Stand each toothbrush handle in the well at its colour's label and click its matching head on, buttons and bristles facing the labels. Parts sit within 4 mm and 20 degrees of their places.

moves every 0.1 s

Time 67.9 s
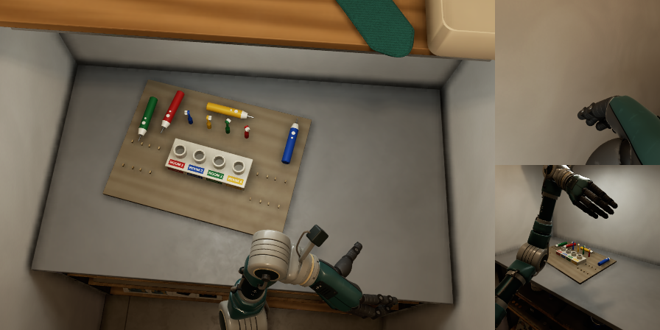C569 R561740288576554536545496411096t515488623i521606624m504606625r487607622l472604602e498793269

R499499499
R498496499
R498492498
R499492498e507493498
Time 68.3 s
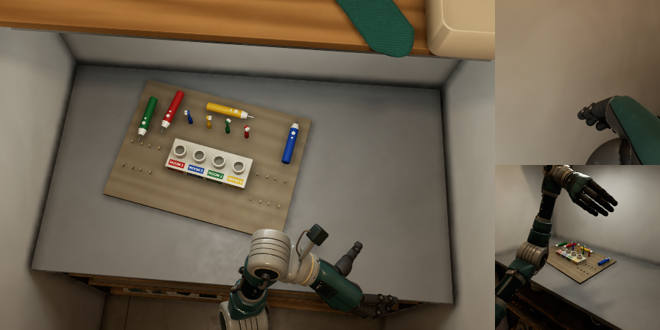C569 R561738287576555536545496411096t515488623i521606624m504606625r487607622l472604602e499792269

Re507497500
hold
R498499499
hold
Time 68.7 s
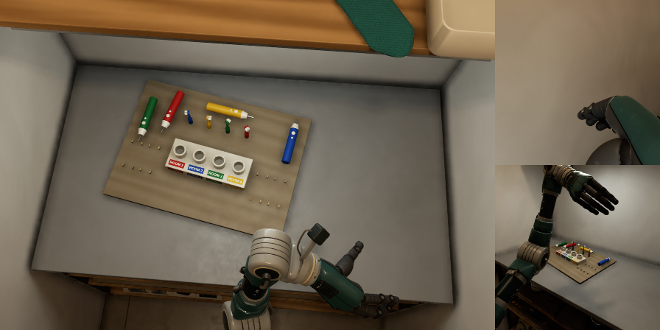C569 R561737287576555536545496411096t515488623i521606624m504606625r487607622l472604602e500791269

hold
R498499499
R497499498
hold
hold
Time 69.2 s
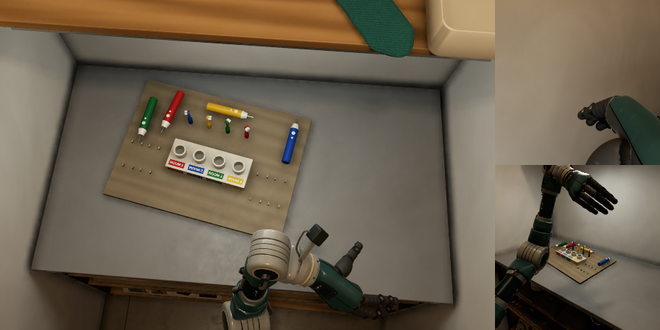C569 R561737287576555536545496411096t515488623i521606624m504606625r487607622l472604602e500791269

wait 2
R499499500
R502500501501499500500
R505501502501498500500
R509502503502497500500e509504502
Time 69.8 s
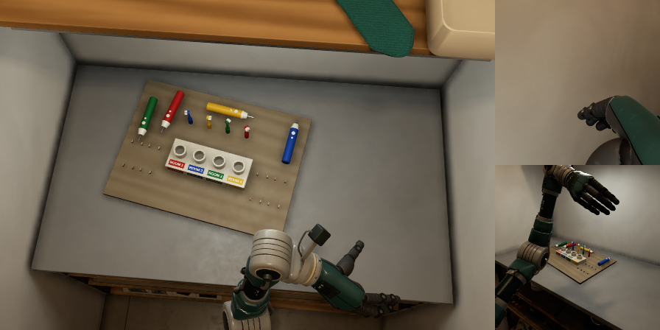C569 R562738288575554538546497411096t515488623i521606624m504606625r487607622l472604602e501791269

R512502506502495499500e515505504
R515503507502494499500e516507504
R516504509503493499500e517506504
R517503510504493499500e519507503
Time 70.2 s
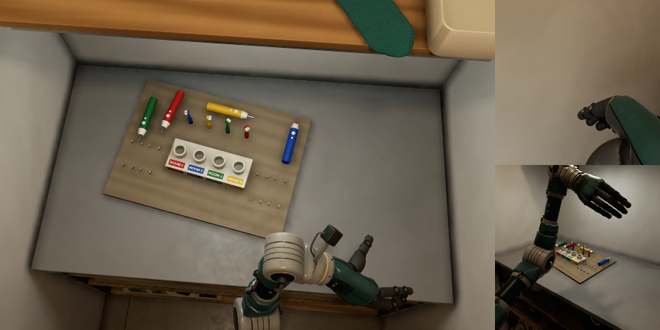C569 R568739292572553545553500416096t515488623i521606624m504606625r487607622l472604602e507793270

R520503511504492498500e523509503
R521503513503490497500e525510503
R521503514503489496500e527513502
R519502516503488495500e528514501
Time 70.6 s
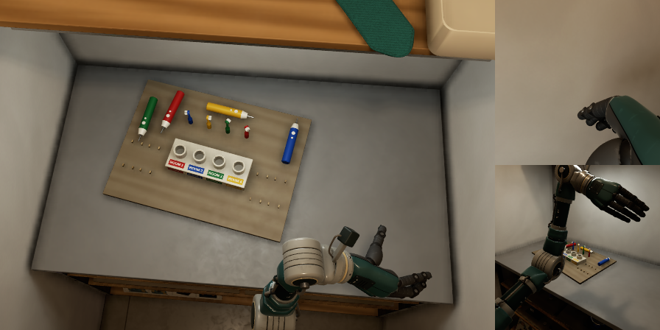C569 R577740298567548557564501424096t515488623i521606624m504606625r487607622l472604602e517797271

R518502517503487495500e529514500
R516502518503485494500e531515499
R514502519502484493500e533517497
R510503520501484492500e534519495
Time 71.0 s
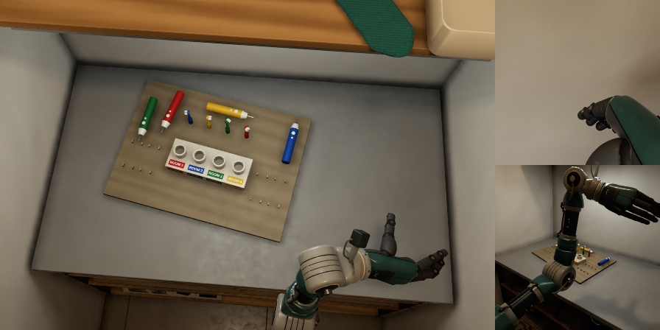C569 R585741307557540572579498438096t515488623i521606624m504606625r487607622l472604602e530804271

R506504521500483491500e535520493
R502506523499481490500e536520491
R497509524497480490500e536522488
R493513524495480491500e535519486
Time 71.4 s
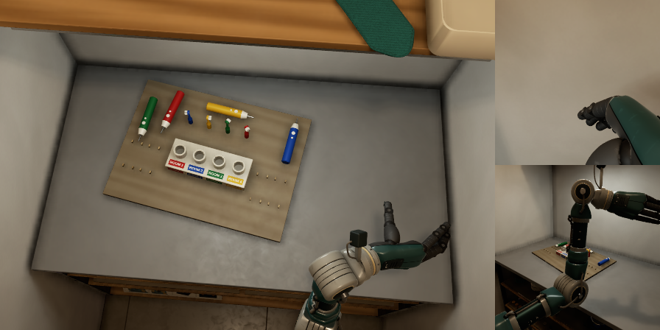C569 R586744318542535584591485461096t515488623i521606624m504606625r487607622l472604602e545812267

R488519524494479491500e536520483
R484524524492478491500e535520481
R481530523490478492500e532520480
R478536520489478494500e531518478
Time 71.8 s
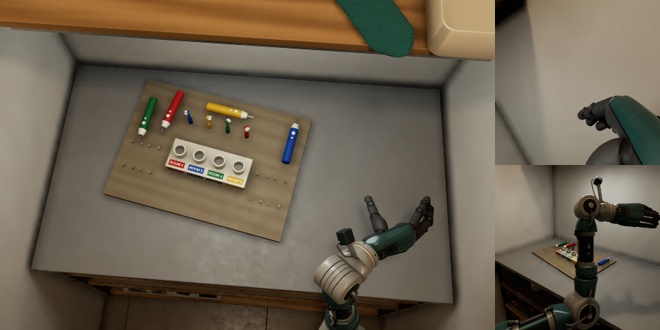C569 R579755329520542589595471492096t515488623i521606624m504606625r487607622l472604602e559820260

R476542518487478495500e529517477
R476547515486478496500e528517475
R477551512485478496500e527516473
R480554510485478497500e526513472
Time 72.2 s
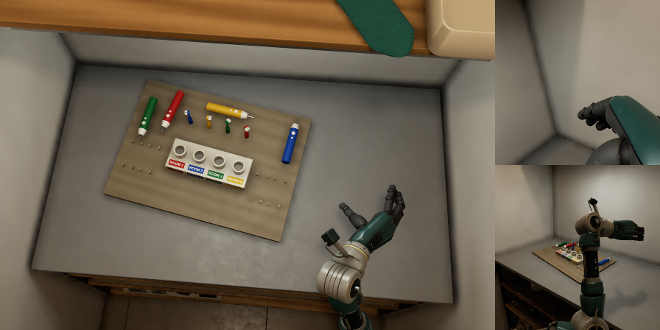C569 R569775335497558581590467527096t515488623i521606624m504606625r487607622l472604602e570826250

R482554508486479498500e523512473
R484554504487480500500e520512474
R485550499488481501500e518510474
R486547495488483503500e516508475
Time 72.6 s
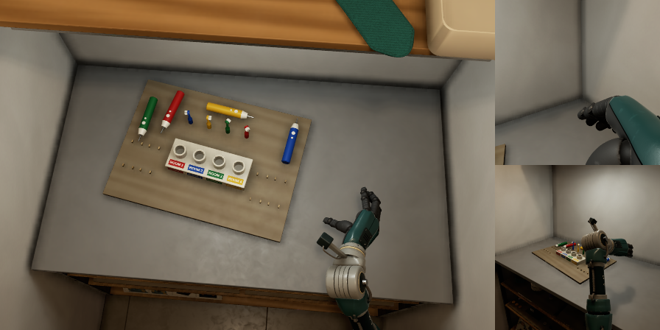C569 R561799337476572565577474558096t515488623i521606624m504606625r487607622l472604602e579831239

R487544493489485504500e515506475
R488539491491487505500e513505477
R489534490492488505500e511504479
R490529489493490505500e508502484
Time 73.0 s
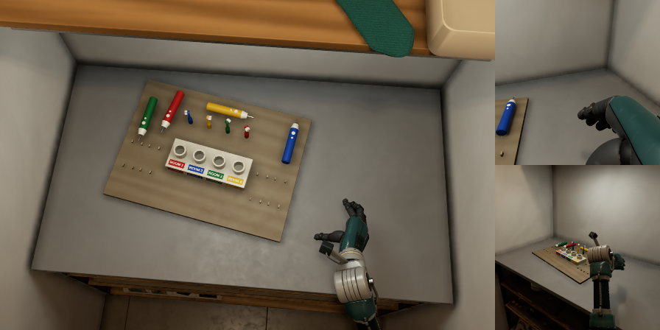C569 R556817332460578548566488575096t515488623i521606624m504606625r487607622l472604602e585833230

R492524490494492504500e507503485
R493520491495494504500e505501489
R495515492496495504500e504500491
R496510494497496503500e503500493
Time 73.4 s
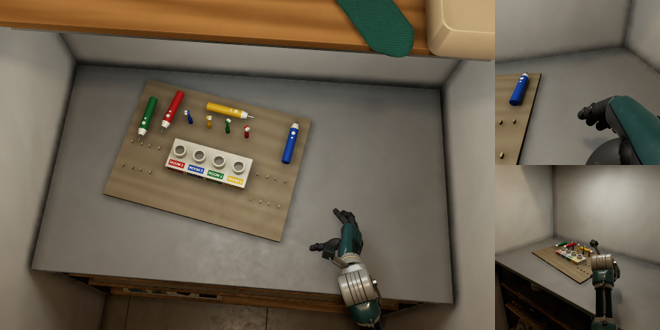C569 R553826328451579537558498581096t515488623i521606624m504606625r487607622l472604602e587834224

R497506496
R498502498
hold
hold
hold
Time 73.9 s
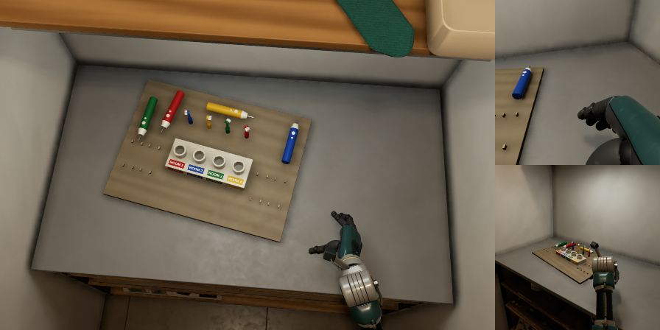C569 R553827327449579535557500582096t515488623i521606624m504606625r487607622l472604602e588834223

R499496499
R499491499e500492500
R498485499e500485500
R498479499e500480500
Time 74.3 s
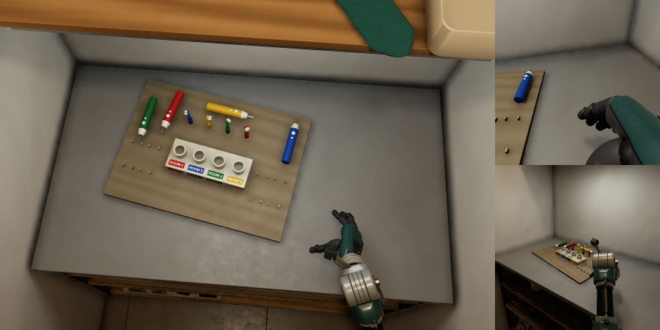C569 R553823327449579535557500582096t515488623i521606624m504606625r487607622l472604602e588831223

R499475499e499479502
R499472500e499477502
R499474500e500476501
R499479499e500479500
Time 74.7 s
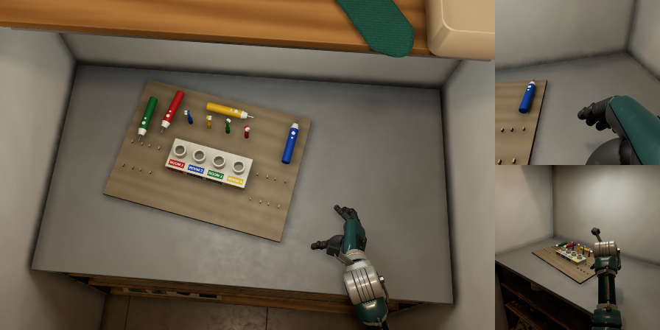C569 R553812328449579535557500582096t515488623i521606624m504606625r487607622l472604602e587821224

R500480499e500480499
R499477499e500478499
R499476499e500477499
R498476499e500477499
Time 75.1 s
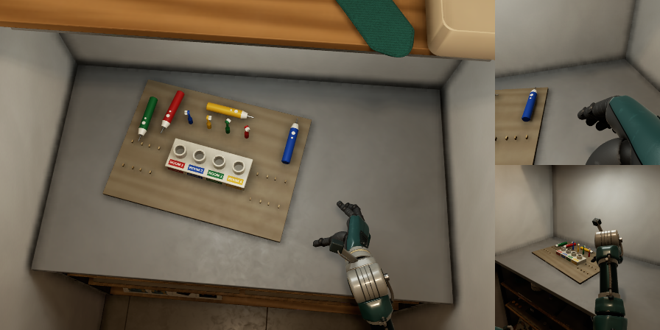C569 R553803328449579535557500582096t515488623i521606624m504606625r487607622l472604602e587812224

R498477499e500477499
R499476499e500477500
R499476499e500477500
R499476499e500477500
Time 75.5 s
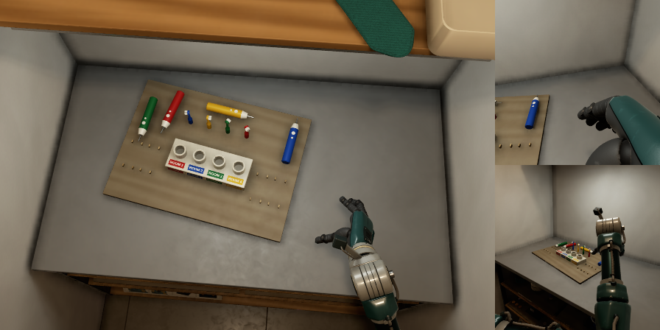C569 R553793328449579535557500582096t515488623i521606624m504606625r487607622l472604602e587802224

R498479499e500478498
R499485499e501481497
R499492499e501489497
hold
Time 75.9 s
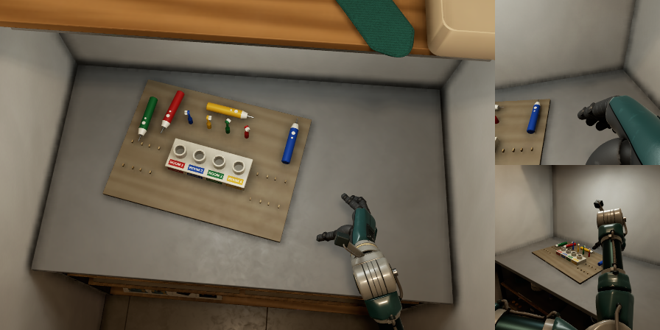C569 R553788327450579535557500582096t515488623i521606624m504606625r487607622l472604602e588794223

hold
hold
hold
hold
B503500503
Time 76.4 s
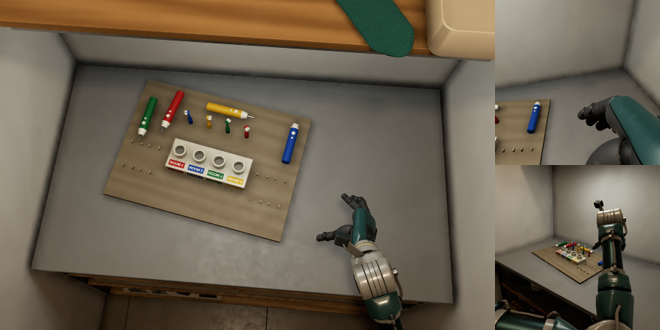C569 R553788327449579535557500582096t515488623i521606624m504606625r487607622l472604602e588794223

B511501513
B522503528
B533504542
B542506552
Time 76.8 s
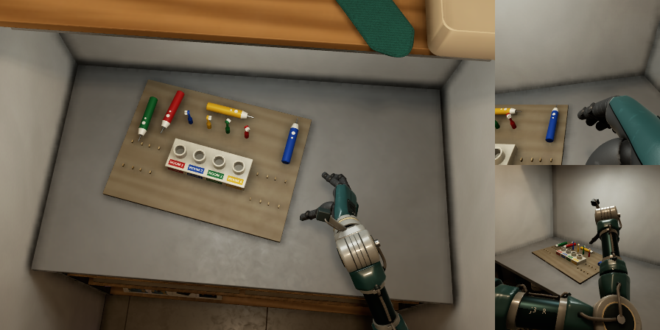C569 R540788344446579531550500587096t515488623i521606624m504606625r487607622l472604602e584794240

B547507558
B549507561
B547507559
B543506554
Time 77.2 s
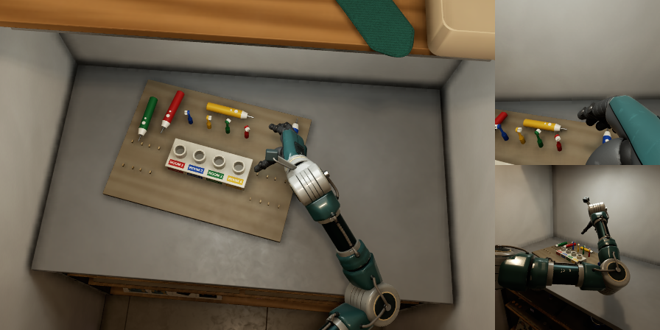C569 R510788376442579521534500594096t515488623i521606624m504606625r487607622l472604602e572794280

B535505545
B526504533
B514502518
hold
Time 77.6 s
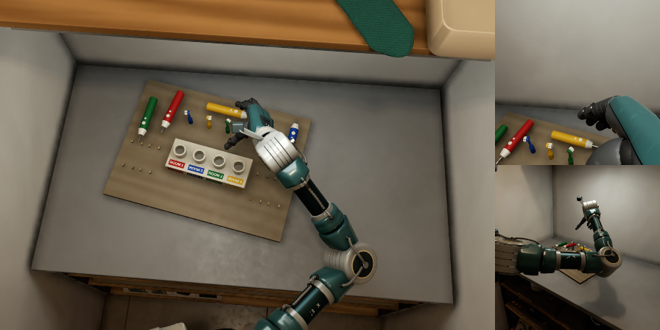C569 R493788388441579516526500597096t515488623i521606624m504606625r487607622l472604602e562794301

hold
hold
hold
hold
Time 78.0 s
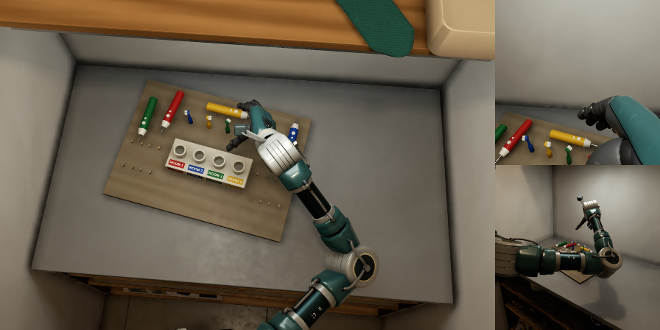C569 R494788387440579516526500597096t515488623i521606624m504606625r487607622l472604602e562794301

hold
hold
hold
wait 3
Ri501500500r500494501l500499501
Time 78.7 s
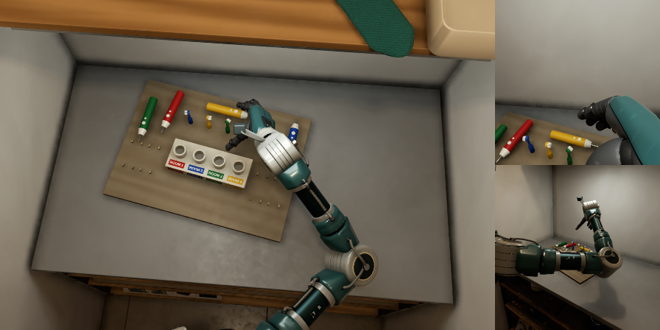C569 R494788387440579516526500597096t515488623i521606624m504606625r487607622l472604602e562794301

Ri502500500m501500500r500467498l502482507
Rm502500500r502439474l505451500
Ri502500500r502446453l507438474
Rr504472453l505458452
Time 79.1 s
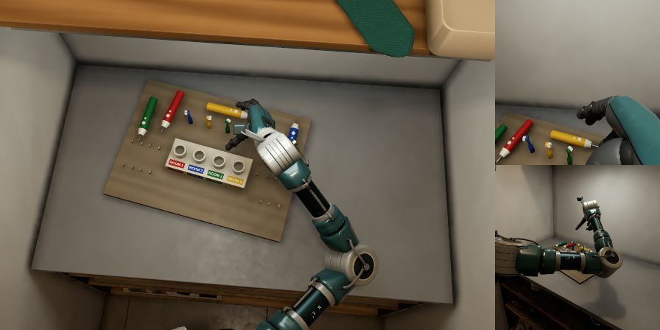C569 R494788387440579516526500597096t515488623i523606624m506606625r489546596l475553601e562794301

Rr502494475l503486462
Rr500499493l500502483
Rr500500494l501501494
R500501501t500505501i500492501m500495500
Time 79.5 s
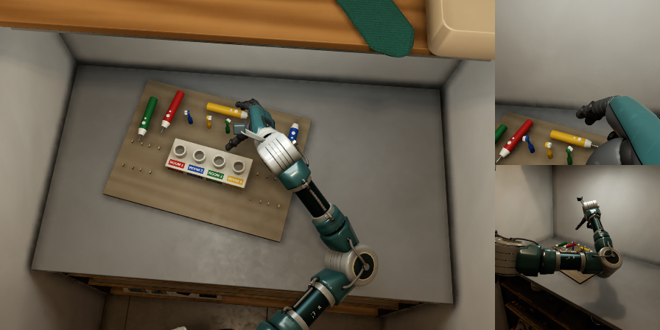C569 R494788388440579516526500597096t515488623i524605624m506606625r490540570l478539561e562794301

R501505507t500510501i500486501m500489500
R502510513t500511501i500486500m500488500
R504514517t500513500i500489500m500488500
R505516520t500512500i500488500m500488500
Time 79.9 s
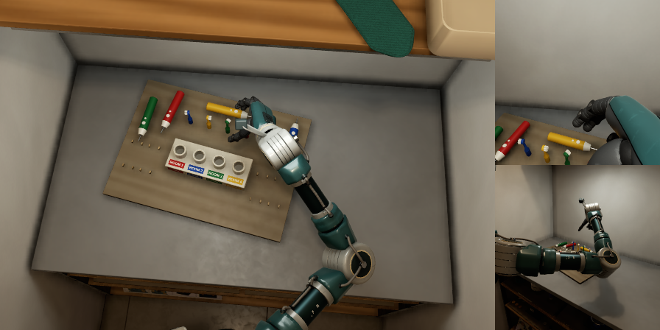C569 R495792393440579516526500597075t515501624i524589625m506593625r490540566l479539559e560796302

R506517523t500512500i500487500m500488500
R506519525t500513500i500489500m500488500
R506520526t500511500i500495500m500489500
R506520526t500503500i500497500m501495500
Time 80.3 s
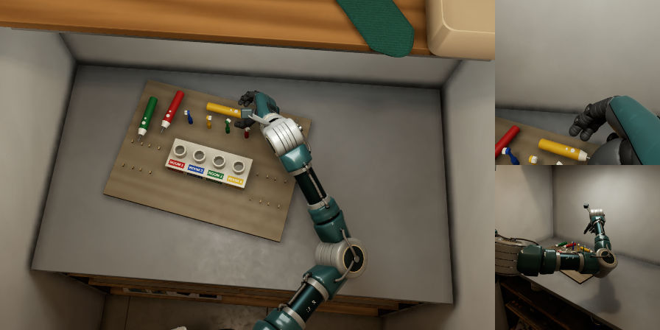C569 R498800404440579516525500597045t515516624i524575625m506577625r490540566l479539559e556799306

R507519527t500502500m501496500
R507519526i500498500m500499500
R506519525t500510498i499494499m500494498r500500498l500500499
R506518523t500501500i500499500m500499500r500501500l500500501
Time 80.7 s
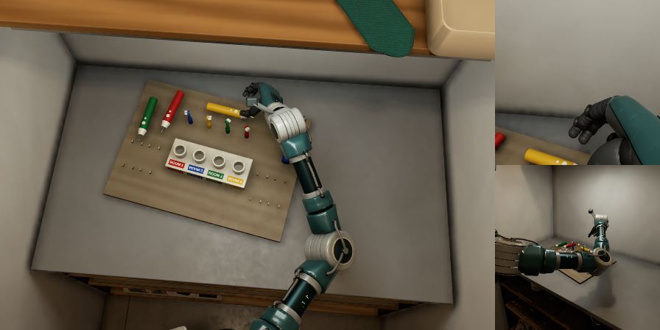C569 R501809415440579516525500597037t515520624i524572625m506573625r490540566l479539559e550801310

R505517520t500500501i500502500r500500501l500500501
R504516517t500497501r500500501
R502514513m500501500
R502513510
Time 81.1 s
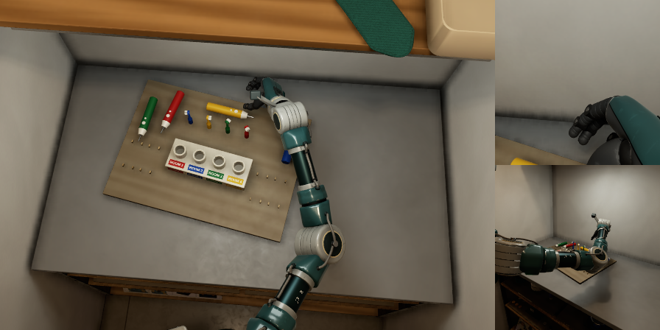C569 R503816423440579516526500597039t515520625i524574625m507573625r490540566l479539560e545802314

R500511506
R500508503
R499504501
hold
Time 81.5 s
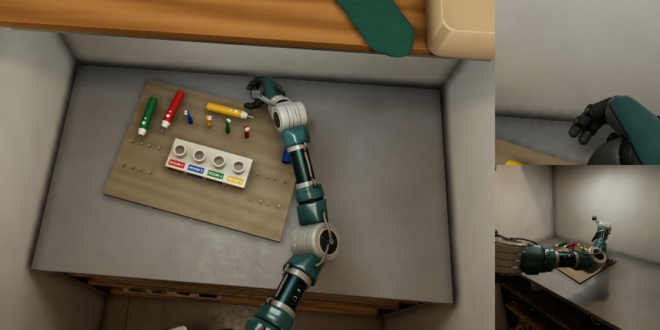C569 R503820426440579516526500597039t515520625i524574625m507574625r490540566l479539560e543803315

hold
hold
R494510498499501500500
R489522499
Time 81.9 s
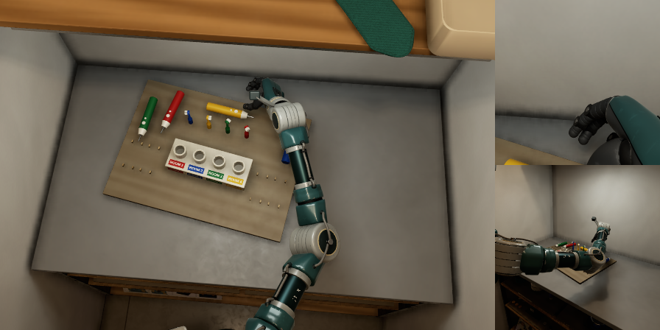C569 R502821426440579516526500596039t515520625i524574625m507574625r490540566l479539560e542803315

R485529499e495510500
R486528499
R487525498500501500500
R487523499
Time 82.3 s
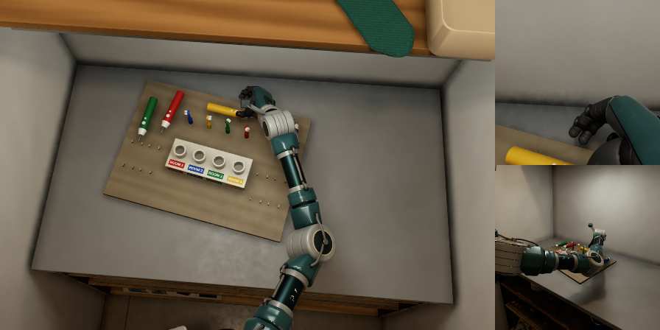C569 R496834426441579516527501596039t515520625i524574625m507574625r490540566l479539560e541808314

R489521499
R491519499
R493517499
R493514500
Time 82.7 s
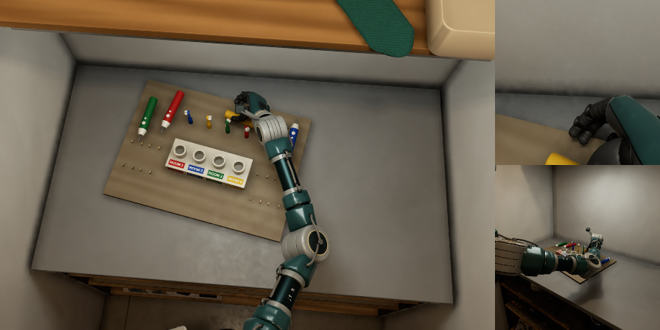C569 R493842426441579516527501596039t515520625i524574625m507574625r490540566l479539560e538812314

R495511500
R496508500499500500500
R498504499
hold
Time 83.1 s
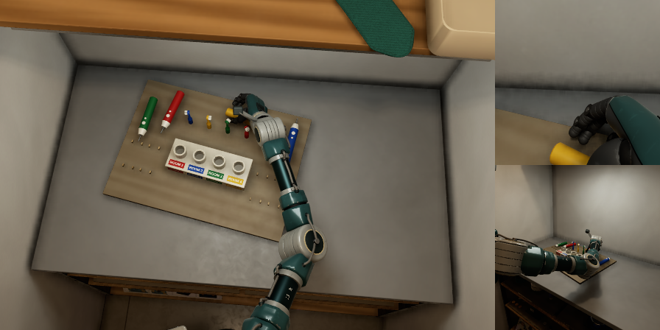C569 R492846426440579515527502596039t515519625i524574625m507574625r490540566l479539560e536813315

R499499498
hold
R499498499500501499500
R501495497499502495500
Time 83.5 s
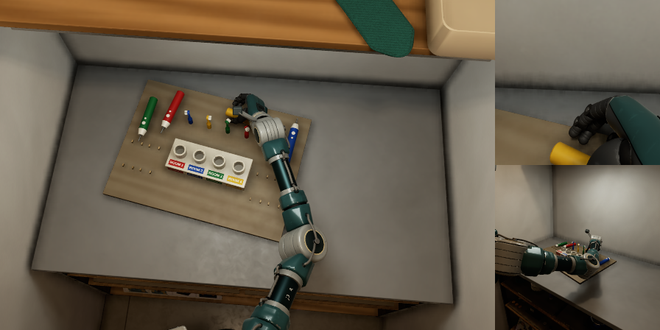C569 R492846426442580516528502596039t515519625i524574625m507574625r490540566l479539560e536813315

R503491495497504491500
R504488494496506487500
R505486494495507485500
R505486493495507485500
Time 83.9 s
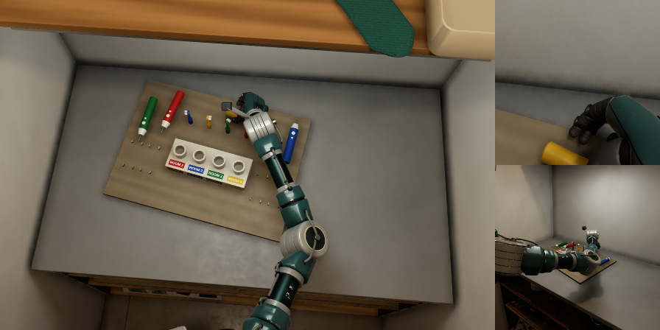C569 R494842425456589515535501594039t515519625i524574625m507574625r490540566l479539560e537809316

R505487494495507486500
R504489495496506488500
R503491496497505490500
R501494496498502494500
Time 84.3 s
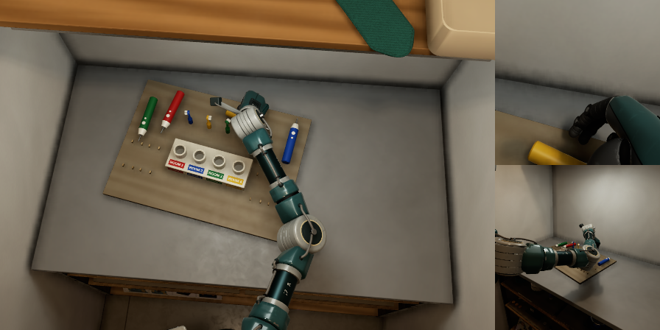C569 R497838423475596513544499590039t515519625i524574625m507574625r490540566l479539560e534804319

hold
hold
hold
hold
R502499497t500502500i500498500m500498500
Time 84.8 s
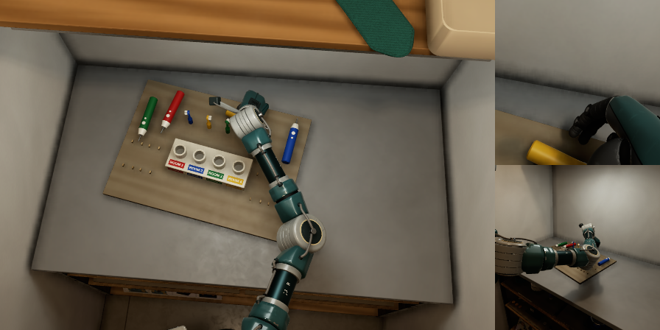C569 R497837422476596512544500590039t515519625i524574625m507574625r490540566l479539560e534804319

R503500495499500501500t500506499r500500499l500500499
R501506496t500502500
R496513499t500506499i500498500m500498500
R493516501t500499500i500499500m500500501
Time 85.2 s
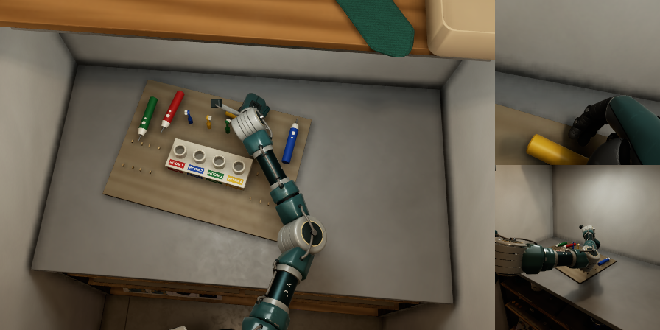C569 R497841422475596511544501590031t515525624i524571625m507571625r490540566l479539559e535805318

R494514501m500501500r500500501
R496511501i500501500m500501500l500500501e496501501
R497508500
R497503500
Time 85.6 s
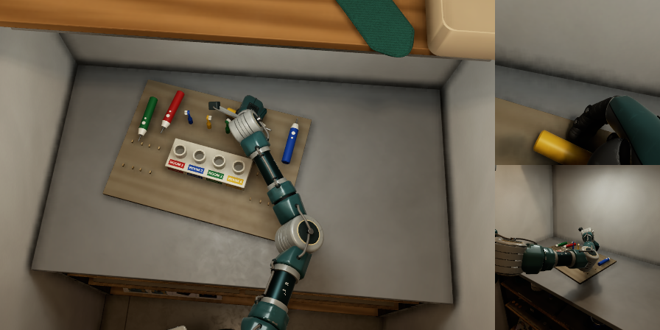C569 R496845423475596511544501590034t515522624i524572625m507572625r490540566l478539560e533806319

hold
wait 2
Rt500505500i500495500m500494500
Rt500509500i500490500m500490500
Rt500504500i500499500m500498500r500500499l501500499
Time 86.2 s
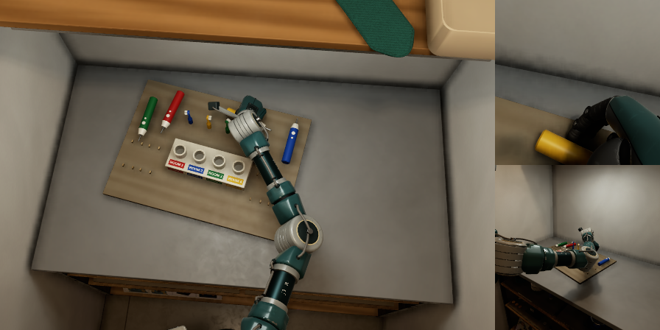C569 R496846423475596511544501590025t515527624i524567625m507567625r490540567l478539560e533806319

Rt500499500i500499500m500499500
Rt500502499i500498499m500497499
Rt500507498i499495499m500494498r500500498l500500499
Rt501511498i499494499m499494498r500500497l500500497
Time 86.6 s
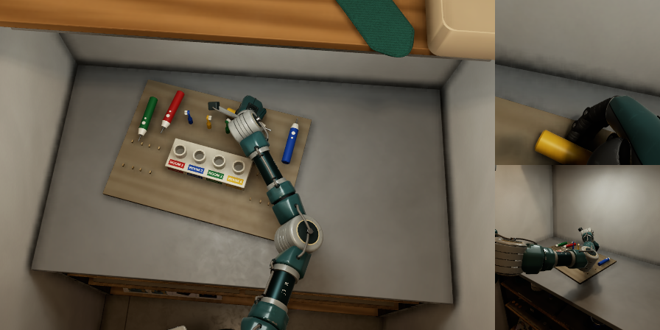C569 R496846423475596511544501590023t515527624i524565625m507565625r490540565l479539559e533806319

Rr500500497
Rr500500497l501501497
Rr500500497
Rm500494498r500500497l501501498
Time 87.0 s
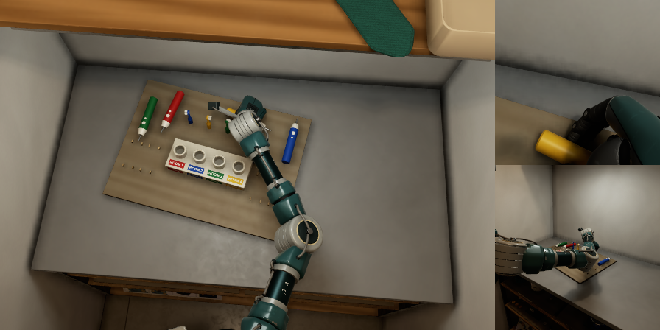C569 R496846423475596511544501590021t515528624i523565625m506565625r490540561l479540555e533806319

Rr500500497l500500498
hold
R500496498t501515495i499492498m500492497r500501498l500500498
R500490498t501519494i499491497m500490496l500501498
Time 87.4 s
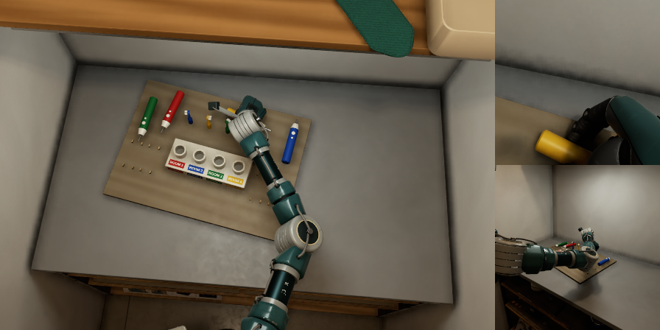C569 R496846423475596511544501590021t515528624i523564625m506565625r491540558l479540553e533806319

R500486500502498499500t501521493i499489497m500489496r499501498
R500487501505495497500r499501499l500501499
R501488502508493496500i499490497l500501499
R501487502510491495500m499489496r500502499
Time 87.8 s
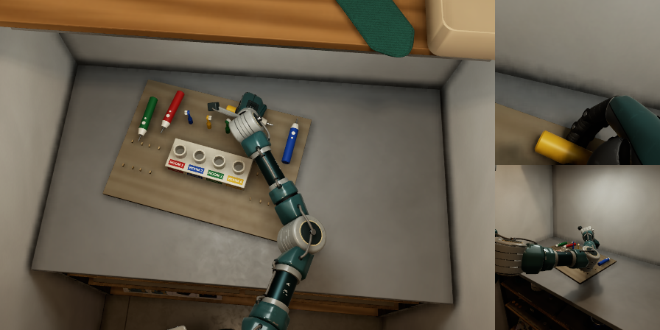C569 R496841424477596516538494592020t515529624i524564625m507564625r490541557l478541551e535805318

R501485502512489494500
R501484502513488493500
R501483502513488493500
R500482501514488493500
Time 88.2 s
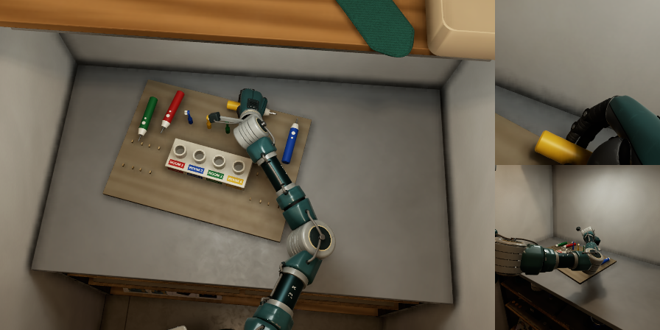C569 R497834426482594530521474594020t515529624i524564625m507564625r490543556l478542551e541805315

R499483500514487494500
R500483498514488493500
R500483496514488493500
R499483494514488493500
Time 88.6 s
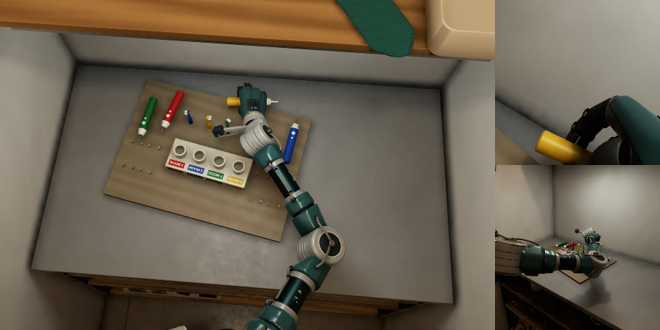C569 R497827426484588545501454589020t515529624i524564625m507564625r490543556l478542551e547806311

R499484492514489493500t503521493
R498485490514489493500
R498485488514489492500
R499486487514489492500
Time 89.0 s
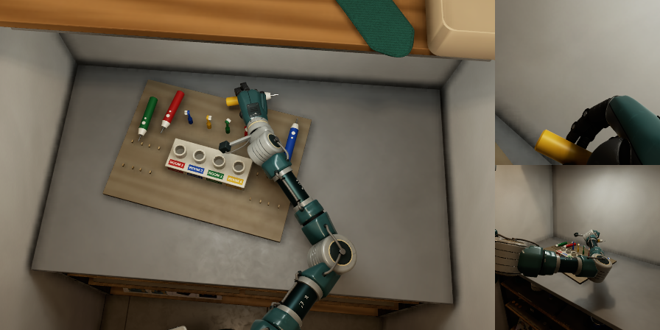C569 R497821423485579560481438577020t515529624i524564625m507564625r490543556l478542551e553806306

R499488486514489492500
R499490484514489491500
R498491483514489491500
R498492483513489491500
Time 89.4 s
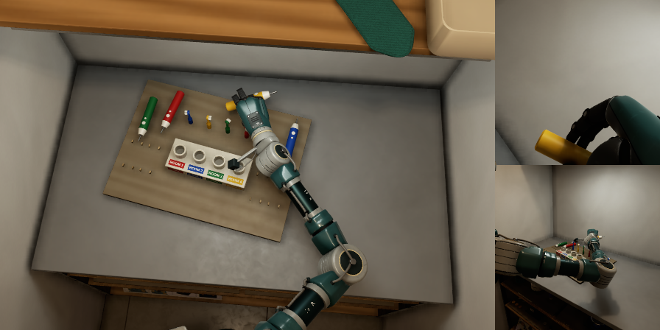C569 R497816418483567572462428558020t516529624i524564625m507564625r490543556l478542551e560807300

R498493482512488490500
R498494482511488489500
R499496481511489489500
R498497481511489489500
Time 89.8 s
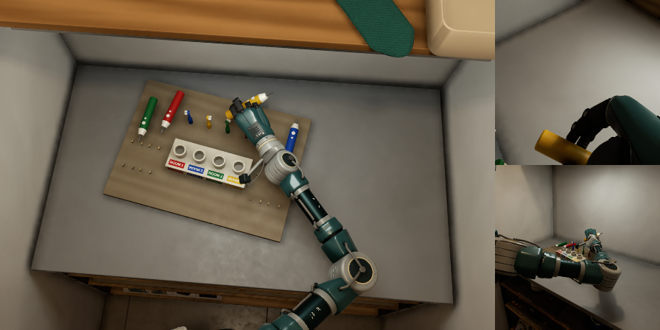C569 R497814411480557580443427538020t516529624i524564625m507564625r490543556l478542551e565804295

R498498481511488488500
R498499482511488488500
R499500482511488489500
R499500482511488490500
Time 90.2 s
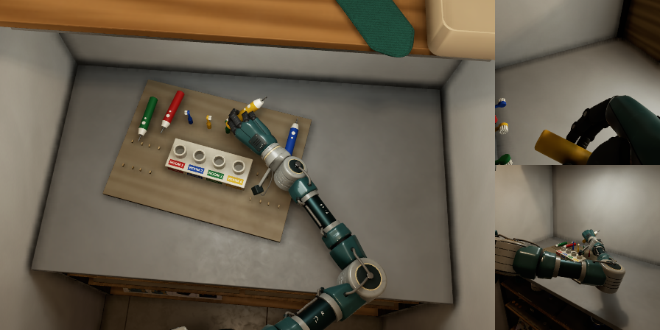C569 R496813404474547584427433515020t516529624i524564625m507564625r490543556l478542551e569801291

R499501482511488490500
R499502483512488490500
R499501483512487491500
R499501483511487491500
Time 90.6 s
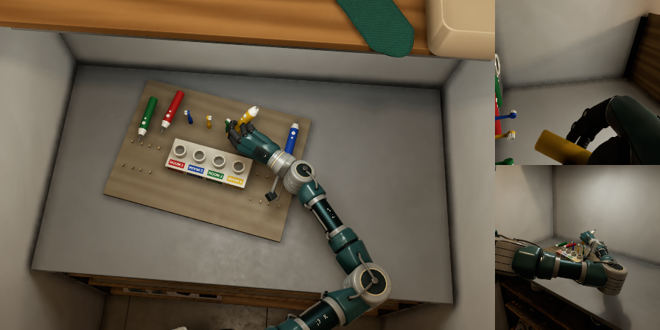C569 R496813397465536586418444490020t516529624i524564625m507564625r490543556l478542551e571799288

R500502483511487490500
R499502484511487490500
R499503484510487490500
R499503484510487490500
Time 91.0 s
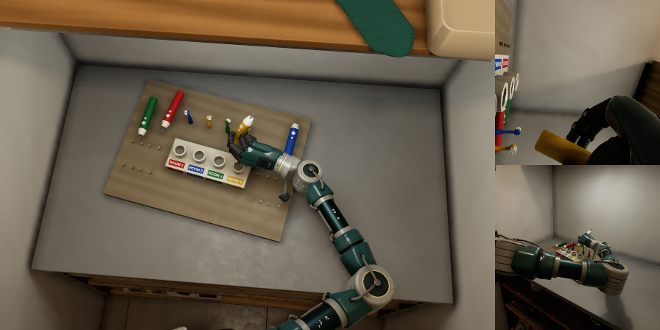C569 R495814390453529584415459466020t516529624i524564625m507564625r490543556l478542551e572798286

R500503485510486490500
R500503485509485491500
R500504486509485491500
R500504487509485491500t500521493
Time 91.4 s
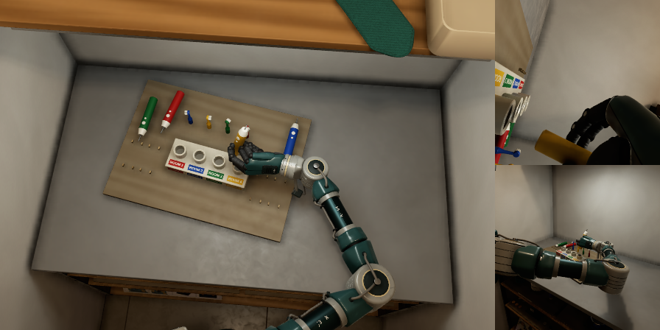C569 R495816384440524576420477444020t516529624i524564625m507564625r490543556l478542551e572797287

R500505487508485491500
R499505488506484491500
R499505490505485492500
R500505493504487494500
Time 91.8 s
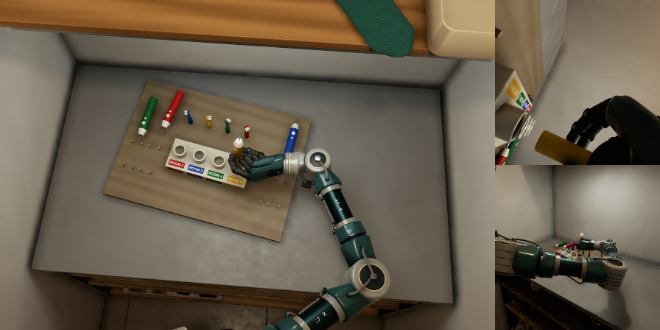C569 R495818379427525564433492426020t515529624i524564625m507564625r490543556l478542551e570797291

R500505494503489495500
R499504495502491496500
R499502497502494497500
R499500498501497498500
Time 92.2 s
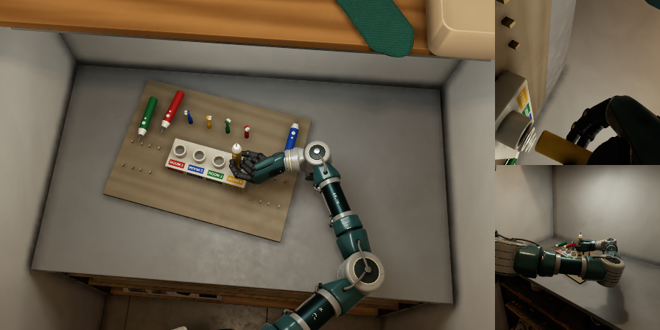C569 R495820377421527555443499418020t515529624i524564625m507564625r490543556l478542551e567797294

hold
hold
hold
R500501500500498500500
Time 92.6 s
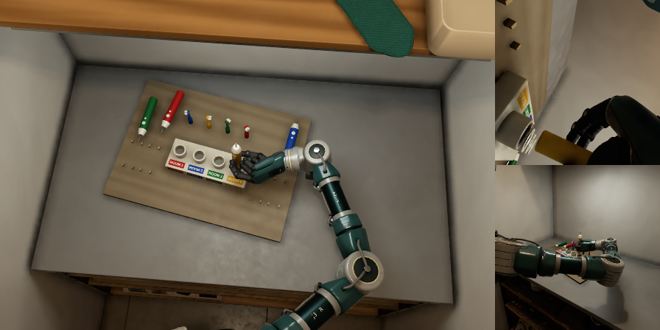C569 R495820377420528554444499417020t515529624i524564625m507564625r490543556l478542551e567797295

R500502500500496500500
R500503500500496500500
R501503500499496500500
R501503500499495500500
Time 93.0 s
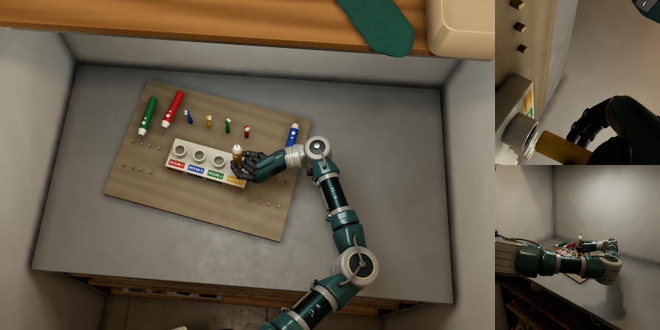C569 R496822378417528548450498414020t515529624i524564625m507564625r490543556l478542551e564798298

R500503500500495500500
R500503500500495500500
R500503499500496500500
R500503499
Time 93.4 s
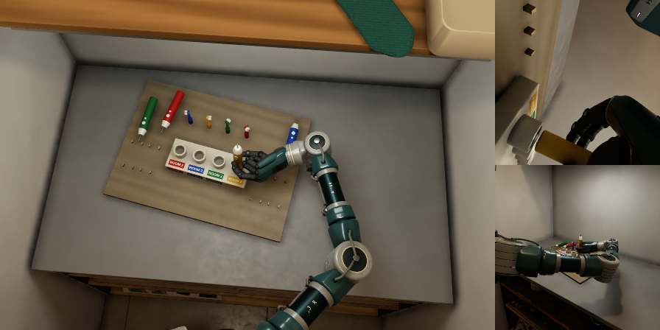C569 R496824378414528543455498411020t515529624i524564625m507564625r490543556l478542551e561799301

R499504499500499499500
R500506499
R499507499500500500500
R499508498
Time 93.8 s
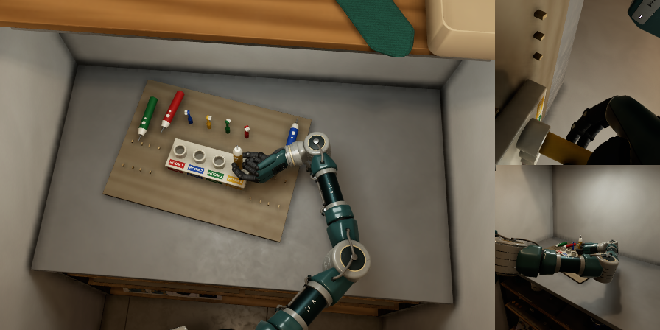C569 R496827378414528542456498410020t515529624i524564625m507564625r490543556l478542551e560800302

R499507499
R499507499t502521494
R499507499
R499506498
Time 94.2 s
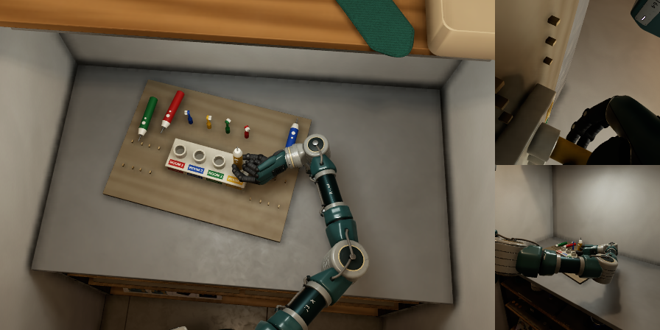C569 R496830378414528542455498410020t515529624i524564625m507564625r490543556l478542551e560802302

R499505498
R499503499
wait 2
Rt501516495i499493498m499492497
Rt500505499i500497499m500497499
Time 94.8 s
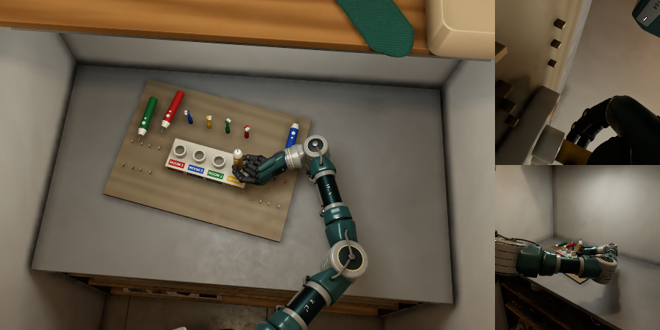C569 R496831378414528542456498410020t515529624i524564625m506564625r490543556l478542551e559802302

Rt500499500i500501500m500501500
Rt500499500i500501500m500501500
Rt500498500i500502500m500502500
Rt500498500i500502500m500502500
Rt500495500i500506500m500506500r500499501l500499501
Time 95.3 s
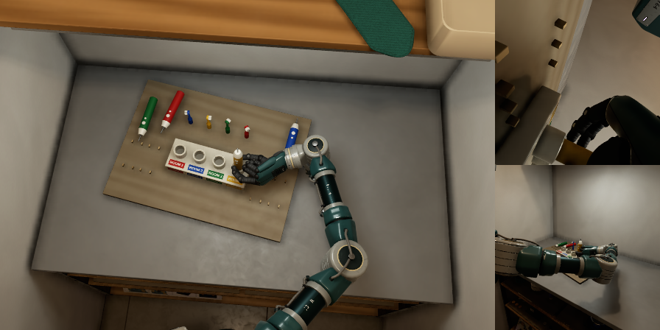C569 R496831378414528542455498410026t515526624i524567625m506567626r490543556l478542551e559802302

Rt500494500i500508500m500507500r500498504
Ri500505500l500498505
Rr500499507
hold
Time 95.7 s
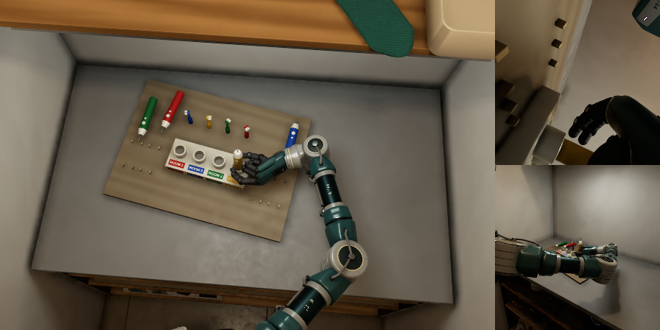C569 R496831378414528542455498410038t515520624i524573625m506574626r490541561l478539555e559802302

Rr500500504l501499503
R501498497r500500502
R510494493l501499502
R519487488r500500501l500500502
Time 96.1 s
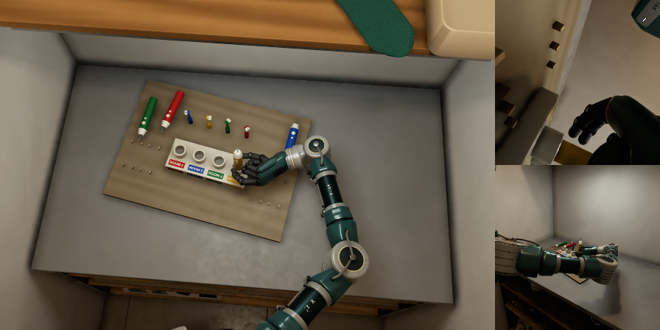C569 R498831377414528542456498410038t515520624i524573625m506574626r490540565l479538558e560802301

R525477482498499497500
R523467478497497494500
R511458476496496491500
R497453476496496490500
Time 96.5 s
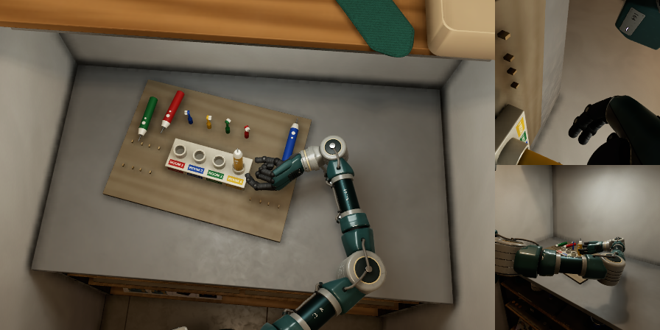C569 R507818369415536539458498409038t515520624i524573625m506574626r490540566l478539559e568795294

R485451479496495489500
R480453482496495490500
R480459485496496491500
R485464486496497492500
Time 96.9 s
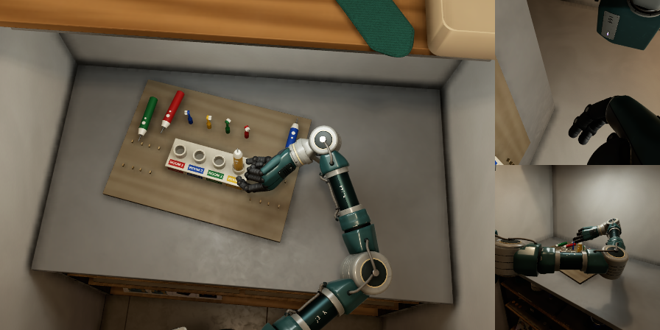C569 R500800361419550531464499407038t515520624i524573625m506574626r490540566l478539559e568788295

R489471488497497493500
R492478491498497495500
R495488494
R498495497
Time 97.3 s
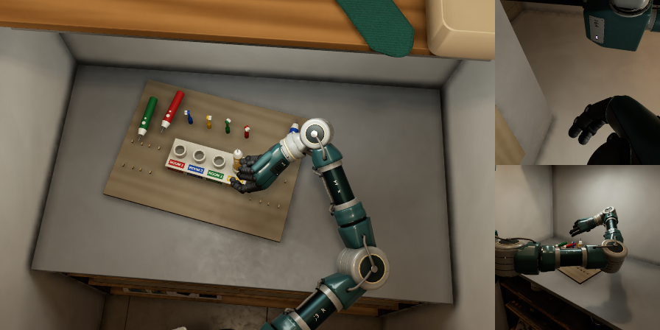C569 R497791357422557526467498406038t515520624i524573625m506574626r490540566l478539559e566784297

hold
hold
B500500501
B499500508
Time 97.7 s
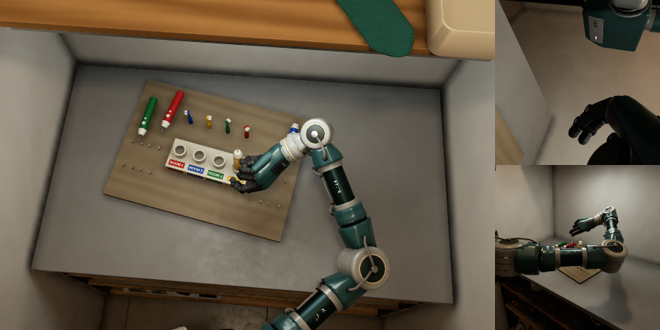C569 R497791357422557526467498406038t515520624i524573625m506574626r490540566l478539559e566784297

B497499521
B494498536
B492497550
B490496561
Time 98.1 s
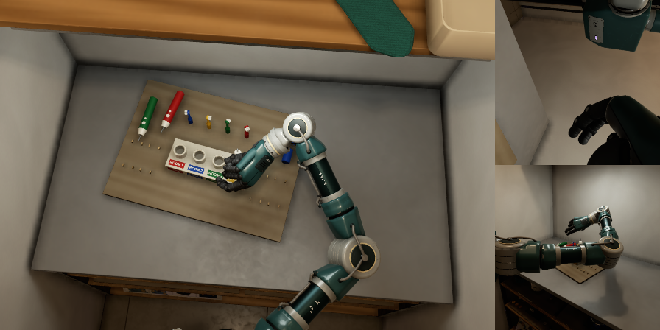C569 R485791358420557519476498403038t515520624i524573625m506574626r490540566l478539559e560784305

B490496569
B489496574
B489496575
B489496573
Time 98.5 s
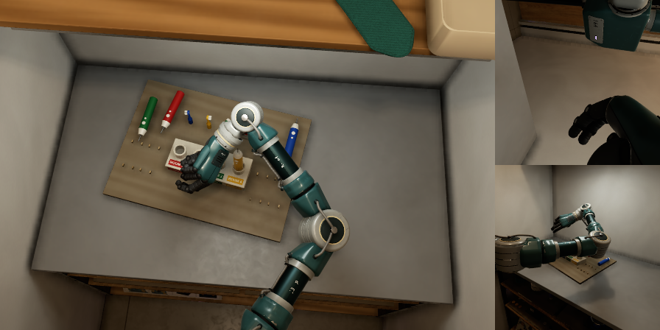C569 R459791356418557502497498400038t515520624i524573625m506574626r490540566l478539559e543784319

B490496568
B491496559
B493497548
R500499499501500500500 B495498534
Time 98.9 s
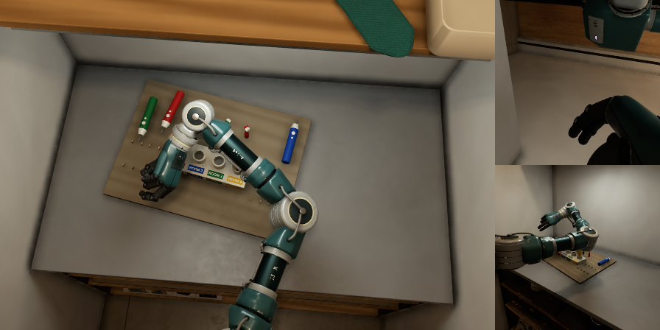C569 R437791350419557487515498401038t515520624i524573625m506574626r490540566l478539559e527784329

B497499520
B499499509
B499498512
B499496526
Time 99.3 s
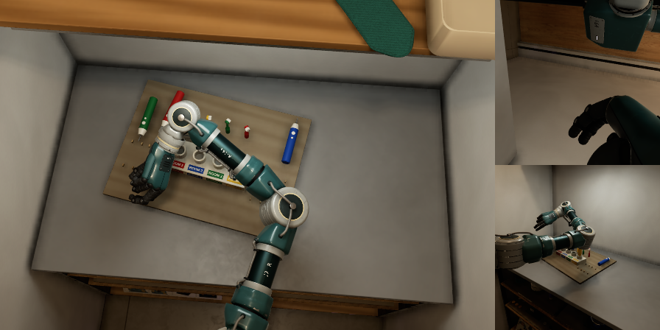C569 R432790348420557484519499402038t515520624i524573625m506574626r490540566l478539559e522784331

B498494543
B497492555
R499500498 B496490565
B496489572
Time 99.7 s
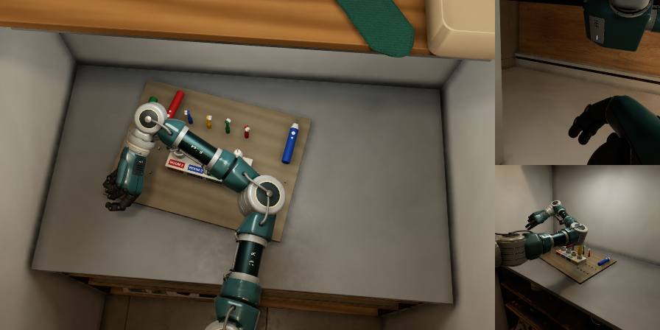C569 R415791342423557472534499406038t515520624i524573625m506574626r490540566l478539559e507784338

B497489575
B497489573
B497490569
B497491562
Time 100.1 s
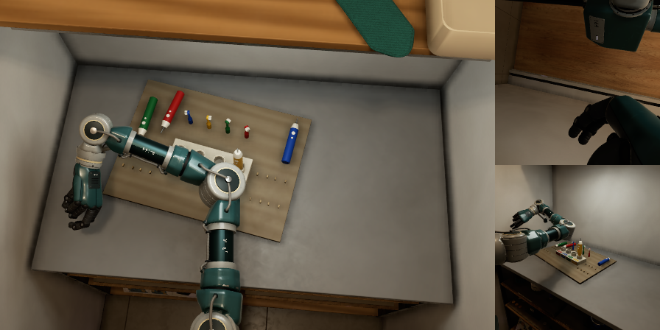C569 R393791329431557456553499415038t515520624i524573625m506574626r490540566l478539559e484784345

B497492552
B497494539
B498496524
B500499510
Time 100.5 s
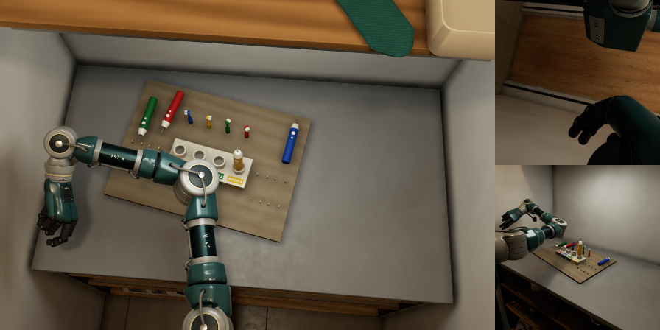C569 R382791319437557448563499422038t515520624i524573625m506574626r490540566l478539559e470784347

hold
hold
hold
R502500500501500500500
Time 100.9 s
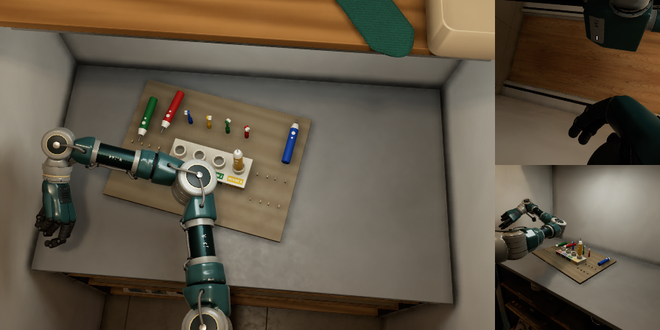C569 R382791319437557448563499422038t515520624i524573625m506574626r490540566l478539559e469784347

R504503509504499498500
R507508519507498495500
R510513529511497493500
R512516536513496493500
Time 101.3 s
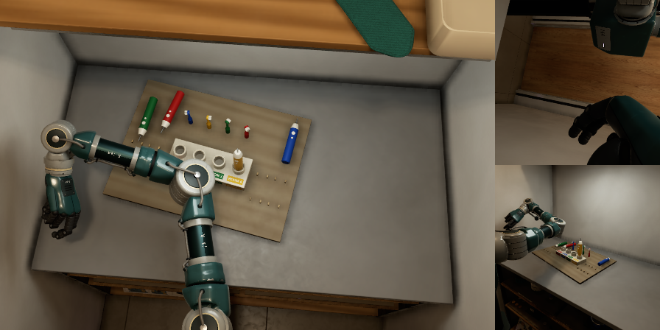C569 R384794327442565452565502424038t515520624i524573625m506574626r490540566l478539559e468783347

R513516537513496495500
R512516534513496496500
R511516534513495497500
R513518538515494499500e502469499
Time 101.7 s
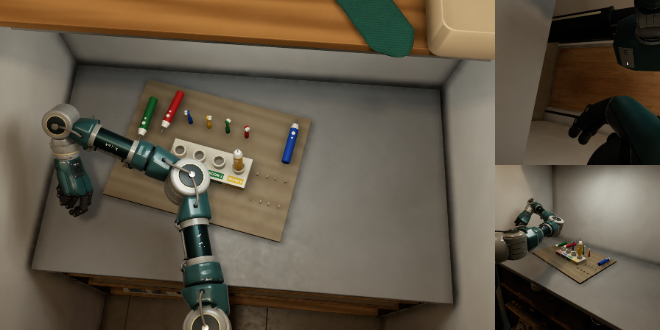C569 R389802343449576461571511430038t515520624i524573625m506574626r490540566l478539559e465780346

R516520541517494501500e505474500
R517521539518494503500e510489500
R516522534518495505500
R515520530518497506500
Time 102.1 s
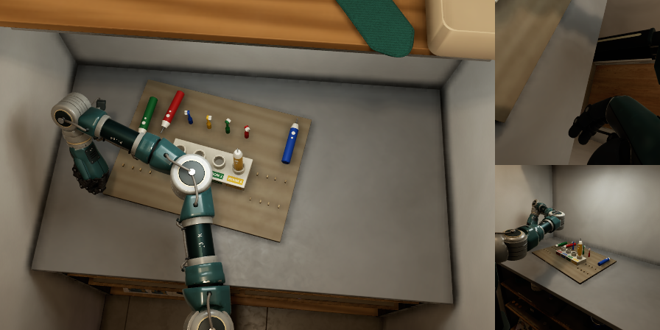C569 R395810359449582474575528440038t515520624i524573625m506574626r490540566l478539559e470773346

R516519525519499505500
R515518520519502503500
R514516516519503501500
R513514513518504497500
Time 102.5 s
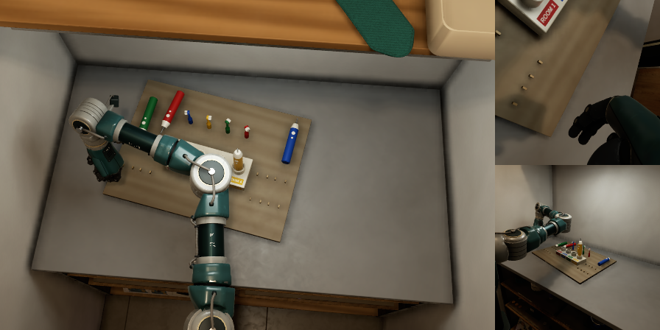C569 R401819371443582498573549452038t515520624i524573625m506574626r490540566l478539559e481776347

R512512512517504493500
R511510513515504490500
R510509515514504488500
R511508517513504486500
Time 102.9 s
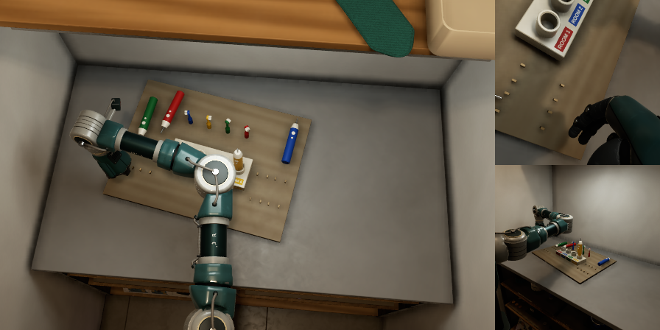C569 R406824378455587520577549459038t515520624i524573625m506574626r490540566l478539559e482776347

R511507520512503485500
R512507523511502484500
R512507525510502484500
R512506527509501484500
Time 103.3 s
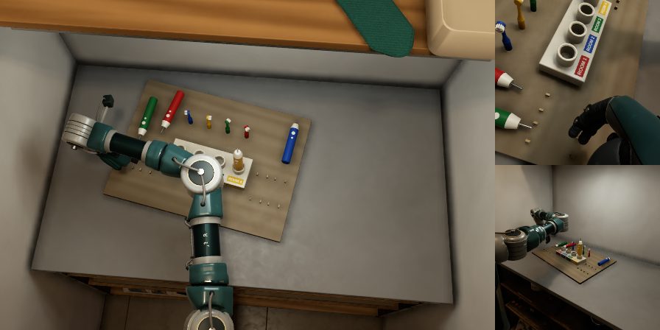C569 R412828389476590536585537463038t515520624i524573625m506574626r490540566l478539559e474776347

R512506529509500483500
R512507531509498483500
R511507531509497483500
R510507528509497484500
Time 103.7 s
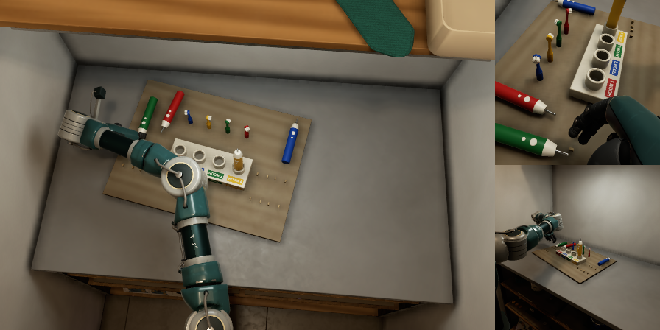C569 R417831403497588547593520469038t515520624i524573625m506574626r490540566l478539559e464776346

R509507524509497485500
R507508518508497487500
R505507513507497489500
R504506508506498491500
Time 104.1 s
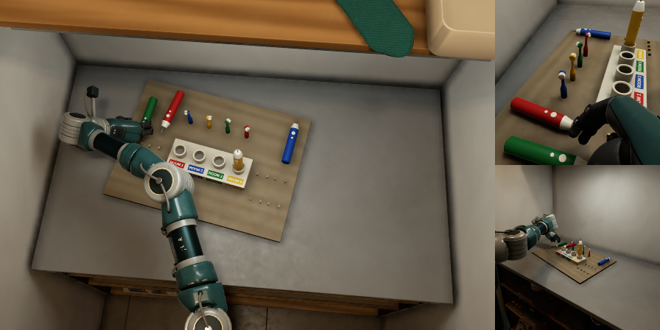C569 R420834412511582557597505475038t515520624i524573625m506574626r490540566l478539559e455779344

R503504504504499493500
hold
hold
hold
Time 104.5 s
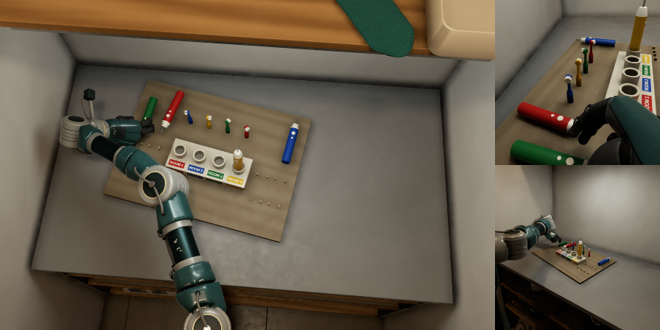C569 R421835414515579560597500476038t515520624i524573625m506574626r490540566l478539559e452781343

R503506502
R505513505
R505516506501501500500
R503513504
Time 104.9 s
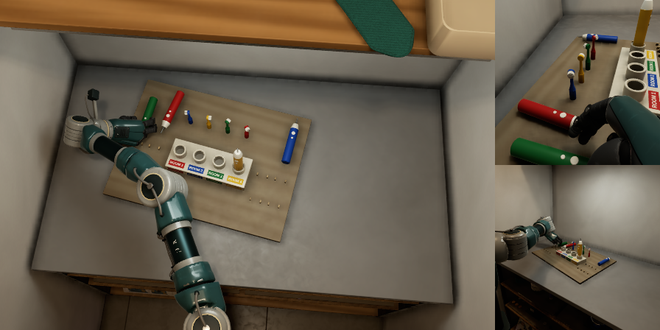C569 R422840416516579560597500475038t515520624i524573625m506574626r490540566l478539559e451784342

R502511503
R503510502
R502508501
R501506500
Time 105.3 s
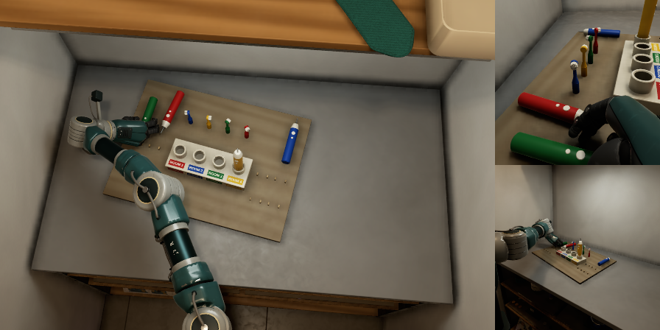C569 R423844418516578560597500475038t515520624i524573625m506574626r490540566l478539559e448787341

R501503499
hold
hold
Rt500506500i500495500m500494500
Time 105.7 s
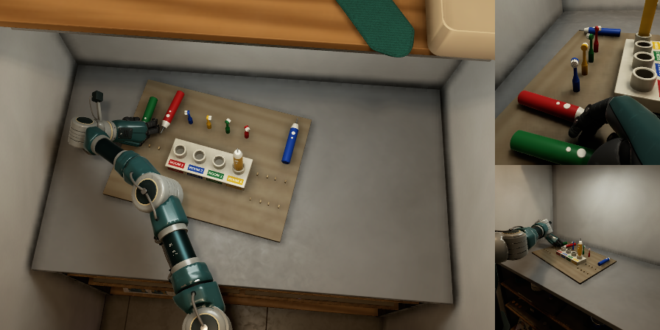C569 R423845418516578560597500475038t515520624i524573625m507573625r490540566l478539559e447788341

Rt500512500i500489500m500489500
Rt500504499i499499500m500498499
Rt501508498i499497499m499496498r500500498l501501498
Rt501511497i499495499m499494498r500500497
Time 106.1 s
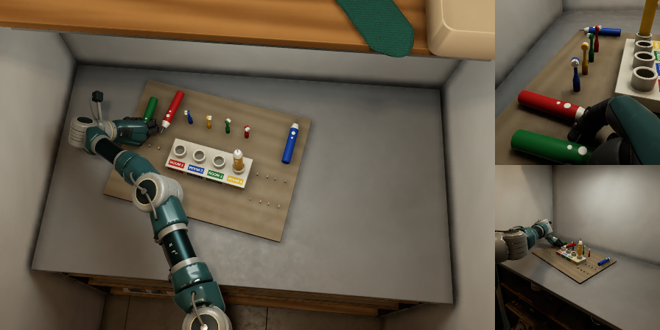C569 R423845418516578560597500475023t515529623i523567625m507568624r490541565l479539558e447788341

Rt501507499i500495500m499495500r500500497l501501497
Rt500506499i500496499m500495499r500500497
Rt501508498m500495499r500500497l500500498
Rt501509498i499496499r500500497l500500498
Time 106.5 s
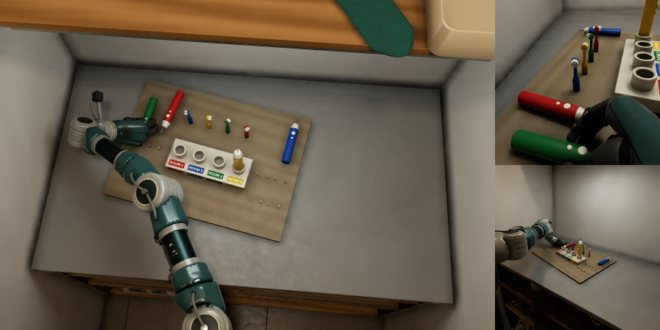C569 R423845418516578560597500475021t515530624i524565625m507566625r490540561l479540555e447788341

Rt501508498i499497499r500500497l500500498
Rt501509497i499496499m499495498l500501498
R501496498t501515495i499493498m499492497r500501497l500501498
R501490498500500501500t502518494i499491497m499490496l500501498
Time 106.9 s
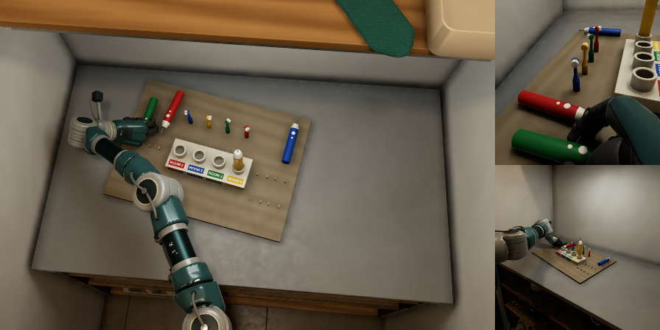C569 R423845418516579560597500475020t515531623i523566625m506566625r490541558l479541553e448787341

R501486498502501503500t501515496i499492498m500491497
R502485497504503505500t501512497i500494499m500493498r499501499l500501499
R503485497505506508500t501513496l500501499
R503482497506508511500t501516495i499493498m500492497r500501499
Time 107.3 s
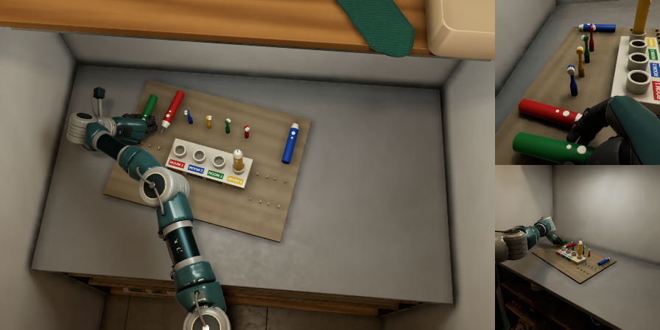C569 R423839418512577563595510469020t515530624i524565625m506566625r490542557l478542551e452784343

R502479496507509514500t501518494i499492497m499491496r500501499e516486505
R502477496507510515500t501519494i499491497m499490496e518485504
R503476496506511515500
R503477495505511515500m500490497
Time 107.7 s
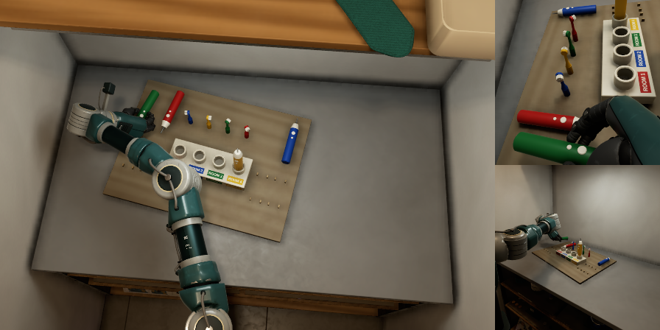C569 R424830417506573569585533458019t515531624i524565625m506565624r490543556l478542551e460777345

R503479495505512516500
R503480495504513516500
R503481496503513515500
R503483495501513514500
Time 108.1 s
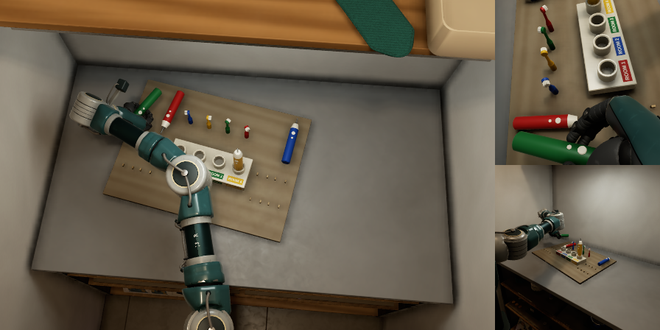C569 R424822416503570571566552446019t515531624i524565625m506566625r490543556l478542551e468775346

R503485495501514513500
R503488495500515513500
R502490495500516512500
R503492496499516512500
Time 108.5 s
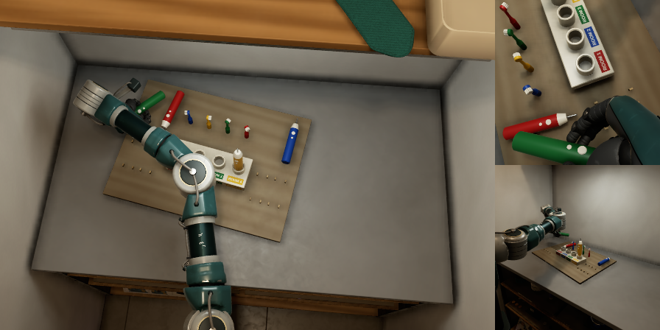C569 R425817415506571570542562433019t515531624i524565625m506566625r490543556l478542551e471773347

R503495496499516511500
R503496496498516511500
R502498496497516511500
R502499497497516511500
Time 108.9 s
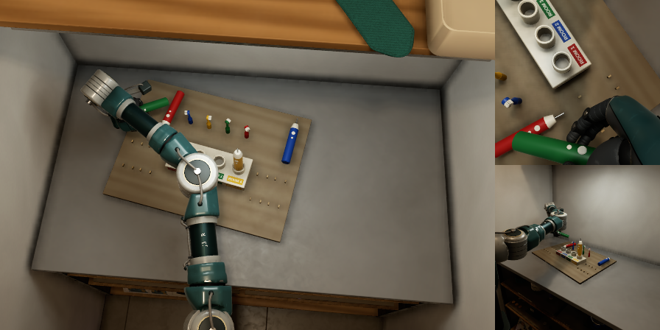C569 R426817414511575565514564424019t515531624i524565625m506566625r490543556l478542551e473773347

R503500497497515512500
R504501498496515513500
R504500499496514514500
R503500499497513514500
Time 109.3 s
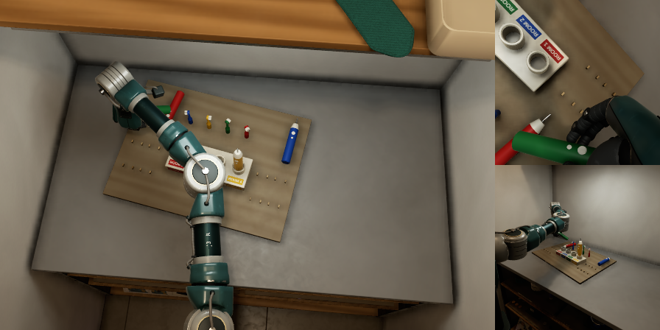C569 R427817414509581558486559421019t515531624i524565625m506566625r490543556l478542551e476774347

R504499498497512515500
R505498498497511516500
R507496498497509517500
R507495497498509518500m500489496
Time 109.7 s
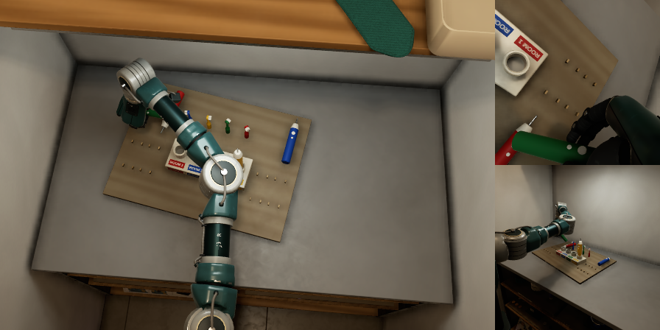C569 R429817413499584554461549422019t515531624i524565625m506566625r490543556l478542551e486777347

R509494496498509518500
R511493496498508518500
R513492494498508518500
R515491492499508518500
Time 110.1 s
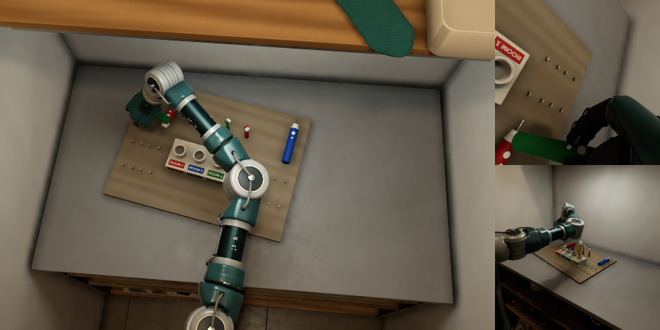C569 R433815412484583553440534428019t515531624i524565625m507566625r490543556l478542551e501780345

R520490489499509518500
R527489484500511517500e548513480
R533488479500513514500e551519474
R537489475501515512500e551519470
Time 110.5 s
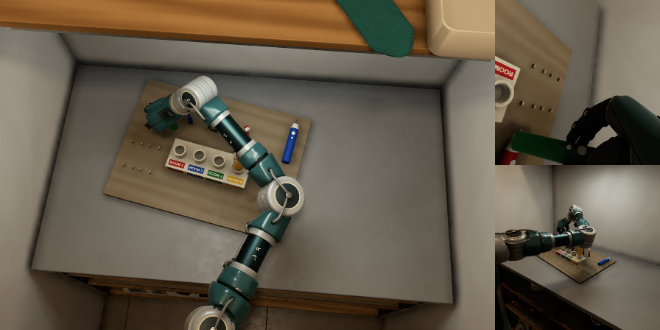C569 R444810406475579556422518440019t515531624i524564625m507566625r490543556l478542551e521785337

R535491474501517509500e547516467
R533495475500518507500
R529496478499518506500
R527497479499519505500
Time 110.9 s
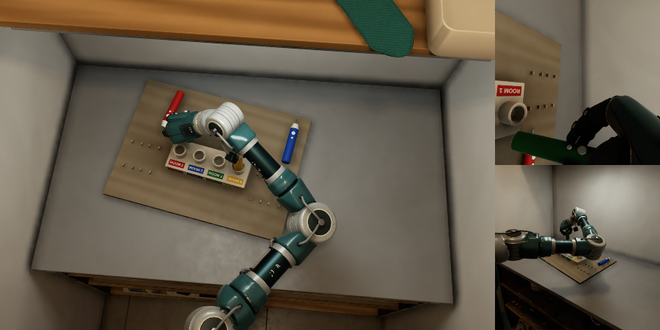C569 R456808397481576562409510459019t515531624i524564625m507566625r490543556l478542551e539791323

R526499480500519504500
R525500480501519503500t502519493m499489495e524505470
R523501481502519502500e521504471
R522501482504520502500e519503470
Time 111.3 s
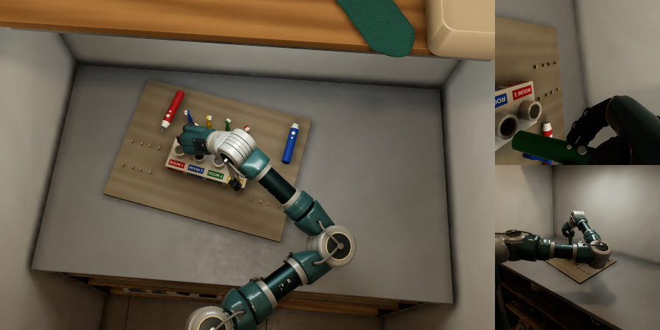C569 R469808389498574567401506490019t516531624i524565625m507565625r490543556l478542551e550792310

R520502483505519501500e517501472
R519503483506518501500e514504473
R516503486507517501500e512506476
R512503489508514502500
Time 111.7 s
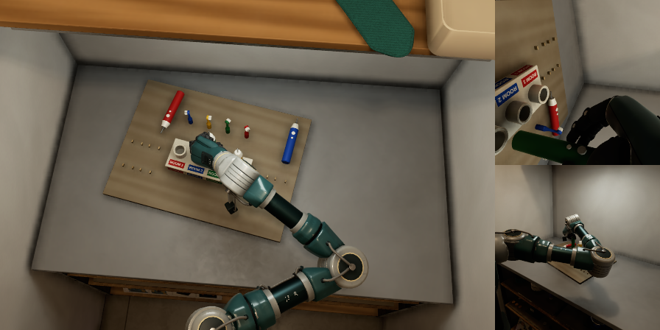C569 R478809383514568572401503516019t516531624i524565625m507565625r490543556l478542551e557794299

R508504492508511502500
R506503494507508501500
R503502495505505501500
hold
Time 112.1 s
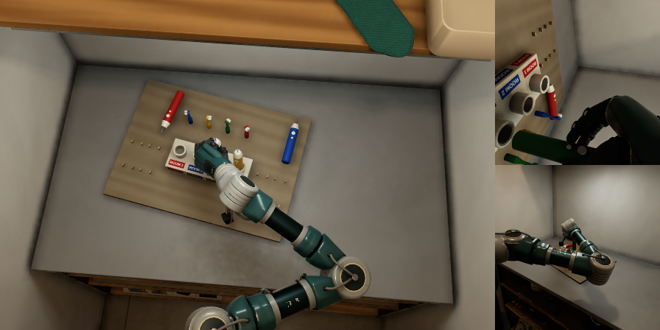C569 R481810381520562576404499527019t516531624i524565625m507565625r490543556l478542551e558798293

R499499499501501500500
hold
hold
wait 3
R497500500
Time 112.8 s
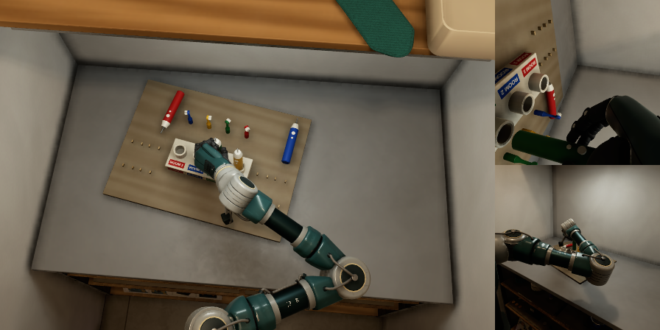C569 R481810381521562576404499527019t516531624i524565625m507565625r490543556l478542551e558798293

hold
hold
hold
R499502499499499500500
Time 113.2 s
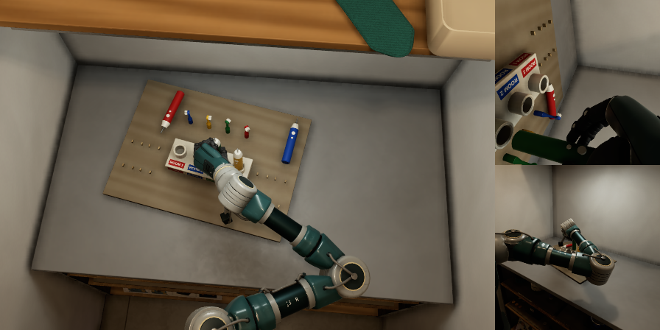C569 R480810381521562576404499527019t516531624i524565625m507565625r490543556l478542551e558798294

R500504500498498500500
R500505500497498500500
R500504500497498501500
R499504499497498501500
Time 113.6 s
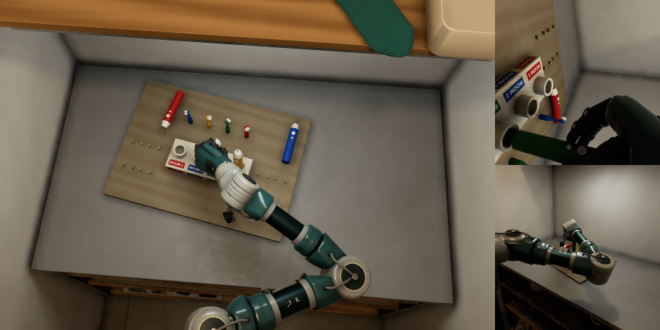C569 R480813381518565574403500524019t516531624i524565625m507565625r490543556l478542551e559798293

R500505500498498500500
R499505500498498500500
R499505499499499500500
R499506499
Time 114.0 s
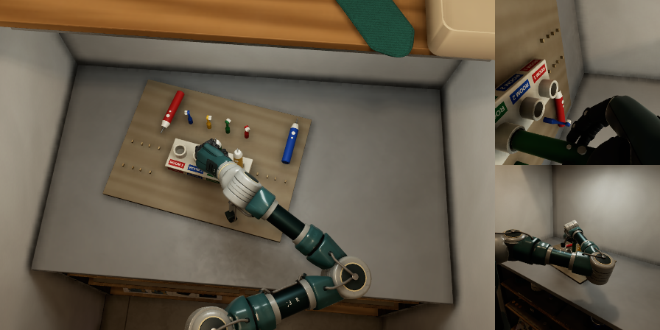C569 R480815381517567573402500522019t516531624i524565625m507565625r490543556l478542551e559797293

R499507499
R499507499
R498508499
R499508499
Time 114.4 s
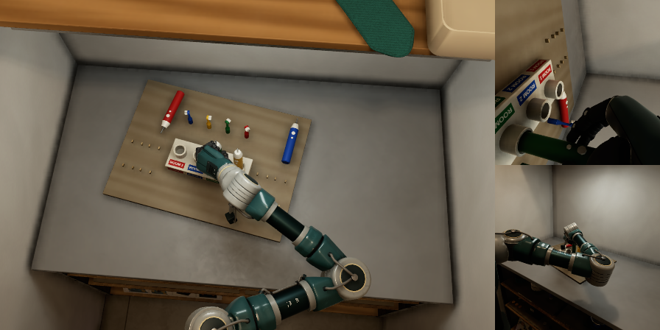C569 R480819382516567573402500522019t516531624i524565625m507565625r490543556l478542551e559799292

R499508499
R499506499
R499505499
R499503499
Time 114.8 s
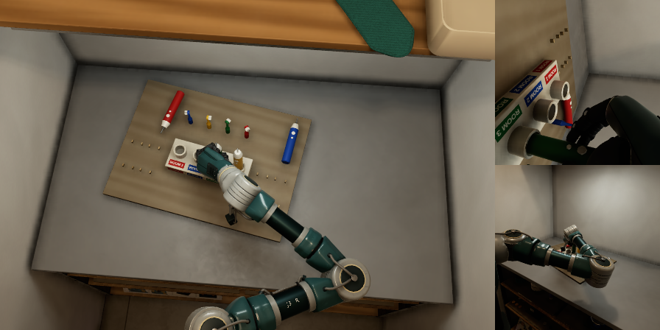C569 R480821381517566573403500522019t516531624i524564625m507565625r490543556l478542551e559800291

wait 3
Rt500510497i499496499m500494498
Rt501500500i500500501m500499500
Rt500499500i500501500m500501500
Rt500499500i500502500m500502500
Rt500499500i500502500m500502500
Rt500498500i500503500m500503500
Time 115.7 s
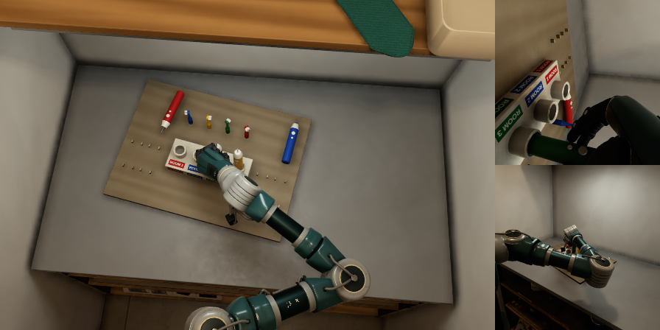C569 R480822381517567573403500522024t515528624i524567625m507568625r490543556l478542551e559800291

Rt500492500i500507500m500506500r500500503l500499503
Ri500506500r500499504
Rr500498507l501498506
Rl500499503
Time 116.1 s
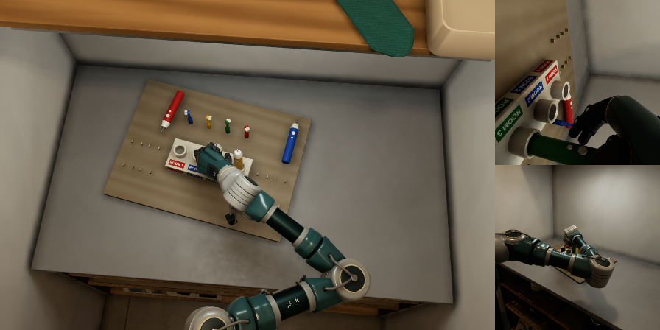C569 R480821381517567573403500522038t515520624i524573625m507573625r490541562l478540556e559800291

R497498492r500501503l500500503
R494496480r500500502l500500502
R494485477r500500502
R496467485r500499502
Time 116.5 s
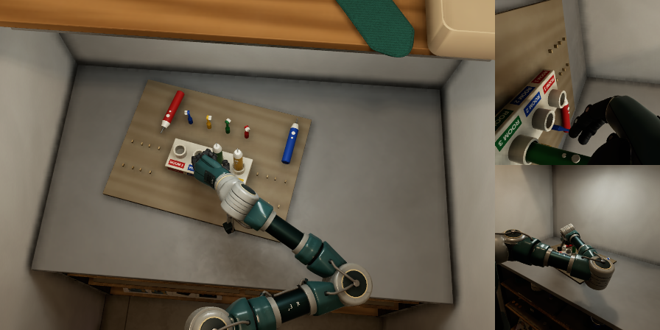C569 R479817375517566573403500522038t515520624i524573625m507573625r490541565l478540558e560800289

R498452495l501500501
R499445499
R499445500l500499501
R499447499l500499501
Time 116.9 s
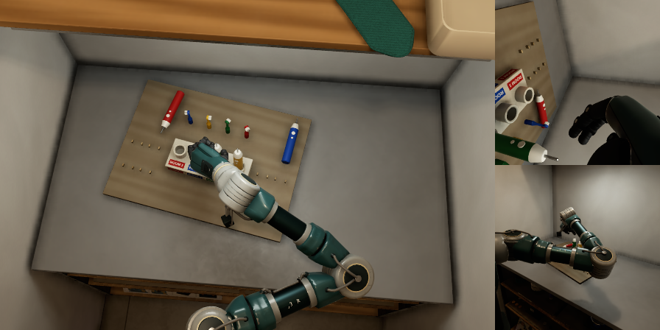C569 R479797374516567573402500522038t515520624i524573625m507573625r490540566l479540559e559792294

R499453499
R499461500
R498474500
R498488499
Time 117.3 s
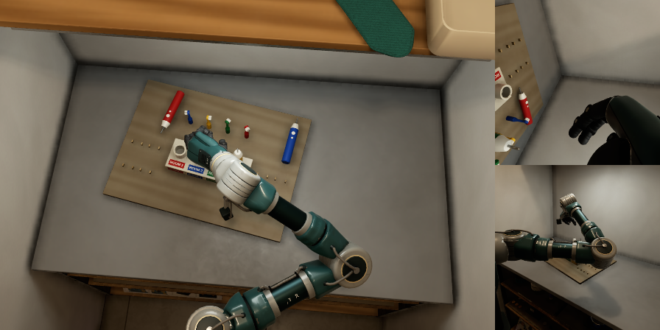C569 R479780374516567573402500522038t515520624i524573625m507573625r490540566l479539560e557785300

R499497499
hold
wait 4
R497500500
R495500500499498499500
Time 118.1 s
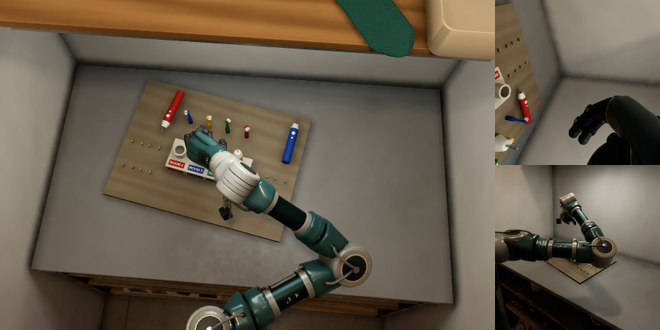C569 R478780374516567573402500522038t515520624i524573625m507573625r490540566l479539560e557785301

R493501500498497499500e499491502
R491501501498497499500e500488502
R490501501498496499500
R488502501497495499500e497483503
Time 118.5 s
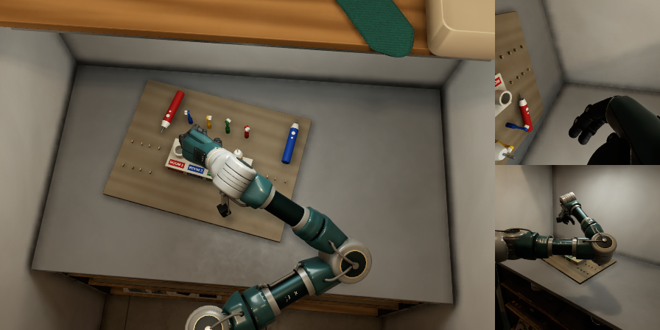C569 R475781375513569571401502516038t515520624i524573625m507573625r490540566l479539560e556781302

R486503502497494499500e498475500
R484503502497494499500e497474501
R482503503496494499500e494475505
R481504504495494499500e492474507
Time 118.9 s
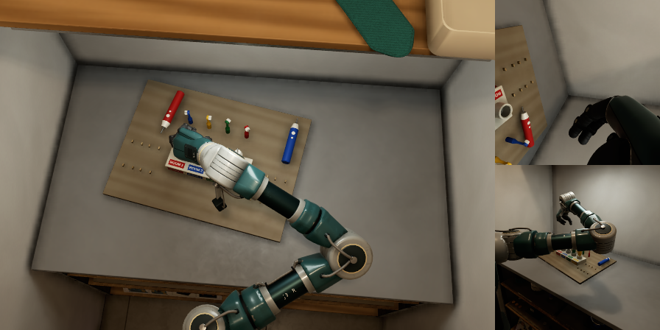C569 R468783376509573568400505508038t515520624i524573625m507573625r490540566l479539560e555771303

R479505504495494500500e490472507
R478506504495494500500e489471507
R477507505495495500500e486471509
R476508507494495501500e483470510
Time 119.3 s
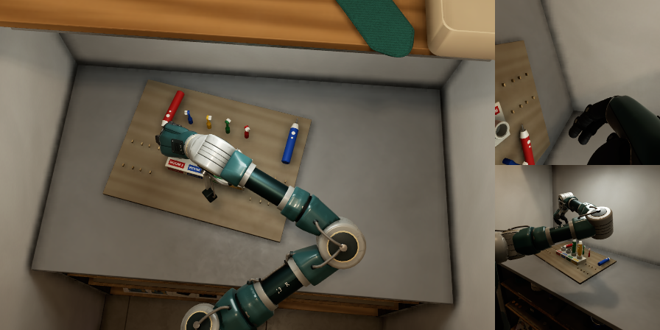C569 R459786378504578563400505500038t515520624i524573625m507573625r490540566l479539560e550758306

R475509508494496502500e481471511
R475510509495497502500e479473512
R475511510495498502500e477475513
R476513512495499503500e474476514
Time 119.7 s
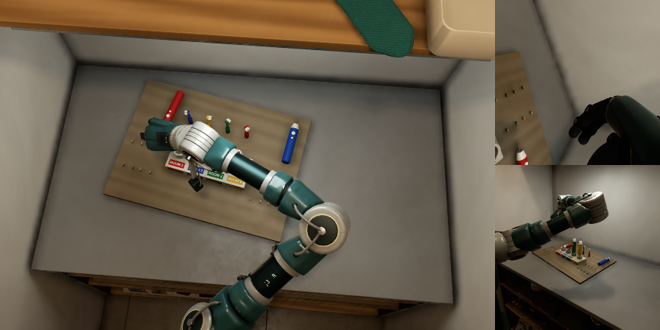C569 R449791383500583556400502496038t515520624i524573625m507573625r490540566l479539560e540745310

R476515514496500503500e472479515
R477516516496501503500e470482516
R478518517497502503500e469485517
R480520518498504503500e468487517
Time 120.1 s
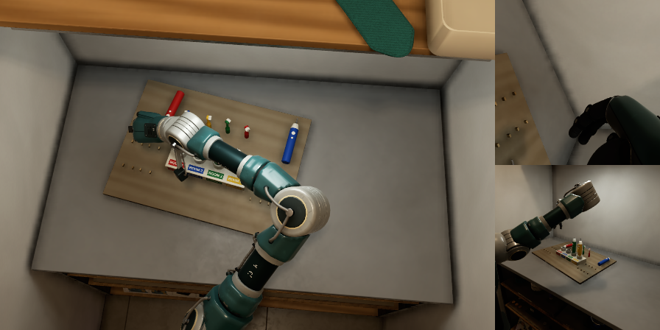C569 R439798390498586551400498498038t515520624i524573625m507573625r490540566l479539560e528736316

R482522519499505502500e468491518
R485523521499505502500e468495518
R488524521500506502500e468498518
R491525522501507501500e469500517
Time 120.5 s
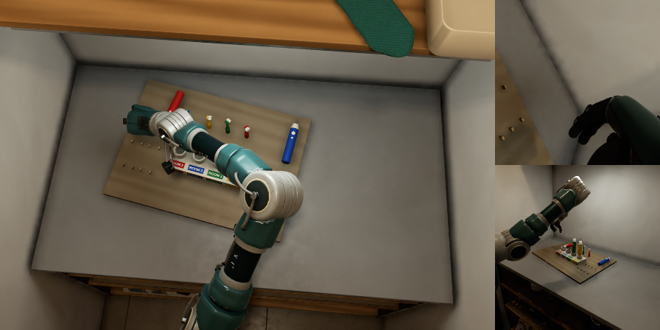C569 R433809399500587550400496507038t515520624i524573625m507573625r490540566l479539560e513732323

R494526521502507500500e470503517
R496526521502507500500e472506516
R499525521502508500500e474508515
R502525520503508499500e476509514
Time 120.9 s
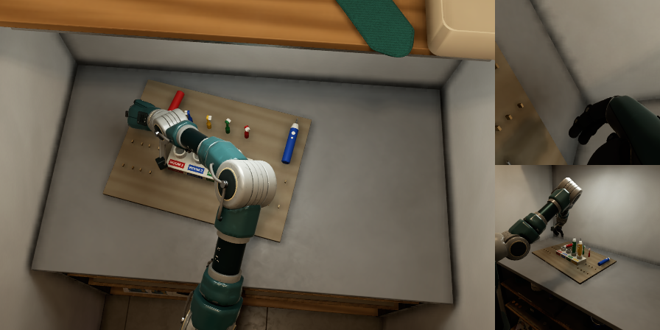C569 R432820409507585551402497518038t515520624i524573625m507573625r490540566l479539560e501733329

R505524518504507499500e478510513
R507522517504507499500
R508520516504507498500
R508519514503506498500
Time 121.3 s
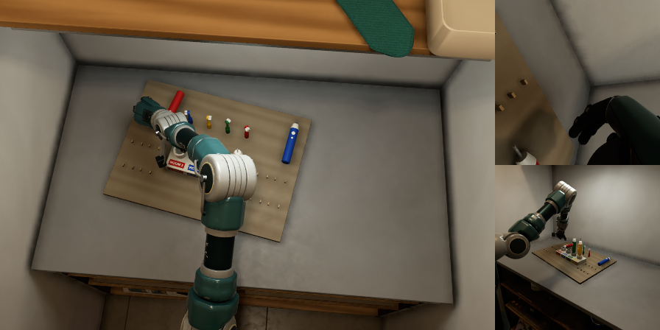C569 R435829417514582555404498528038t515520624i524573625m507573625r490540566l479539560e491736333

R508517512503506498500
R509514510503505498500
R508511508503504498500
R507509506502503499500
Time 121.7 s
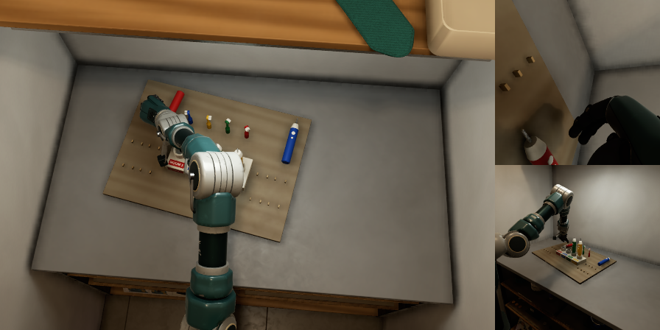C569 R439835422520580557406500534038t515520624i524573625m507573625r490540566l479539560e485739336

R506507504502503499500
R504504502
R502502500
hold
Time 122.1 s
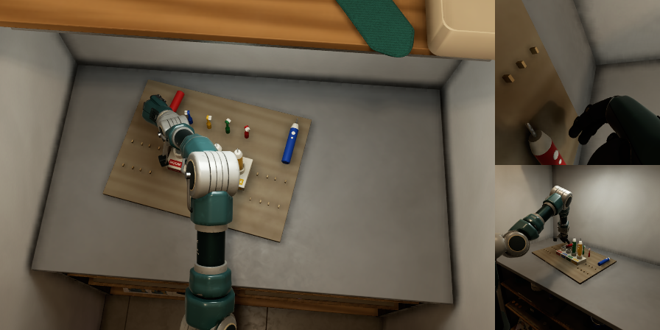C569 R440837423522579557407500536038t515520624i524573625m507573625r490540566l479539560e483741337

hold
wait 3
R502498498
hold
hold
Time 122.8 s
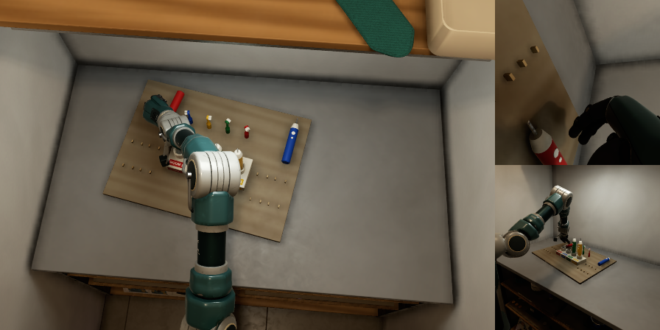C569 R440837423522579557407500536038t515520624i524573625m507573625r490540566l479539560e484740336

hold
R503506501500501500500
R505513504500502500500t500505500i500498500m499498500l500500499
R505515504t500501500l501500500
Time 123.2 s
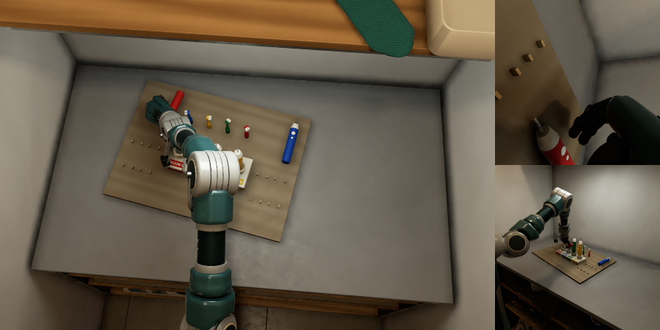C569 R442841424523579557407500538035t515522624i524572625m506572625r490540566l478539559e484743338

R503513503t500505500i500497500m500498500
R502510502t500512498i499494499m500494499r500500497l500501498
R502507502t500499500i500501500m500500501r500500501l499500500
R502503500m500502501r500500501l500500501
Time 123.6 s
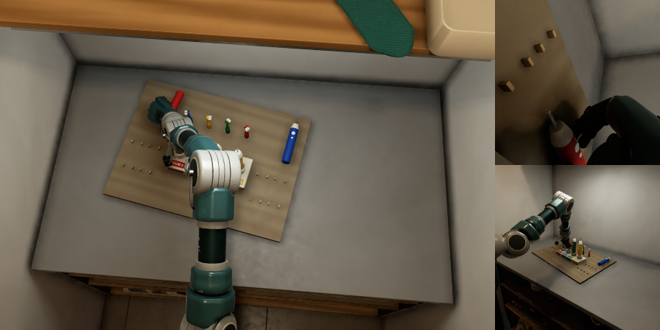C569 R442845426523579557407500538028t515527623i523570625m506570625r490540565l478539559e484747340

R501501499t500492502
Rt500497501i500501500
hold
Rt500504500i500498501m500497500
Rt500506500i500493501m500494500
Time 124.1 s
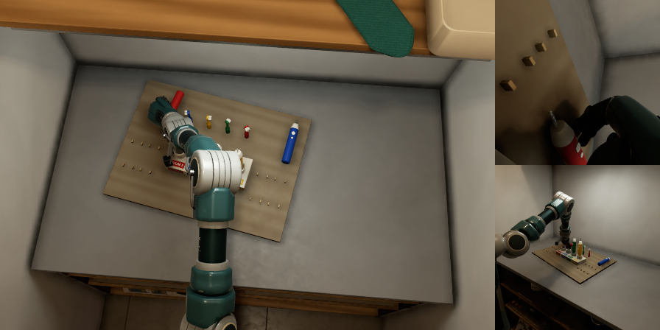C569 R442845426523579557407500538034t515522625i523571625m506571626r490540566l479539560e484747340

Rt500506500i500493500
Rt500505500i500493500m500494500
Rt500505500i500495500m500495500
Rt500503499i500497499m500499499
Rt500507498i500495498m500498498r500500498l500500498
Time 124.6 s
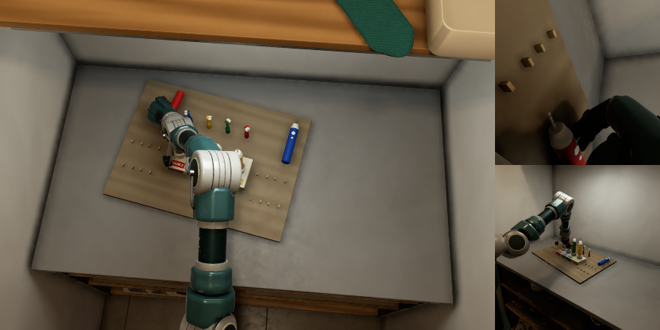C569 R442845426523579557407500538022t515527625i523565626m506564626r490540566l479539560e484747340

Rt501511497i500494498m500496498r500500497
Rr500500497l501500497
Rt501511497i499493498m500495498r500500497
Ri499492498r500500497l501501497
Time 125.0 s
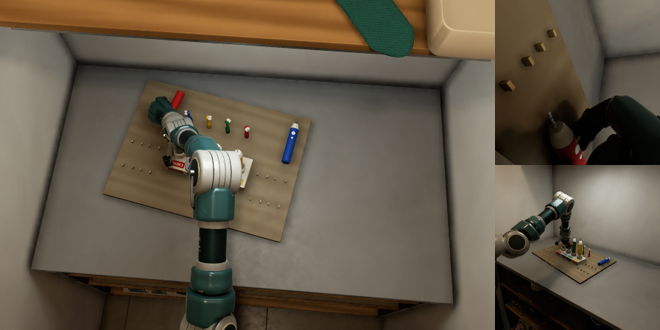C569 R442845426523579557407500538020t516529624i524565626m507564625r490540562l479539556e484747340

Rr500500497
hold
R501498498t501513496m499494498r500501497l500500498
R501493498t502520494i499488497m499491497l500500498
R500488498500499499500t502521493i498488496r500501497l500500498
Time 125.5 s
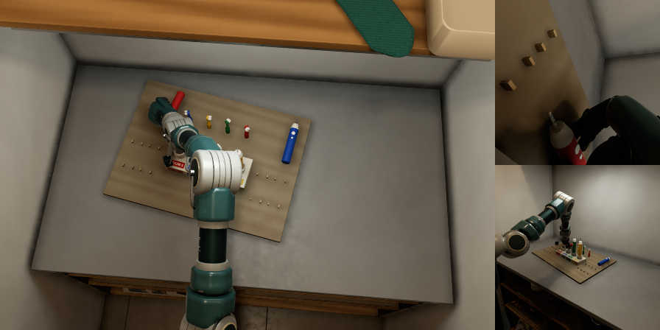C569 R443845426523579556407500538019t516529624i524564626m506564625r490541558l479540553e485747340

R496485498499497497500t501514496i498491497m500494498l500501498
R492486497496494495500r499501498
R487484495494490493500t501516495i499491497
R483480492492488492500t501518495i499489497m500493498r499501499l500501499
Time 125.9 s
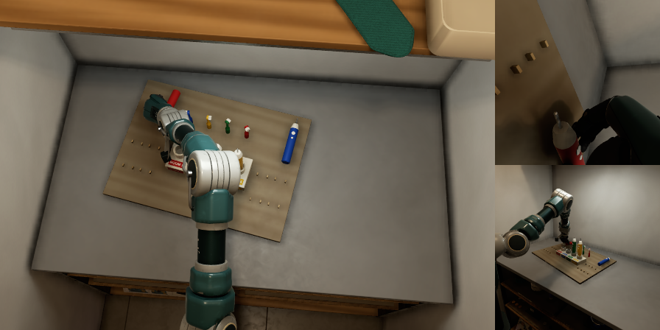C569 R439839425524581554405508529019t516529624i524564625m506563625r490542556l478541551e484744338

R481476489491487491500t502520493m500492497
R480474486491486491500t502521493i498488496r500501500e489494497
R480474484491485491500e489495497
R481475483492484491500e490497499
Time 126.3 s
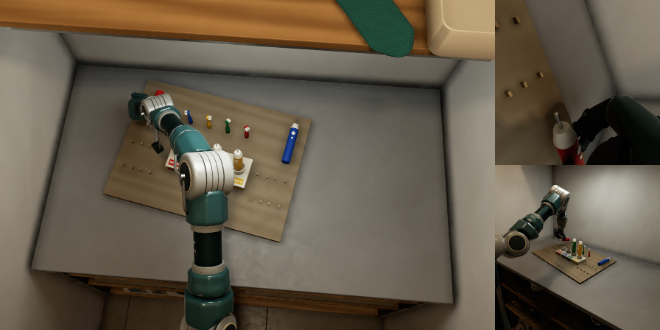C569 R431830419524584548403523508019t515530624i524564626m507563625r490543556l478542551e480740336

R484476482493484490500e491498499
R486478482494484490500e490498499
R488480482495484490500
R489481482496484489500
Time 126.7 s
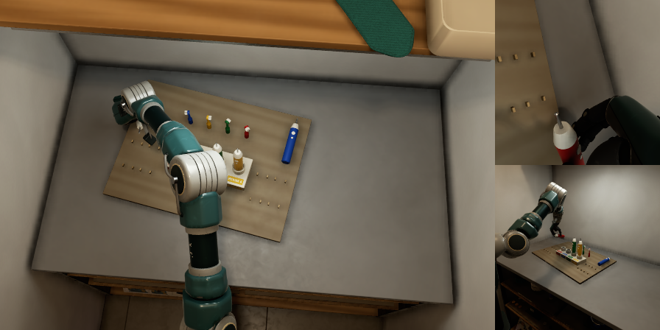C569 R424821412525585547409537482019t515530624i524564625m507563625r490543556l478542551e476737334

R491483482497485488500
R491485483497485488500
R492487483498485488500
R494488484499485487500
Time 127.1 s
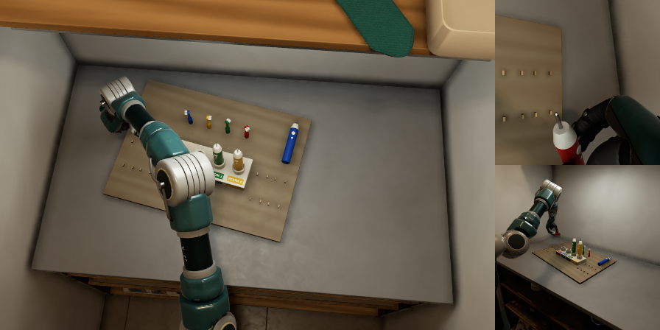C569 R420815406529582550423551461019t515530624i524564625m507563625r490543556l478542551e470734332

R494489483499485487500e487500498
R495490484499485487500e492505502
R496492485498486486500e494508504
R497492486498487486500e493508504
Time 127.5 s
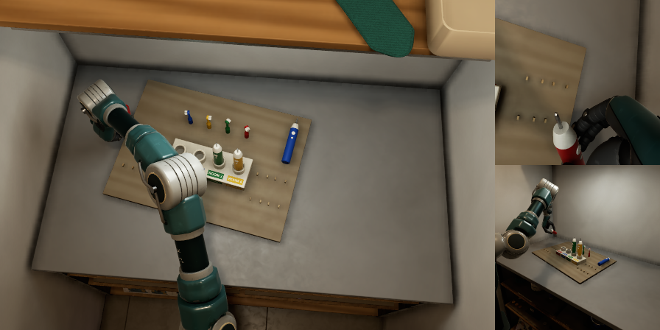C569 R418811400533577555445563446019t515530624i524564625m507563625r490543556l478542551e466734331

R496493486498487486500e491508503
R497494485498487485500e490510504
R497494486498487485500e488509503
R498495487498487485500e486509502
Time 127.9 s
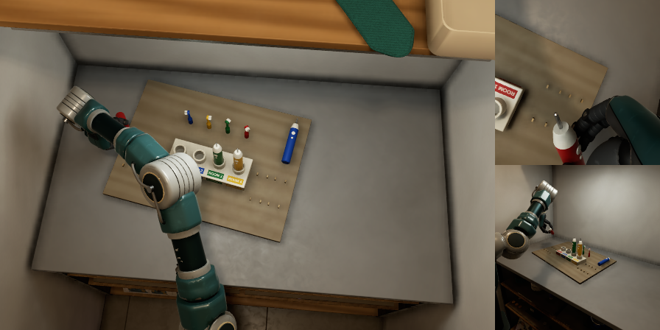C569 R417808395538571560470570435019t515530624i524564625m507563625r490543556l478542551e463737332

R497495487498488485500e485510502
R498496487497489484500e484512503
R499497487497489484500e483510501
R499499488497489484500e484511501
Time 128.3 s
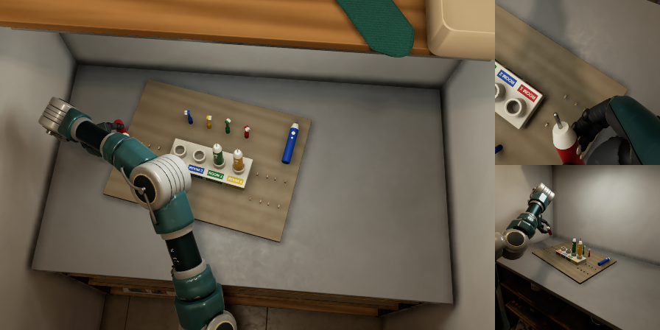C569 R416806390542564564499571430019t515530624i524564625m507563625r490543556l478542551e457740332

R499499488497489484500e482509499
R499499489497489484500
R500499488497489484500t504520493i498487496
R502501489497489483500
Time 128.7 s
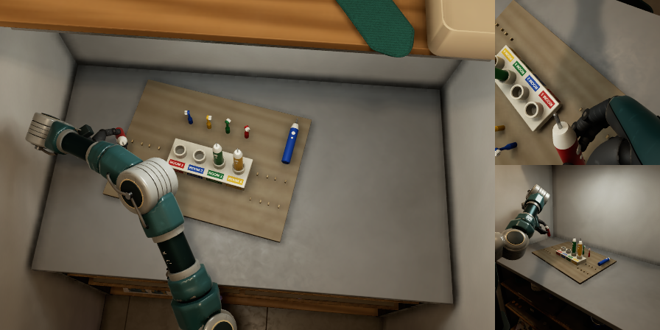C569 R416806386545557569527565429019t515530624i524564625m507563625r490543556l478542551e450741330

R503501490497489483500
R503502491497490483500
R506502492497490484500e491510501
R509503494496490484500e497511504
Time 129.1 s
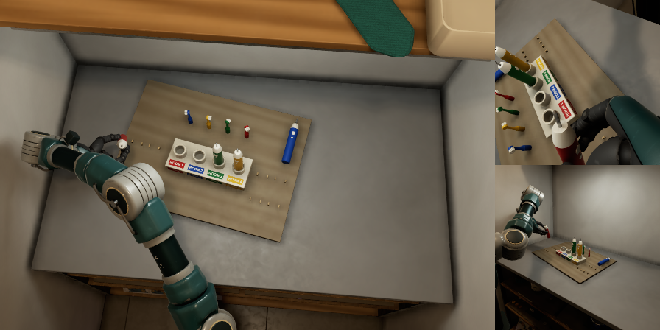C569 R417807383547549574552552432019t516530624i524564626m507563625r490543556l478542551e444743328

R514504497495490485500
R519504499494489485500
R526503501492488486500
R533501504491488488500
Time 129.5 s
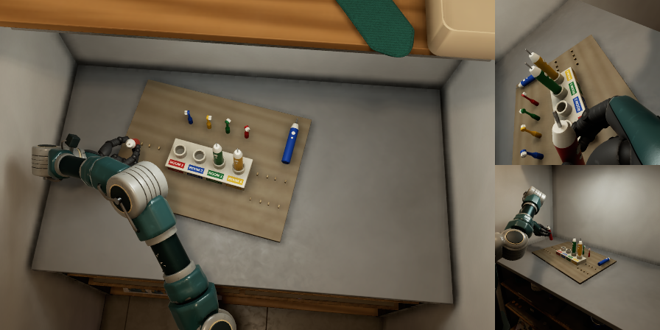C569 R424809383545545577572532439019t516530624i524564626m507563625r490543556l478542551e446743330

R540500508489488491500
R543500509488487492500
R541500509488486493500
R536501507489486494500e533491503
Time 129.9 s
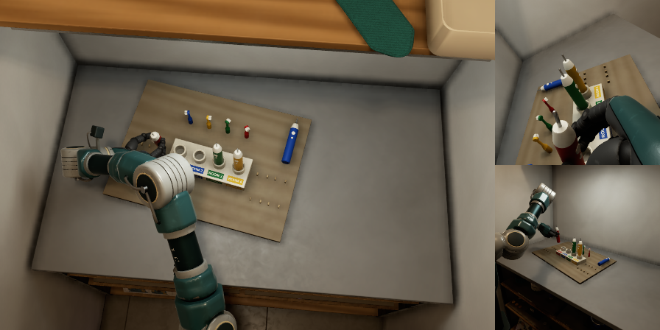C569 R441810388536553577586513451019t516530624i524564626m507563625r490543556l478542551e461739333

R529502504490488495500
R522502502492490495500
R514502501494491496500
R508502500496493497500
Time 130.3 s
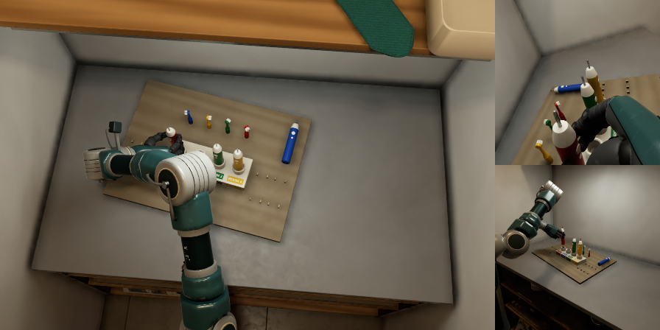C569 R450811390527561575594502465019t516530624i524564626m507563625r490543556l478542551e471736333

R504501499498497498500
hold
hold
hold
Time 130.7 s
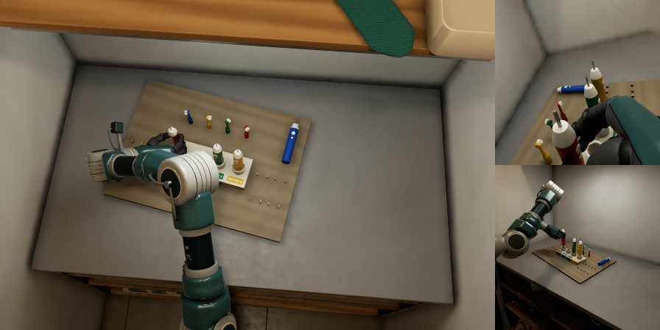C569 R451812390526562574595499467019t516530624i524564626m507563625r490543556l478542551e472736333

R501500498499500500500
R502502499497500500500
R502503499496500501500
R502503499496500501500
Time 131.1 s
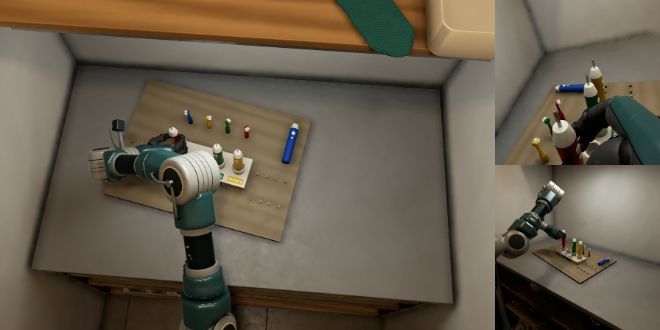C569 R452813390526565571595498467019t516530624i524564626m507563625r490543556l478542551e473737334

R502503499496500501500
R501503499496500501500
R501503499
R501504498t502520494
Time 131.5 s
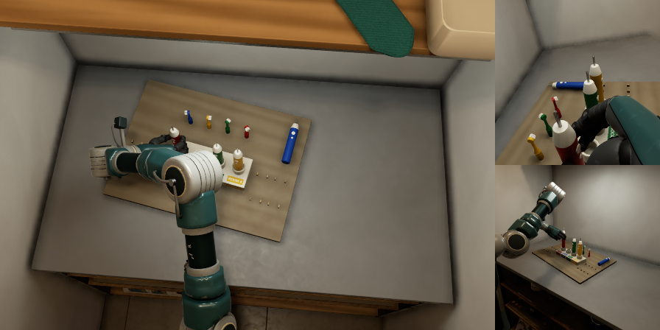C569 R452815390525569568595498468019t516530624i524564626m507563625r490543556l478542551e474738334

R501506498
R500506499
R500507499
R501507498
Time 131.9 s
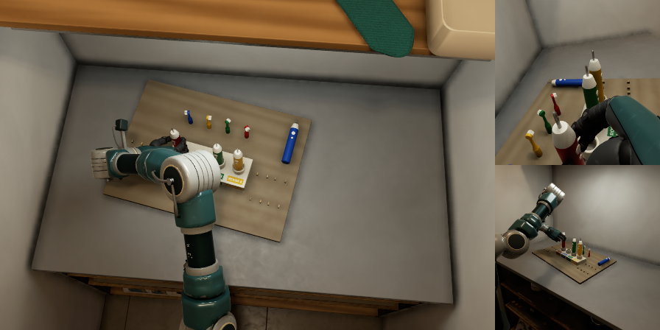C569 R452819390525568568595498468019t516529624i524564626m507563625r490543556l478542551e473739335

R501507498
R501507498
R501506499
R501505499
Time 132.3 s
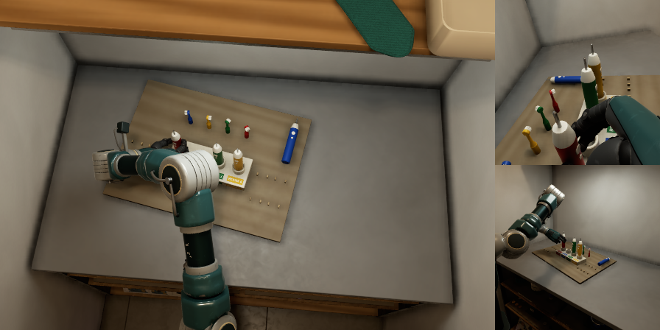C569 R452822390525568569595498467019t516529624i524564626m507563625r490543556l478542551e472741336

hold
R500501498
R500499498t502520494m500493498
hold
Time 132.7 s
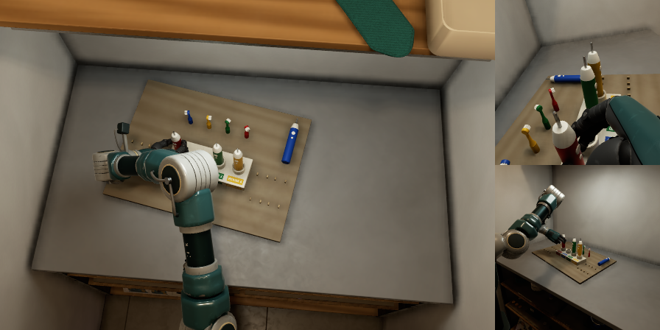C569 R452822390525568569595498468019t516529624i524564626m507563625r490543556l478542551e471741336

Rt501515496i498490497m500495498
Rt500505499i499497499m500498499
Rt500499500i500501500m500501500
Rt500499500i500501500
Rt500499500i500502500m500502500
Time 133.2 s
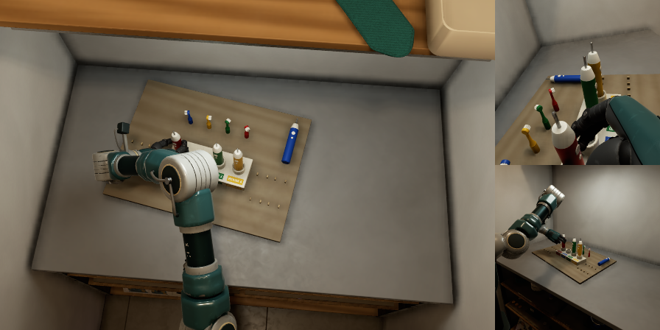C569 R452822390525568568595498468022t516527625i524566626m507564625r490543556l478542551e471741336

Rt500498500i500502500m500503500
Rt500495500i500506500m500506500r500499501l500499501
Rt500493500i500507500m500508500r500500503
Rt499495500r500499504l501498505
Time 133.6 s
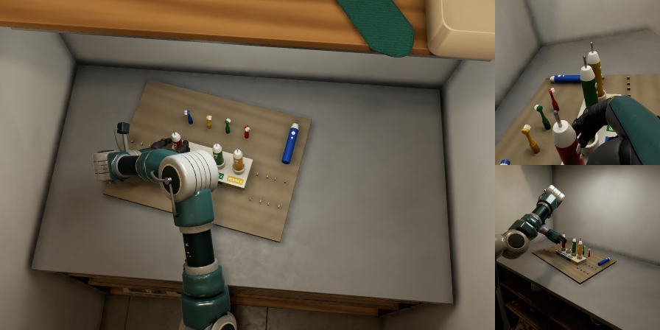C569 R452822390525568568595498468033t516523625i524571626m507570625r490542557l478541551e471741336

Rr500498507l501499504
Ri499501500m499501500l501499506
Rr500499505
R500499497r500500502l500499503
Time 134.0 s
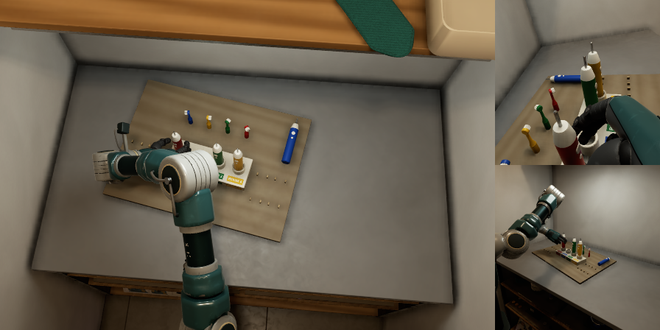C569 R452822390525568569595498468038t515520625i524574626m506574625r490540564l479539558e471741336

R497497487r500500501
R493494476499500500500r500500501l500500501
R494489475494502501500
R499485481488504501500
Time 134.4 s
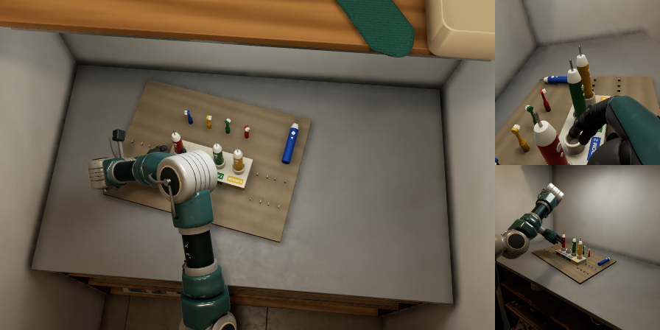C569 R450820382525571566594497467039t515520625i523574626m506574625r490540566l478539559e471739335

R504481487484506501500
R507478489483507501500e507489494
R510474492483508502500e508488493
R513470494483509502500e509487492
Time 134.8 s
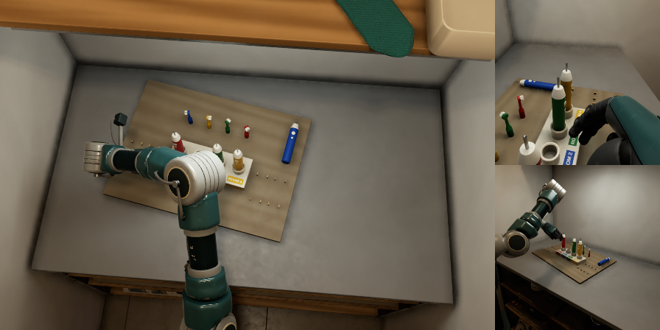C569 R452812377529585545591490459039t515520625i523574626m506574625r490540566l478539559e476734333

R518469498483509503500e510489492
R523467502483509504500e508488491
R529465507484510505500e509490492
R534464512486510506500e507491493
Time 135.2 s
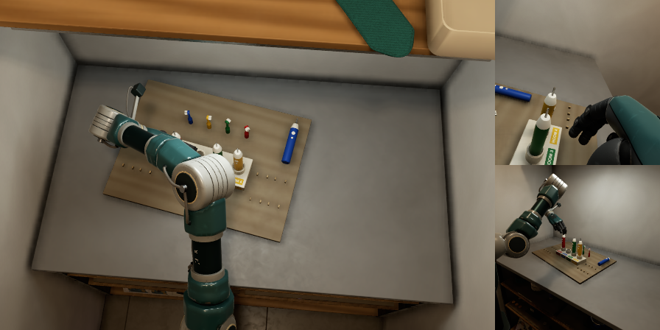C569 R461798378528594518586484451039t515520625i523574626m506574625r490540566l478539559e481729329

R540469517489509507500e513498498
R545476520492508509500e516502501
R549491522495505511500e516503501
R550502523499501511500e521506502
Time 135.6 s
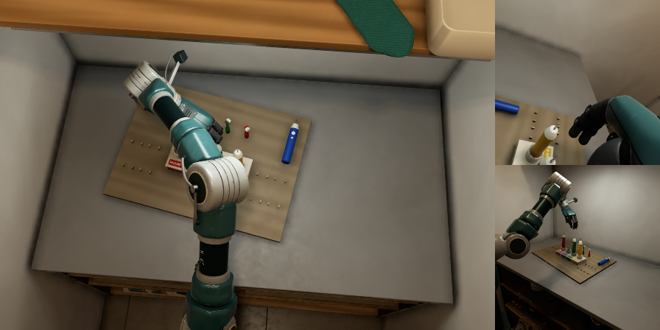C569 R479789386515599503582489443039t515520625i523574626m506574625r490540566l478539559e488728327

R548514521501497511500e525509503
R547523519502495511500e527510503
R545530516501492510500e528512503
R543534513500490509500
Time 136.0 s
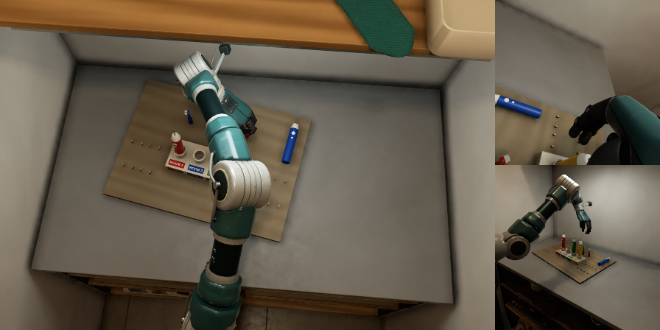C569 R498798395499600503586503449039t515520625i523574626m506574625r490540566l478539559e499731328

R541537511499489508500
R540538510497489506500
R540538509494490504500
R539538508493491502500
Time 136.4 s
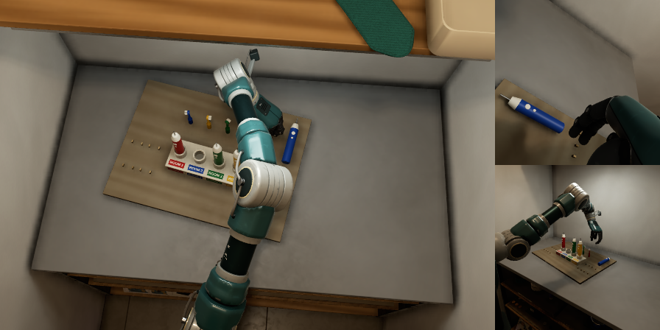C569 R515813400488599497592510462039t515520625i523574626m506574625r490540566l478539559e509740330

R537539508492493500500
R535538507491494499500
R530535505490495498500
R525530503491496498500
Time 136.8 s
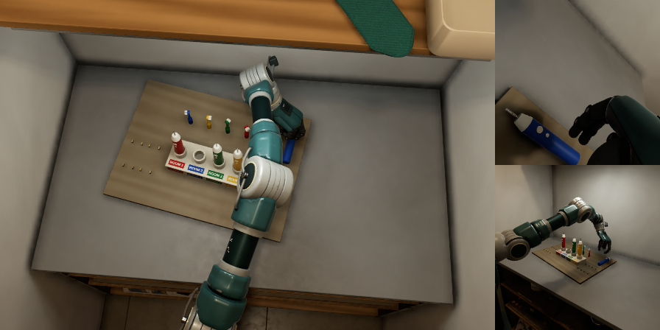C569 R528827403488598484595506469039t515520625i523574626m506574625r490540566l478539559e510755338

R518525501493497498500
R513519500495498498500
R507511498497499498500
hold
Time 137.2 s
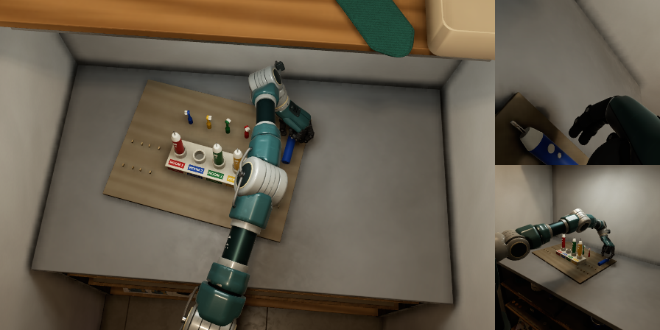C569 R536837404492596474596501472039t515520625i523574626m506574625r490540566l478539559e509768342

hold
hold
hold
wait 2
R499500496
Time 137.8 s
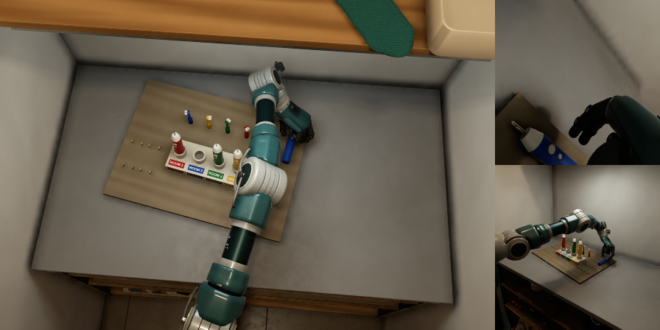C569 R536837404492596474596500472039t515520625i523574626m506574625r490540566l478539559e508768342

hold
R499499497
hold
hold
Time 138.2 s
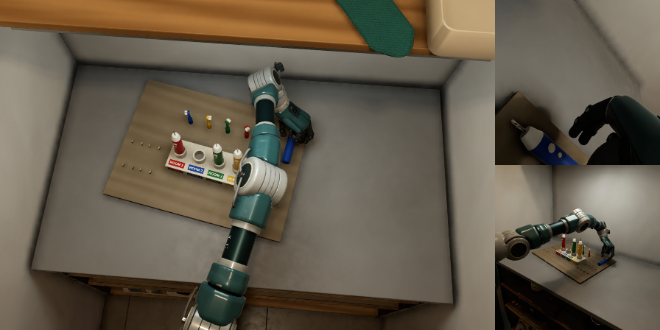C569 R535838403492596474596500472039t515520625i523574626m506574625r490540566l478539559e509767341

R499506496t500503499i500497499m500499499
R497512495t500508499i500495499m500496499r500500498l501500499
R497515494t500502500i500498500m500499500r500500499l501500500
R498513493t500505499i500498500m500498500r500500499l500500499
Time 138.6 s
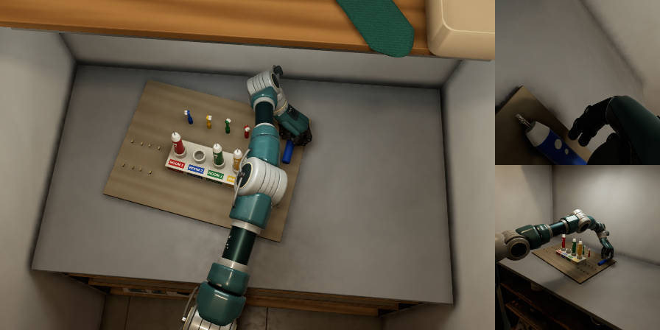C569 R535842402492596474596500472030t515525624i523570625m506571625r490540565l479539559e509768342

R499510494t500497500i500502500m500501500r500500501l500500501
R499506495i500501500m500501500
R499503496t500496501
R500501497
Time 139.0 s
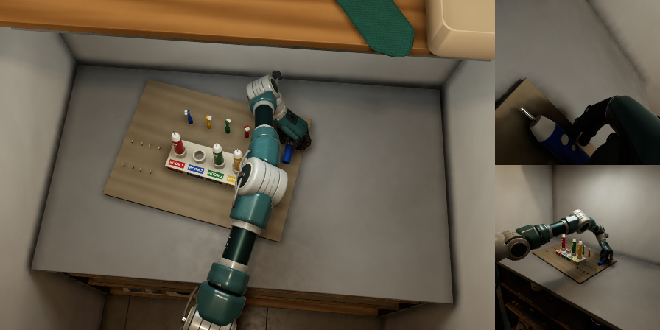C569 R534845401492596474596500472034t515523624i523572625m506572625r490540566l479539560e509768341

hold
hold
Rt500504500i500498500m500498500
Rt500506500i500492500m500493501
Rt500506500i500495500m500490501
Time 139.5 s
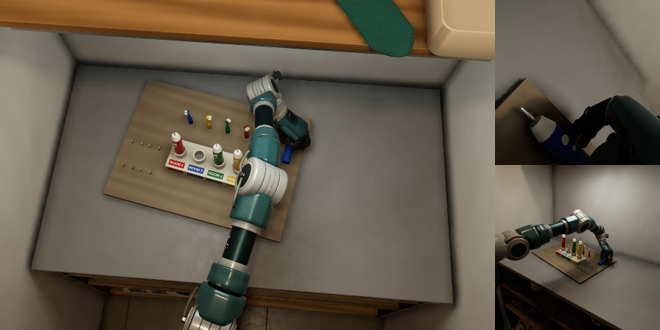C569 R534845401492596474596500472026t515526625i523567625m506568626r490540566l479539560e509768341

Rt500505500i500495500m500495500
Rt500502500i500496500
Rt500505499i500498500m500498499l500500499
Rt500509497i500497499m500495498r500500497l500500498
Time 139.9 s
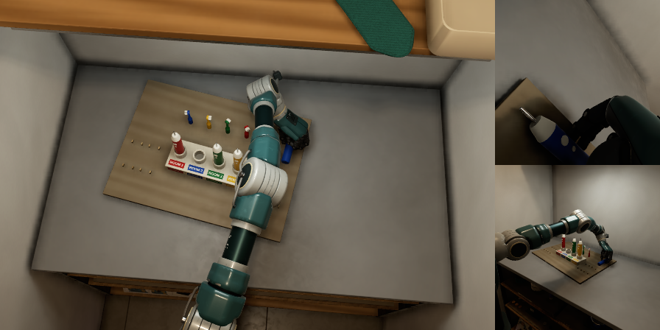C569 R534845401492596474596500472022t515528625i524565626m506565626r490540566l479539559e509768341

Rt501512497i499496499m500494498l501500497
Rt501511497i499495498r500500497
Rt501511497i499494498m500493498r500500497l501501497
Rr500500497
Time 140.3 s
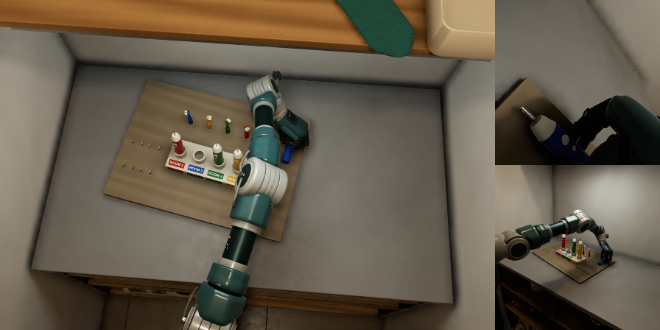C569 R534845401492596474596500472021t515528624i523564625m506564625r490540562l479540556e509768342

Rr500500497l500500498
Rr500500497l500500498
hold
Rr500501497l500501498
R500498498
hold
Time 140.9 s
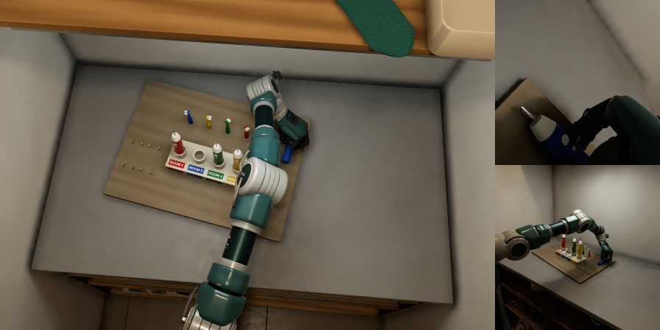C569 R534845401492596474596500472021t515528624i523564625m506564626r490541557l479541552e509768341

Rr500501499l500501499
hold
hold
R500493498t501517495i499492498m499491497r499502500
R499486498501499499500t502521493i499490497m499489495
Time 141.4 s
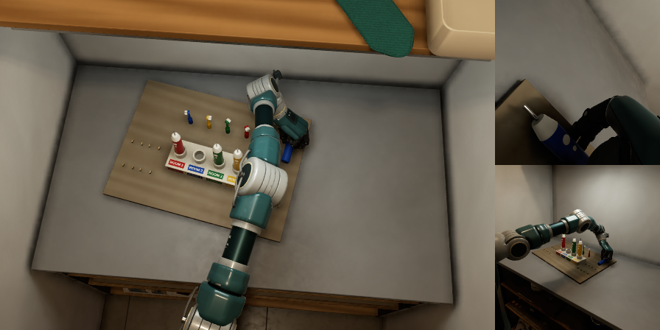C569 R535844401492596474596500472020t516529624i523564625m506564626r490543556l478542551e509768341

R494481498500497497500r500501499
R489479498498495494500t501521493i499490497
R483477499498493490500m500490496
R477474500499491488500
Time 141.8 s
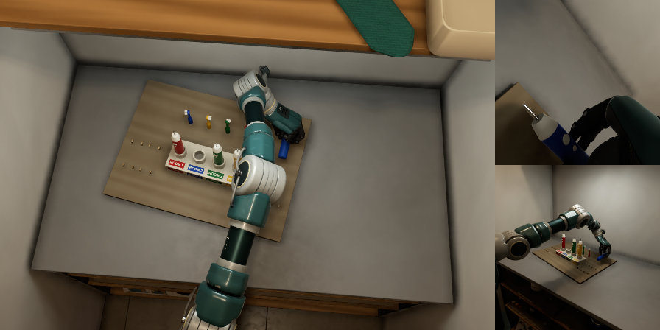C569 R530835402505596472597489480020t516529624i524564625m506564625r490543556l478542551e507762341

R473472502502489487500
R471470505505488487500
R471468509507487488500
R472467513509487489500
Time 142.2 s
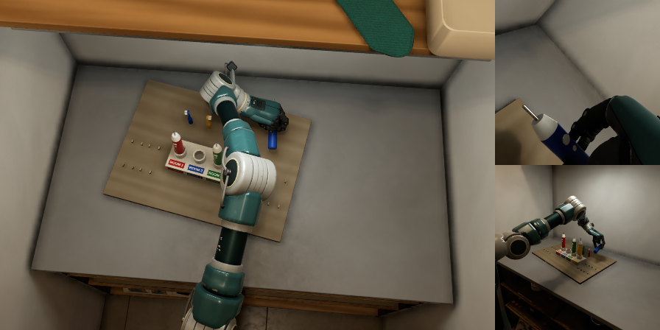C569 R518822405527595482596472496020t516529624i524564625m506564625r490543556l478542551e502752339

R474466517511488491500
R475464518513489492500
R473460516513489493500
R469459511513489493500
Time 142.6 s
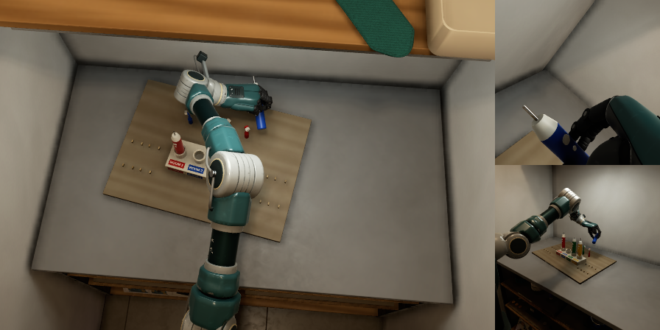C569 R507807414540592504592460506020t516529624i524564625m506564625r490543556l478542551e495744337

R464460501515491495500
R461465490517493497500
R461472481518496500500e494478485
R463479477519498502500
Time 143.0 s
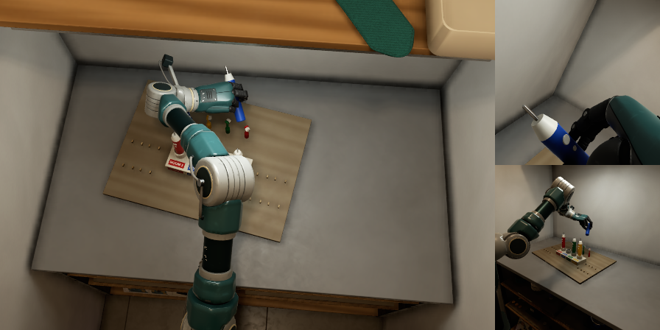C569 R491793410541586530590456503020t516529624i524564625m506564625r490543556l478542551e490732330

R466486475519500504500
R469491475518501505500
R472496475518501505500
R475499475518501505500
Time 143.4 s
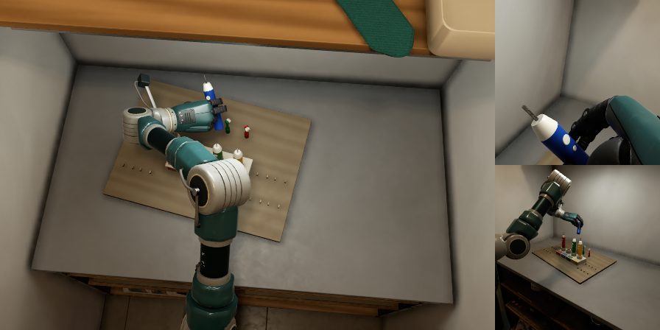C569 R479790403537578550592462493020t515529624i524564625m506564625r490543556l478542551e488726325

R478503475518501506500
R481506476519501506500
R484510477519501506500
R486514477518501505500
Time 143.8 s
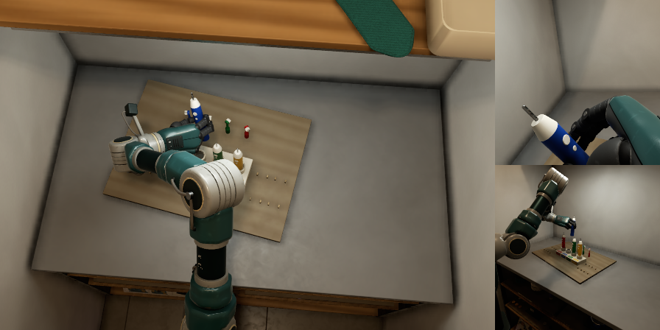C569 R470793392531563571595474481020t515529624i524564625m506564625r490543556l478542551e485724324

R489519479518501505500
R491524481519501505500
R494529485518501506500
R496532489517502506500
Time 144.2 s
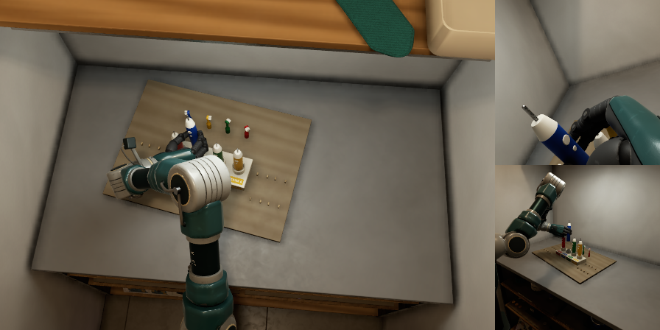C569 R466803386528544585596487475020t515529624i524564625m506564625r490543556l478542551e478728328

R499531493515503505500
R500528496513502505500
R501522498511501505500
R502516499508501504500
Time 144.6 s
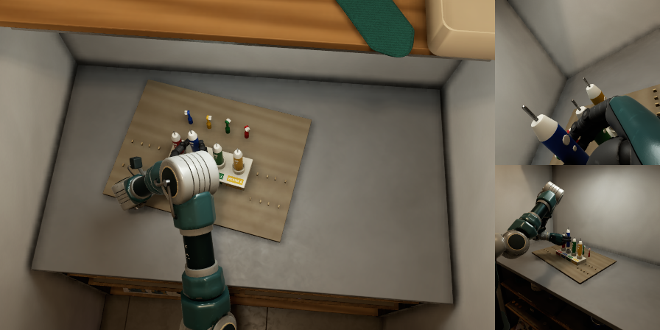C569 R466813385529531591596497471020t515529624i524564625m506564625r490543556l478542551e472737334

R502508500504501502500
hold
hold
hold
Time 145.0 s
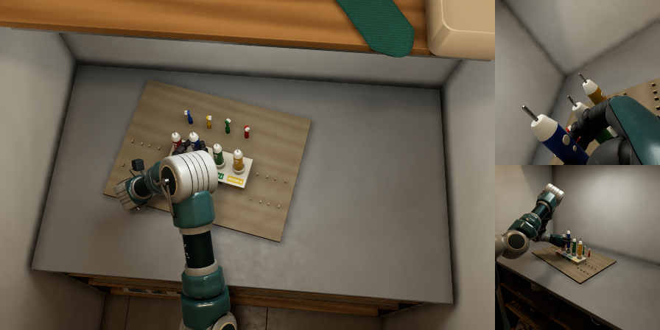C569 R466815386529528592595500470020t515529624i524564625m506564625r490543556l478542551e471739335

R502505498498500501500
R503510499497500501500
R502510499498500501500
R501507499
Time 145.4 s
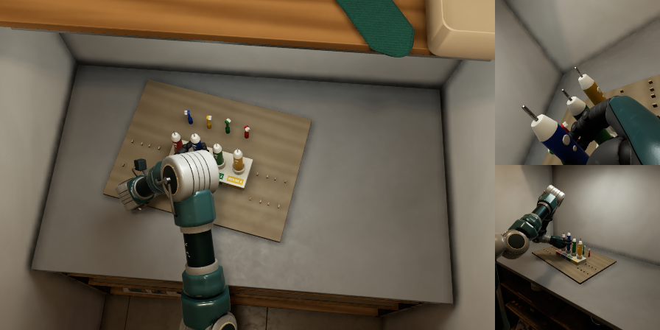C569 R467819386529531591595500470020t515529624i524564625m506564625r490543556l478542551e472741336

R501506498
R501506498
R500507499
R500507499
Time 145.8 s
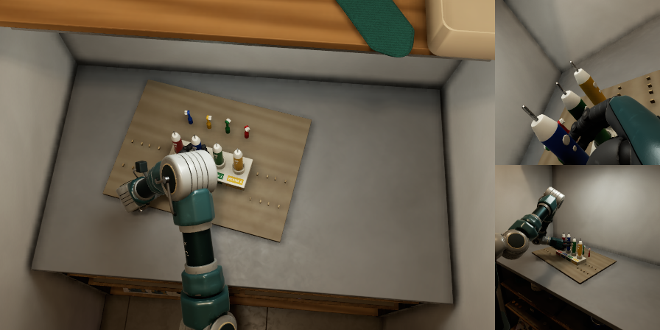C569 R467822386529531591595500470020t515529624i524564625m506564625r490543556l478542551e471743337

R501507499
R501507498
R500506498
R500505499
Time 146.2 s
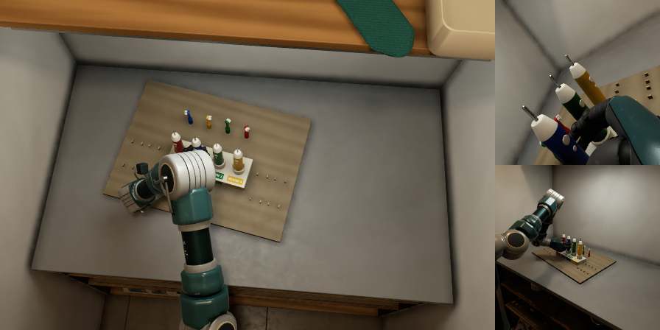C569 R466825386529531591595500470020t515529624i524564625m506564625r490543556l478542551e470745338

hold
hold
R501499498
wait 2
Rt503521493i498490497
R501500499
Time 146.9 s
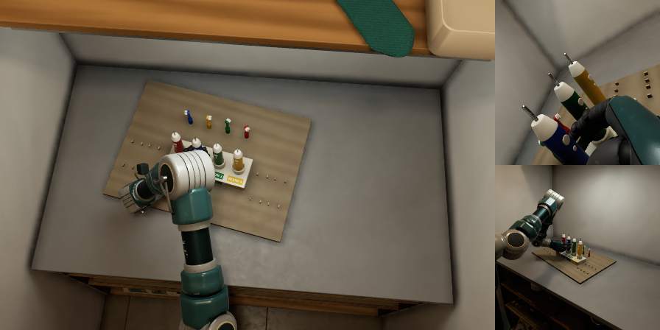C569 R467826386529531591595500470020t515529624i524564625m506564625r490543556l478542551e470746339

hold
hold
hold
Rt501511497i499495498m500495498
Rt499500500i500499500m500499500
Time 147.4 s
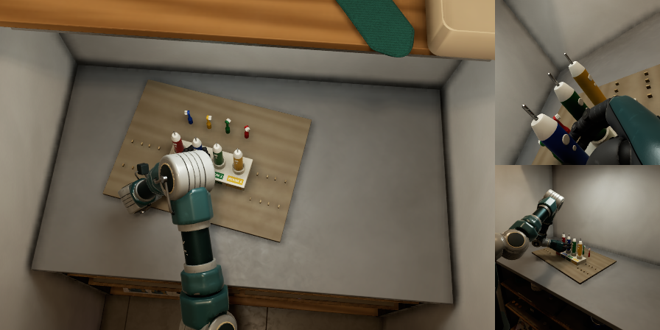C569 R467826386529531591595500470021t516528624i523564625m506564625r490543556l478542551e470746339

Rt500499500i500501500m500501500
Rt500499500i500502500m500502500
Rt500499500i500502500m500502500
Rt500498500i500503500m500503500
Rt500493500i500507500m500508500r500499504l500499501
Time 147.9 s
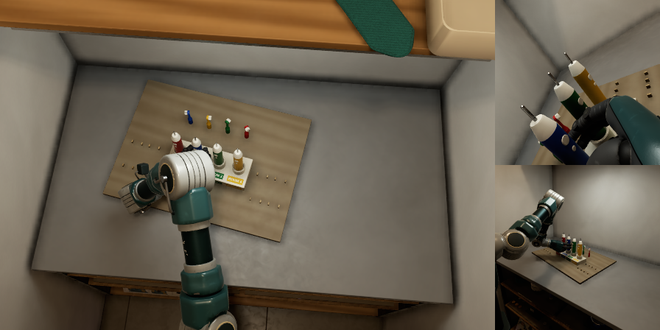C569 R467826386529531591595500470026t516526624i523567625m506567626r490543556l478542551e470746339

Rl501498505
Rt499496500r500497504l500499504
Ri500502500r500499505l500499503
R499498492r500499505l500500502
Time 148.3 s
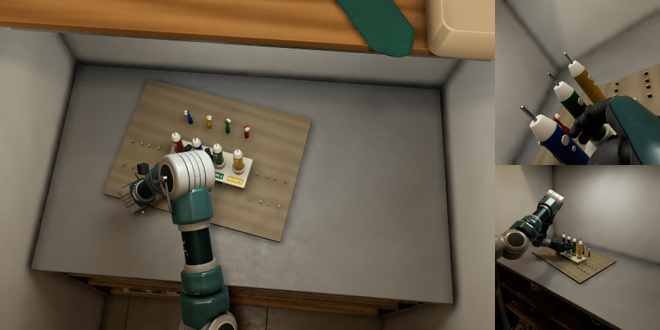C569 R467826386529531591595500470039t515520624i523573625m506574626r490540562l478540556e470746339

R495496480
R492493470499497500500r500500502l500500502
R491490467497492501500r500500502
R494489472496489501500r500500501l500500502
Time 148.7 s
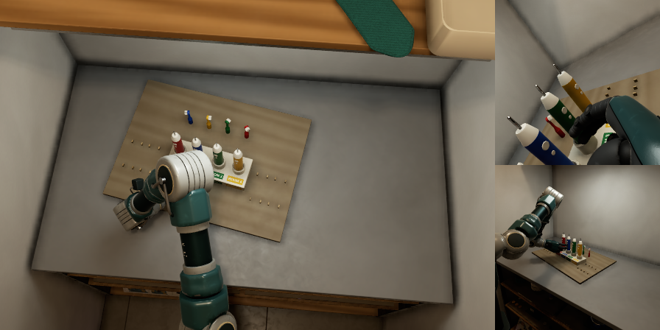C569 R463823374521534592597500477039t515520624i523574625m506574626r490540566l478540558e469743337

R497490482496488501500
R498491489496489501500l501500501
R499493491496491501500l501499501
R499495492498494500500
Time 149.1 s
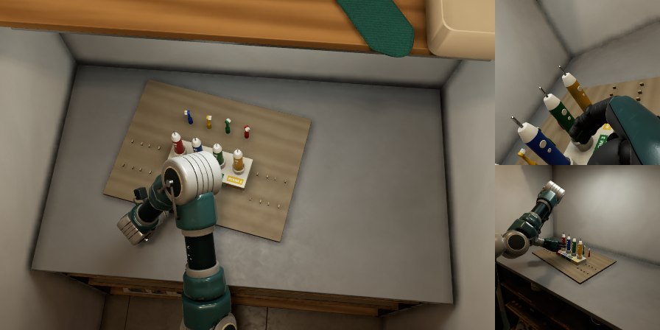C569 R462820370507539592600500492039t515520624i523574625m506574626r490540566l479539560e474736334

R500497496499497500500
R500499498500499500500
hold
hold
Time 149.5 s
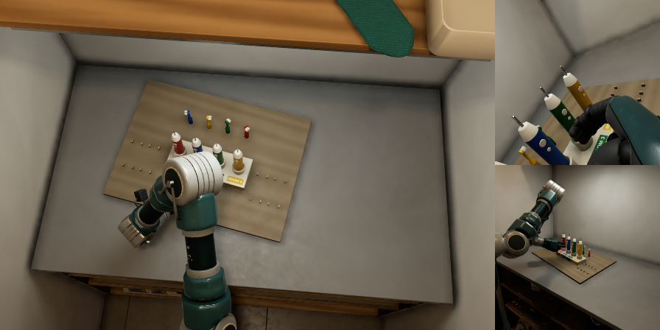C569 R462820369506540592600500494039t515520624i523574625m506574626r490540566l479539560e474736333

Rt500499500i500502501m500499499
Rt500492501i499509502m499490495
Rt500481501i496520501m498478480
Rt501474499i495523499m499472461
Rt500477498i494521497m501482457
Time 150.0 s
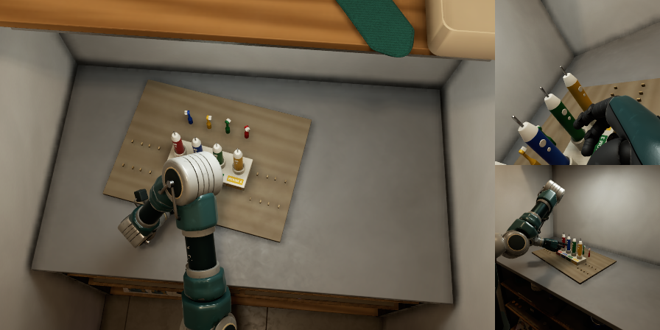C569 R462820369506540592600500494055t515502625i520594627m505550603r490540566l479539560e474736333

Rt500486498i495512497m501493473
hold
Rm500500497
Rt500499500
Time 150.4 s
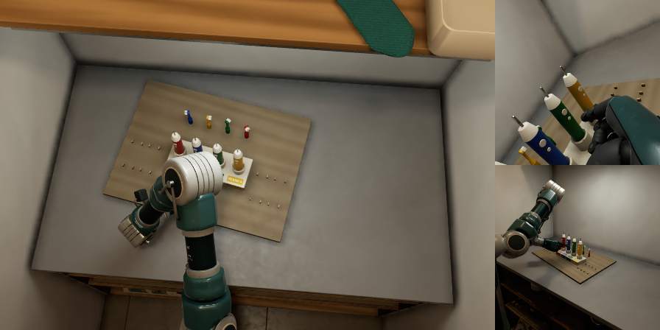C569 R462820369506540592600500494071t515488623i515606624m506543575r490540566l479539560e474736333

R500492499499500499500t500509501i500495501
R499479497498501497500t500512502i500489502
R497465496497502497500t500514501i500488501
R495455497494502497500i500487500
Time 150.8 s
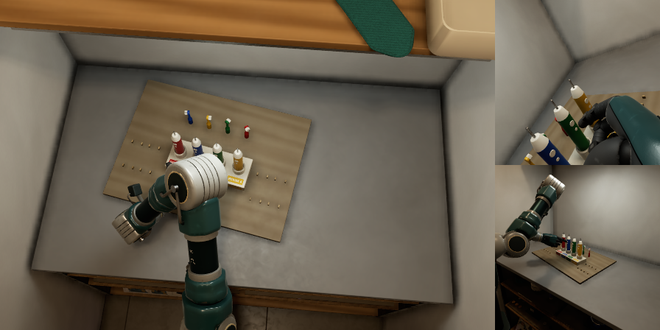C569 R461810368509543590600496492051t515502626i515593625m506544574r490540566l479539560e477730329

R497451506491501499500i500489500
R503453519488498503500t500503498i500488500e551482479
R513461530487494507500t500509499i500488500e567496484
R523471536488490508500t500512500i500488500e570504483
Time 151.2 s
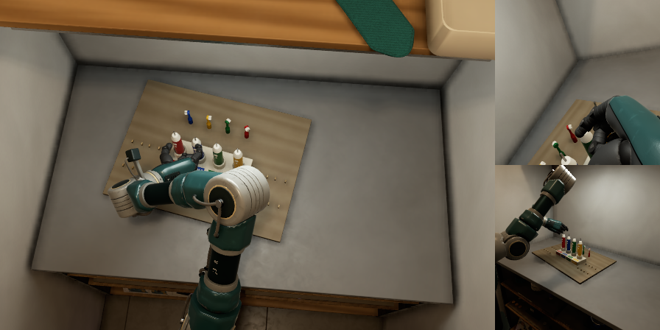C569 R463793377501559581600501498036t515509624i515577625m506544574r490540566l479539560e497722320

R530479535490487506500t500512500i500489500e570516484
R534485531492484504500t500511500i500495500e570526484
R536493528494482502500t500509500i500496500e563528481
R537499525496481500500t500501500i500495499e552525478
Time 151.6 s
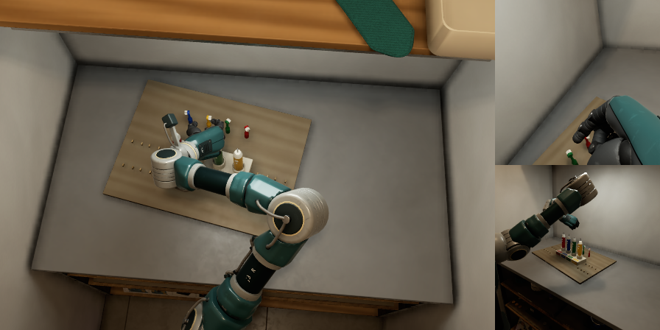C569 R476789391479567571598508521019t515522624i515570626m506543574r490540566l479539560e525730313

R537505521497481497500t501509498i501486497m500500498r500500498l500501498e544524477
R537511518497481496500t500503500i499500500m501500500r499500500l500501500e539525478
R535516516498481495500t501508499i501495499m501500500r500500499l500500499e531521478
R534521513499481495500t500498501i499507501m500500501r500500501l500500501
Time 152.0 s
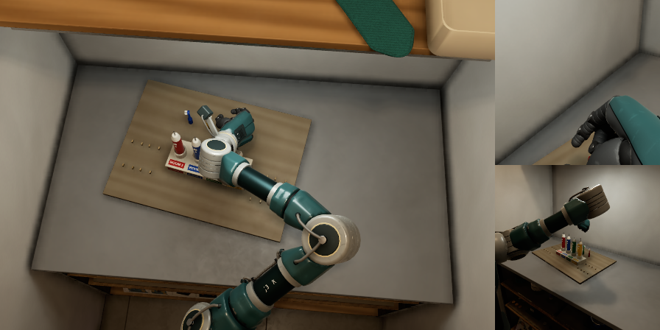C569 R491794399465572560588505546010t516528623i516563624m507543574r490540565l479539559e542740303

R532526510499481495500
R530530508499481495500
R528536506499481495500
R525541504499481496500
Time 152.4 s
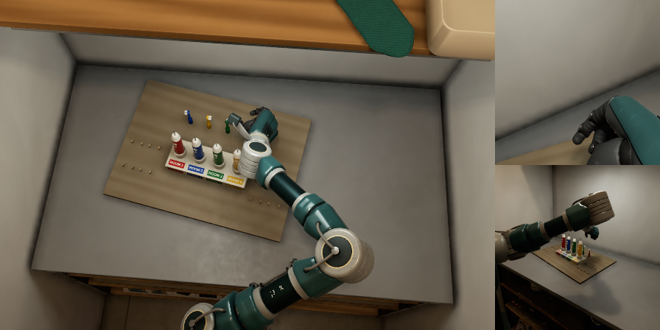C569 R503808402454575548572501569016t515525624i515569625m506543574r490540566l479539560e549745296

R521544503499482497500
R517546503499482497500
R511544503500483498500
R505538503500485500500
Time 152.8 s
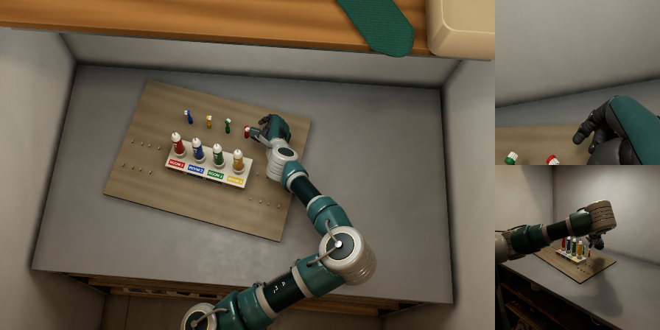C569 R509827403445577534552499585016t515525624i515569625m506543574r490540566l479539560e552752297

R500530503500487500500
R497522503499490500500
R496514503500494500500
R497506501
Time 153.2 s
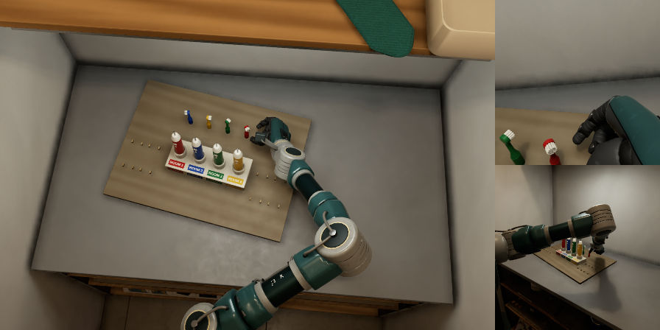C569 R508836405441576527541500591016t515525624i515569625m506543574r490540566l479539560e551756302

R498501499500499500500
hold
hold
hold
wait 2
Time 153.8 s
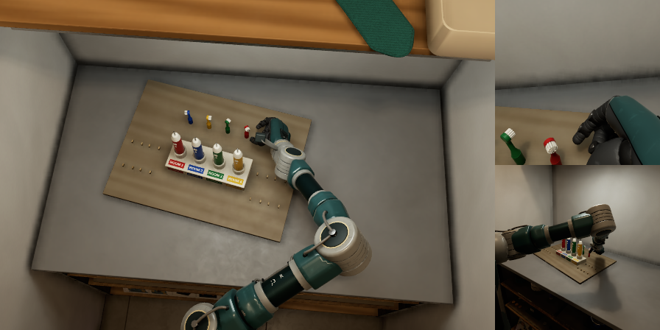C569 R508836404441576526541500591016t515525624i515569625m506543574r490540566l479539560e551756303

R497500500
hold
hold
hold
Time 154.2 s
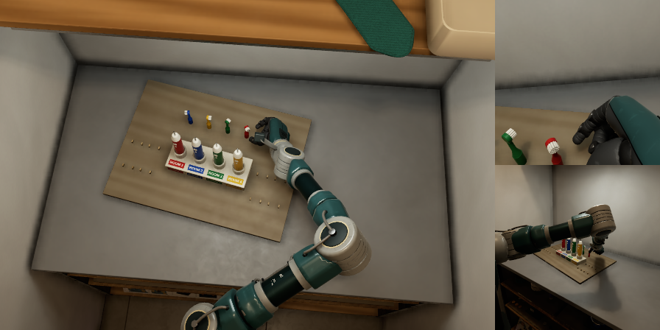C569 R508836405441576526541500591016t515525624i515569625m506543574r490540566l479539560e551756303

R494505502t500502500i500499500
R490510506499500500500t500505499i500497499
R487512507t501513497i502489497m500500498r500500498l500500498
R488510505t500501500i500501500m500500501r499500500l500499500
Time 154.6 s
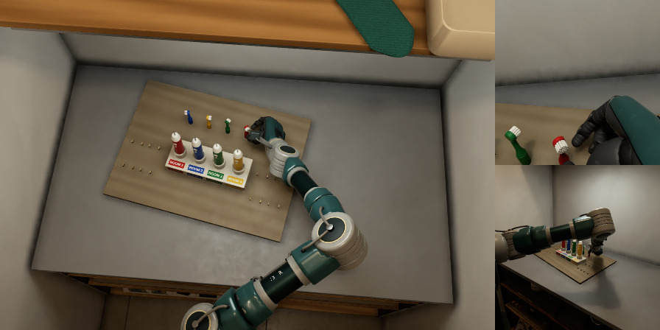C569 R504840407441577525540501591005t516533623i516562623m506543573r490540565l478539559e550759306

R490508502t501507498i501494499m500500499r500500499l500500499
R492506502t499494502i499505502m500500501r500500501l501500501
Rt500502500i500498500l501500500
Rt499494501i499504501l500500501
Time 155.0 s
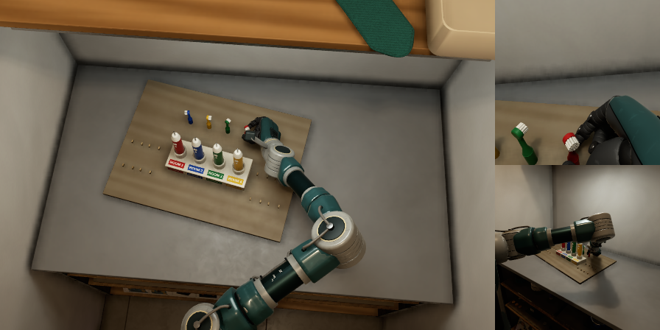C569 R502842408441577525540501591007t515531624i516564625m506543574r490540566l479539559e550763308

hold
hold
Rt500502501i500499501
Rt500504500i500497500
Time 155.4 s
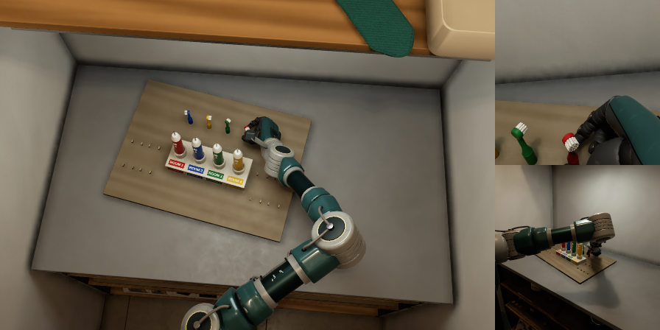C569 R502842408441577525540501591011t515529624i515566626m506543574r490540566l478539560e550763308

Rt500505500i500495500
Rt500505500i500494500
hold
Rt500504500i500495500
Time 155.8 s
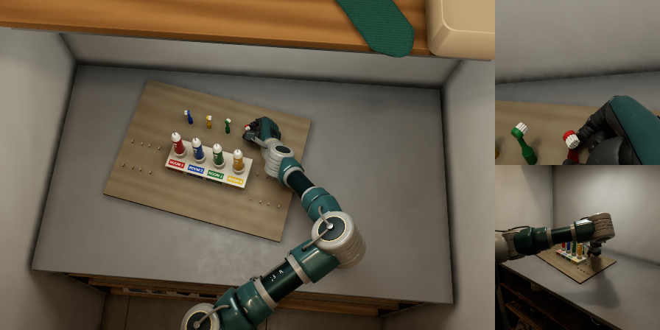C569 R502842408441577525540501591003t515534625i516560626m506543574r490540566l478539560e550763308

Rt500499500i501494500
Rt500501500i500498500
Rt501506498i501495498m500500499r500500499l501500499
Rt501512497i501492497m500500497r500500497l501500497
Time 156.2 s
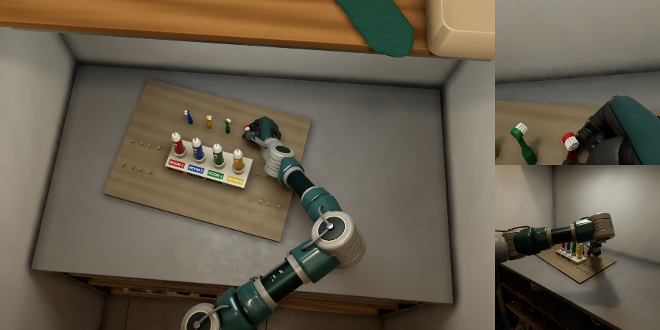C569 R502842408441577525540501591001t515534624i516558626m506543573r490540565l479539559e550763308

Rt501513496i502491496
Ri502490496m500500497r500500497l501500497
Rm500500497r500500497
Rm500500497l501500498
Ri501490497m500500497r500500497l500500498
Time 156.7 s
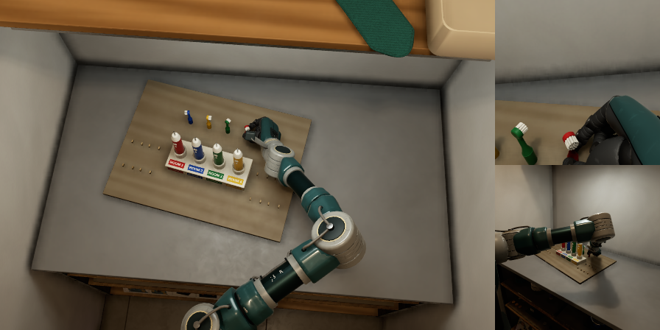C569 R502842408441577525540501591000t515535624i516557625m506544569r490540561l479539555e550763308

R499499499
R499494499m500500497r500501497l500500498
R499489499
R498485499m500500497r500501498l500501498
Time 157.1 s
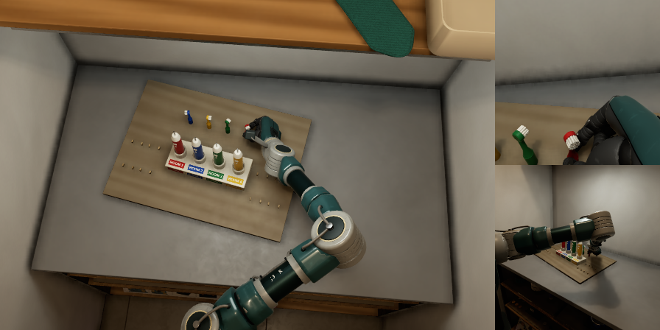C569 R502840408441577525541501591000t515535624i516558626m507544566r490540558l479539553e549761307

R497482499500501500500
R495476498500504500500
R492469496499506500500m500501498r499501499l500501499
R487460495499508500500
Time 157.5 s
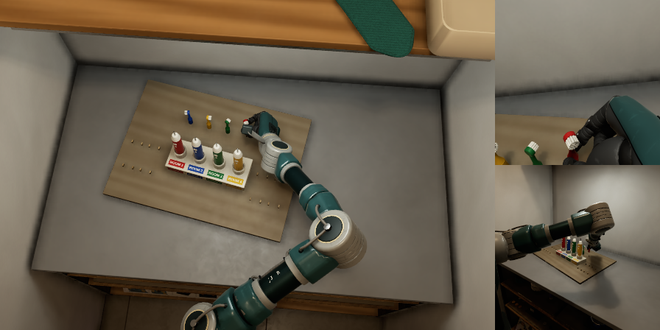C569 R501830407442577528545502589001t515535624i516558626m507544563r490541557l478541551e547752306

R482454494500509500500
R475454491500511500500r500502499l500501500
R469456489500512500500
R463459488500513500500
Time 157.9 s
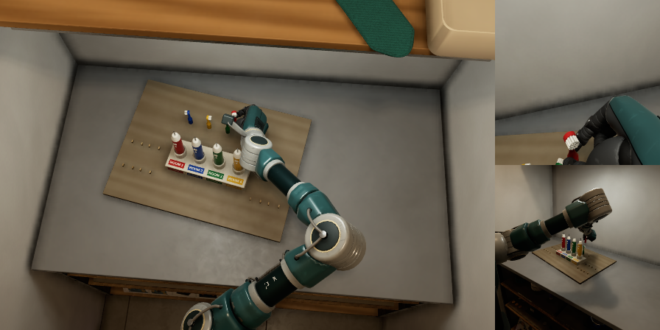C569 R491811404447577536559502581001t515535624i516558626m507545562r490543556l478542551e544742302

R459463487501514500500
R456467486501515500500
R454470485501515500500
R452476483500516500500
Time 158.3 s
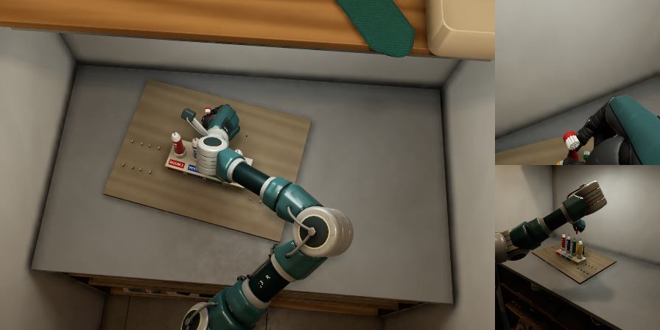C569 R474796399457577548575501567001t515535624i516558626m507545562r490543556l478542551e537737307

R452482482500516500500
R457490483501515500500
R465496486501513500500e466499528
R475502489500510501500
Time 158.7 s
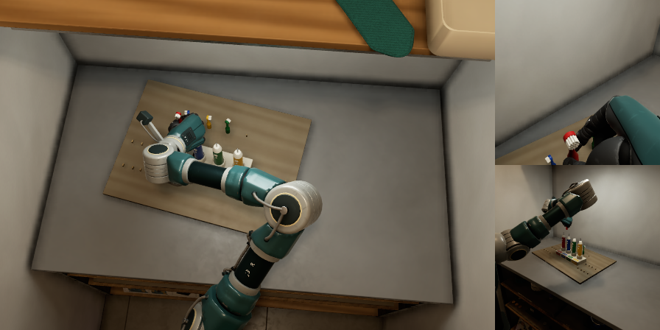C569 R457791393469576556587500549001t515535624i516558626m507545562r490543556l478542551e522735319

R484505492500508501500
R493504495
hold
R501499499500500500500
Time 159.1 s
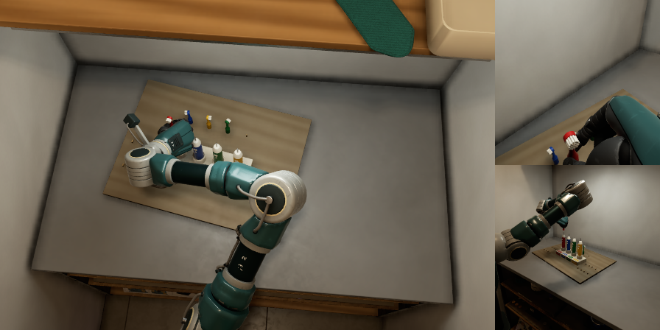C569 R453793391472576559591501542001t515535624i516558626m507545562r490543556l478542551e517736324

R501499499
R500500499
R500503498500500498500
R500507498499500497500
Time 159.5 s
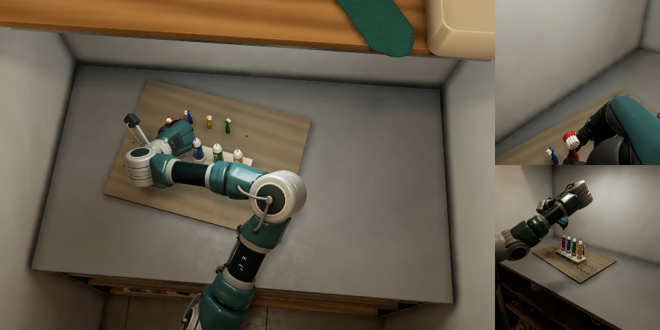C569 R453794391473577558591500542001t515535624i516558626m507545562r490543556l478542551e516736324

R500507498
R500506499
R501506499
R501506499
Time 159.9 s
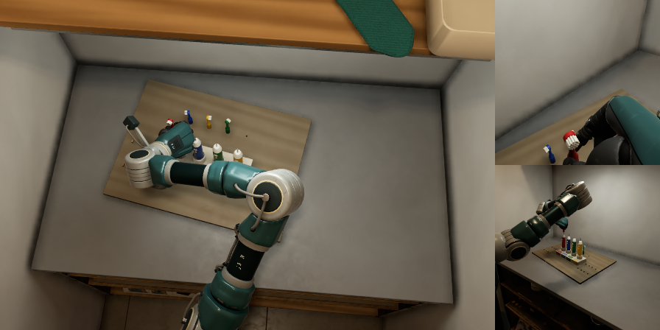C569 R453797391474578558591499542001t515535624i516558626m507545562r490543556l478542551e516736325

R500504498
R500501498
hold
hold
hold
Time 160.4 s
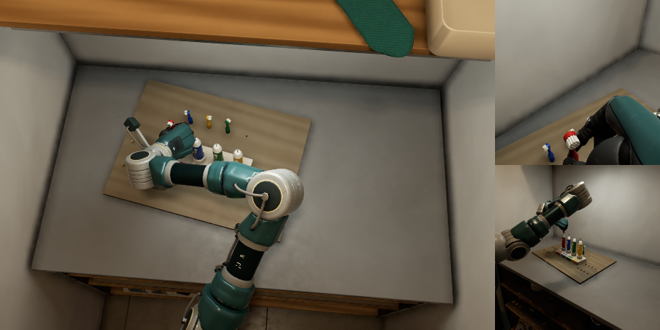C569 R453798391474578558591499542001t515535624i516558626m507545562r490543556l478542551e515737325

hold
R501499498
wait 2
R501499499
hold
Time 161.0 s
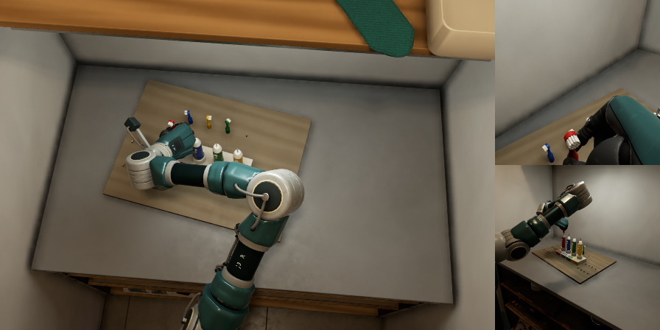C569 R453798390474578558591499542001t515535624i516558626m507545562r490543556l478542551e516737325

Rt501513496i502487495
R500502499t502514495i503485494
R500505499t502515495
R500508498
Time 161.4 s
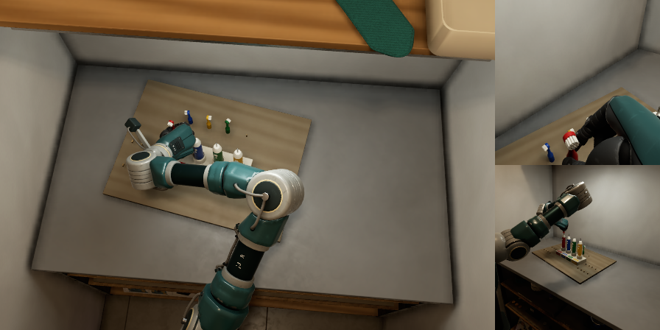C569 R453799390474577558591499542001t516535624i517557625m507545562r490543556l478542551e516737325

R500509498
R500509499
R500509499
R500509499
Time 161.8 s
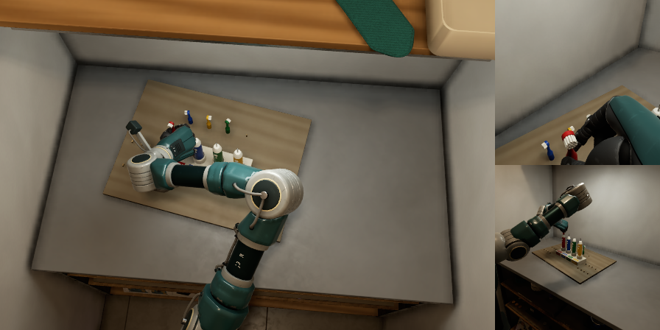C569 R453802390474577558591499542001t518535624i517557625m507545562r490543556l478542551e515738326

R500509499
hold
R500503499
R500500499t498515495i501487495
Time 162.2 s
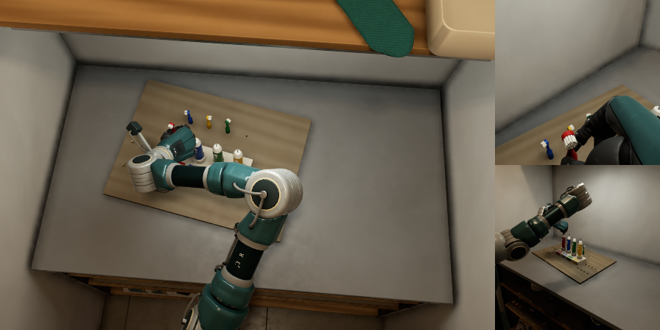C569 R453802390474577558591499542001t518535624i517556625m507545562r490543556l478542551e515738327

R500498499
R500497499
hold
Rt500513496i502489496
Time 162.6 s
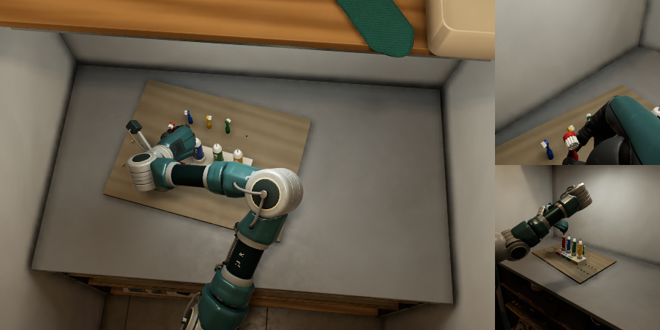C569 R453802391474578558591499542001t516535624i516557625m507545562r490543556l478542551e515738326

Rt500509498i501493498
Rt500507498i501494498m500500501r500500501
Rm500500502l501499501
Rt500504499i501496499m500500501
Rt501500500i500499500m500500499r500500499l500501500
Rt500499500i500501500l500501499
Rt500498500
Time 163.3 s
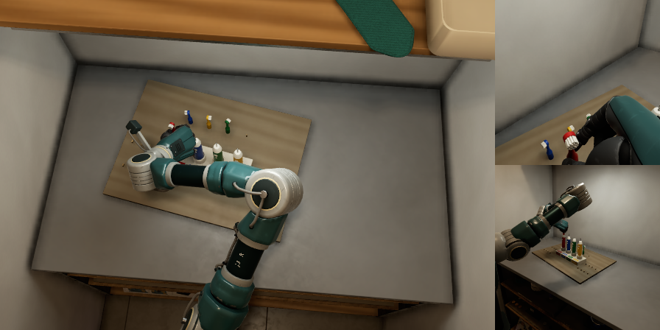C569 R453802390475578558591499542003t516533625i516559626m507545562r490543556l478542551e515738326

Rt500498500i500502500
Rt500497500i500503500
Rt500493500i499508500m500499504r500500503l500500502
Rt499493500i499508500r500499504l501498505
Rm500499508r500498507l501496505
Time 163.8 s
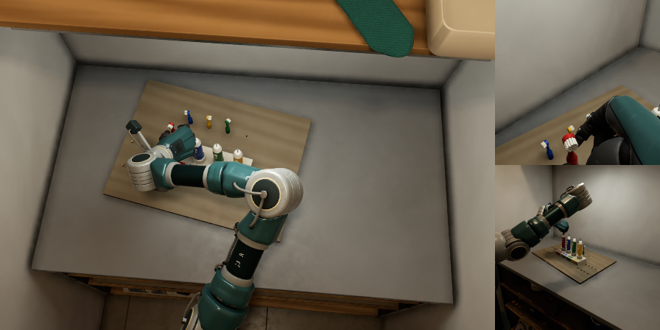C569 R453802390475578558591499542013t515527625i515566626m507544565r490543558l478542553e515738326

Rm500500505r500499504l500499503
Rr500501503l500500503
Rm500500502r500500502
Rm499500502
Rm499500502r500499502l500500501
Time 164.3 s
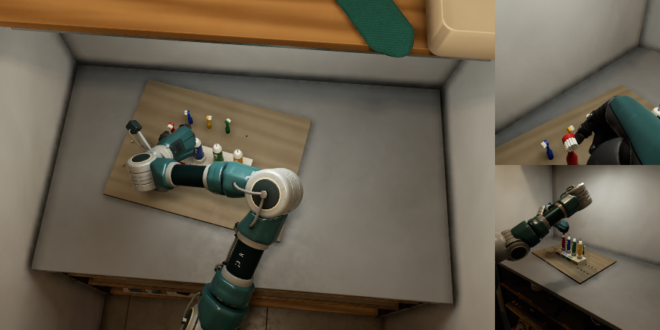C569 R453802390474578558591499542016t515525625i515569626m507543571r490541564l478540558e515738326

R503497494m500500502
R507493485m500500502l501500501
R510486476r500499501
R511479470l501499501
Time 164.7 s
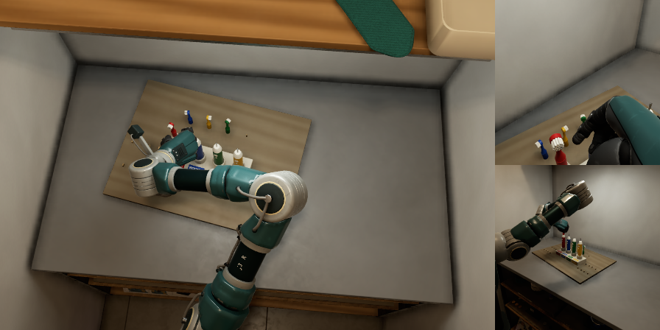C569 R455799385474577558591499542016t515525625i515569626m506543573r490541565l479540559e518735323

R511472476
R510466491
R509466507
R508472517
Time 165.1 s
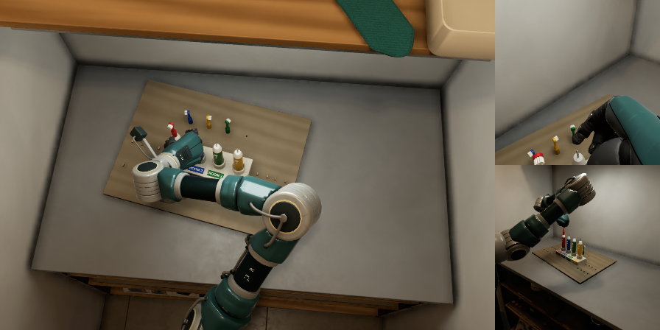C569 R460786381474577558591499542016t515525625i515569626m506543574r490540566l479539560e523730314

R507482520501500500500
R506490518
R504495512
R502497505
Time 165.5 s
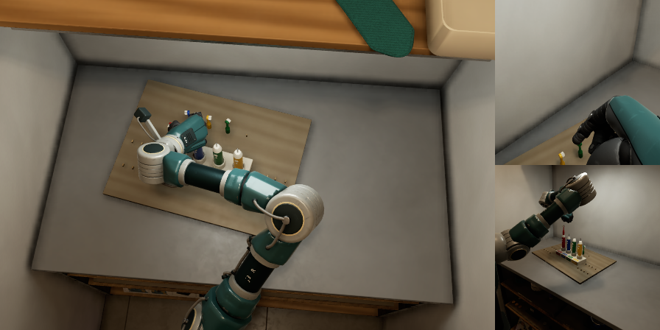C569 R462781389474577558591499542016t515525625i515569626m506543574r490540566l479539560e524730314

hold
hold
hold
R500500499 B497499503
B488496510
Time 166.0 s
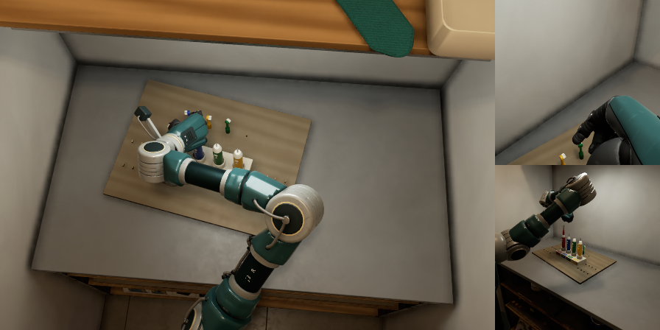C569 R462781389474577558591498542016t515525625i515569626m506543574r490540566l479539560e524730314

B475492521
B462487531
B452483539
B445480544
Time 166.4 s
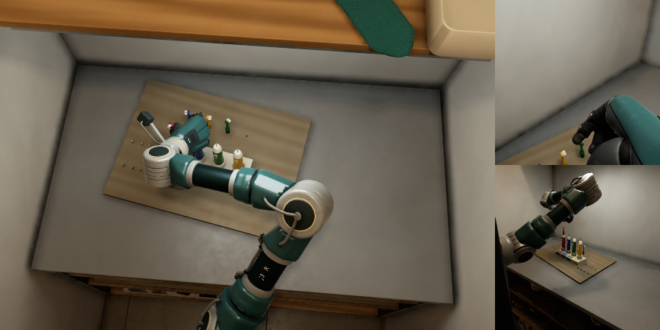C569 R463781387470577556587498549016t515525625i515569626m506543574r490540566l479539560e532730317

B443479547
B445480547
B450482543
B458485536
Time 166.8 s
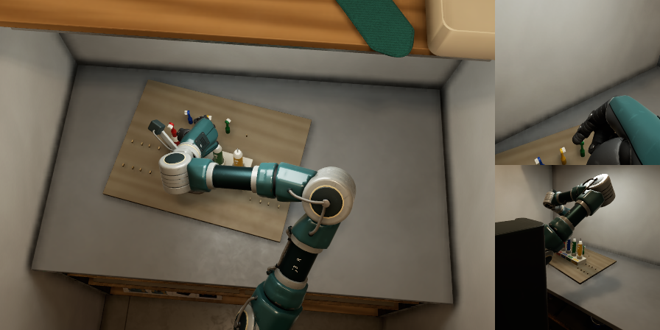C569 R466781384462577551579499561016t515525625i515569626m506543574r490540566l479539560e542730323

B468488527
B480493517
hold
hold
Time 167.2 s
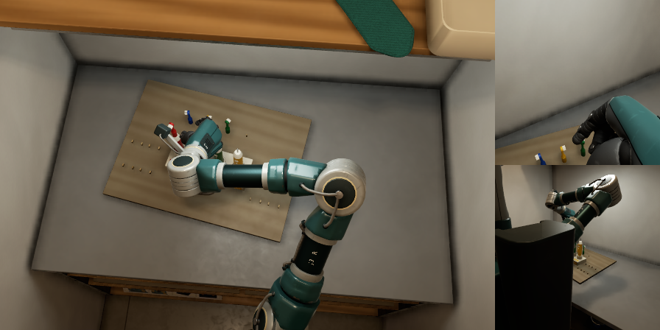C569 R467781382459577549576499565016t515525625i515569626m506543574r490540566l479539560e546730327

hold
hold
hold
hold
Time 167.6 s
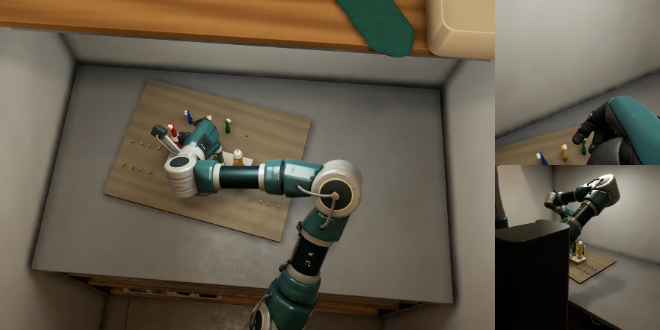C569 R466781382460577549576498565016t515525625i515569626m506543574r490540566l479539560e546730326

hold
hold
R503502504503498503500
R506506511506495507500
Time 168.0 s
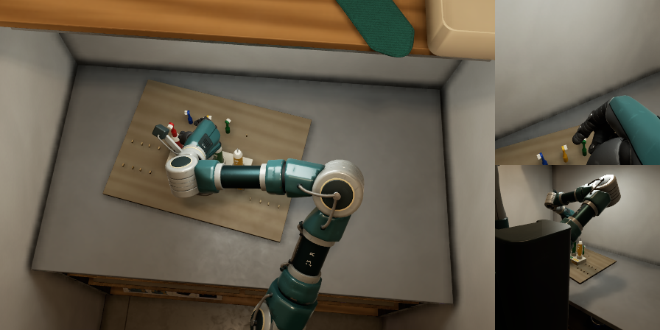C569 R466781383458576550575499566016t515525625i515569626m506543574r490540566l479539560e547731326

R510510518507492510500
R512513523508490511500
R510518527508487510500
R506522529507484507500
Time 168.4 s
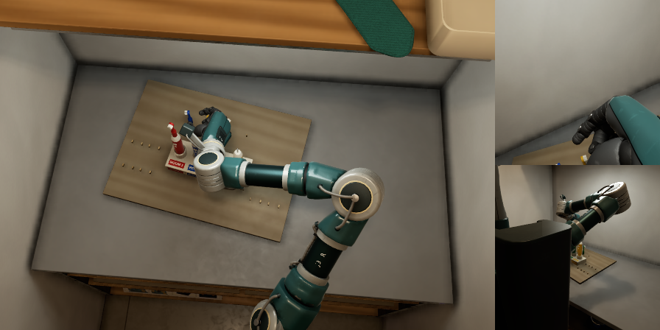C569 R470787393440563550565502576016t515525625i515569626m506543574r490540566l479539560e558737325

R501524528506481503500
R497524525505480499500
R495523521503480497500
R493521519502480496500
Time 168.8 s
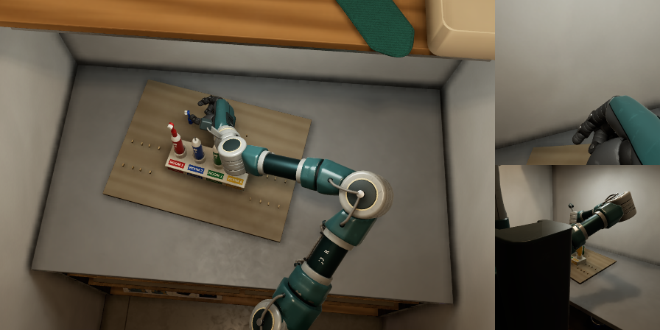C569 R469797403427559535541497591016t515525625i515569626m506543574r490540566l479539560e563744327

R493520518502481495500
R493519517502481494500
R493519515501481493500
R494518514501482492500
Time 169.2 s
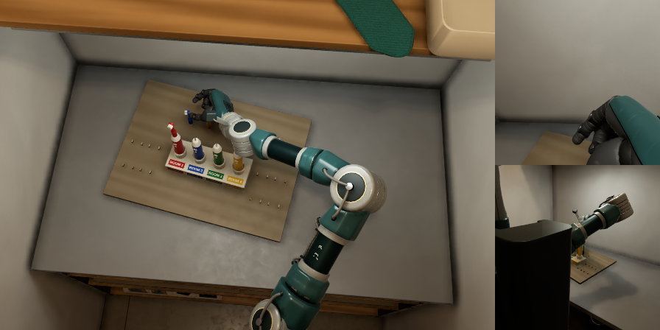C569 R465805410425565515514493599016t515525625i515569626m506543574r490540566l479539560e558745330

R495518514500483490500
R495517514500483489500
R495517514500485487500
R495517513500487485500
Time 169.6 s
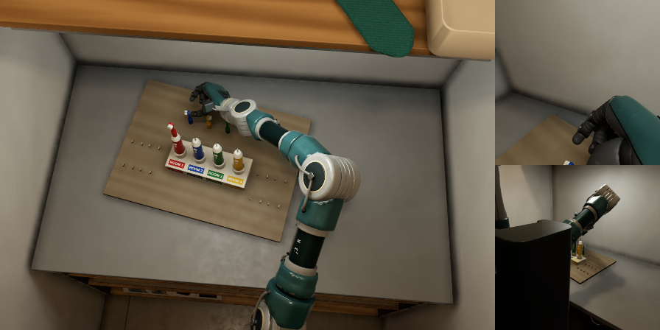C569 R464814416435576498488493599016t515525625i515569626m506543574r490540566l479539560e540738334

R496516511500489484500
R497516509500491484500
R498514507500493485500e451503505
R498512505501494486500e455504503
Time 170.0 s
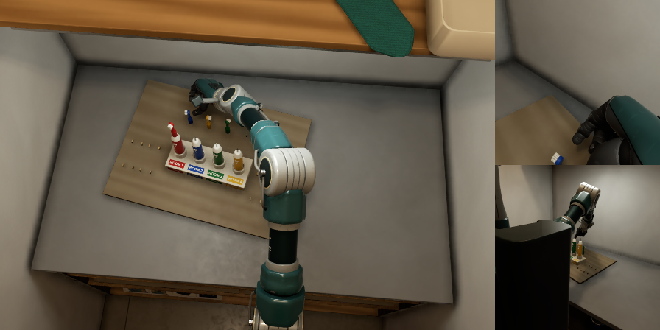C569 R463821420455589490473498596016t515525625i515569626m506543574r490540566l479539560e519736336

R497508503501495489500
R498505501501497492500
R500503500501499495500
hold
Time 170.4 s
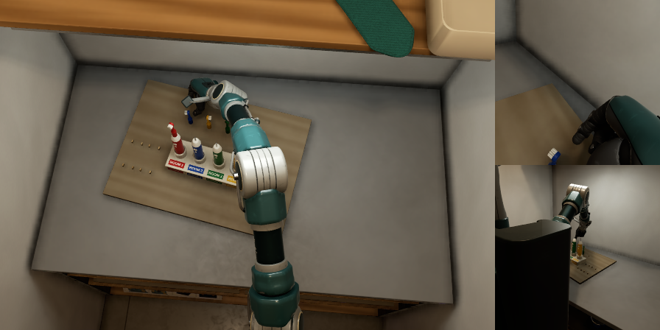C569 R462824421468594489468500595016t515525625i515569626m506543574r490540566l479539560e508737336

R501499499
hold
R501501499t500503499i500497499
R498511498t500502500i500498500
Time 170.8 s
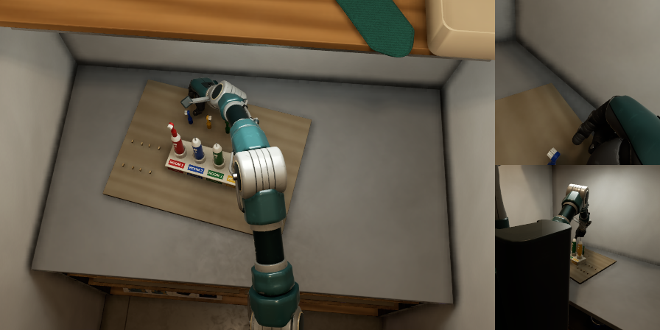C569 R462825422468594489468500595014t515526624i515567625m506543574r490540566l479539560e508737336

R496521498500500501500
R495525498
R495523498
R495520497
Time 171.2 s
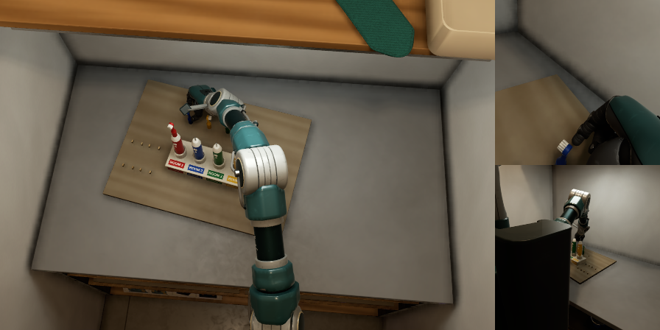C569 R460835421467594489468500595013t515526625i515567626m506543574r490540566l479539560e509742340

R496517496
R497513497
R499509497
R500505498
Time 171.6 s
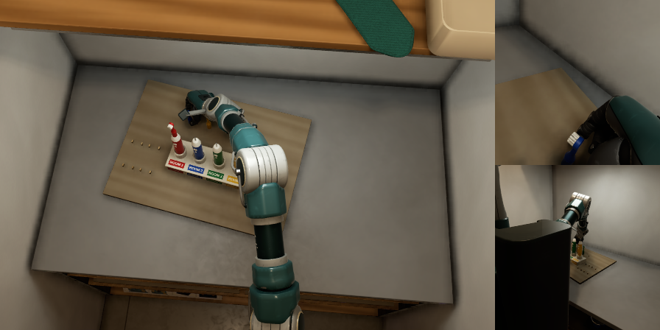C569 R458841421467594489468500595013t515526625i515567626m506543574r490540566l479539560e509746342

hold
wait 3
Rt500504500i500496500
Rt500506500i500494500
Rt500506500i500493500
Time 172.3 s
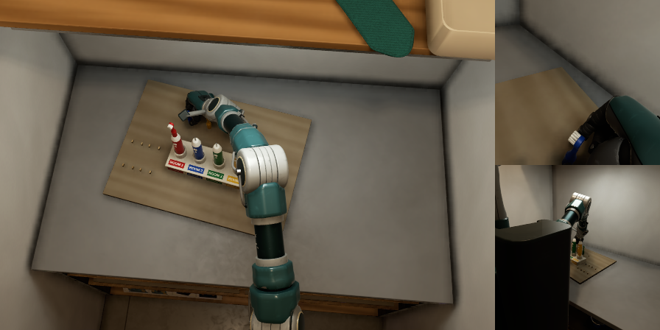C569 R458841421467594489468500595009t515530625i515564626m506543574r490540566l479539560e509747342

Rt500506500i501493500
Rt500505500i501493500
Rt500506500i501493500
Rt500504498i500495498
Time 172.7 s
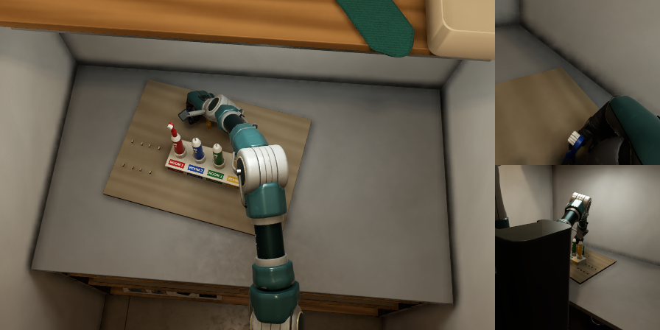C569 R458841421467594489468500595001t515534625i516558627m506543574r490540566l479539560e509747342

Rt500508497i501491496m500500498r500500498l500501498
Rt501512496i502488495m500500497r500500497l500500497
Rt502512496i502489496m500500497r500500497
Rm500500497r500500497l501500497
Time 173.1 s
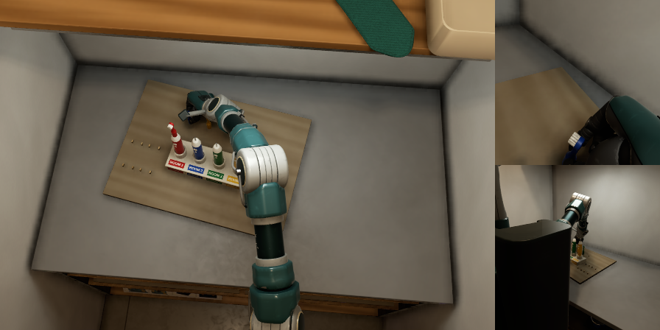C569 R458841421467594489468500595000t515535625i516557626m506543571r490540563l479539557e509747342

Rm500500497r500500497
Rm500500497r500500497l501501498
Rm500500497r500500497l500500498
hold
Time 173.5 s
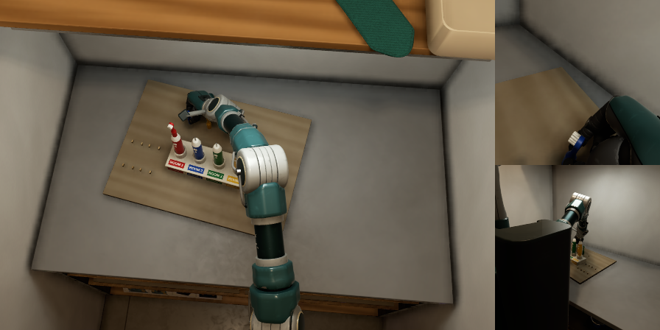C569 R458841421467594489468500595000t515535624i516557626m506544568r490540560l479540554e509747342

R501498499m500500497r500501497l500500498
R501493499
R501488498m500500497l500501499
R500484498500499500500
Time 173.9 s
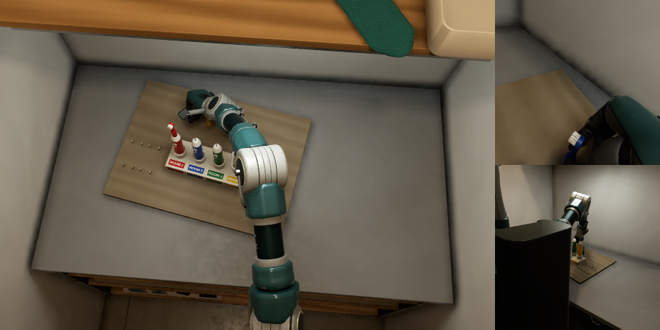C569 R458839421467594489468500595000t515535624i516557626m506544564r491541557l479540552e509745341

R500483498499498500500m500501498r499501499l500501499
R500482497498494501500
R500481495497489501500
R500478493497485501500r500502499l500501499e500502501
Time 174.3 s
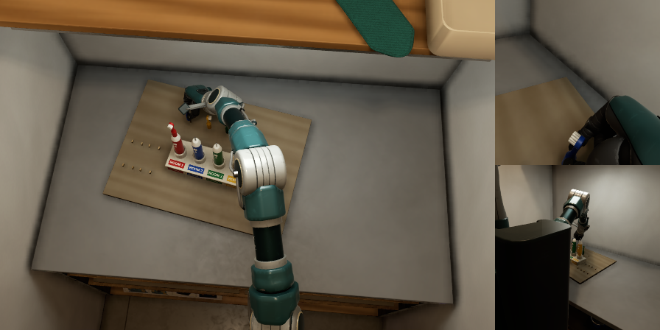C569 R458832420468593484460502592001t515535624i516557626m506545563r490541556l478541551e508742340

R501476491497482502500e501502500
R504475488498481502500e507502502
R507474487499481502500e507502503
R508471485499480503500e504500500
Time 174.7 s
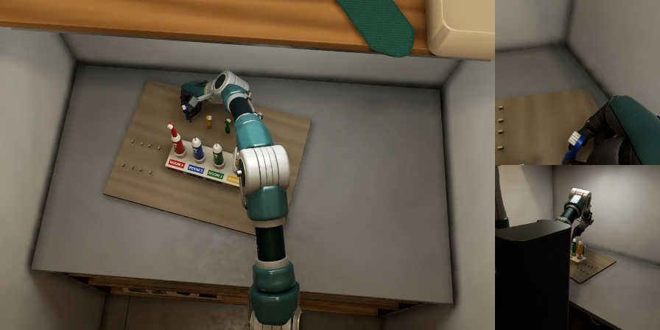C569 R459821415471592473437503578001t515535624i516557626m506545563r490543556l478542550e510741339

R508469484500480503500
R509466482501480503500
R510464480502480502500
R510462479502480502500e502492495
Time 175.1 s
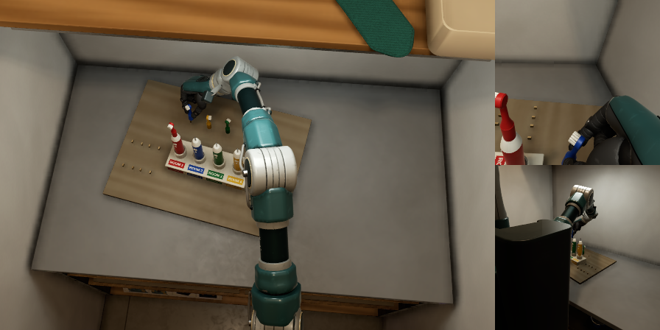C569 R463808408477591467418500557001t515535624i516557626m506545563r490543555l478542550e514737337

R510463477502480501500e498493495
R509466476502480501500e500494495
R508471475501480500500e503496497
R507479475502481499500e502495498
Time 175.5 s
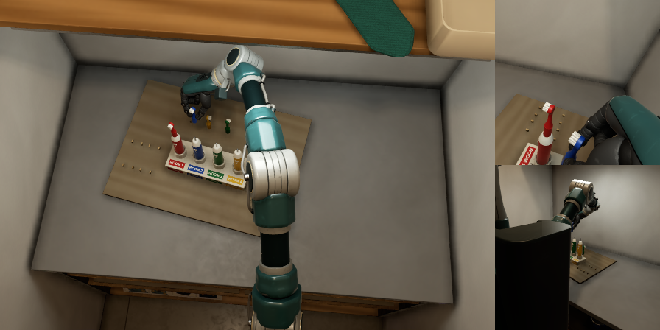C569 R466795400484592465406497534001t515535624i516557626m506545563r490543555l478542550e514732333

R505487475502481499500e495496497
R500495477502483499500e487498498
R496501481501486498500
R494504486501489498500
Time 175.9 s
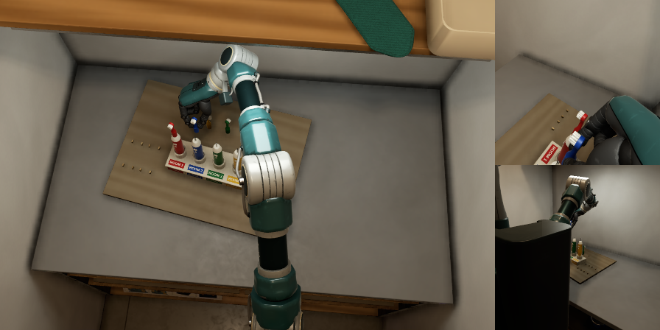C569 R468791390496594465400499507001t515535624i516557626m506545563r490543555l478542550e511728331

R495505491501491498500
R498503495500495499500
hold
R501499498
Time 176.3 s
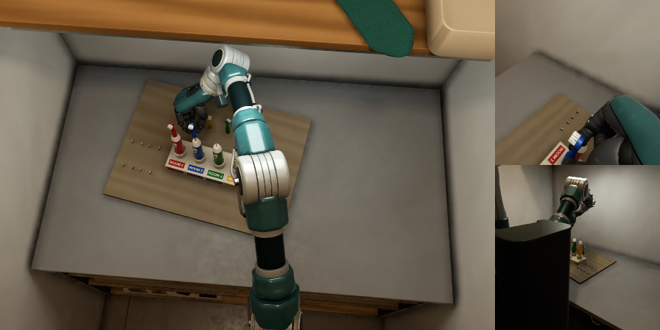C569 R466792388501594465400500498001t515535624i516557626m506545563r490543555l478542550e509729331

hold
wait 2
R501501499501501501500
R501503499501502501500
R502504499501503501500
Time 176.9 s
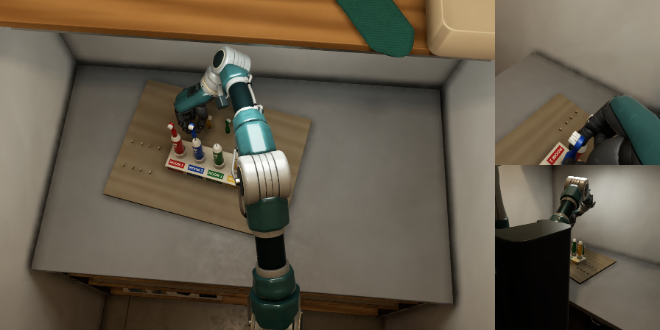C569 R466793388500594466400500500001t515535624i516557626m506545563r490543555l478542550e510729331

R502504499501503501500
R501504499
R501504498
R500506498t503511497
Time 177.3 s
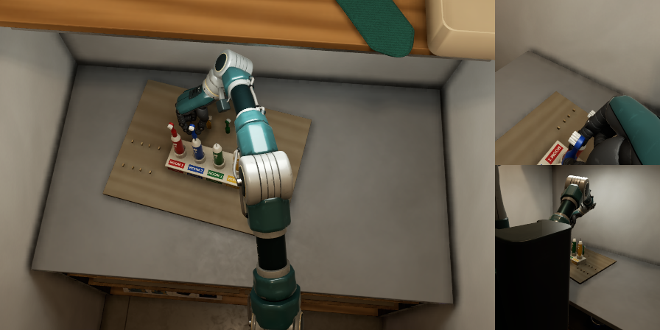C569 R466795388498594466400499502001t515535624i516557626m506545563r490543555l478542550e510728330

R501506499
R501504499
hold
hold
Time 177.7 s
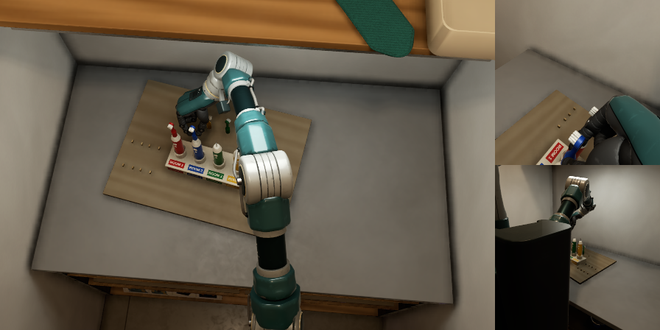C569 R466797388498594466400499503001t516535624i516557626m506545563r490543555l478542550e510729331

hold
R501502498t501515495i502486495
R501505498
R501508498i502485494
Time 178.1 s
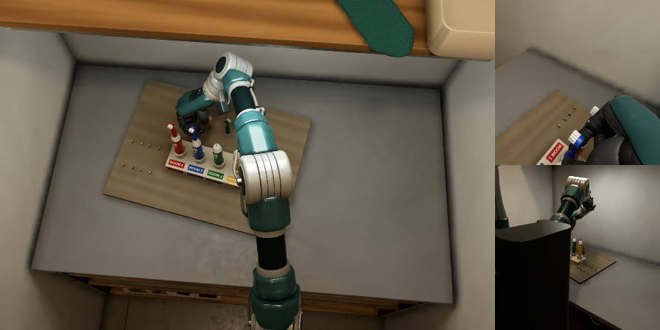C569 R466798388498594467400499503001t516535624i516557626m506545563r490543555l478542550e511729331

R501509499
R501509499
R501508499
R501509498
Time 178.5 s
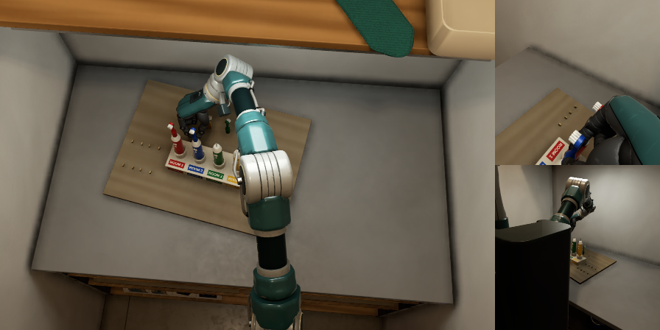C569 R466800388498594467400498502001t516535624i516556625m506545563r490543555l478542550e511730332

R501508499
hold
R501504498
R501501498
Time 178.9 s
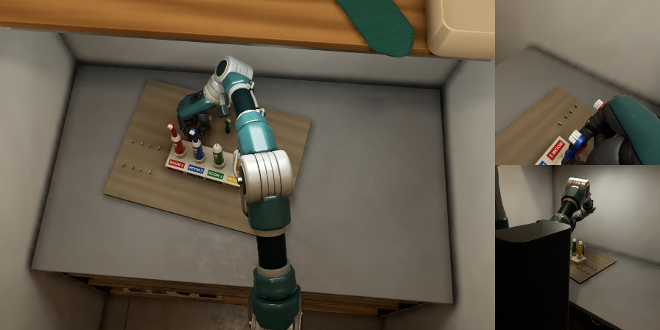C569 R466801388498594467400498502001t516535624i516556625m506545563r490543555l478542550e511731332

R501498498
R501498499
hold
hold
hold
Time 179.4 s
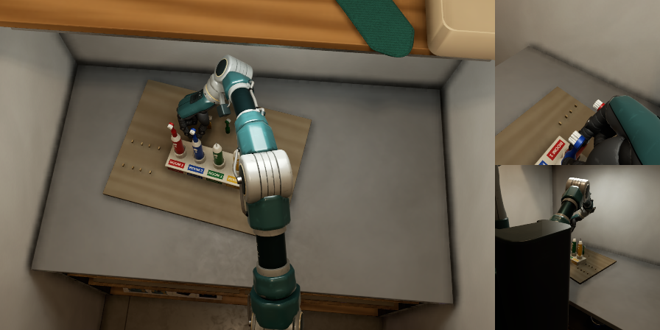C569 R466801388498594466400499503001t516535624i516556625m506545563r490543555l478542550e511730332

hold
Rt500511496i502489496
Rt500504499i501496499
Rt500499500i500501500
Ri500501500
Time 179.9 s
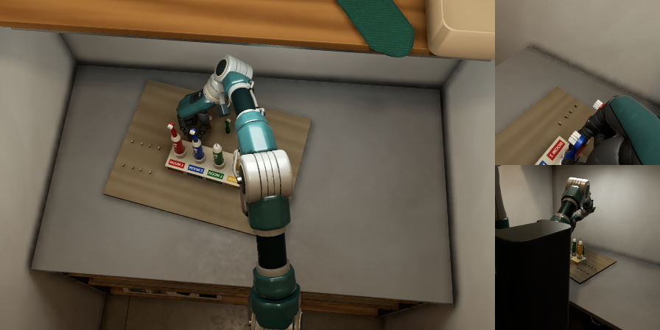C569 R466801388498594466400499503003t516533625i516558626m506545563r490543555l478542550e511730332

Rt500498500i499502500
Rt500498500i499502500
Rt500495500i499506500m500500502r500499501l500499501
Rt500492500i499509500r500499502l501497503
Rt500494500m500499507r500498506l500499504
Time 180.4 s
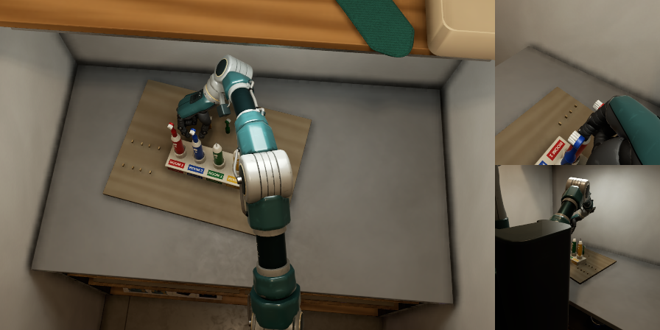C569 R466801388498594467400499503013t515527625i515566626m506545565r490542557l478540552e511730332

Rm500499504r500499504l500499503
Rm500498505r500497504l501499505
Rm500499504r500498503l501499504
Rr500499503l501500504
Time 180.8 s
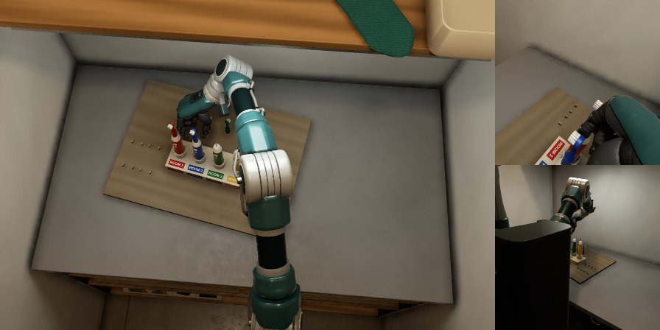C569 R466801388498594467400499503015t515525625i515569626m507542571r490539563l479539558e511730332

Rm500500502l500500502
R501498500m500501502r500500502
R501490508r500501502
R502484516500501500500e492515510
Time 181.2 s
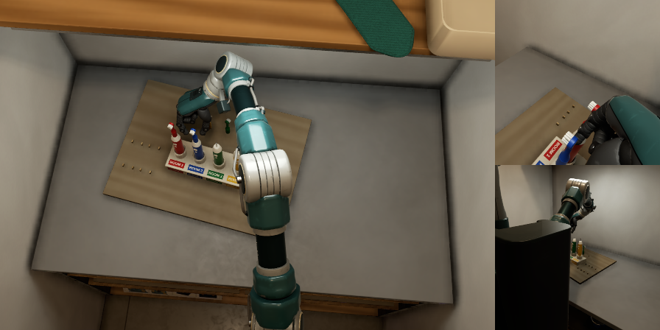C569 R466798391498594467400499503016t515525625i515569626m507543573r490540565l479539559e510731333

R503486516504505498500m500501501e488505502
R504491510507511497500e490490491
R507493503510514497500
R510495502511515497500
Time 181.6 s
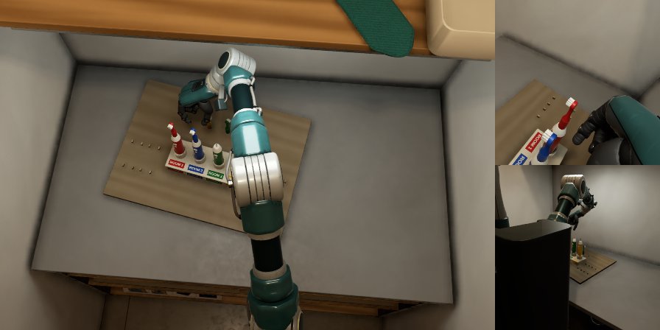C569 R468795396497597477402501518016t515525625i515569626m507544574r490540566l479539559e507727329

R513496503512515497500
R514497503512516498500
R516498502512516499500
R519498502511516499500e514484482
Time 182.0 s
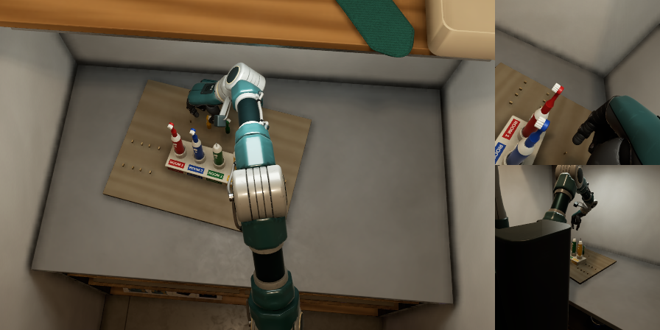C569 R474794398496600494409499541016t515525625i515569626m507544574r490540566l479539559e508717319

R524499503511516501500e543488487
R529499505511516503500e569495492
R536500507509515507500e570503496
R540502509506514510500e558510499
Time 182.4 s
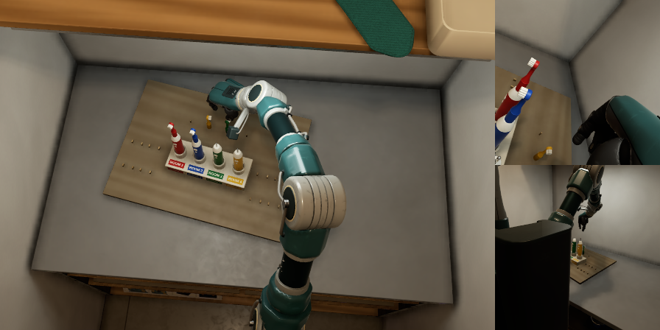C569 R487794402489599509421486559016t515525625i515569626m507544574r490540566l479539559e531714314

R541506511501511513500e546516504
R539507512498508516500e536520509
R533508513496505517500e528523513
R527508512494504518500
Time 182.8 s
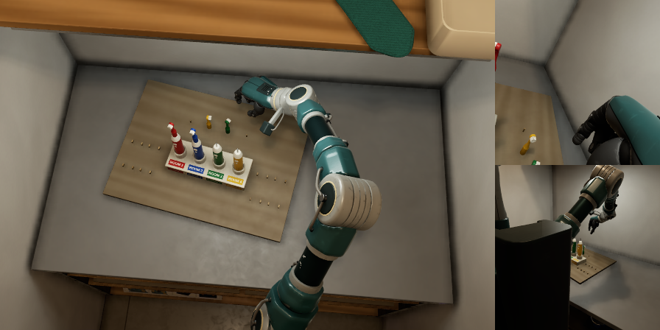C569 R501797407468594507433472568016t515525625i515569626m507544574r490540566l479539559e548721316

R521509511494503518500
R516509510494504518500
R511510509495504518500
R507511509495505518500
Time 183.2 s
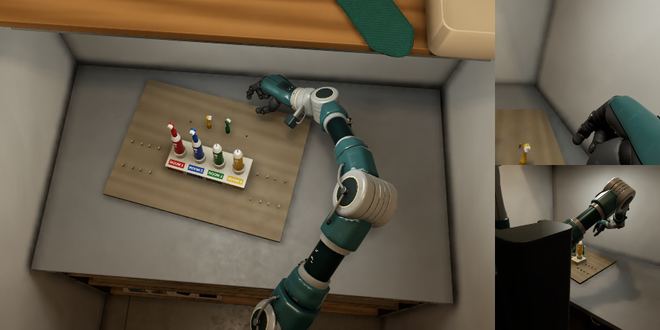C569 R507801412444583502446461575016t515525625i515569626m507544574r490540566l479539559e559733321

R503512509496506518500
R498514509496506517500
R493518510496507517500
R488524511494507516500
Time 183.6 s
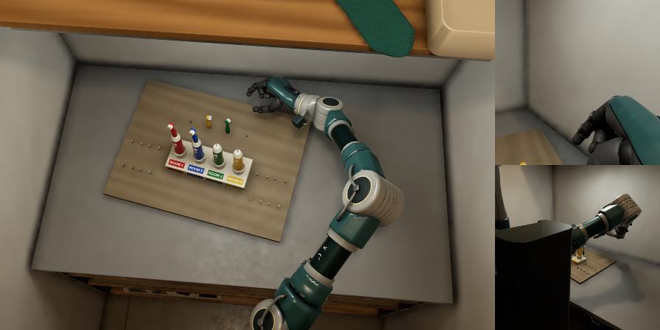C569 R505808416425566503464455582016t515525625i515569626m507544574r490540566l479539559e566747326

R483532512491503510500
R479537513489498503500
R481534510489493496500
R485528505490489491500
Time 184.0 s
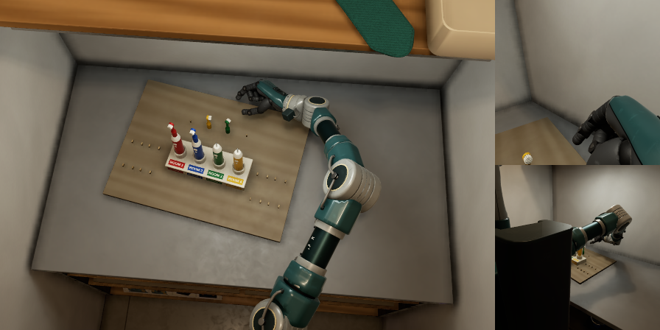C569 R498822421424564489460468586016t515525625i515569626m507544574r490540566l479539559e558757336

R490522501491487489500
R490519498492486489500
R491517497492486489500
R491515496493487489500
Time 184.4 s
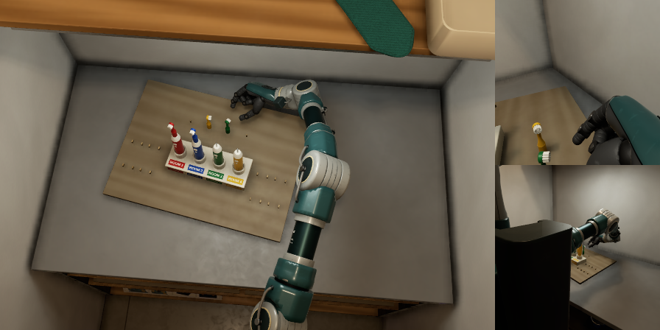C569 R495830420440572467440486579016t515525625i515569626m507544574r490540566l479539559e544763344

R492513496494488490500
R493510495495490492500
R494507495496492493500
R496504495497493494500
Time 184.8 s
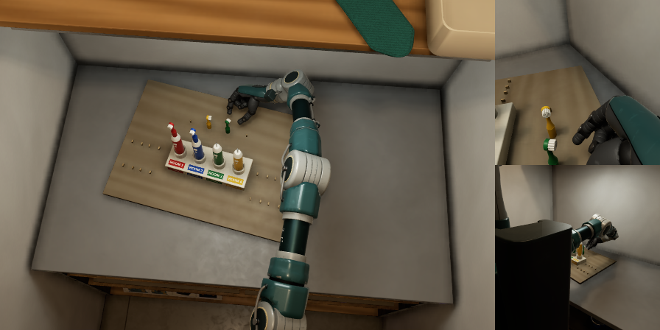C569 R493835419453576455429498571016t515525625i515569626m507544574r490540566l479539559e535771348

R497502496
hold
hold
R500498497
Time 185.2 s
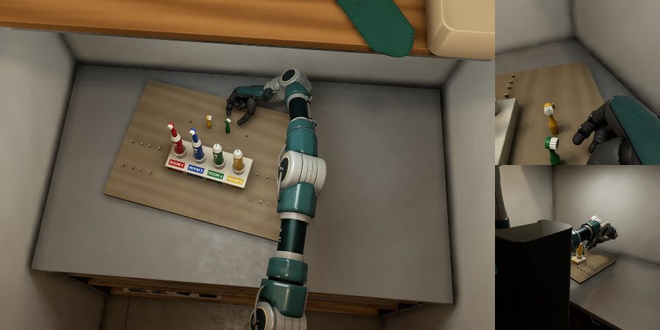C569 R492835418456576452427501568016t515525625i515569626m507544574r490540566l479539559e533773348

hold
R499500496t500502500i501498500
R495504493500498500500
R490508489501497500500
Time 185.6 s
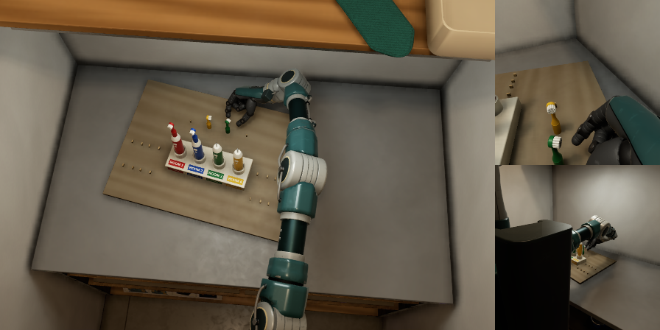C569 R491837417457576452426500567014t515526625i516567626m507544574r490540566l479539559e533773348

R489510488
R492508488500499500500e496499501
R493507490e494501501
R495506492i499500500
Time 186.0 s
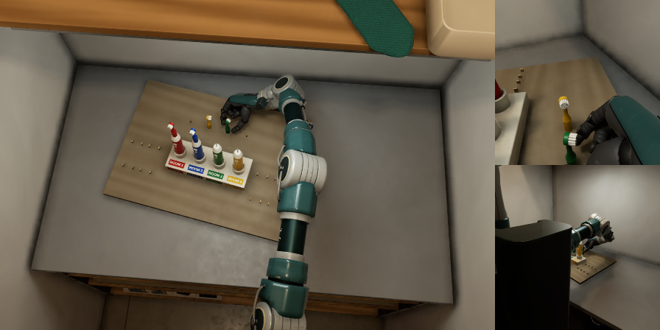C569 R487841413458576451425500566013t515527625i516567626m507544574r490540566l479539559e533770348

R497503495
R499500497
hold
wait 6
Rt500506500i501493500
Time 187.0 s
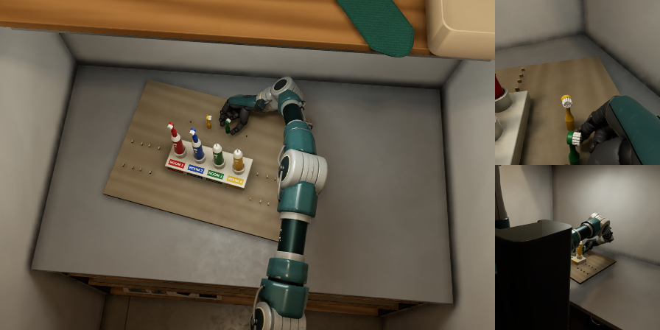C569 R487841412458576451425500566013t515527625i515567626m507544574r490540566l479539559e533770348

hold
Rt500505500i501492500
Rt500505500i501493500
Rt499505500i500493500
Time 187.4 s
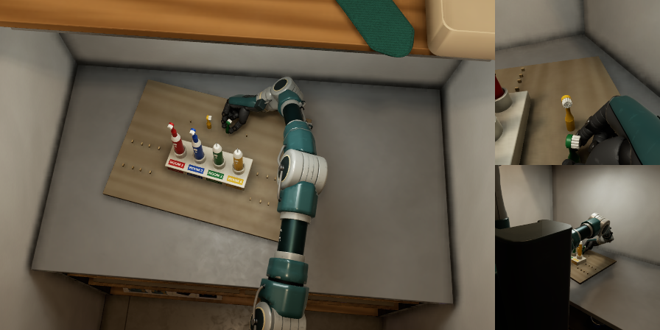C569 R487841412458576451425500566002t516534625i516558627m507544574r490540566l479539559e533770348

Rt499505500i500497499
Rt500504498i501493497
Rt501507497i502489496m500500498r500500498l500501498
Rt501512496i502487495m500500497r500500497l501500497
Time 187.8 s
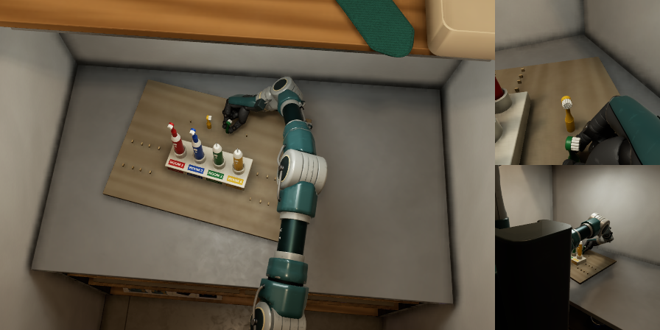C569 R487841413458576451425500566001t515533625i516555626m507544573r490540565l478539558e533770348

Ri502489495m500500497r500500497l501501497
Ri502491496m500500497r500500497l501501498
Rt502513496i502490495m500500497r500500497l500500498
R500499498t502511496m500500497r500500497l500500498
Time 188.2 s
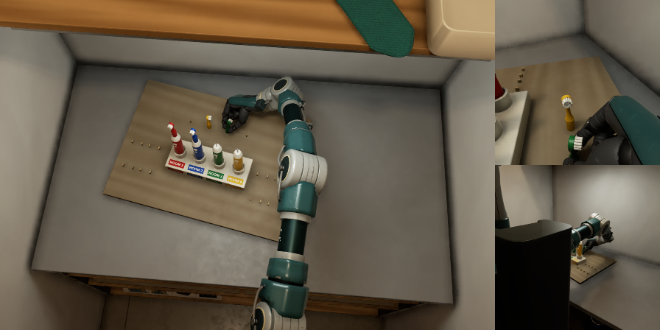C569 R487841412458576451425500566000t515535624i516556626m507544569r490540561l479540555e533770348

hold
Ri502487496m500500497r500501497l500501498
R500496498
R500490498
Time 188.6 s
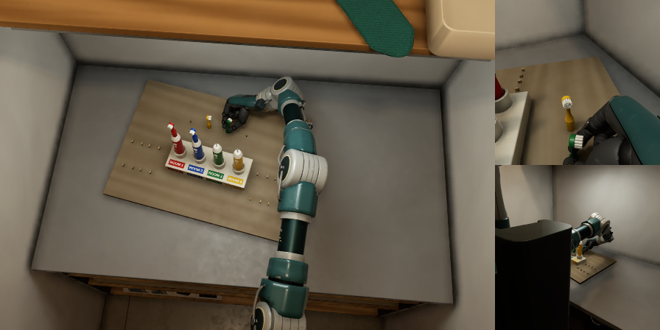C569 R487840412458576451425500566000t515535624i517556626m507544566r490541558l479541553e533769348

R500486497m500500497r499501498l500501498
R501485497500501500500e497493499
R503484496498504499500e497487498
R504483494497508497500m500501499r500502499e497477496
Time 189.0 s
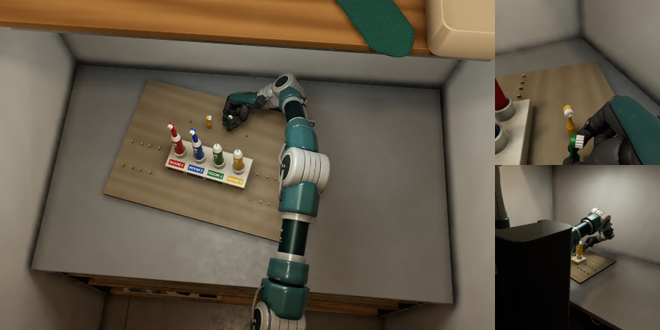C569 R488834412457576452427502569000t515535624i517556626m507544563r490542556l478542551e533763347

R505479491496512496500e500467491
R506476488496515495500
R506473487496517496500
R505473487496519497500
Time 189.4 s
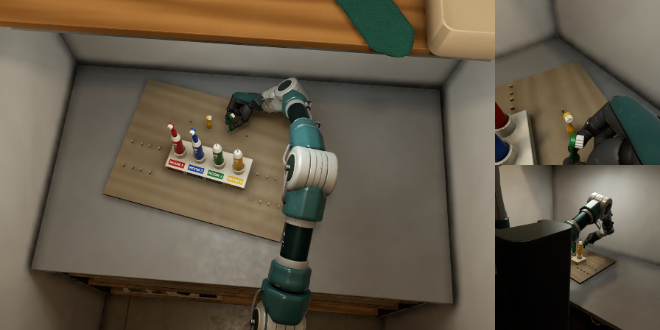C569 R490824408451576458445511583001t515535624i517556626m507545563r490543556l478542551e535746340

R502475488497519498500
R499478490499519499500
R497481492500519501500
R495483494501519502500
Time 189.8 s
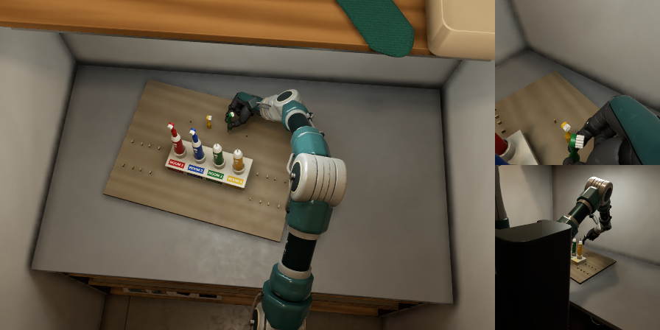C569 R489815405441576472471512595001t515535624i517556626m507545563r490543556l478542551e536731330

R494486496501519502500
R493487497501520503500
R491488499501520504500
R491489500501519504500
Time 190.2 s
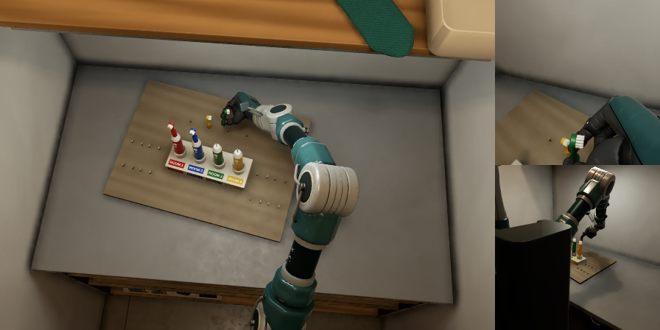C569 R486810405432573491498510599001t516535624i517556626m507545563r490543556l478542551e539724323

R491489501501519504500
R491489501501519503500
R492490500501520503500
R492490501501520502500e544533505
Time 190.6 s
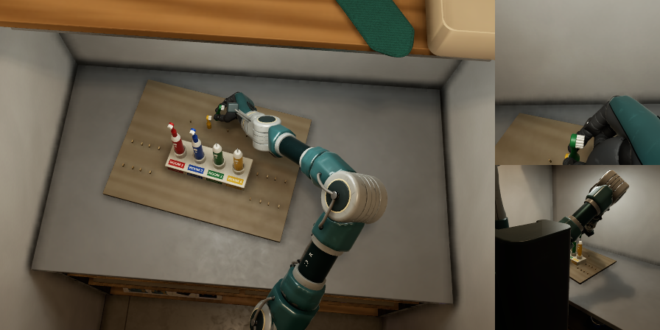C569 R482806406429569512526510596001t516535624i517556626m507545563r490543556l478542551e553728320

R493489501501520502500e523525508
R492488501501520501500e504512508
R492487500501520500500
R493488499500520499500
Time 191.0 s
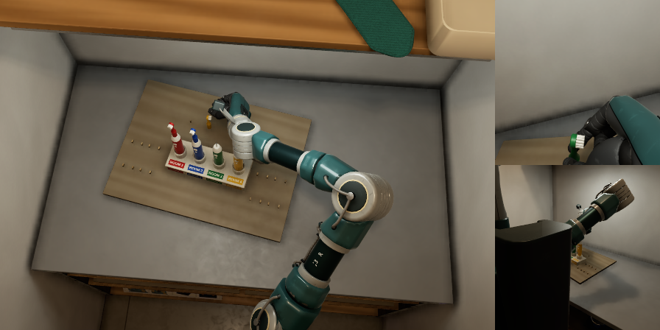C569 R479801408435568533552509585001t516535624i517556626m507545563r490543556l478542551e558734323

R495487498500520499500t502510497
R496488497500520499500
R497488495500519498500
R498488493499519497500
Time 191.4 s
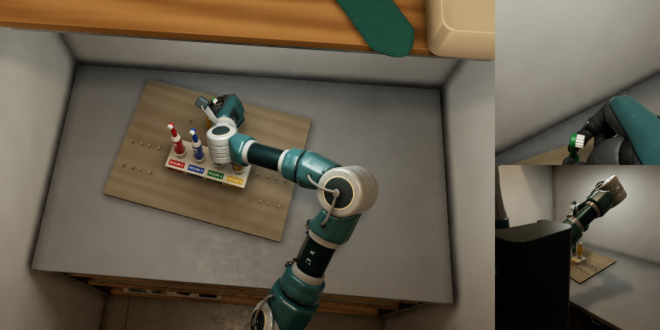C569 R478796407448570549574508567001t516535624i517556626m507545563r490543556l478542551e551731325

R499488491499519497500
R500489489499520497500
R501490488500520496500
R501490486500519496500
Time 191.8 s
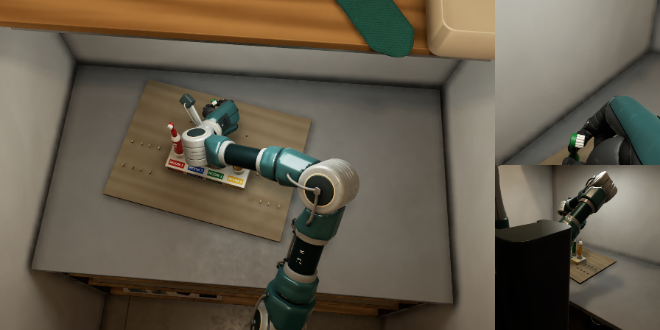C569 R479791404468573561590504542001t516535624i517556626m507545563r490543556l478542551e541728326

R501492484499519497500
R502493482499520497500
R502495480499520497500
R502497479499519498500
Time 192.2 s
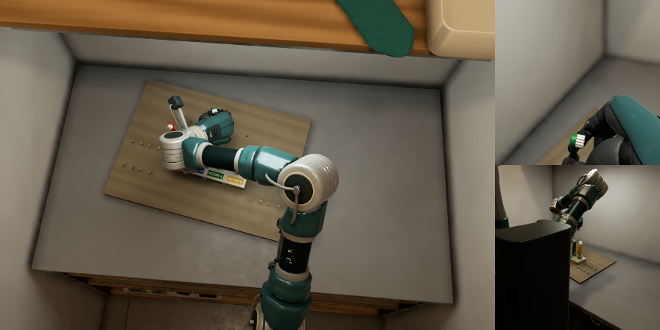C569 R481789396490574566599501515001t516535624i517556626m507545563r490543556l478542551e531726327

R501499479499519498500
R500501479499520498500e472497501
R499502479499520499500e471498501
R498503480499519500500e475502503
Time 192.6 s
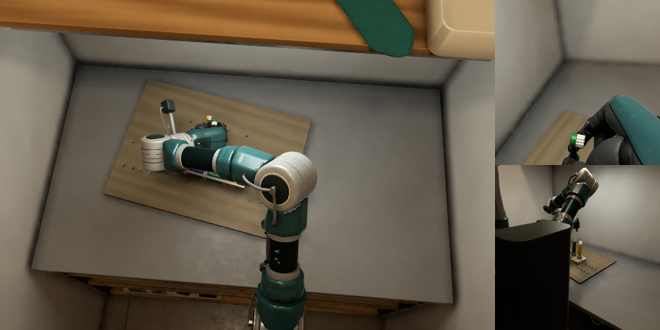C569 R481790387510575565599498486001t516535624i517556626m507545563r490543556l478542551e520724328

R498505483499518500500
R498505487499516500500
R498504491499513501500
R498504493499510501500e485504502
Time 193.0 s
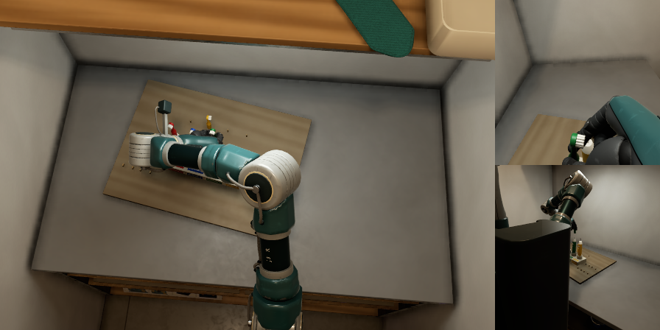C569 R480792383523576560594499465001t516535624i517556626m507545563r490543556l478542551e513726329

R499503495499507500500e487501500
R499500497500503500500
hold
hold
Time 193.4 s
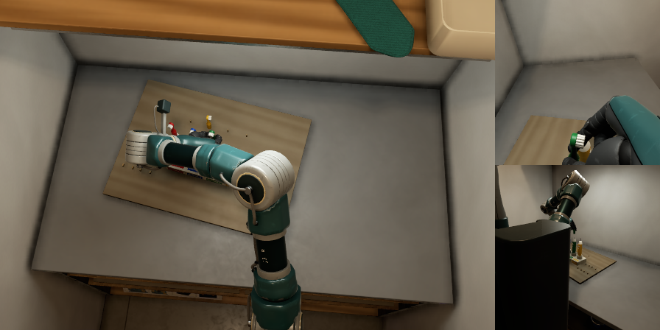C569 R480792382526576559592499461001t516535624i517556626m507545563r490543556l478542551e510726329

hold
hold
R502501499498500501500
R503502500496501502500
R503503500496501502500
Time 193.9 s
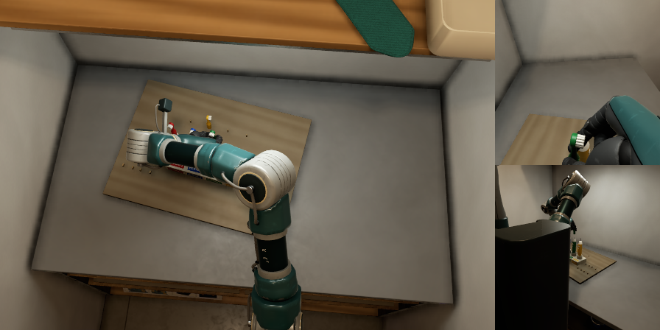C569 R480793382525578558592499461001t516535624i517556626m507545563r490543556l478542551e511727329

R503503500496500502500
R503502500496500502500e502502501
R503502500496500502500
R502503499e495499498
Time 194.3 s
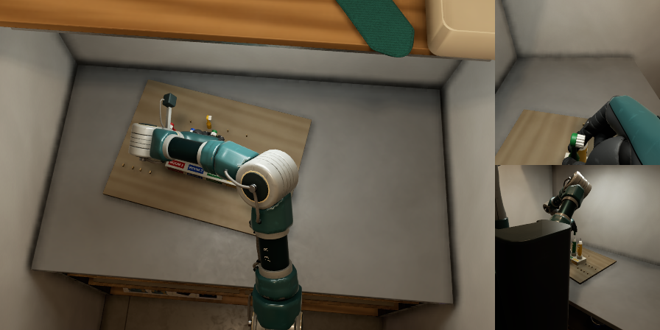C569 R481795382523582552592499461001t516535624i517556626m507545563r490543556l478542551e512727330

R501505499e493497497
R501505499500500500500e494499499
R501506499
R502504499
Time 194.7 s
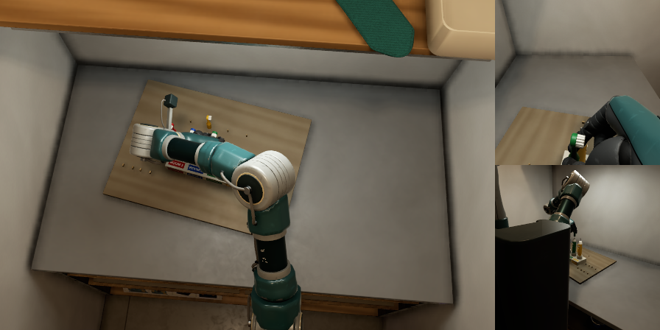C569 R481797383523583551592499461001t516535624i517556626m507545563r490543556l478542551e510727329

hold
hold
hold
hold
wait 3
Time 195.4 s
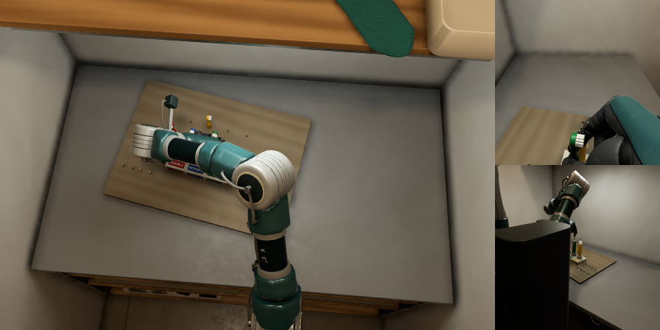C569 R481798383523583551592499461001t516535624i517556626m507545563r490543556l478542551e510727329

R501503499t502513496i502484493
R501506499t502514496
R501508499i503484493
R501508499t500515495
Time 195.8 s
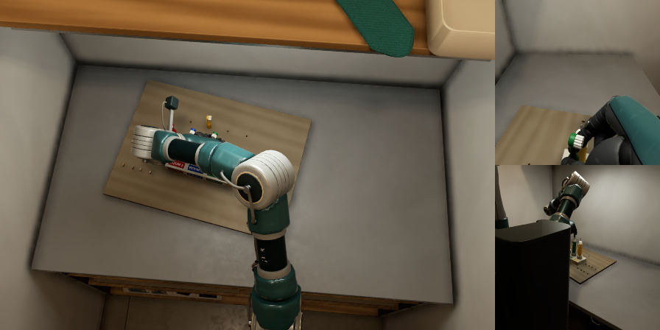C569 R481799383523583552592499461001t518534624i516555625m507545563r490543556l478542551e510728330

R501508499
R501508499
R501508499
R501507500
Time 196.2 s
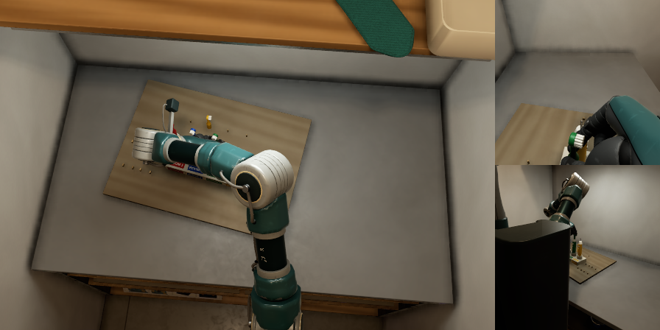C569 R481802382523582552592499461000t518535624i517555626m507545563r490543556l478542551e509729330

hold
R501503499
R502500499
R502497499t499514496
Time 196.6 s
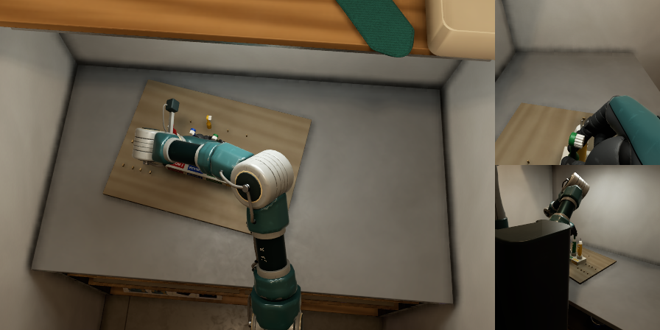C569 R481802383523583552592499461000t518535624i517555626m507545563r490543556l478542551e509729330

hold
hold
R501498498
hold
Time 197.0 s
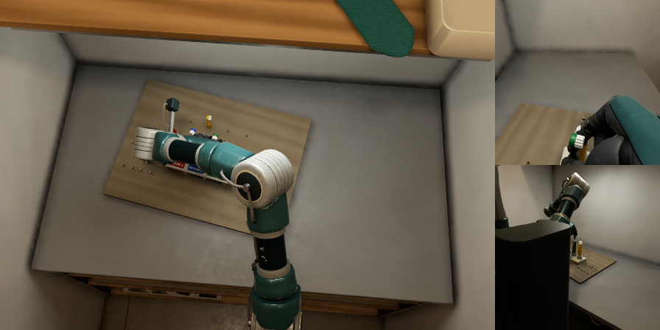C569 R481802383523583551592499461000t517535624i517555626m507545563r490543556l478542551e509728330

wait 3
R501498498
hold
hold
R501499499
hold
Rt500508498i501492497
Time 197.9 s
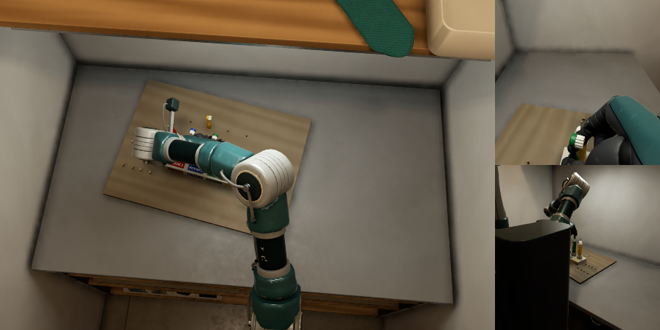C569 R481801383523583551592499461000t517535624i517555626m507545563r490543556l478542551e509728330

Rt500501500i500499500
Rt500499500i500501500
Rt500498500i500501500
Rt500498500i500502500
Rt501497500i500502500
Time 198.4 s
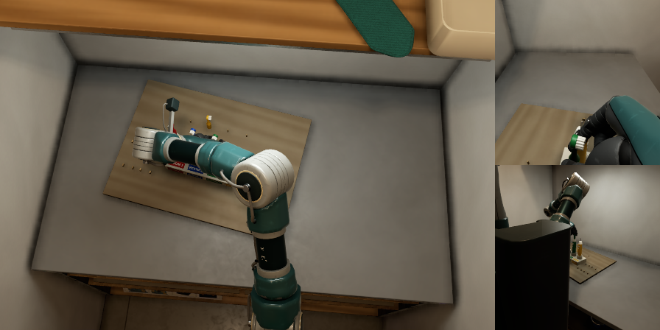C569 R481801383523583551592499461004t517532625i517557626m507545563r490543556l478542551e509728330

Rt500493500i499509500m500499504r500498504l500499503
Rt499493500i499510500
Ri498508500m500498507r500498507l501498506
Rm499499507
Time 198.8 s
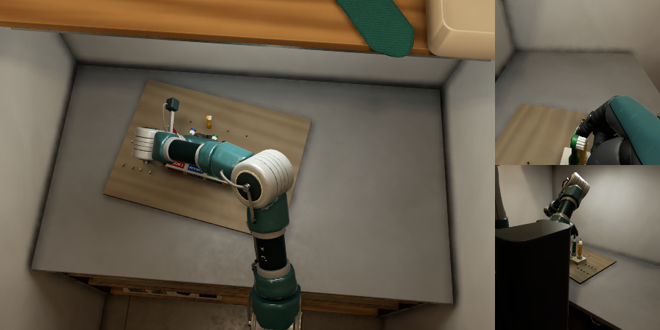C569 R481801383523583551592499461015t516525625i516567626m507544567r490541560l478540555e509728330

Rt499500499m499500506r500500504l500500503
Rr500500502l500500502
Rt499500500m500501502r500500502l500500502
hold
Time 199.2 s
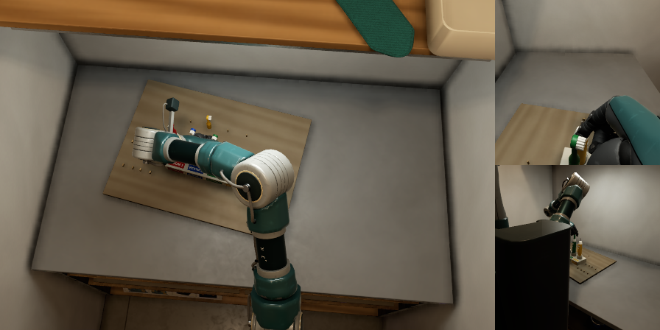C569 R481801383523583551592499461016t515525624i515569626m506543573r490541565l478539559e509728330

R498498492m500500501
R493496481
R493493475502497502500
R497492477505493506500
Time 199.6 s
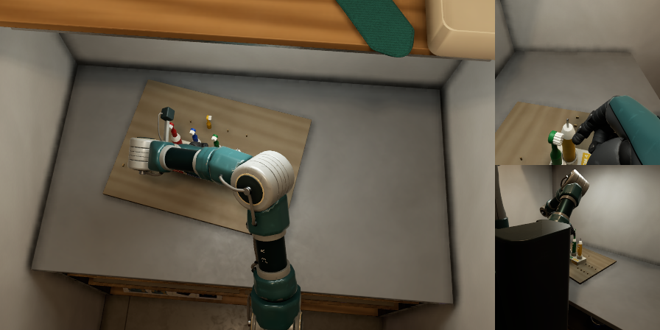C569 R479799376520582554593501464016t515525625i515569626m506543574r490541565l478539559e510726328

R503489482507490510500
R506488485507488511500
R508485487507487511500e546498495
R509484489508487512500e555510502
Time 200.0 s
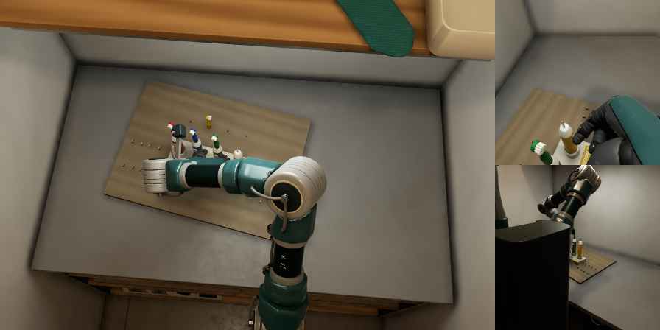C569 R480794370497577564596519482016t515525625i515569626m506543574r490541565l478539559e525721324

R511483492507486512500e557514500
R513482495507486511500e555517497
R514482498508486511500e554519494
R514484503508487511500e554525495
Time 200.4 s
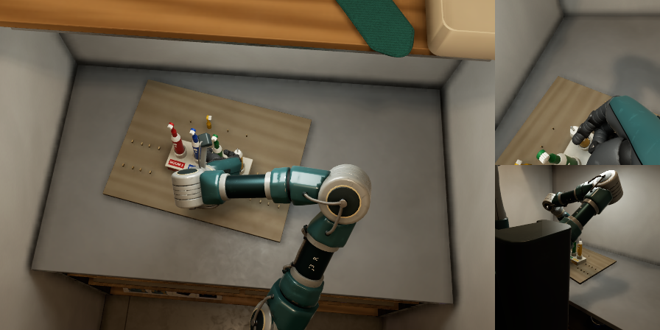C569 R484786369470567568593537505016t515525625i515569626m506543574r490541565l478539559e549727322

R515486508508487511500e553534496
R515488512507486510500e551543497
R514491516508485510500e545548496
R511495520508485509500e540551496
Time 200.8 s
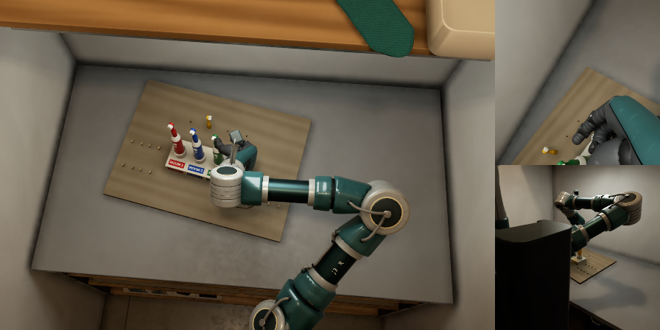C569 R489782376447553566583549528016t515525625i515569626m506543574r490541565l478539559e570744321

R509499524508485508500e533554497
R506504527507484508500e527554496
R503509529508484507500e521543493
R500512530509484505500e516530491
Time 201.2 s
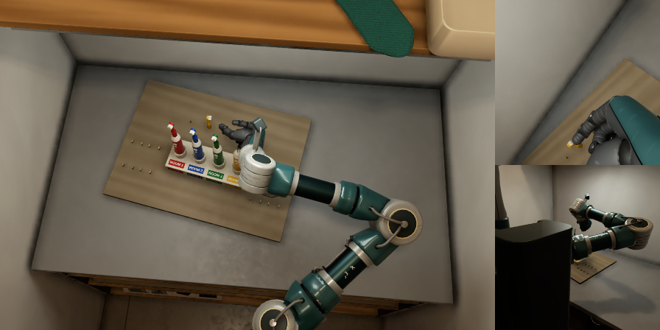C569 R491784387427540556568553551016t515525625i515569626m506543574r490541566l478539559e582765319

R498515529509484504500e512525492
R496518529510484503500e509525495
R494521528511484503500
R493522526511484502500
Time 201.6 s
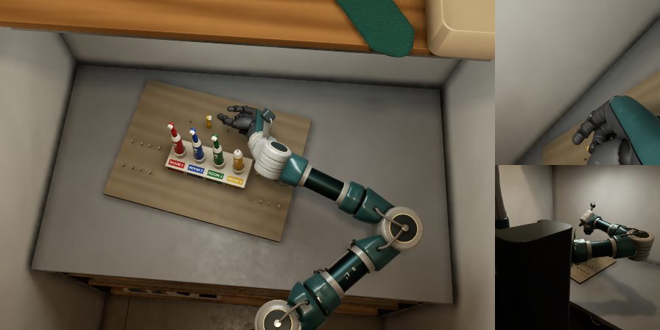C569 R488791399414529541550546573016t515525625i515569626m506543574r490541566l478539559e586775317

R492522523510484500500
R491522521510484498500
R491521519510485495500e493494509
R493519517510487491500e488480512
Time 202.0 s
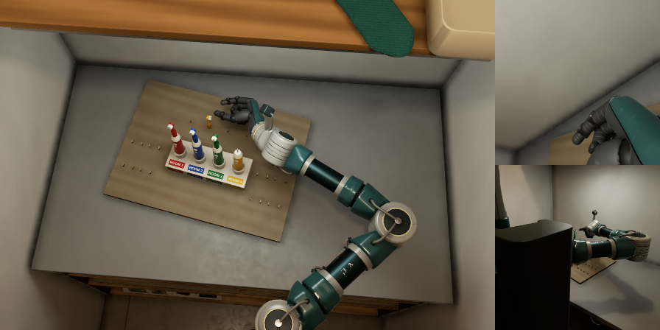C569 R484800407407528525533532589016t515525625i515569626m506543574r490541566l478539559e584778319

R494518514508488488500e485470513
R494517512507488487500
R495516511506488488500
R496516509505489489500
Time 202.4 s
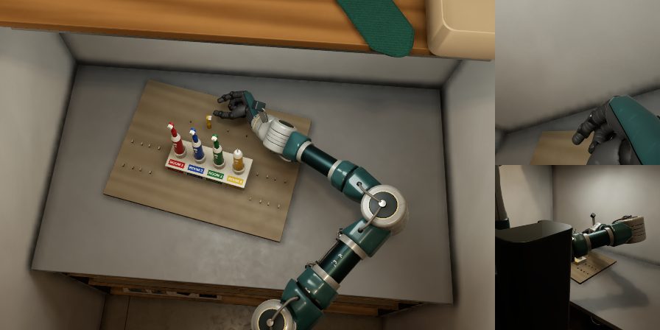C569 R483808412410542512521518596016t515525625i515569626m506543574r490541566l478539559e577764324

R497516508504490490500
R497519509504488493500e446453521
R497524510504485495500e446474525
R499529510504483496500
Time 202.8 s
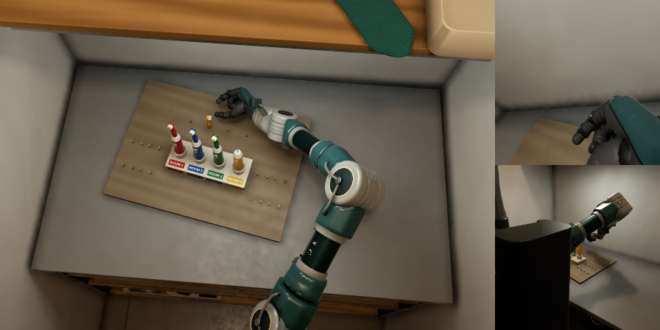C569 R482818416414551497503511599016t515525625i515569626m506543574r490541566l478539559e558746331

R500530510505482497500
R499528507505482496500
R497527505505483494500
R496522502505485494500
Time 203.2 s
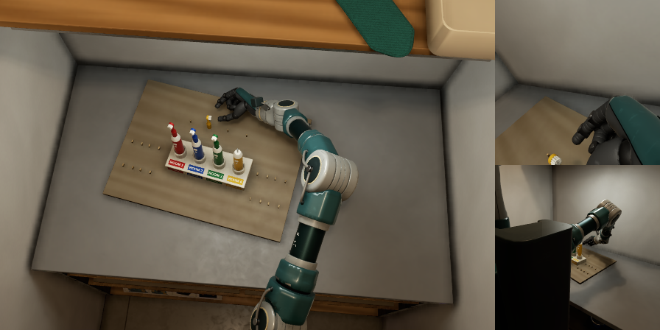C569 R482830419421557480478504597016t515525625i515569626m506543574r490541566l478539559e546753340

R495517500505487494500
R496512499505490495500
R496508499504492496500
R497505499503495497500
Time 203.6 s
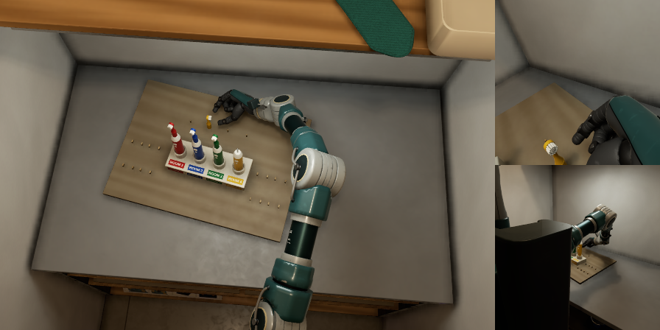C569 R480835419428564472465501593016t515525625i515569626m506543574r490541566l478539559e541759344

hold
hold
hold
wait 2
R499499499
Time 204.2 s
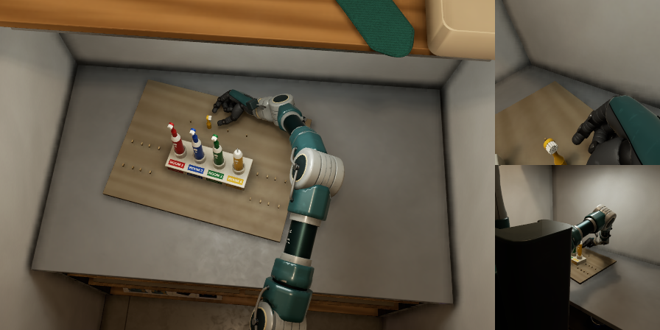C569 R480836419429564472464500593016t515525625i515569626m506543574r490541566l478539559e540759344

R498499499
hold
hold
hold
R495504496500501500500t500502500i500498500
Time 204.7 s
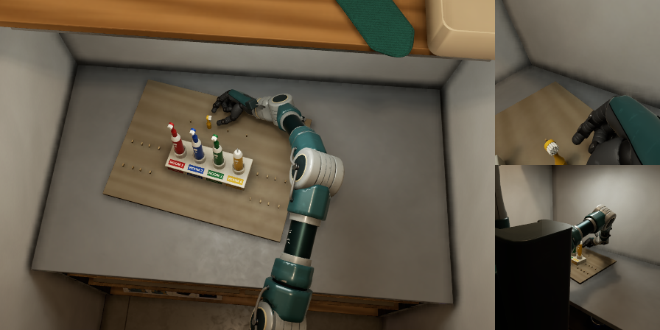C569 R479836419429564473464500593016t515525625i515569626m506543574r490541566l478539559e540759344

R489509494500502501500
R487511494
R489510495
R491507495
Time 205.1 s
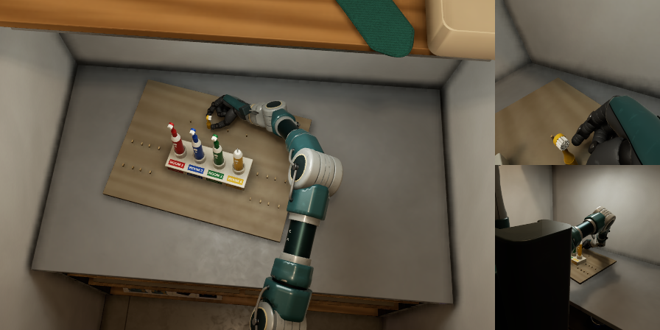C569 R474840417428564473465500594013t515527625i515567626m506543574r490541566l478539559e539761345

R493505496
hold
hold
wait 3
R500500498
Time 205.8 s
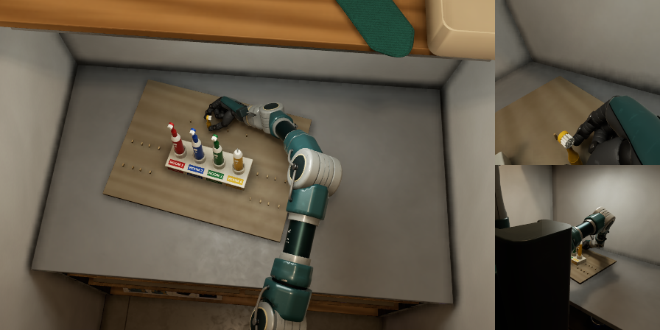C569 R473841417428564474466500594013t515527625i515567626m506543574r490541566l478539559e539762345

R501500498
hold
hold
hold
Rt500505500i500493500
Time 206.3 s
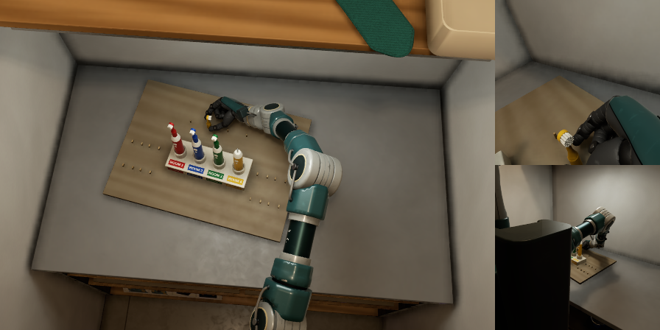C569 R473842416428564474466500594013t515527625i515567626m506543574r490541566l478539559e539762345

hold
Rt500505500i501492500
Rt500505500i501492500
Rt500505500i501492500
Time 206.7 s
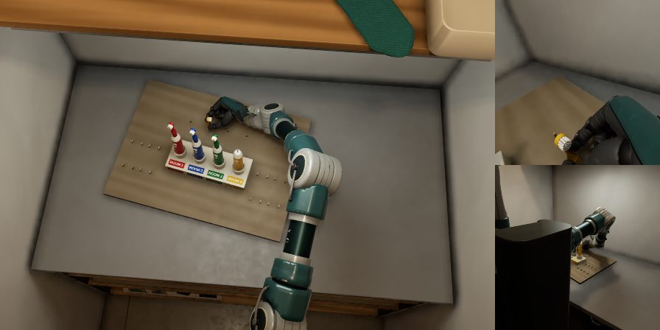C569 R473841416428564474466500594003t515533625i516558627m506543574r490541566l478539559e539762345

Rt500503500i500497499
Rt500504498i501492497
Rt501509497i502489496m500500497r500500498l501500498
Rt501513496i502487495r500500497
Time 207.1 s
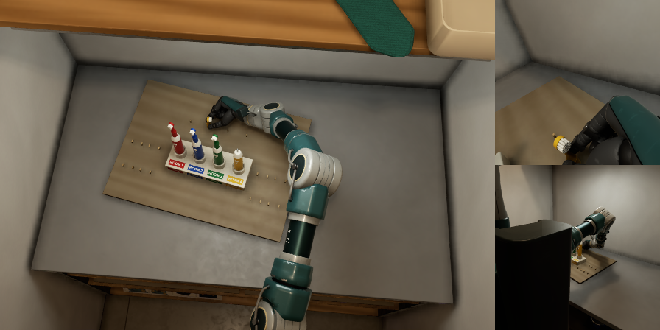C569 R473841417428564474466500594001t515533625i517555626m506544572r490541564l479539558e539762345

Ri501489495m500500497l501500497
Ri501490496m500500497r500500497
Rt502512496i502490496m500500497r500500497l500500498
Ri502490496m500500497l500500498
Ri502490495m500500497r500500497l500501498
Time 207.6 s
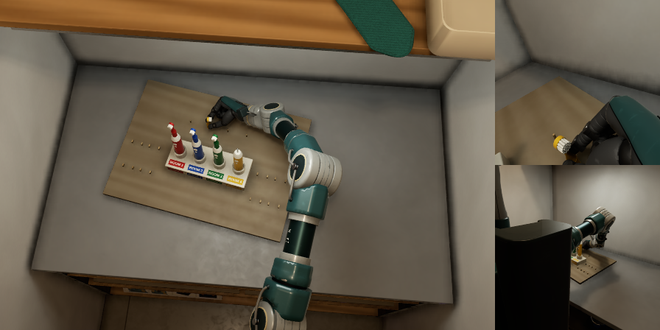C569 R473841417428564474466500594001t515533625i516554626m506544568r490540561l479539555e539762345

hold
R500497498t502512496i502489495m500500497r500501497l500501498
R500491499
R500486499
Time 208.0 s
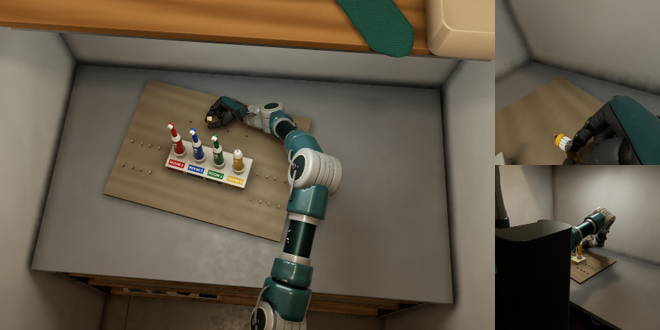C569 R473840417428564474466500594001t515534624i517556626m506544565r490541557l479541553e539761345

R501484498500501499500t501510497m500501498r500501499l500501498
R501486496500504496500
R502486495500507494500
R504487492501510492500t502510497r499501499
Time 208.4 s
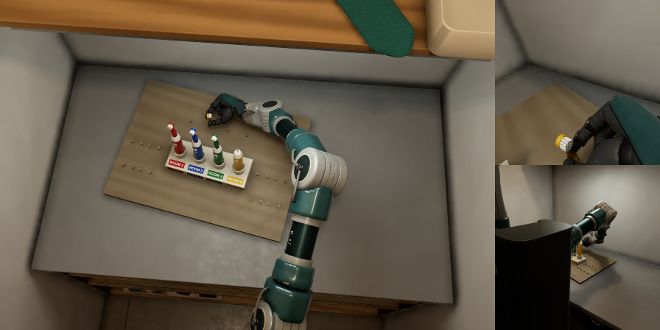C569 R474834416429567477471502596001t515534624i517556626m506545563r490542557l478542551e541754342

R508487490501512490500
R511487488501514489500
R514487489502516489500
R517487490502517491500
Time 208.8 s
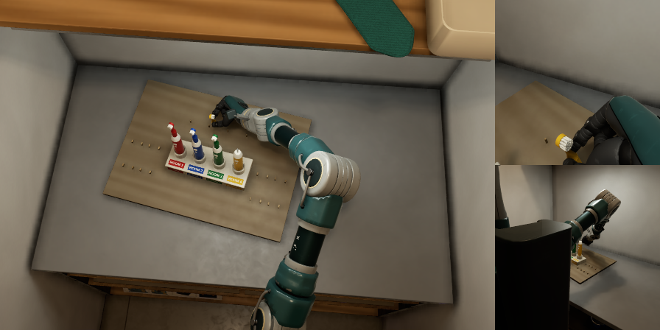C569 R479830412437578493491502600001t515534624i517556626m506545563r490543556l478542551e545742335

R520485493502518493500
R521483495503519494500e520493485
R521481496503519495500e517494486
R521480495503519496500e514494487
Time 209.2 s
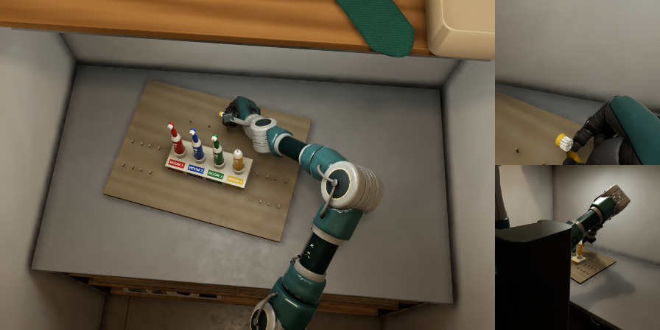C569 R488823411445583512518498598001t515534624i517556626m506545563r490543556l478542551e555739328

R521479494503519497500e511493488
R519478492503519498500
R516477489503519499500
R513477486502519500500
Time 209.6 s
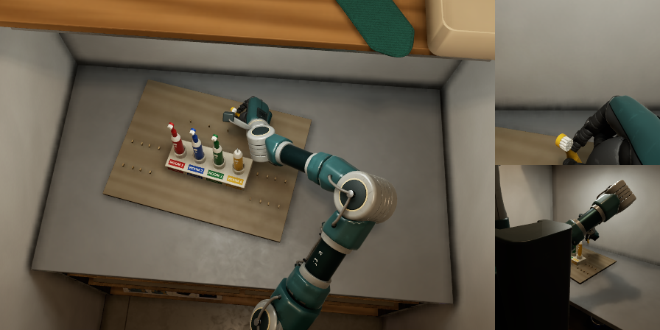C569 R496814409453583530545493589001t515534624i517556626m506545563r490543556l478542551e560735322

R510478482502520500500
R507479478502520500500
R503479475503519500500e500495495
R500479472503519501500e507507501
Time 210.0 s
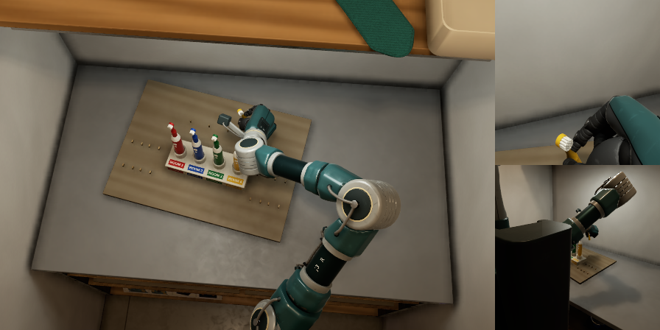C569 R500804401464582545568490572001t515534624i517556626m506545563r490543556l478542551e560730317

R498480469503519503500e510515506
R496481468504519504500e505513509
R493482468505518505500e495506509
R491485469505518506500t503510497i501487496
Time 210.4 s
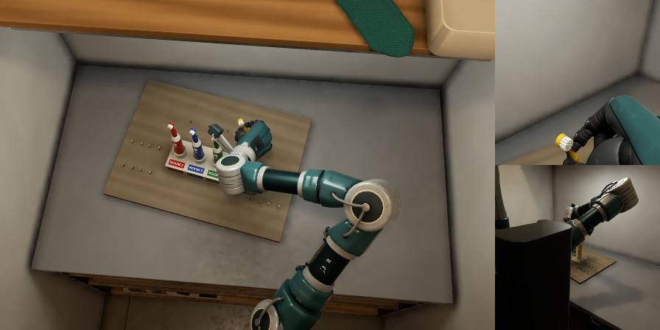C569 R500796389474577559586491550001t515534624i517556626m506545563r490543556l478542551e562733319

R491489471506517507500
R491493476507515508500
R492497482507512507500
R492501487505509506500
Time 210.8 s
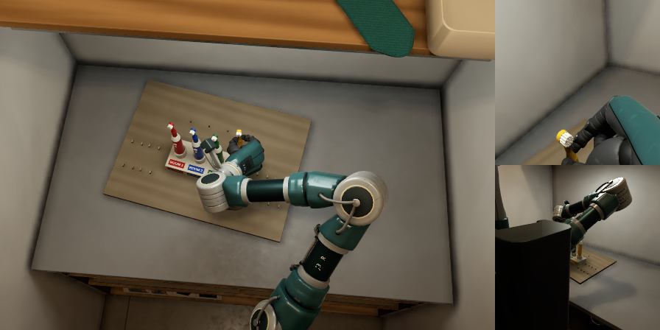C569 R497792379480568571595496530001t517534624i516556626m506545563r490543556l478542551e557733323

R494503491504508505500
R496503494503505503500
hold
Rt500510497
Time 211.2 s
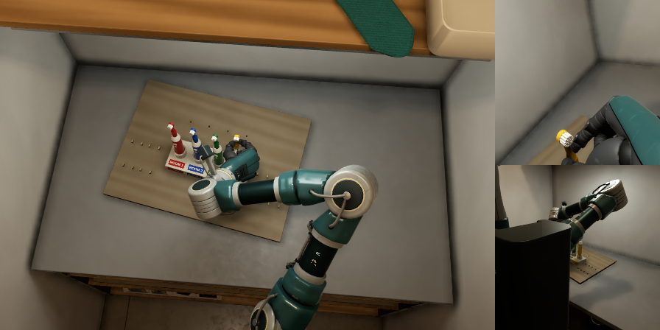C569 R495793377483564575597500522001t517534624i516556626m506545563r490543556l478542551e553734326

hold
hold
R500502499500502499500
R500504499499503498500
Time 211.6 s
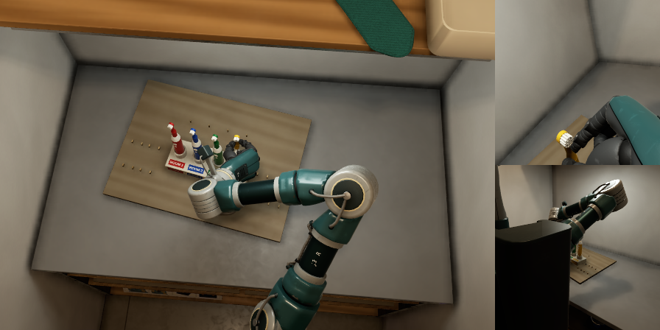C569 R496793377484564575598499522001t516534624i516556626m506545563r490543556l478542551e553735326

R499505499499503497500
R499505500499503497500e488496503
R500505499e488493500
R500505499e492493499
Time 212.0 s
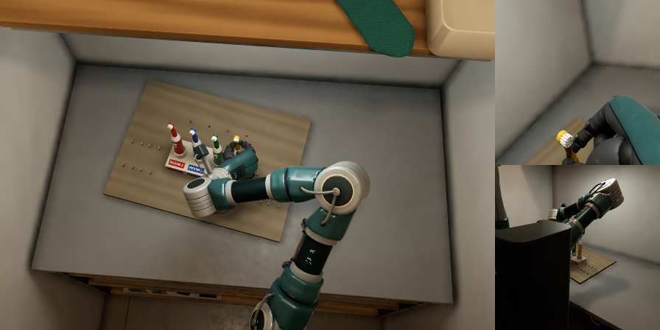C569 R496795377489566575598496518001t516534624i516556626m506545563r490543556l478542551e548733328

R500506498e495497501
R500507499
hold
hold
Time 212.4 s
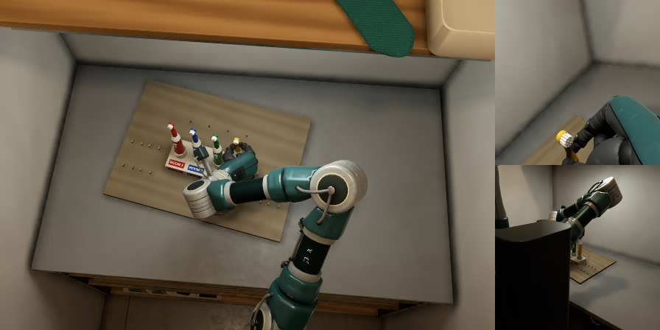C569 R496798377489566575598496518001t516534624i516556626m506545563r490543556l478542551e547733328

hold
R500503498500505500500t500512496i503485494e488498503
R499506498500510500500t500514496i503483493e478495505
R498508499500508500500e481498505
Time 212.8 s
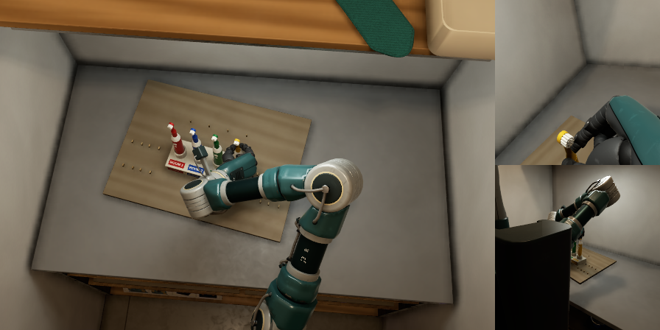C569 R496799377494565575599496511001t516534624i516555626m506545563r490543556l478542551e543731329

R499508500
R500508499
R501509499
R500509499
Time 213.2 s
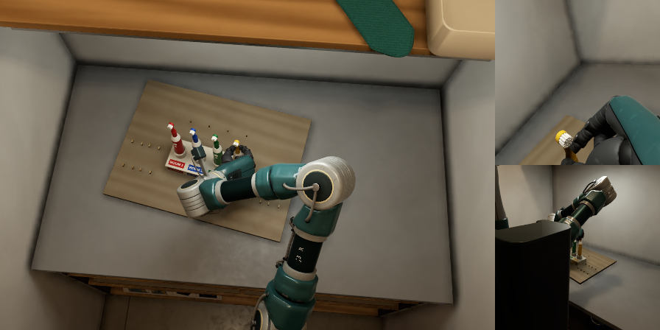C569 R496802377496565576600496508001t517533624i516555626m506545563r490543556l478542551e540732330

R499507500
Rt498515495
hold
R500501499
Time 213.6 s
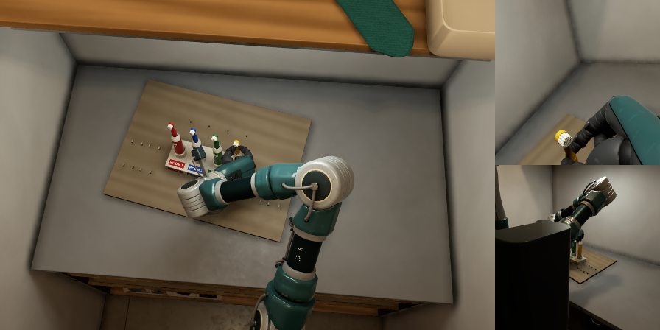C569 R496802377496565576600496508001t518533624i516555626m506545563r490543556l478542551e540732330

R500498499
hold
hold
R500499499
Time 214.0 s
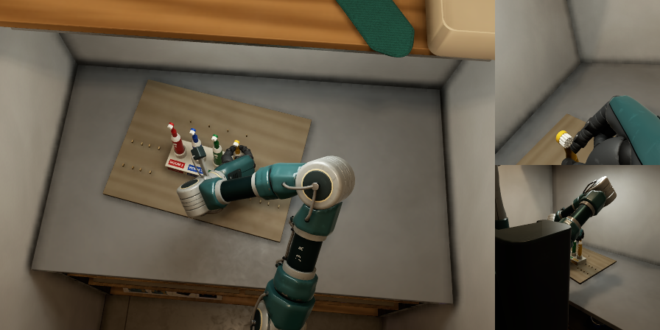C569 R496802377496565575600496508001t517534624i516555626m506545563r490543556l478542551e540732330

hold
R500499499
Rt498510497i502488496
Rt500503499i501497499
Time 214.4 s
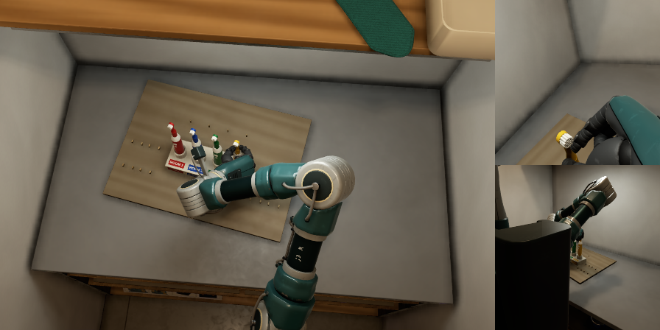C569 R496802377496566575600496508002t516534624i516556626m506545563r490543556l478542551e540732330

Rt500499500i500501500
Rt500498500
Rt500498500i500501500
Rt500498500i500502500
Rt500494500i499508499m500500502r500499502l500499501
Rt500491500i499511499m500498504r500499504l500499504
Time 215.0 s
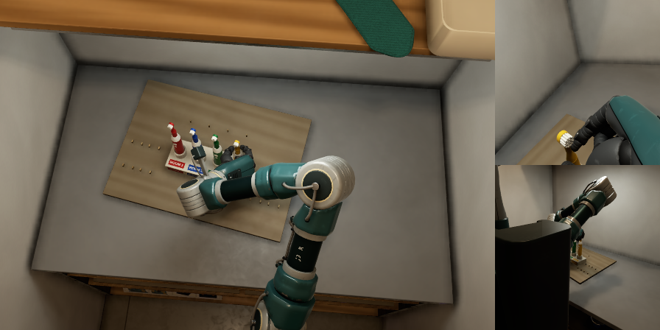C569 R496802377496565575600496508008t516529624i516560626m506545563r490542556l478541551e540732330

Rt499494500m500499507l500499503
Rt499499500m500500504r500499506l501499505
R500498496m500500502
R501494486m500500502r500499505l500500503
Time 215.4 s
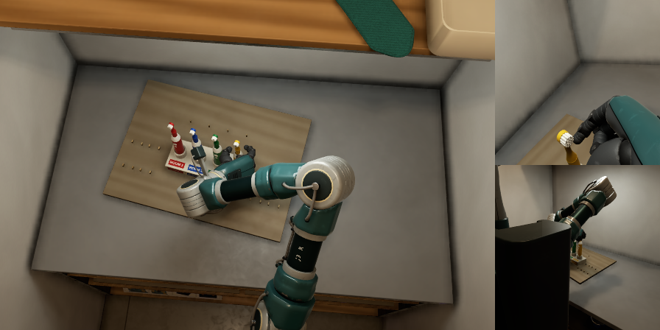C569 R496802377496566575600496508017t515524624i515569625m506544569r490541563l478540556e540732330

R502487475r500500502l500500502
R503476469m500500502r500500502
R502467473m500500502
R499461494m500500502l501500501
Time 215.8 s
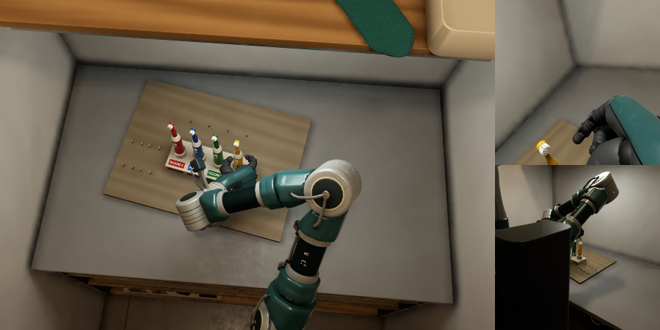C569 R496793366496565576600496508016t515525624i515569625m506543571r490541566l478540558e544727325

R495459518m500500502
R494462535m500500502l500499501
R493468542m500501502l500499501
R493472544
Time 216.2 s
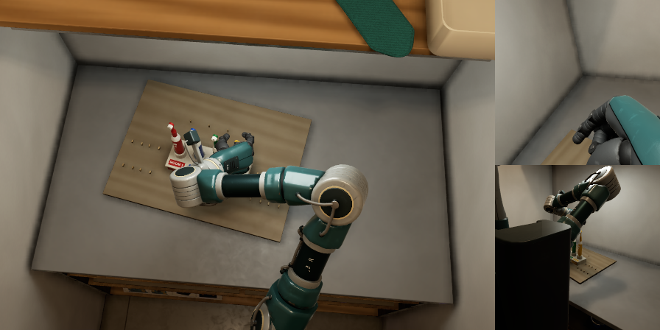C569 R494777378496566575600496508016t515525624i515569625m506543574r490541566l478539560e545725321

R493473543
R494475537
R495478531
R495482523
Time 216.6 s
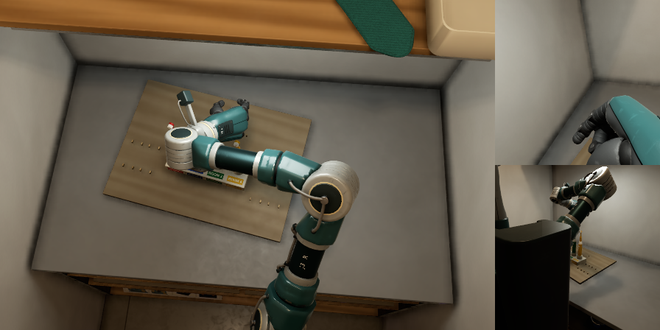C569 R491767395496566575600496508016t515525624i515569625m506544574r490541566l478539560e541724323

R497486516
R499493508
hold
R500499499
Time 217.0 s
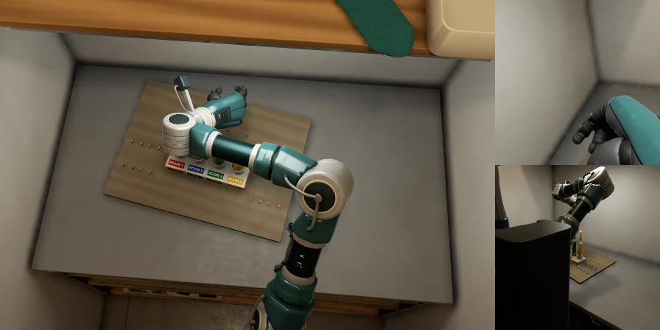C569 R490764400496566575600496508016t515525624i515569625m506544574r490541566l478539560e539724324

hold
R497499497t500496500i500503500
R485500493t500490500i500509500
R471500487t500485500i500514500
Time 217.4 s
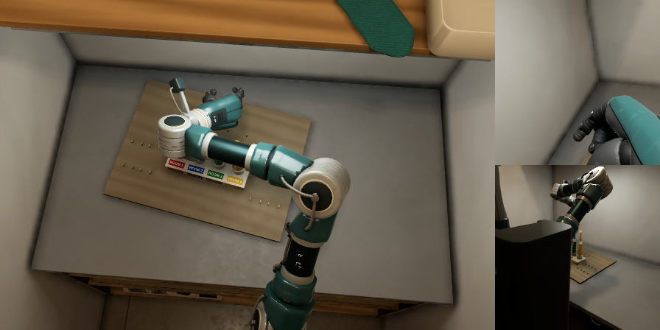C569 R486764398496565575600496508026t515519624i515576625m506544574r490541566l478539560e537724324

R459500483
R452500480
R450500480
R450500479
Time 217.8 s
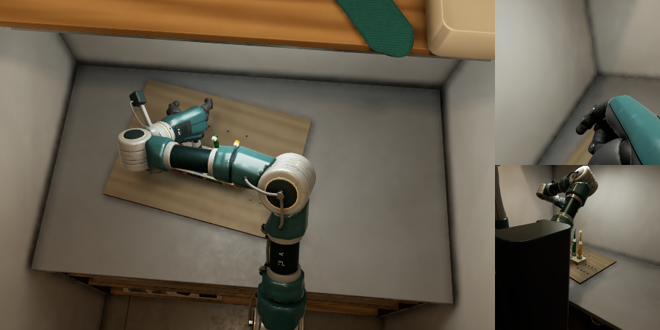C569 R466764390497565575600496508039t515510624i515584625m506544574r490541566l478539560e521723326

R450499479
R451499479
R454499480
R458499482
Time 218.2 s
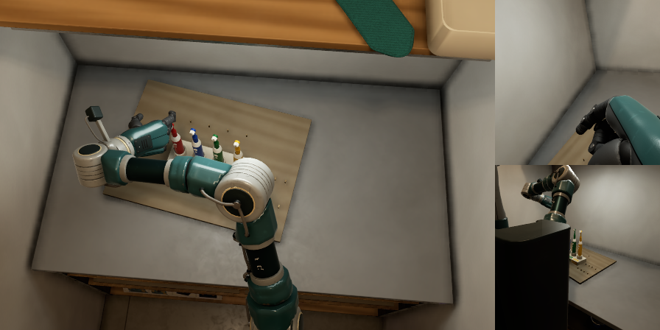C569 R445764382497565576600496508039t515509624i515584625m506544574r490541566l478539560e501722322

R465499485
R474499488e473506495
R486499492
hold
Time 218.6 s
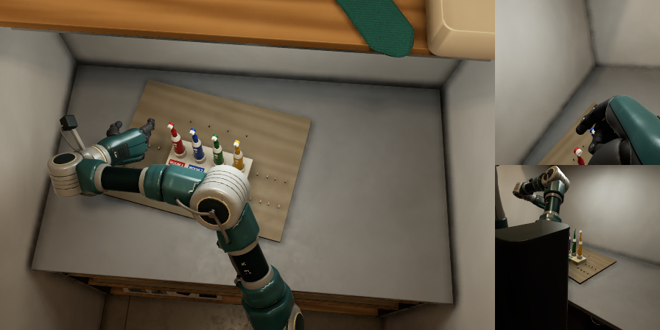C569 R436764378497565576600496508039t515509624i515584625m506544574r490541566l478539560e490723319

hold
hold
hold
hold
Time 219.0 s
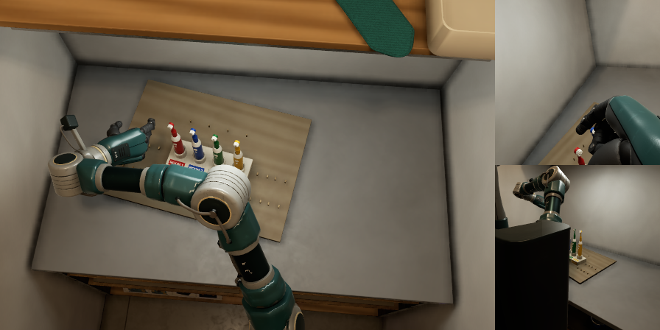C569 R436764378496565576600496508039t515509624i515584625m506544574r490541566l478539560e490723319

hold
hold
hold
hold
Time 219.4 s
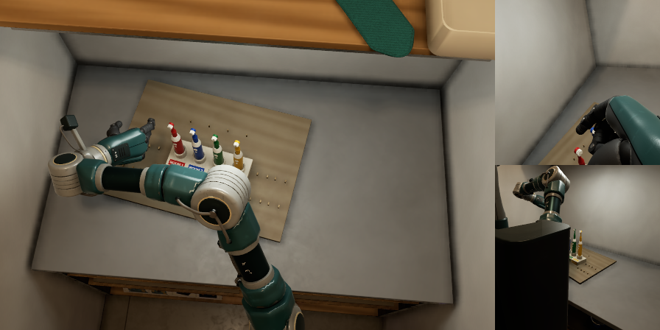C569 R436764378496565576600496508039t515509624i515584625m506544574r490541566l478539560e490723319

hold
hold
hold
hold
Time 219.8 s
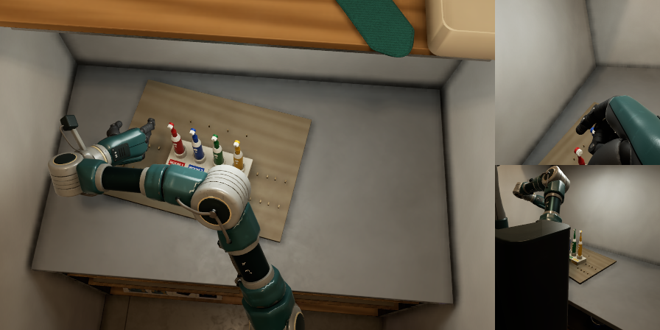C569 R436764378496565576600496508039t515509624i515584625m506544574r490541566l478539560e490723319

done
